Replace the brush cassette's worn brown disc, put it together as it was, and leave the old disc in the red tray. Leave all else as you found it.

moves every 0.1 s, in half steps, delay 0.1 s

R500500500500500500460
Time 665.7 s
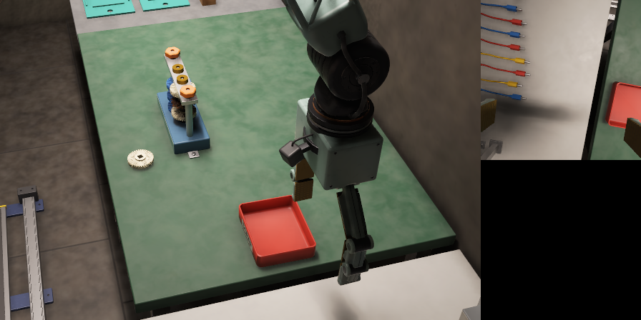C541 R535706441500600500470500595176e472523424

R495498508500502500460
R491492517500506500460
R481490543500512500460
R467490568500520500460
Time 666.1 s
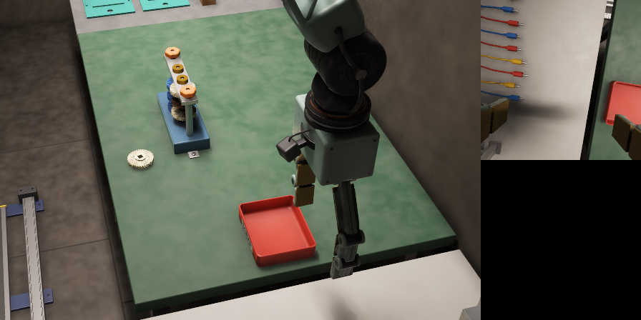C541 R533705445500600500474500597136e470522426

R455492593500530500460
R448492607500538500460
R448494613502546500460
R448498615502554502460
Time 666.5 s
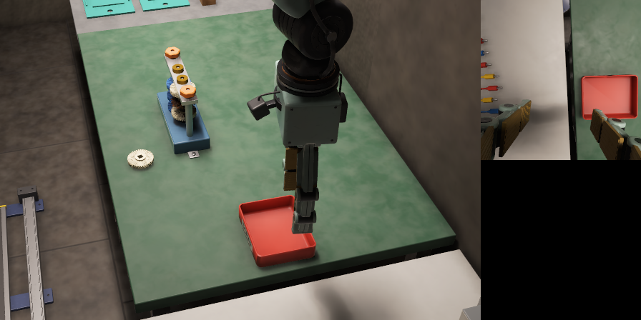C541 R523703466501600499500501600078e463521438

R448498611504560502472
R450500607504562502500
R451500601504564502500
R451500601504564502500
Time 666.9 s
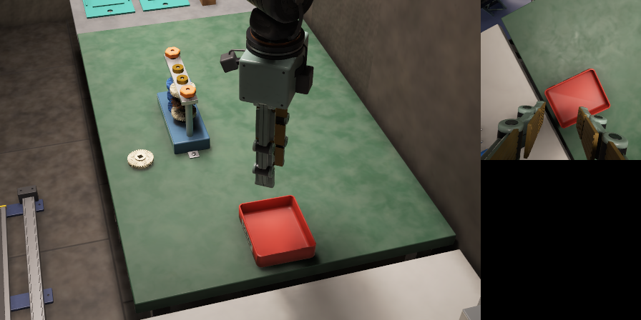C541 R514703485501600498538501593051e458521448

R453500601504564500500
R453500603504566500500
R452500605504566502500
R450502605504568502500
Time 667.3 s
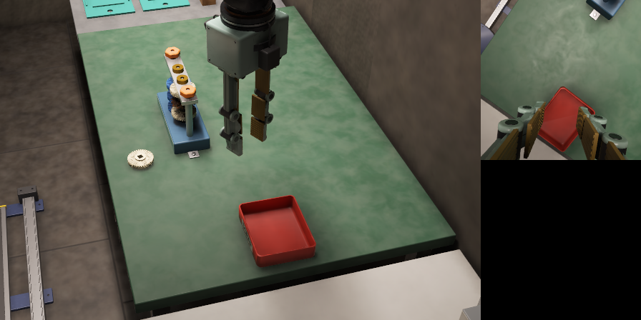C541 R502703508501600498580501561050e450523463

R450502605504568500500
R450504605504566500500
R450502609504564500500
R450504611504562502500
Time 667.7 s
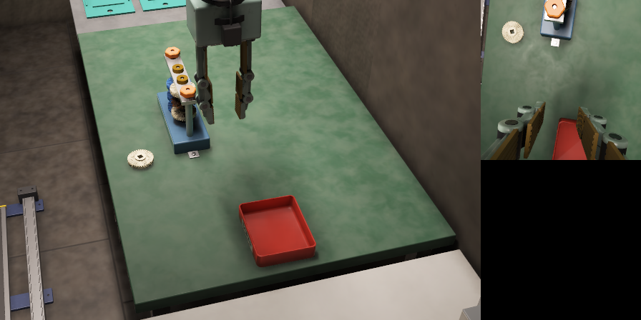C541 R493703527501600498597500523050e445525472

R446506614504556502500
R448508613506548500500
R450508607506540500500
R457510593504530500500
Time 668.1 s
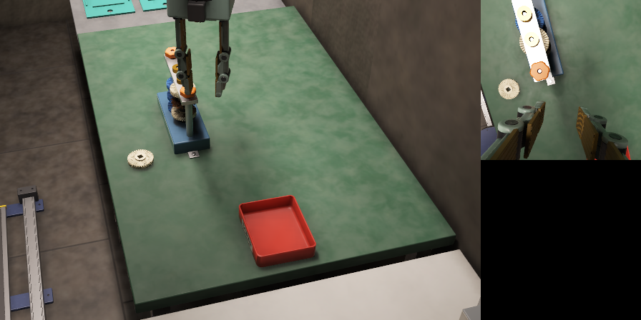C541 R481704553501600498598499481051e437532488

R469514574504522502500
R476516548504514502500
R490516525
R497514510
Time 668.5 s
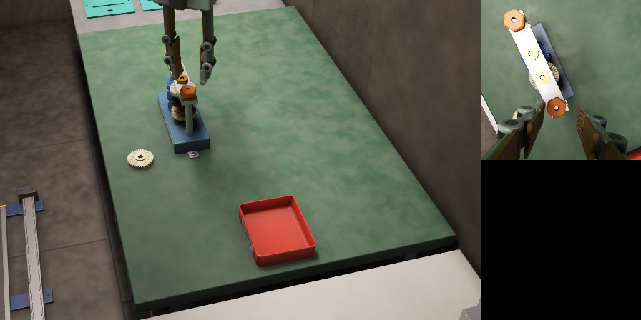C541 R476707564500600498595499470051e435536495

R502508502
hold
hold
hold
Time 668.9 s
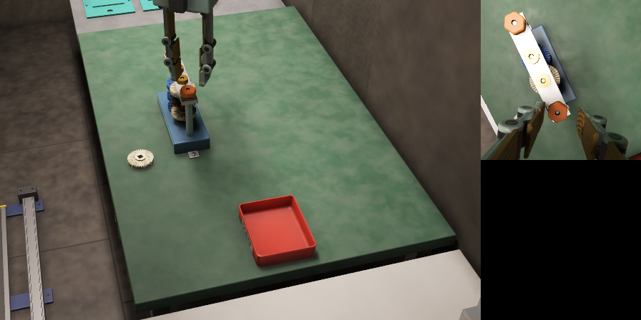C541 R476708564500600500595500470051e435537496

R496512498
R492524495
R492532495
R494532498
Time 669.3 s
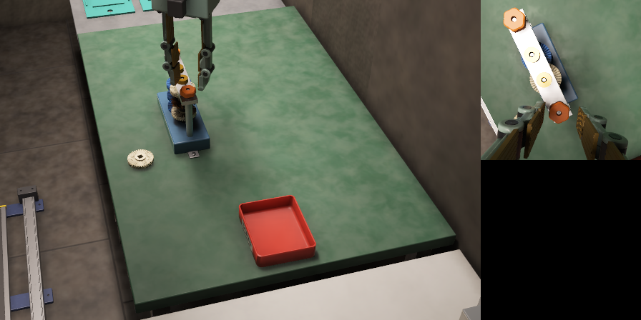C541 R475712564500600500595500470051e436538497

R496526498
R498520500
R500510500
hold
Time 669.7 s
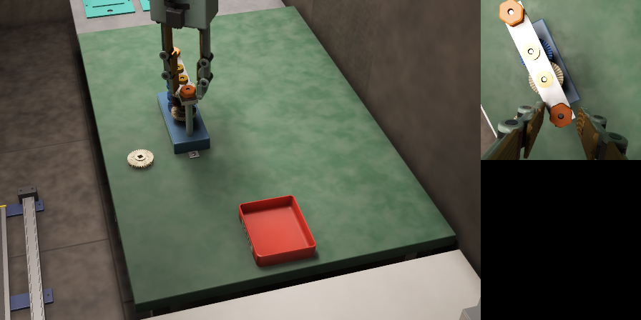C541 R474717563500600500595500470051e437540499

hold
R500500500500500498476
R500500500
R500500500500500500500
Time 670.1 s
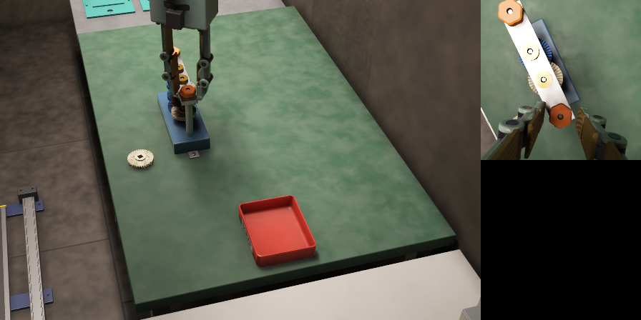C541 R474717563500600500595500470038e436540499

hold
hold
R500500500
hold
R500500500500500500490
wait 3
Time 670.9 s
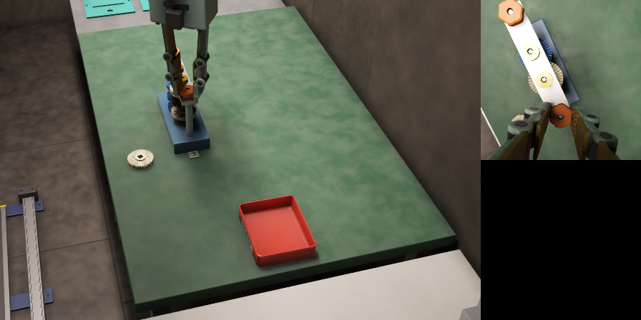C541 R474717563500600500595500470034e437541499

hold
hold
R500500500500466500500
R500500500500432500500
R500500500500416500500
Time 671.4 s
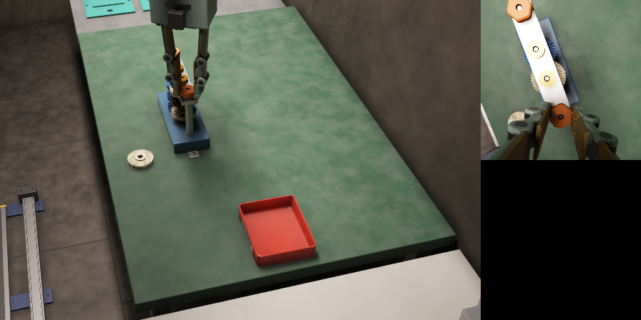C541 R474717563500600500599500485034e437540499

R500500500500414500500
R500500500500414500500
R500500500500416500500
R500500500500416500500
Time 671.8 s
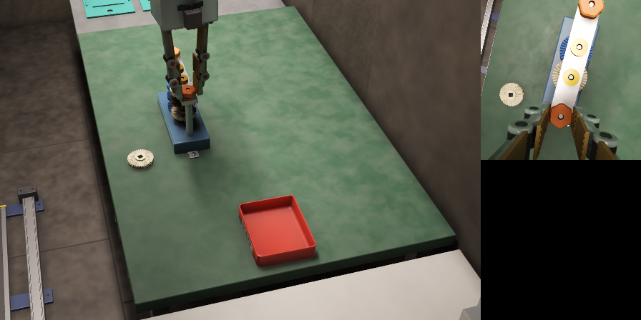C541 R474717563500600500586500552034e437540499

R500500500500414500500
R500500500500414500500
R500500500500416500500
R500500500500416500500
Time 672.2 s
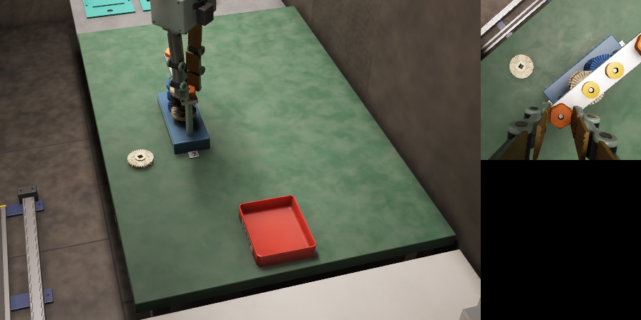C541 R474717563500600500540500592034e437540499

R500500500500414500500
R500500500500414500500
R500500500500414500500
R500500500500414500500
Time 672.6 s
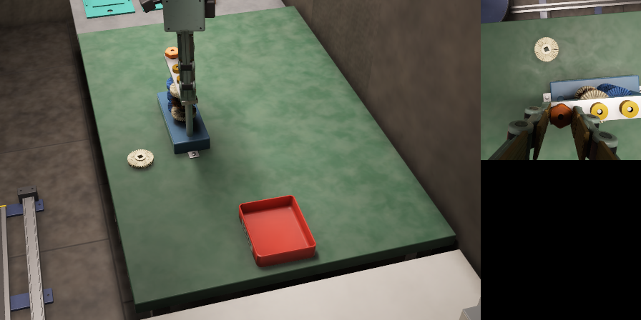C541 R474717563500600500479500598034e437540499

R500500500500416500500
R500500500500416498500
R500500500500414498500
R500500500500414500500
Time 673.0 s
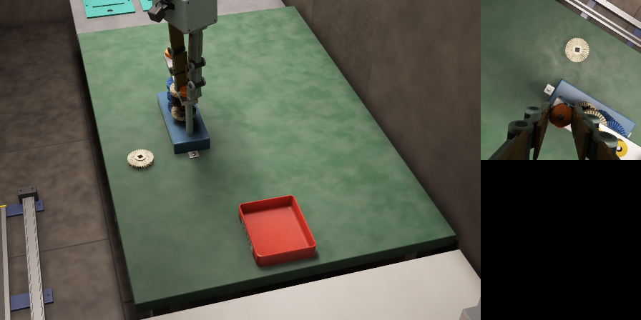C541 R474717563500600501426500568034e437540499

R500500500498416500500
R500500500500416500500
R500500500500414500500
R500500500500414498500
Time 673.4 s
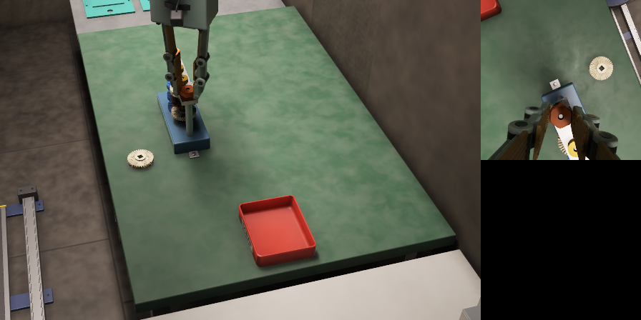C541 R474717563500600500402500520034e437540499

R500500500500416498500
R500500500500416498500
R500500500500414498500
R500500500500414498500
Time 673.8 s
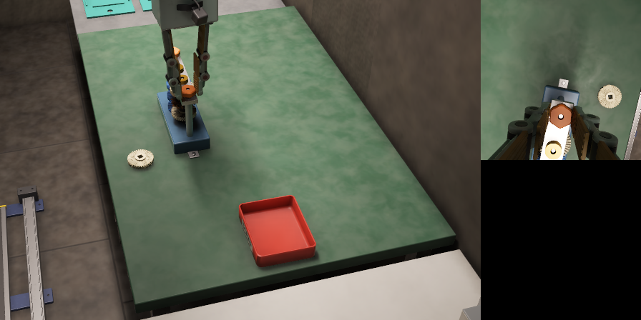C541 R474717563500600500408500460034e437540499

R500500500500414498500
R500500500500414498500
R500500500500416500500
R500500500500416500500
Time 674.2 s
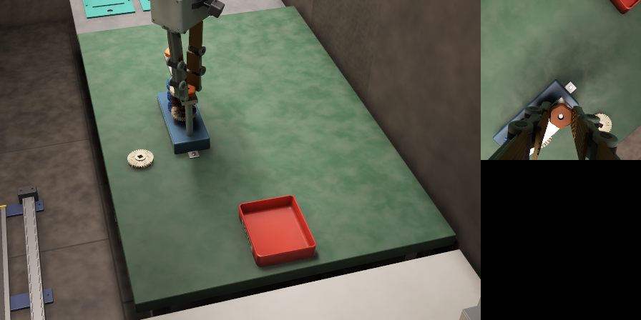C541 R474717563500600500456500410034e437541499

R500500500502416500500
R500500500500414500500
R500500500500414500500
R500500500502414500500
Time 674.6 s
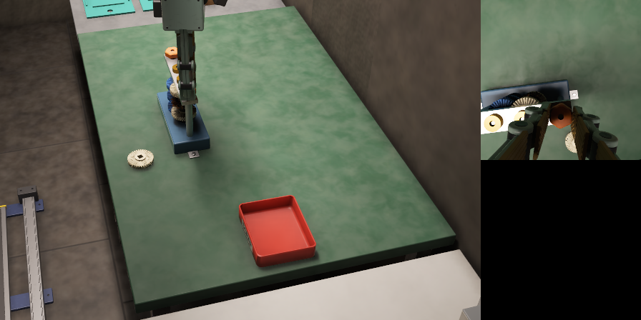C541 R474717563500600500516500401034e437541499

R500500500500416500500
R500500500500416500500
R500500500502426500510
R500500500502456500509
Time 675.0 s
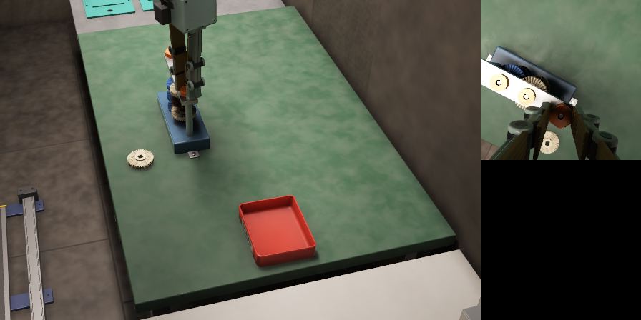C541 R474717563500600500568500427036e437540499

hold
R500500500500500500500
R500500500500512500500
R500500500500542500500
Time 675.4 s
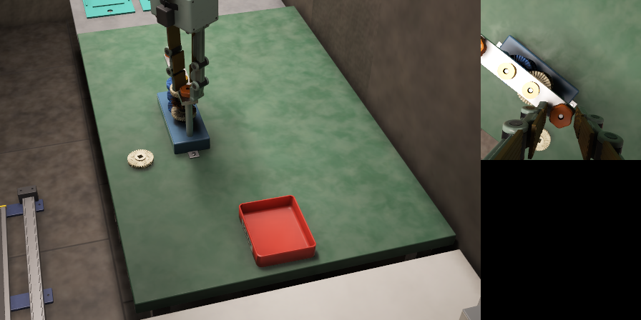C541 R474717563500600500572500431043e437540499

R500500500500572500500
R500500500500584500500
R500500500500586500500
R500500500500586500500
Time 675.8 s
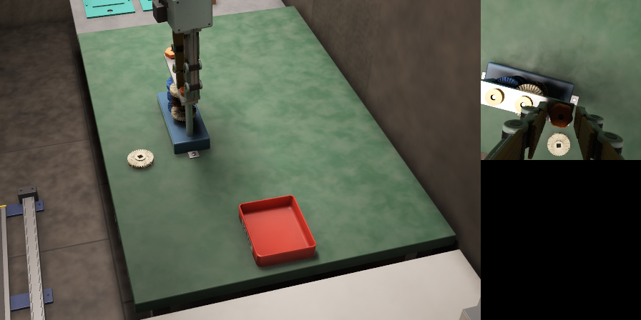C541 R474717563500600500523500403043e437540499

R500500500500586500500
R500500500500584500500
R500500500500586500500
R500500500500586500500
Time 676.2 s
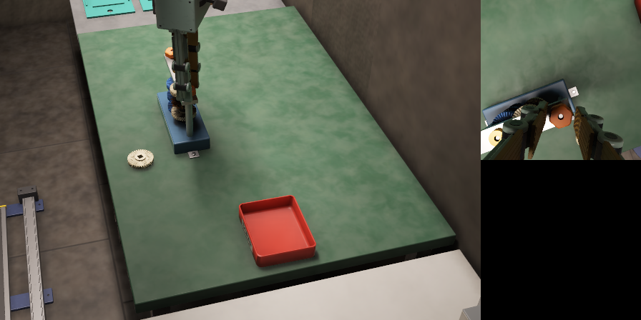C541 R474717563500600500462500407043e436540499

R500500500500586500500
R500500500500584500500
R500500500500584500500
R500500500500584500500
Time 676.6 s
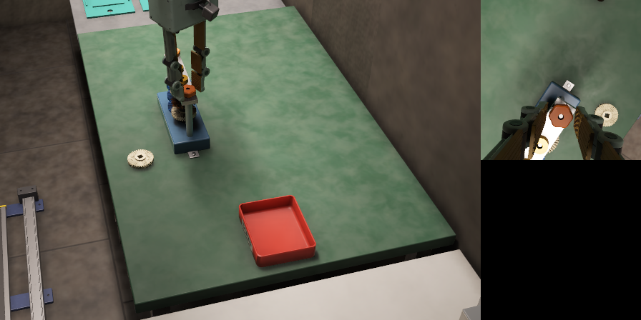C541 R474717563501600500420500440043e436540499

R500500500500586500500
R500500500500586500483
R500500500502564500500
R500500500502530500500
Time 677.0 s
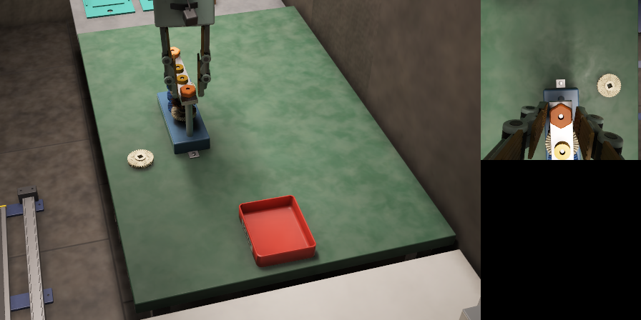C541 R474717563501600500400501501036e436540499

hold
hold
hold
R500498500500464500500
R500498500498430500490
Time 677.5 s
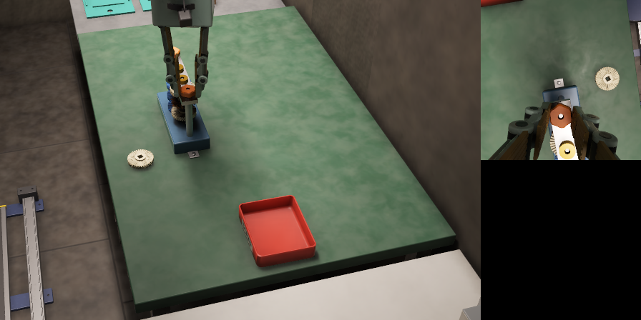C541 R474717563501600501400500504033e436540499

R500498500498416500500
R500498500500414500500
R500498500500414500500
R500498500500414500500
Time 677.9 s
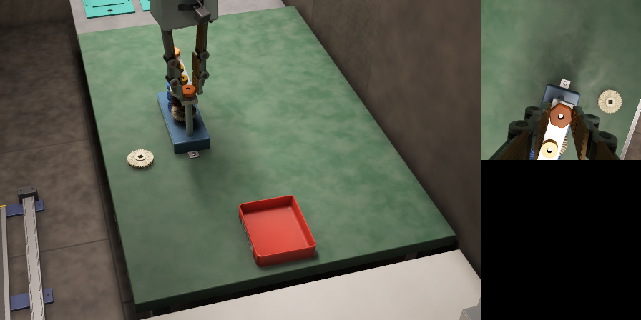C541 R474717563500600500417500444033e437540499

R500498500500416500500
R500498500500414500500
R500498500500414500500
R500498500500414500500
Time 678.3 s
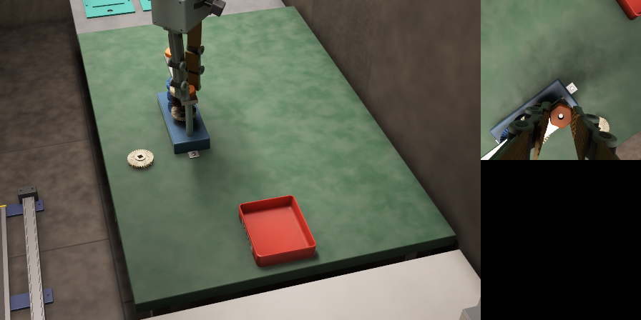C541 R474717563500600500465500406033e437540499

R500498500500414498500
R500498500500414498500
R500498500500414498500
R500498500500416500500
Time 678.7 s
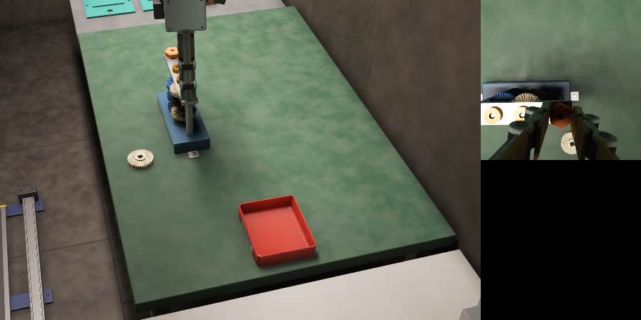C541 R474716563500600500526500404033e437540499

R500498500500416500500
R500498500500430500510
R500498500500462500500
hold
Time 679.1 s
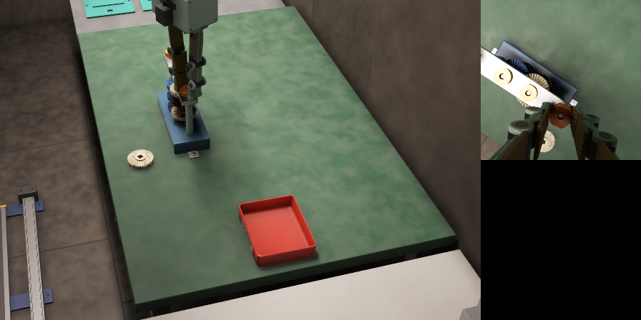C541 R474716563500600500572500431033e437540499

R500498500500502498500
R500500500500518500500
R500502500500550500500
R500502500500574500500
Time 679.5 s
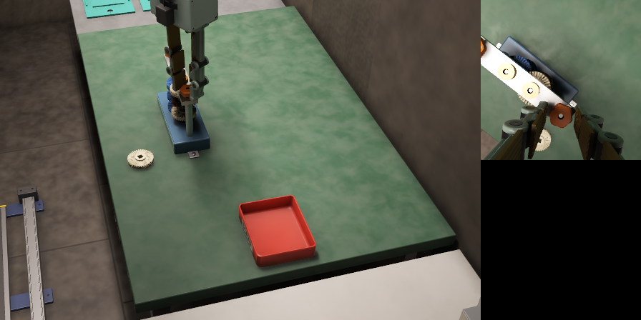C541 R474716563500600500570500429043e436540499

R500500500500584500500
R500500500500586500500
R500500500500586500500
R500500500500586500500
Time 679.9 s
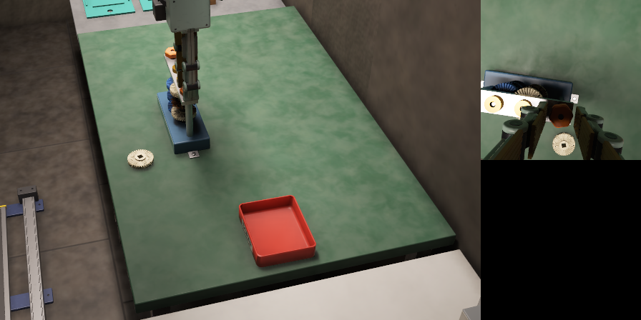C541 R474716563500600500512500401043e436540499

R500500500500584500500
R500500500500584500500
R500500500500584500500
R500500500500584500500
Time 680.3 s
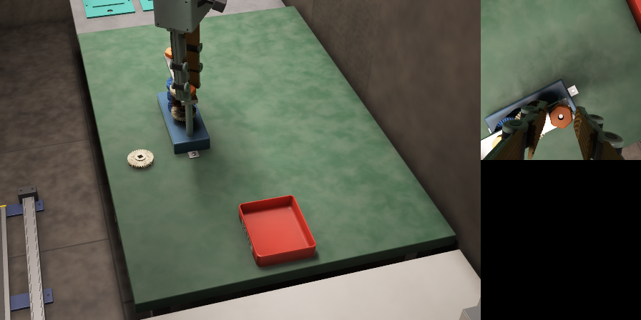C541 R474716563500600500460500408043e436540499

R500500500500584500500
R500500500500586500500
R500500500500586500500
R500500500500584500500
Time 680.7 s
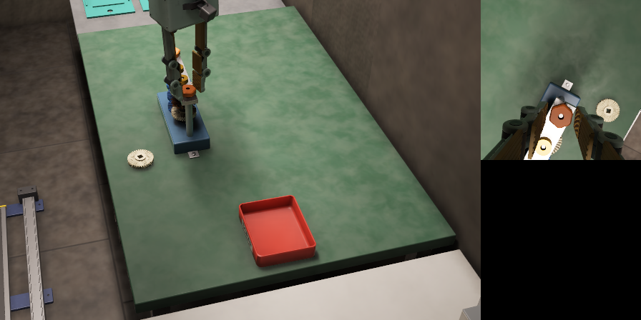C541 R474716563501600500414500449043e436540499

R500500500500584500500
R500500500502584500500
R500500500502584500500
R500500500500584502500
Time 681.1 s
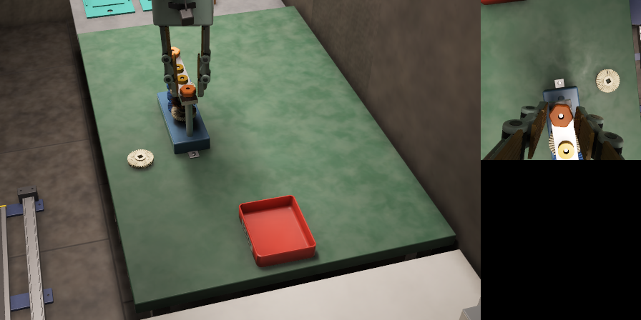C541 R474716563501600500401500515043e436540499

R500500500500586502500
R500500500500586500500
R500500500500584500500
R500500500500584500500
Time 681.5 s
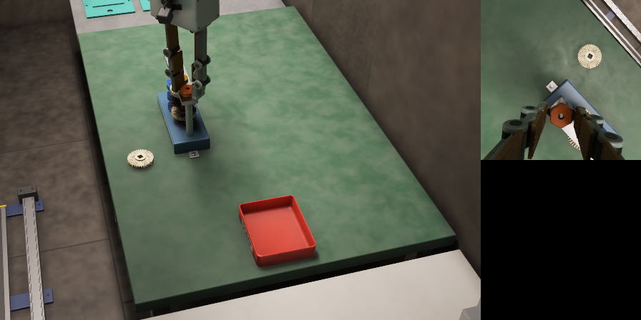C541 R474716563500600500423500564043e437540499

R500502500500584500500
R498500500500584500500
R500498500500584500500
R502500500500584500500
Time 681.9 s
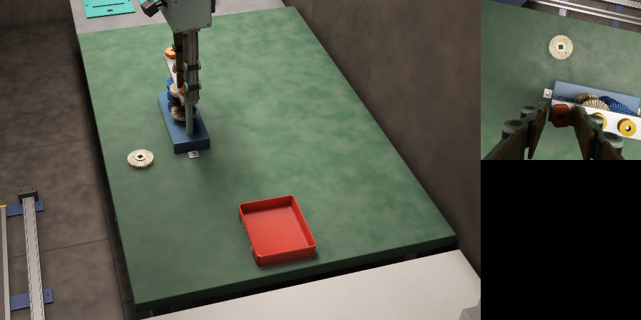C541 R474716563500600500474500596043e436540499

R500500500500586500500
R500500500500586500500
R500500500500584500500
R500500500502584500500
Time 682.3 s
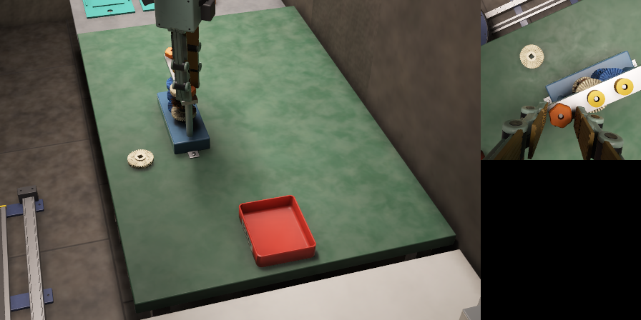C541 R474716563500600500535500594043e436540499

R500500500502584500500
R500500500500584500500
R500500500500586500500
R500500500500586500500
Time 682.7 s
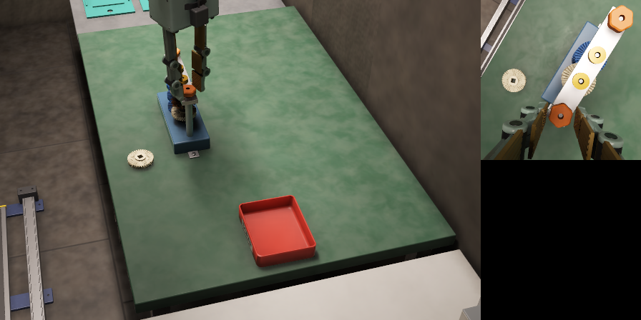C541 R474716563500600500582500557043e436540499

R500500500500584500500
R500500500500584500500
R500502500500584500483
R500500500500564500500
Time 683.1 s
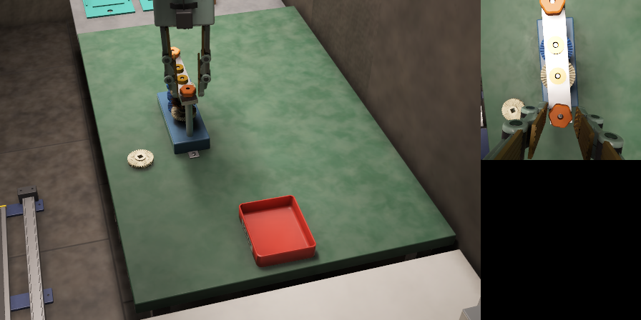C541 R474716563500600500600500491043e436540499

R500500500500530500500
hold
hold
hold
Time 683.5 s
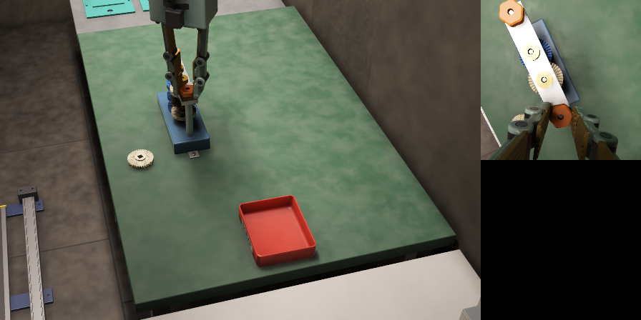C541 R474716563500600500595500470033e436540499

R500500500500466500500
R500500500500432500490
R500500500500416500500
R500500500500414500500
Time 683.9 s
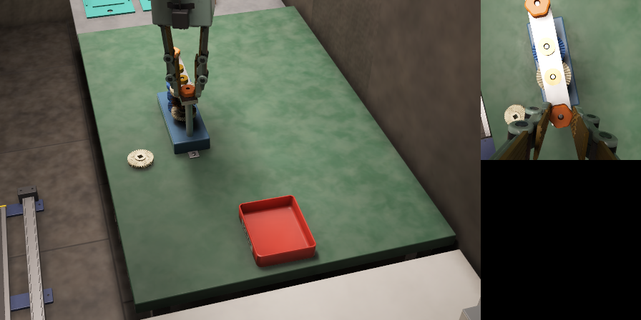C541 R474716563500600500600500501033e436540499

R500500500500414500500
R500500500500414500500
R500500500500416500500
R500500500500416500500
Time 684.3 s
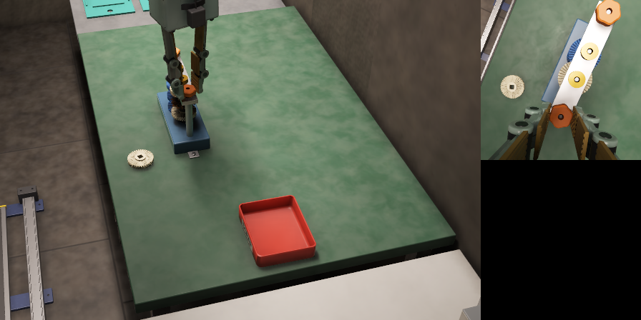C541 R474716563500600500576500565033e436540499

R500500500500416500500
R500500500500416500500
R500500500500414500500
R500498500498414500500
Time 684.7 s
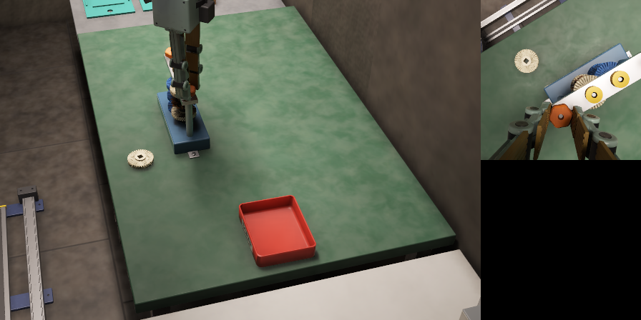C541 R474716563500600501532499595033e436540499

R500498500498416500500
R500498500500416500500
R500498500500414500500
R500498500500414498500
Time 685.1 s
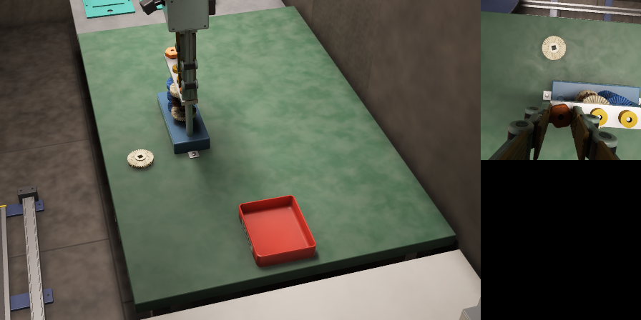C541 R474716563500600500471499596033e437540499

R500498500500416498500
R500498500500416500500
R500498500498414500500
R500498500498414500500
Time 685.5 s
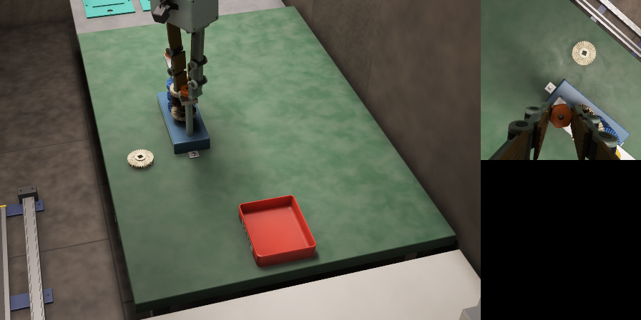C541 R474716563500600500421499561033e437540499

R500498500500416498500
R500498500500416498500
R500498500500414498500
R500498500500414500500
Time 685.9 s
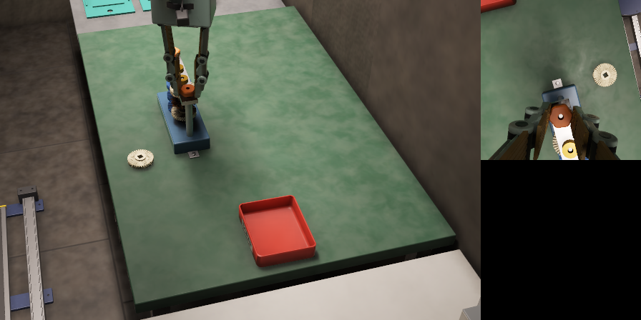C541 R474716563500600500400500496033e437540499

R500498500500416498500
R500498500500416498500
R500498500500414500500
R500498500500416500500
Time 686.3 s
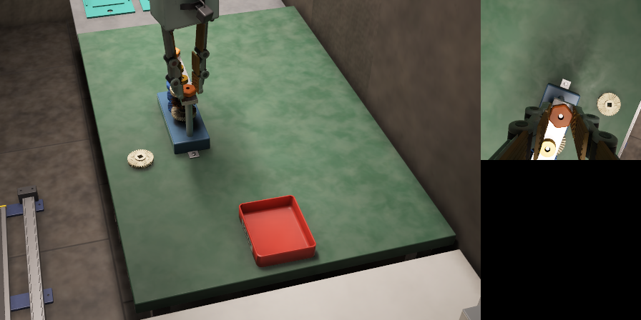C541 R474716563500600500421500439033e437540499

R500498500500416498500
R500498500500414500500
R500498500500414500500
R500498500500416498500
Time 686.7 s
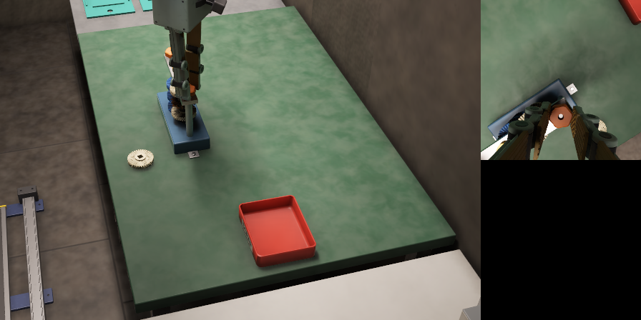C541 R474716563500600500463500407033e437540499

R500498500500416500500
R500498500500414500500
R500498500500414500500
R500498500500416498500
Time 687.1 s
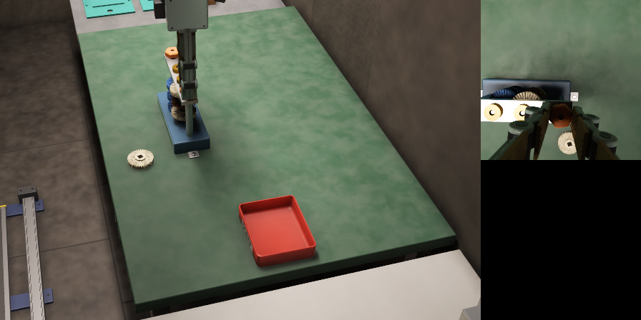C541 R474716563500600500524500403033e437540499

R500498500500416500500
R500498500500426500510
R500498500500456500500
hold
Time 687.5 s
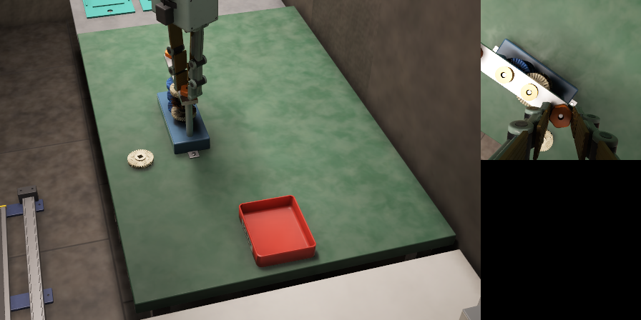C541 R474716563500600500573500431043e436540499

hold
R500502500500512500500
R500500500500542500500
R500500500500572500500
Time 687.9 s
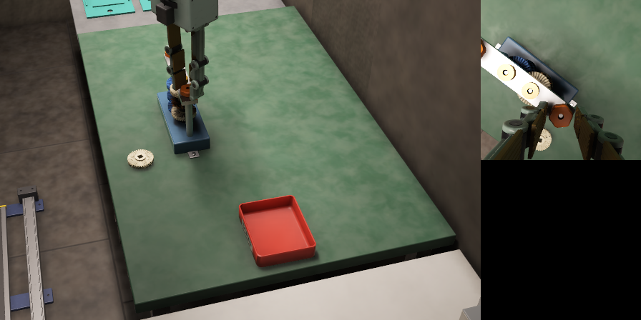C541 R474716563500600500569500427043e436540499

R500500500500584500500
R500500500500586500500
R500500500500586500500
R500500500500586500500
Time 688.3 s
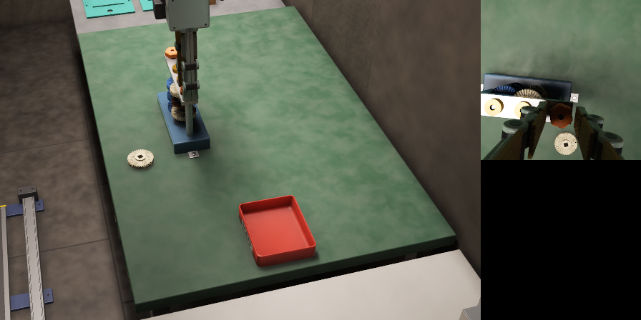C541 R474716563500600500508500400043e436540499

R500500500500584500500
R500500500500584500500
R500500500500584500500
R500500500500584500500
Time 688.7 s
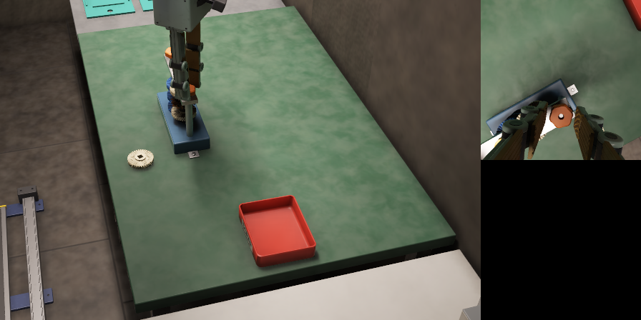C541 R474716563500600500449500414043e436540499

R500500500500584500500
R500500500500586500500
R500500500500586500500
R500500500500584500500
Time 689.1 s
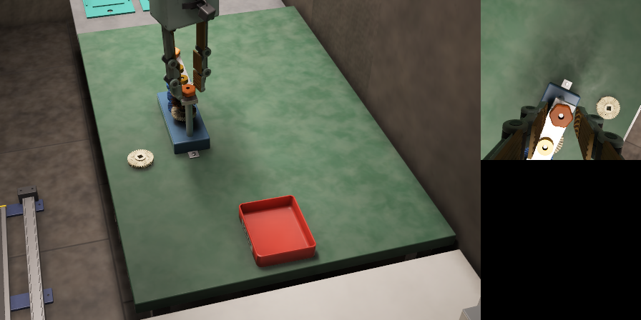C541 R474716563500600500409500460043e436540499

R500500500500584500500
R500500500500584500500
R500500500500586500500
R500500500500584500500
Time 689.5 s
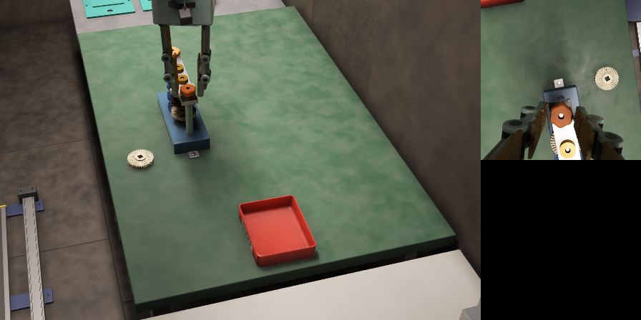C541 R474716563500600500401500512043e436540499

R500500500500584500500
R500500500500584500500
R500500500500586500500
R500500500500584500500
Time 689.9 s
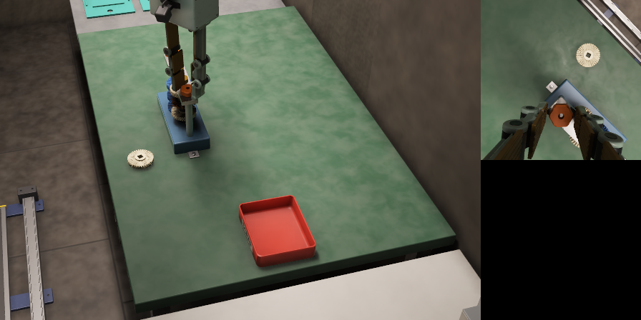C541 R474716563500600500431500573043e436540499

R500500500500584500500
R500500500502584500500
R500500500502586500500
R500500498500586500500
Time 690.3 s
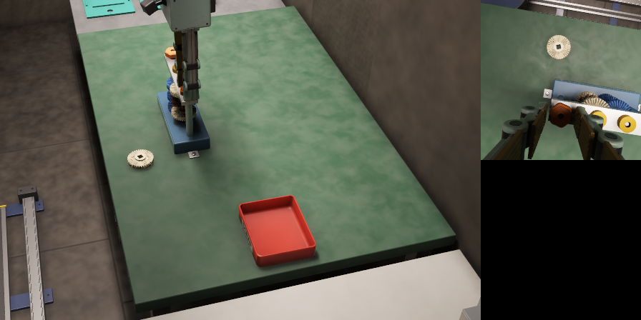C541 R474716563500600500486500599043e436540499

R500500500500584500500
R500500500500584500500
R500500500500584500500
R500500500500584500500
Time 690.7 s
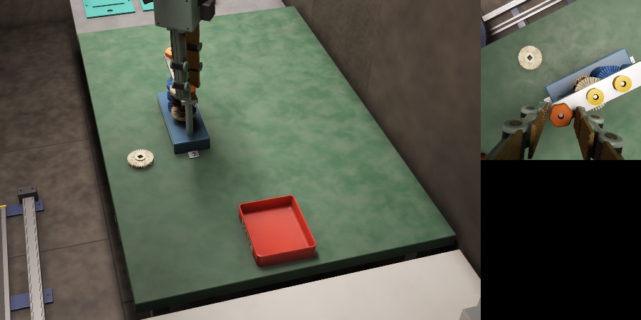C541 R474716563500600500546500589043e436540499

R500500500500584500500
R500500500500586500500
R500500500502586500500
R500502500502584500500
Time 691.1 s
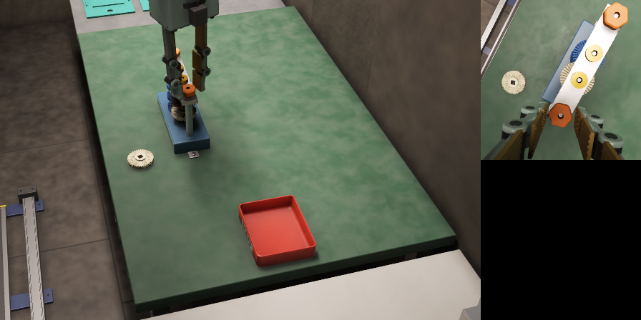C541 R474716563500600500589500546043e436540499

R500500500500584500500
R500500500500584502500
R500500500500584500500
R500500500500570500483
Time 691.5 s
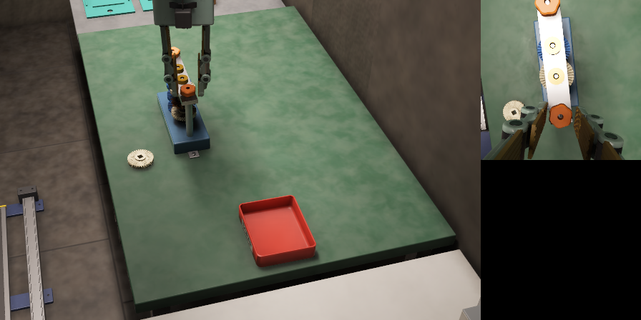C541 R474716563500600500599500487043e436540499

R498500502500538500500
R500500500
hold
hold
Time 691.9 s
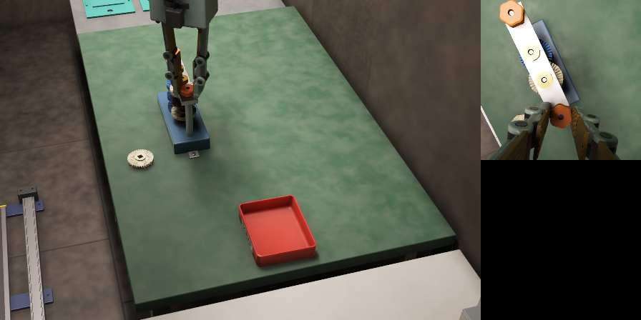C541 R474716564500600500595500470033e436540499

hold
hold
R500500498500500500490
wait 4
R500498498500466500500
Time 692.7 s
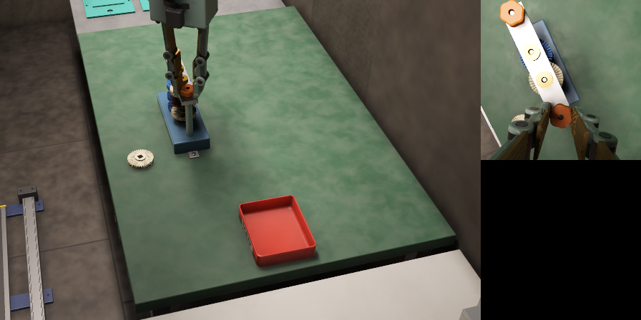C541 R474716564500600500596500471033e436540499

R500498498500432500500
R500498498500414500500
R500498498500414500500
R500498498500414500500
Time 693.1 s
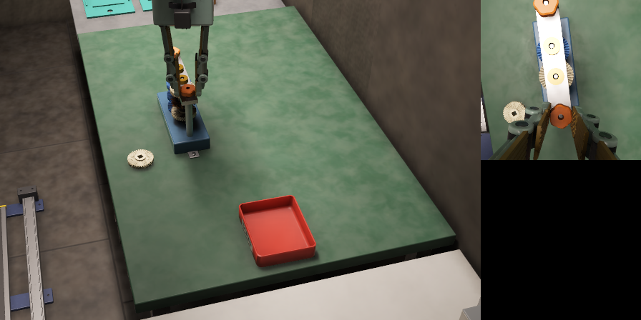C541 R474716564500600500599500516033e436540499

R500498498500414500500
R500498498500412500500
R500498498498414500500
R500498500498414500500
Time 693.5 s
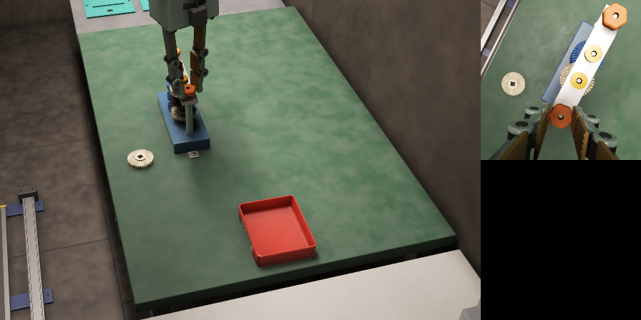C541 R474716563500600501571500570033e436540499

R500498500500414500500
R502498500500414500500
R502498500500414498500
R502498500500414498500
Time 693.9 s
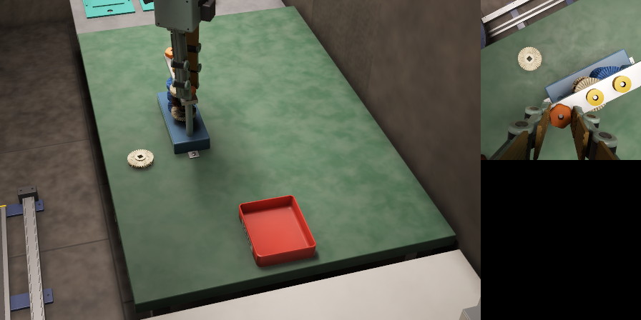C541 R474716563500600500517500599033e436540498

R502498500500414498500
R502498500500416500500
R502498500500416498500
R502498500500416498500
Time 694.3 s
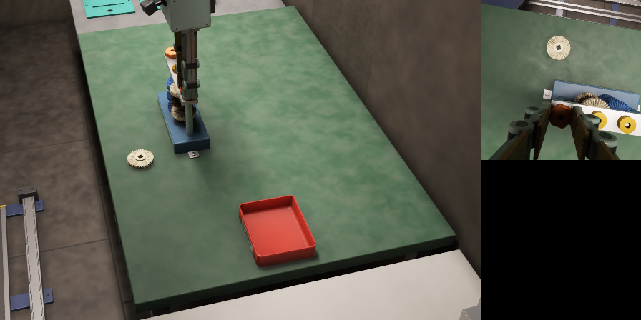C541 R474716563499600500457500590033e437540498

R500498500500414498500
R502498500500414500500
R500498500500416500500
R502498500500416498500
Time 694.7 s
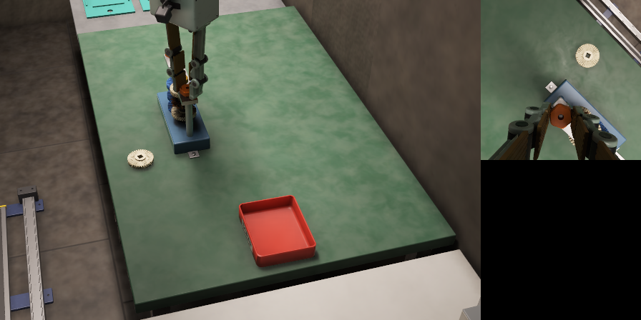C541 R474716563500600500412500548033e437540498

R500498500500414498500
R500498500500414500500
R500498500500416500500
R500498500500416498500
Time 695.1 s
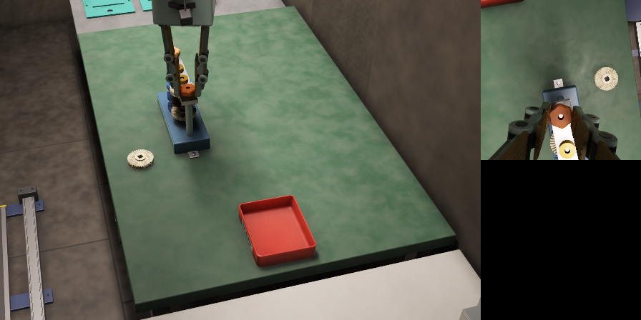C541 R474716563499600500401499489033e437540498

R500498500500414498500
R500498500500414500500
R500498500500416498500
R500498500500416498500
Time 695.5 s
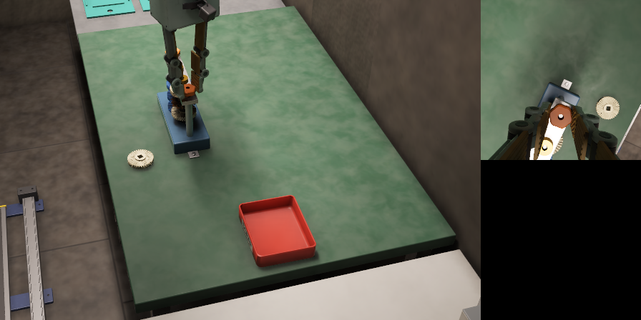C541 R474716563500600500425500433033e437540499

R500498500500414500500
R500498500500416500500
R500498500500416500500
R498498500500414500500
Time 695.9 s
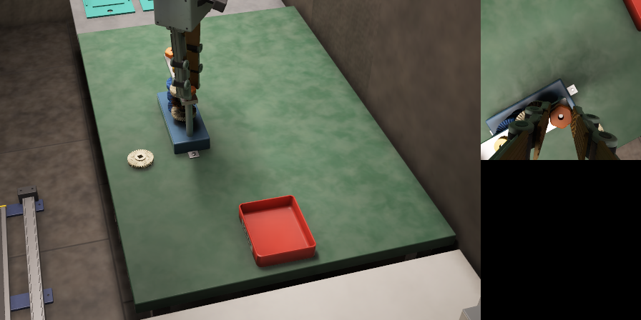C541 R474716563500600500470500405033e437540499

R500498500500414500500
R498498500500416500500
R500498500500416500500
R500498500500416500500
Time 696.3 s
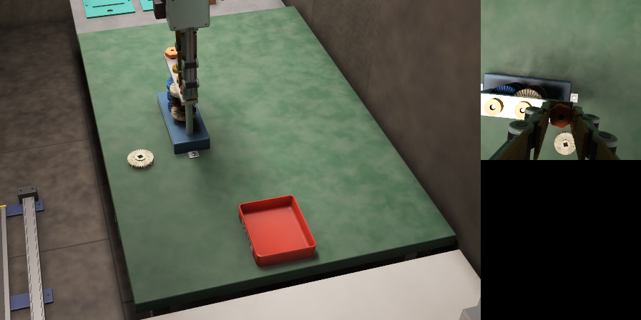C541 R474716563500600500538500407033e436540499

R500498500500424500510
R500498500500456500500
hold
hold
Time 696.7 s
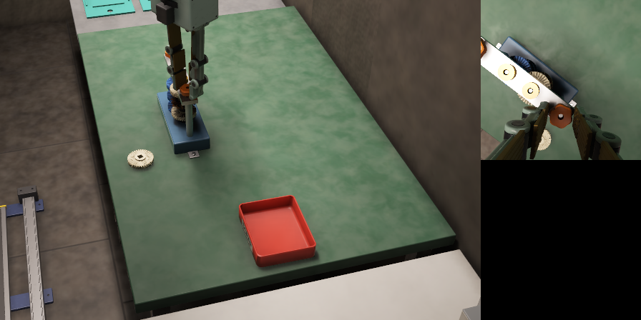C541 R474715563500600500573500432043e436540499

R500502500500512500500
R500500500500542500500
R500500498500570500500
R500500498500584500500
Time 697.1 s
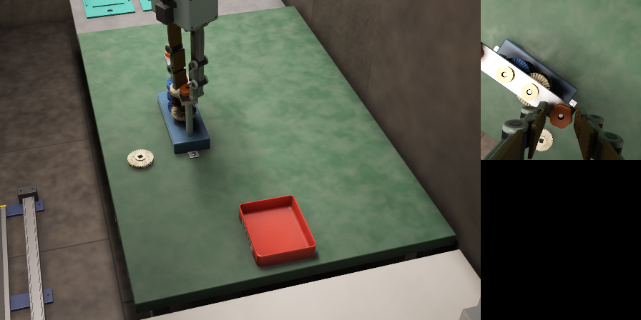C541 R474716564500600500558500419043e436540499

R500500500502586500500
R500500502500586500500
R500500500500584500500
R500500500500584500500
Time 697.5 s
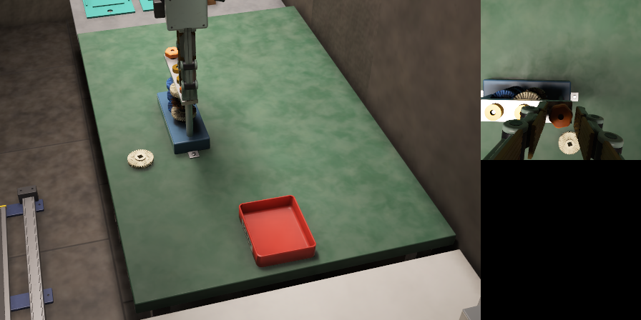C541 R474715563500600500500500400043e436540498

R500500500500584500500
R500500500500586500500
R500502500500586500500
R500500500500584500500
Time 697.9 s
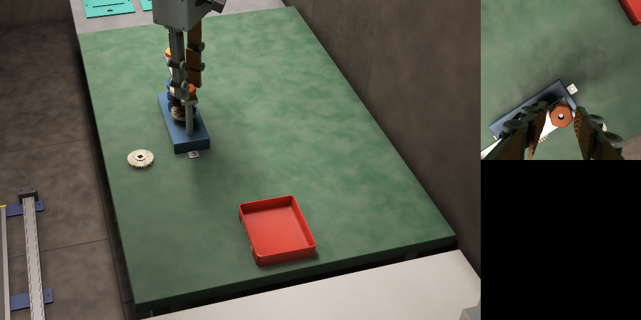C541 R474716563500600500442500418043e436540499

R498498500500584500500
R500500500500584500500
R500500500500584500500
R500500500500586500500
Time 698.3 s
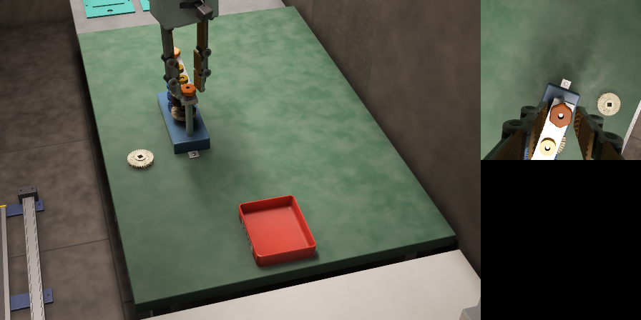C541 R474716563500600500406500466043e436540499

R500500500500584500500
R500500500500584500500
R500500500500584500500
R500500500500586500500
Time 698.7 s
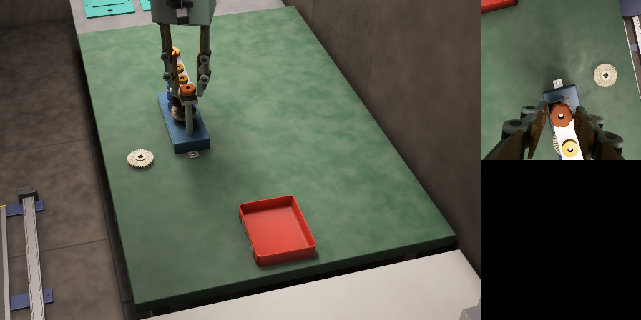C541 R474716563500600500402500519043e436540499

R500500500502586500500
R500500500502584500500
R500500500500584500500
R500500500500584502500
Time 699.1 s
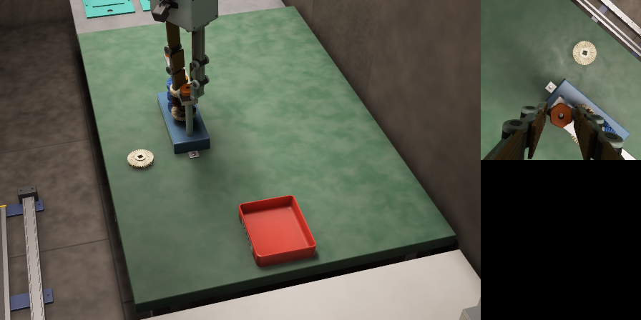C541 R474716563500600500437500577043e436540498

R500500500500586502500
R500500498500586500500
R500500500500584500500
R500500500500584500500
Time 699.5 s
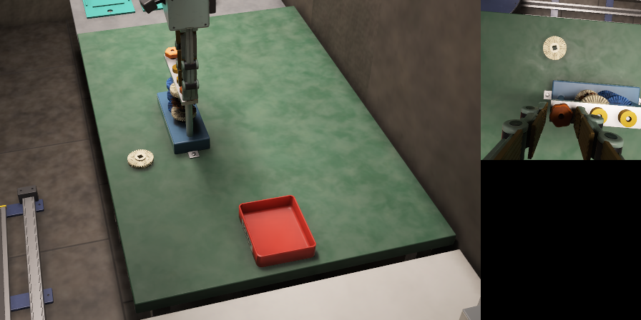C541 R474716563500600500493500600043e436540498

R500500500500586500500
R500500500500584500500
R500500500500584500500
R500500500500584500500
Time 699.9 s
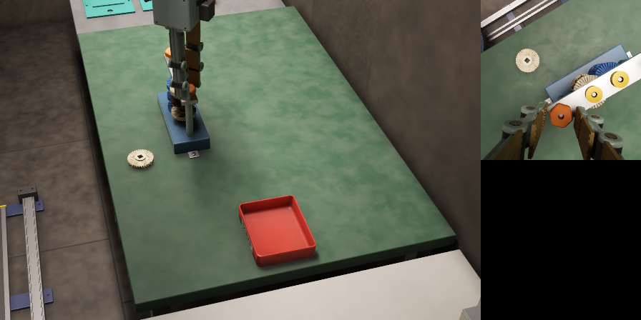C541 R474716563500600500552500585043e436540498

R500500500500584500500
R500500500500586500500
R500500500500586500500
R500500500500584500500
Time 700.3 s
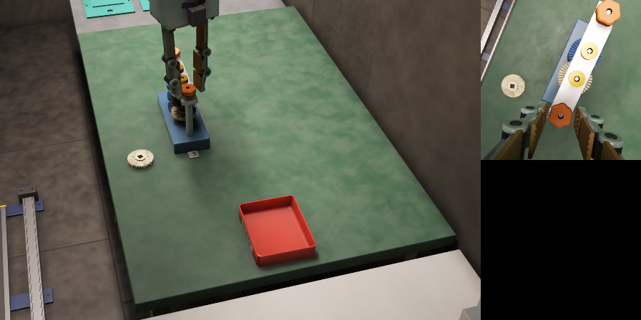C541 R474716563500600500589500546043e436540499

R500500500500584500500
R500500500500584500500
R500500500500570500500
R500500502500536500500
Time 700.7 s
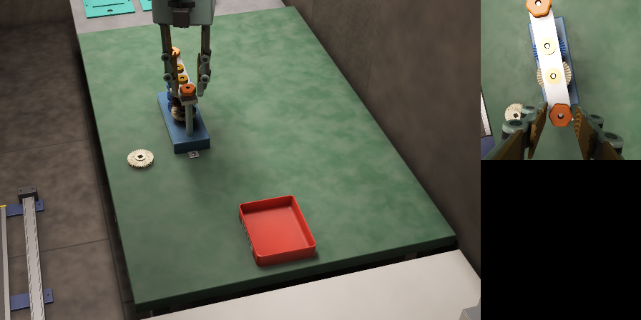C541 R474716563500600500598500480043e436540499

R500500500500510500500
hold
R500500500500500500483
hold
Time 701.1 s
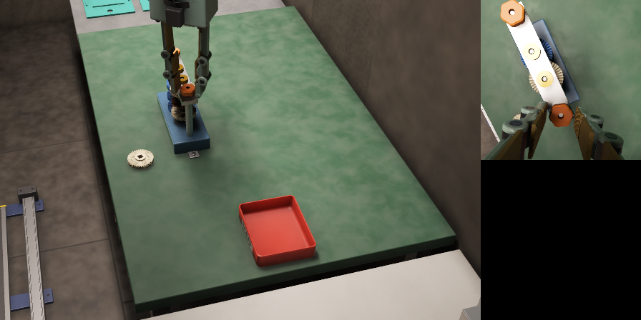C541 R474716563500600500596500470043e436540499

hold
hold
hold
hold
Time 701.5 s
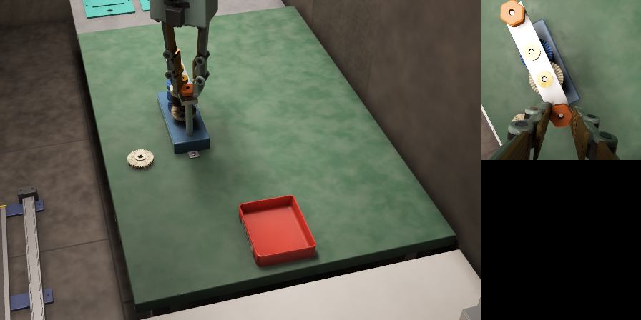C541 R474716563500600500596500470033e436540499

hold
R500500500500500500490
hold
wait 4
R500500500500466500500
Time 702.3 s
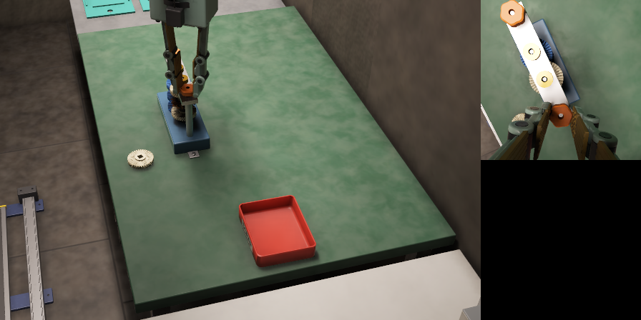C541 R474716563500600500596500470033e436540499

R500500500500430500500
R500500500500414500500
R500500500500414500500
R500500500500416500500
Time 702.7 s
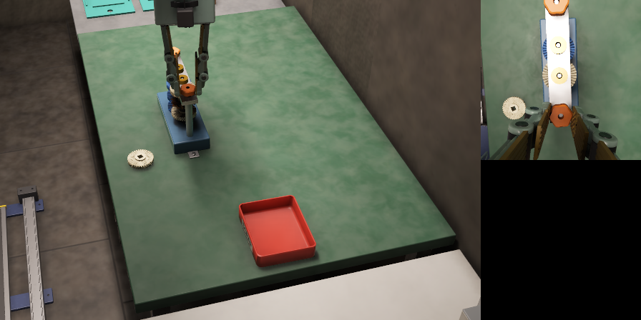C541 R474716563500600500597500525033e436540499

R500500500500416500500
R500500500500416500500
R500498500500416500500
R500498500500414500500
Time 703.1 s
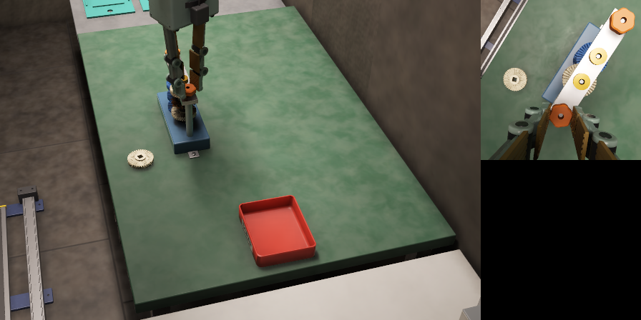C541 R474715563500600500571500571033e436540499

R500498500500414500500
R500498500500414500500
R500498500500416500500
R500498500500416500500
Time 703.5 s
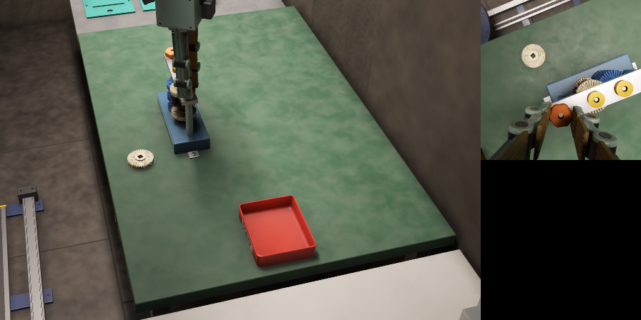C541 R474715563500600500509500600033e436540498

R500498500500416500500
R500498500500414500500
R500498500500414500500
R500498500500414500500
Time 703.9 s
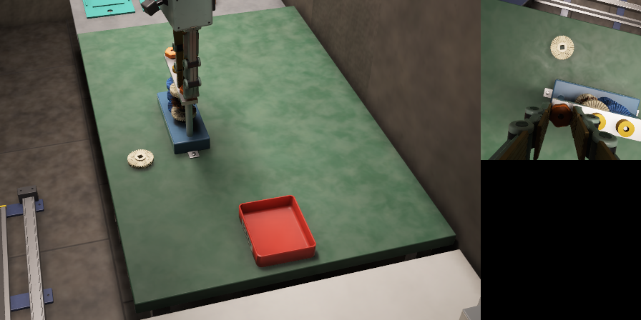C541 R474715563500600500450500586033e436540498

R500498500500416500500
R500498500500416500500
R500498500500414498500
R500496500500414498500
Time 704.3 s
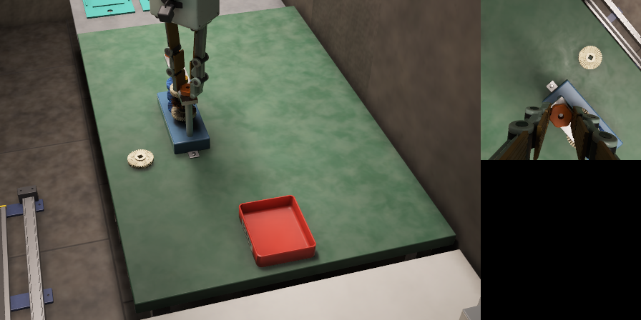C541 R474715563500600500409500541033e436540498

R500496500500416500500
R500496500500414500500
R500496500500414498500
R500496500500416500500
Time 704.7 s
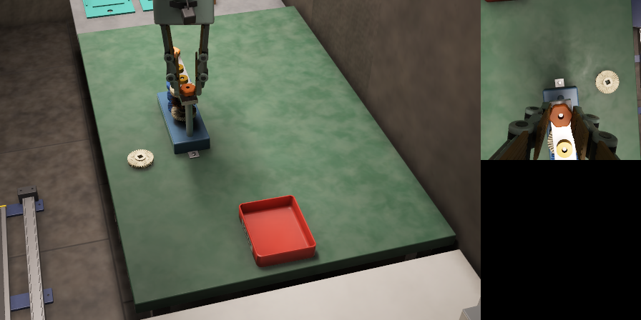C541 R474715563500600500402500481033e436540498

R500496500500416500500
R500496500500414498500
R500496500500414498500
R500496500500414500500
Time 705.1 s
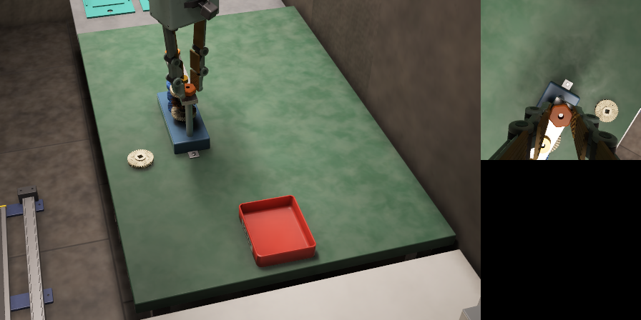C541 R474715563500600500431500428033e436540498

R500496500500416498500
R500496500500416498500
R500496500500414500500
R500496500500414500500
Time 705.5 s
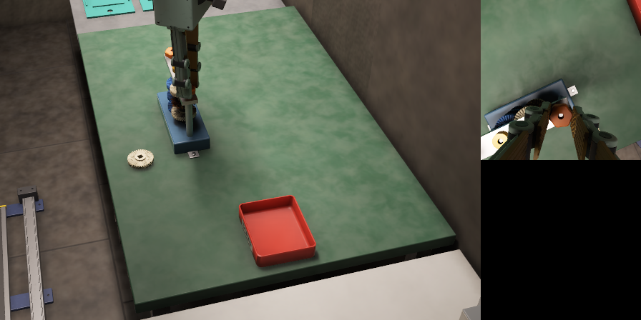C541 R474715563500600500478500403033e436540498

R500494500500416500500
R500494500500416500500
R500494500500414500500
R500494500500414500500
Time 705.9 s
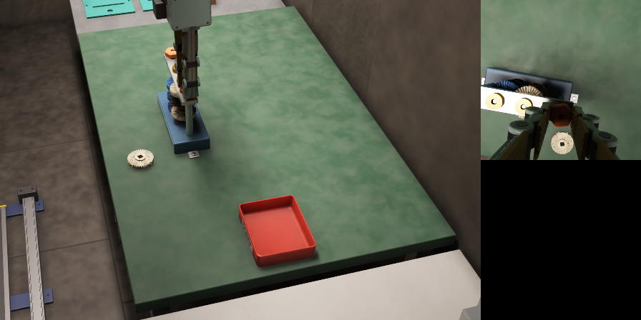C541 R474715563500600500538500408033e436540498

R500494500500426500500
R500496500500456500500
hold
hold
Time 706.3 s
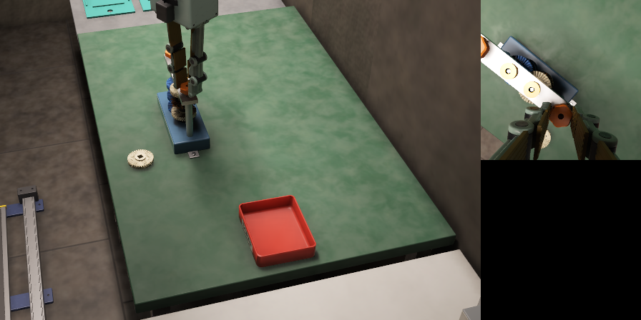C541 R474714564500600500573500432033e436539498

hold
R500488500
R500476498500502500500
R495464488500510500500
R492464475500522500500
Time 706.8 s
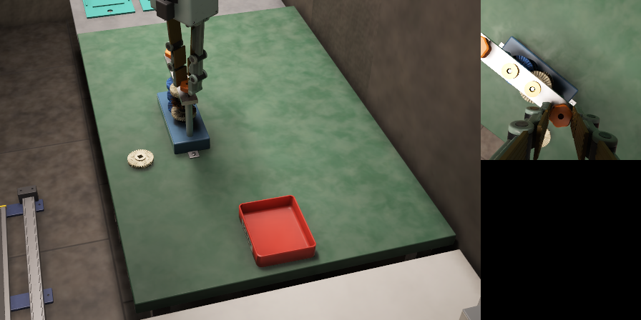C541 R474711563500600500572500431033e435536496

R485474459500544500500
R482486447500562500500
R480498440498570502500
R480504440498572502500
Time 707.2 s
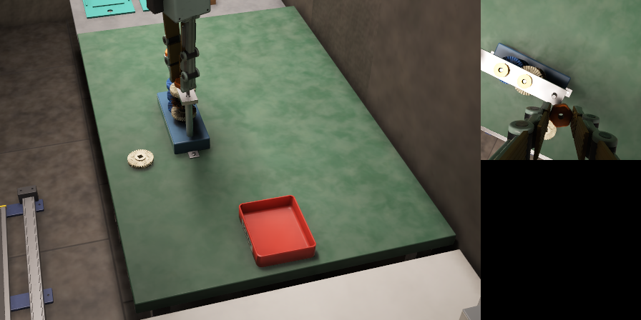C541 R471707554501600501544501410033e432530489

R480514442498574502500
R480522446498574502500
R482528449498574502500
R483536453498574502500
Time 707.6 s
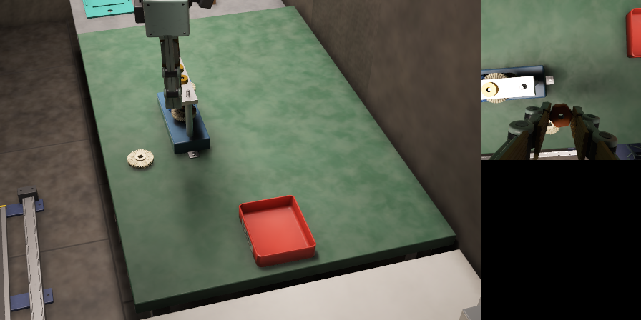C541 R467710543500600501493501400033e432527485

R485544461498574502500
R488550465498574500500
R490554471498574500500
R492558475500574500500
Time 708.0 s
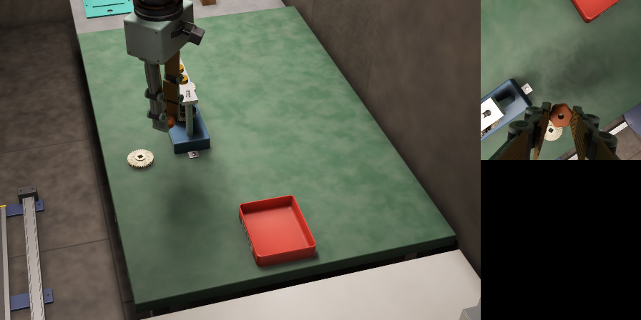C541 R464719534500600500442500418033e435531488

R493560481500572500500
R495558486500572500500
R497560490500574500500
R497562492500574500500
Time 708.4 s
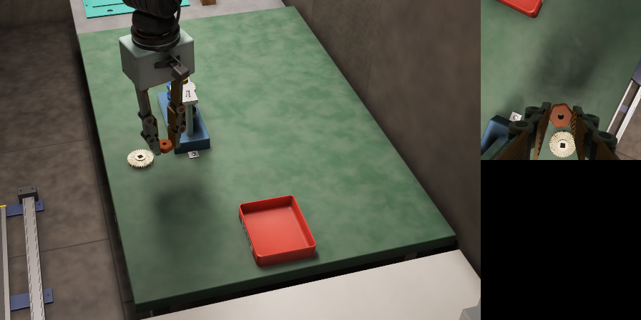C541 R463730531500600500412500453033e439536493

R498562496500574500500
R498562498500572500500
R500558500502562500500
R500554500502550500500
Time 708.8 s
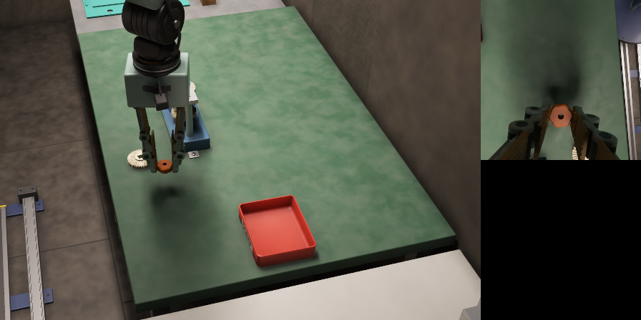C541 R462745530500600499401500510033e445548502

R500538500502530498500
R500524500500512498517
R498510498
R500504500
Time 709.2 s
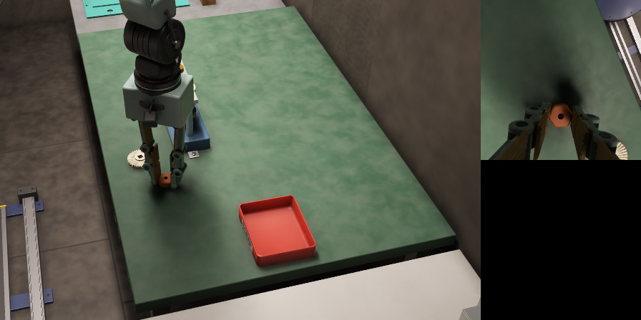C541 R462752530500600500404500529033e447553505

hold
hold
hold
hold
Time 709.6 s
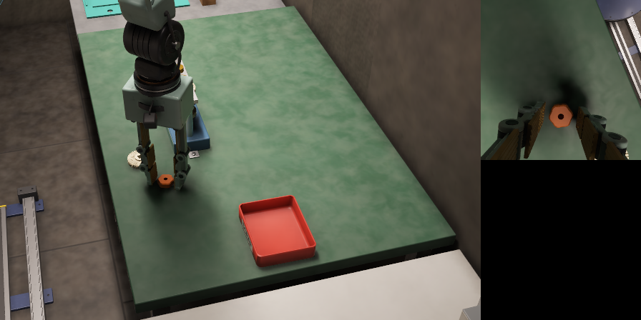C541 R462752530500600500404500528050e447553506

hold
R500486500500512500500
R500468500500528500500
R500440502500548500500
R500420506500564502500
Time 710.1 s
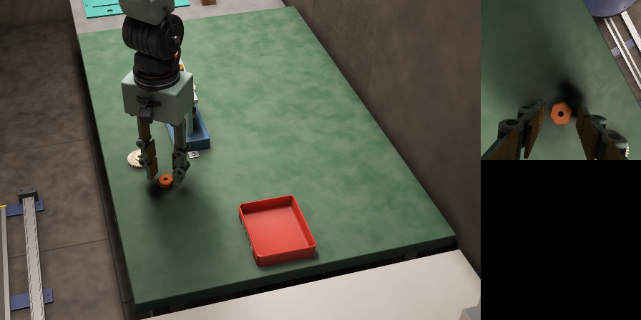C541 R462746530501600500411500546050e444548502

R501408514500572502500
R500408524500574500500
R501414538500576500500
R501418548500576502500
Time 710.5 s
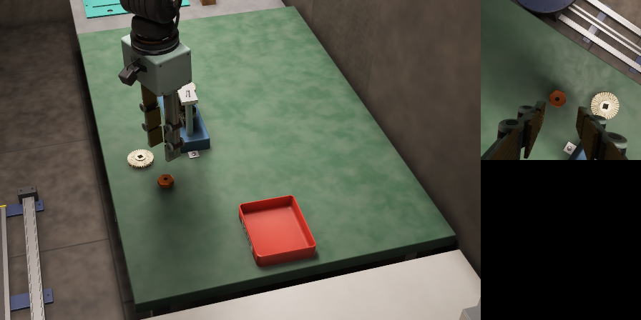C541 R462730533501600501441500581050e439538495

R502428562500576502500
R501438572498576502500
R500450582498574502500
R502458586500574500500
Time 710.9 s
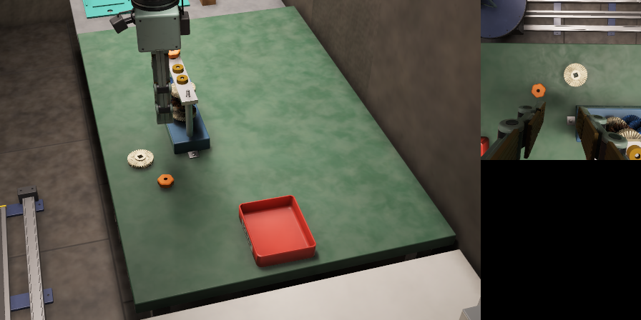C541 R463714548500600499499501600050e430531492

R499468592502574500500
R499474594502576500500
R503482598502576500500
R501490598502576500500
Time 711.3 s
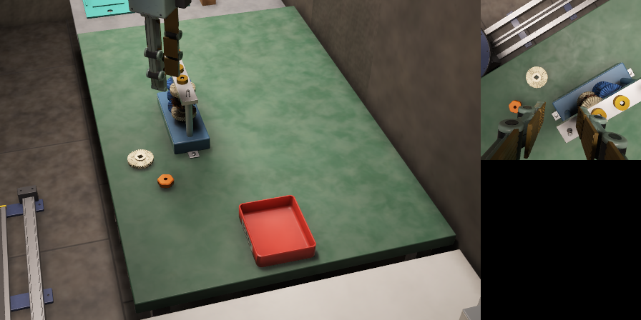C541 R463708567500600498551501586050e428535498

R501494598504576498500
R501498598504576498500
R501502598504574498500
R501508596504574498500
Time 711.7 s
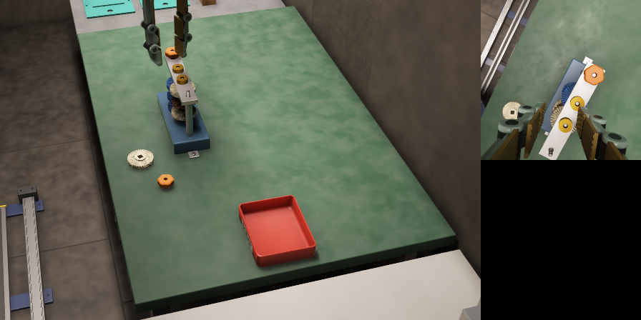C541 R463706588500600498588501547050e427544508

R500516586504574498500
R501522572504574498500
R501536544504564500500
R501542520504550500500
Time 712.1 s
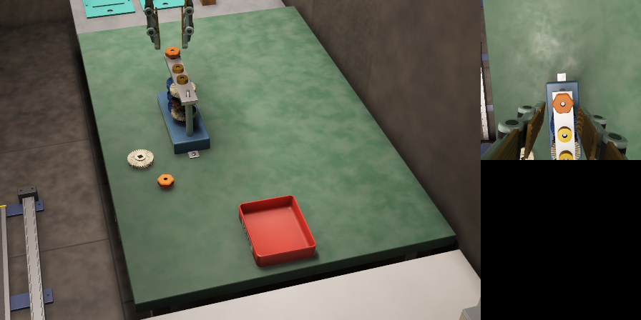C541 R463710602500600498600500502050e427552515

R500536504504528498500
R500526500504512498476
R500514500
hold
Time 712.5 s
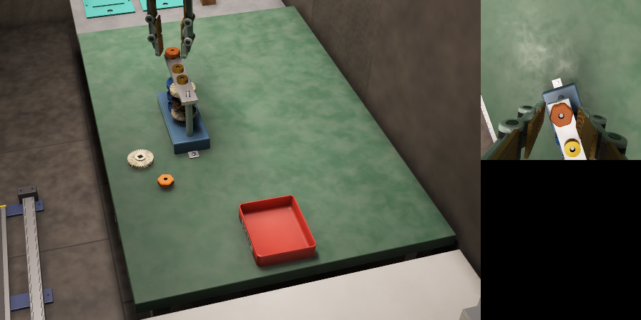C541 R463717603500600499599500483045e428557519

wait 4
R500500500500500500490
hold
hold
hold
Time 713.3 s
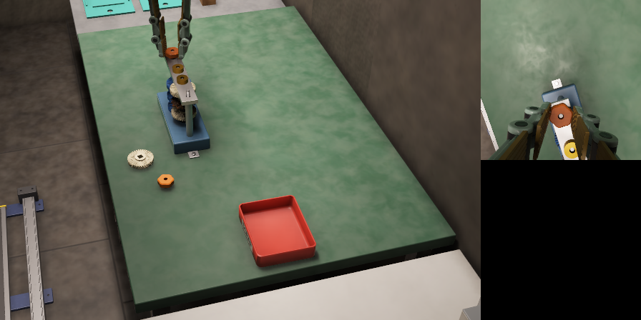C541 R463717603500600500599500483033e428557519

hold
hold
R500500500500466500500
R500498500500430500500
R500498500500414500500
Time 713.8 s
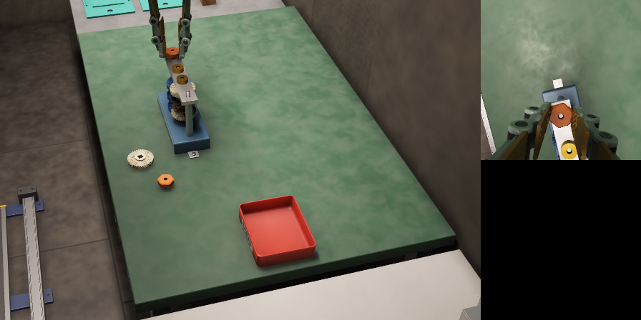C541 R463717603500600500600500507033e428557519

R500498500500416500500
R500498500500416500500
R498498500500414500500
R498498500500414500500
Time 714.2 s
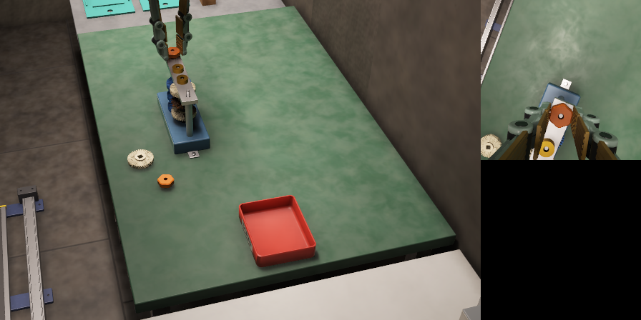C541 R463717603500600500577500563033e428557519

R498498500500414500500
R500498500500416500500
R498498500500416500500
R498498500500416500500
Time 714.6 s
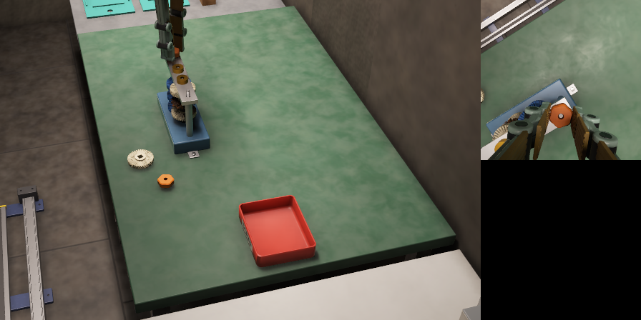C541 R463717603500600500527500596033e428557519

R498498500500414500500
R498498500500414500500
R498498500500414500500
R498498500500414500500
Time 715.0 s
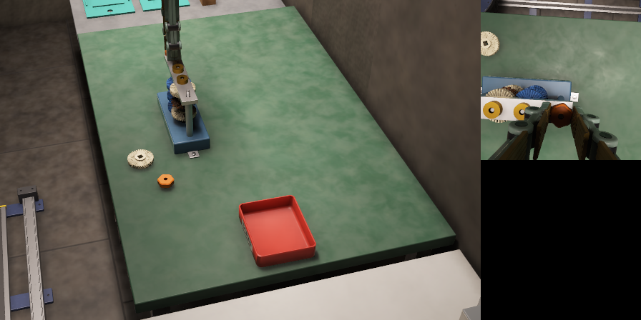C541 R463717603500600500466500594033e428557519

R498498500500416500500
R498498500500416500500
R498498498500414500500
R498498498500414500500
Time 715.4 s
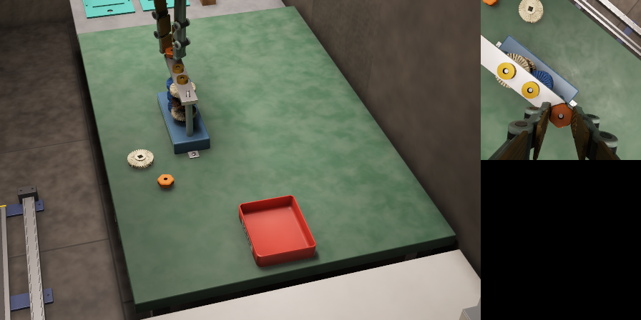C541 R463717603500600500422500563033e428557519

R498498498500414500500
R498498500500414500500
R498498498500416500500
R498498498500416500500
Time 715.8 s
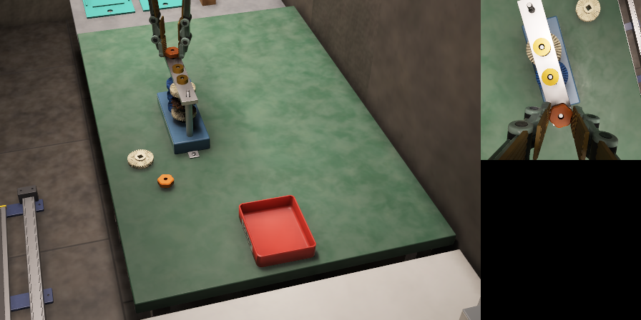C541 R463717603500600500400500506033e428557519

R500498498500416500500
R500498498500414500500
R500498498500414500500
R500498500500414500500
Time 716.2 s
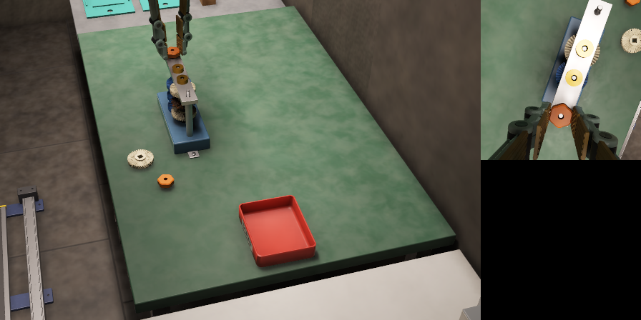C541 R463717603500600500419500441033e428557519

R500498500500416500500
R500498500500416498500
R500498500500416498500
R500498500500416500500
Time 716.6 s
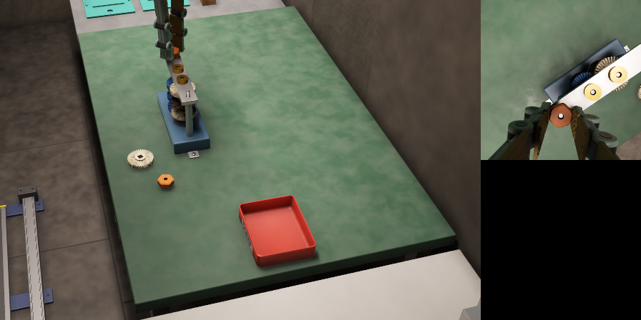C541 R463717603500600500461500408033e428557519

R500498500500414500500
R500498500500414500500
R500498500500414498500
R500498500500414498500
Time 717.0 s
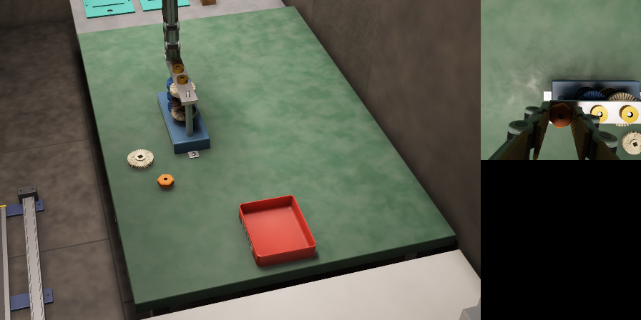C541 R463716603500600500529500404033e428557519

R500498500500416500500
R500498500500416500500
R500498500500426500510
R500498500500456500509
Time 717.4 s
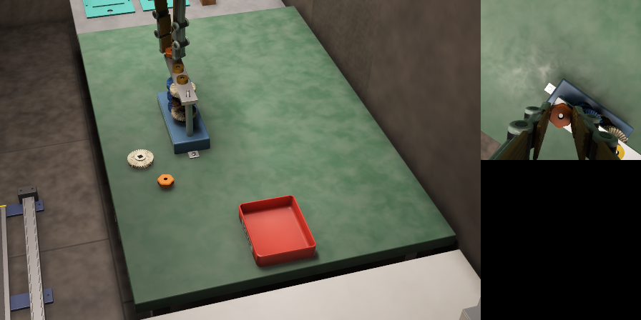C541 R463716603500600500574500432033e428557519

hold
hold
R500502500500512500500
R500502500500542500500
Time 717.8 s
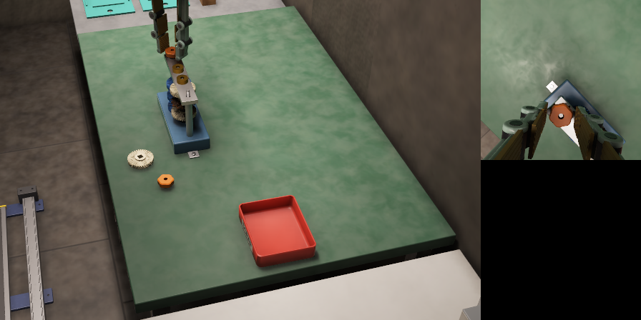C541 R463716603500600500580500440043e428557519

R500500500500570500500
R500500500500582500500
R500500500500584500500
R500500500500586500500
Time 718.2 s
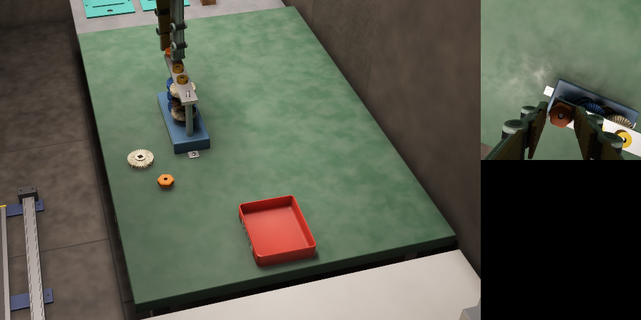C541 R463716603500600500537500407043e428557519

R500500500500586500500
R500500500500584500500
R500500500500584500500
R500500500500584500500
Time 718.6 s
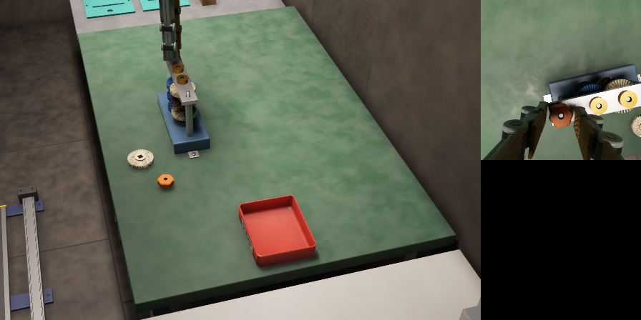C541 R463716603500600500484500401043e428557519

R500498500500584500500
R500500500500584500500
R500500500500584500500
R498500500500584500500
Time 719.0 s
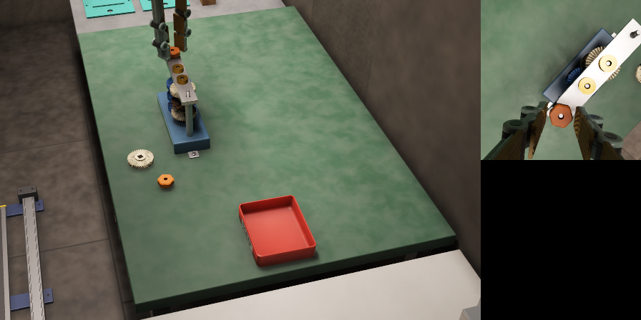C541 R463716603500600500425500434043e428557518

R500500500500584500500
R500500500500582500500
R500500500500584500500
R500500500500584500500
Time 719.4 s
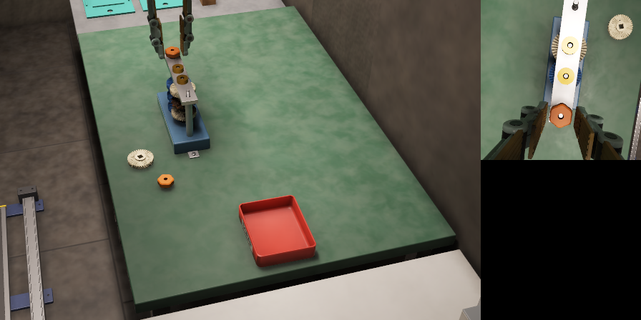C541 R463716603500600500401500489043e428557518

R500500500500584500500
R500500500500584500500
R500500500500584500500
R500500500500584500500
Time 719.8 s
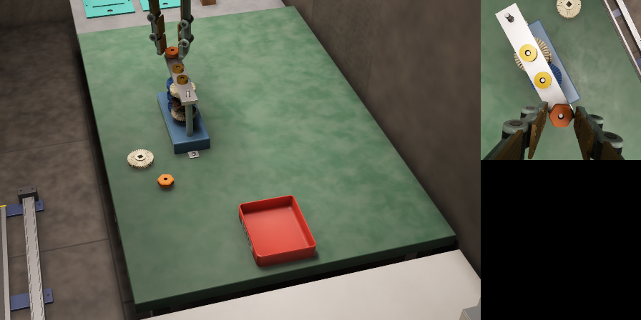C541 R463716603501600500412500548043e428557519

R500500500500584502500
R500500500500584502500
R500500500500580500483
R500500500500552500500
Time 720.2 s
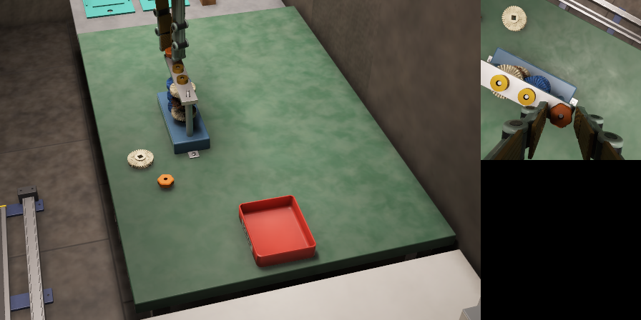C541 R463716603500600500449500586043e428557519

R500500500500520500500
hold
hold
hold
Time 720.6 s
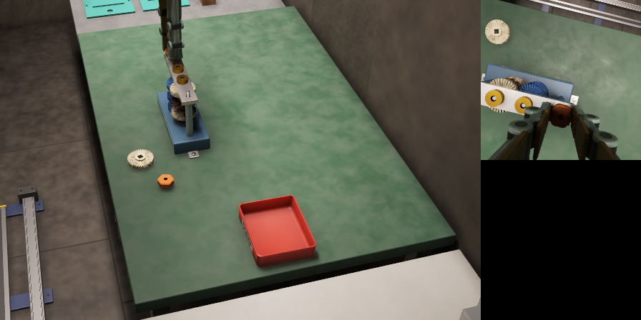C541 R463716603500600500463500593033e428557519

hold
R500500500500500500490
hold
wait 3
R500500500500466500500
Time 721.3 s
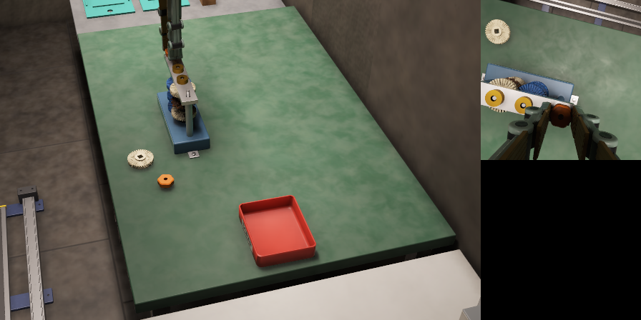C541 R463716603500600500463500593033e428557519

R500500500500432500500
R500500500502416500500
R500500500502416500500
R500500500500416500500
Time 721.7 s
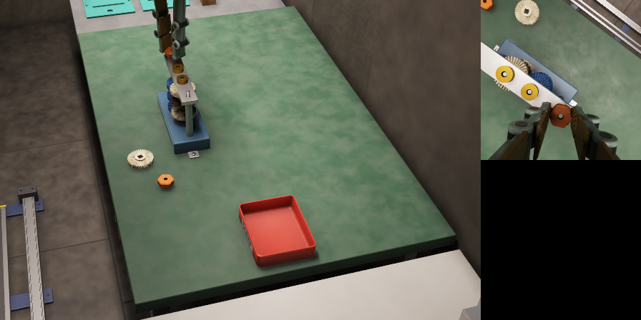C541 R463716603500600500421500561033e428557519

R500500500500416500500
R500500500500416500500
R500500500500416500500
R500500500500416500500
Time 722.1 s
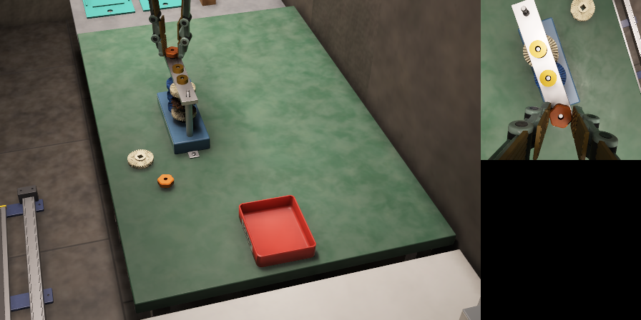C541 R463716603500600500401500512033e428557519

R500500500500416500500
R500500500500416500500
R500500500500416500500
R498500500500416500500
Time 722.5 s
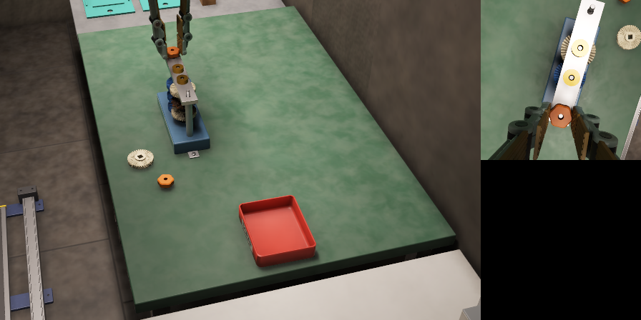C541 R463716603500600500416500446033e428557519

R498500500500414500500
R498500500500414500500
R498500500500416500500
R498500500500416500500
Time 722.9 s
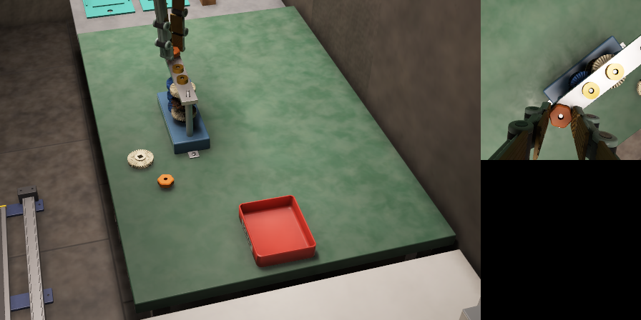C541 R463716603500600500462500407033e428557519

R498500500500416500500
R498500500500416500500
R498500500500416500500
R498500500500416500500
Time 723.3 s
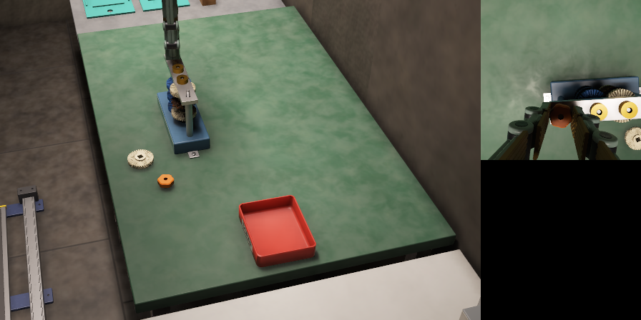C541 R463716603500600500522500402033e428557519

R498500500500416500500
R498500500500416500500
R498500500500416500510
R498500498500440500509
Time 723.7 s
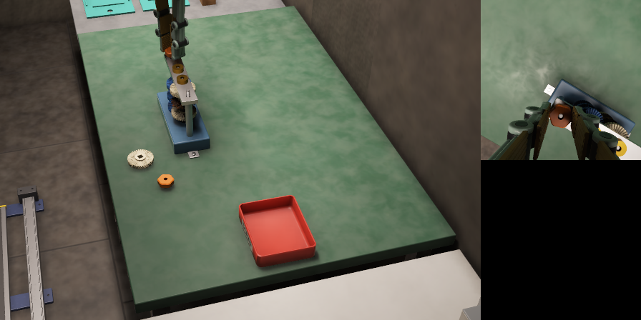C541 R463716603500600500569500427033e428557519

R498500498500474500500
hold
R500500500500502500500
R500500500500526500500
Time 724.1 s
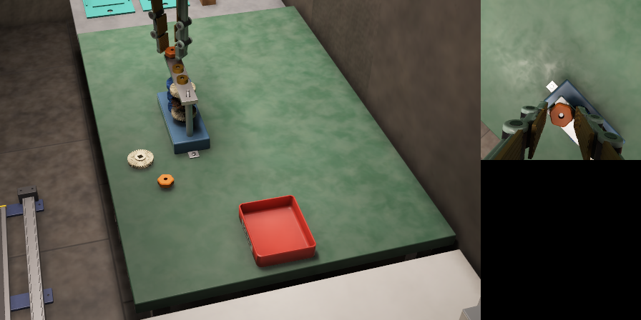C541 R463716603500600500581500442043e428556518

R500500500500558500500
R500500500500578500500
R500500500500584500500
R500500500500584500500
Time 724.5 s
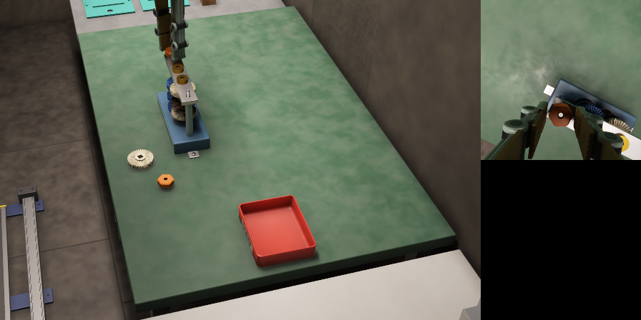C541 R463716603500600500544500410043e428556518

R500500500500584500500
R500502500500584500500
R500500500500584500500
R500500502500584500500
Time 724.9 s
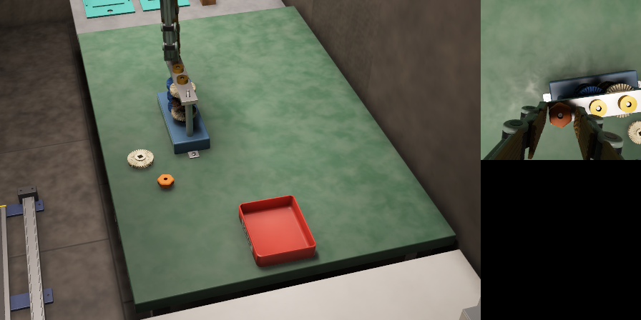C541 R463716603500600500485500401043e428557518

R500500500500584500500
R500502500500584500500
R500500500500584500500
R500500500502584500500
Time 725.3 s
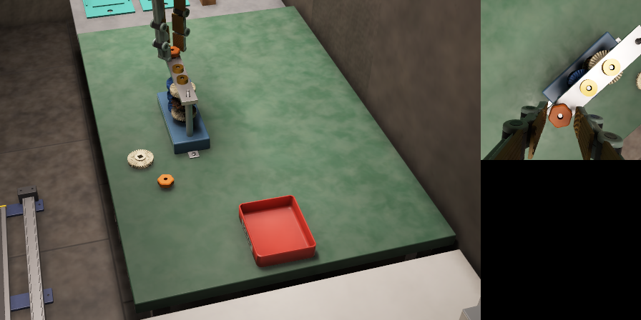C541 R463716603500600500430500428043e428557519

R500500500502584500500
R500500500500584500500
R500500500500584500500
R500500500500584500500
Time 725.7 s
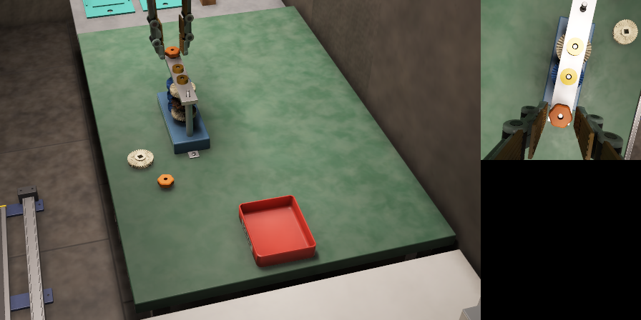C541 R463716603500600500404500474043e428556518

R500500500500582500500
R500500502500584502500
R500502500500584502500
R500500498500584500500
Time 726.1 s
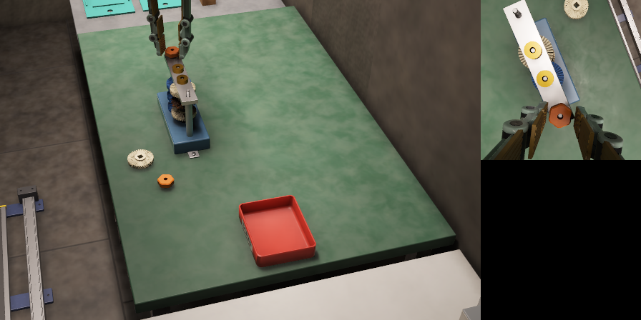C541 R463716603500600500409500541043e428557519

R500500500500584500500
R500500500500584500500
R502500500500584500500
R500500500500582500500
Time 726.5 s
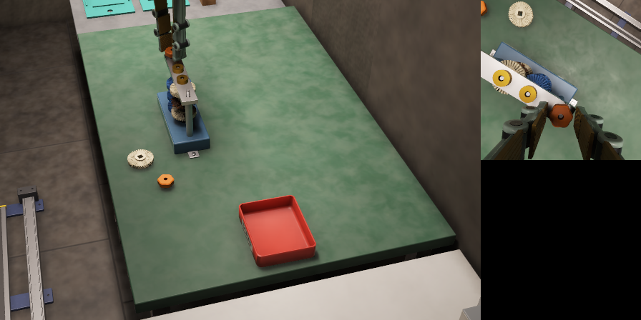C541 R463716603500600500449500586043e428557519

R500500500500582500500
R500500500500584500500
R500500500500584500500
R500500500500584500500
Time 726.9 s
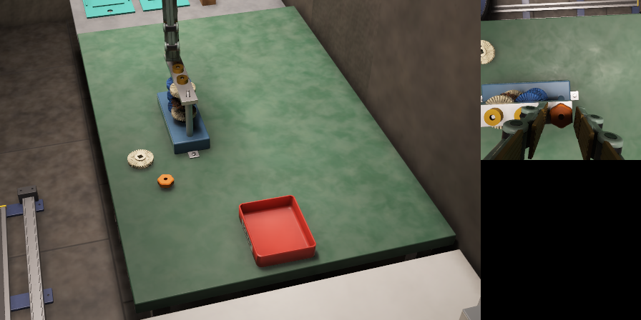C541 R463716603500600500499500600043e428557519

R500502500500578500484
R500500500500550500500
hold
hold
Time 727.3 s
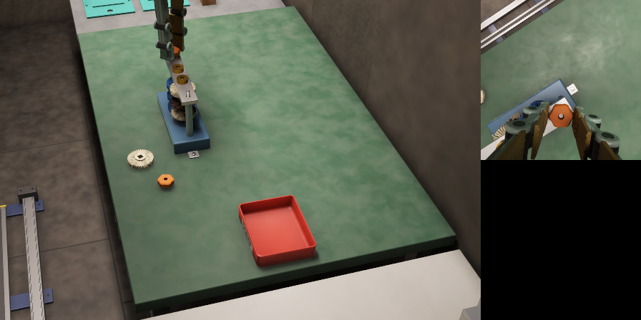C541 R463716603500600500543500590034e428557519

hold
R498500500500500500500
hold
R498500500500500500490
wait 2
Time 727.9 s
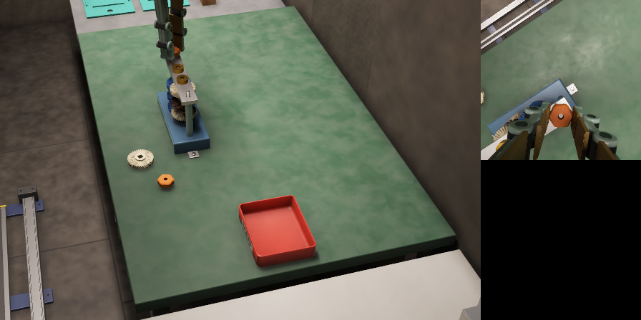C541 R463716603500600500543500590033e428557519

hold
hold
R500500500500466500500
R500500500500432500500
R498500500500416500500
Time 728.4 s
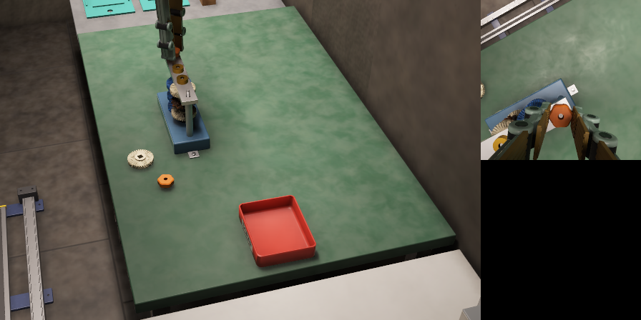C541 R463716603500600500528500596033e428557519

R498500500500416500500
R498500500500416500500
R500500500500416500500
R500500500500416500500
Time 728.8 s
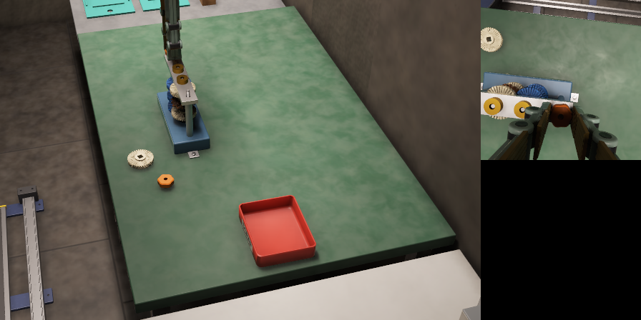C541 R463716603500600500468500595033e428557519

R500500500500416500500
R498500500500414500500
R498500500500414500500
R498500500500416500500
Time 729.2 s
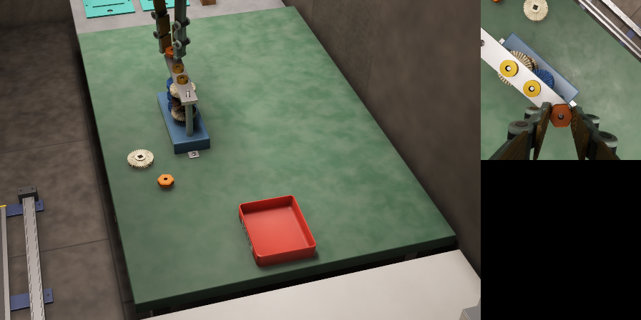C541 R463716603501600500415500553033e428557519

R500500500500416500500
R500500500500416500500
R500500500500416500500
R500500500500416500500
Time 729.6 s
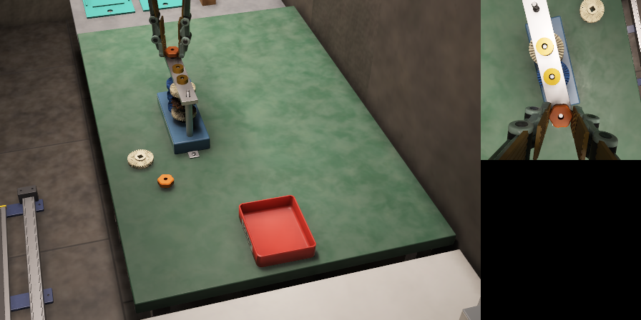C541 R463716603500600500400500494033e428556518

R500500500500416500500
R500500500500416500500
R500500500498416500500
R500500500498416500500
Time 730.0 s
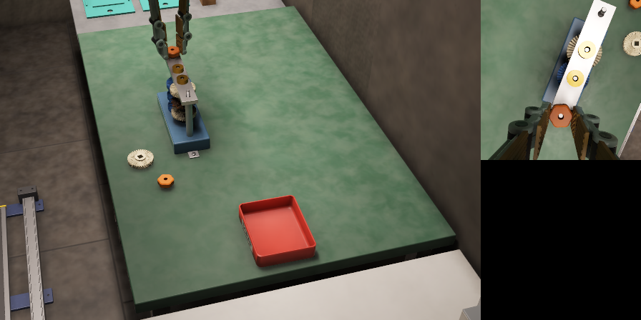C541 R463716603500600500421500438033e428556518

R500500500500416500500
R500500500500416500500
R500500500500416500500
R500500500500416500500
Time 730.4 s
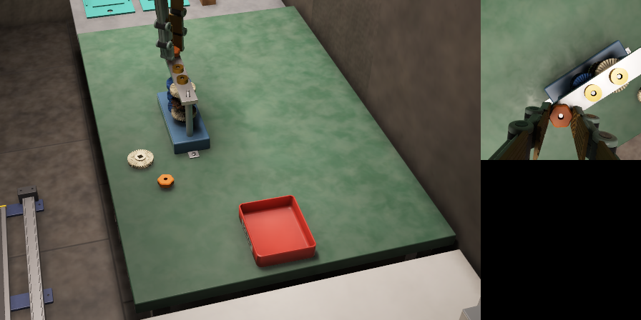C541 R463716603500600500471500404033e428556518

R500500500500416500500
R500500500500416498500
R500500500500416498500
R500500500500416500500
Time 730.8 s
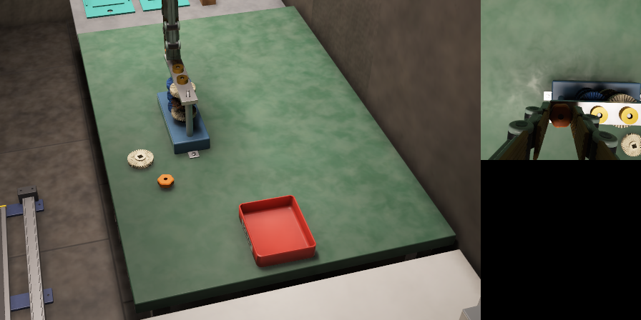C541 R463716603500600501524501403033e428556518

R500498500498416500500
R500498500500416500500
R500500500500428498510
R500500500500460498509
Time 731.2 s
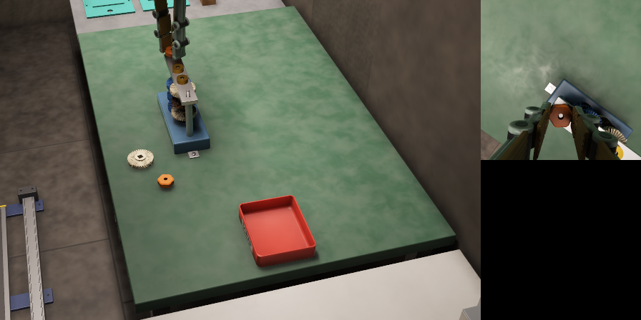C541 R463716603500600500578500437033e428557518

hold
hold
R500500500500514502500
R500500500500546502500
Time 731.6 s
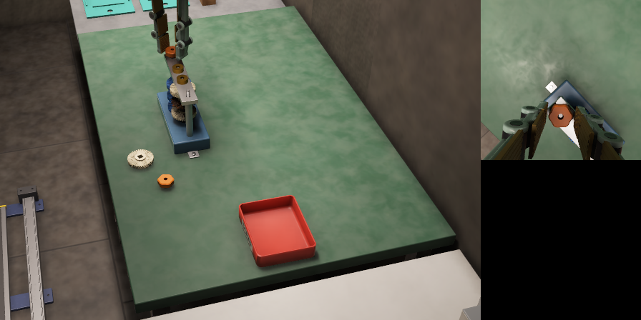C541 R463716603500600500581500441042e428556518

R500500500500574500500
R498500500500584500500
R498500500500586500500
R502500500500584500500
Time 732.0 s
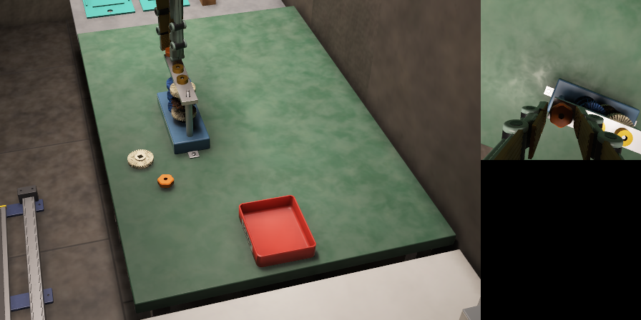C541 R463716603500600500542500409042e428556518

R500500500500584500500
R500500500500586500500
R500500500500586500500
R500500500500584500500
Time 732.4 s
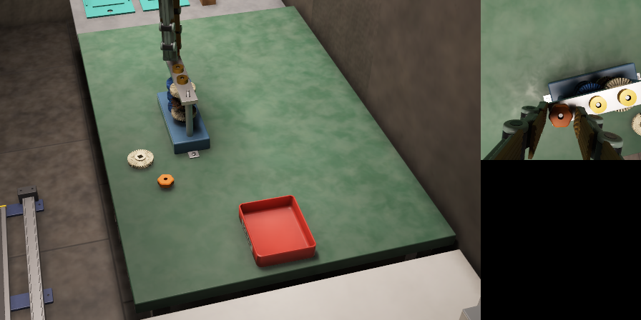C541 R463716603500600500481500402042e428556518

R500500500500584500500
R500500500500584500500
R500500500500584500500
R500500500500584500500
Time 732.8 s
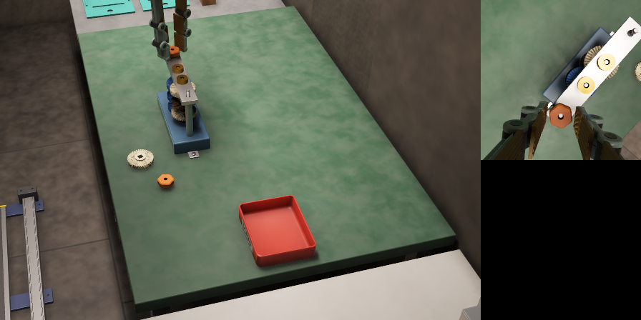C541 R463716603500600500428500430042e428556518

R500500500500586500500
R500500500500584500500
R500500500500584500500
R500500500500584500500
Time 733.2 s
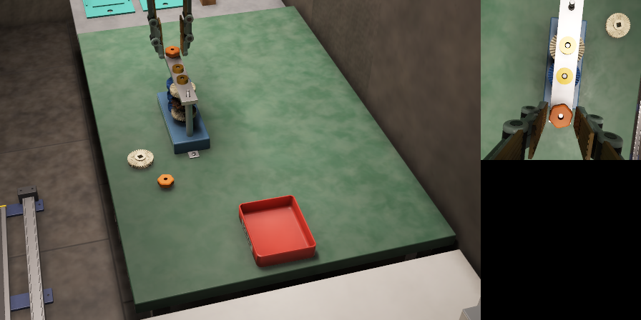C541 R463716603500600500401500484042e428556518

R500500500500586500500
R500500500500586500500
R500500500502584500500
R500500500502584500500
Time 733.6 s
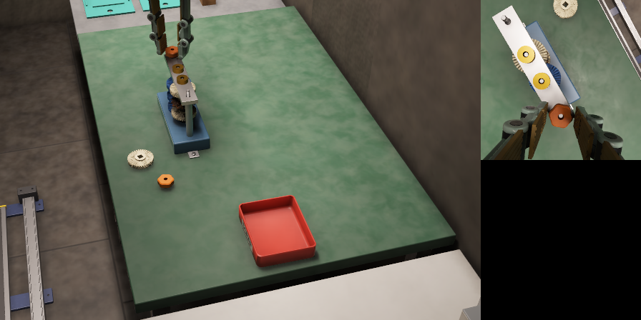C541 R463716603501600500414500551042e428556518

R500500500500584502500
R500500500500584502500
R500500500500584500500
R498498500500586500500
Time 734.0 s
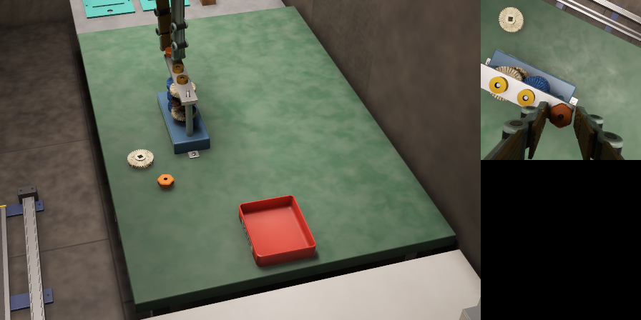C541 R463716603500600500459500591042e428556518

R500500500500586500500
R500502500500584500500
R500500500500584500500
R500500500500584500500
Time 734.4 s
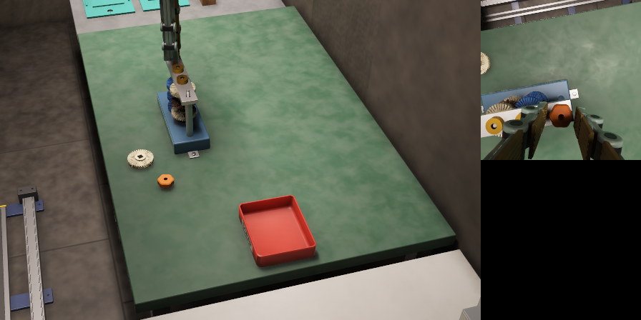C541 R463716603500600500512500599042e428557518

R500500500500584500500
R500500500500584500500
R500500500500586500500
R500500500500586500500
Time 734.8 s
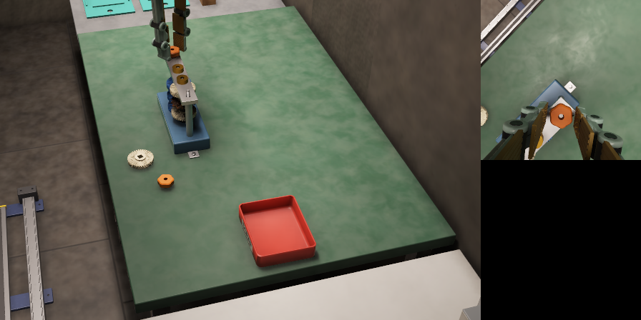C541 R463716603500600500567500574042e428557519

R500500500502584500500
R500500500502584500500
R500500500500584500500
R500500500500584500500
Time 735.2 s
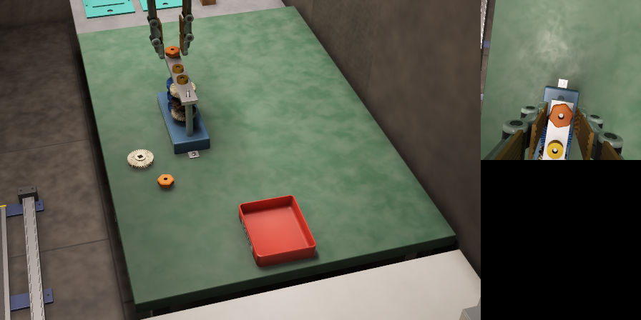C541 R463716603500600500599500514042e428556518

R500500500500566500500
R500500500500534500500
R500500500
hold
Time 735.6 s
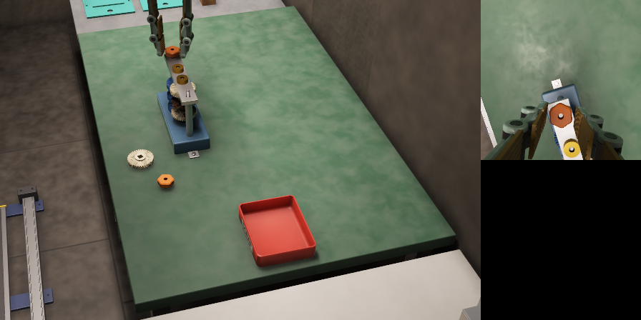C541 R463716603500600500599500483042e428556518

R500500500500500500484
R500500500
hold
hold
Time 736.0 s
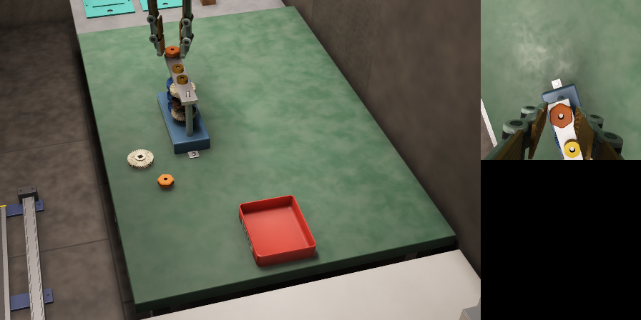C541 R463716603500600500599500483034e428556518

hold
hold
hold
R500500500500498500490
hold
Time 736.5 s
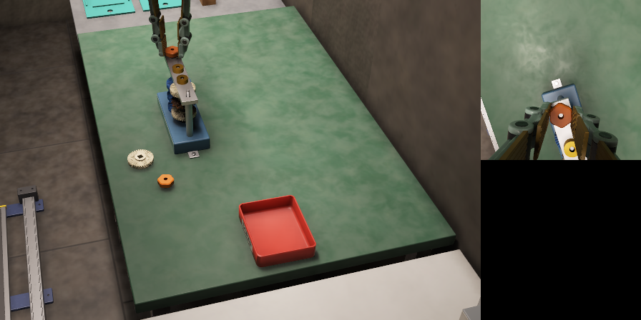C541 R463716603500600500599500483033e428556518

R500500500500500500500
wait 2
R500500500500466500500
R500500500500432500500
R500500500500416500500
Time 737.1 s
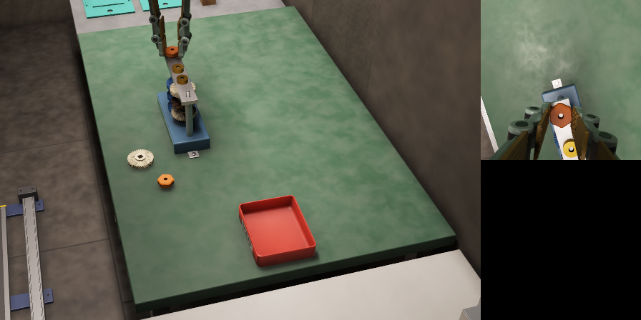C541 R463716603500600500600500492033e428556518

R500500500500416500500
R500500500500414500500
R498500500500414500500
R498500500500414500500
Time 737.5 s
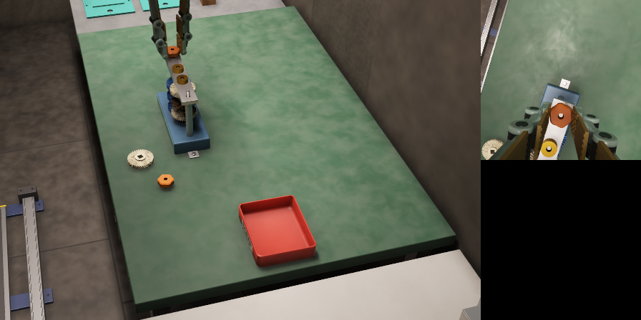C541 R463716603500600500582500558033e428556518

R498500500500416500500
R498500500500416500500
R498500500500416500500
R498500500500414500500
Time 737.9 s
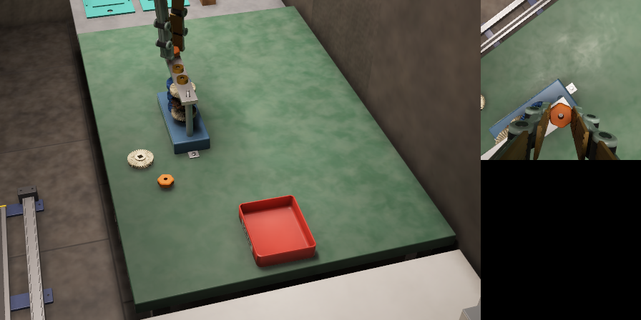C541 R463716603500600500541500591033e428556518

R498500500500414500500
R498500500500414500500
R498500500500416498500
R498500500500416498500
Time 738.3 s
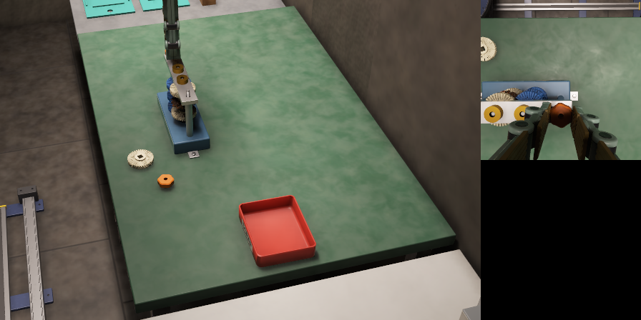C541 R463716603500600500472500596033e428557518

R498500500500416500500
R498500500498414500500
R498500500500414500500
R498500498500416500500
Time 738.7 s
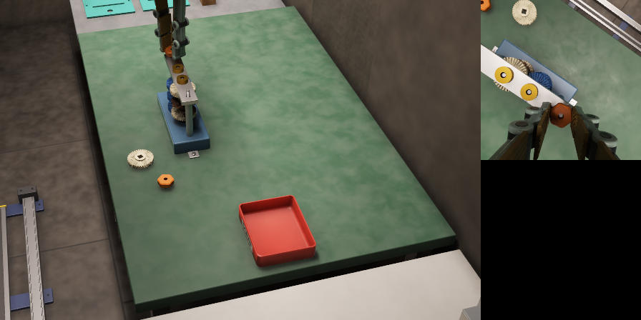C541 R463716603500600500427500568033e428556518

R498500498500416500500
R498500498500416500500
R498500498498414500500
R498500498500414498500
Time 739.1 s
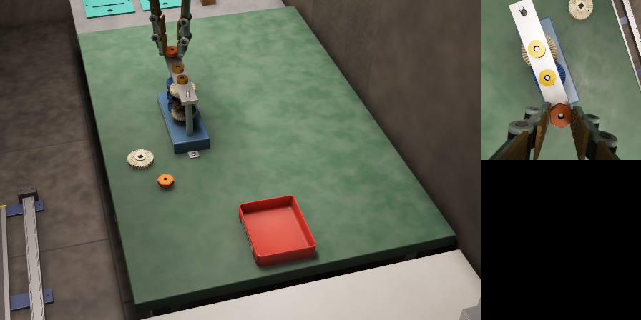C541 R463716603500600500400500506033e428556518

R498500498500416500500
R500500498500416500500
R500500498498416498500
R500500498500414498500
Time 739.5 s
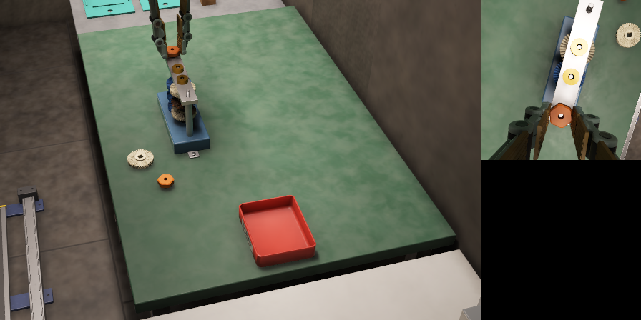C541 R463716603500600500411500454033e428556518

R500500500500414498500
R500500500500414500500
R500500500500416498500
R500500498500416498500
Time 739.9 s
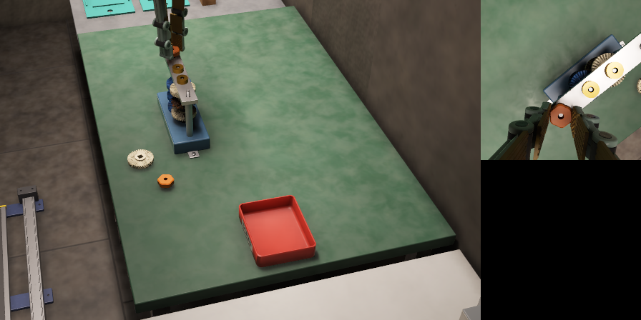C541 R463716603500600500454500411033e428557518

R500500500500414498500
R500500500500414500500
R500500500500416500500
R500500500500416500500
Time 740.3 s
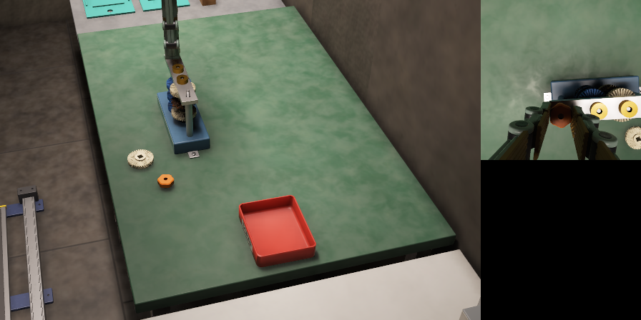C541 R463716603500600500515500401033e428556518

R500500500500416500500
R500500500500414500500
R500500500500424500510
R500500500500456500500
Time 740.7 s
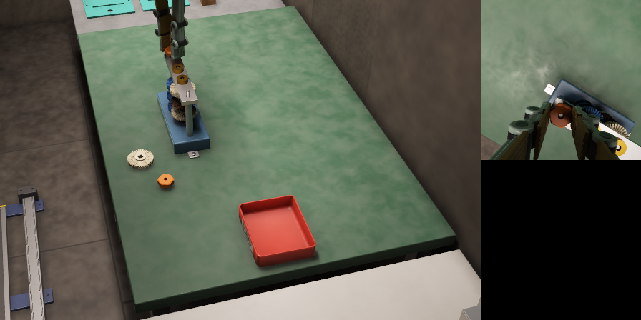C541 R463716603500600500574500433033e428556518

hold
hold
R500500500500512500500
R500500500500542500500
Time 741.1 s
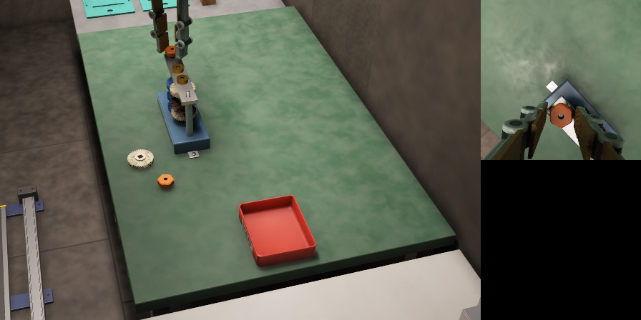C541 R463716603500600500581500442043e428556518

R500500500500572500500
R500500500500584500500
R500500500500586500500
R500500500500586500500
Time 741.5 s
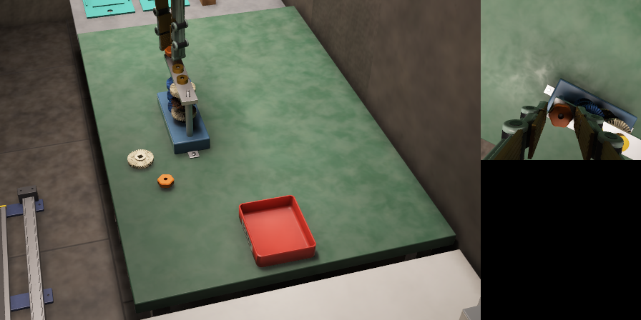C541 R463716603500600500544500410043e428556518

R500500500500584500500
R500500500500584500500
R500500500500584500500
R500500500500586500500
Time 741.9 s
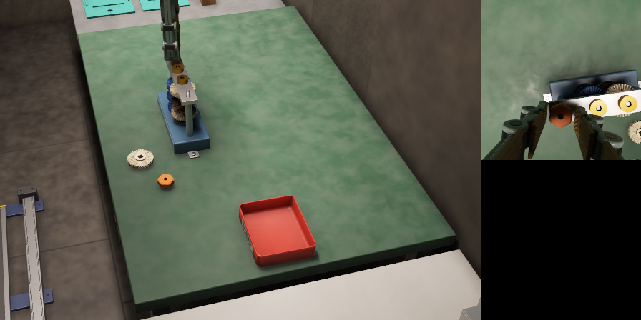C541 R463716603500600500491500400043e428556518

R500500500500584500500
R500500500500586500500
R500500500500584500500
R500500500500584500500
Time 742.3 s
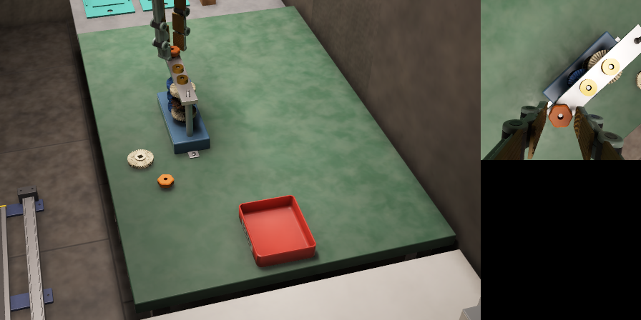C541 R463716603500600500429500429043e428556518

R500500500500584500500
R500500500500586500500
R500500500500584500500
R500500500500584500500
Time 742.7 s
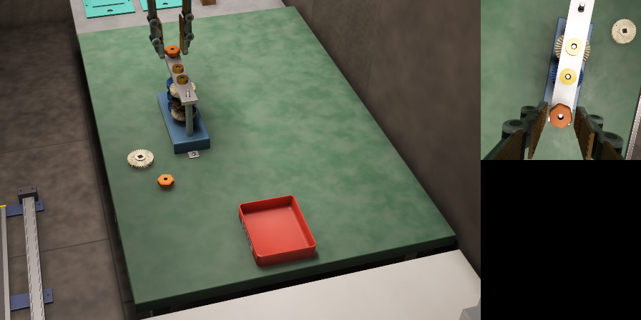C541 R463716603500600500403500476043e428556518

R500500500500586500500
R500500500502586500500
R500500500502584500500
R500500500500584500500
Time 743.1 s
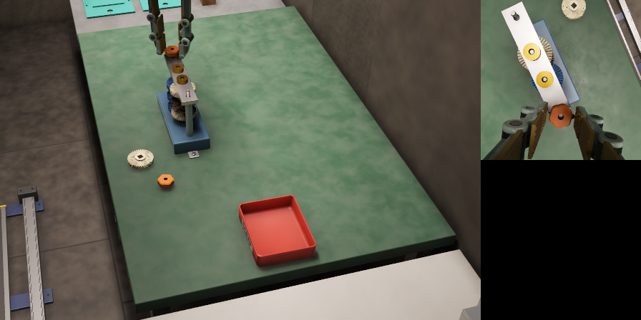C541 R463716603500600500407500536043e428556518

R500500500500584502500
R500500500500584502500
R500498500500584500500
R500500500500584500500
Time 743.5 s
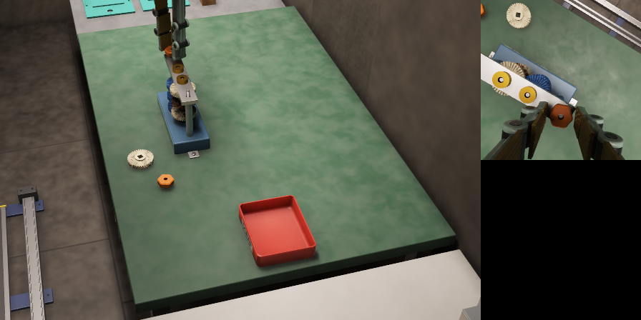C541 R463716603500600500445500583043e428556518

R500502500500586500500
R500500500500586500500
R498500500500584500500
R498500500500584500500
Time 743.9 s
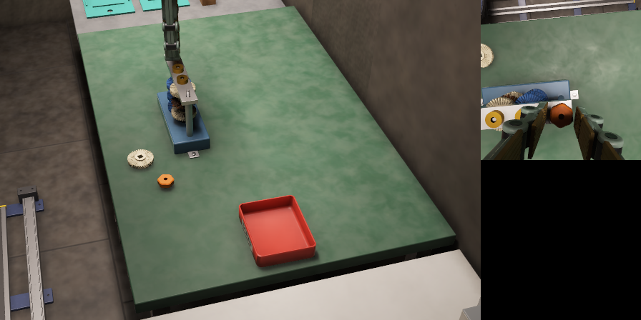C541 R463716603500600500503500600043e428556518

R500500500500584500500
R500500500500584500500
R500500500500584500500
R500500500500584500500
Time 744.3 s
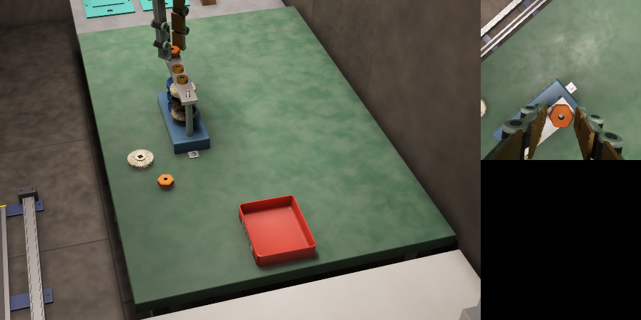C541 R463716603500600500560500580043e428556518

R500500500500586500500
R500500500500586500500
R500500500502584500500
R500500500502584500500
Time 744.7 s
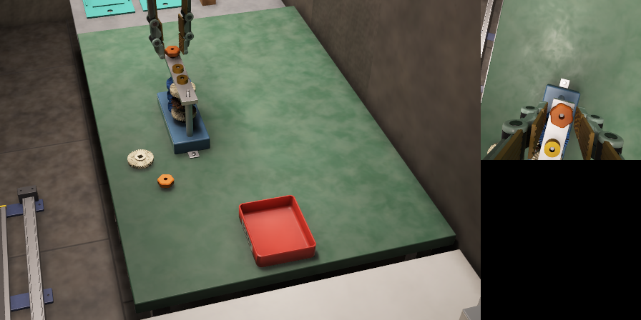C541 R463716603500600500595500530043e428556518

R500500500500570500500
R500500500500538500500
hold
hold
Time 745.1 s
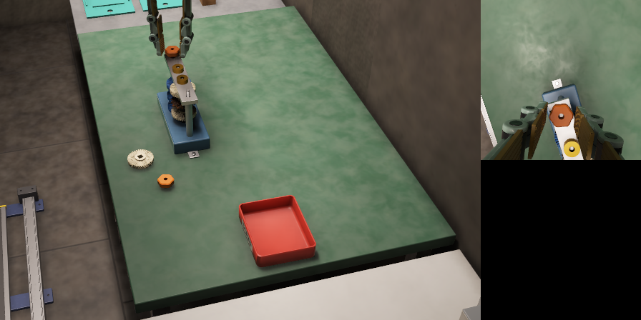C541 R463716603500600500599500484043e428556518

R500500500500498500483
hold
hold
hold
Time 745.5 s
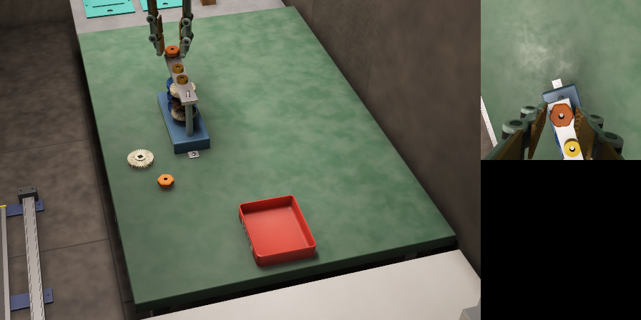C541 R463716603500600500599500484036e428556518

hold
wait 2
R500500500500500500490
hold
hold
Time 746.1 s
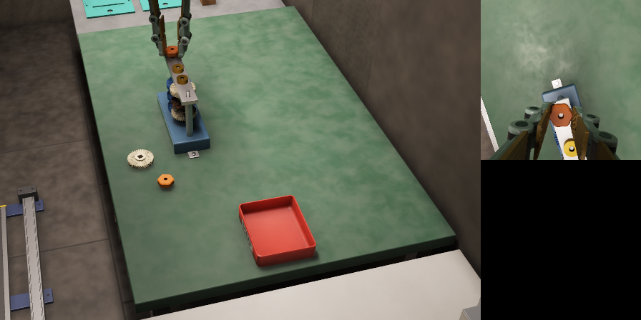C541 R463716603500600500599500484033e428556518

hold
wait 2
R500500502500466500500
R500498502500432500500
R500498502500416500500
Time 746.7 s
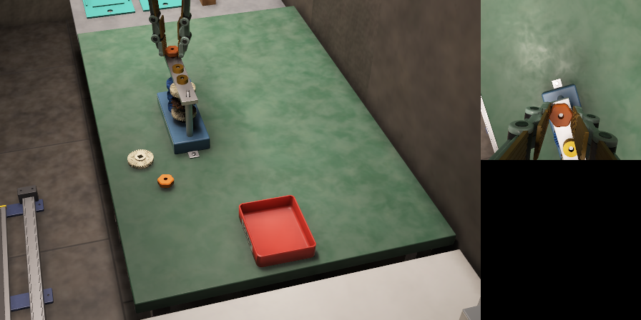C541 R463716603500600500600500492033e428556518

R500498500500414500500
R500498500500414500500
R498498500500414500500
R498498502500416500500
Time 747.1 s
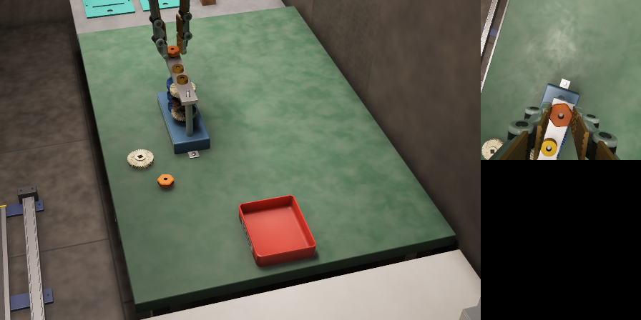C541 R463716603500600500582500558033e428556518

R498498500500414500500
R498498500500414500500
R498498500500414500500
R498498500500416498500
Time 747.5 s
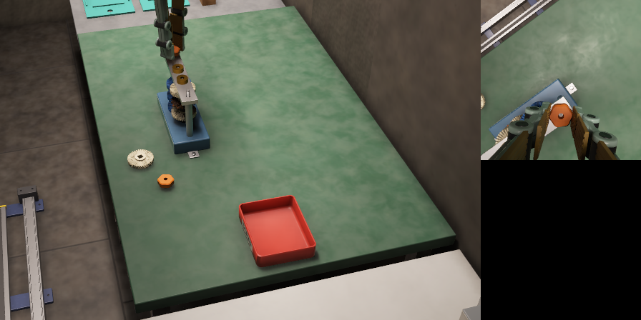C541 R463716603500600500533500594033e428556518

R498498500500416498500
R498498500500416500500
R498496500500414500500
R498496500500414500500
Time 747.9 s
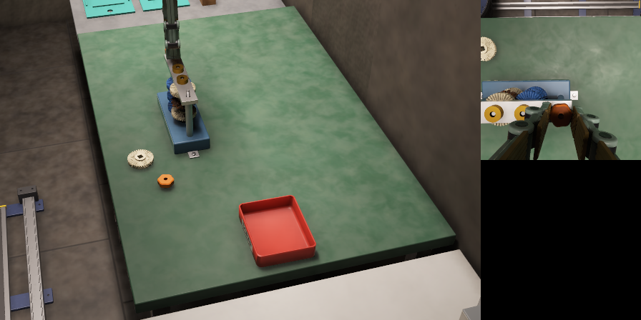C541 R463716603500600500480500598033e428556518

R498496500500414500500
R498496500498416500500
R498496498498416500500
R498496498500414500500
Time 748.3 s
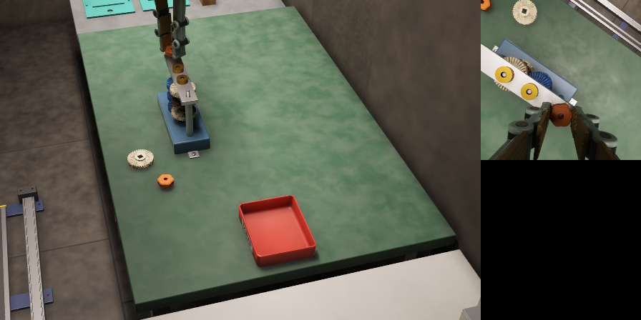C541 R463716603500600500422500563033e428556518

R498496498500414500500
R498496498498416500500
R498496498498416500500
R498496498500414500500
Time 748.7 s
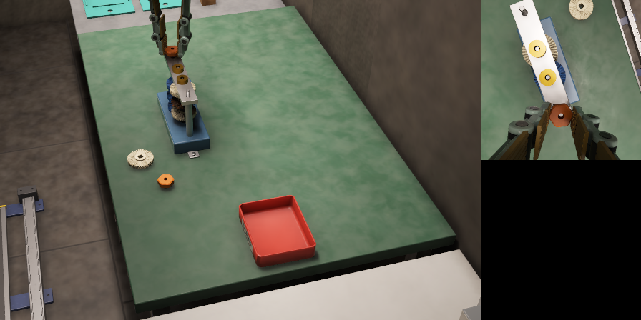C541 R463716603500600500400500506033e428556518

R498496498500416500500
R500496498500416498500
R500496498500414498500
R500494498500414498500
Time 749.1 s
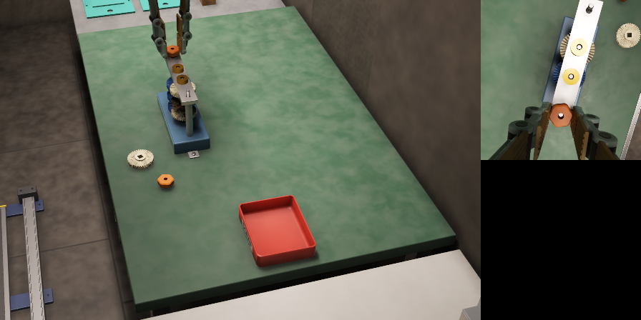C541 R463716603500600500411500454033e428556518

R500494498500414498500
R500494498500416498500
R500494498500416498500
R500494498500414498500
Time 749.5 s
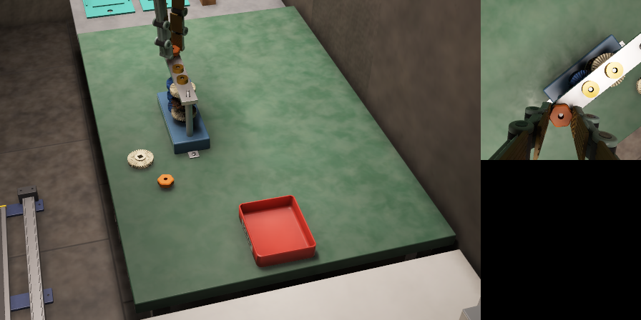C541 R463716603500600500461500408033e428556518

R500494500500414498500
R500494500500414500500
R500494500500416500500
R500494500500416500500
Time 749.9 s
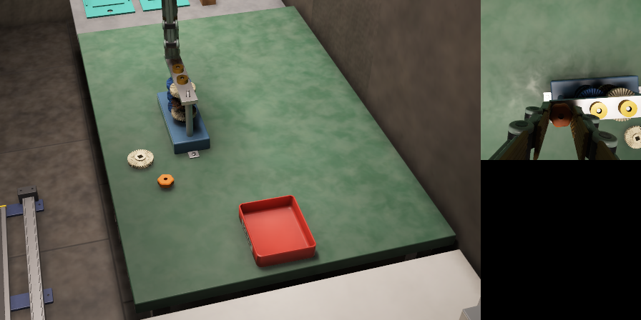C541 R463716603500600500515500401033e428556518

R500494500500414500500
R500494500502416500500
R500494500502426500500
R500500500500456500500
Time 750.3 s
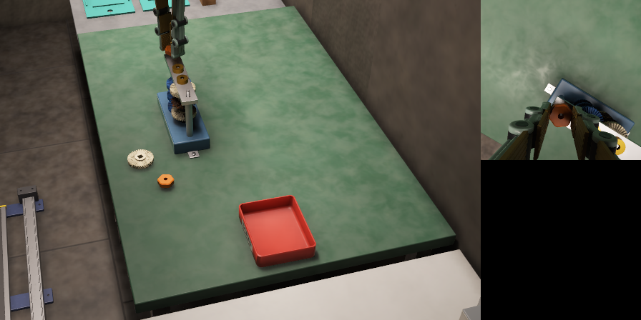C541 R463715603500600501574500433033e428555518

hold
hold
R500488500
R500474502
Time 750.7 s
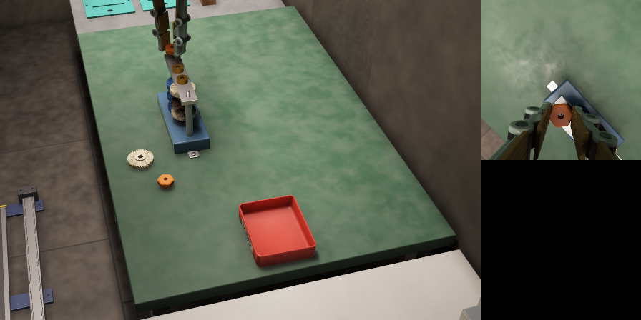C541 R463715603500600500582500442033e428556518

R495460512500504500500
R490462529500512500500
R482480561500526500500
R474506586500540500500
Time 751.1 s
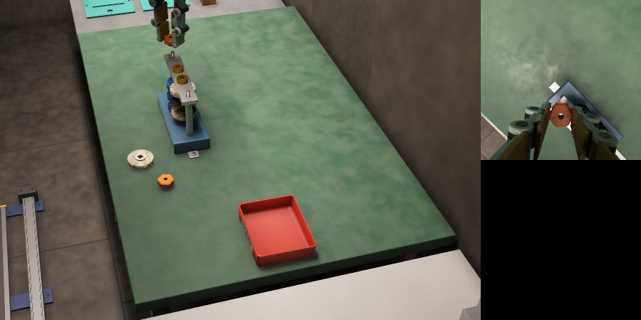C541 R462707607500600500578500437033e425555518

R473546594500556500500
R476582584502566498500
R481610563504574498500
R487624543506576498500
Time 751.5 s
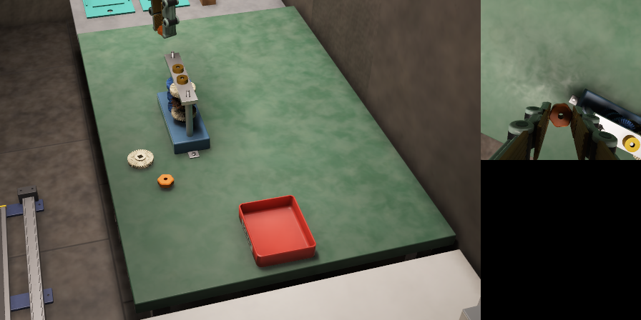C541 R457715623500600498552498415033e424569529

R494628524506570498500
R497622512504560498500
R498602504504546500500
R500578500504530500500
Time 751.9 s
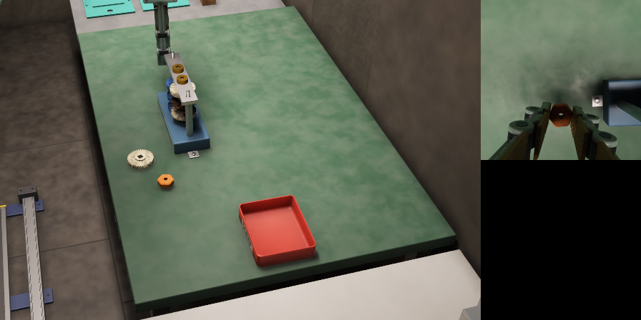C541 R455743629500600498501499400033e425590540

R500548500504516498500
R500532498502508498517
hold
R500504500500500500500
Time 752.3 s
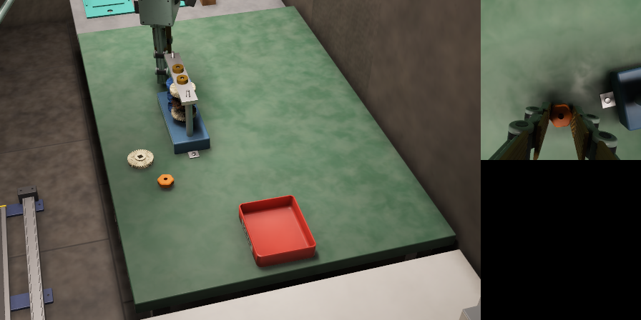C541 R455752629500600500490500401035e425594541

hold
hold
hold
hold
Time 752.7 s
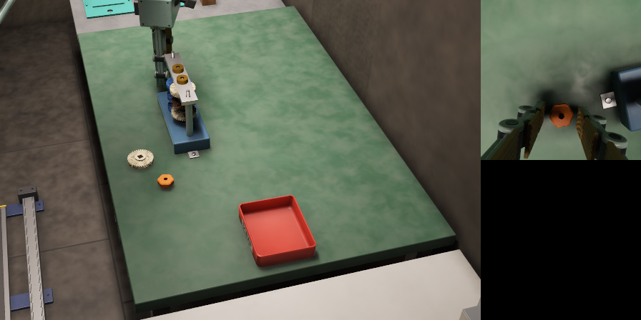C541 R455752629500600500490500401050e425594541

R500484500500504500500
R500464500500512500504
R502426498500524500500
R502400494500534500500
R505378482500546500500
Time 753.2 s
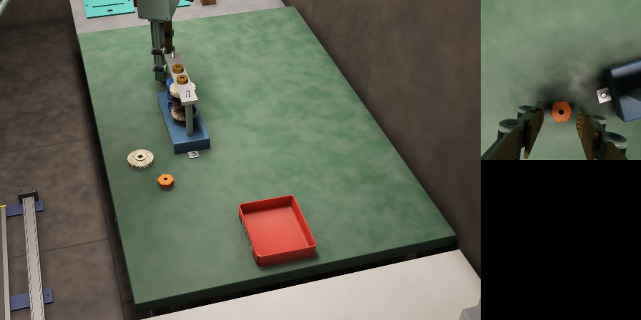C541 R455745629500600500481501402051e425589539

R508374469498558502500
R516380447498568502500
R521396425498574502500
R529426400498574502500
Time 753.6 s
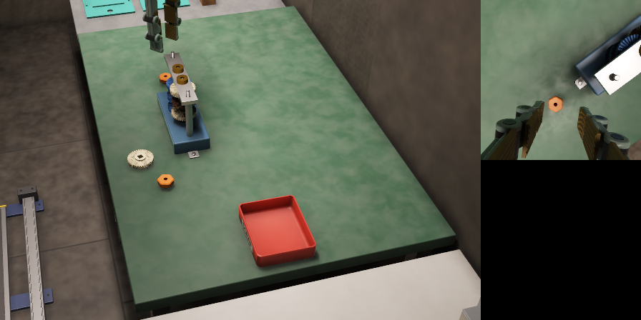C541 R457717621501600502439502421054e424564525

R536458384496572502500
R539484374496562504500
R537496376496550504500
R532510394494536502500
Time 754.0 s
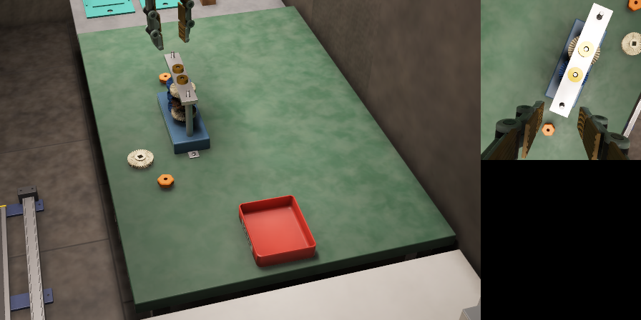C541 R463709601501600503411502454054e427551514

R524524420494524502500
R513542455494512500500
R507552480
R500546496496500500500
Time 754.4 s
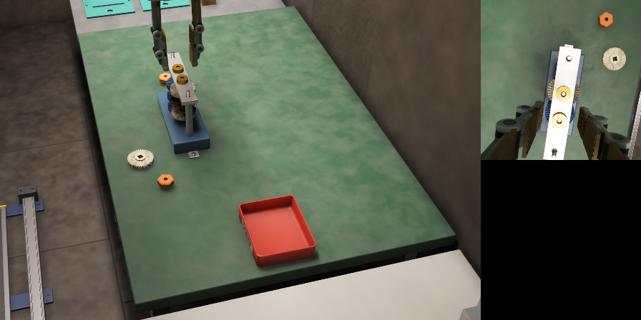C541 R469715583500600502404501472054e432547508

R500530498496500500473
R500512498
hold
hold
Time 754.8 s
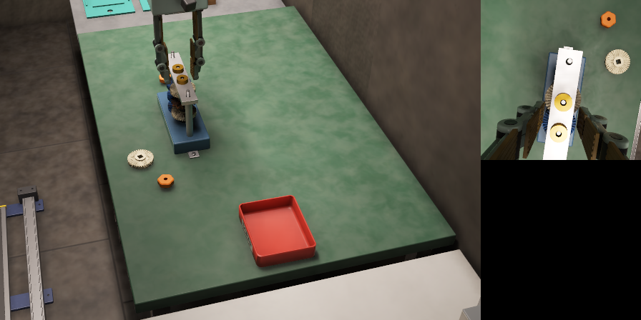C541 R469720583500600500404500472040e433550510

hold
hold
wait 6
R500484500
R500470500
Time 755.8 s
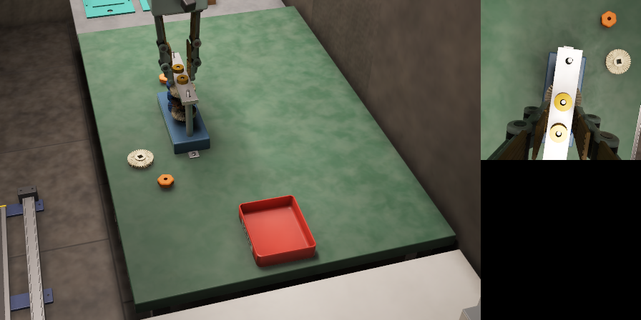C541 R469720583500600500404500472036e433549510

R500458500
R498458502
R486458505
R465460512
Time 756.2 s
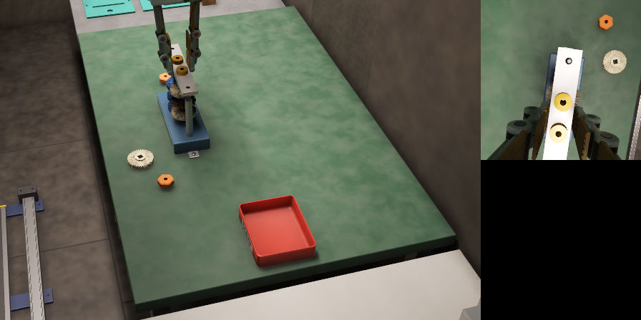C541 R468712583500600500404500472036e430545507

R430476523
R402500531500500500500
R391538534
R402570531
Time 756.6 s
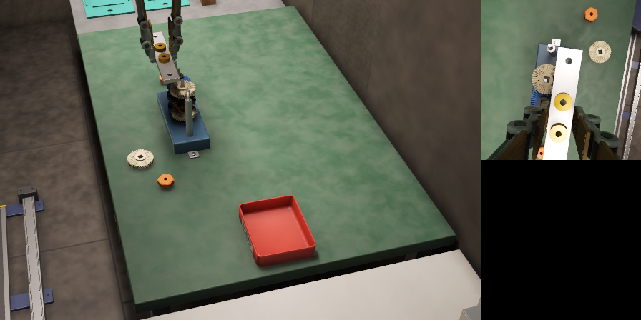C541 R456709587500600500404500473036e423543508

R426602525
R449618516
R469626508
R486622505
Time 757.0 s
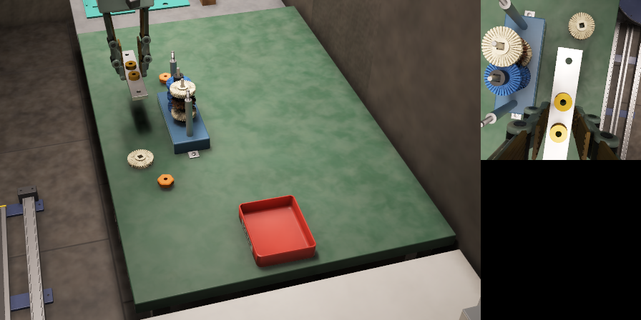C541 R438731593501600499404500472036e416557523

R496602502
R500578500
R502548498
R502530500502500500518
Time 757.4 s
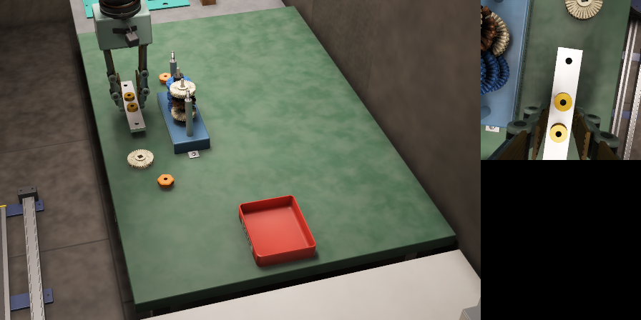C541 R437751593500600499404500472036e418569531

hold
R500504500
hold
hold
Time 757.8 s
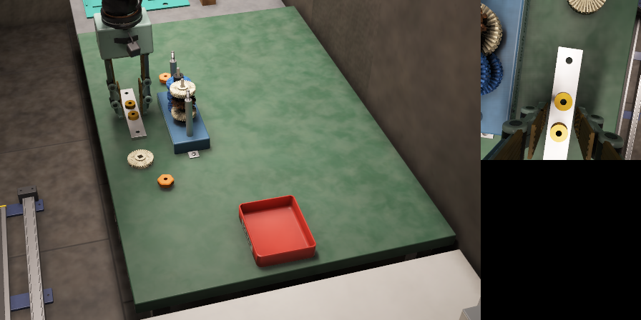C541 R437753593500600500404500472054e418570531

hold
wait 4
R500502500
hold
hold
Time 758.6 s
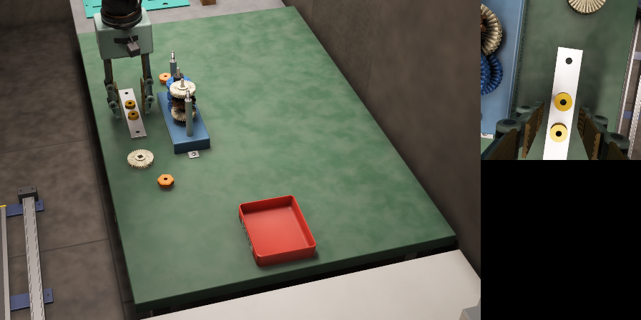C541 R437753593500600500404500472054e418570531

hold
R500486500
R500466500500502500520
R502434498
R504408496
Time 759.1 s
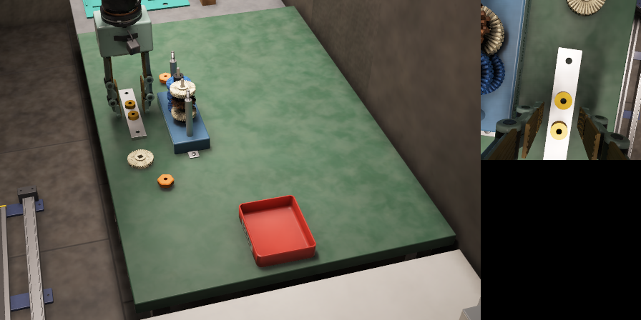C541 R437749593500600500404500473054e418565528

R513386493
R523376490
R543382481
R562394470
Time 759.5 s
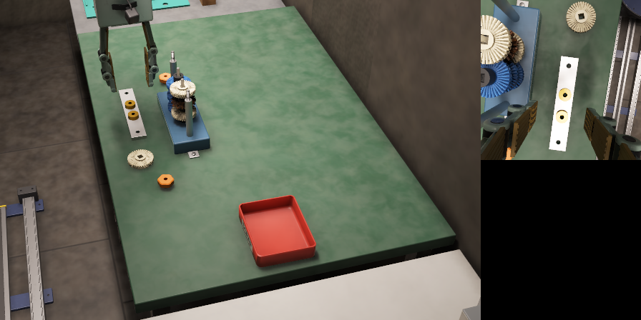C541 R439729592500600501404501473074e417553520

R585420460
R600446453
R604478451
R593502457
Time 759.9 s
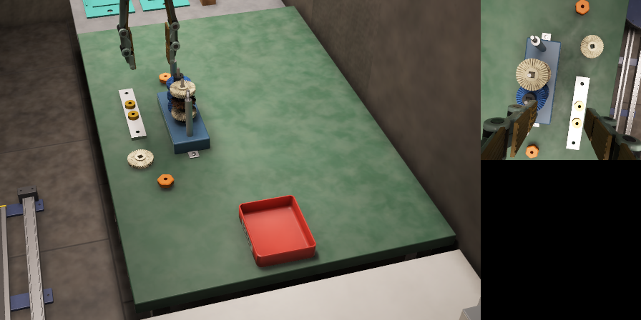C541 R458710583500600501404500473074e427542506

R564526469
R537544481
R515556491
R506558498
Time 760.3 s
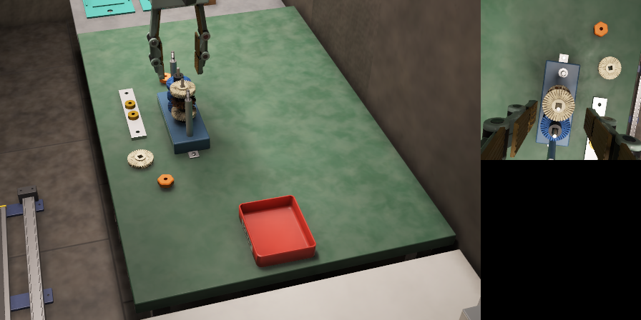C541 R469715578499600501404499473074e433544505

R500546500
R500528500500500498479
R500512500
hold
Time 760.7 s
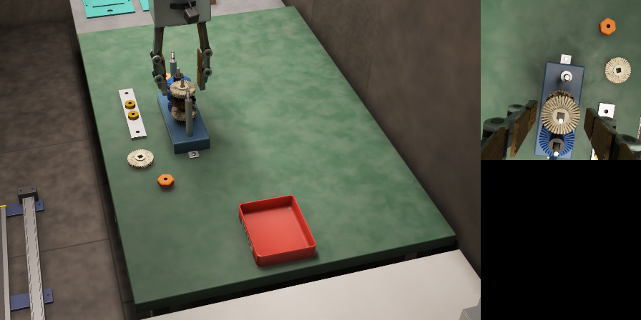C541 R470725577499600500404499473069e435550510

hold
hold
R500500500
R500500500500500498495
hold
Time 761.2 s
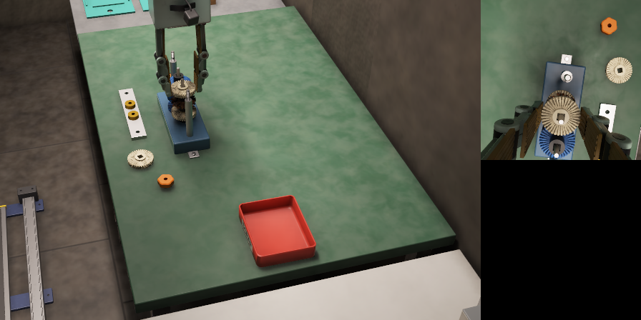C541 R470725578500600500404500473057e435550510

hold
hold
hold
R500486500
R500470500500500502500
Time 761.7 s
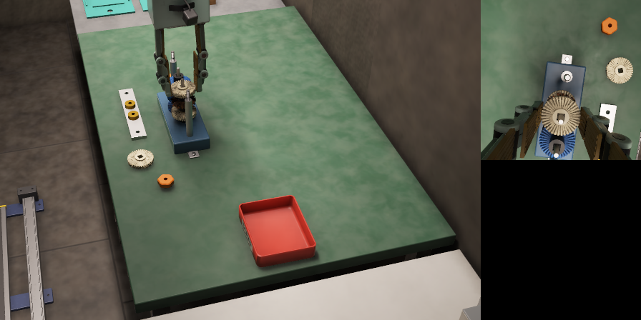C541 R470725578501600500404501473057e435550509

R500448500
R502440500
R516444505
R535458511
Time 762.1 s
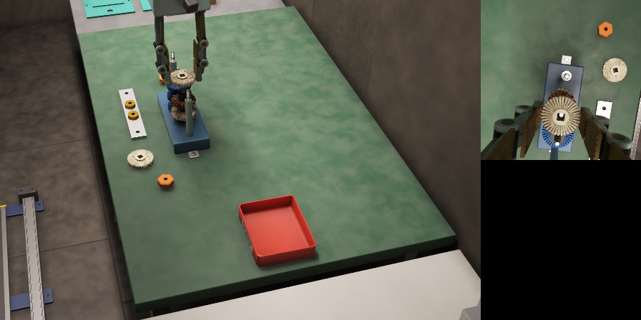C541 R470716578500600500404500473057e433545506

R569486521
R592510529
R598546529
R586578526
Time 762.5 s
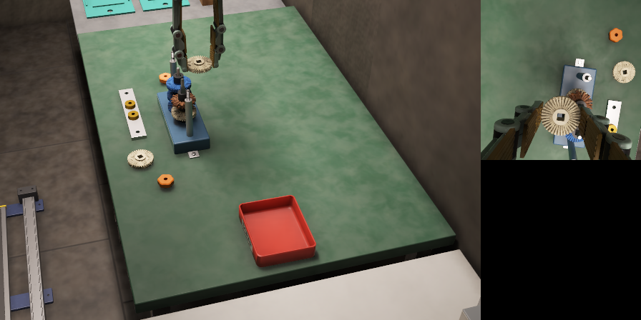C541 R485712582499600499404498473057e443552507

R565606519
R543620513
R524622506
R514614503
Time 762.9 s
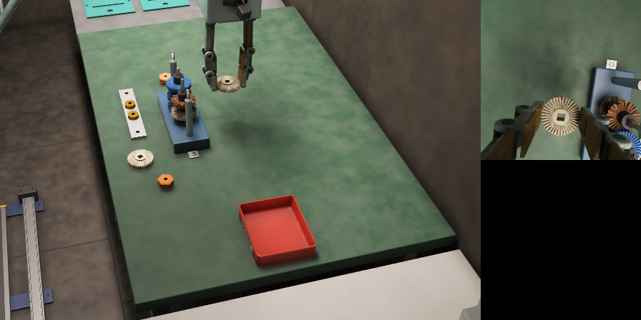C541 R497733586498600498404498473057e453570515

R506594500
R500572500
R498548500
R498530500502500498517
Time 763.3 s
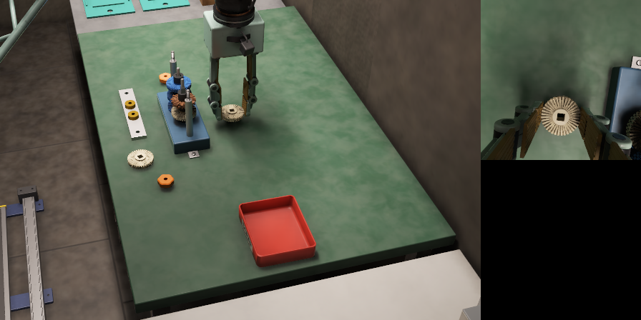C541 R498751586499600499404499473057e456580520

hold
R500504500
hold
hold
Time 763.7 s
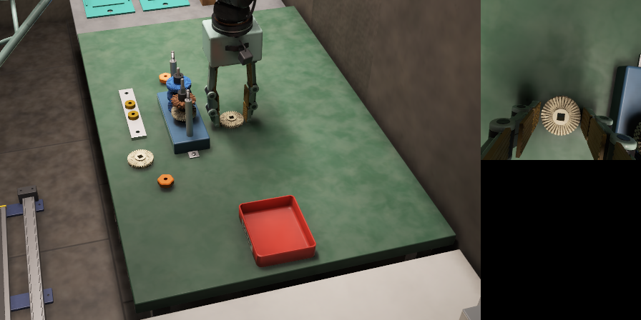C541 R498753586500600500404500473071e456580520

hold
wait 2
R500484500
R500466500
R498432500
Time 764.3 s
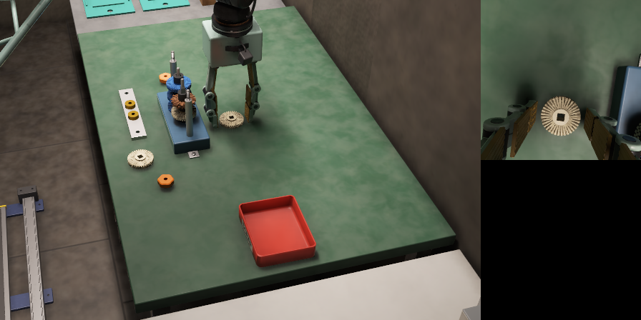C541 R498752586500600500404500473074e455578519

R496408500498498500500
R488386501
R476378502
R456382505
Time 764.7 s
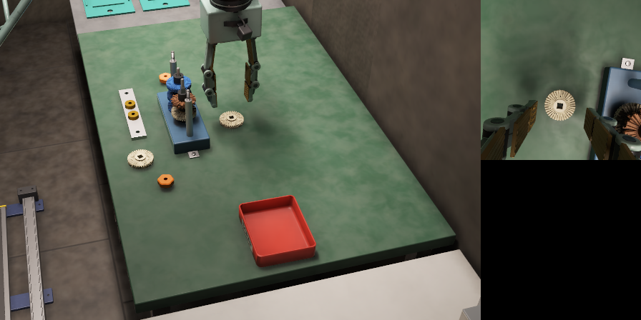C541 R497735586501600500404501472074e451568515

R433392505
R409422508
R395452509
R401486509
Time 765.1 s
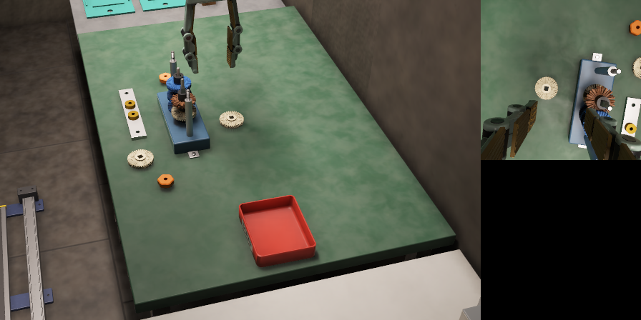C541 R482712587501600501404501472074e436549508

R419512508
R452544505
R476564502
R494572500
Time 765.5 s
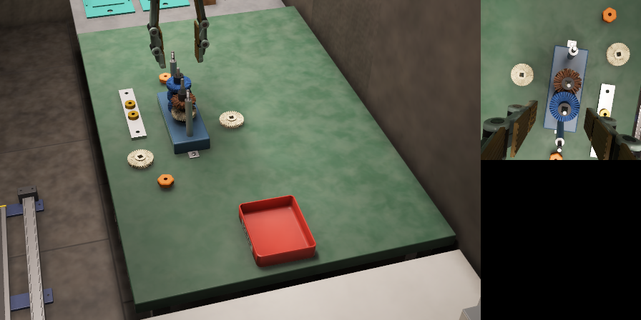C541 R467716589501600500404501472074e431551513

R500562500
R500546500
R500530500502500500479
hold
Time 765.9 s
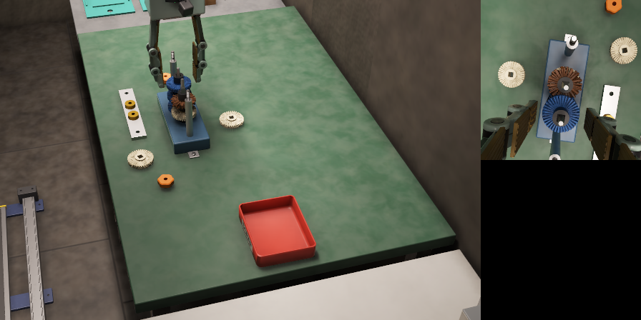C541 R467728589500600499404500472074e433557517

hold
hold
R500500500
hold
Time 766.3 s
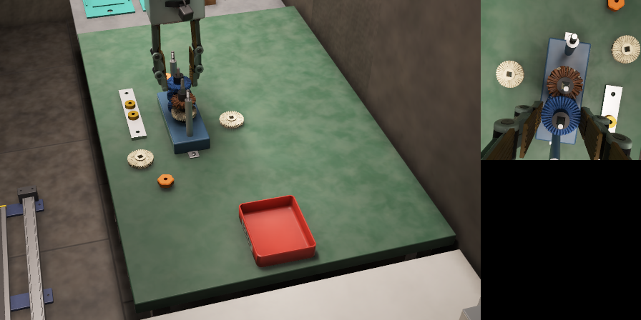C541 R467729589500600500404500472057e433557516

hold
R500500500500500500495
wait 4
R500492500
R500478500
R500456500
R500442500
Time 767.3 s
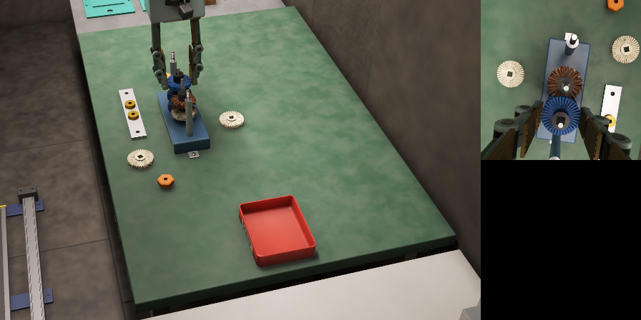C541 R467727589500600500404500472057e433556516

R500438500
R502442502498502502500
R511456509
R523468518
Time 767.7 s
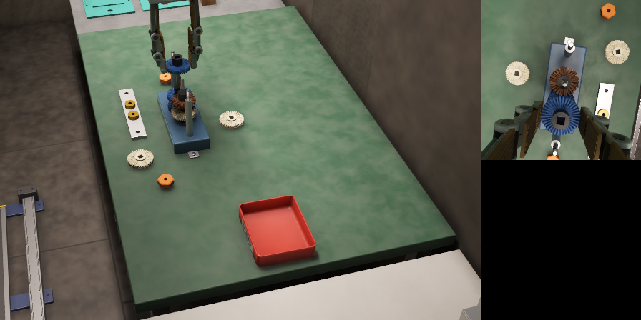C541 R467713589500600500404500473057e431548510

R538484529
R549494540
R551504542
R547512537
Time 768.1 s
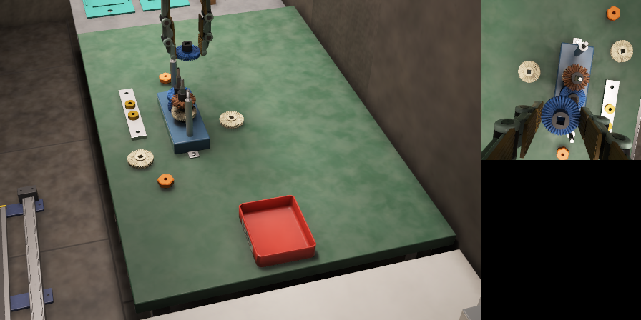C541 R474710594499600499404499473057e434552512

R542520533
R540526529
R536534527
R530540524
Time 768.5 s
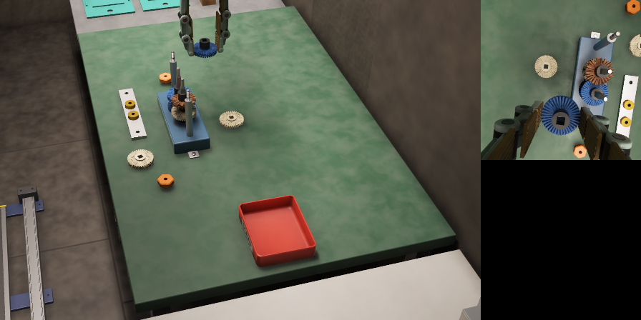C541 R484714602499600498404498473057e441564518

R524544522
R521548518
R519552513
R515554511
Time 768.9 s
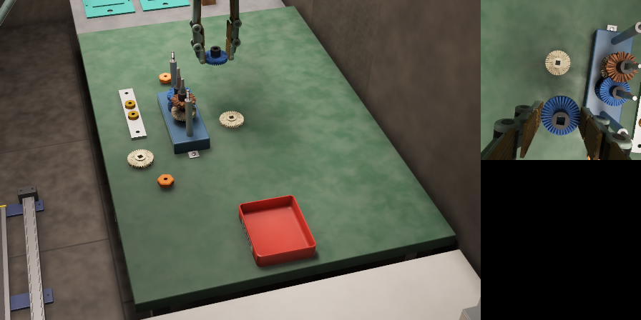C541 R489724606499600498404499473057e445573522

R511554509
R508554507
R506554504
R506556502
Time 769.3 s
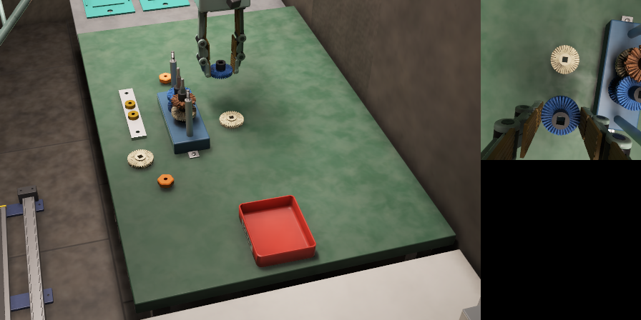C541 R491735608499600499404499473057e447581526

R504554502
R502554500
R500554500
R500550500
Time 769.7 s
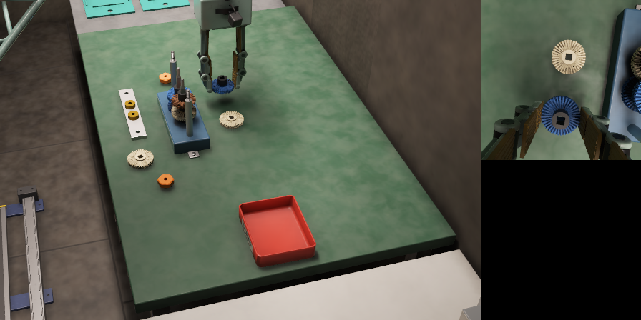C541 R492746608499600499404499473057e449589529

R500538500
R500524500502500498517
hold
hold
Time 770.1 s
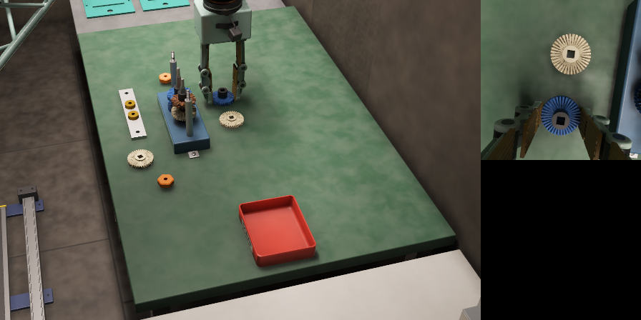C541 R492753608500600499404500473057e449592530

R500500500
hold
hold
R500484500
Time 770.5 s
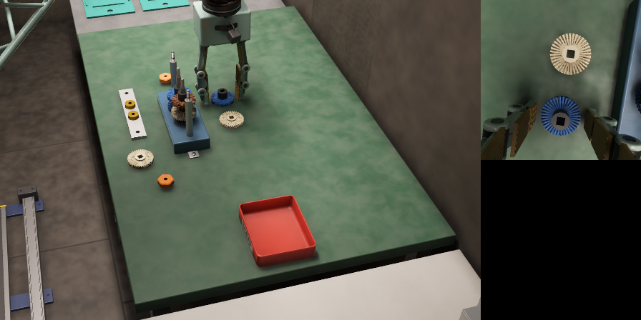C541 R492754608500600500404500473074e449592530

R500464500500500500466
R500428500
R498400498
R491376487
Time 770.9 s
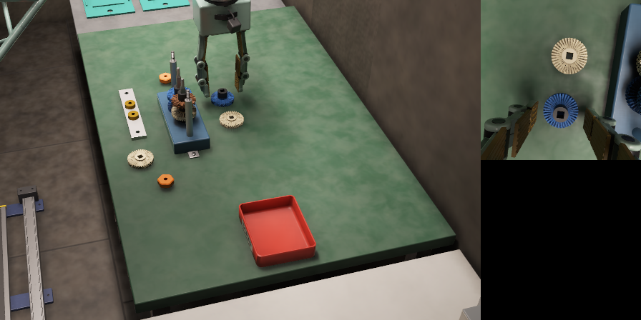C541 R492741608501600500404501473060e447582526

R482372477
R467380456
R453398434
R436428411
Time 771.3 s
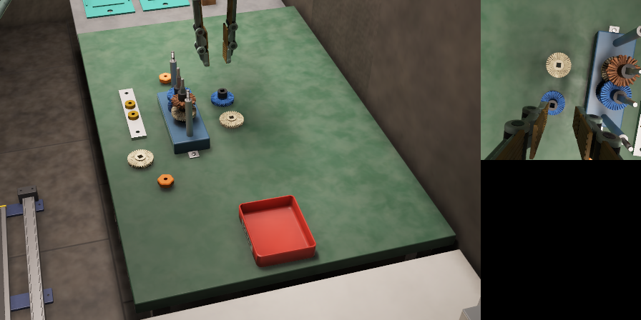C541 R486716600501600502404502473040e441560515

R429458401
R431488407
R441510422
R464538449
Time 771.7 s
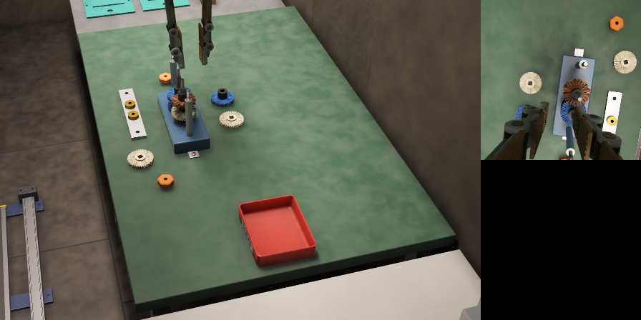C541 R474711583502600502404502473040e434546506

R482556475
R495570492
R498568498
R500552500498500502500
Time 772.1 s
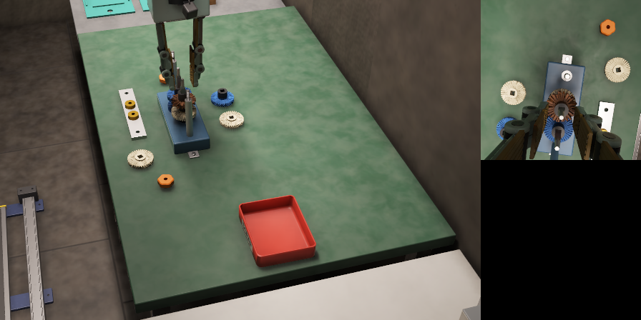C541 R470723578501600500404501473040e434548508

R500532500500500502479
R500512500500500500500
hold
hold
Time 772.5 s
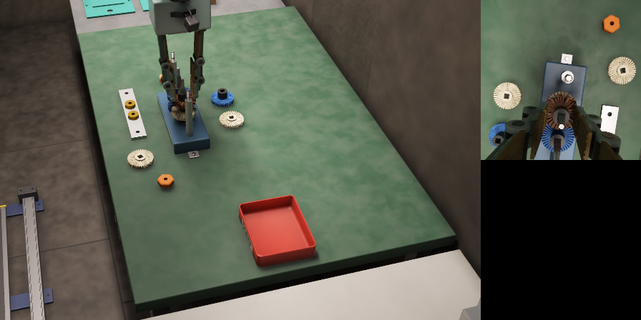C541 R470729578500600499404500473027e436553511

hold
hold
hold
R500500500500500500495
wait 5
R500488500
R500472500
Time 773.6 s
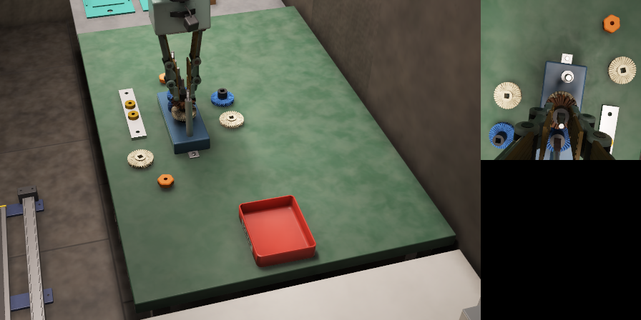C541 R470728578500600500404500473023e436552511

R500452500
R500440500
R502436498
R508440497
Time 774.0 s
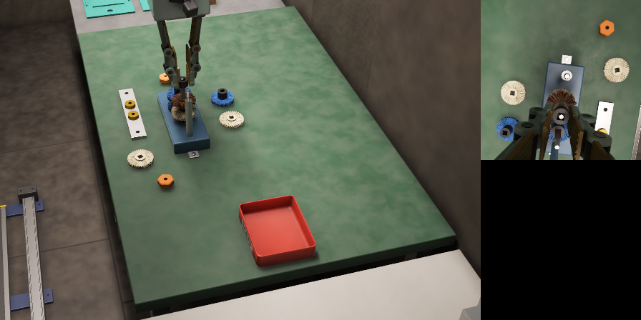C541 R470717578500600500404500473023e433545506

R531454492
R557472484
R586498474
R604522469
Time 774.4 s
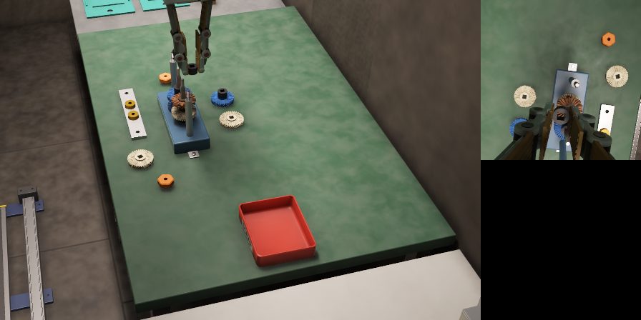C541 R481710575500600499404500473023e438544502

R598554469
R582582476
R559604482
R541614489
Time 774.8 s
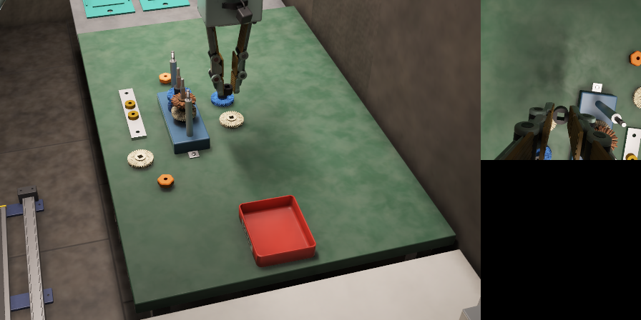C541 R498725569498600499404498473023e453555504

R523616494
R510608497
R502588498
R498566498
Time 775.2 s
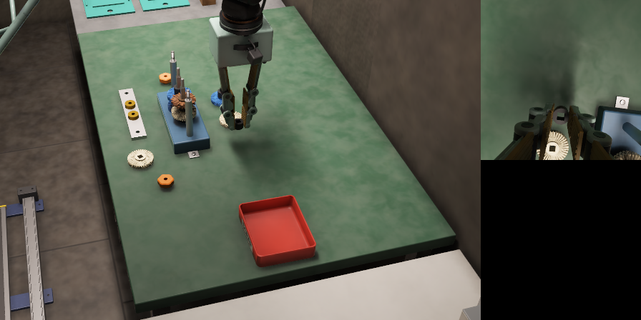C541 R502747568499600499404499473023e460569510

R496542500
R498526500502500498517
hold
R500504500
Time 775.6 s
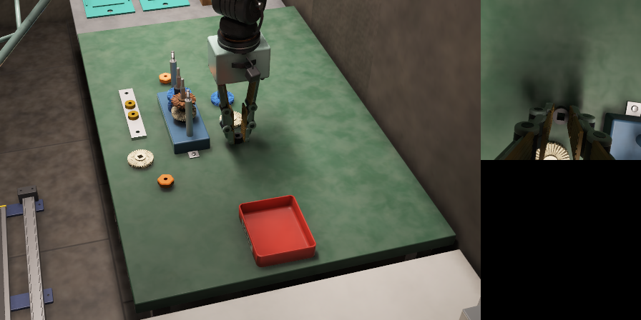C541 R502753568500600500404500473026e461573512

hold
hold
hold
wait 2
R500488500
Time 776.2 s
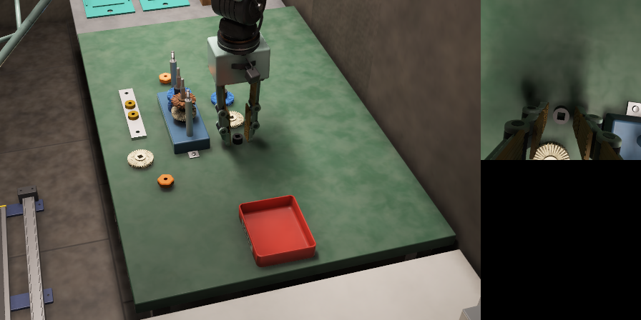C541 R502753568500600500404500473040e461573512

R500470500500498500534
R498438500
R496412502
R490392505
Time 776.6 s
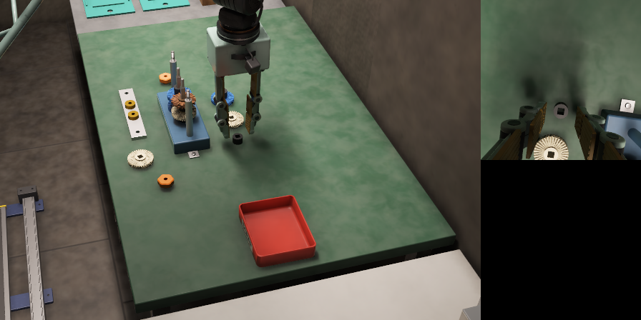C541 R501745568501600500404501472053e459569510

R481384507
R463384511
R445392516
R420414524
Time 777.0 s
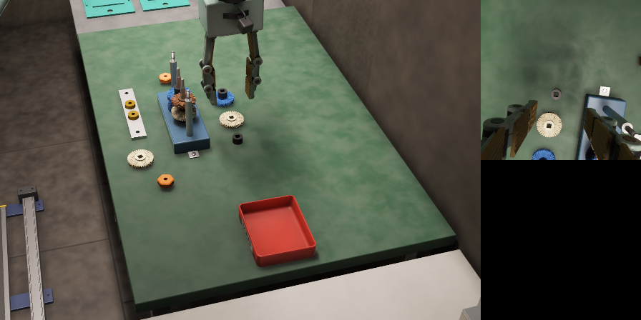C541 R494719570501600501404501472074e448549501

R406440529
R400472531
R408498527
R434524519498500504500
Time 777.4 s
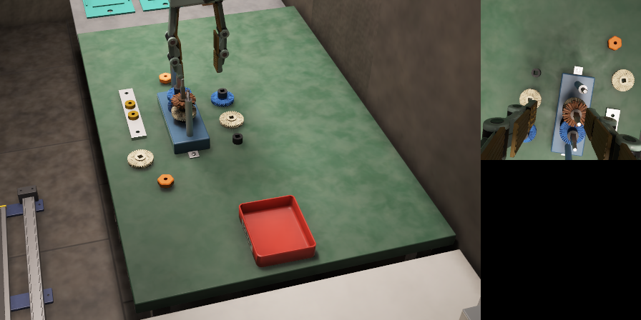C541 R477710575501600500404501473074e437543502

R461542511
R484564505
R496580502
R500576500
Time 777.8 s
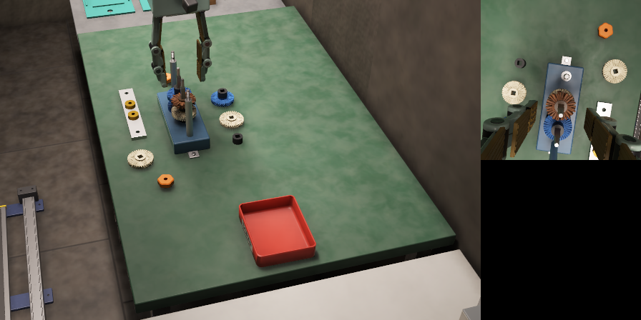C541 R470720578500600499404500472074e433547507

R502562500
R500540500
R500526500502500500479
hold
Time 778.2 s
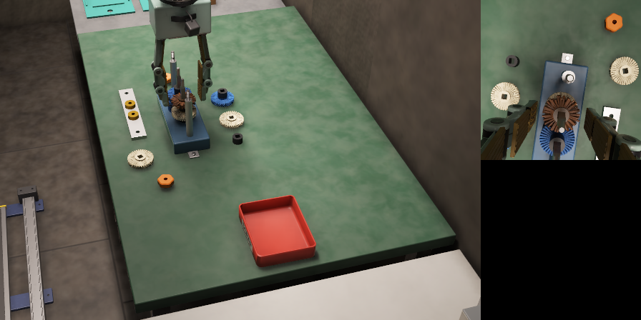C541 R470733578499600499404499472074e437555513

R498502498
hold
hold
hold
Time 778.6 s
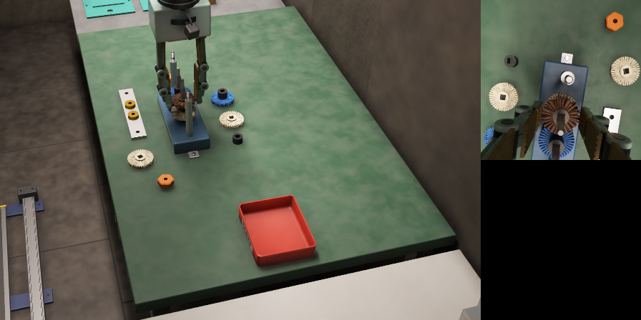C541 R470733577500600500404499472057e437555513

R500502502500500500495
hold
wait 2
R500486500
R500468500
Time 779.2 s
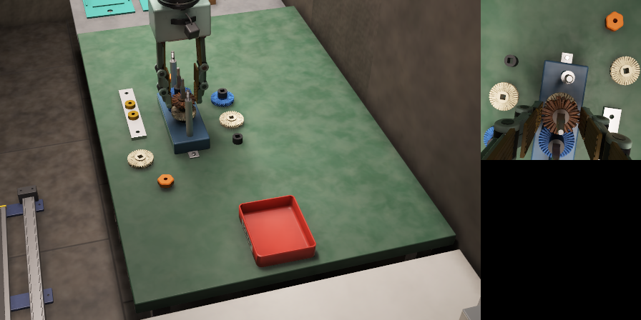C541 R470733578500600500404499472057e437555513

R500446500
R502434500
R500430500498502500500
R502434498
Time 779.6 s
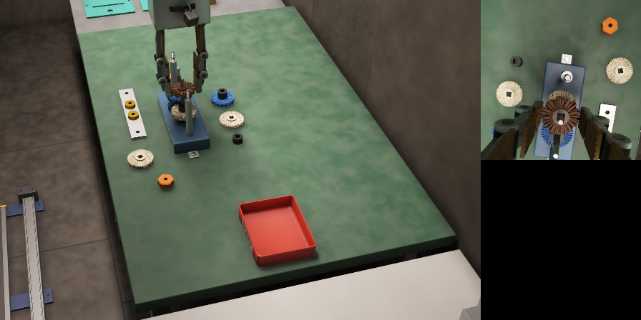C541 R470721578500600500404500473057e434547507

R507450486498498500500
R518464469500494500500
R537478436500490500500
R555482410500486502500
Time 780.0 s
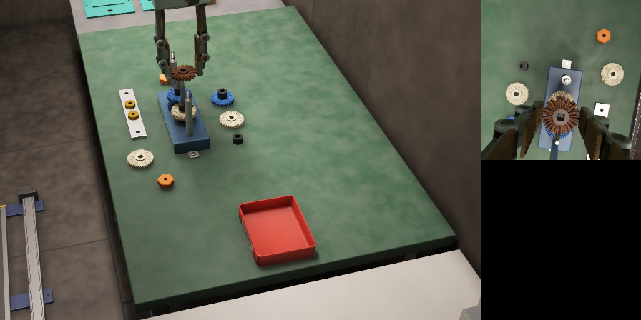C541 R472712575500600500404500471057e433542503

R564490390498482502500
R568494385498476502500
R567500382496470500500
R569502383496464498500
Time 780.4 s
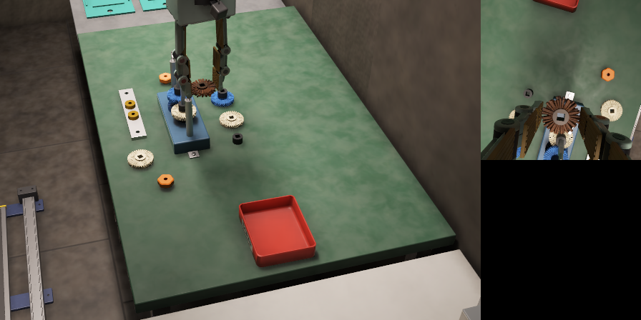C541 R486710551499600501410500456057e444534487

R568506385496458498500
R566510384496454498500
R566516384496454498500
R566522384496456498500
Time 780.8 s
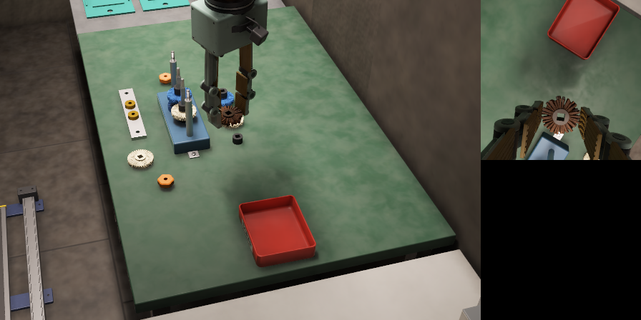C541 R500711527499600501428501431057e454531474

R566530386496462498500
R566540390496466498500
R561556398496472498500
R555570410496476498500
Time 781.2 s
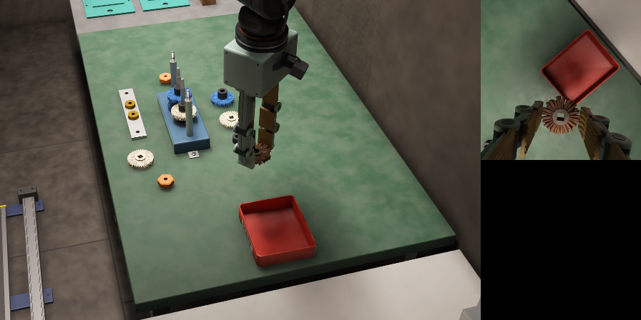C541 R513718504499600501449501414057e467534464

R539580435496482498500
R521578459496488498500
R509560483496494496500
R502540496
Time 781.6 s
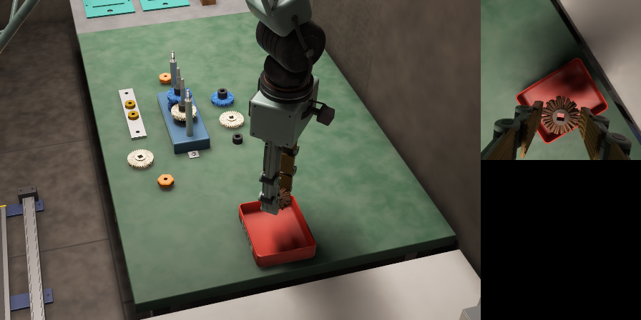C541 R521733492499600500459500409057e478543463

R500518500498498498500
R500508502
hold
hold
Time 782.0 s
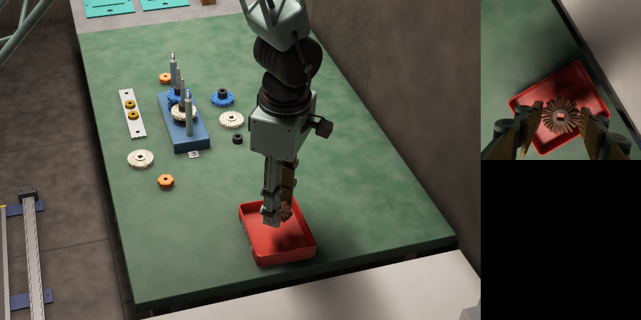C541 R521737492500600499460499409057e479545465

R500512502
R500526502
R500540502
R500546502
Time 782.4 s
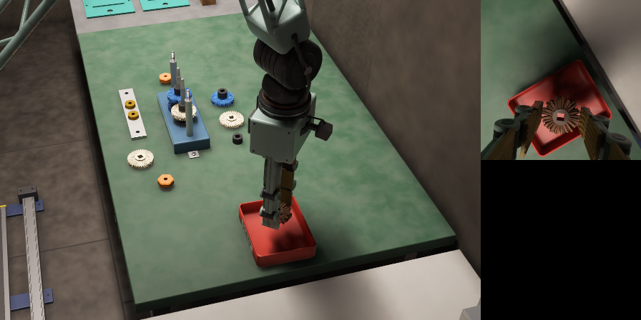C541 R521740492500600499460499409057e481549467

R500550502
R500548502
R500538500
R500522500502500498512
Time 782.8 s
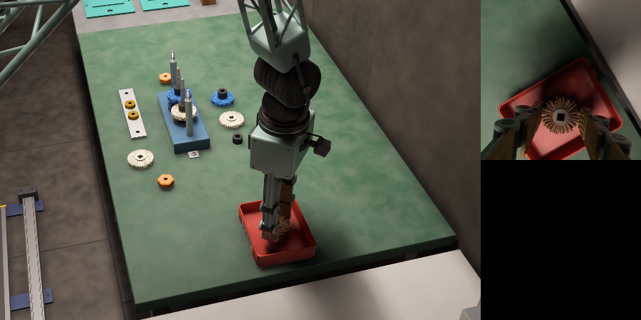C541 R521750492500600499460499409057e486556470

R500510498
hold
R500500500
hold
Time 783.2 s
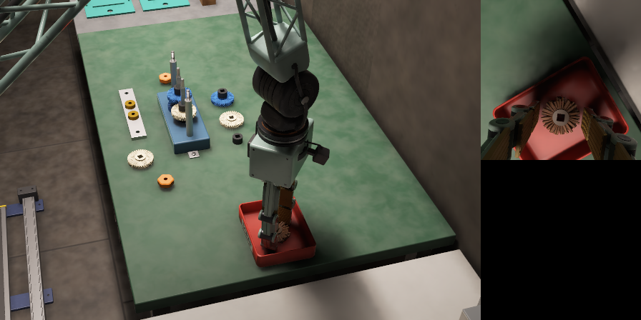C541 R521752492500600500460500409069e487557470

hold
hold
R500486500
R500470500500500500505
R500454500
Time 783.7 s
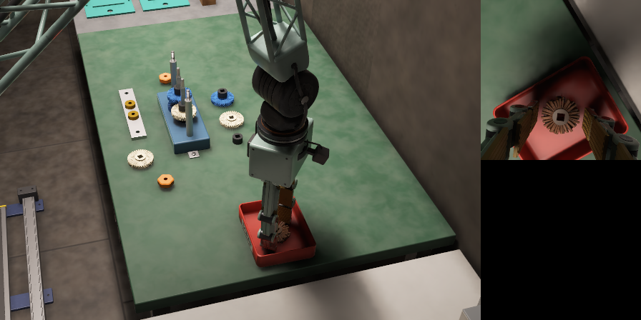C541 R521751492500600500460500409069e485554469

R498452504
R483460515498502502500
R462472529498504502500
R436482552500508500500
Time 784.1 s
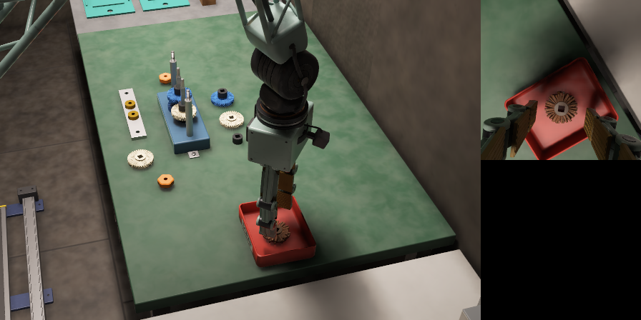C541 R519742493500600500459500409074e481549468

R413486566500512500500
R400490577500516500500
R398494581500520502500
R394498581500526502500
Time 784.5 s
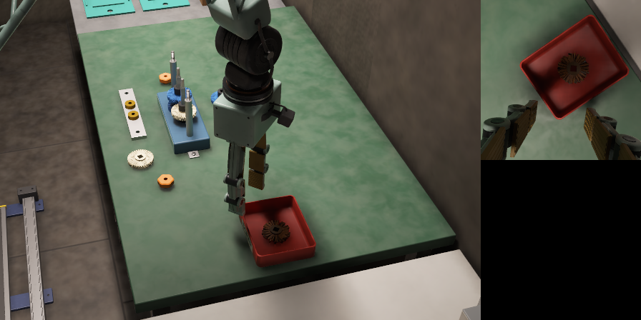C541 R501739508501600499450500413074e465544481

R394500583502528502500
R396500583502530502500
R396502581502530504500
R396504581502528504500
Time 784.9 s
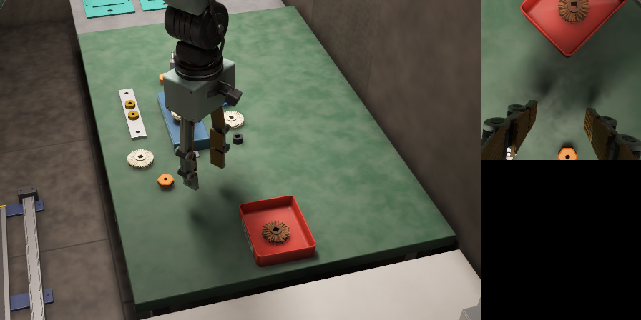C541 R481739523502600499436500424074e453544491

R396506581502526504500
R398508579504522502500
R404512573504516502500
R421514561502512504500
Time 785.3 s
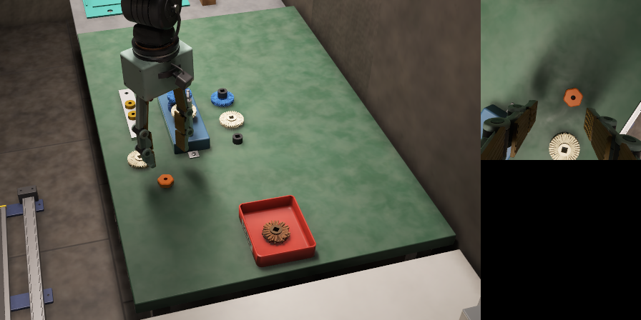C541 R460740539502600499422500437074e438545503

R441518546502508504500
R466520528
R485520513
R498514504
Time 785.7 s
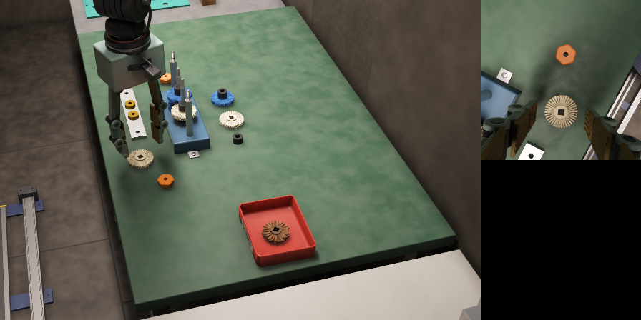C541 R447743549502600498418500442074e428548511

hold
hold
hold
R500510500502502500500
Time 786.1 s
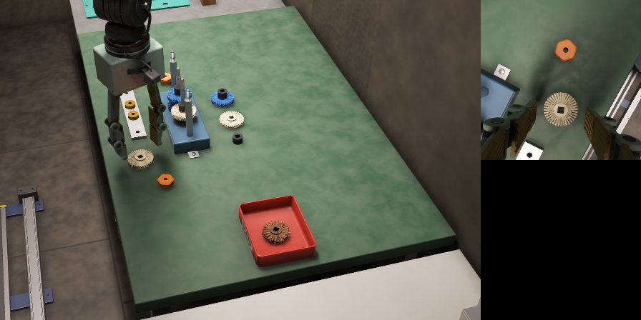C541 R447745549501600499419500442074e429550512

R500522500
R502534500
R500538500
R500532498
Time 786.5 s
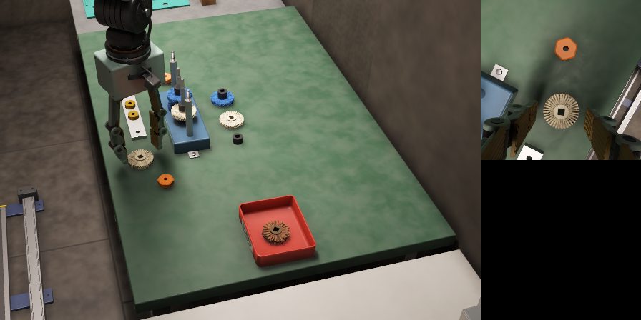C541 R447749549500600500418500443074e430552514

R500520500500500500500
hold
R500502500
R500500500500500500479
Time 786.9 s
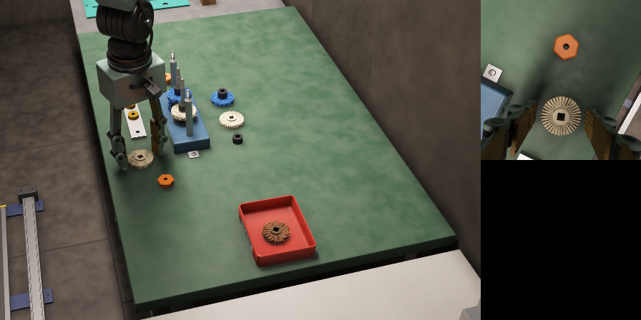C541 R447753549500600500418500443074e432556517

hold
hold
hold
hold
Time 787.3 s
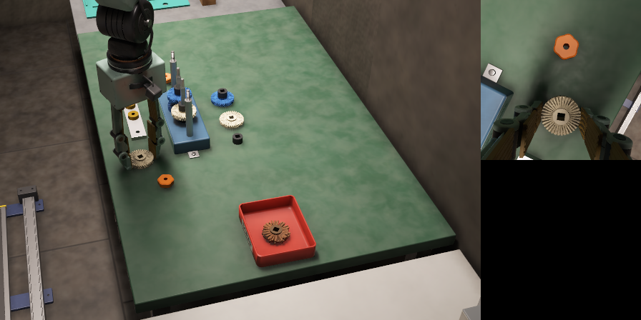C541 R447753549500600500418500443057e432556517

hold
hold
R500500500500500500495
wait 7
R500488500
R500472500
R500442500500502500500
R504420504500504500500
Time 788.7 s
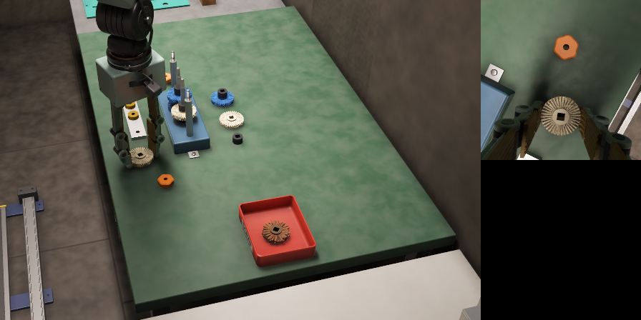C541 R447751549500600500418500443057e431554515

R507396509500508502500
R513388517498512502500
R522388528498516502500
R533394538498520500500
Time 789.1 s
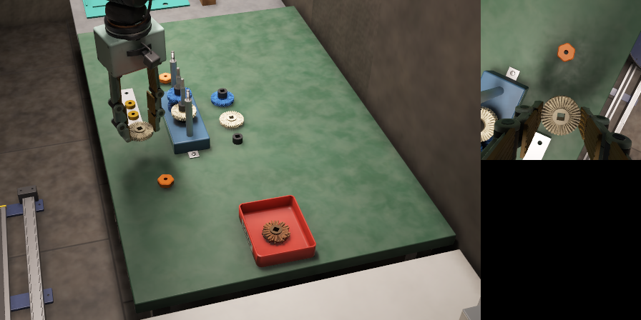C541 R448731551500600501415500447057e427540504

R548410556500524500500
R559426570500526500500
R566456581500522500500
R568480583500520500500
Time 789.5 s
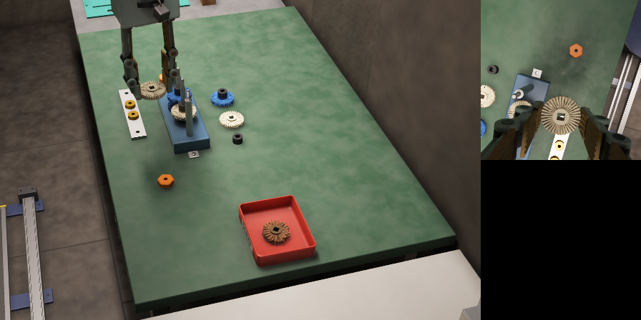C541 R459710564500600500407499463057e427535498

R559506572502516498500
R546522553502510498500
R528528532504506496500
R513524515
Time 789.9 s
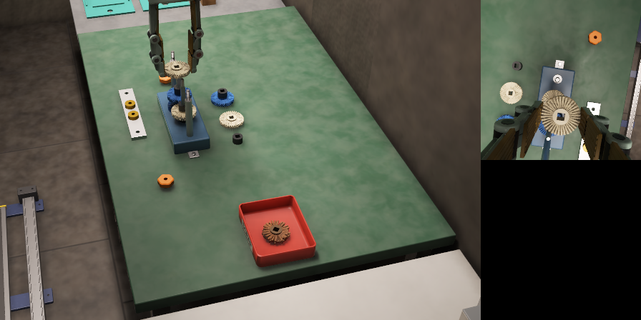C541 R469711577499600498404498472057e433544504

R502514504
hold
hold
hold
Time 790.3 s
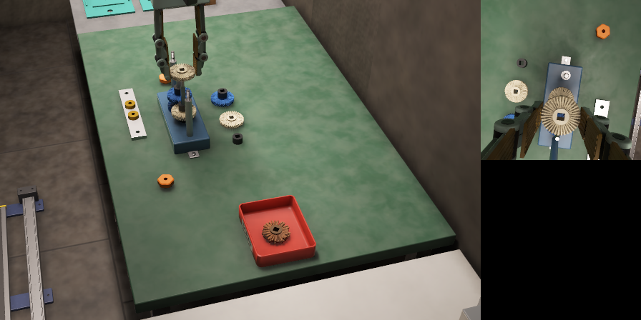C541 R470714578500600500404500473057e433544505

R500514500
R500528500
R502540500
R500540500
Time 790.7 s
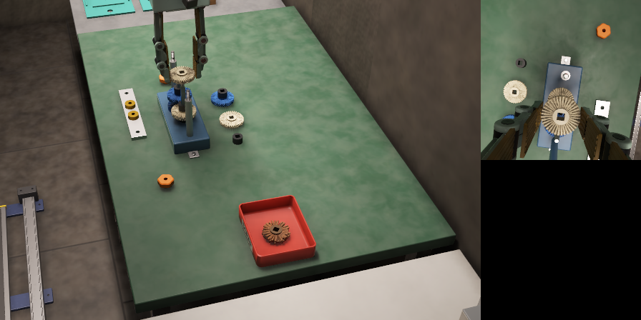C541 R470717578500600500404500473057e434547507

R500542500
R500544500
R500544500
R500540500
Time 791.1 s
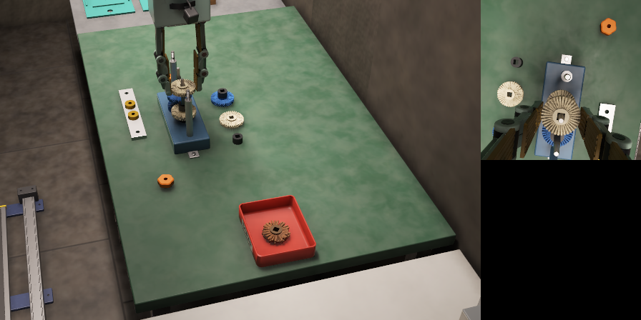C541 R470725578500600499404500473057e435551510

R500534500
R500526500
hold
R500502500
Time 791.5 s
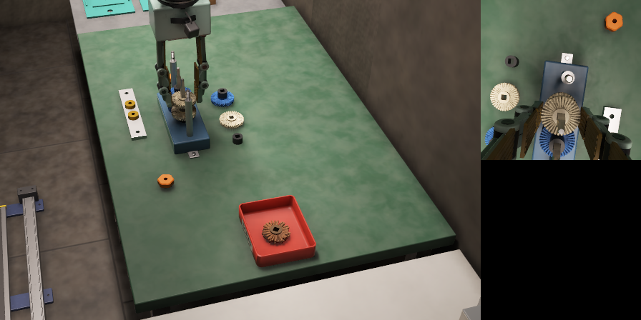C541 R470733578500600500404500473057e437555513

hold
hold
hold
R500500500500500500517
hold
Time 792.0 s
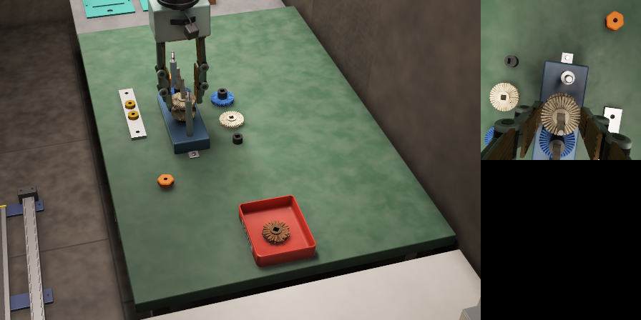C541 R470733578500600500404500473057e437555513

hold
hold
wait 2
R500488500
R500470500
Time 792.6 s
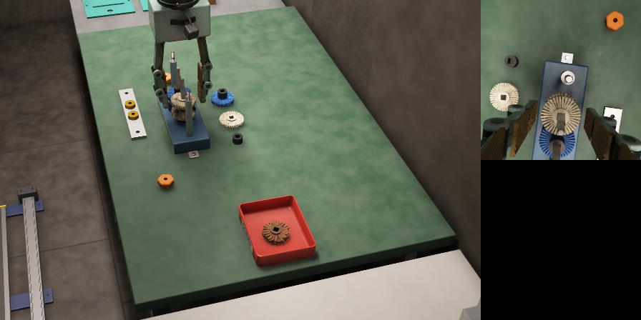C541 R470733578500600500404500473074e437555513

R500442500
R500422500500500500466
R502420498
R508430499
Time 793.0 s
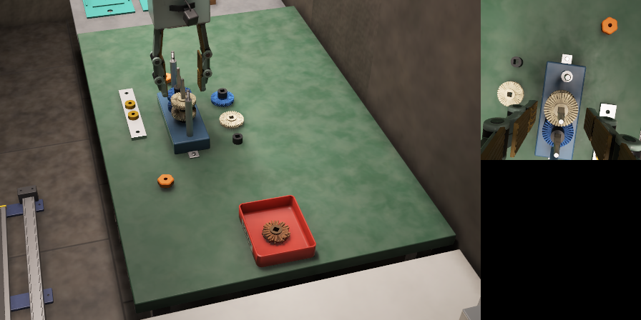C541 R470723578500600500404500473074e435549508

R531452492
R557472482
R588498472
R605522467
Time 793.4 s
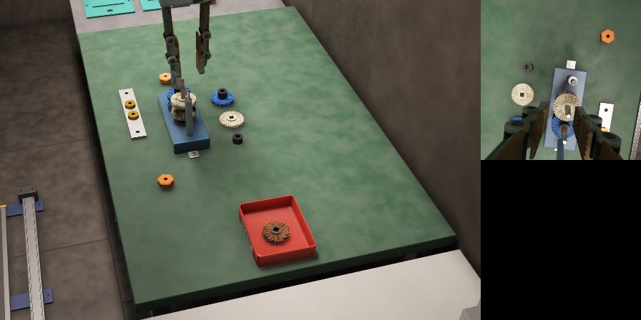C541 R476711576500600500404501473040e435543503

R601552467
R584578472
R559600482
R539608487
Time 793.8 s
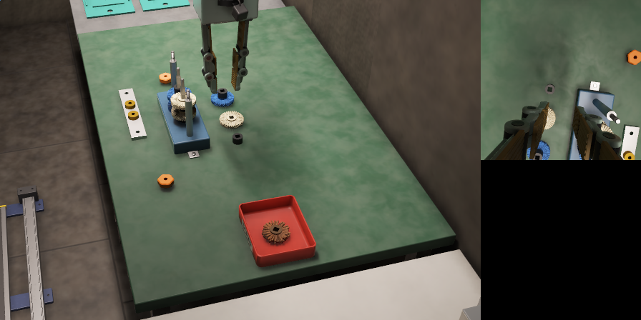C541 R497723569498600500404498473040e453555503

R521598493
R510580497
R502556500
R498536500
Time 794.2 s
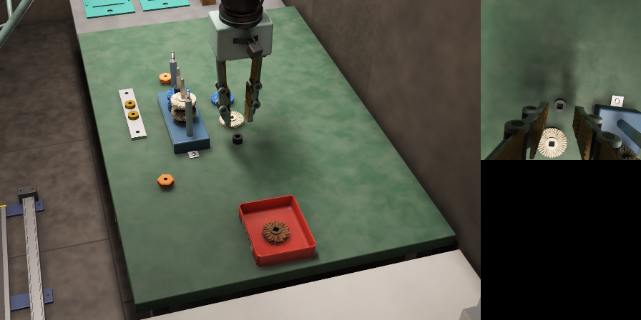C541 R502741568499600499404499473040e459566508

R498514500
R500504500
hold
hold
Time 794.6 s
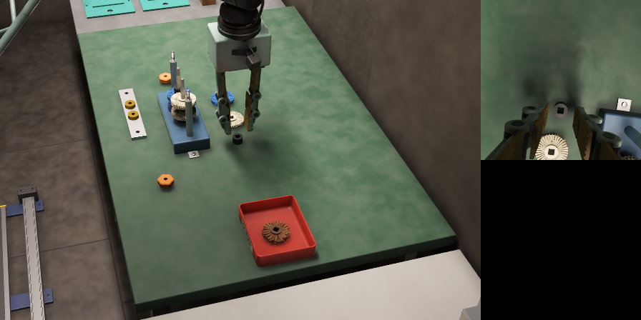C541 R502745568500600500404500473040e459567509

R500510500
R500522500
R500534500
R500538500
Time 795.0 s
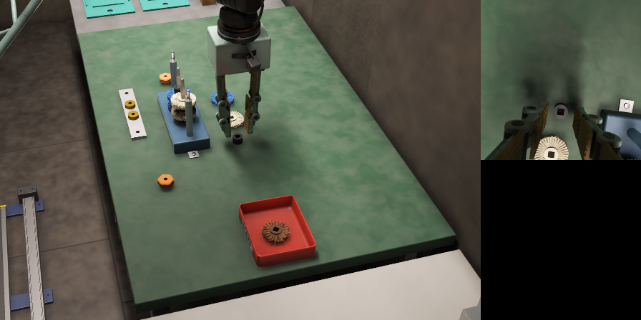C541 R502748568500600500404500473040e460570510

R500530500
R502520502
hold
R500504500
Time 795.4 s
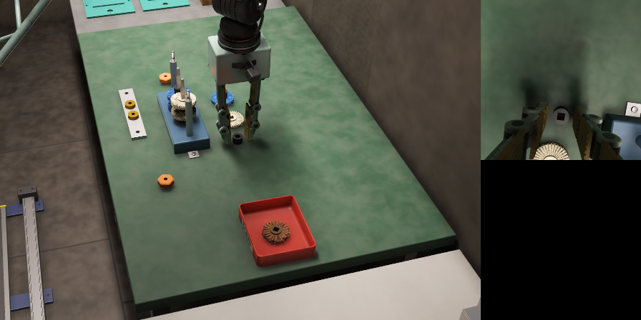C541 R502753568500600500404500473040e461573512

hold
R498500500500500500479
R500500500
hold
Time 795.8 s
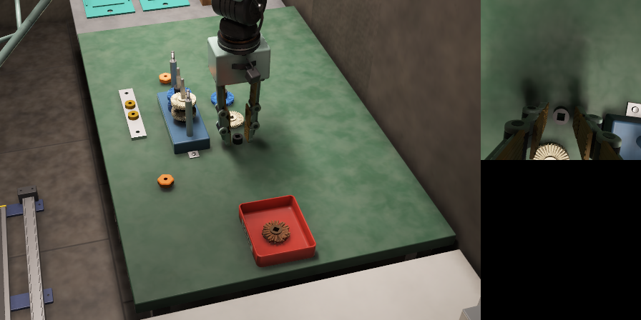C541 R501753568500600500404500473039e461573512

hold
hold
hold
hold
R500500500500500500495
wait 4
R500484500
R500464500
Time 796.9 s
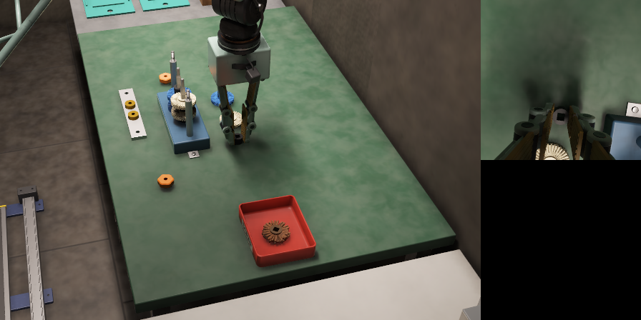C541 R502753568500600500404500473023e461572512

R498430500
R494402504
R484380505
R471374508
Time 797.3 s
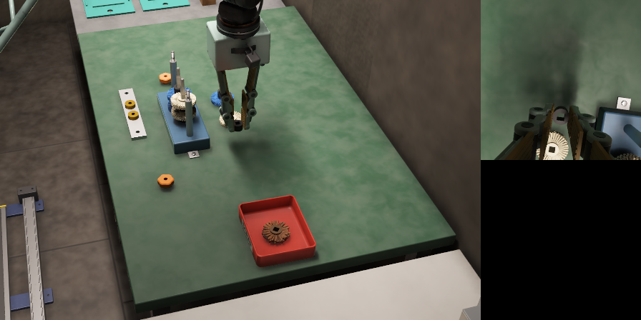C541 R501737568501600501404501473023e455559506

R453380515
R434390521
R410418530
R395448533
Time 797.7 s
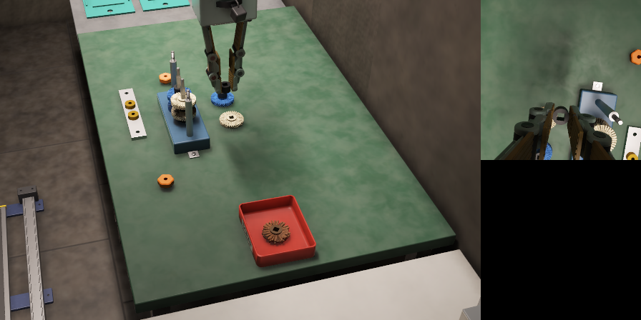C541 R492716571501600501404501473023e446547501

R400486531
R418510526
R451524517
R477526506
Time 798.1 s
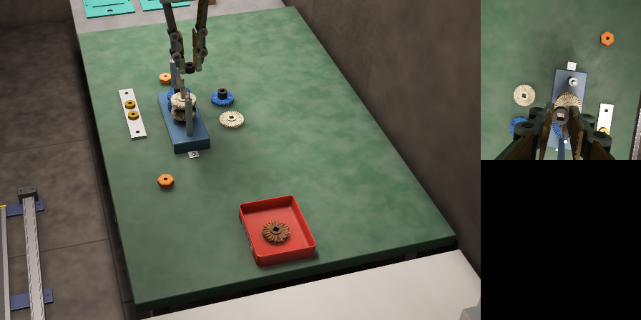C541 R471711577501600499404501473023e432543504

R496518502
hold
hold
hold
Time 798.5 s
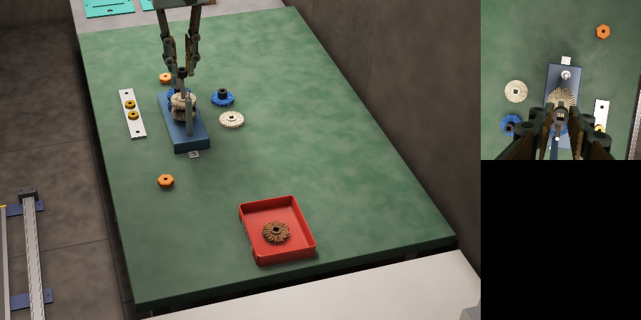C541 R470714578500600500404500473023e433544505

R498514500
R498528498
R500540500
R500542500
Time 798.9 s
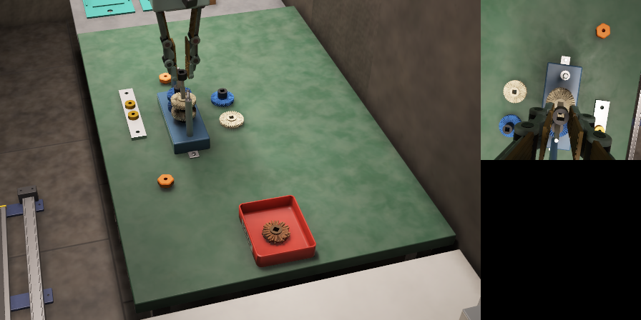C541 R470716578500600500404500473023e433545506

R500542500
R500544500
R500536500
R500526500
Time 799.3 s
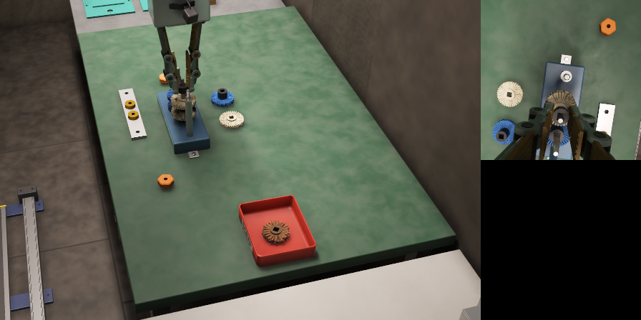C541 R470726578500600499404500473023e436552511

R500512500
hold
hold
hold
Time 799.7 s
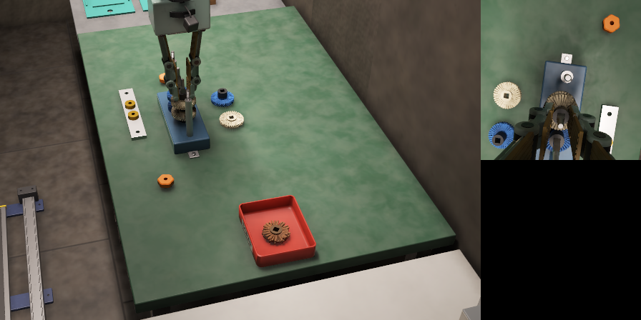C541 R470728578500600500404500473023e436552511

R500500500500502500517
hold
R500500500500500500500
hold
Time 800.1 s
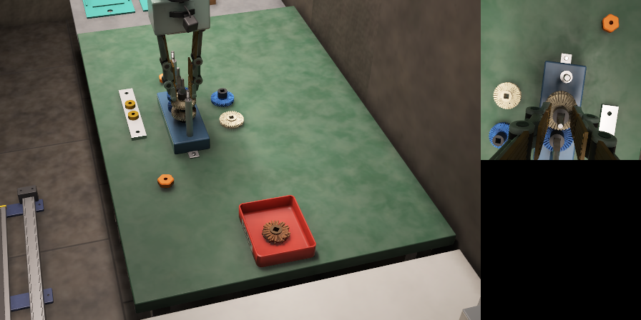C541 R470728578500600500404500474040e436552511

hold
hold
R500484500
R500466500
R500440500
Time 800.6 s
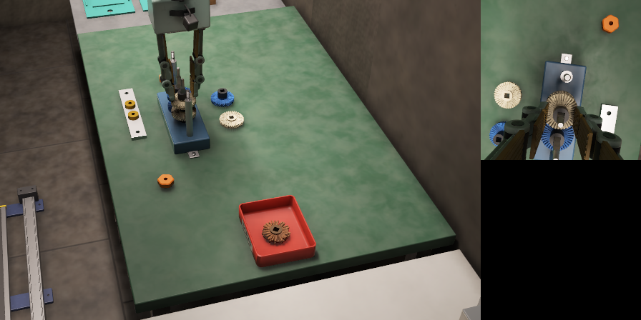C541 R470727578500600500404500474040e436552511

R502428502500500500534
R511432513
R522450530
R544476561
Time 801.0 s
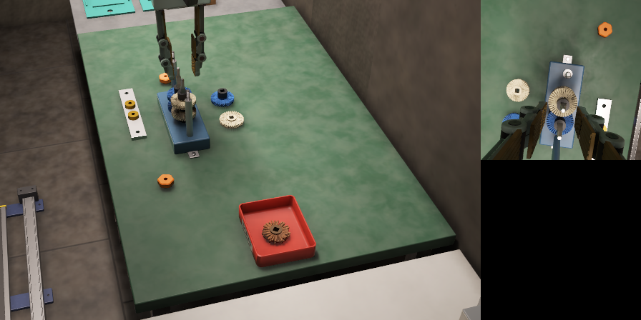C541 R472712580500600501404500474059e433545505

R562498587
R573526601
R571552599
R558582582
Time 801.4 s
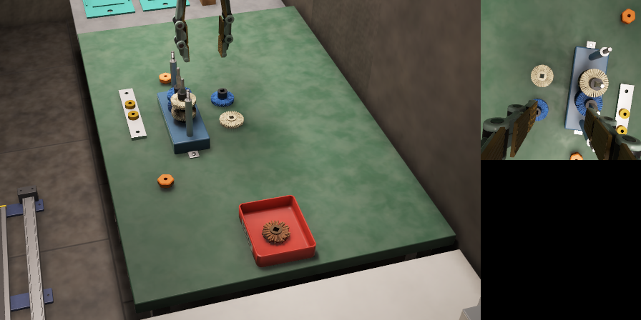C541 R485715599499600498404498473074e441561516

R546604561
R527608536
R515594519
R506566506
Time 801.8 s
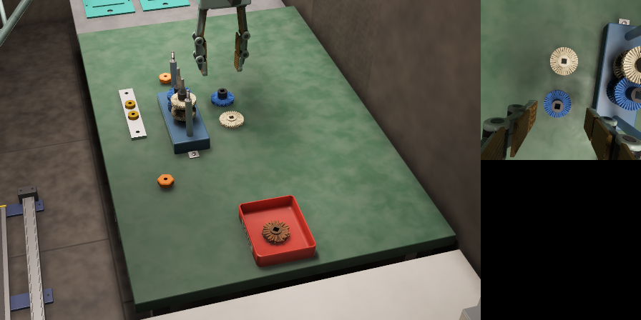C541 R492733608498600497404498473074e446578524

R504542502
R500522500
hold
hold
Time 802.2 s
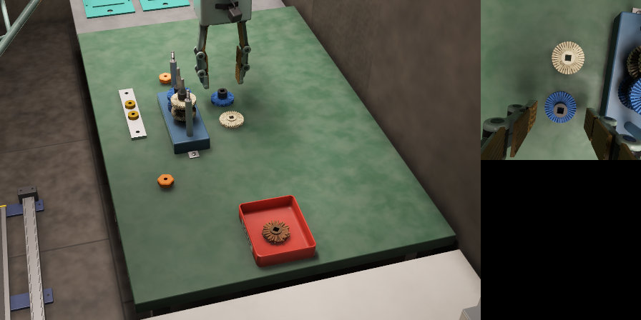C541 R492741608500600500404500474074e448583527

hold
R502516500
R502532502500502500500
R500552502
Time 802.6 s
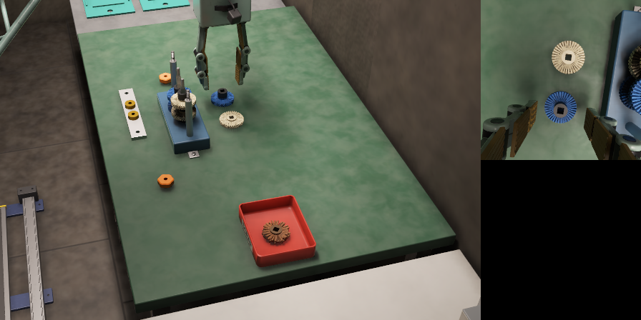C541 R492744608500600500403500474074e448585527

R500556500
R500546500
R502530500
hold
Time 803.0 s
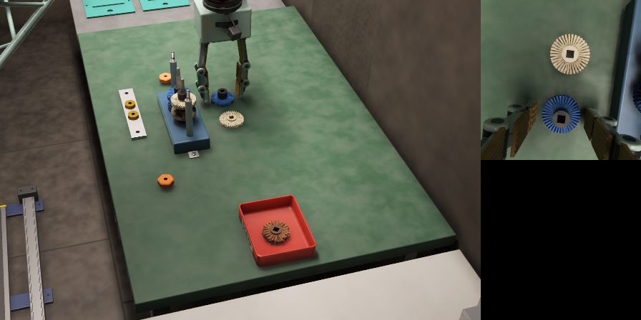C541 R492753608500600499403500474074e449592530

hold
R500500500
R500500500500500500479
R500502500
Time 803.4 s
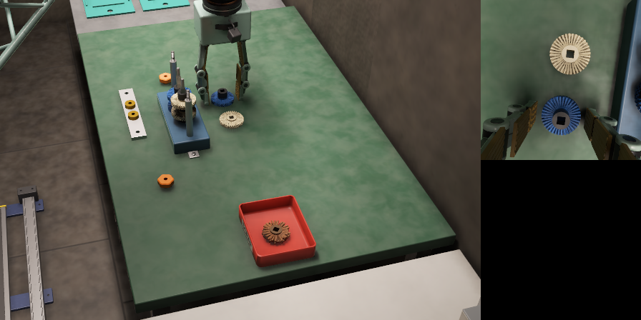C541 R492753608500600500403500474074e449592530

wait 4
R500500500500500500495
hold
hold
R500492500
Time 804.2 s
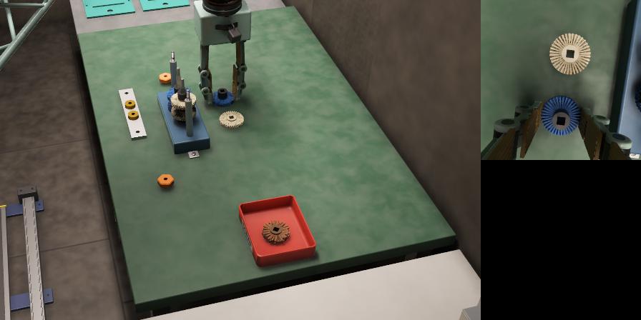C541 R492753608500600500403500474057e449592530

R500480500
R500462500
R498446500
R496432498
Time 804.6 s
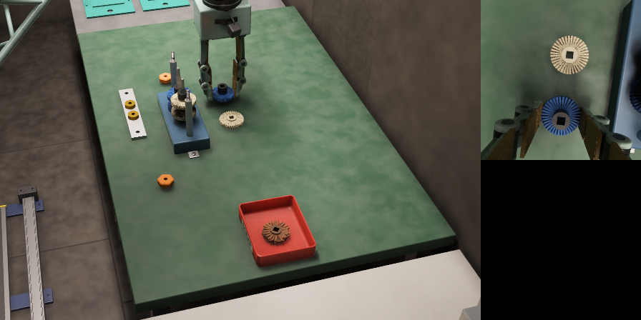C541 R492748608500600500403500474057e449589529

R494426496
R494426496
R490426493498498500500
R487426489
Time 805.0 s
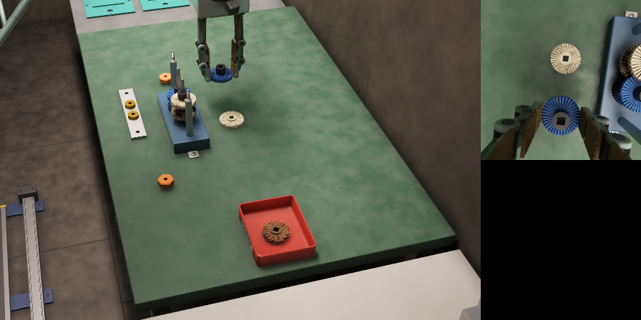C541 R491731607501600501403501474057e445576524

R481428487
R475432482
R470436478
R462444471
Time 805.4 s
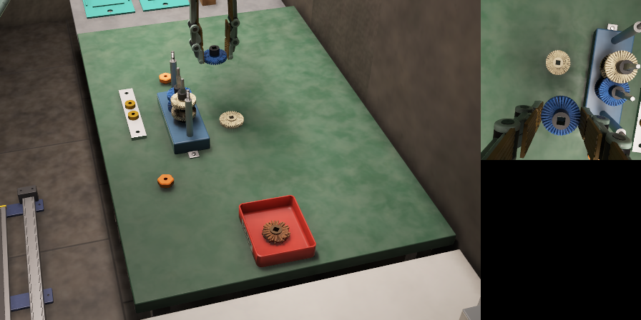C541 R486717604501600501404501474057e440563518

R454452465
R447466460
R443478456
R447492458
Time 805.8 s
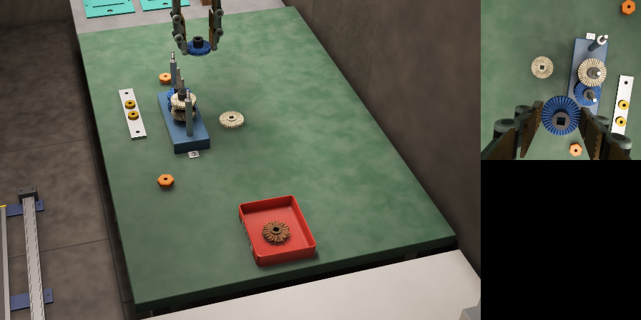C541 R477710597501600501404502474057e435554513

R453502463
R464514471
R475522480
R487524491
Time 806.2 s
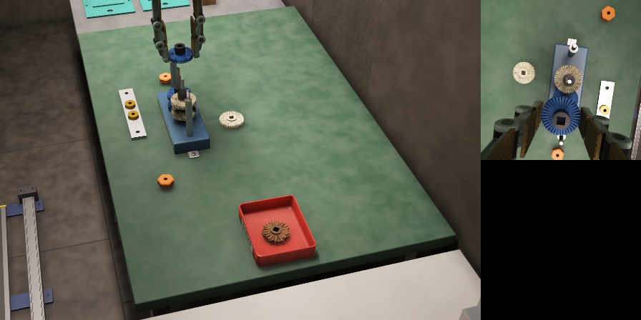C541 R468711589501600500404501474057e430547510

R494518496
hold
hold
R500500500
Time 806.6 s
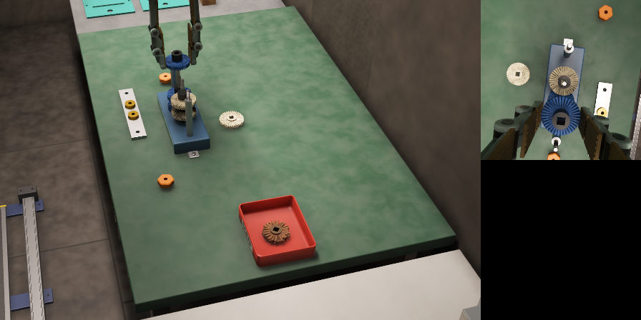C541 R467714589500600500404500473057e430548511

hold
R500502500
R500506500
R502516500
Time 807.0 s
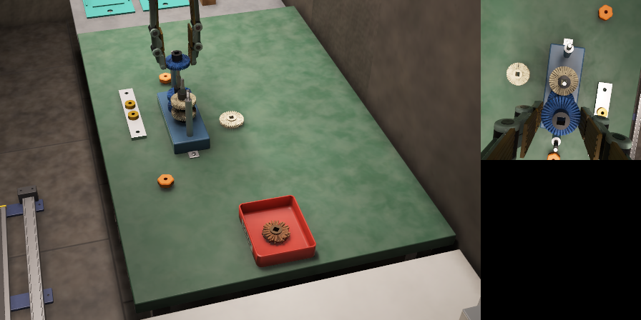C541 R467714589501600500404500474057e430549511

R502528500
R500534500
R500536500
R500538500
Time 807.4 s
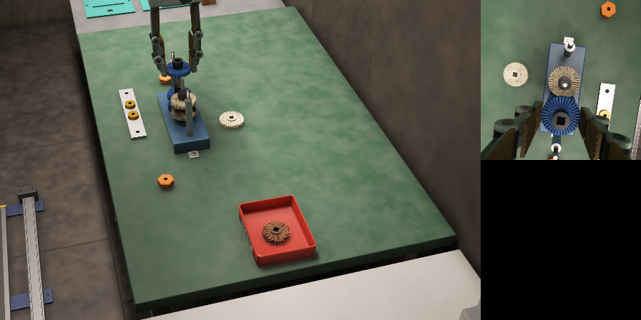C541 R467720589500600499404500474057e431551513

R500538500
R500534500
R500526500
R500518500
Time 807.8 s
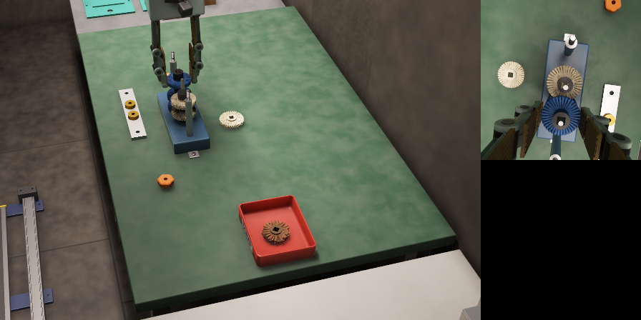C541 R467728589500600500404500474057e433557516

R500508500
hold
hold
R500500500500500500517
hold
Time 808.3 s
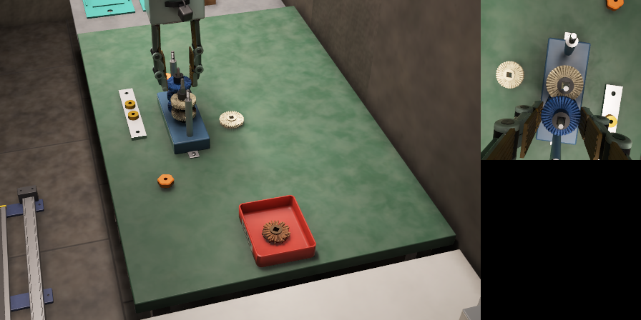C541 R467729589500600500404500474057e433557517

hold
hold
hold
hold
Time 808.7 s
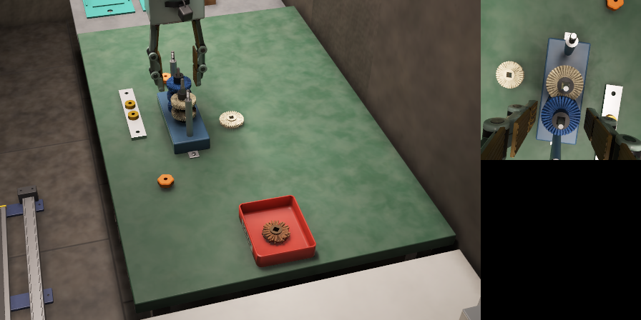C541 R467729589501600500404500474074e433557517

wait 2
R500486500
R500466500
R500440500
R502426500
R516430499
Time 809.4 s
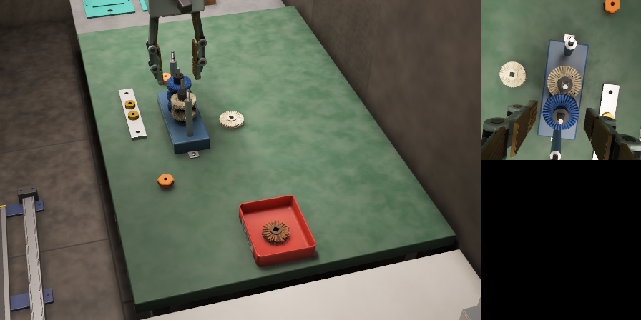C541 R467720589501600500404501474074e431551512

R534448496
R571478495
R597502491
R609538490
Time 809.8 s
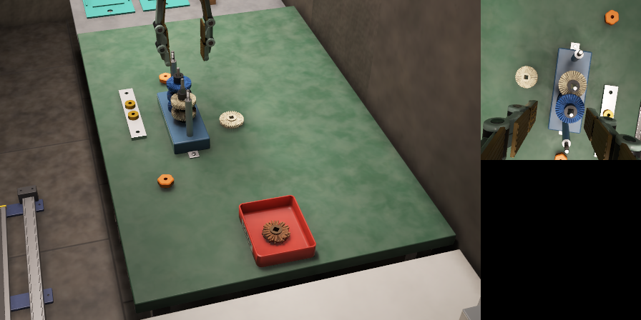C541 R477711588501600500404501473074e437550509

R601570493
R575600493
R552616496
R526610496
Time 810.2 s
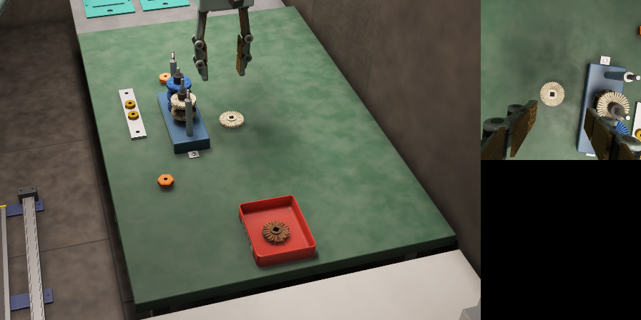C541 R495726587499600499404498473074e451565513

R512592499
R504564500
R500540500
R500518500
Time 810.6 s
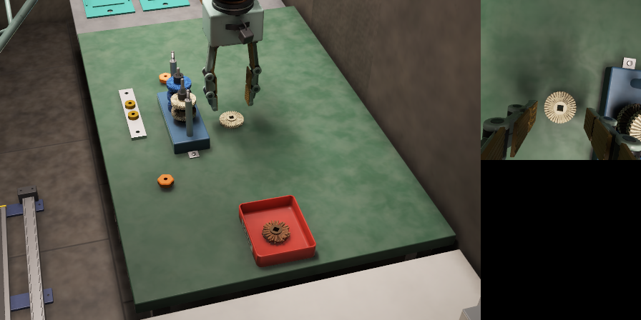C541 R498743587500600499404499473074e454574518

hold
R500500500
hold
R500502500
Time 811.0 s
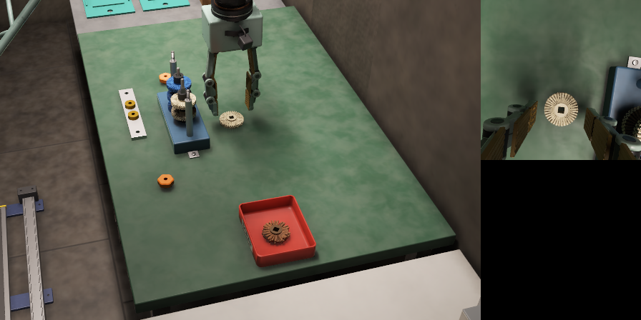C541 R498744586500600500404500474074e454574518

R500512500
R500524500
R500534500
R500538500
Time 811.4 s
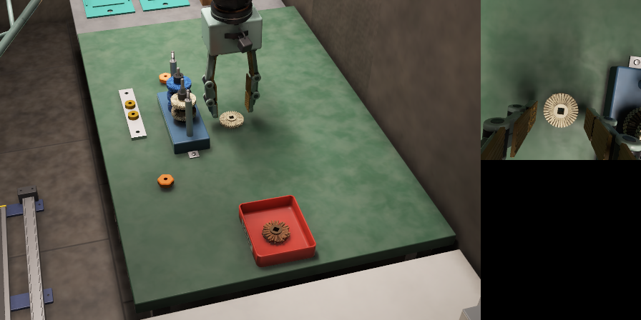C541 R498748586500600500404500474074e455577519

R500532500
R500522500
R500508500
hold
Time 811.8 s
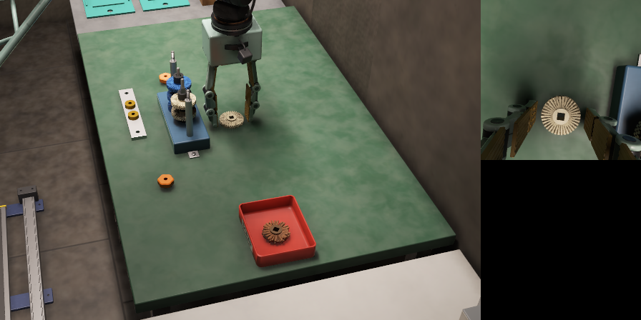C541 R498753586500600499404500474074e456580520

hold
R500500500500498500479
hold
R500500500
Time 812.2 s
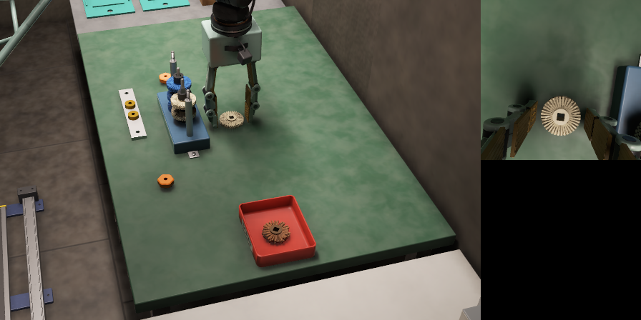C541 R498753586500600500404500473071e455580520

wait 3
R500500500500500500495
hold
hold
R500484500
R500466500
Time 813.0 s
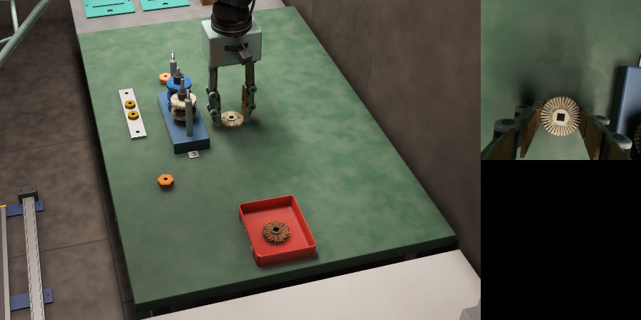C541 R498753586500600500404500473057e455580520

R498432500500502502500
R494406498
R486382495
R476374492
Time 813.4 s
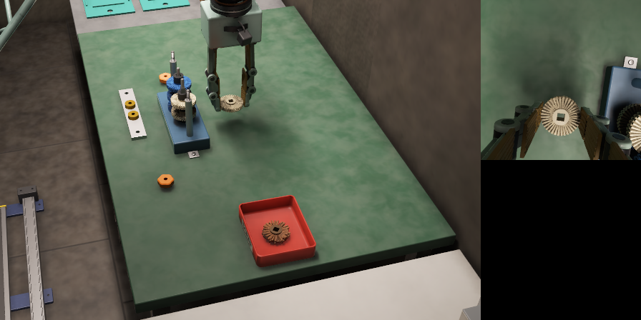C541 R497738586500600501404500474057e453572516

R461378489
R443388484
R421414476
R406444471
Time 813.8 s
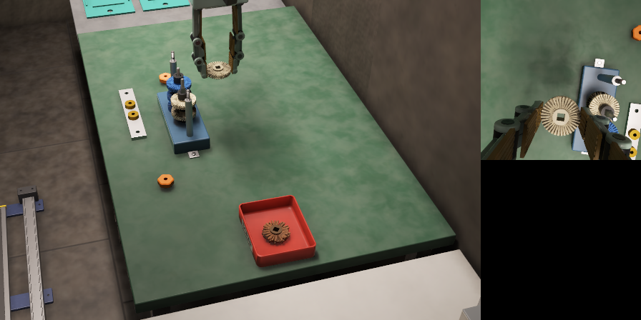C541 R486712582501600501404501474057e441549505

R410484473
R425508479
R455526487
R478526494498498504500
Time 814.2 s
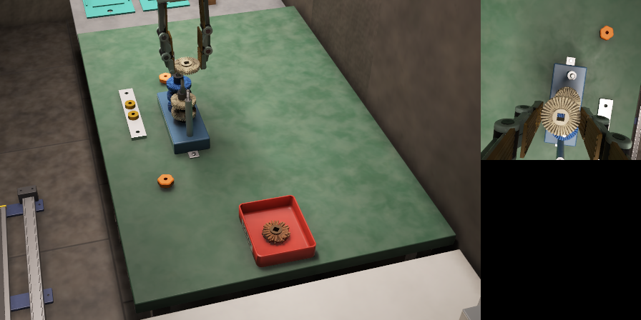C541 R472711578501600500404501474057e433543503

R494518498
hold
hold
hold
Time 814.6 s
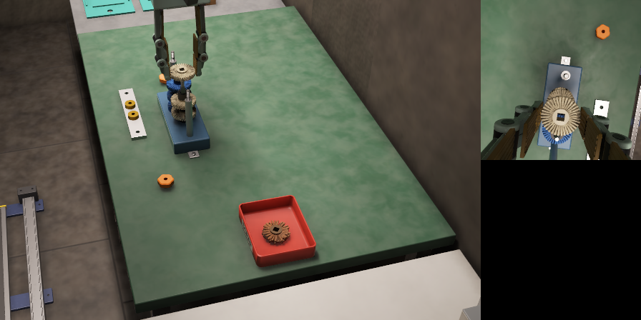C541 R470714578500600500404500473057e433544505

R500510500
R500520500
R500530500
R500532500
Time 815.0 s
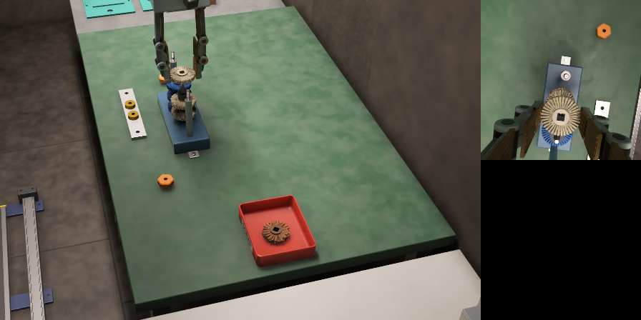C541 R470717578499600499404499473057e434546507

R500532500
R500532500
R500526500
R500518500
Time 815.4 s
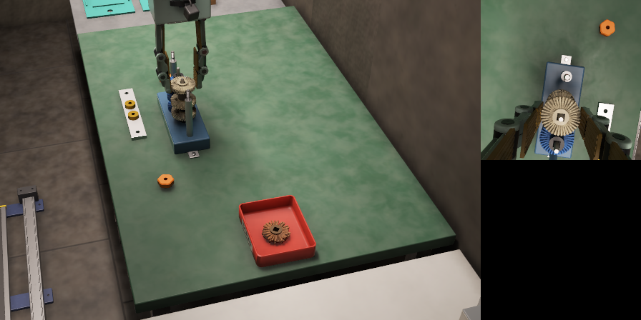C541 R470723578499600499404499473057e435549509

hold
hold
hold
R500500500
R500500500500498500517
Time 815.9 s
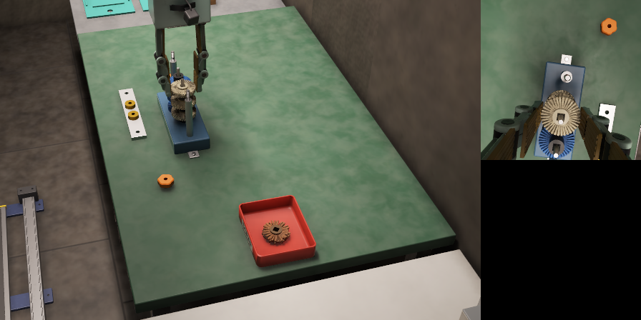C541 R470725578500600500404500473057e435550510

hold
hold
hold
hold
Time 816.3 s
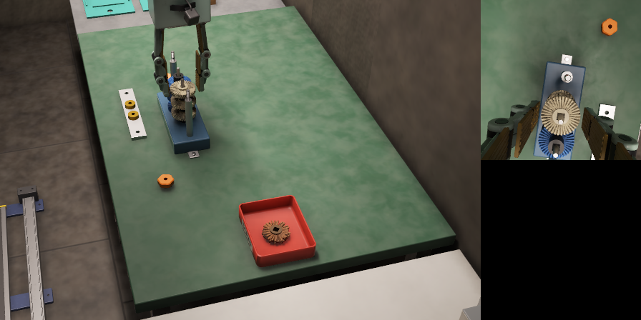C541 R470725578500600500404500472074e435550510

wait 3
R500486500
R500470500500500500480
R498448500
R494440504
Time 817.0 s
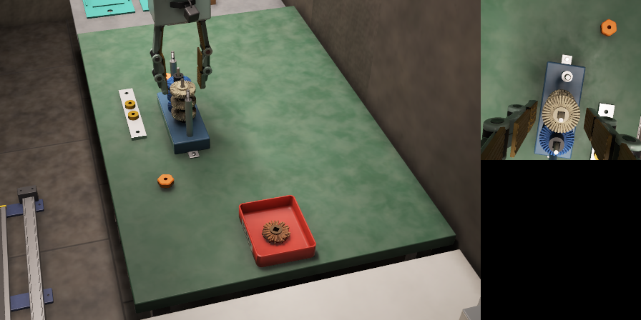C541 R470722578500600500404500472074e435548508

R473448514
R448464524
R419490540
R398510549
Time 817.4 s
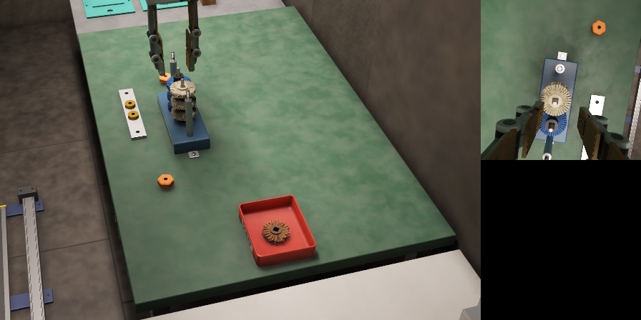C541 R463711581500600500404500472054e426542506

R394540551
R405568545500500500500
R427594535
R450608524
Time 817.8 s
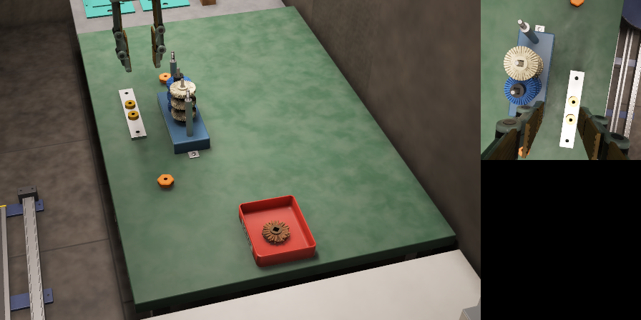C541 R442721591501600499404501472054e416550518

R475604512
R488588505
R496560502
R500538500
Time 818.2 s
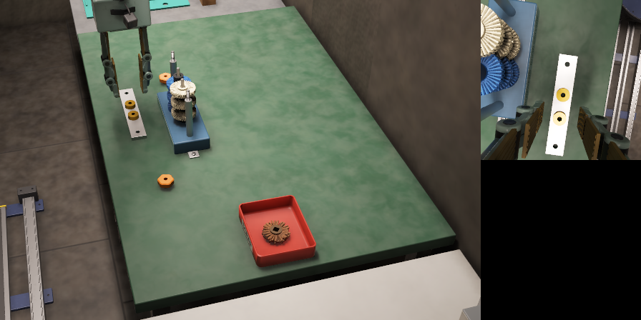C541 R437740593500600499404500472054e416562527

R502518500
hold
hold
hold
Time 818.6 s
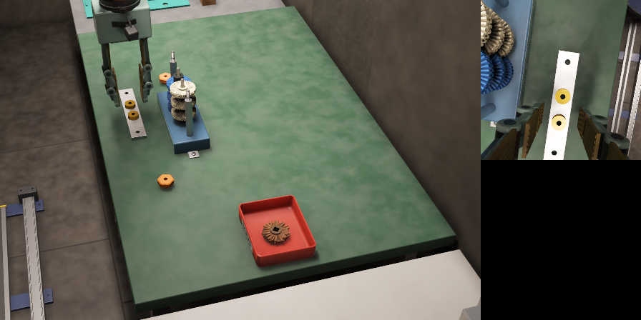C541 R437744593500600500404500472054e417563527

R500512500
R500524500500502500500
R500538500
R500544500
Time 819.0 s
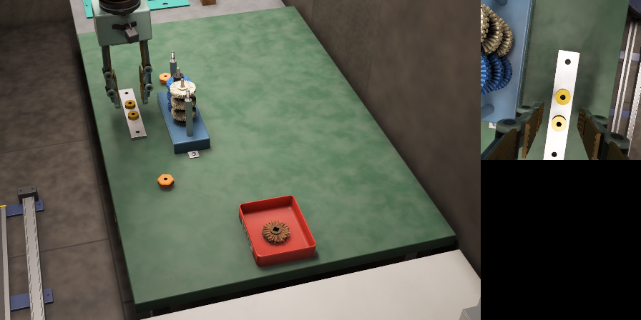C541 R437747593500600500404500473054e417566529

R500536500
R500524500
hold
hold
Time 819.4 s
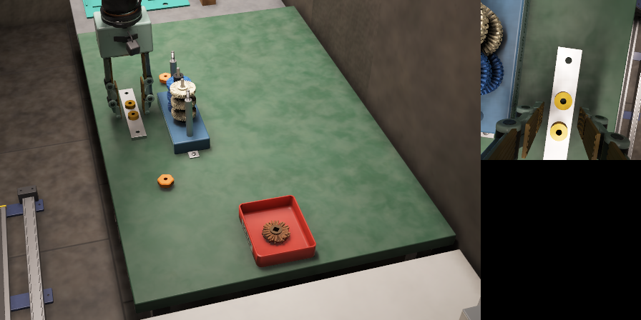C541 R437753593500600499404500473054e418570531

hold
R500500500500500500473
hold
hold
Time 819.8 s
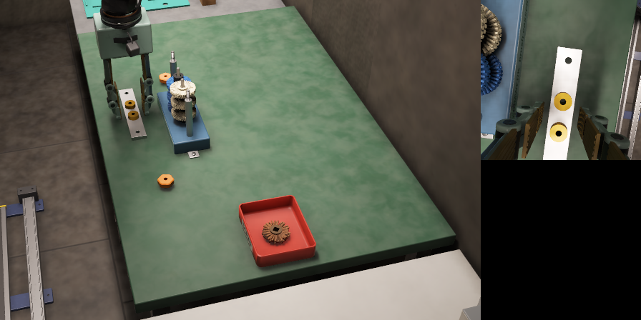C541 R437753593500600500404500473050e418570531

hold
hold
hold
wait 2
R500484500
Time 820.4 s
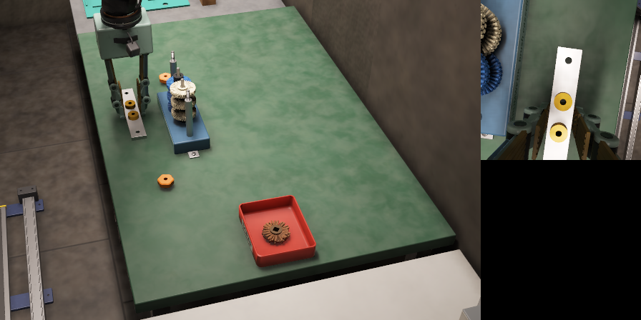C541 R437753593500600500404500473036e418570531

R500462500
R502424500
R506396498
R514374495
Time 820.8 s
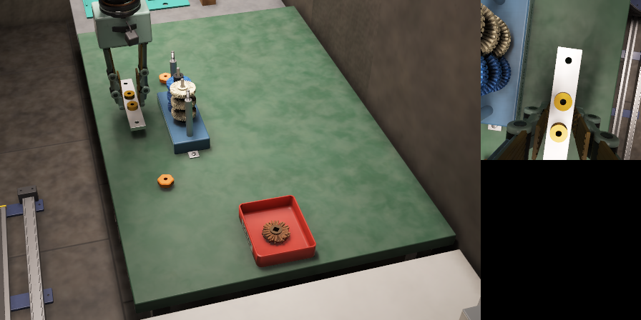C541 R438740593500600500404500473036e417561526

R525368490
R545372485
R566384479
R590412472
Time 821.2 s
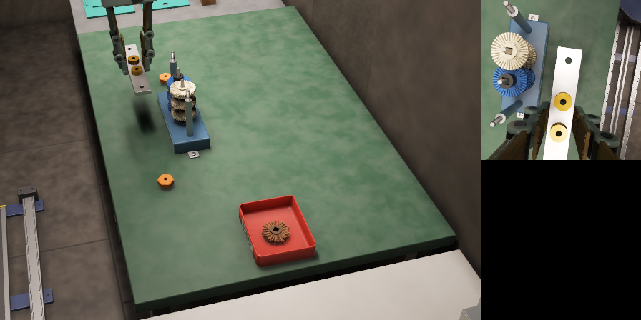C541 R444717591500600500404501473036e417548516

R605442467
R601480467
R584508472
R551522484
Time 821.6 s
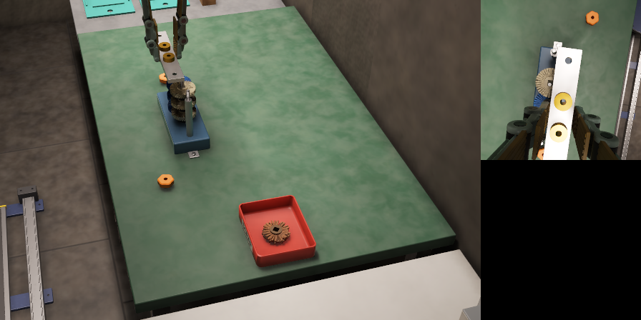C541 R465708584498600500404498473036e429543506

R523526494
R504516498
R500506500
hold
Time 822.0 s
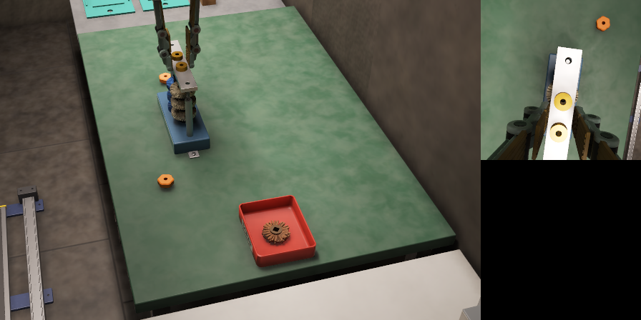C541 R469712583500600499404500473036e431545507

hold
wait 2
R500502500
R500506500
R500510500
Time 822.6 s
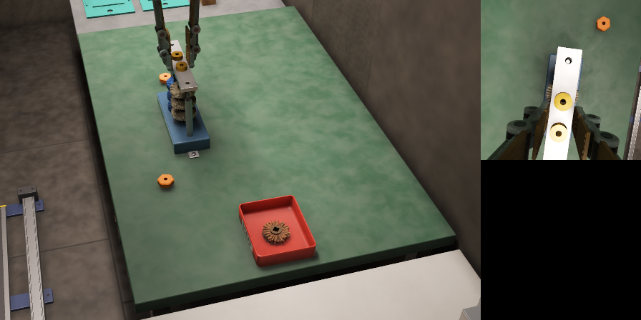C541 R468712583500600500404500473036e431545507

R500510500502502500500
R500508500
R500508500
R500510500
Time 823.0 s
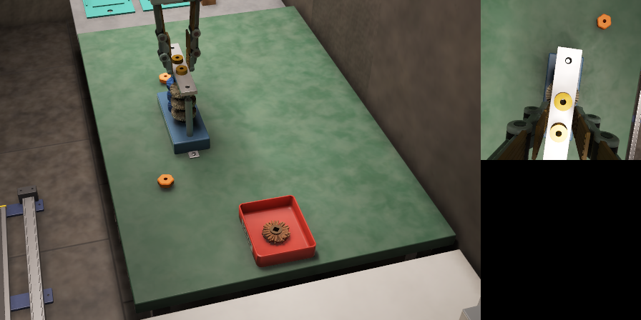C541 R469714583500600500404500474036e432546508

R500510500
R500510500
R500510500
R500510500
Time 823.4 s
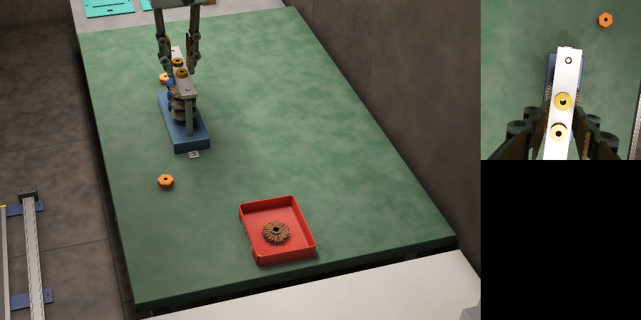C541 R469717583500600500404500474036e432548509

R500510500
R500510500
R500510500
R500508500
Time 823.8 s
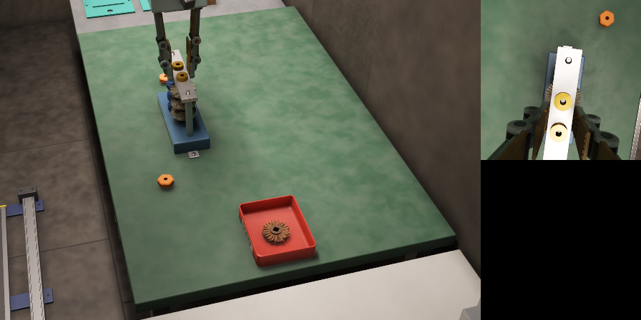C541 R469719583500600500404500474036e433549510

R500508500
R500506500
R498504500
R500498500500500500500
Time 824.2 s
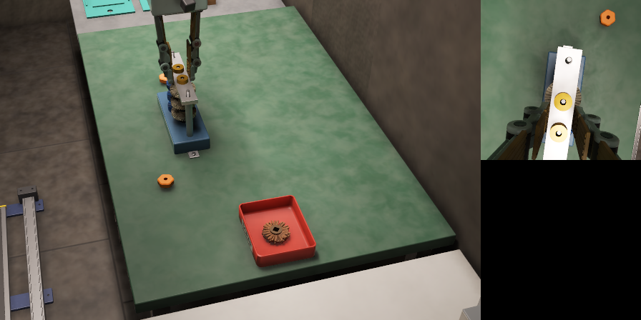C541 R469720583500600500404500474036e433550510

hold
hold
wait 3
R500500500500500500518
hold
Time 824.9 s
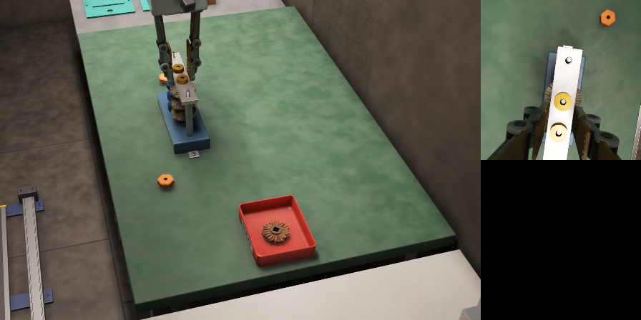C541 R469720583500600500404500474036e433550510

hold
hold
hold
hold
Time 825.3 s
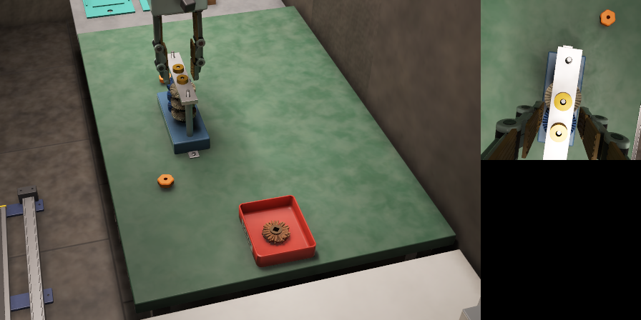C541 R469720583500600500404500474054e433550510

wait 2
R498488500
R498472500500498500496
R498456504
R497454516500494500500
R489464543500482500500
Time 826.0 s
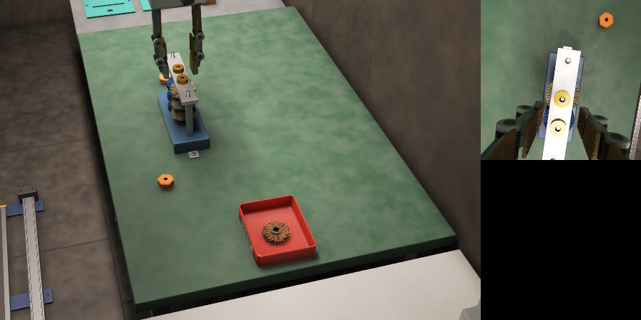C541 R468714584500600500404500473051e431546508

R479476573498468500500
R471492598498452500500
R468502612500440500500
R465514618502432500500
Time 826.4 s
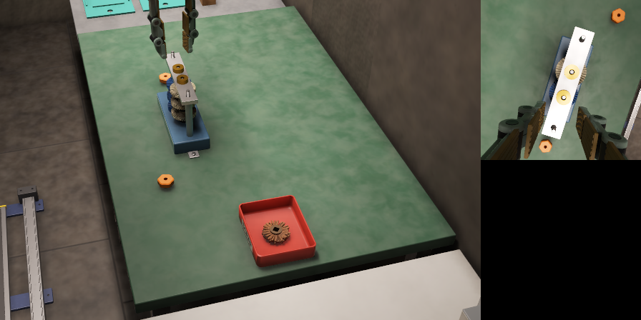C541 R465709597500600499412500453050e428550513

R468530614502428500500
R471558602502426500500
R476582584504428500500
R484602561506432500500
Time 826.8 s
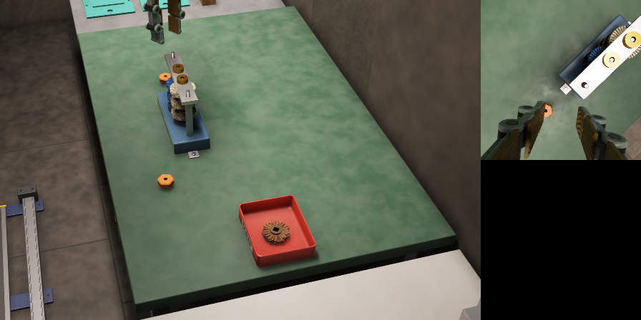C541 R457717621500600497451497413050e424572531

R491610539506438500500
R494600522506452500500
R495582510506468498500
R500554502506484498500
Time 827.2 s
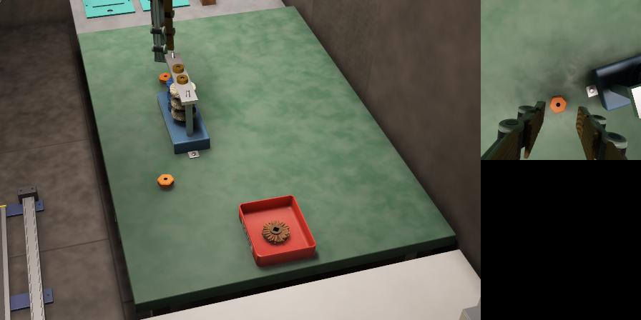C541 R455735629499600498486498401050e425585537

R500536500504494498500
R502518500502498500500
hold
hold
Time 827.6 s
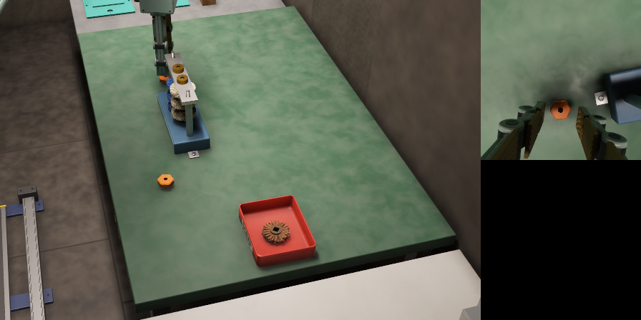C541 R455744629500600499494499400050e425589539

hold
R498510500
R498522500
R500534500
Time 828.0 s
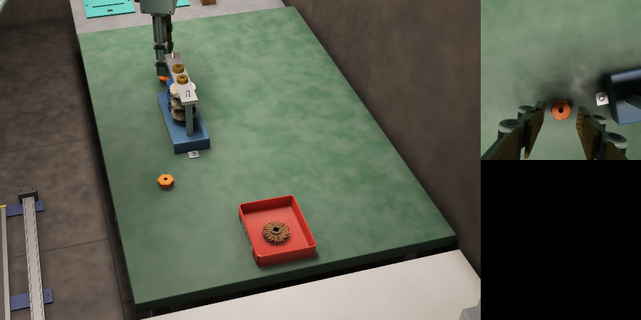C541 R455745629500600500494500400050e425590540

R500538500
R500532500
R500522500
R500508500
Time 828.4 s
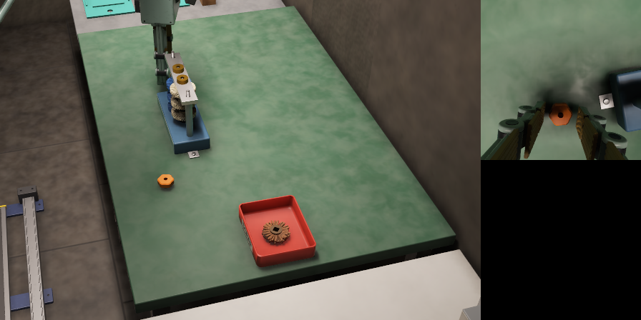C541 R455752629500600499494499400050e426594541

hold
hold
R500498500500500500476
R500500500
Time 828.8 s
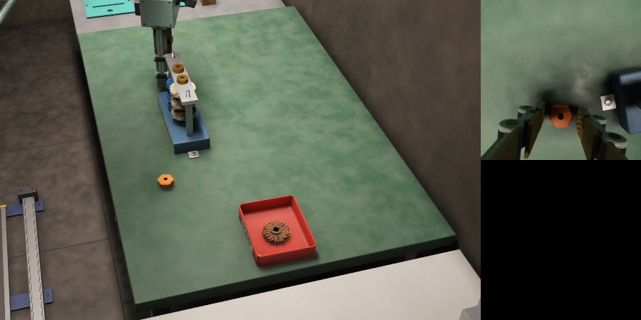C541 R455752629500600500494500400050e426595541

hold
hold
hold
hold
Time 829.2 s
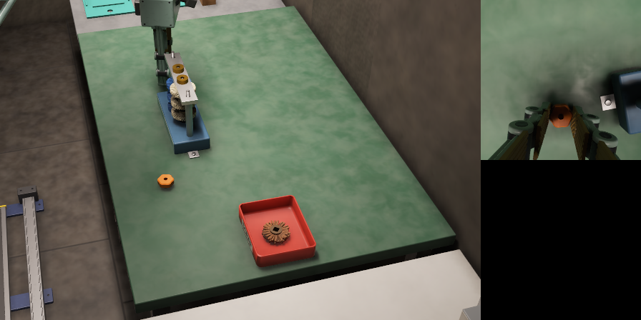C541 R455752629500600500494500400033e426595541

hold
R500500500500500500490
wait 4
R500484500500494500500
R500464500500488498500
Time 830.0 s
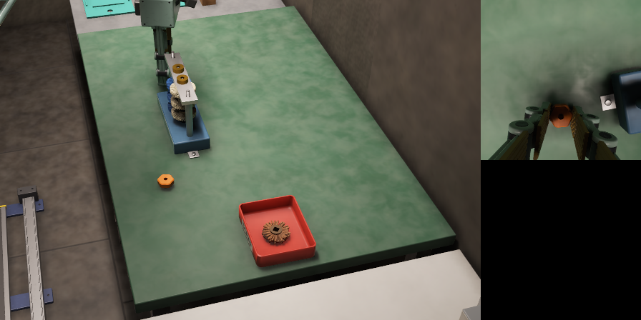C541 R455752629500600500495500400033e426594541

R500430498500476500500
R500404494500466500500
R505382488498452500500
R505372480498440500500
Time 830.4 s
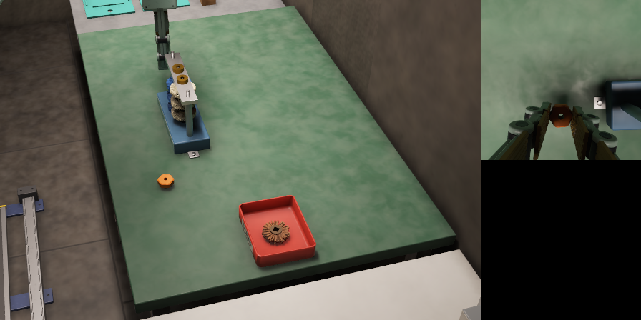C541 R455737628501600501514501401033e424585538

R511374465496432502500
R516382447496428502500
R521408427496434502500
R526440414496442500500
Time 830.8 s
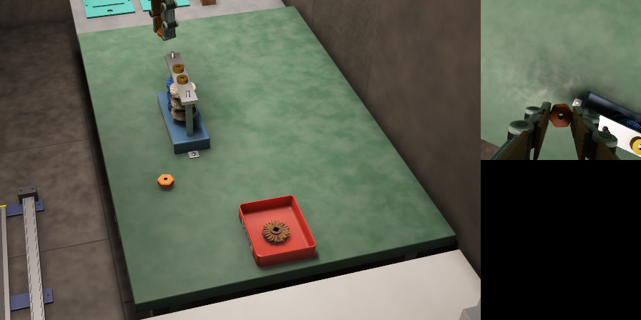C541 R457712620501600502559501419033e423566527

R528478414496454502500
R523506427496468502500
R515524455496482502500
R505526480496490500500
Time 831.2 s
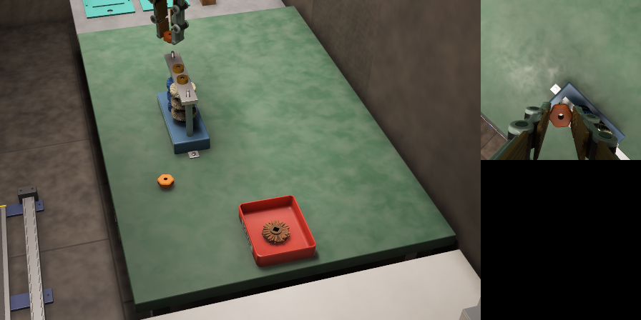C541 R463709603500600502580501440033e427552515

R500518494
hold
hold
hold
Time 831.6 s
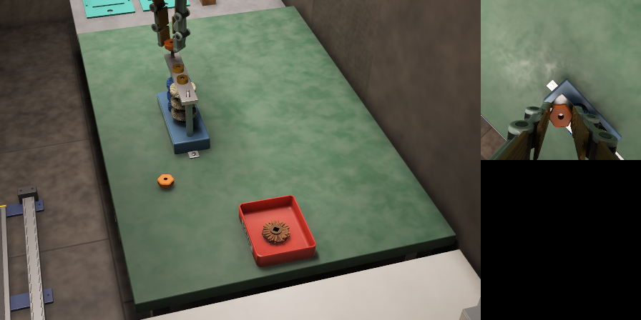C541 R463711603500600500581500442033e427554517

hold
R500504502
R502508502
R502512500
R500512500
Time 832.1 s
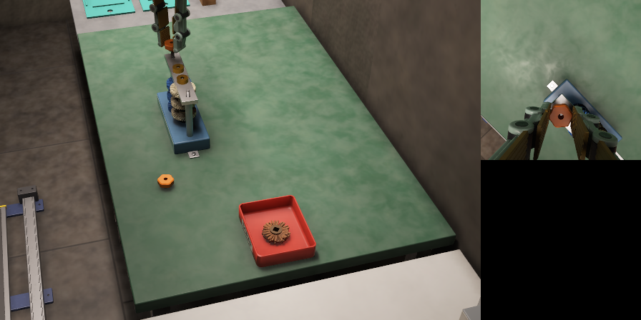C541 R463712603500600500581500442033e427555517

R500510500
R500510500
R500510500
R500512500
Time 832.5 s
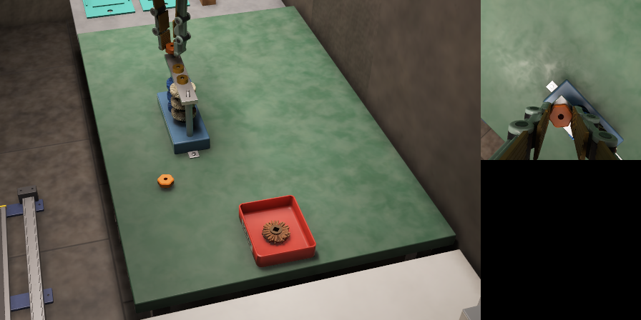C541 R463714603500600500581500442033e428556518

R500512500
R500510500
R500500500
hold
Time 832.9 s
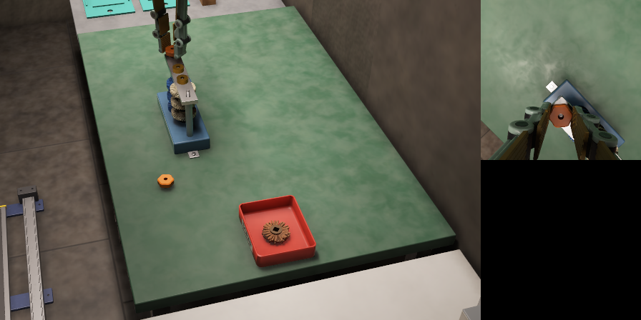C541 R463716603500600500581500442033e428556518

hold
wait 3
R500500500500534500500
R500500500500568500500
R500500500500586500500
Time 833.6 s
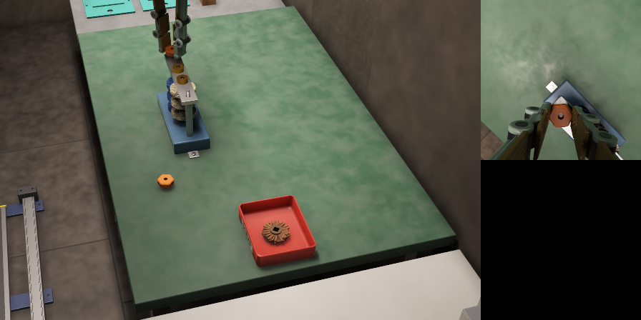C541 R463716603500600500571500430033e428556518

R500500500500586500500
R500500500500584500500
R500500500500584500500
R500500500500584500500
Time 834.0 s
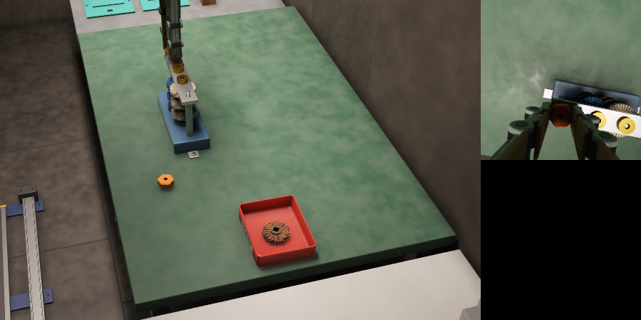C541 R463716603500600500518500402033e428556518

R500500500500586500500
R500500500500586500500
R500500500500584500500
R500500500500584500500
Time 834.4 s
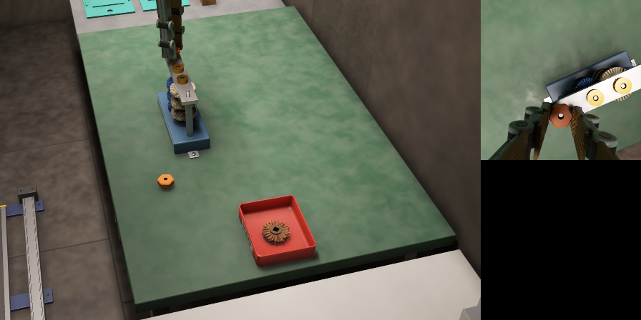C541 R463716603500600500457500410033e428556518

R500500500500584500500
R500500500500586500500
R500500500500586500500
R500500500500586500500
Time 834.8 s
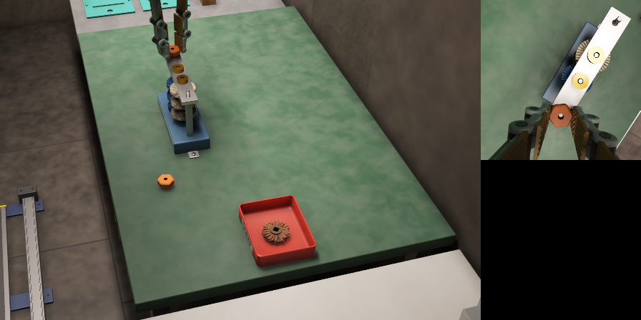C541 R463716603500600500417500444033e428556518

R500500500500584500500
R500500500502584500500
R500500500502584500500
R500500500500586500500
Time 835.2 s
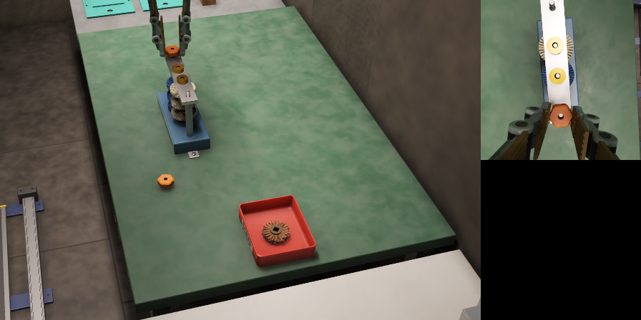C541 R463716603500600500400500510033e428556518

R500500500500586500500
R500500500500586500500
R500500500500584500500
R500500500500584500500
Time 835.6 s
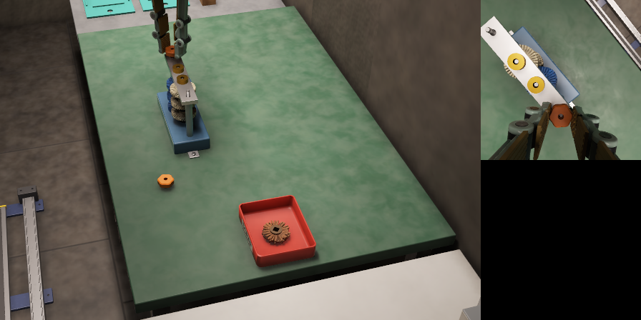C541 R463716603500600500420500560033e428556518

R500500500502586500500
R500500500500586500500
R500500500502584500500
R500500500502584500500
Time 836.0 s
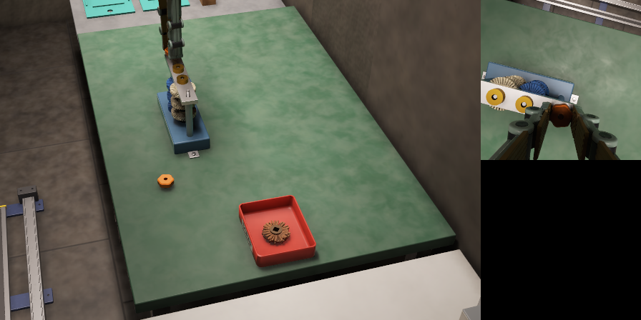C541 R463716603500600500477500597033e428556518

R500500500502586500500
R500500500502586502500
R500500500502586502500
R500500500502584500500
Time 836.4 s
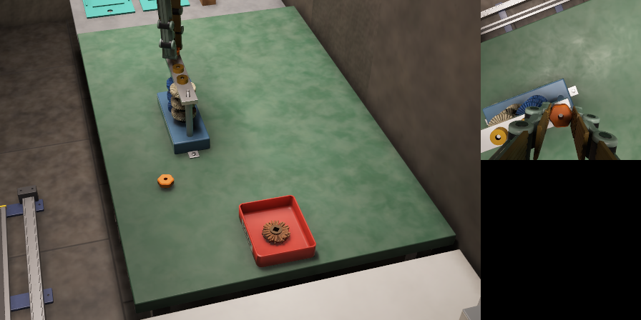C541 R463716603500600500537500593033e428556518

R500500500502584500500
R500500500502584500500
R500500500502586500500
R500500500502586500500
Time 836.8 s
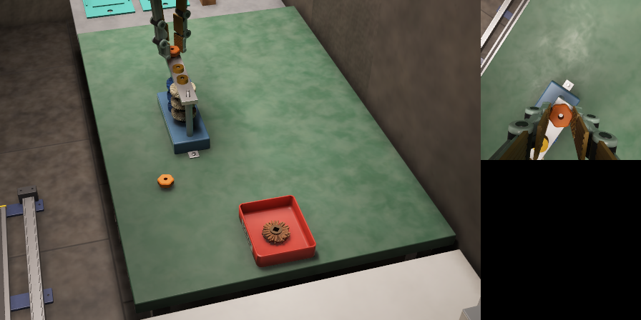C541 R463716603500600500579500561033e428556518

R500500500502586500500
R500500500502586500500
R500500500500576500510
R500500500500544500500
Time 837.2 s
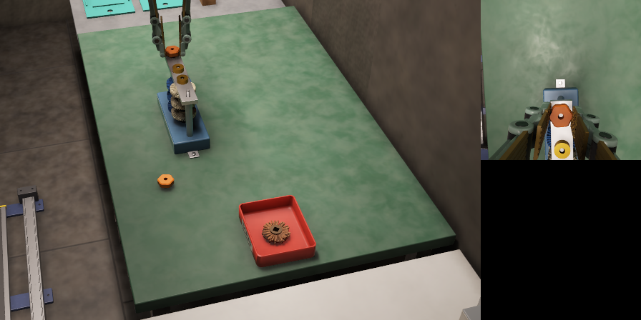C541 R463716603500600500600500496033e428556518

hold
hold
R500500500500488500500
R500500500500458500500
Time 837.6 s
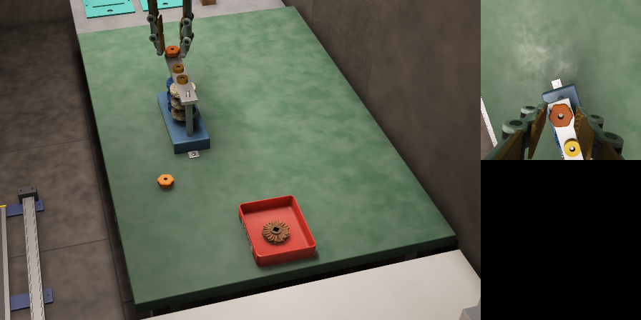C541 R463716603500600500599500483043e428556518

R500500500500428500500
R500500500500414500500
R500500500498412498500
R500500500500414498500
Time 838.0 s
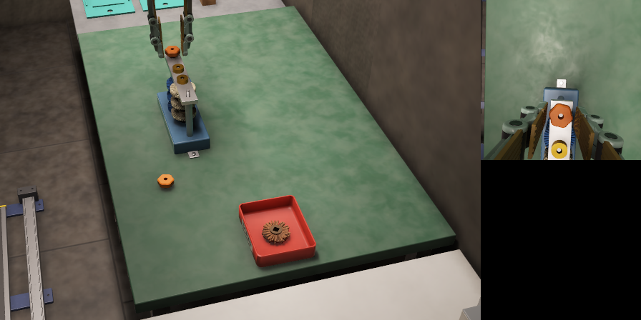C541 R463716603500600500597500526043e428556518

R498502500500414500500
R500500500500414500500
R500500500498414500500
R500500500498414500500
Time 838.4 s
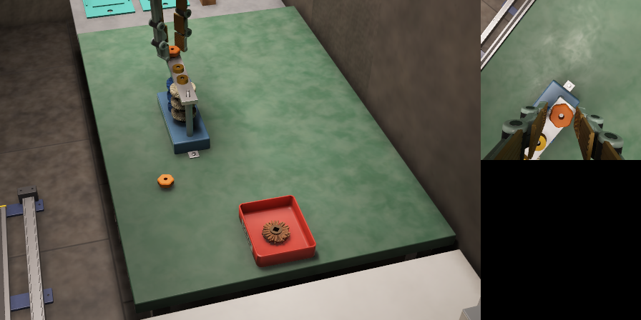C541 R463716603500600500557499582043e428556518

R500500500500414500500
R500500500500414500500
R500500500500414500500
R500500500500414500500
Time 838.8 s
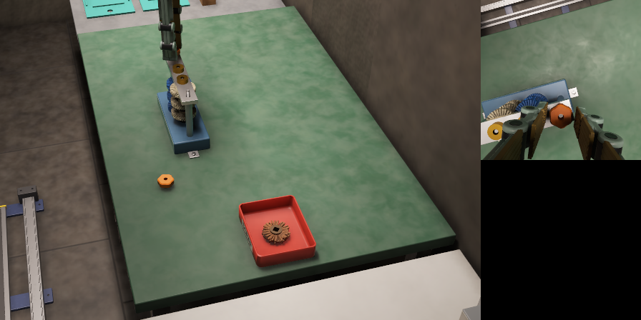C541 R463716603500600500506500600043e428556518

R500500500500414500500
R500498500500414500500
R500500500500414500500
R500502500498414500500
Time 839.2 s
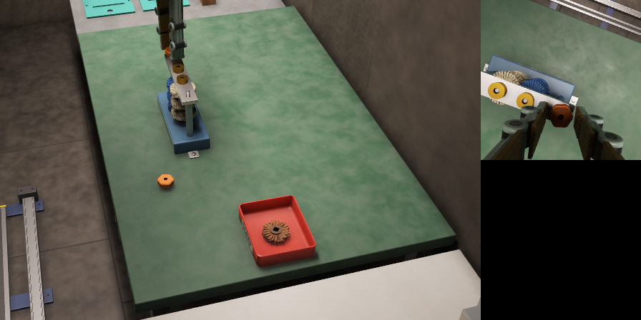C541 R463716603500600500446500584043e428556518

R500500500500414500500
R500500502500414500500
R500500500500414500500
R500500500500414500500
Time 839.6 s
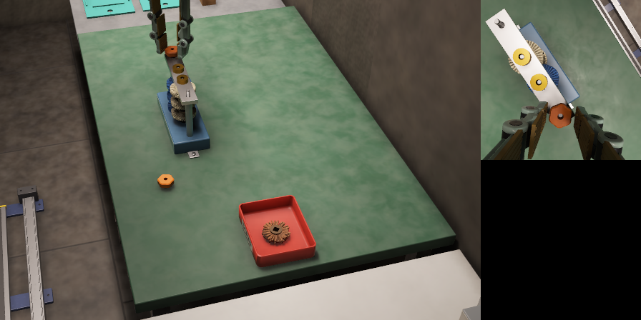C541 R463716603500600500404500529043e428556518

R500502500500414500500
R500500498500414498500
R500500500500414498500
R500500500500414500500
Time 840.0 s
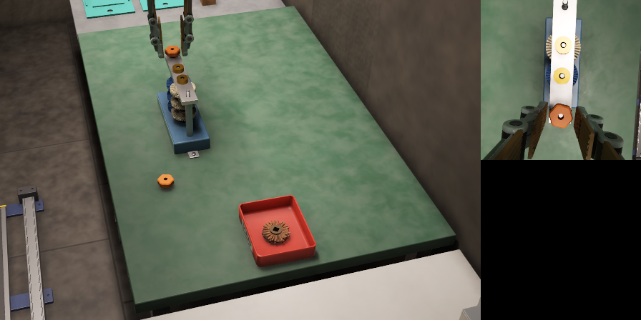C541 R463716603500600500403500475043e428556518

R500500500500414500500
R500500500500414500500
R500498500500414500500
R500500500498414500500
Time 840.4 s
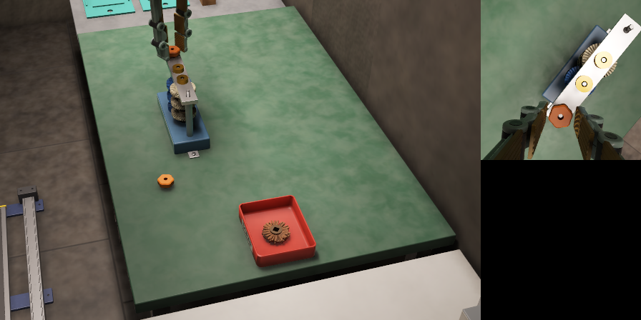C541 R463716603500600501442501418043e428556518

R500500500498414500500
R500500500500416500500
R500500500500416500500
R500500500500438500500
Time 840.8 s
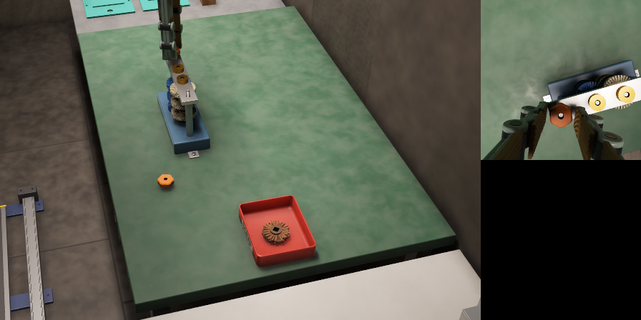C541 R463716603500600500500500400043e428557518

R500500502500472500500
R500500500
R500500500500502500483
hold
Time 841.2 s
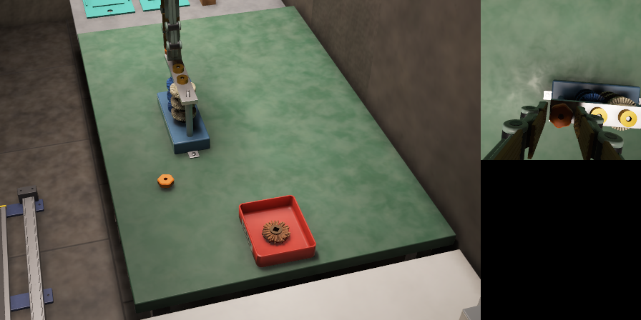C541 R463716603500600500521500402043e428557519

hold
hold
hold
hold
R500500500500534500490
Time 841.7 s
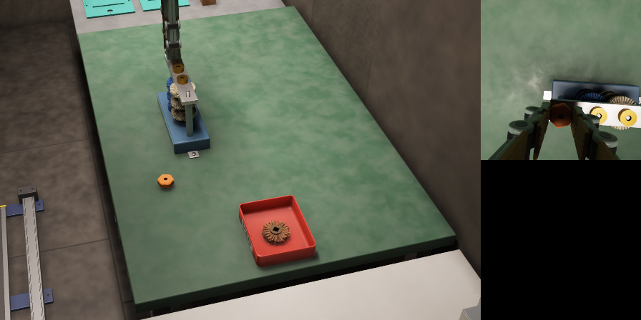C541 R463716603500600500520500402033e428557519

R500500500502570500500
R500500500502586500500
R500500500500586500500
R500500500500586500500
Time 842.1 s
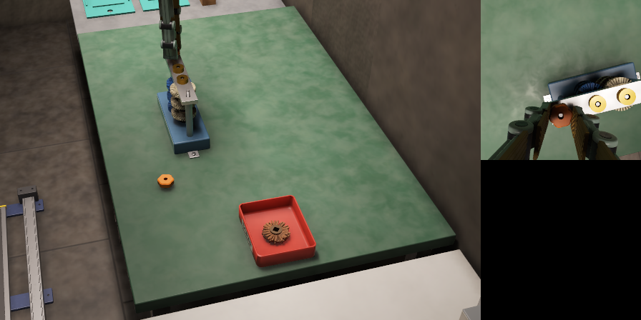C541 R463716603500600500474500404033e428556518

R500500500500586500500
R500500500500586500500
R500500500500586500500
R500500500502586500500
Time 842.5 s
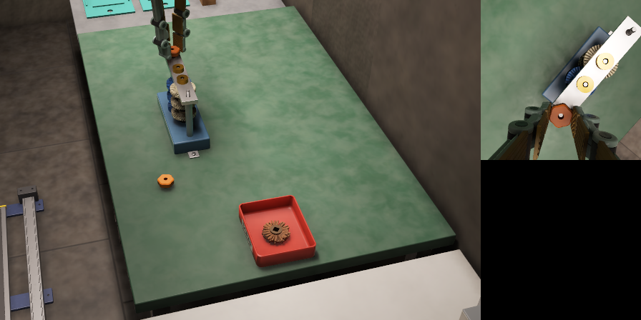C541 R463716603500600500422500437033e428557519

R500500500500586500500
R500502500500586500500
R500502500500586500500
R500502500502588500500
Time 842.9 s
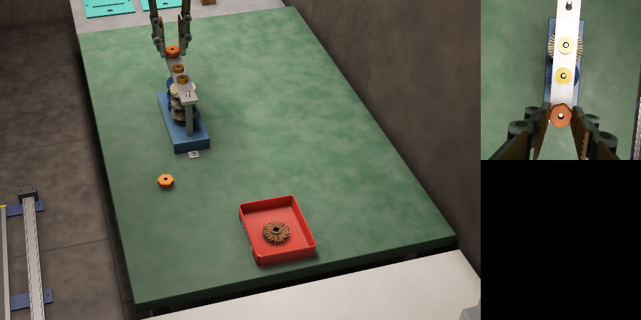C541 R463716603500600500400500495033e428557518

R500502500500588500500
R500502500500586500500
R500502500500586500500
R500502500500586500500
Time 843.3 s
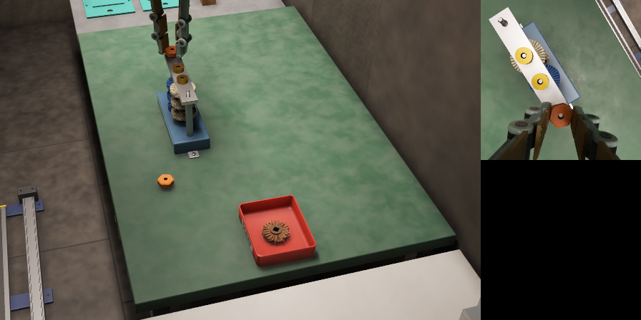C541 R463716603500600500412500548033e428556518

R500502500500586500500
R500502500500586500500
R500502500500586500500
R500502500500586500500
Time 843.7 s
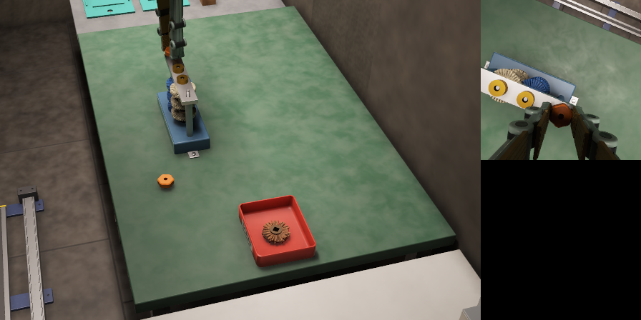C541 R463716603500600500464500593033e428557519

R500502500500588500500
R500502500500588500500
R500502500502586500500
R500502500502586500500
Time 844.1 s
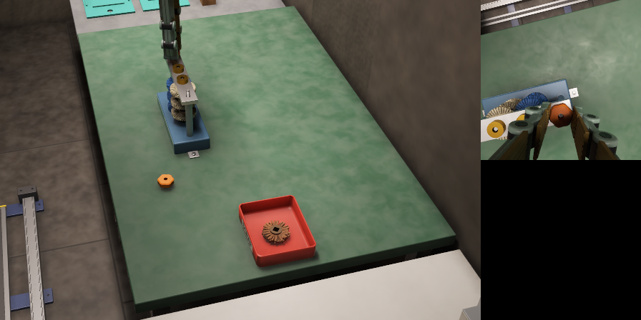C541 R463716603500600500526500597033e428557519

R500502500500586500500
R500502500500586500500
R500502500502586500500
R500502500502586500500
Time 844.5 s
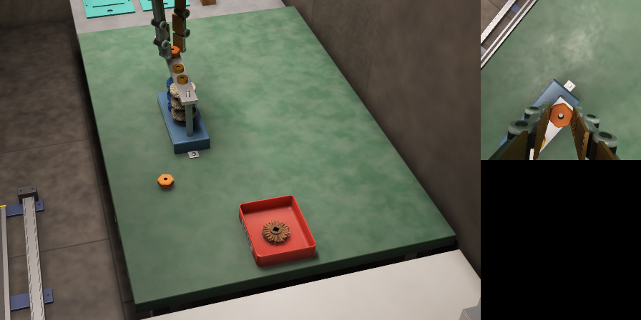C541 R463716603500600499572500569033e428557519

R500502500500586500500
R500502500500586500500
R500502500500586500500
R500502500500568500510
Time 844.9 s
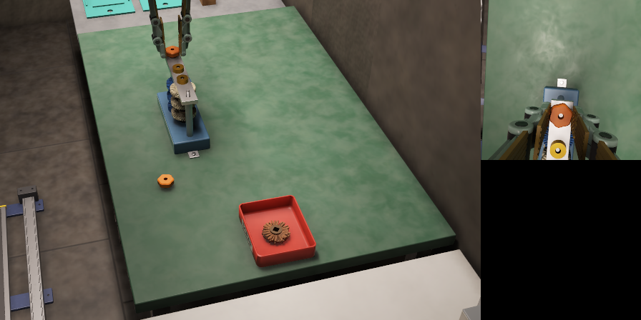C541 R463716603500600500599500514033e428557519

R500502500500534500509
hold
hold
R500498502500478500500
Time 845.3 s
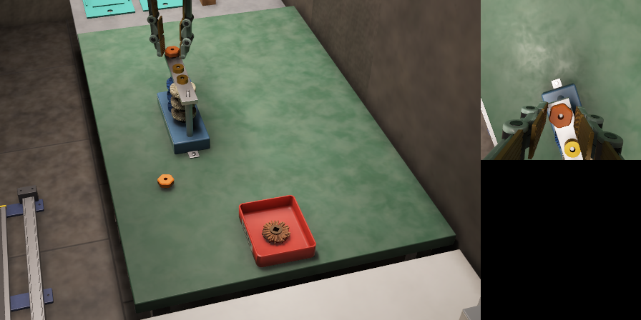C541 R463716603500600500599500483042e428557519

R500498500500446500500
R500500500500422500500
R500500500500414500500
R500500500500414500500
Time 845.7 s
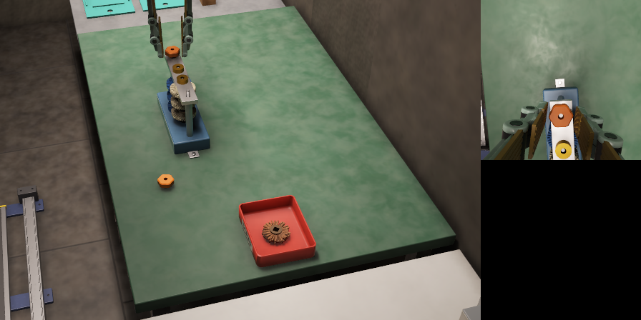C541 R463716603500600500597500523042e428557519

R500500500500414500500
R500500500500414500500
R500500500500414500500
R500500500500414500500
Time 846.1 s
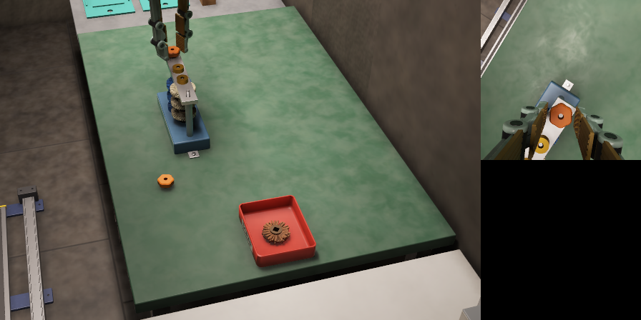C541 R463716603500600500565500576042e428557519

R500500500500414500500
R500500500500414500500
R500500500500414500500
R500500500500414500500
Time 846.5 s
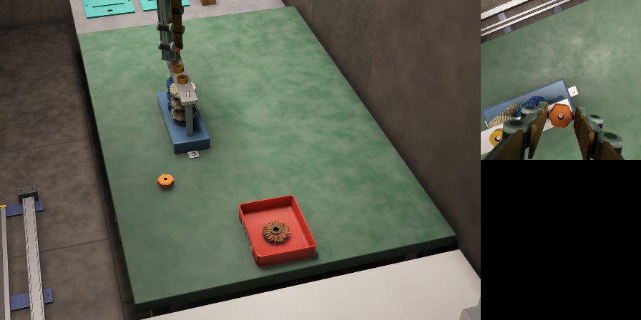C541 R463716603500600500516500599042e428557518

R500500500500414500500
R500500500500414500500
R500500500500414498500
R500500500500414498500
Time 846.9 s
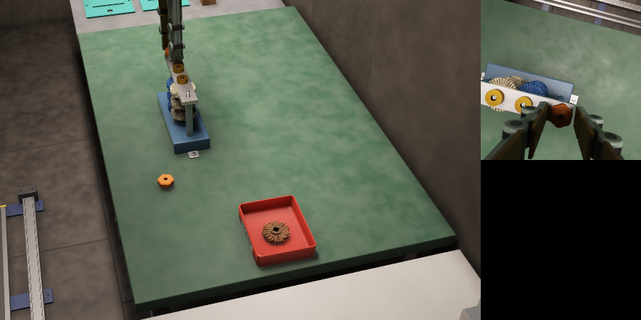C541 R463716603500600500456500590042e428557518

R498500500500414500500
R500500500498414500500
R500500500498414500500
R500500500500414500500
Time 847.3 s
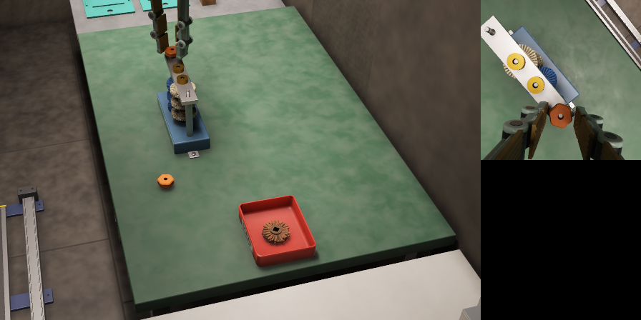C541 R463716603500600500408500540042e428557519

R500500500500414500500
R500500500500414500500
R500502500500414500500
R500500500500414500500
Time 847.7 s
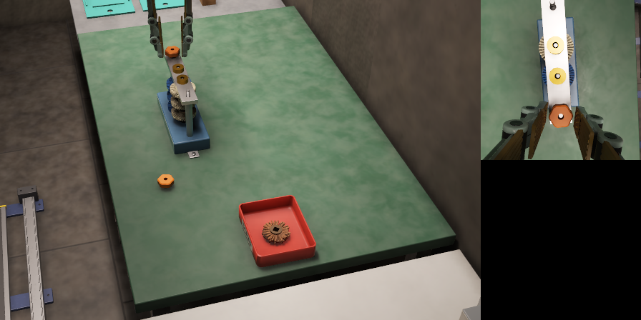C541 R463716603500600500402500478042e428557519

R500500500500414500500
R500500500500414500500
R500500500500414500500
R500500500500416500500
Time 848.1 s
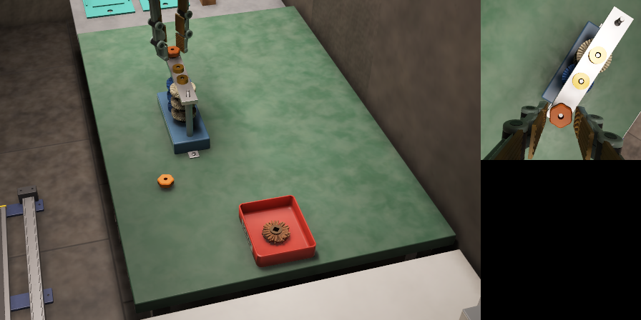C541 R463716603500600500434500425042e428557518

R500500500500414498500
R500500500500414498500
R500500500500414500500
R500500500500420500484
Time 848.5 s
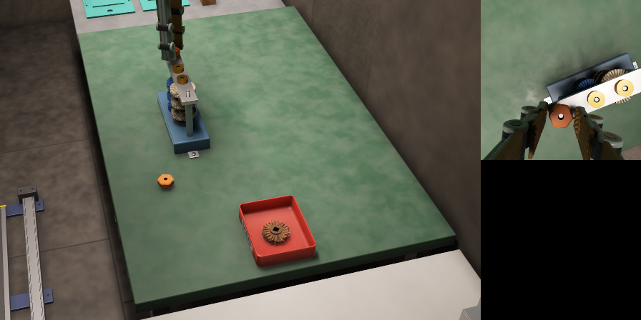C541 R463716603501600500490500401042e428556518

R500500500500448500500
hold
hold
hold
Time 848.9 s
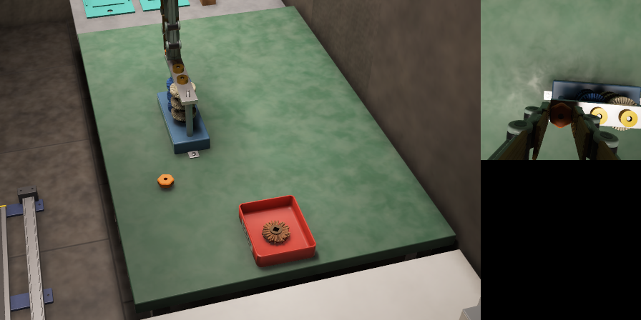C541 R463716603500600500521500402034e428556518

hold
hold
R502500500500500500490
hold
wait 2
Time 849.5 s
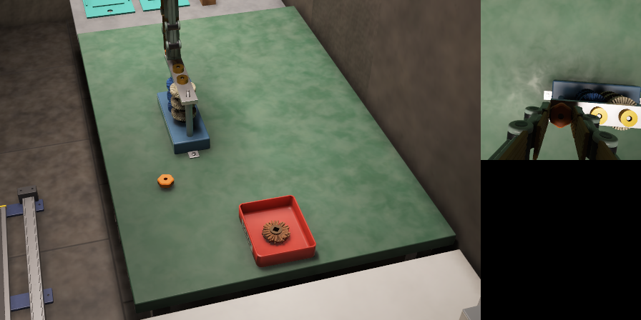C541 R463716603500600500520500402034e428556518

hold
hold
R500500500500536500500
R500500500500570500500
R500502500500586500500
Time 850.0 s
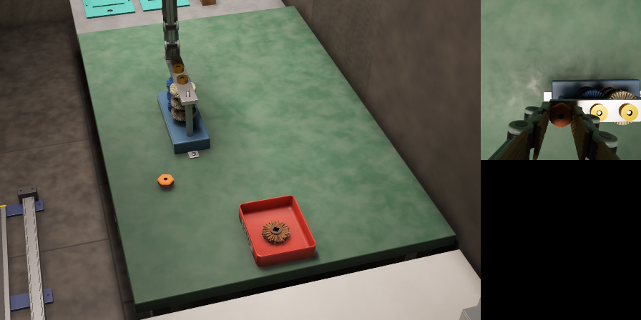C541 R463716603500600501496501400034e428556518

R502502500500586500500
R502502500500586500500
R500502500500586500500
R500502500500586500500
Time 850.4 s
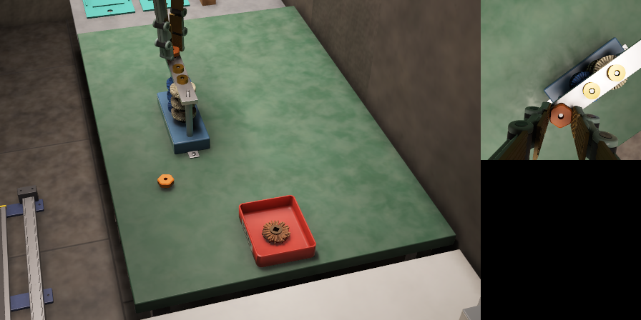C541 R463716603501600500439501421034e427556518

R500502500500586502500
R500502500500586502500
R500502500500586500500
R500502500500586500500
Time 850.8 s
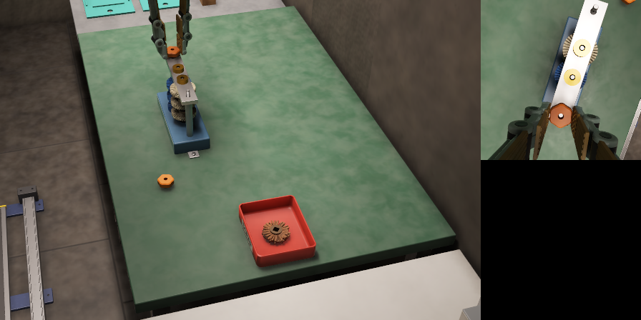C541 R463716603501600500404501472034e428557519

R500502498500586500500
R500502498502588500500
R500502500500588500500
R500502500500586500500
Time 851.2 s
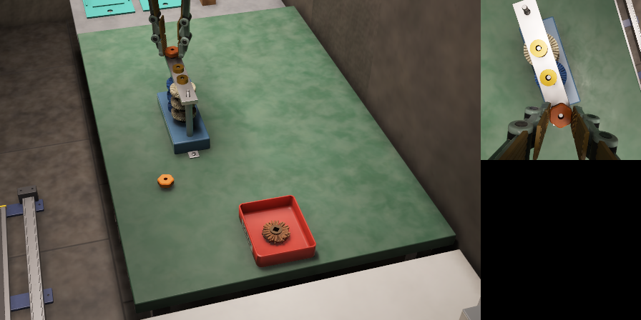C541 R463716603501600500404501526034e428557519

R500502500500586502500
R500502498502586500500
R500502500500586500500
R498502500500586500500
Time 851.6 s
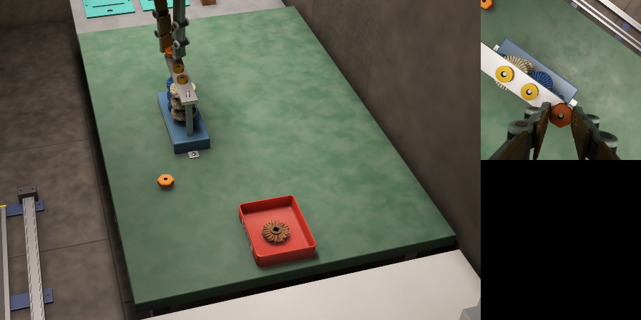C541 R463716603501600500437500578034e428557519

R500502500500586502500
R500502500502586500500
R500502500502586500500
R498502500502586500500
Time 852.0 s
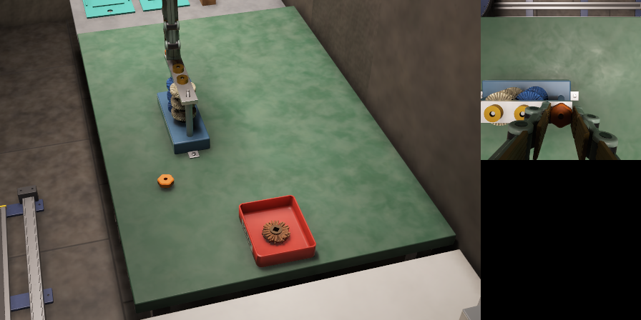C541 R463716603501600500494500600034e428557519

R500502500502586502500
R500502500502586500500
R500502500502586500500
R498502500502586500500
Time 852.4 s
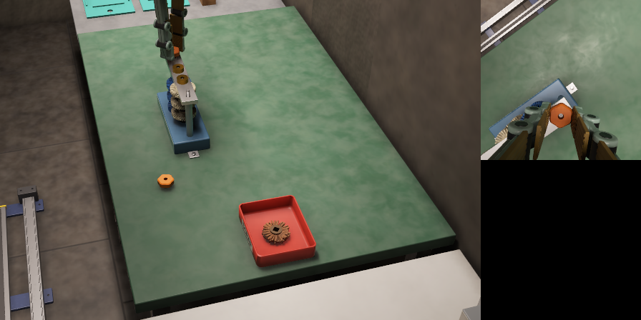C541 R463716603500600499560500580033e428557519

R500502500502588500500
R500502500502588500500
R500502500502586500500
R500502502502586500500
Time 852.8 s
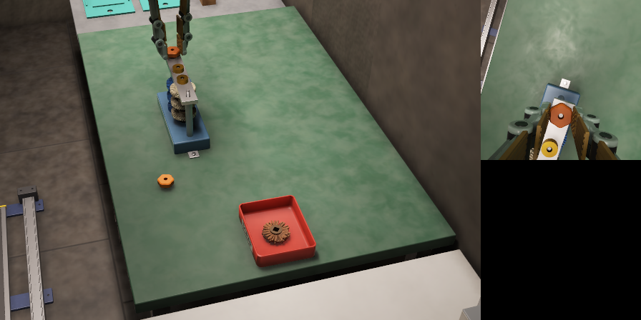C541 R463716603500600500596500529033e428557519

R500502502500586498500
R500502502500568498510
R500502502500534500509
hold
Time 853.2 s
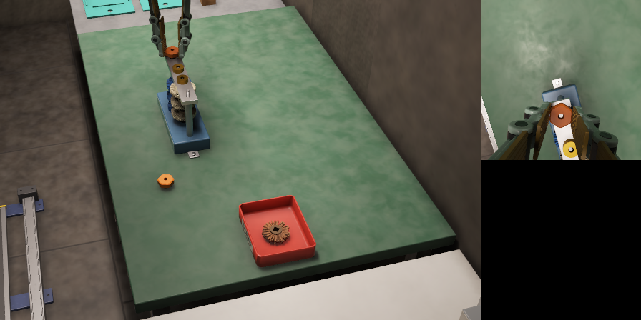C541 R463716603500600500599500484034e428557519

hold
R500498500502480498500
R500498500502446498500
R500498498500422500500
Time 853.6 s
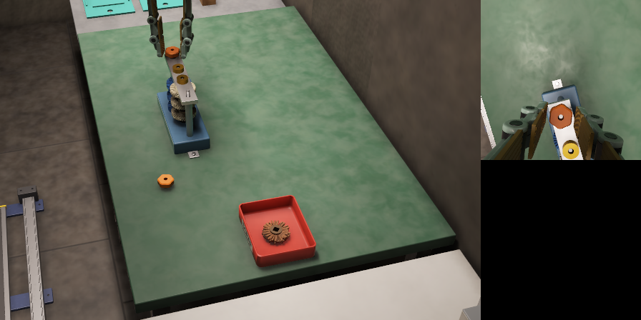C541 R463717603500600500600500500043e428557519

R500500500498414500500
R500500500500414500500
R498500500500414500500
R500500500500414500500
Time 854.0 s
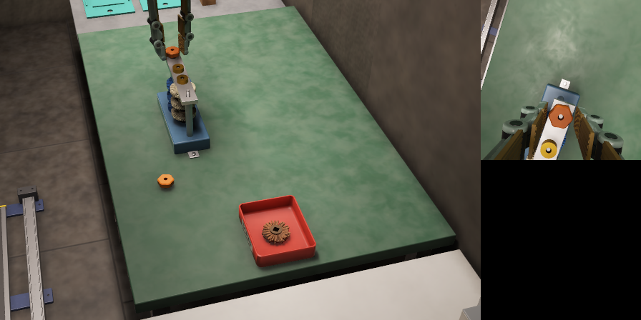C541 R463717603500600500586500552043e428557519

R500500500500414500500
R500502500500414500500
R500500500500414500500
R500500500498414500500
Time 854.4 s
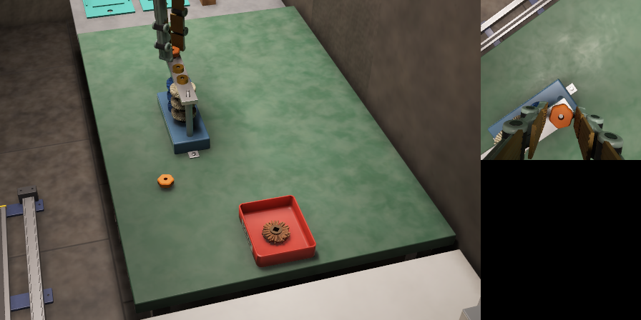C541 R463716603500600501532499595043e428557519

R500500500498414500500
R500500500500414500500
R500500500500414500500
R500500500500414500500
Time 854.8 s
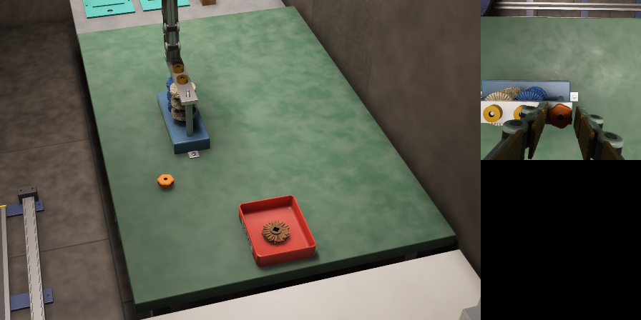C541 R463717603500600500470500595043e428557519

R500500500500414500500
R500500500500414500500
R500500500500414500500
R500500500500414500500
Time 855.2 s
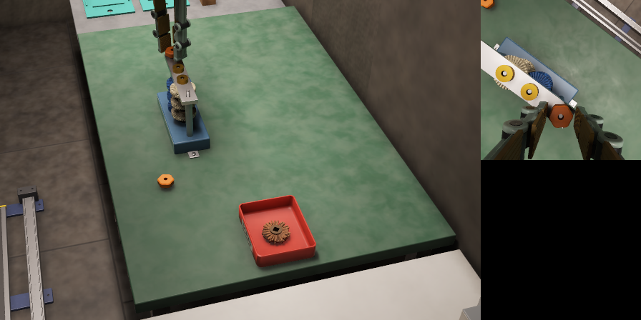C541 R463717603500600500425500566043e428557519

R500500500500414500500
R500500500500414500500
R500500500500414500500
R500500500500414498500
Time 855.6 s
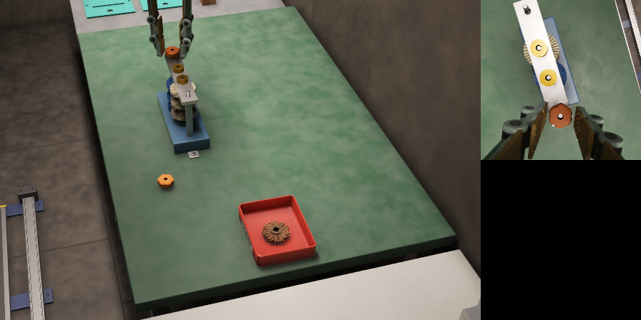C541 R463716603500600500400500509043e428557519

R500500500500414498500
R500500500500414500500
R502500500500414500500
R500500500500414500500
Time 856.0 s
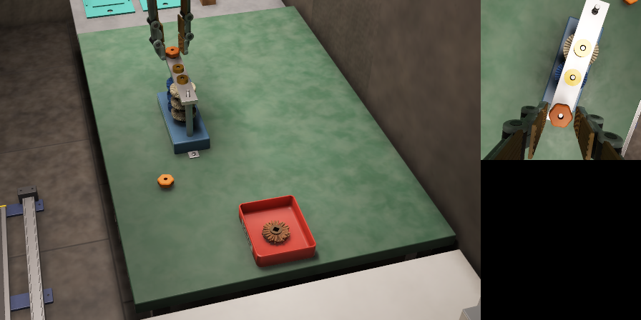C541 R463717603500600500418500443043e428557519

R498500500500414500500
R500500500498414500500
R502500500498414500500
R500500500500414500500
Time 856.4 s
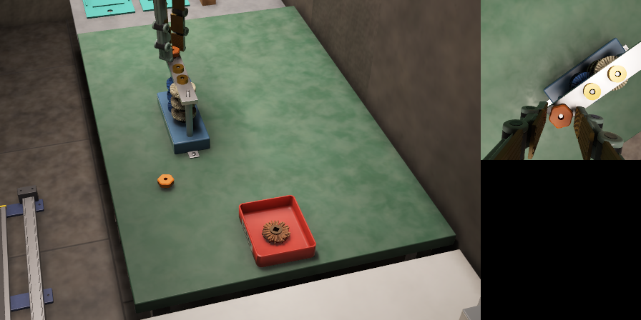C541 R463717603500600500460500408043e428557519

R500500500500414500500
R500500500500420500500
R500500500500450500500
hold
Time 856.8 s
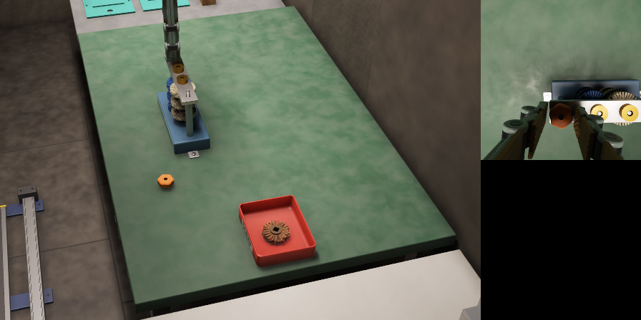C541 R463717603500600500519500402043e428557519

R500500500500498500500
R500500500500500500483
hold
hold
hold
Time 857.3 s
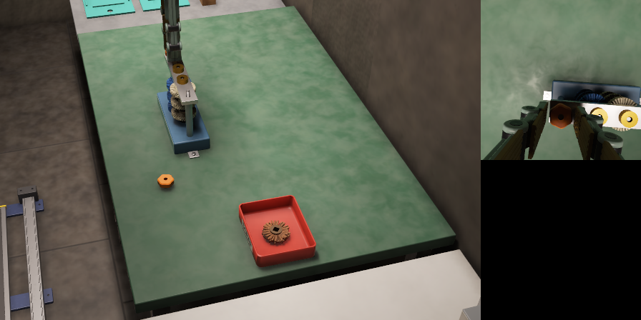C541 R463716603500600500521500402034e428557519

hold
hold
hold
R500500500500500500490
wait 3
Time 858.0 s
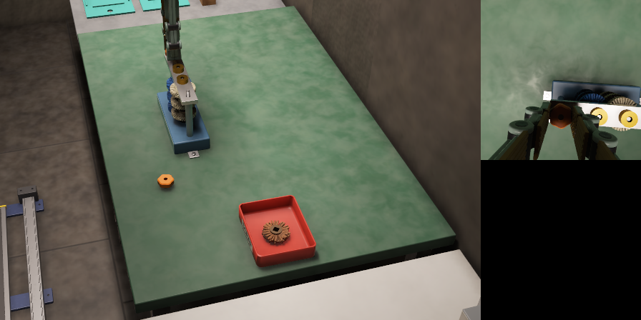C541 R463716603500600500520500402033e428557519

hold
hold
R500500500500536500500
R500500500500570500500
R500500500500586500500
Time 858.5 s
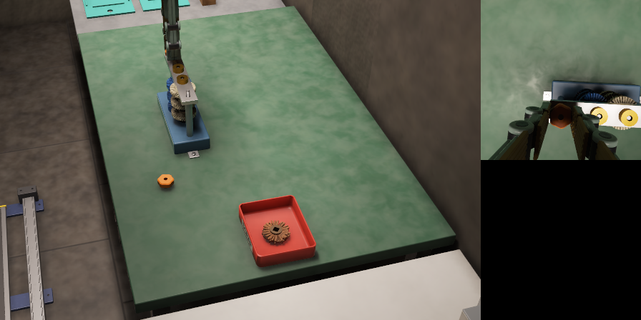C541 R463716603500600500512500401033e428557519

R500500500500586500500
R500500500500586500500
R500500500502586500500
R500500500502586500500
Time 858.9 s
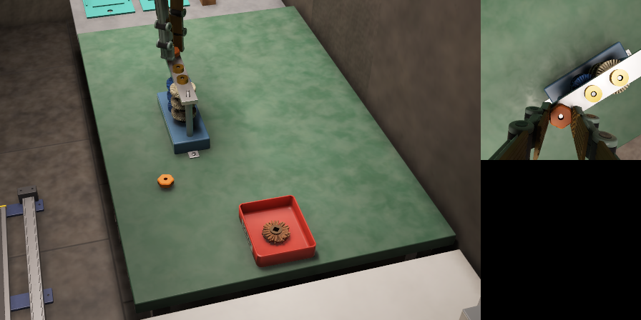C541 R463717603500600500445500416033e428557519

R500500500500586500500
R500500500502586500500
R500500500502586500500
R500500500500588500500
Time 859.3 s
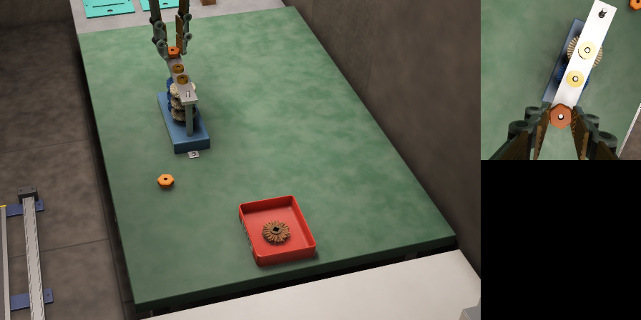C541 R463717603500600500407500464033e428557519

R500500500500586500500
R500500500500586500500
R500500500500586500500
R500500500500586500500
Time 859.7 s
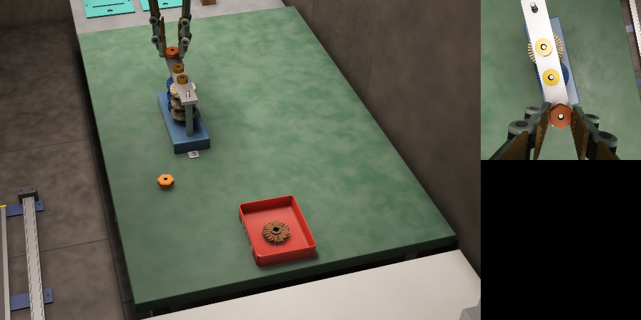C541 R463717603500600500402500518033e428557519

R500500500500586500500
R500500500500586500500
R500500500500586500500
R500500500500588500500
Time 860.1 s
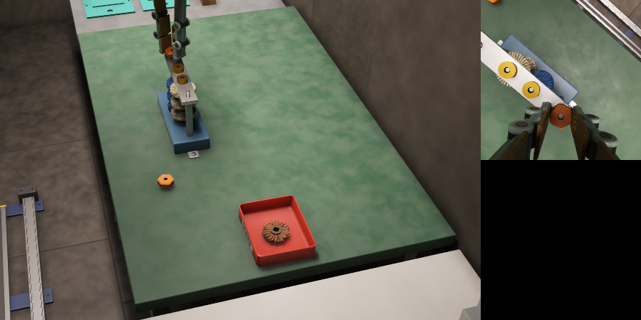C541 R463717603500600500437500577033e428557519

R500500500500588500500
R500500500500586500500
R500500500500586500500
R500500500500586500500
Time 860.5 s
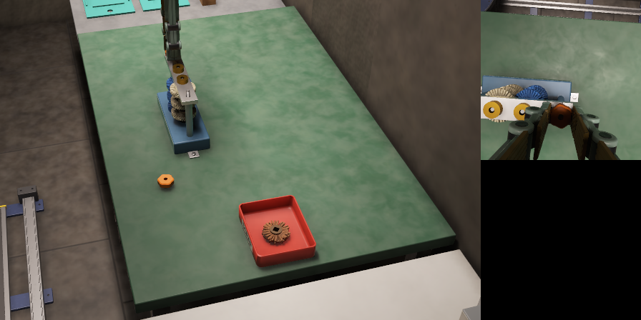C541 R463717603500600500495500600033e428557519

R500500500500586500500
R500500500500586500500
R500500500500586500500
R500500500500586500500
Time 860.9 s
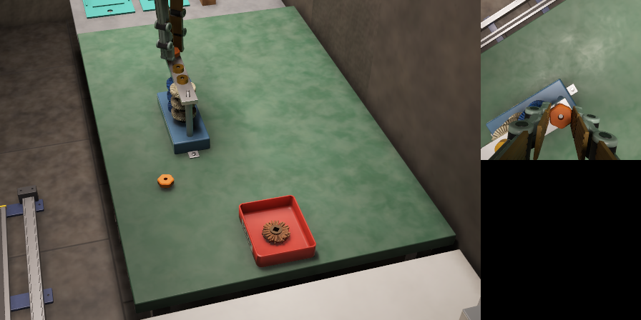C541 R463717603500600500547500588033e428557519

R500500500500586500500
R500500500500586500500
R500500500500588500500
R500500500500588500500
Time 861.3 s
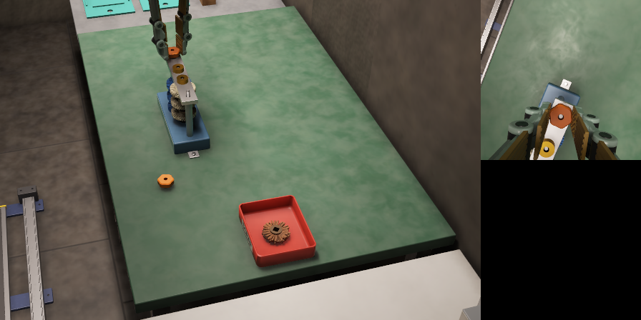C541 R463717603500600500590500544033e428557519

R500500500500586500500
R500500500500566500510
R500500500500534500500
hold
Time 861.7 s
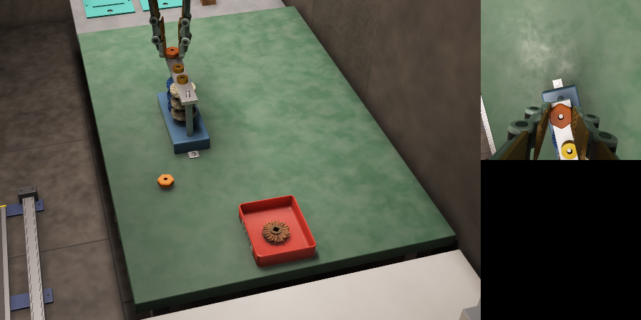C541 R463717603500600500599500484033e428557519

hold
R500500500500478500500
R500500500500446500500
R500500500500422500500
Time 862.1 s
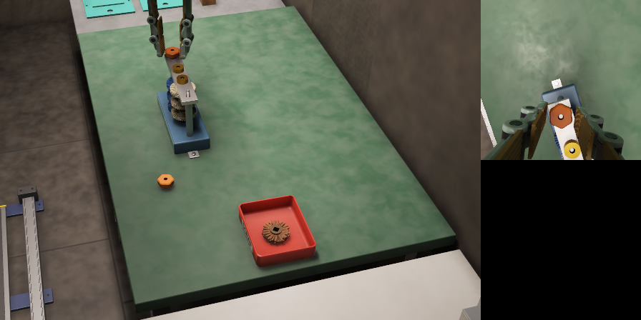C541 R463717603500600500600500493043e428557519

R500500500500414500500
R500500500500414500500
R500500500500414500500
R500500500500414500500
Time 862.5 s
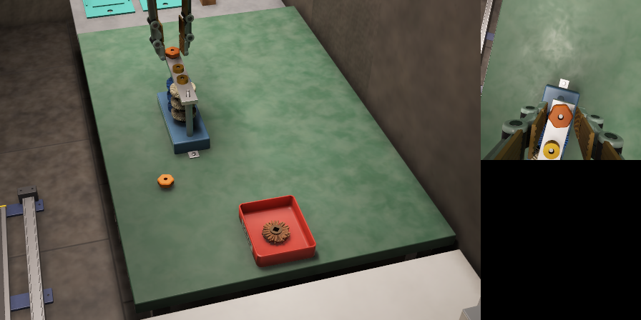C541 R463717603500600500589500545043e428557519

R500500500500412500500
R500500500500414500500
R500500500500414500500
R500500500500414500500
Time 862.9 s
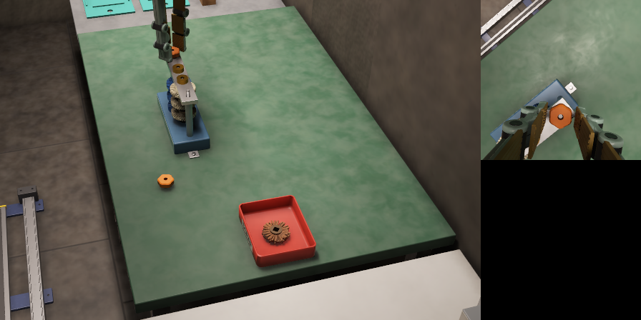C541 R463717603500600500539500592043e428557519

R500500500500414500500
R500500500500414500500
R500500500500414500500
R500500500498414500500
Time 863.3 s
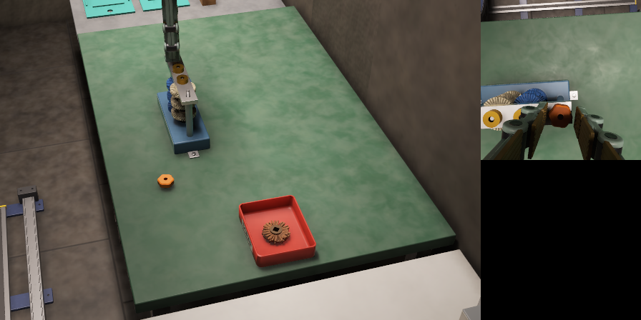C541 R463717603500600500485500599043e428557519

R500500500498414498500
R500502500500414500500
R500500498500414500500
R500500498500414500500
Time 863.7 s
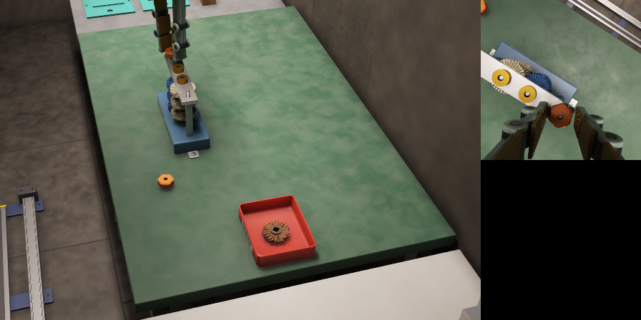C541 R463717603500600500425500566043e428557519

R498500500500414500500
R500500500500414500500
R502500502500414500500
R500500500500416500500
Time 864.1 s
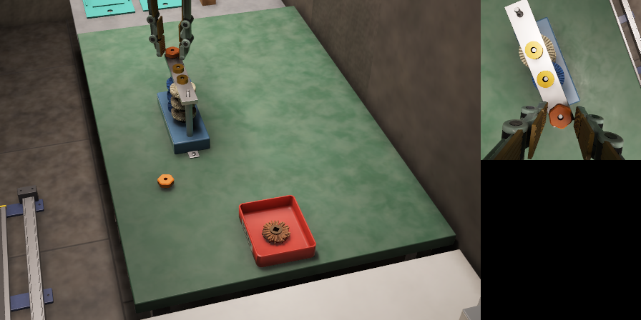C541 R463717603500600500401500517043e428557519

R500500500500414500500
R500500500500414500500
R500500500500414500500
R500500500500414498500
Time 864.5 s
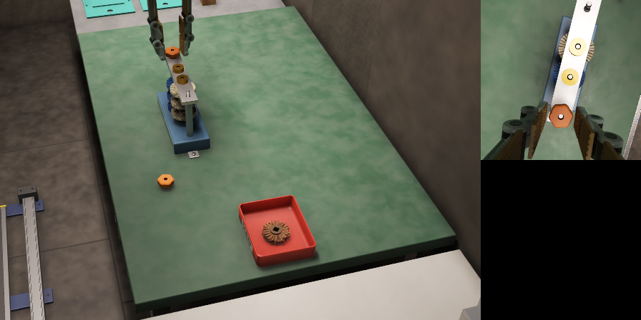C541 R463717603500600500410500456043e428557519

R500500500500414498500
R500500500500414500500
R500500500498414500500
R500500500500414500500
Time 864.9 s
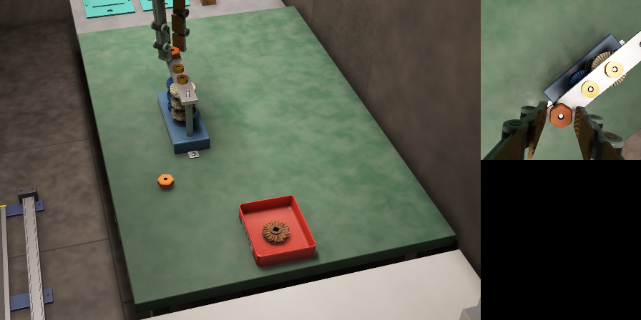C541 R463717603500600500460500409043e428557519

R498500500500414500500
R500500500500420500500
R500500500500450500500
R500500500500480500500
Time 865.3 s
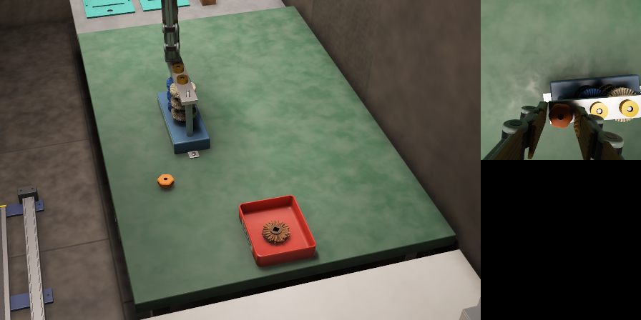C541 R463717603500600500512500401043e428557519

hold
R500500500500502500483
R500500500
hold
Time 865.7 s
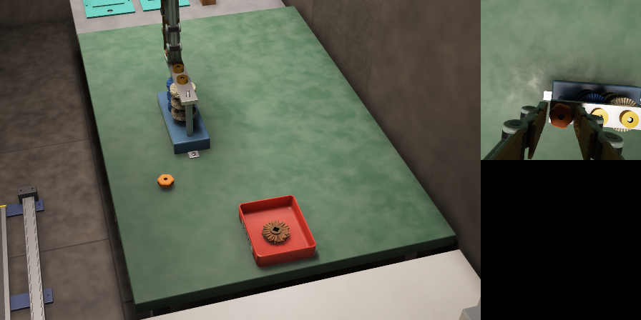C541 R463717603500600500520500402037e428557519

hold
hold
hold
R500500500500534500490
R500500500500566500500
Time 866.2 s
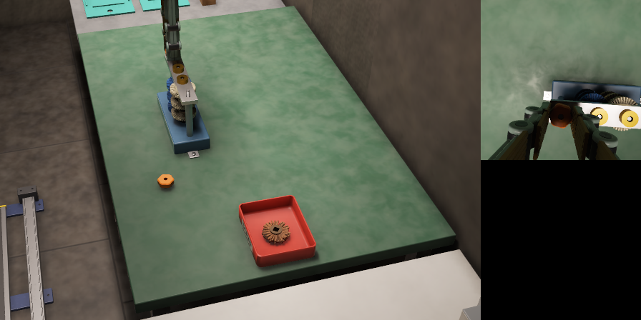C541 R463717603500600500518500402033e428557519

R500500500500584500500
R500500500500584500500
R500500500500584500500
R500500500500584500500
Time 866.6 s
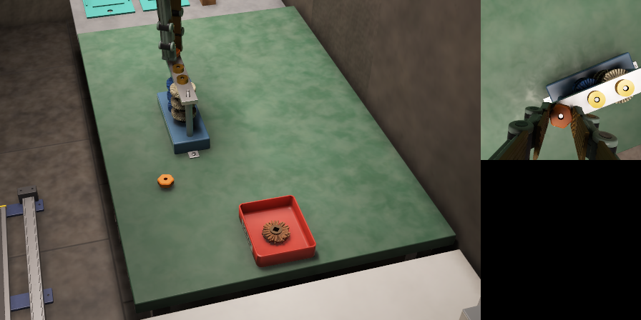C541 R463717603500600500460500408033e428557519

R500500500500584500500
R500500500500584500500
R500500500500584500500
R500500500502584500500
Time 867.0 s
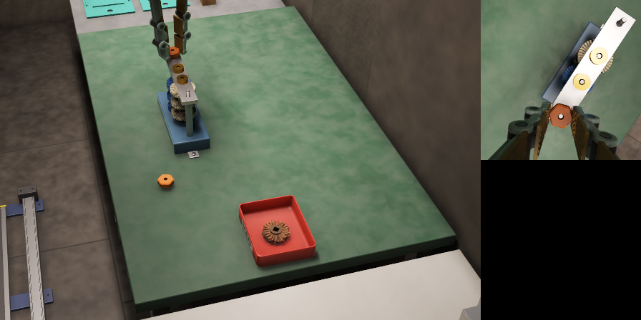C541 R463717603500600500415500448033e428557519

R500500500502584500500
R500500500500584500500
R500500500500584500500
R500500500500582500500
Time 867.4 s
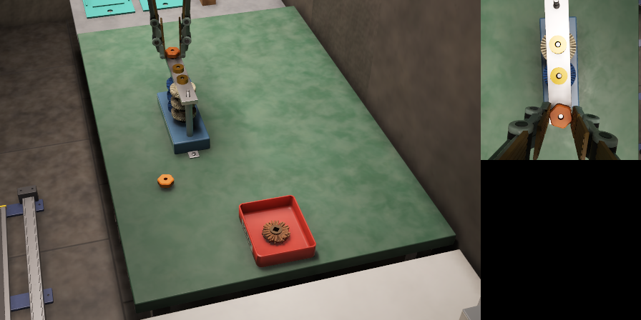C541 R463717603500600500400500506033e428557519

R500500500500582500500
R500500500500584500500
R500500500500584500500
R500500500502584500500
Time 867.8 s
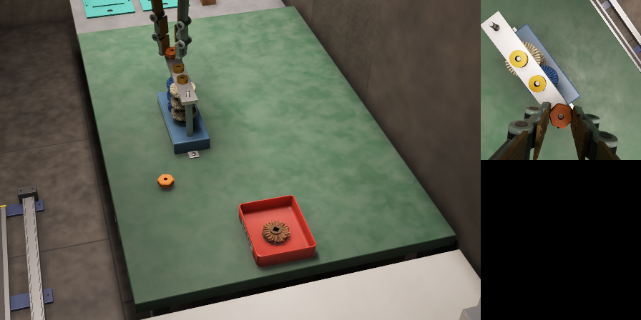C541 R463717603501600500421501561033e428557519

R500500500502584500500
R500500500500584500500
R500500500502584502500
R500500500502584500500
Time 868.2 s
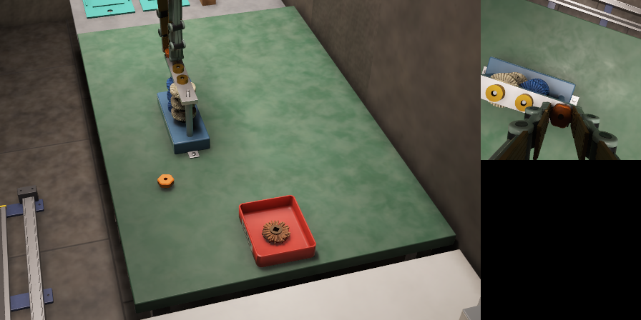C541 R463717603501600500470500595033e428557519

R500500500502584500500
R500500500502582500500
R500500500502570500500
R500500500502554500500
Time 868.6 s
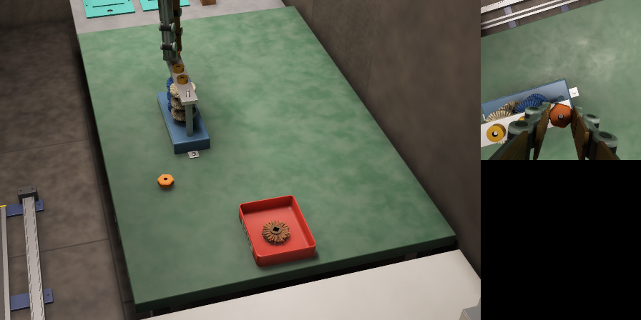C541 R463717603500600500529500596033e428557519

R500500500502542500500
R500500500502538500500
R500500500502538500500
R500500500500538500500
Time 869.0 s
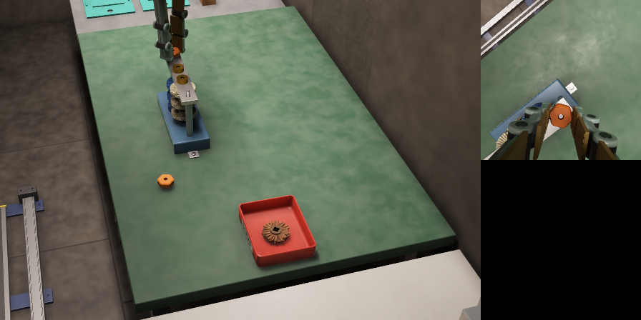C541 R463717603500600500554500584033e428557519

R500500500500538500500
R500500500500538498500
R500500500500538500500
R500500500500538500500
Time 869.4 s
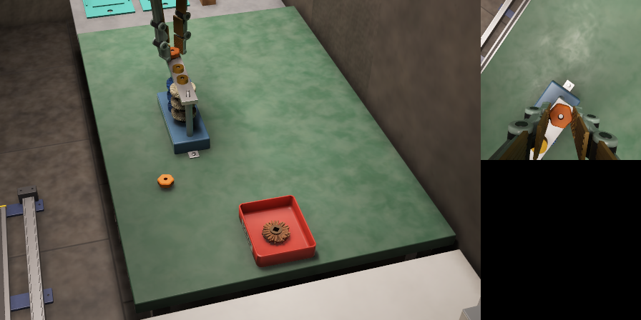C541 R463717603500600500575500566033e428557519

R500500500502532500500
R500500500502524500500
R500500500500518500500
R500500500500498500500
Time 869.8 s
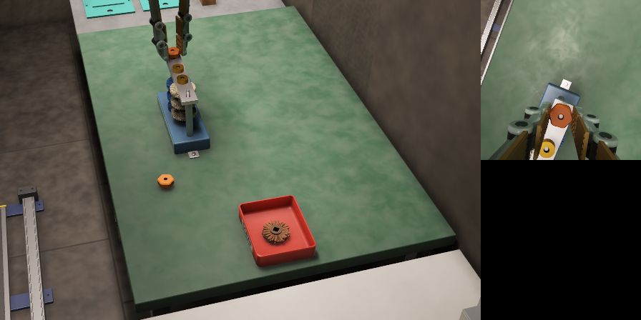C541 R463717603500600501588500548033e428557519

hold
hold
hold
hold
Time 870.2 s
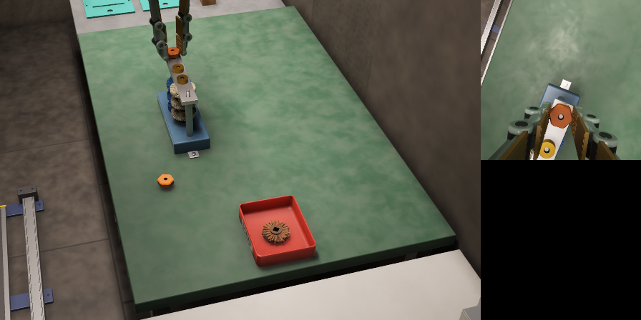C541 R463717603500600501587500549033e428557518

R500500500500500500515
hold
hold
hold
hold
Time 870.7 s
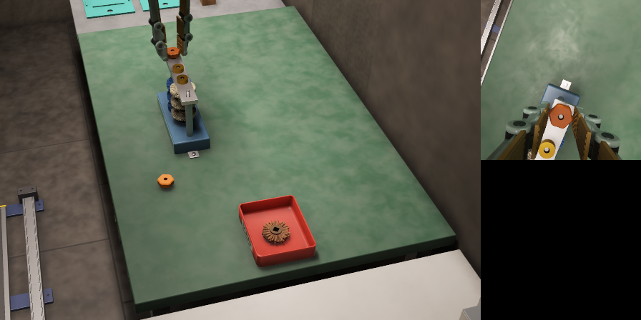C541 R463717603500600501587500549044e428557518

hold
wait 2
R500486500500488500500
R500472498500472500500
R501460490500452500500
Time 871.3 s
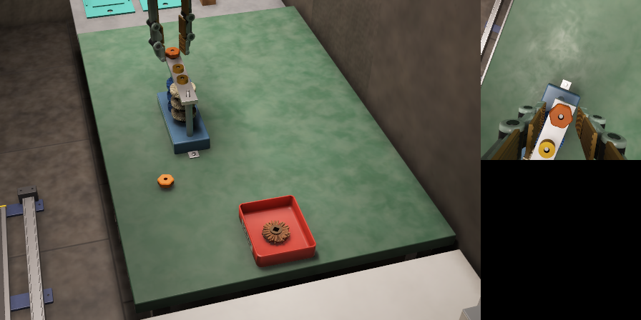C541 R463715603500600501584500554048e428555517

R500462476498436500500
R500470448500428500500
R500480422500426500500
R501490406500424500500
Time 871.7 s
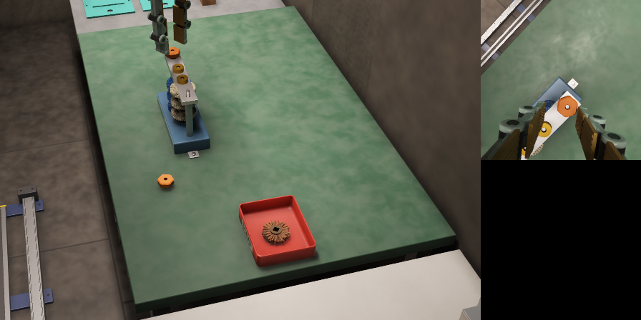C541 R463709598500600501557500582048e427550513

R499496404498424500500
R497502404496424500500
R499504404496424500500
R501510404496424500500
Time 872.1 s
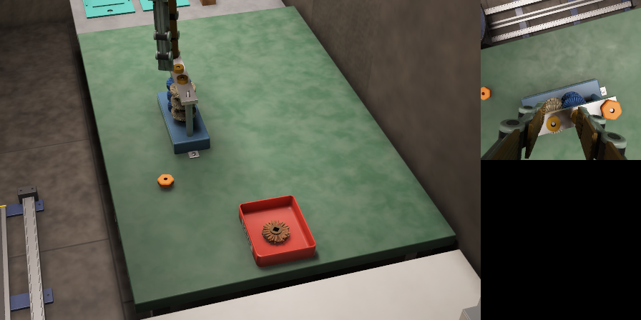C541 R463708576500600502499498600048e428537500

R501512404496426500500
R499518406496426500500
R499526408496424500500
R498534412496424500500
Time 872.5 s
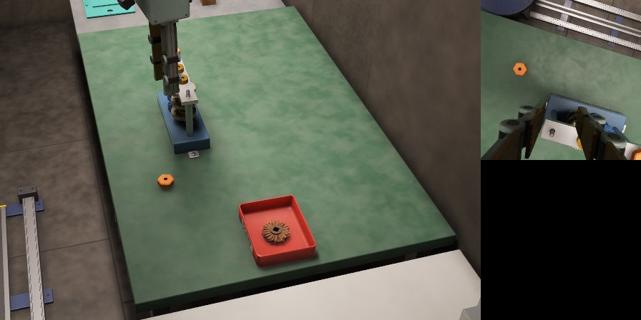C541 R463711556500600502447498585048e430531492

R500542414496426500500
R500554422496426500500
R499566430496424500500
R500576444498424500500
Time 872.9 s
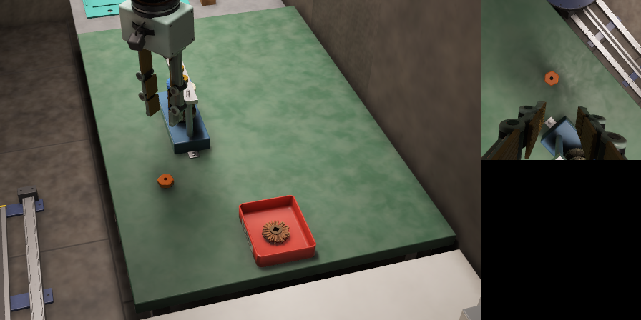C541 R463721539500600501410499545048e435533491

R499580456498426500500
R500582470498436498500
R499576484498448498500
R498556494498468498500
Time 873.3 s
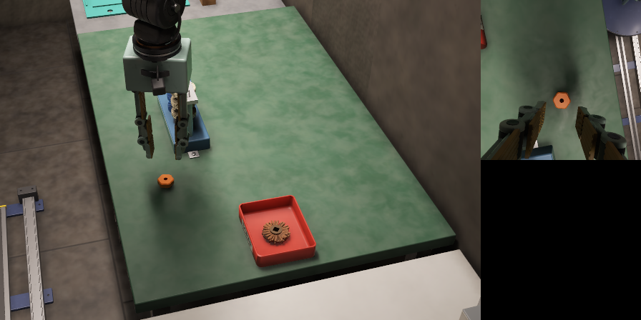C541 R463735531499600501400499501048e441540496

R500534500500488500500
R500514500500498500500
hold
R500500500
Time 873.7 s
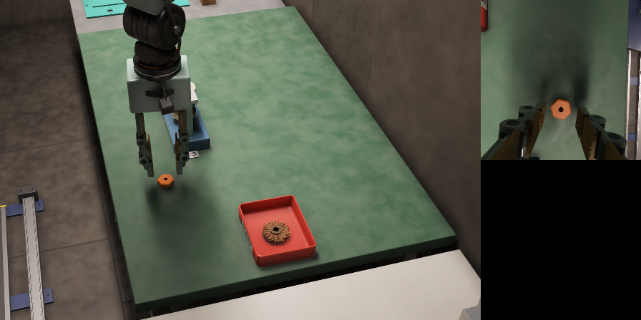C541 R463744530500600500401500486048e444546501

hold
R500502500
R500510500
R500520500
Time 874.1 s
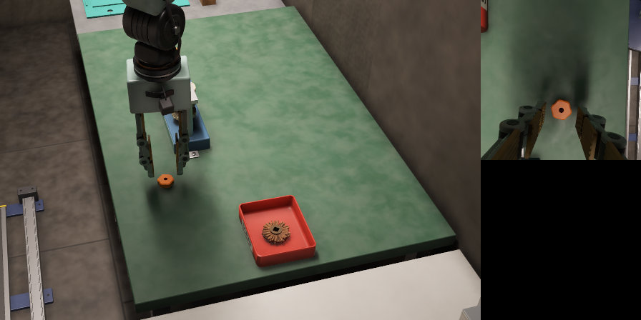C541 R463744530500600500401500487048e444546501

R498532500
R498538500
R500532500
R500520500
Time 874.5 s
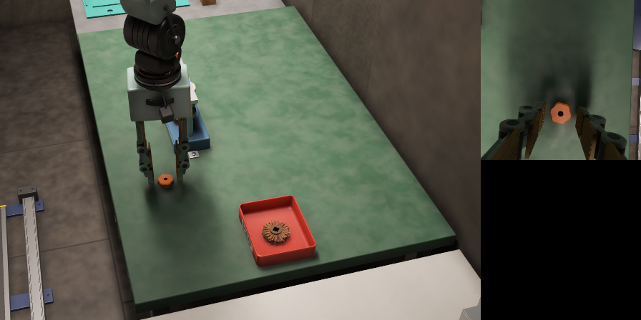C541 R462750530500600500401500487048e446551504

hold
hold
hold
R500500500500500500478
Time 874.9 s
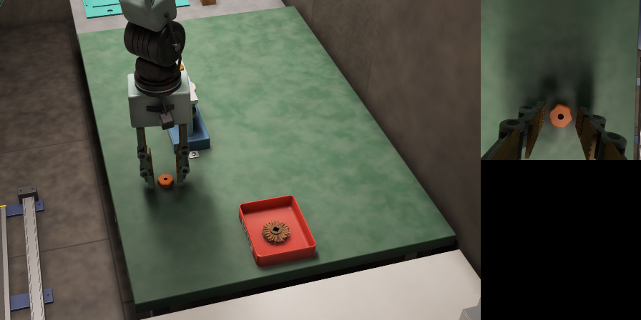C541 R462752530500600500401500487048e447553506

hold
hold
hold
hold
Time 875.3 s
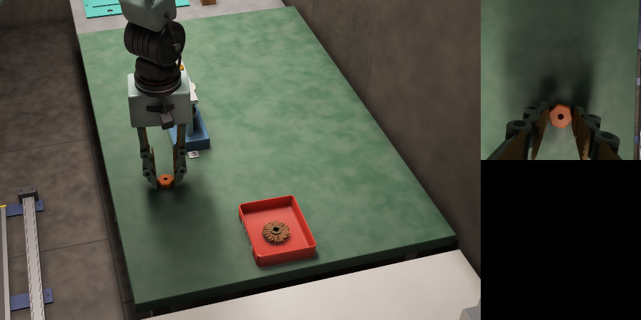C541 R462753530500600500401500487034e447553506

hold
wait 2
R500486500500488500490
R500470500500472500500
R500446500500450500500
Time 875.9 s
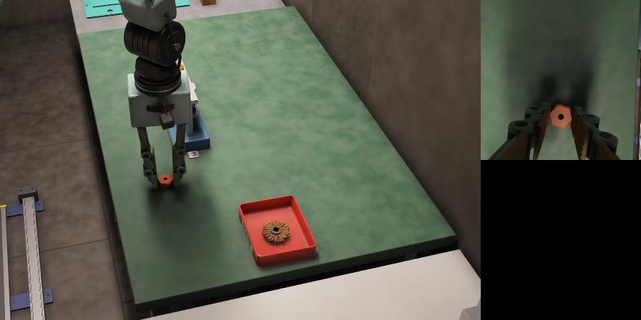C541 R462751530500600500402500481033e446551504

R502430504500436500500
R504420506498428500500
R503420508498428500500
R505422512498426500500
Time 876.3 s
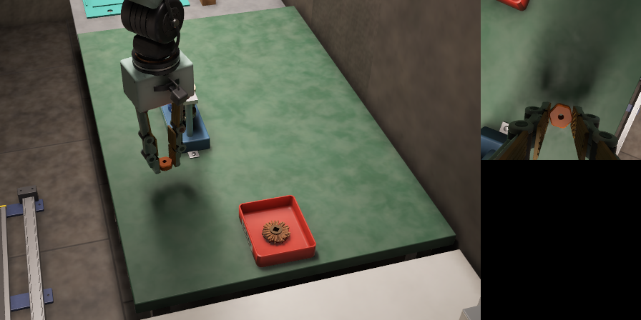C541 R463738530500600501417501445033e442542498

R505422516498426500500
R508424525498426500500
R512428533500426500500
R515434539500428502500
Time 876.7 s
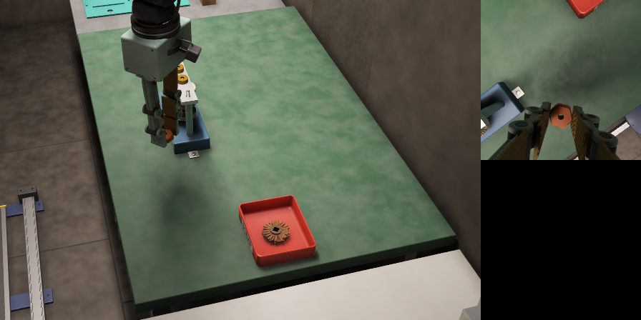C541 R464720535501600500463500407033e434530488

R517440547500428502500
R520452560500426500500
R523464568500426500500
R525478572500426500500
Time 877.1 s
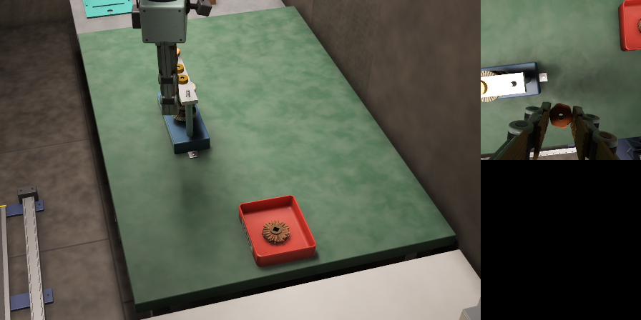C541 R468708545500600500515500401033e432528487

R527490574502428500500
R525508572502432498500
R522520562504438498500
R513526539504458498500
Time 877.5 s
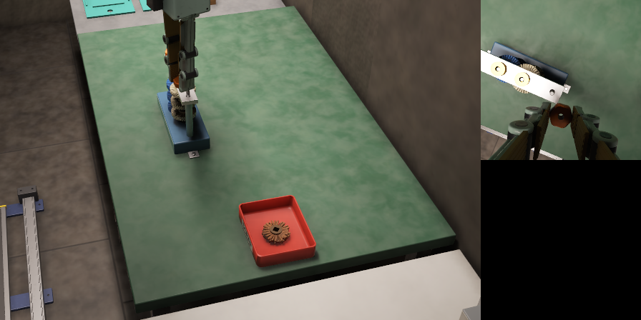C541 R473707560500600498562499422033e434535494

R507524517504478498500
R502516504
hold
hold
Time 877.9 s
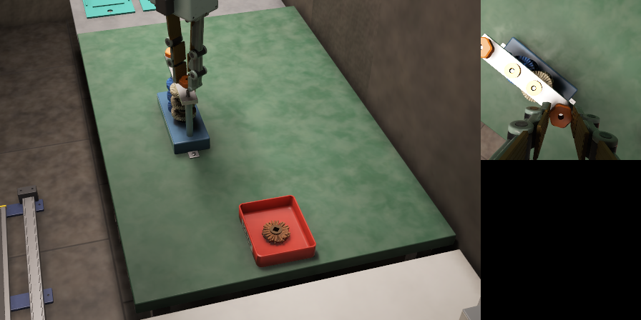C541 R474711564500600500573500432033e435537496

hold
hold
R500504500
R500508500
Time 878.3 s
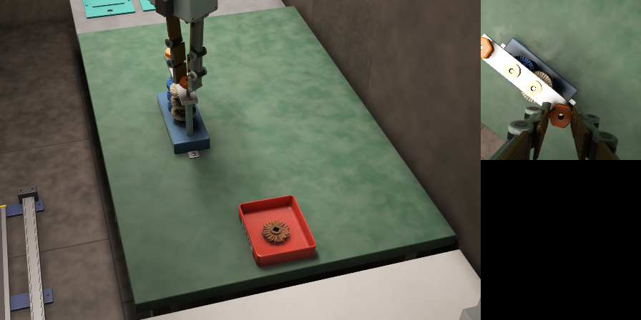C541 R474711564500600500573500432033e435537497

R500512500
R500512500
R500510500
R500510500
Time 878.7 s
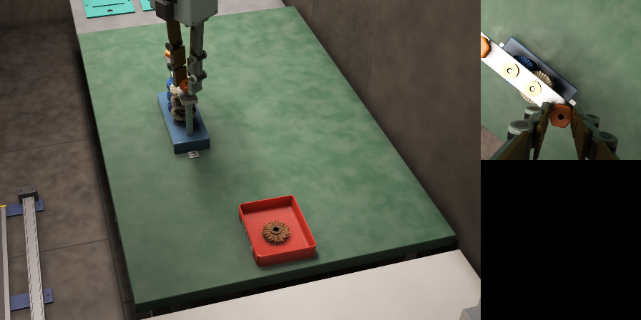C541 R474714564500600500573500432033e436539498

R500510500
R500510500
R500510500
R500510500
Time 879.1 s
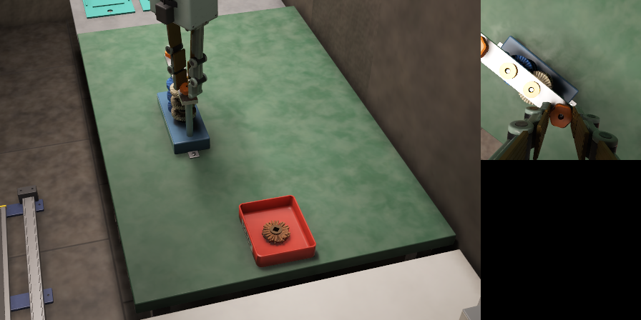C541 R474716563500600500573500431033e436540499

hold
R500500500
hold
hold
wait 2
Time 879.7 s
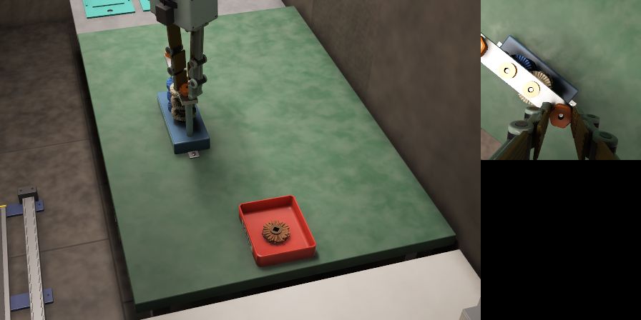C541 R474716563501600500573500432033e436540499

hold
R500500500500534502500
R500500500500568502500
R500500500500584500500
R500500500502584500500
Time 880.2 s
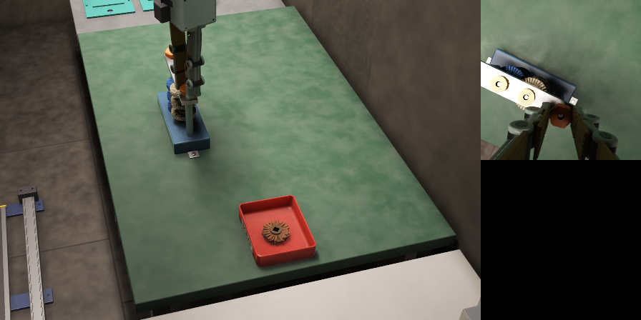C541 R474716563500600500542500409033e436540499

R500500500502584500500
R500500500500586502500
R500500500500586500500
R500500500502586500500
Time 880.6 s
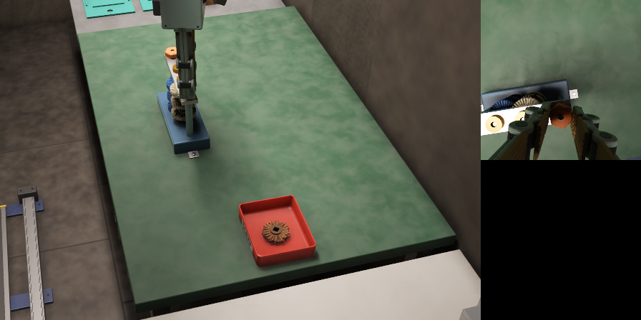C541 R474716563500600500481500402033e436540499

R500500500500584500500
R500500500500584500500
R500500500500584500500
R500500500500584500500
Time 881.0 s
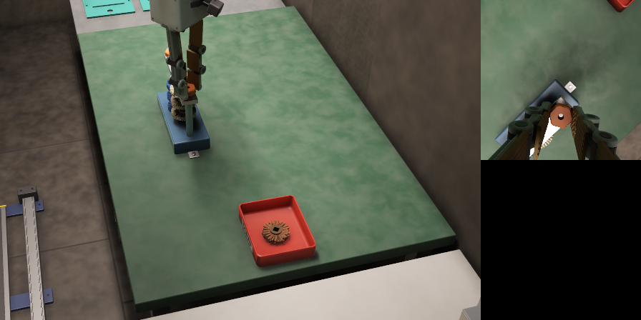C541 R474716563500600500434500425033e436540499

R500500500500586500500
R500500500500586500500
R500500500500584500500
R500500500500584500500
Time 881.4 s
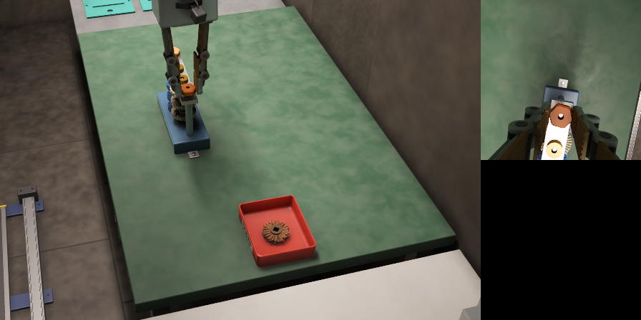C541 R474716563500600500401500485033e436540499

R500500500500586500500
R500500500500586500500
R500500500500584500500
R500500500500584500500
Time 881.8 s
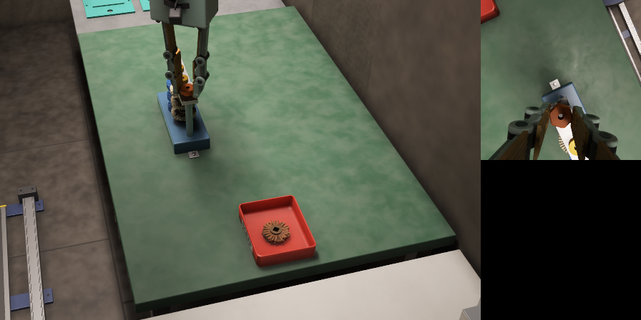C541 R474716563500600500407500538033e437540499

R500500500500586500500
R500500500500586500500
R500500500500584500500
R500500500500584500500
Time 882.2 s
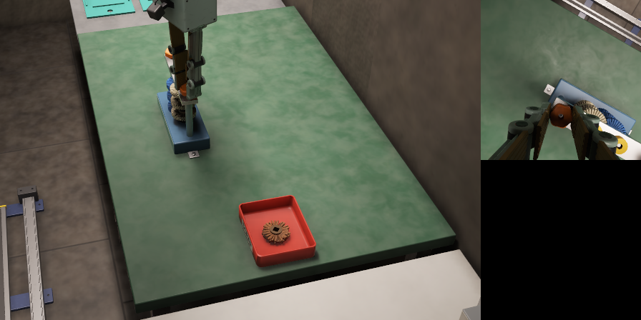C541 R474716563500600500453500588033e437540499

R500500500500584500500
R500500500500586500500
R500500500500586500500
R500500500500586500500
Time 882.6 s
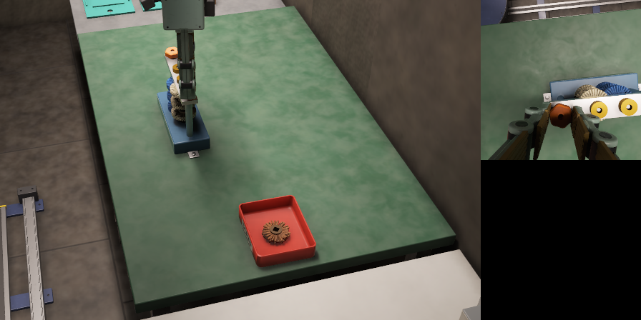C541 R474716563500600500512500599033e436540499

R500500500500586500500
R500500500500586500500
R500500500500584500500
R500500500500584502500
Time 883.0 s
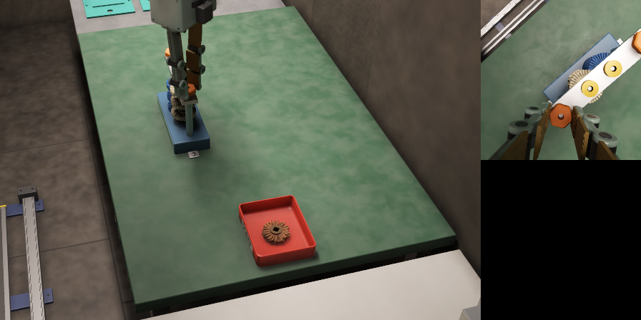C541 R474716563500600500568500574033e436540499

R500500500500584502500
R500500500500586500500
R500500500500586500500
R500500500500586500500
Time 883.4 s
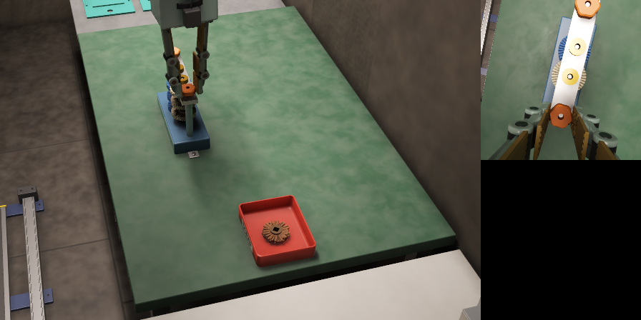C541 R474716563500600500598500521033e436540499

R500500500500584500500
R500500500500576500510
R500500500500544500509
hold
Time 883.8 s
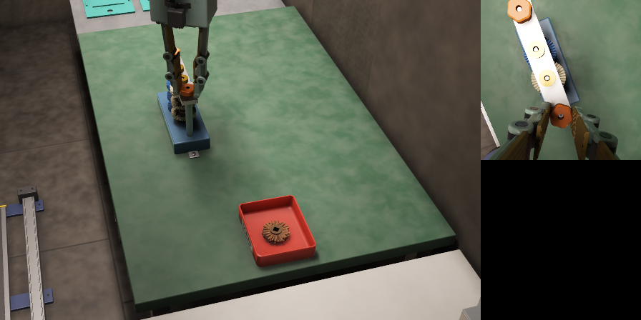C541 R474716563500600500596500471042e436540499

hold
R500500500500488500500
R500500500500458500500
R500500500500428500500
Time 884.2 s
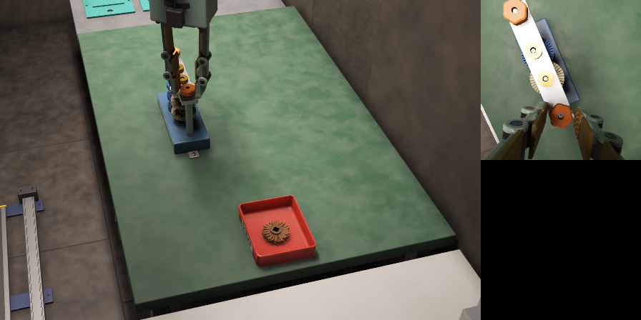C541 R474716563500600500597500477042e436540499

R500500500500414500500
R500500500500414500500
R500500500500414500500
R500500500500414500500
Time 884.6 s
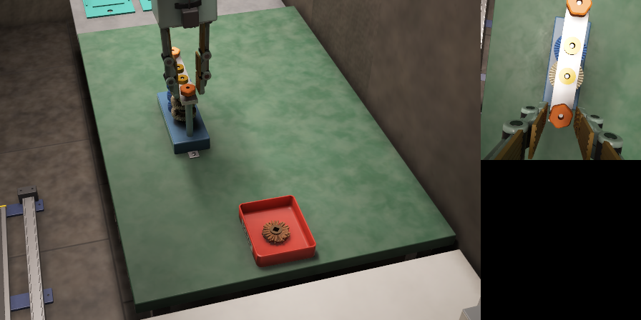C541 R474716563500600500590500543042e436540499

R500500500500414500500
R500500500500414500500
R500500500500414500500
R500500500500414500500
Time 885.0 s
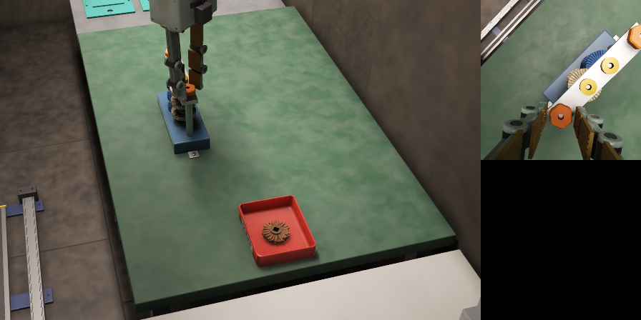C541 R474716563500600500554500584042e436540499

R500500500500414500500
R500500500500414500500
R500500500500414500500
R500500500500414500500
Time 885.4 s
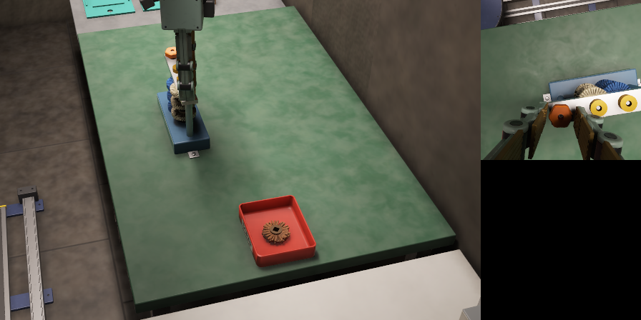C541 R474716563500600500495500600042e436540499

R500500500498414500500
R500500500498414500500
R500500500500414500500
R500500500500414500500
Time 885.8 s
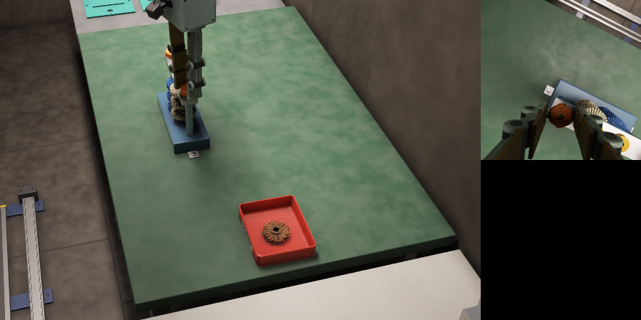C541 R474716563500600500438500578042e436540499

R500498500500414500500
R500500500500414500500
R500500500500414500500
R500500500500414500500
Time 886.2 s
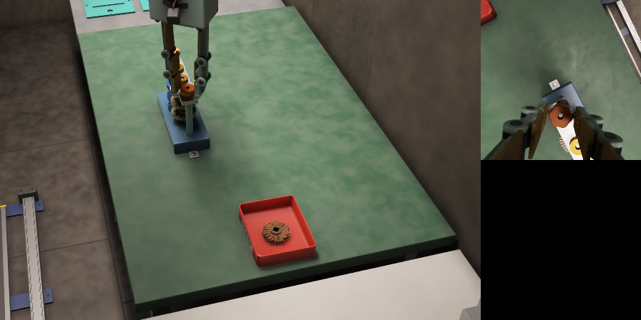C541 R474716563500600500404500527042e436540499

R500500500500414500500
R500500500500414500500
R500500500500414500500
R500500500500414500500
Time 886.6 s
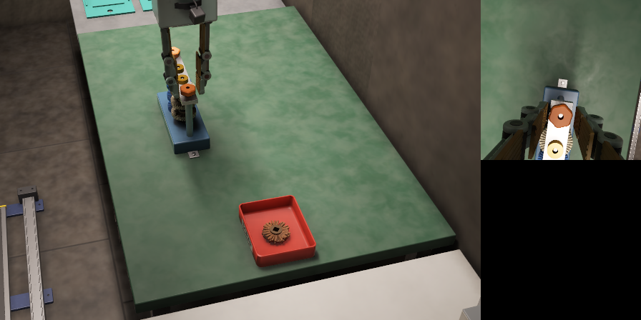C541 R474716563500600500409500458042e436540499

R500500500500414500500
R500500500500414500500
R500500500500414500500
R500498500500414500500
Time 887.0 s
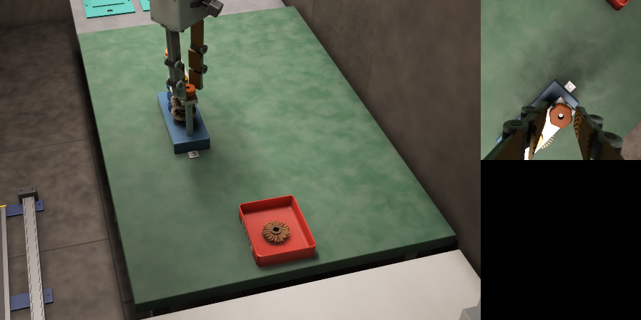C541 R474716563500600500451500413042e436540499

R500500500500414500500
R500500500500416500500
R500500500500440500500
R500500500500472500500
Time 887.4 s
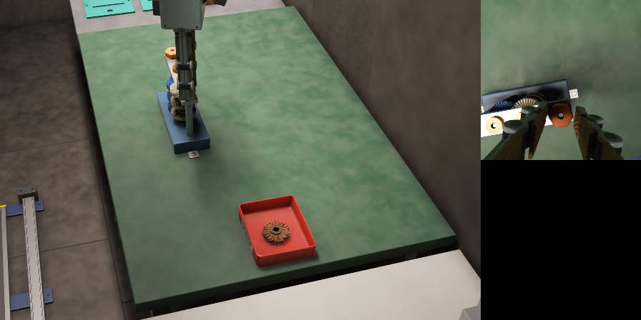C541 R474716563500600500501500400042e436540499

R500500500
R500500500500500500484
hold
hold
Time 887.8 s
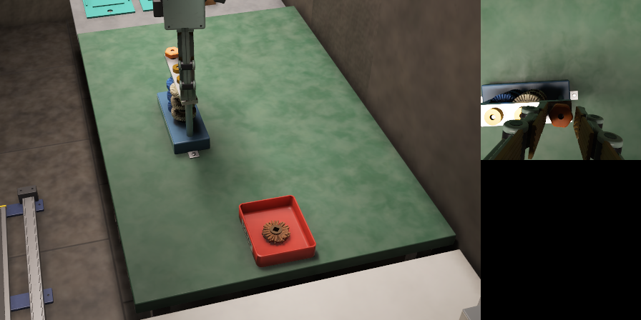C541 R474716563500600500508500400036e436540499

hold
hold
hold
R500500500500536500500
R502500500500570500490
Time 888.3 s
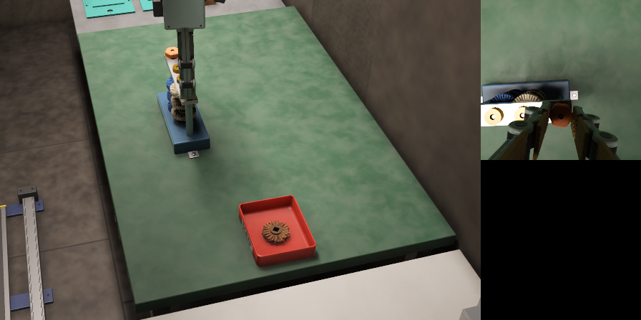C541 R474716563500600500506500400034e436540499

R502500500500586500500
R500500500500586500500
R500500500500586500500
R500500500500586500500
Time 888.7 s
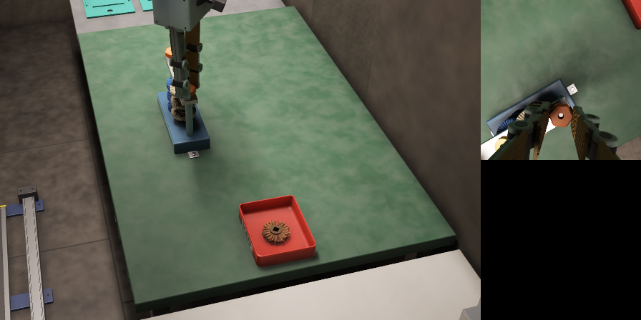C541 R474716563500600500447500415034e436540499

R500500500500586500500
R500500500500586500500
R500500500500586500500
R500500500500586500500
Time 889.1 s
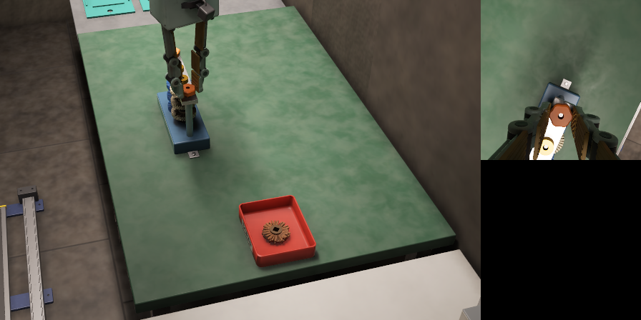C541 R474716564500600500411500455034e436540499

R500500500500586500500
R500500500500588500500
R500502500500586500500
R500502500500586500500
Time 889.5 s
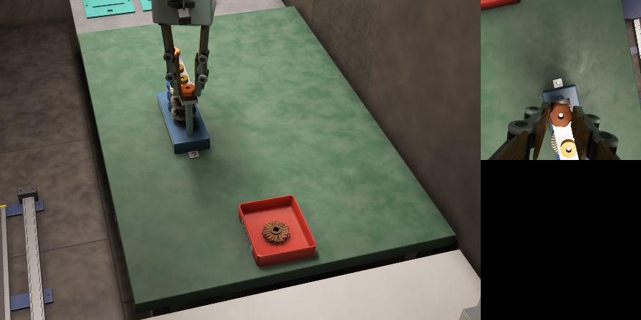C541 R474716564500600500403500524034e437540499

R500502500500586500500
R500502500500586500500
R500502500500586500500
R500502500500588500500
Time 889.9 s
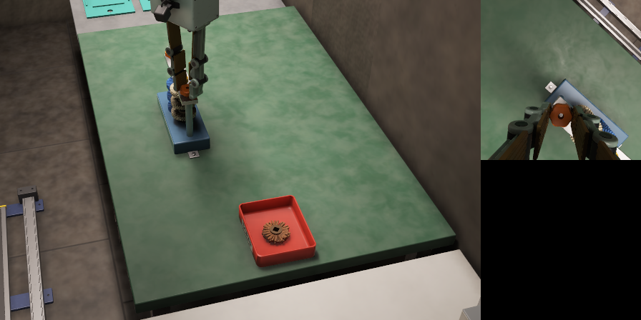C541 R474716563500600500435500576034e437540499

R500502500500586500500
R500502500500586500500
R500502500500586500500
R500502500500588500500
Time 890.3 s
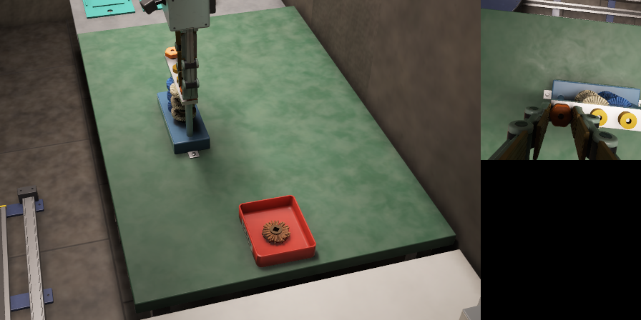C541 R474716563500600500492500600034e436540499

R500502500500586500500
R500502500500586500500
R500502500500586500500
R500502500500586500500
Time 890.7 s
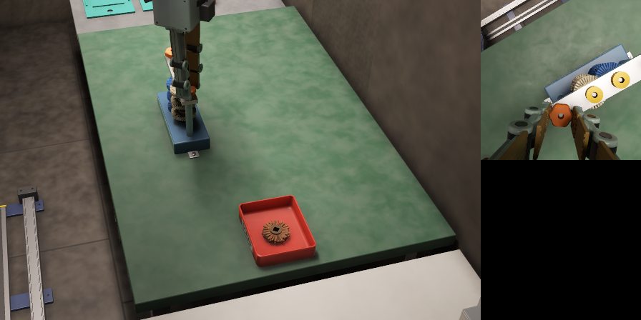C541 R474716563500600500552500586034e436540499

R500502502500588500500
R500502502500586500500
R500502502500586500500
R500502500500586500500
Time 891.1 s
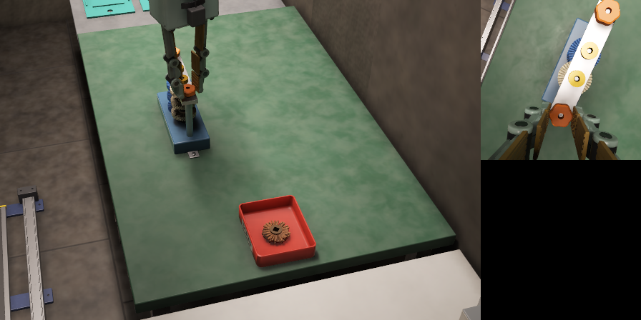C541 R474716563500600500592500539034e436540499

R500502500502586500500
R500502502502586500500
R500502502500568500510
R500502502500534500509
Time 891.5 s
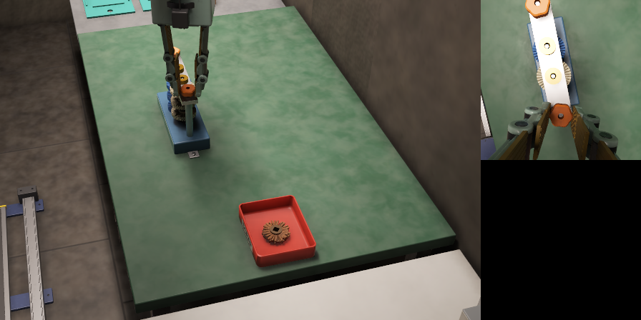C541 R474716563500600500599500485034e436540499

hold
hold
R500498500500480500500
R500500500500446500500
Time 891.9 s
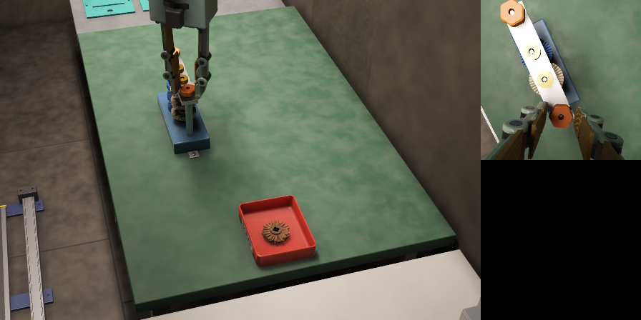C541 R474716564500600500596500472043e436540499

R500500500500422500500
R500500500500414500500
R500500500500414500500
R500500500500414500500
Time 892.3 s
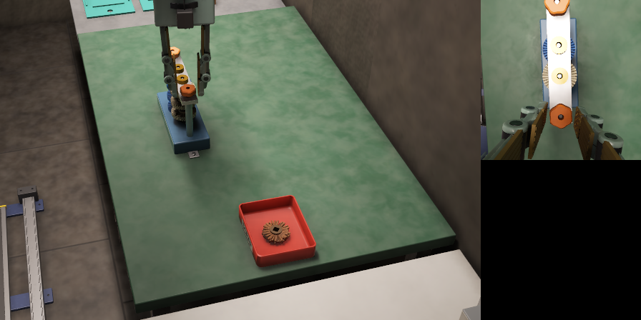C541 R474716564500600500597500526043e436540499

R500500500500414500500
R500500500500414500500
R500500500500414500500
R500500500500414500500
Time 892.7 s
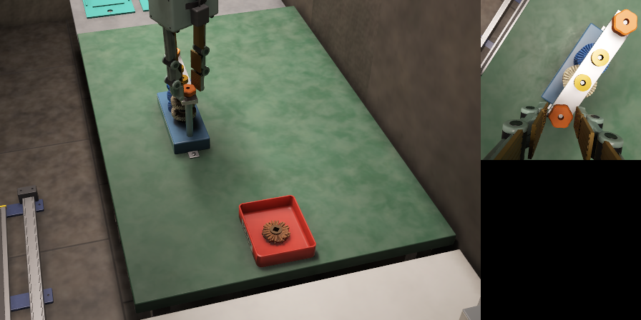C541 R474716564500600500563500577043e436540499

R500500500498414500500
R500500500498414500500
R500500500500414500500
R500500500500414500500
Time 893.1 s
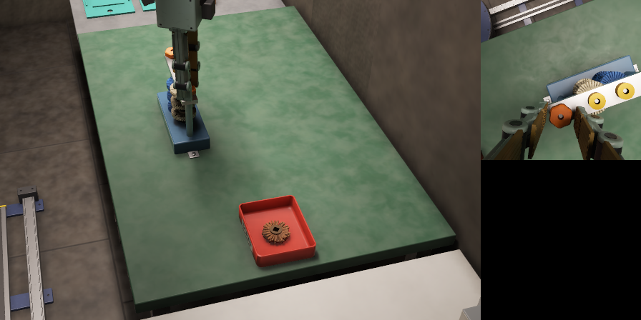C541 R474716564500600500514500599043e436540499

R500500500500414500500
R500500500500414500500
R502500498500414500500
R500500500500414500500
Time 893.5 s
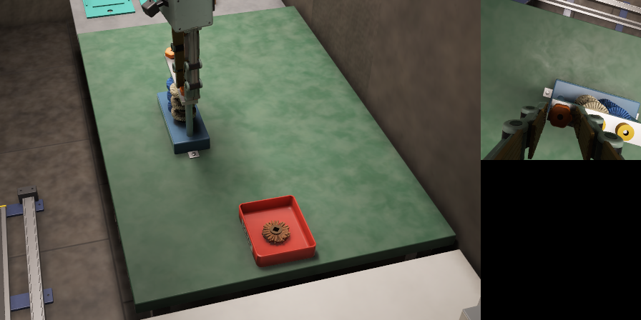C541 R474716563500600500446500584043e436540499

R500500500500414500500
R500500500500414500500
R500500500500414500500
R500500500500414500500
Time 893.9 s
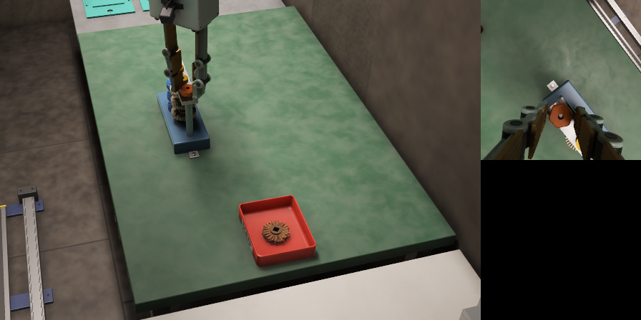C541 R474716563500600500407500537043e437540499

R500500500500414500500
R500498500500414500500
R500500500500414500500
R500502500500414500500
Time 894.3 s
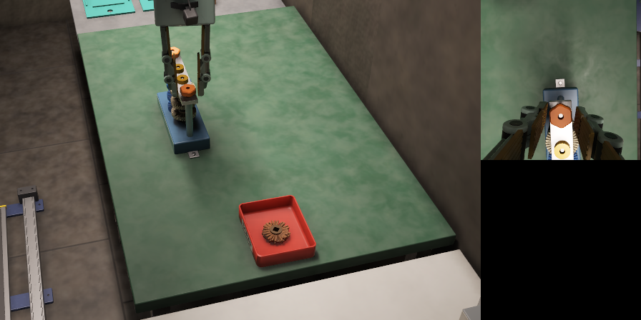C541 R474716563500600500401500483043e437540499

R500500500500414500500
R500500500500416500500
R500500500500414500500
R500500500500414500500
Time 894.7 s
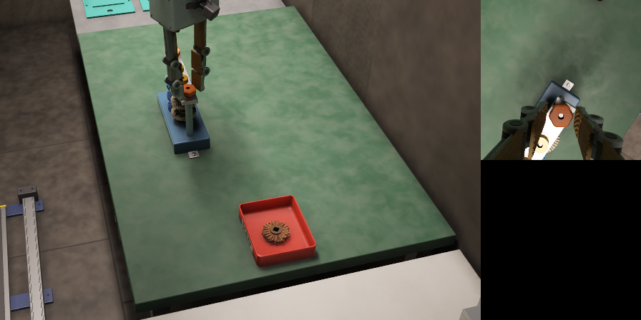C541 R474716563500600500435500424043e437540499

R500500500500414500500
R500500500500414500500
R500500500500420500483
R500500500500450500500
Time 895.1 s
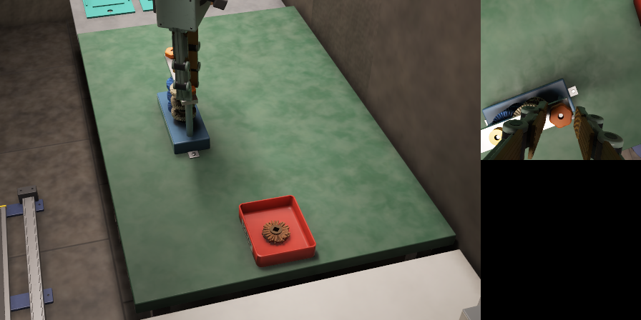C541 R474716563500600500485500401043e437540499

R500500500500480500500
hold
hold
hold
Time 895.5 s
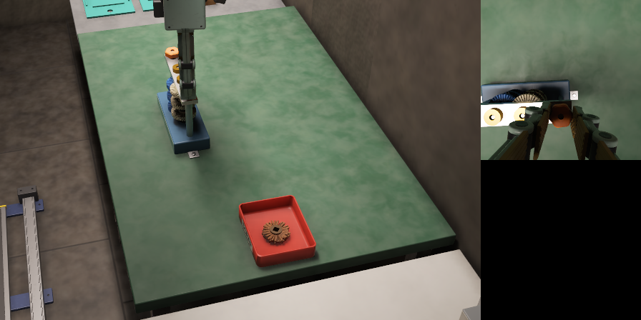C541 R474716563500600500508500400033e437540499

R500500500500536500490
R500500500500570500500
R500500500500586500500
R500500500500586500500
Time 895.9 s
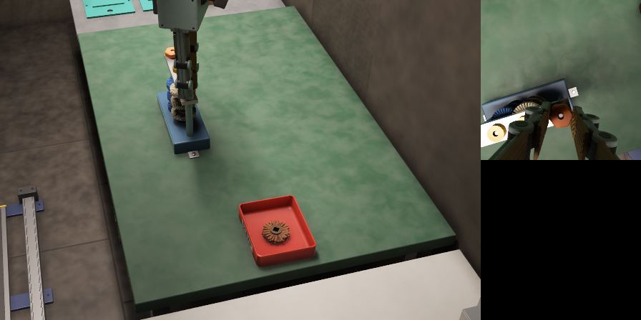C541 R474716563500600500476500403033e437540499

R500500500500586500500
R500500500500586500500
R500500500500586500500
R500500500500586500500
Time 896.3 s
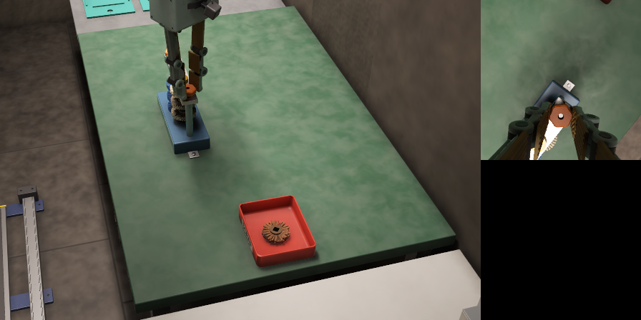C541 R474716563500600500424500435033e437540499

R500500500500586500500
R500500500500586500500
R500500500500588500500
R500500500500586500500
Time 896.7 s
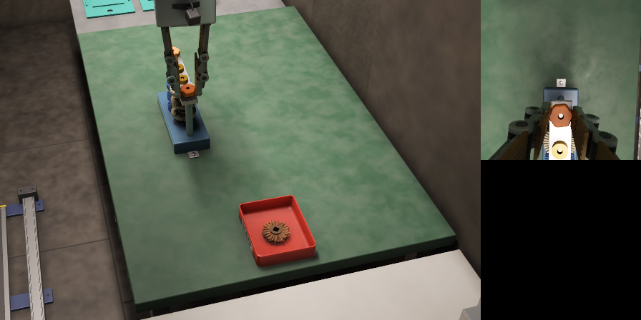C541 R474716563500600500400500500033e437540499

R500500500500586500500
R500500500500586500500
R500500500500588500500
R500500500500588500500
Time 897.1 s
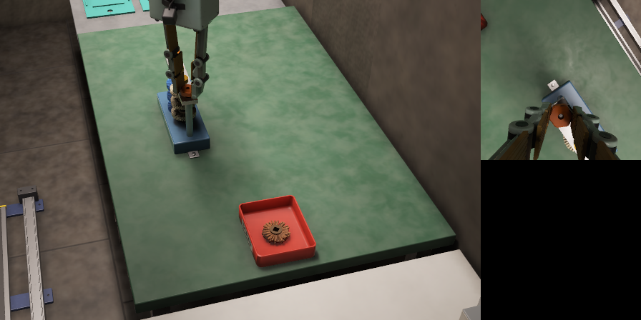C541 R474716563500600500415500552033e437540499

R500500500500586500500
R500500500500586500500
R500500500500586500500
R500500500500586500500
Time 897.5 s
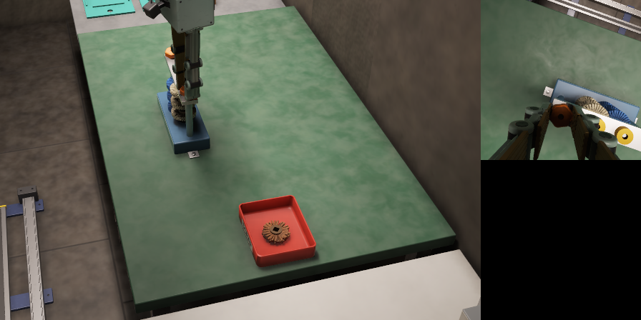C541 R474716563500600500462500592033e436540499

R500500500500586500500
R500500500500586500500
R500500500500586500500
R500500500500588500500
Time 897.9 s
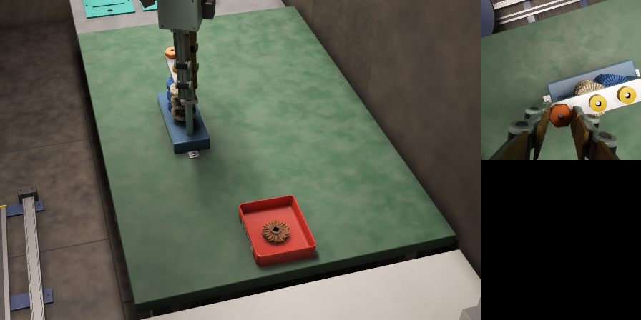C541 R474716563500600500530500595033e436540499

R500500500500586500500
R500500500500586500500
R500500500500586500500
R500500500500586500500
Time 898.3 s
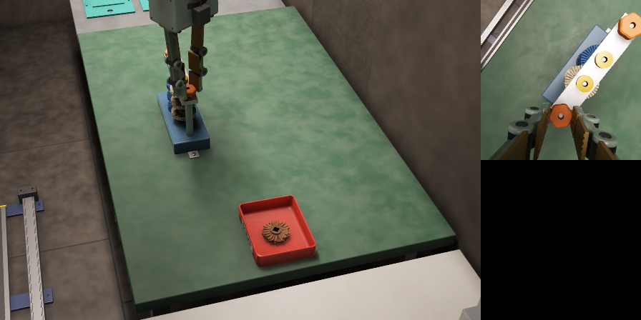C541 R474716563500600500581500559033e436540499

R500500500500586500500
R500500500500588500500
R500500500500586500500
R500500500500586500500
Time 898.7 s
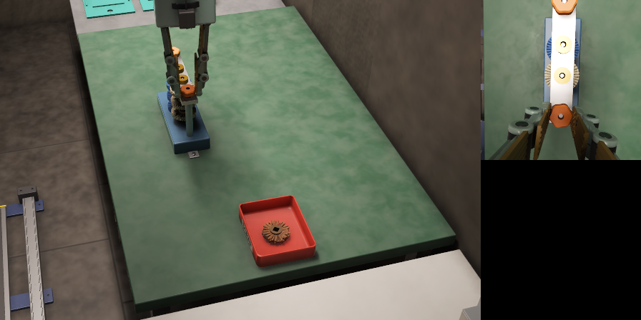C541 R474716563500600500600500501033e436540499

R500500500500568500510
R500500500500534500500
hold
hold
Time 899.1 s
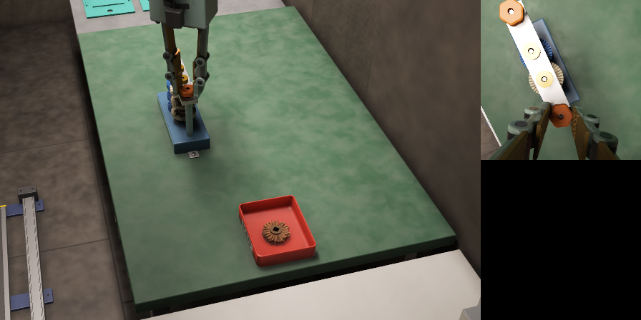C541 R474716563500600500595500470043e436540499

R500500500502478500500
R500500500500446500500
R500500500500422500500
R500500502500414500500
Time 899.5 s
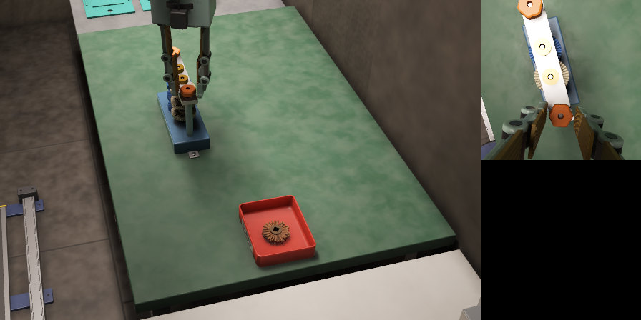C541 R474716563500600500600500494043e436540499

R500500500500414500500
R500500500500414500500
R500500500500414500500
R500500500500414500500
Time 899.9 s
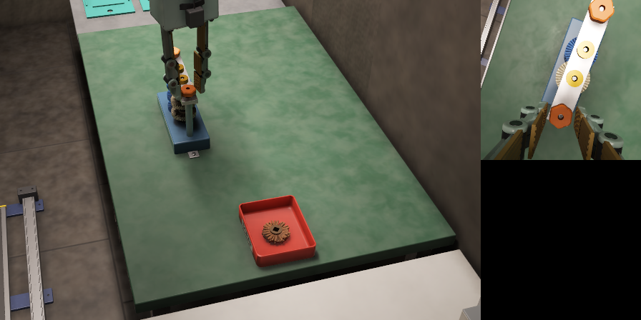C541 R474716564500600500584500554043e436540499

R500500500500414500500
R500500500500414500500
R500500500500414500500
R500500500500414500500
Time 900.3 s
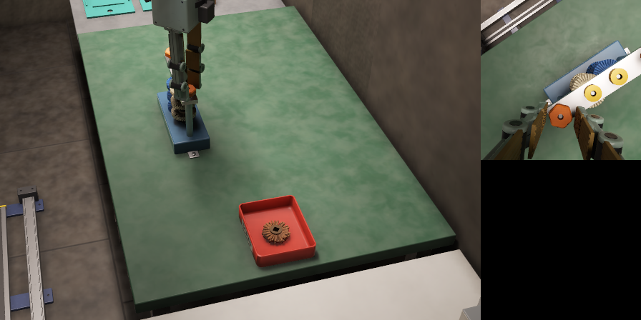C541 R474716564500600500536500593043e436540499

R500500500500414500500
R500500500500414500500
R500500500500414500500
R500500500500414500500
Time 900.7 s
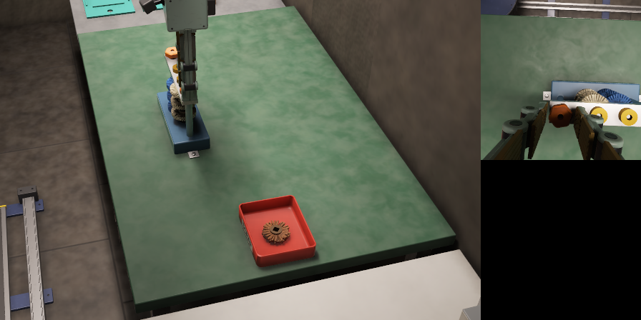C541 R474716563500600500475500597043e437540499

R500500500500414500500
R500500500500414500500
R500500500500414500500
R500500500500414498500
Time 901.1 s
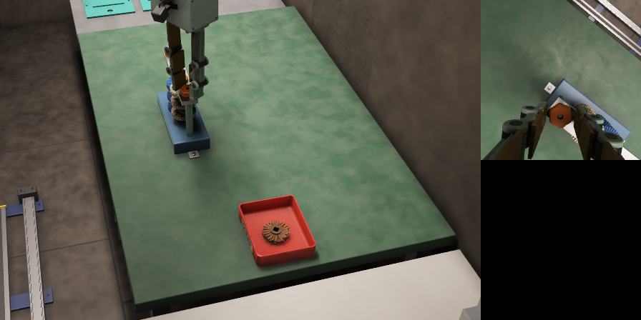C541 R474716564500600500418499558043e437540499

R500500500500414498500
R500500500500414500500
R502502500498414500500
R500500500500414500500
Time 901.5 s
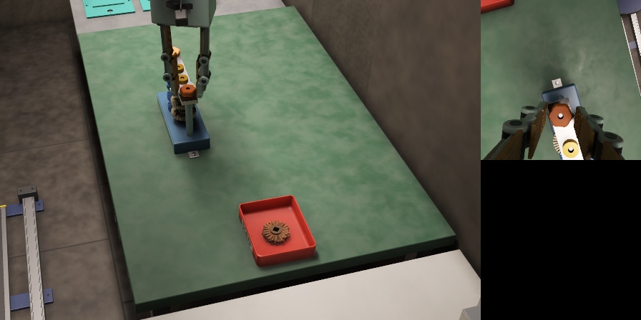C541 R474716563500600500400500499043e437540499

R498500500500414500500
R500500498500414500500
R500500500500414500500
R500500500500416500500
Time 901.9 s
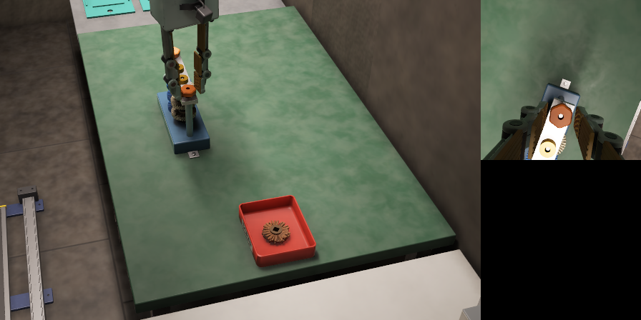C541 R474716563500600500415500447043e437540499

R500500500500414500500
R500500500500414500500
R500500500500414500500
R500500500500414500500
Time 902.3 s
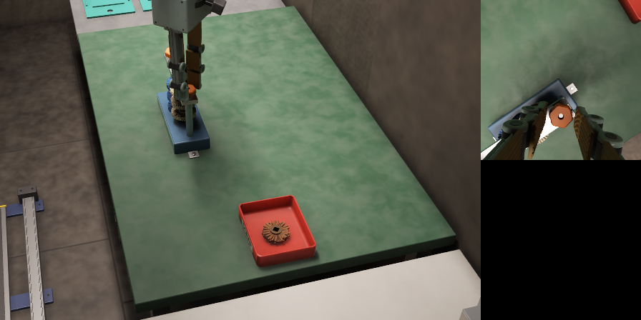C541 R474716563500600500462500407043e437540499

R500500500500420500500
R500500500500448500500
hold
hold
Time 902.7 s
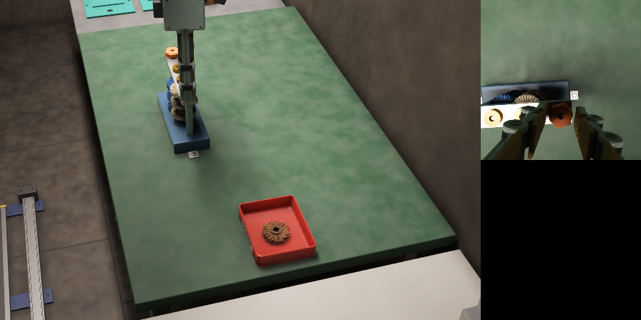C541 R474716563500600500508500400043e437540499

R500500500500502500483
hold
hold
hold
hold
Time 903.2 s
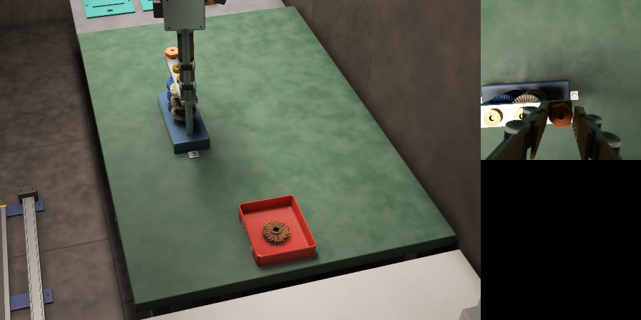C541 R474716563500600500507500400034e437540499

hold
hold
R500500500500500500490
hold
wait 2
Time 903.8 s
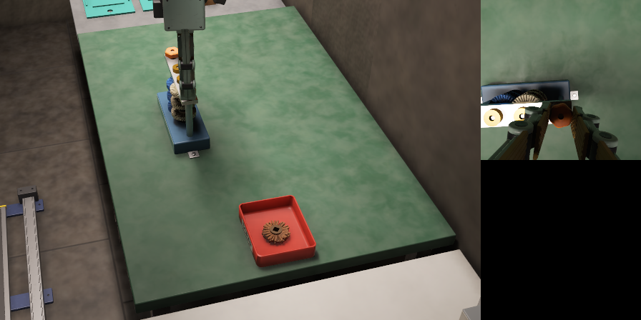C541 R474716563500600500507500400033e437540499

hold
hold
R500500500500534500500
R500500500500570500500
R500500500500586500500
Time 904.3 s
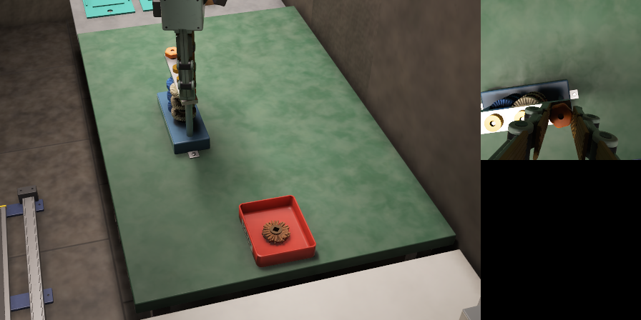C541 R474716563500600500483500401033e437540499

R500500500500586500500
R500500500500586500500
R500500500500586500500
R500500500500586500500
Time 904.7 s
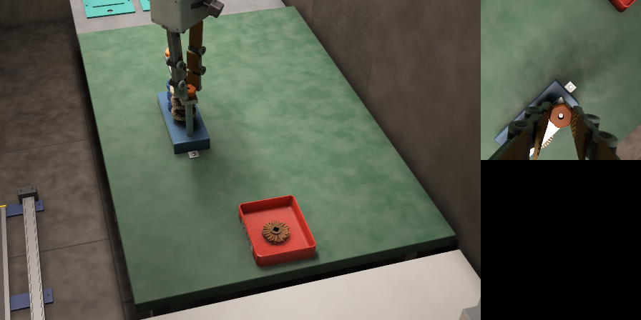C541 R474716563500600500429500430033e437540499

R500500500500586500500
R500500500500586500500
R500500500500586500500
R500500500500588500500
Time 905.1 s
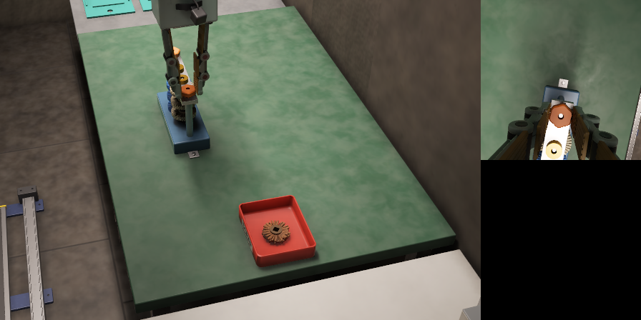C541 R474716563500600500401500484033e437540499

R500500500500588500500
R500500500500586500500
R500500500500586500500
R500500500500586500500
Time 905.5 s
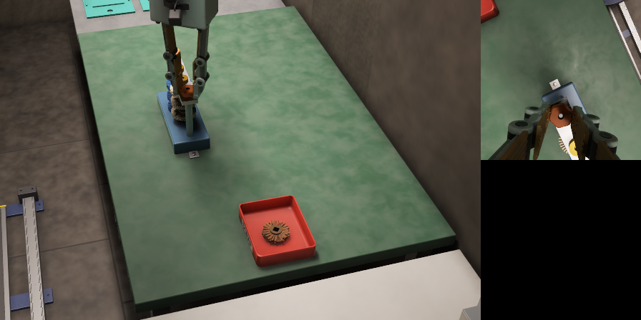C541 R474716563500600500411500545033e437540499

R500500500500586500500
R500500500500586500500
R500500500500588500500
R500500500500586500500
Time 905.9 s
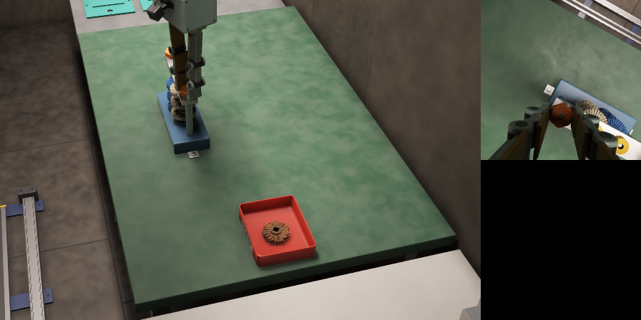C541 R474716563500600500448500585033e437540499

R500500500500586500500
R500500500500586500500
R500500500500588500500
R500500500500586500500
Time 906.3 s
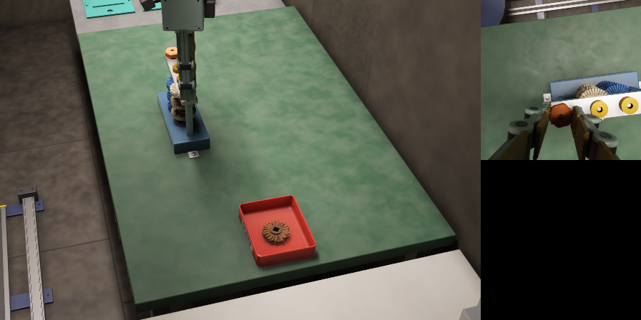C541 R474717563500600500508500600033e437540499

R500500500500586500500
R500500500500586500500
R500500500500586500500
R500500500500586500500
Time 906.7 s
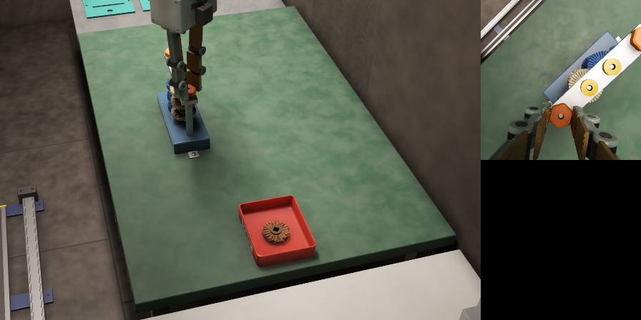C541 R474717563500600500570500571033e436540499

R500500500500588500500
R500500502500586500500
R500500502500586500500
R500500500500586500500
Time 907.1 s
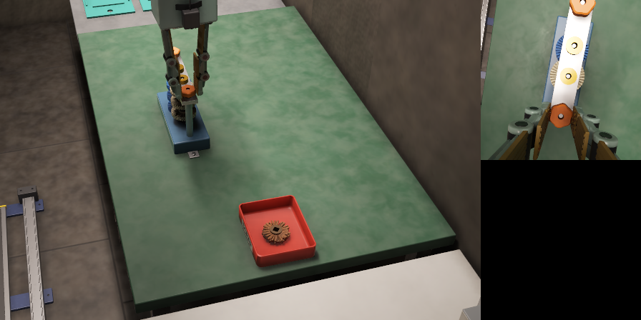C541 R474717563500600500599500516033e436540499

R500502500500586500500
R500500500500568500510
R500500500502534500509
hold
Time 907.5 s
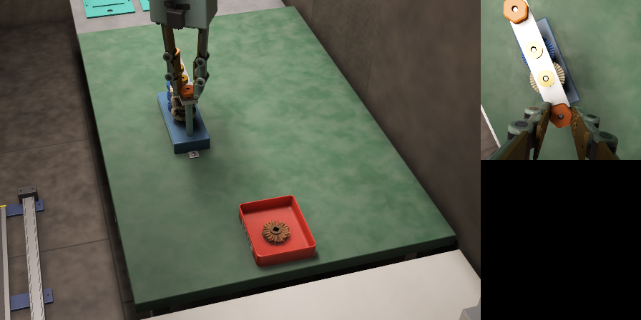C541 R474717563500600500596500471033e436540499

R500500500500498500500
R500502502500478500500
R500502502500446500500
R500500500500422500500
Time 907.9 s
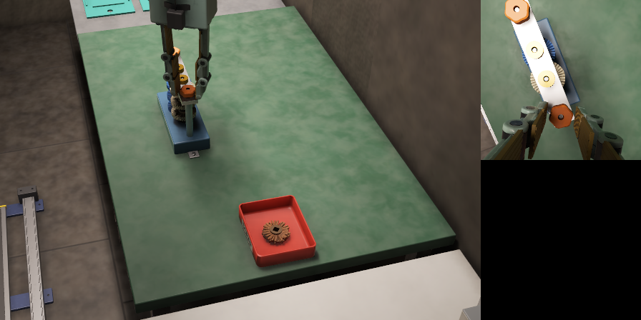C541 R474717564500600500599500487043e437540499

R500500500500414500500
R500500500500414500500
R500500500500414500500
R500500500500414500500
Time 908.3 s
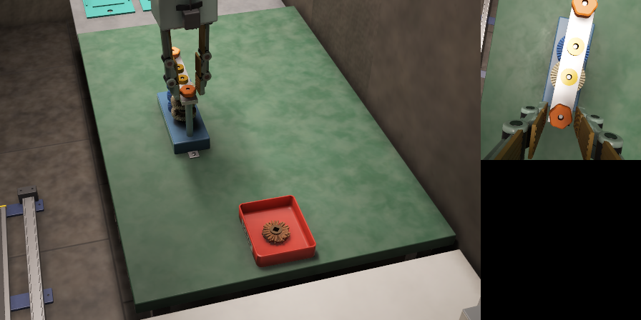C541 R474717564500600500591500541043e437540499

R500500500500414500500
R500500500500414500500
R500500500498414500500
R500500498498416500500
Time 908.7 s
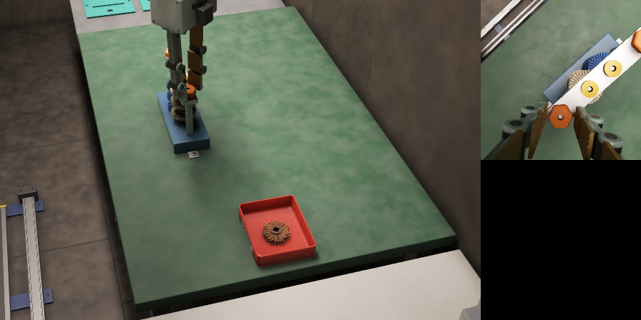C541 R474717563500600500544500590043e437540499

R500500500500414500500
R500500500500414500500
R500498500500414500500
R500500500500414500500
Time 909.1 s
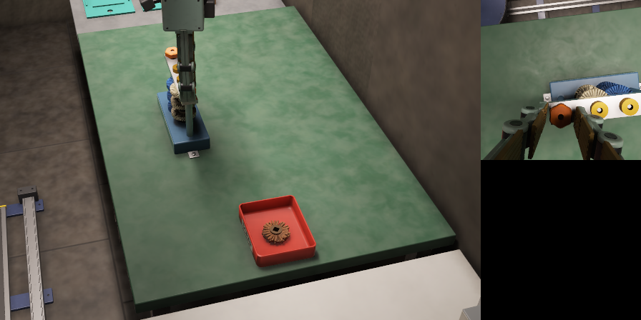C541 R474717564500600500483500599043e437540499

R500500500500414500500
R500500500500414500500
R500500500500414500500
R500500500500414500500
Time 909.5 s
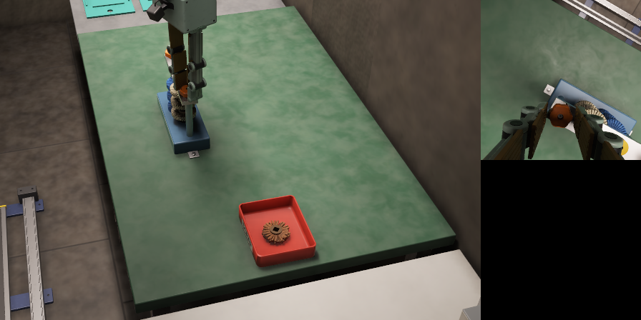C541 R474717564500600500434500575043e437540499

R500500500500414500500
R500500500500414500500
R500500500500414500500
R500500500500414500500
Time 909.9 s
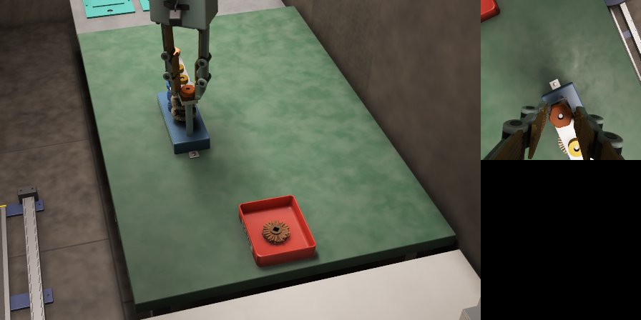C541 R474717563500600500401500514043e437540499

R500500500500414500500
R500500500500414500500
R500500500500416500500
R500500500500414500500
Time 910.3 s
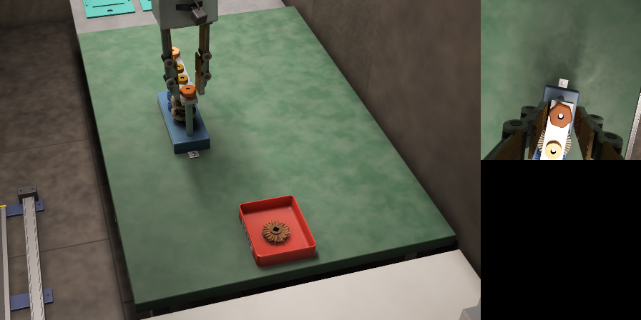C541 R474717563500600500411500454043e437540499

R500500500500414500500
R500500500500414500500
R500500500500414500500
R500500500500414500500
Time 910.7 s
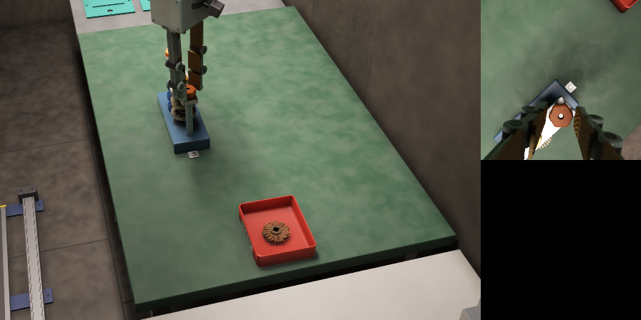C541 R474717563500600500455500411043e437541499

R500500500500414500500
R500500500500420500500
R500500500500450500500
R500500500500482500500
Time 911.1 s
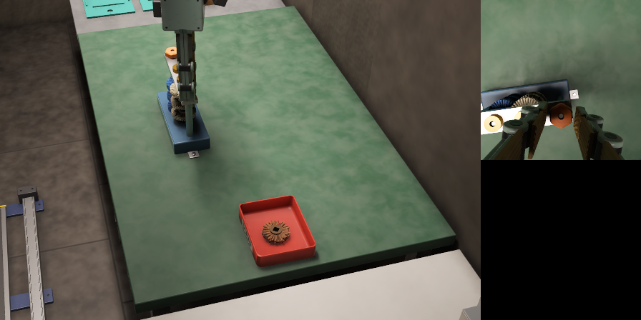C541 R474717563500600500504500400043e437541499

hold
R500500500500500500484
hold
hold
hold
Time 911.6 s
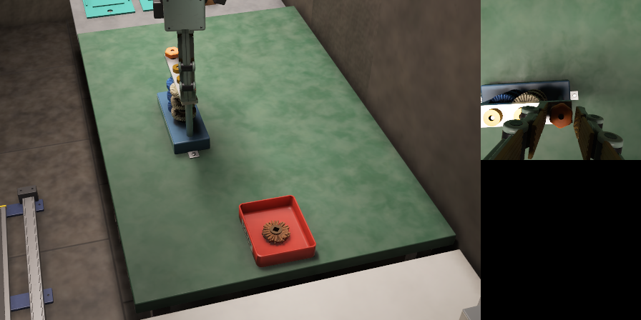C541 R474717563500600500508500400039e437541499

hold
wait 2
R500500500500500500490
hold
hold
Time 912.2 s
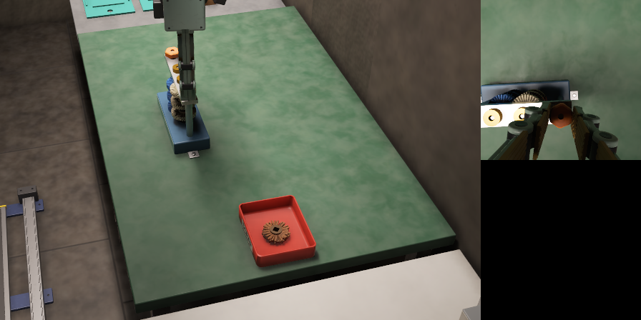C541 R474717563500600500508500400034e437541499

hold
hold
R500500500500534500500
R500500500500568500500
R500500500500584500500
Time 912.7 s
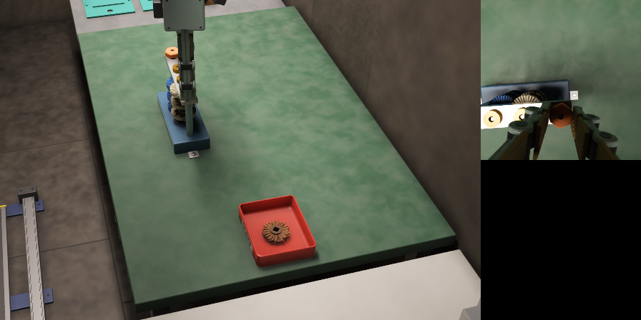C541 R474717563500600500500500400034e437541499

R500500500500584500500
R500500500500584500500
R500500500500570500500
R500500500500548500500
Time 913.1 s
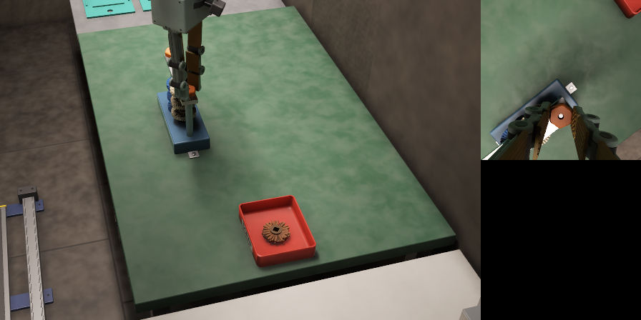C541 R474717563500600500437500422034e437541499

R500500500500532498500
R500500500500528498500
R500500500500528500500
R500500500502528500500
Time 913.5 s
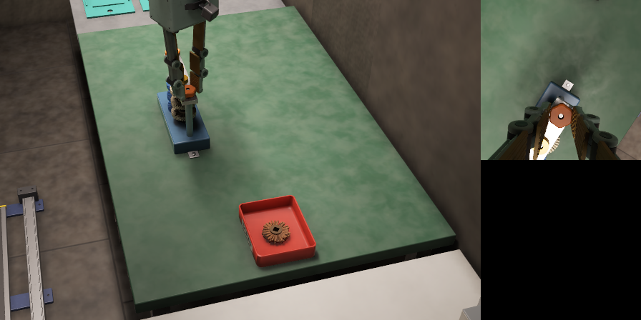C541 R474717564500600499421500438034e437541499

R500500500502528500500
R500500500500528500500
R500500500500542500500
R500500500500564500500
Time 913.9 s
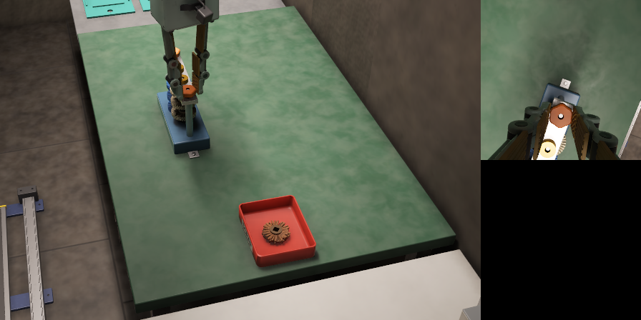C541 R474717563500600500409500459034e437540499

R500500500500580500500
R500500500500582500500
R500500500500584500500
R500500500500584500500
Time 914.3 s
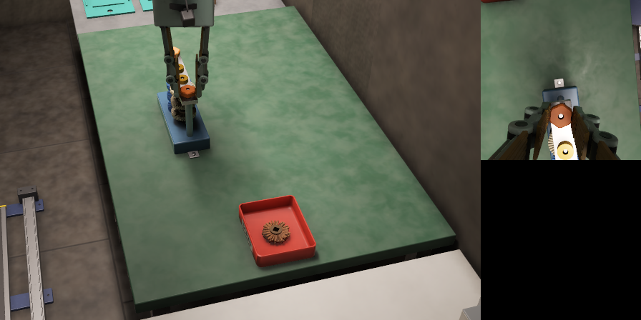C541 R474717563500600500401500514034e437540499

R500500500500584500500
R500500500500584500500
R500500500500584500500
R500500500500584500500
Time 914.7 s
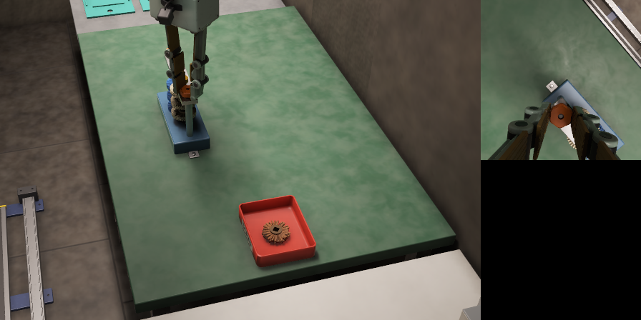C541 R474717563500600500427500568034e437540499

R500502500500584500500
R500502500500584500500
R500502500500584500500
R500502500500582500500
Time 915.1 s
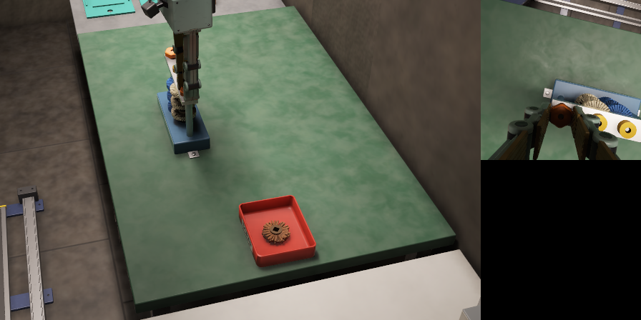C541 R474717563500600500472500596034e437540499

R500502500500582500500
R500502500500584500500
R500502500500576500500
R500502500500558500500
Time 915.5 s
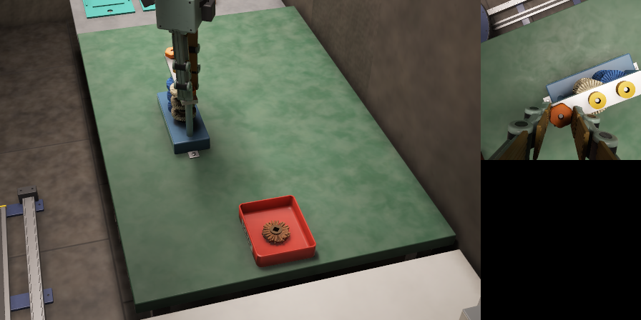C541 R474717563500600500531500595034e437540499

R500500500500544500500
R500500500500538500500
R500500500500538500500
R500500500500538500500
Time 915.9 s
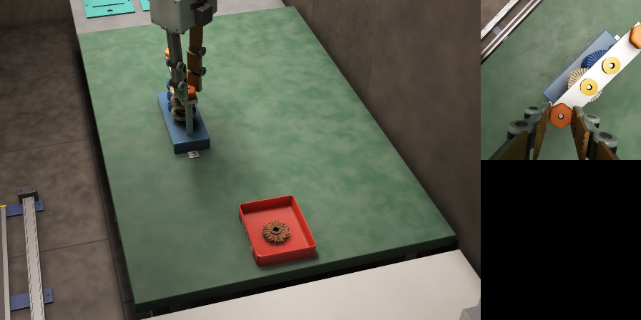C541 R474717563500600500566500575034e437540499

R500500500500534500500
R500500500500524500500
R500500500500516500500
R500500500500512500500
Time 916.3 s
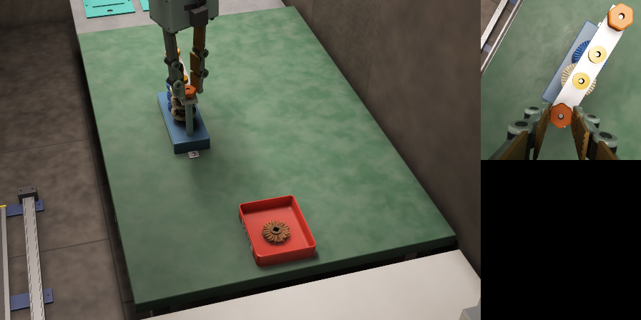C541 R474717563500600500579500561034e437540499

R500500500500512500500
R500500500500514500500
R500500500500520500500
R500500500500528500500
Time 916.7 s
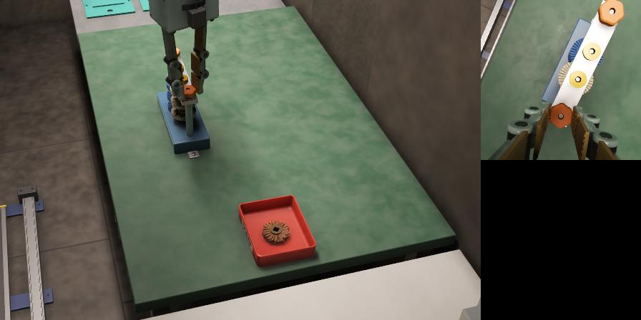C541 R474717563500600500585500552034e437540499

R500500500500532500500
R500500500500524500500
R500500500500496500500
hold
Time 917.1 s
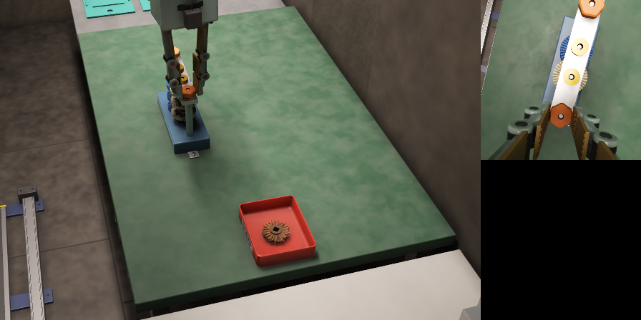C541 R474717563500600500593500538034e437541499

hold
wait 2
R500500500500498500514
hold
hold
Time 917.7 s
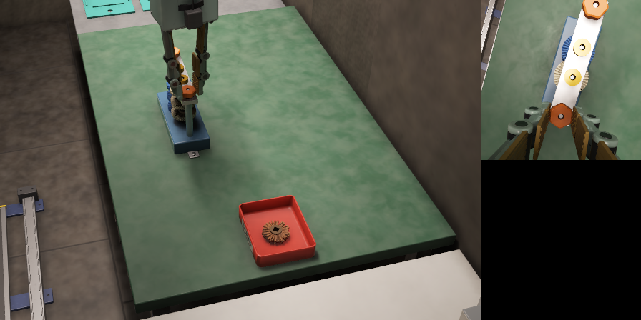C541 R474717563500600500591500542034e437541499

hold
hold
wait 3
R500484500
R500466500500500500540
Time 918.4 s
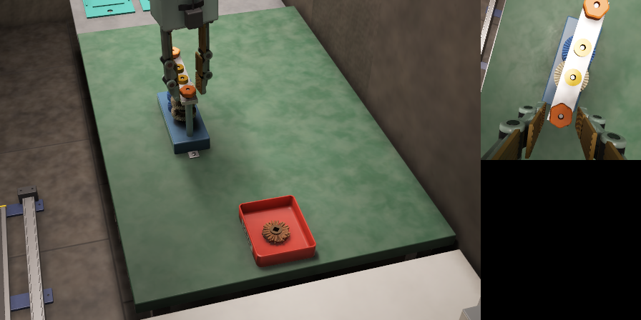C541 R474717563500600500591500542048e437541499

R496432496500500500540
R493406489500500500540
R480394469500500500540
R468402450500500500540
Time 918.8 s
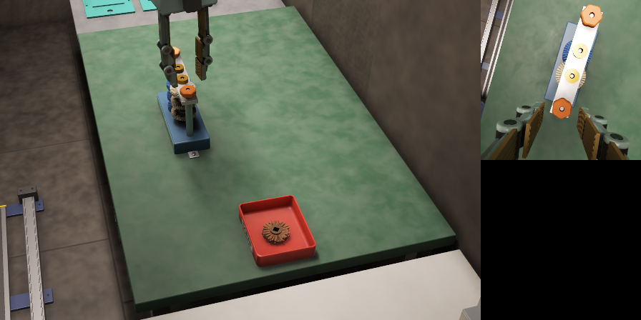C541 R473705562501600500591500542059e433533493

R460434437498500502540
R460462437498500502540
R470486450496500502540
R478494466496500502540
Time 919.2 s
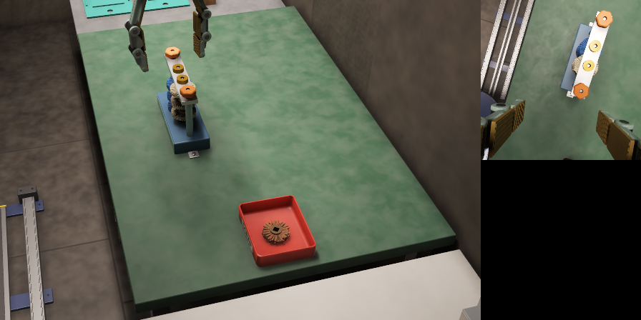C541 R466689550501600501591498542124e423519477

R489500485496500502540
R496504494498500502531
hold
hold
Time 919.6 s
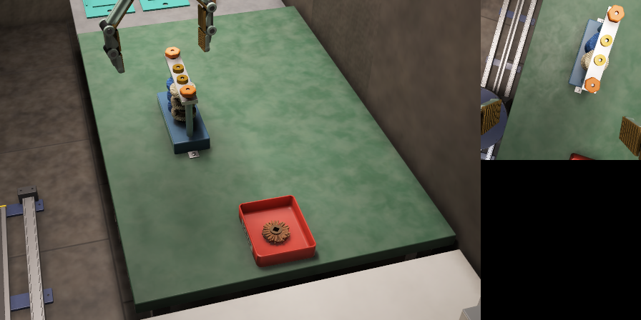C541 R463689546501600500591499543176e423518476

hold
hold
hold
hold
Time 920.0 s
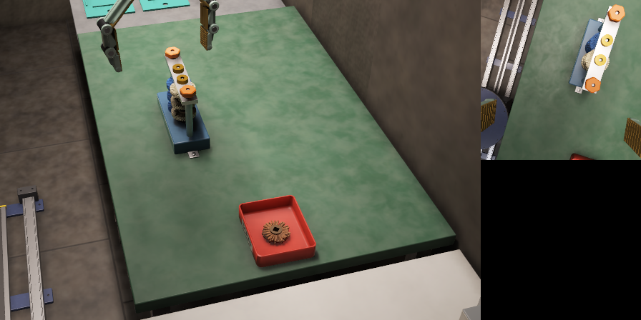C541 R464689546501600500591499542176e423518476

hold
hold
hold
hold
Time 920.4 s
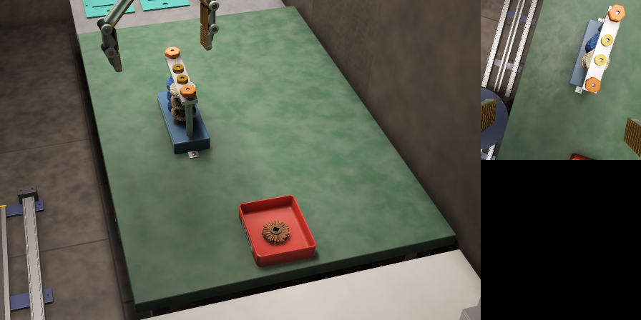C541 R463689546500600500591500542176e423518476

hold
hold
hold
hold
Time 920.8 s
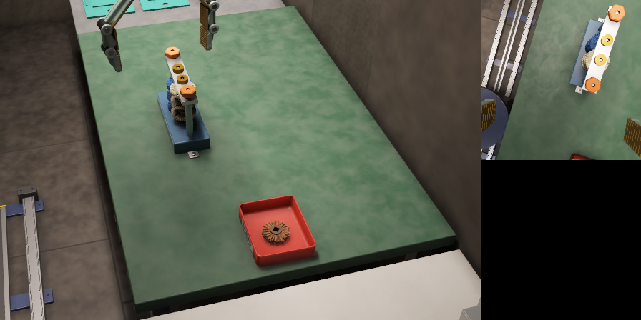C541 R463689546500600500591500542176e423518476

done
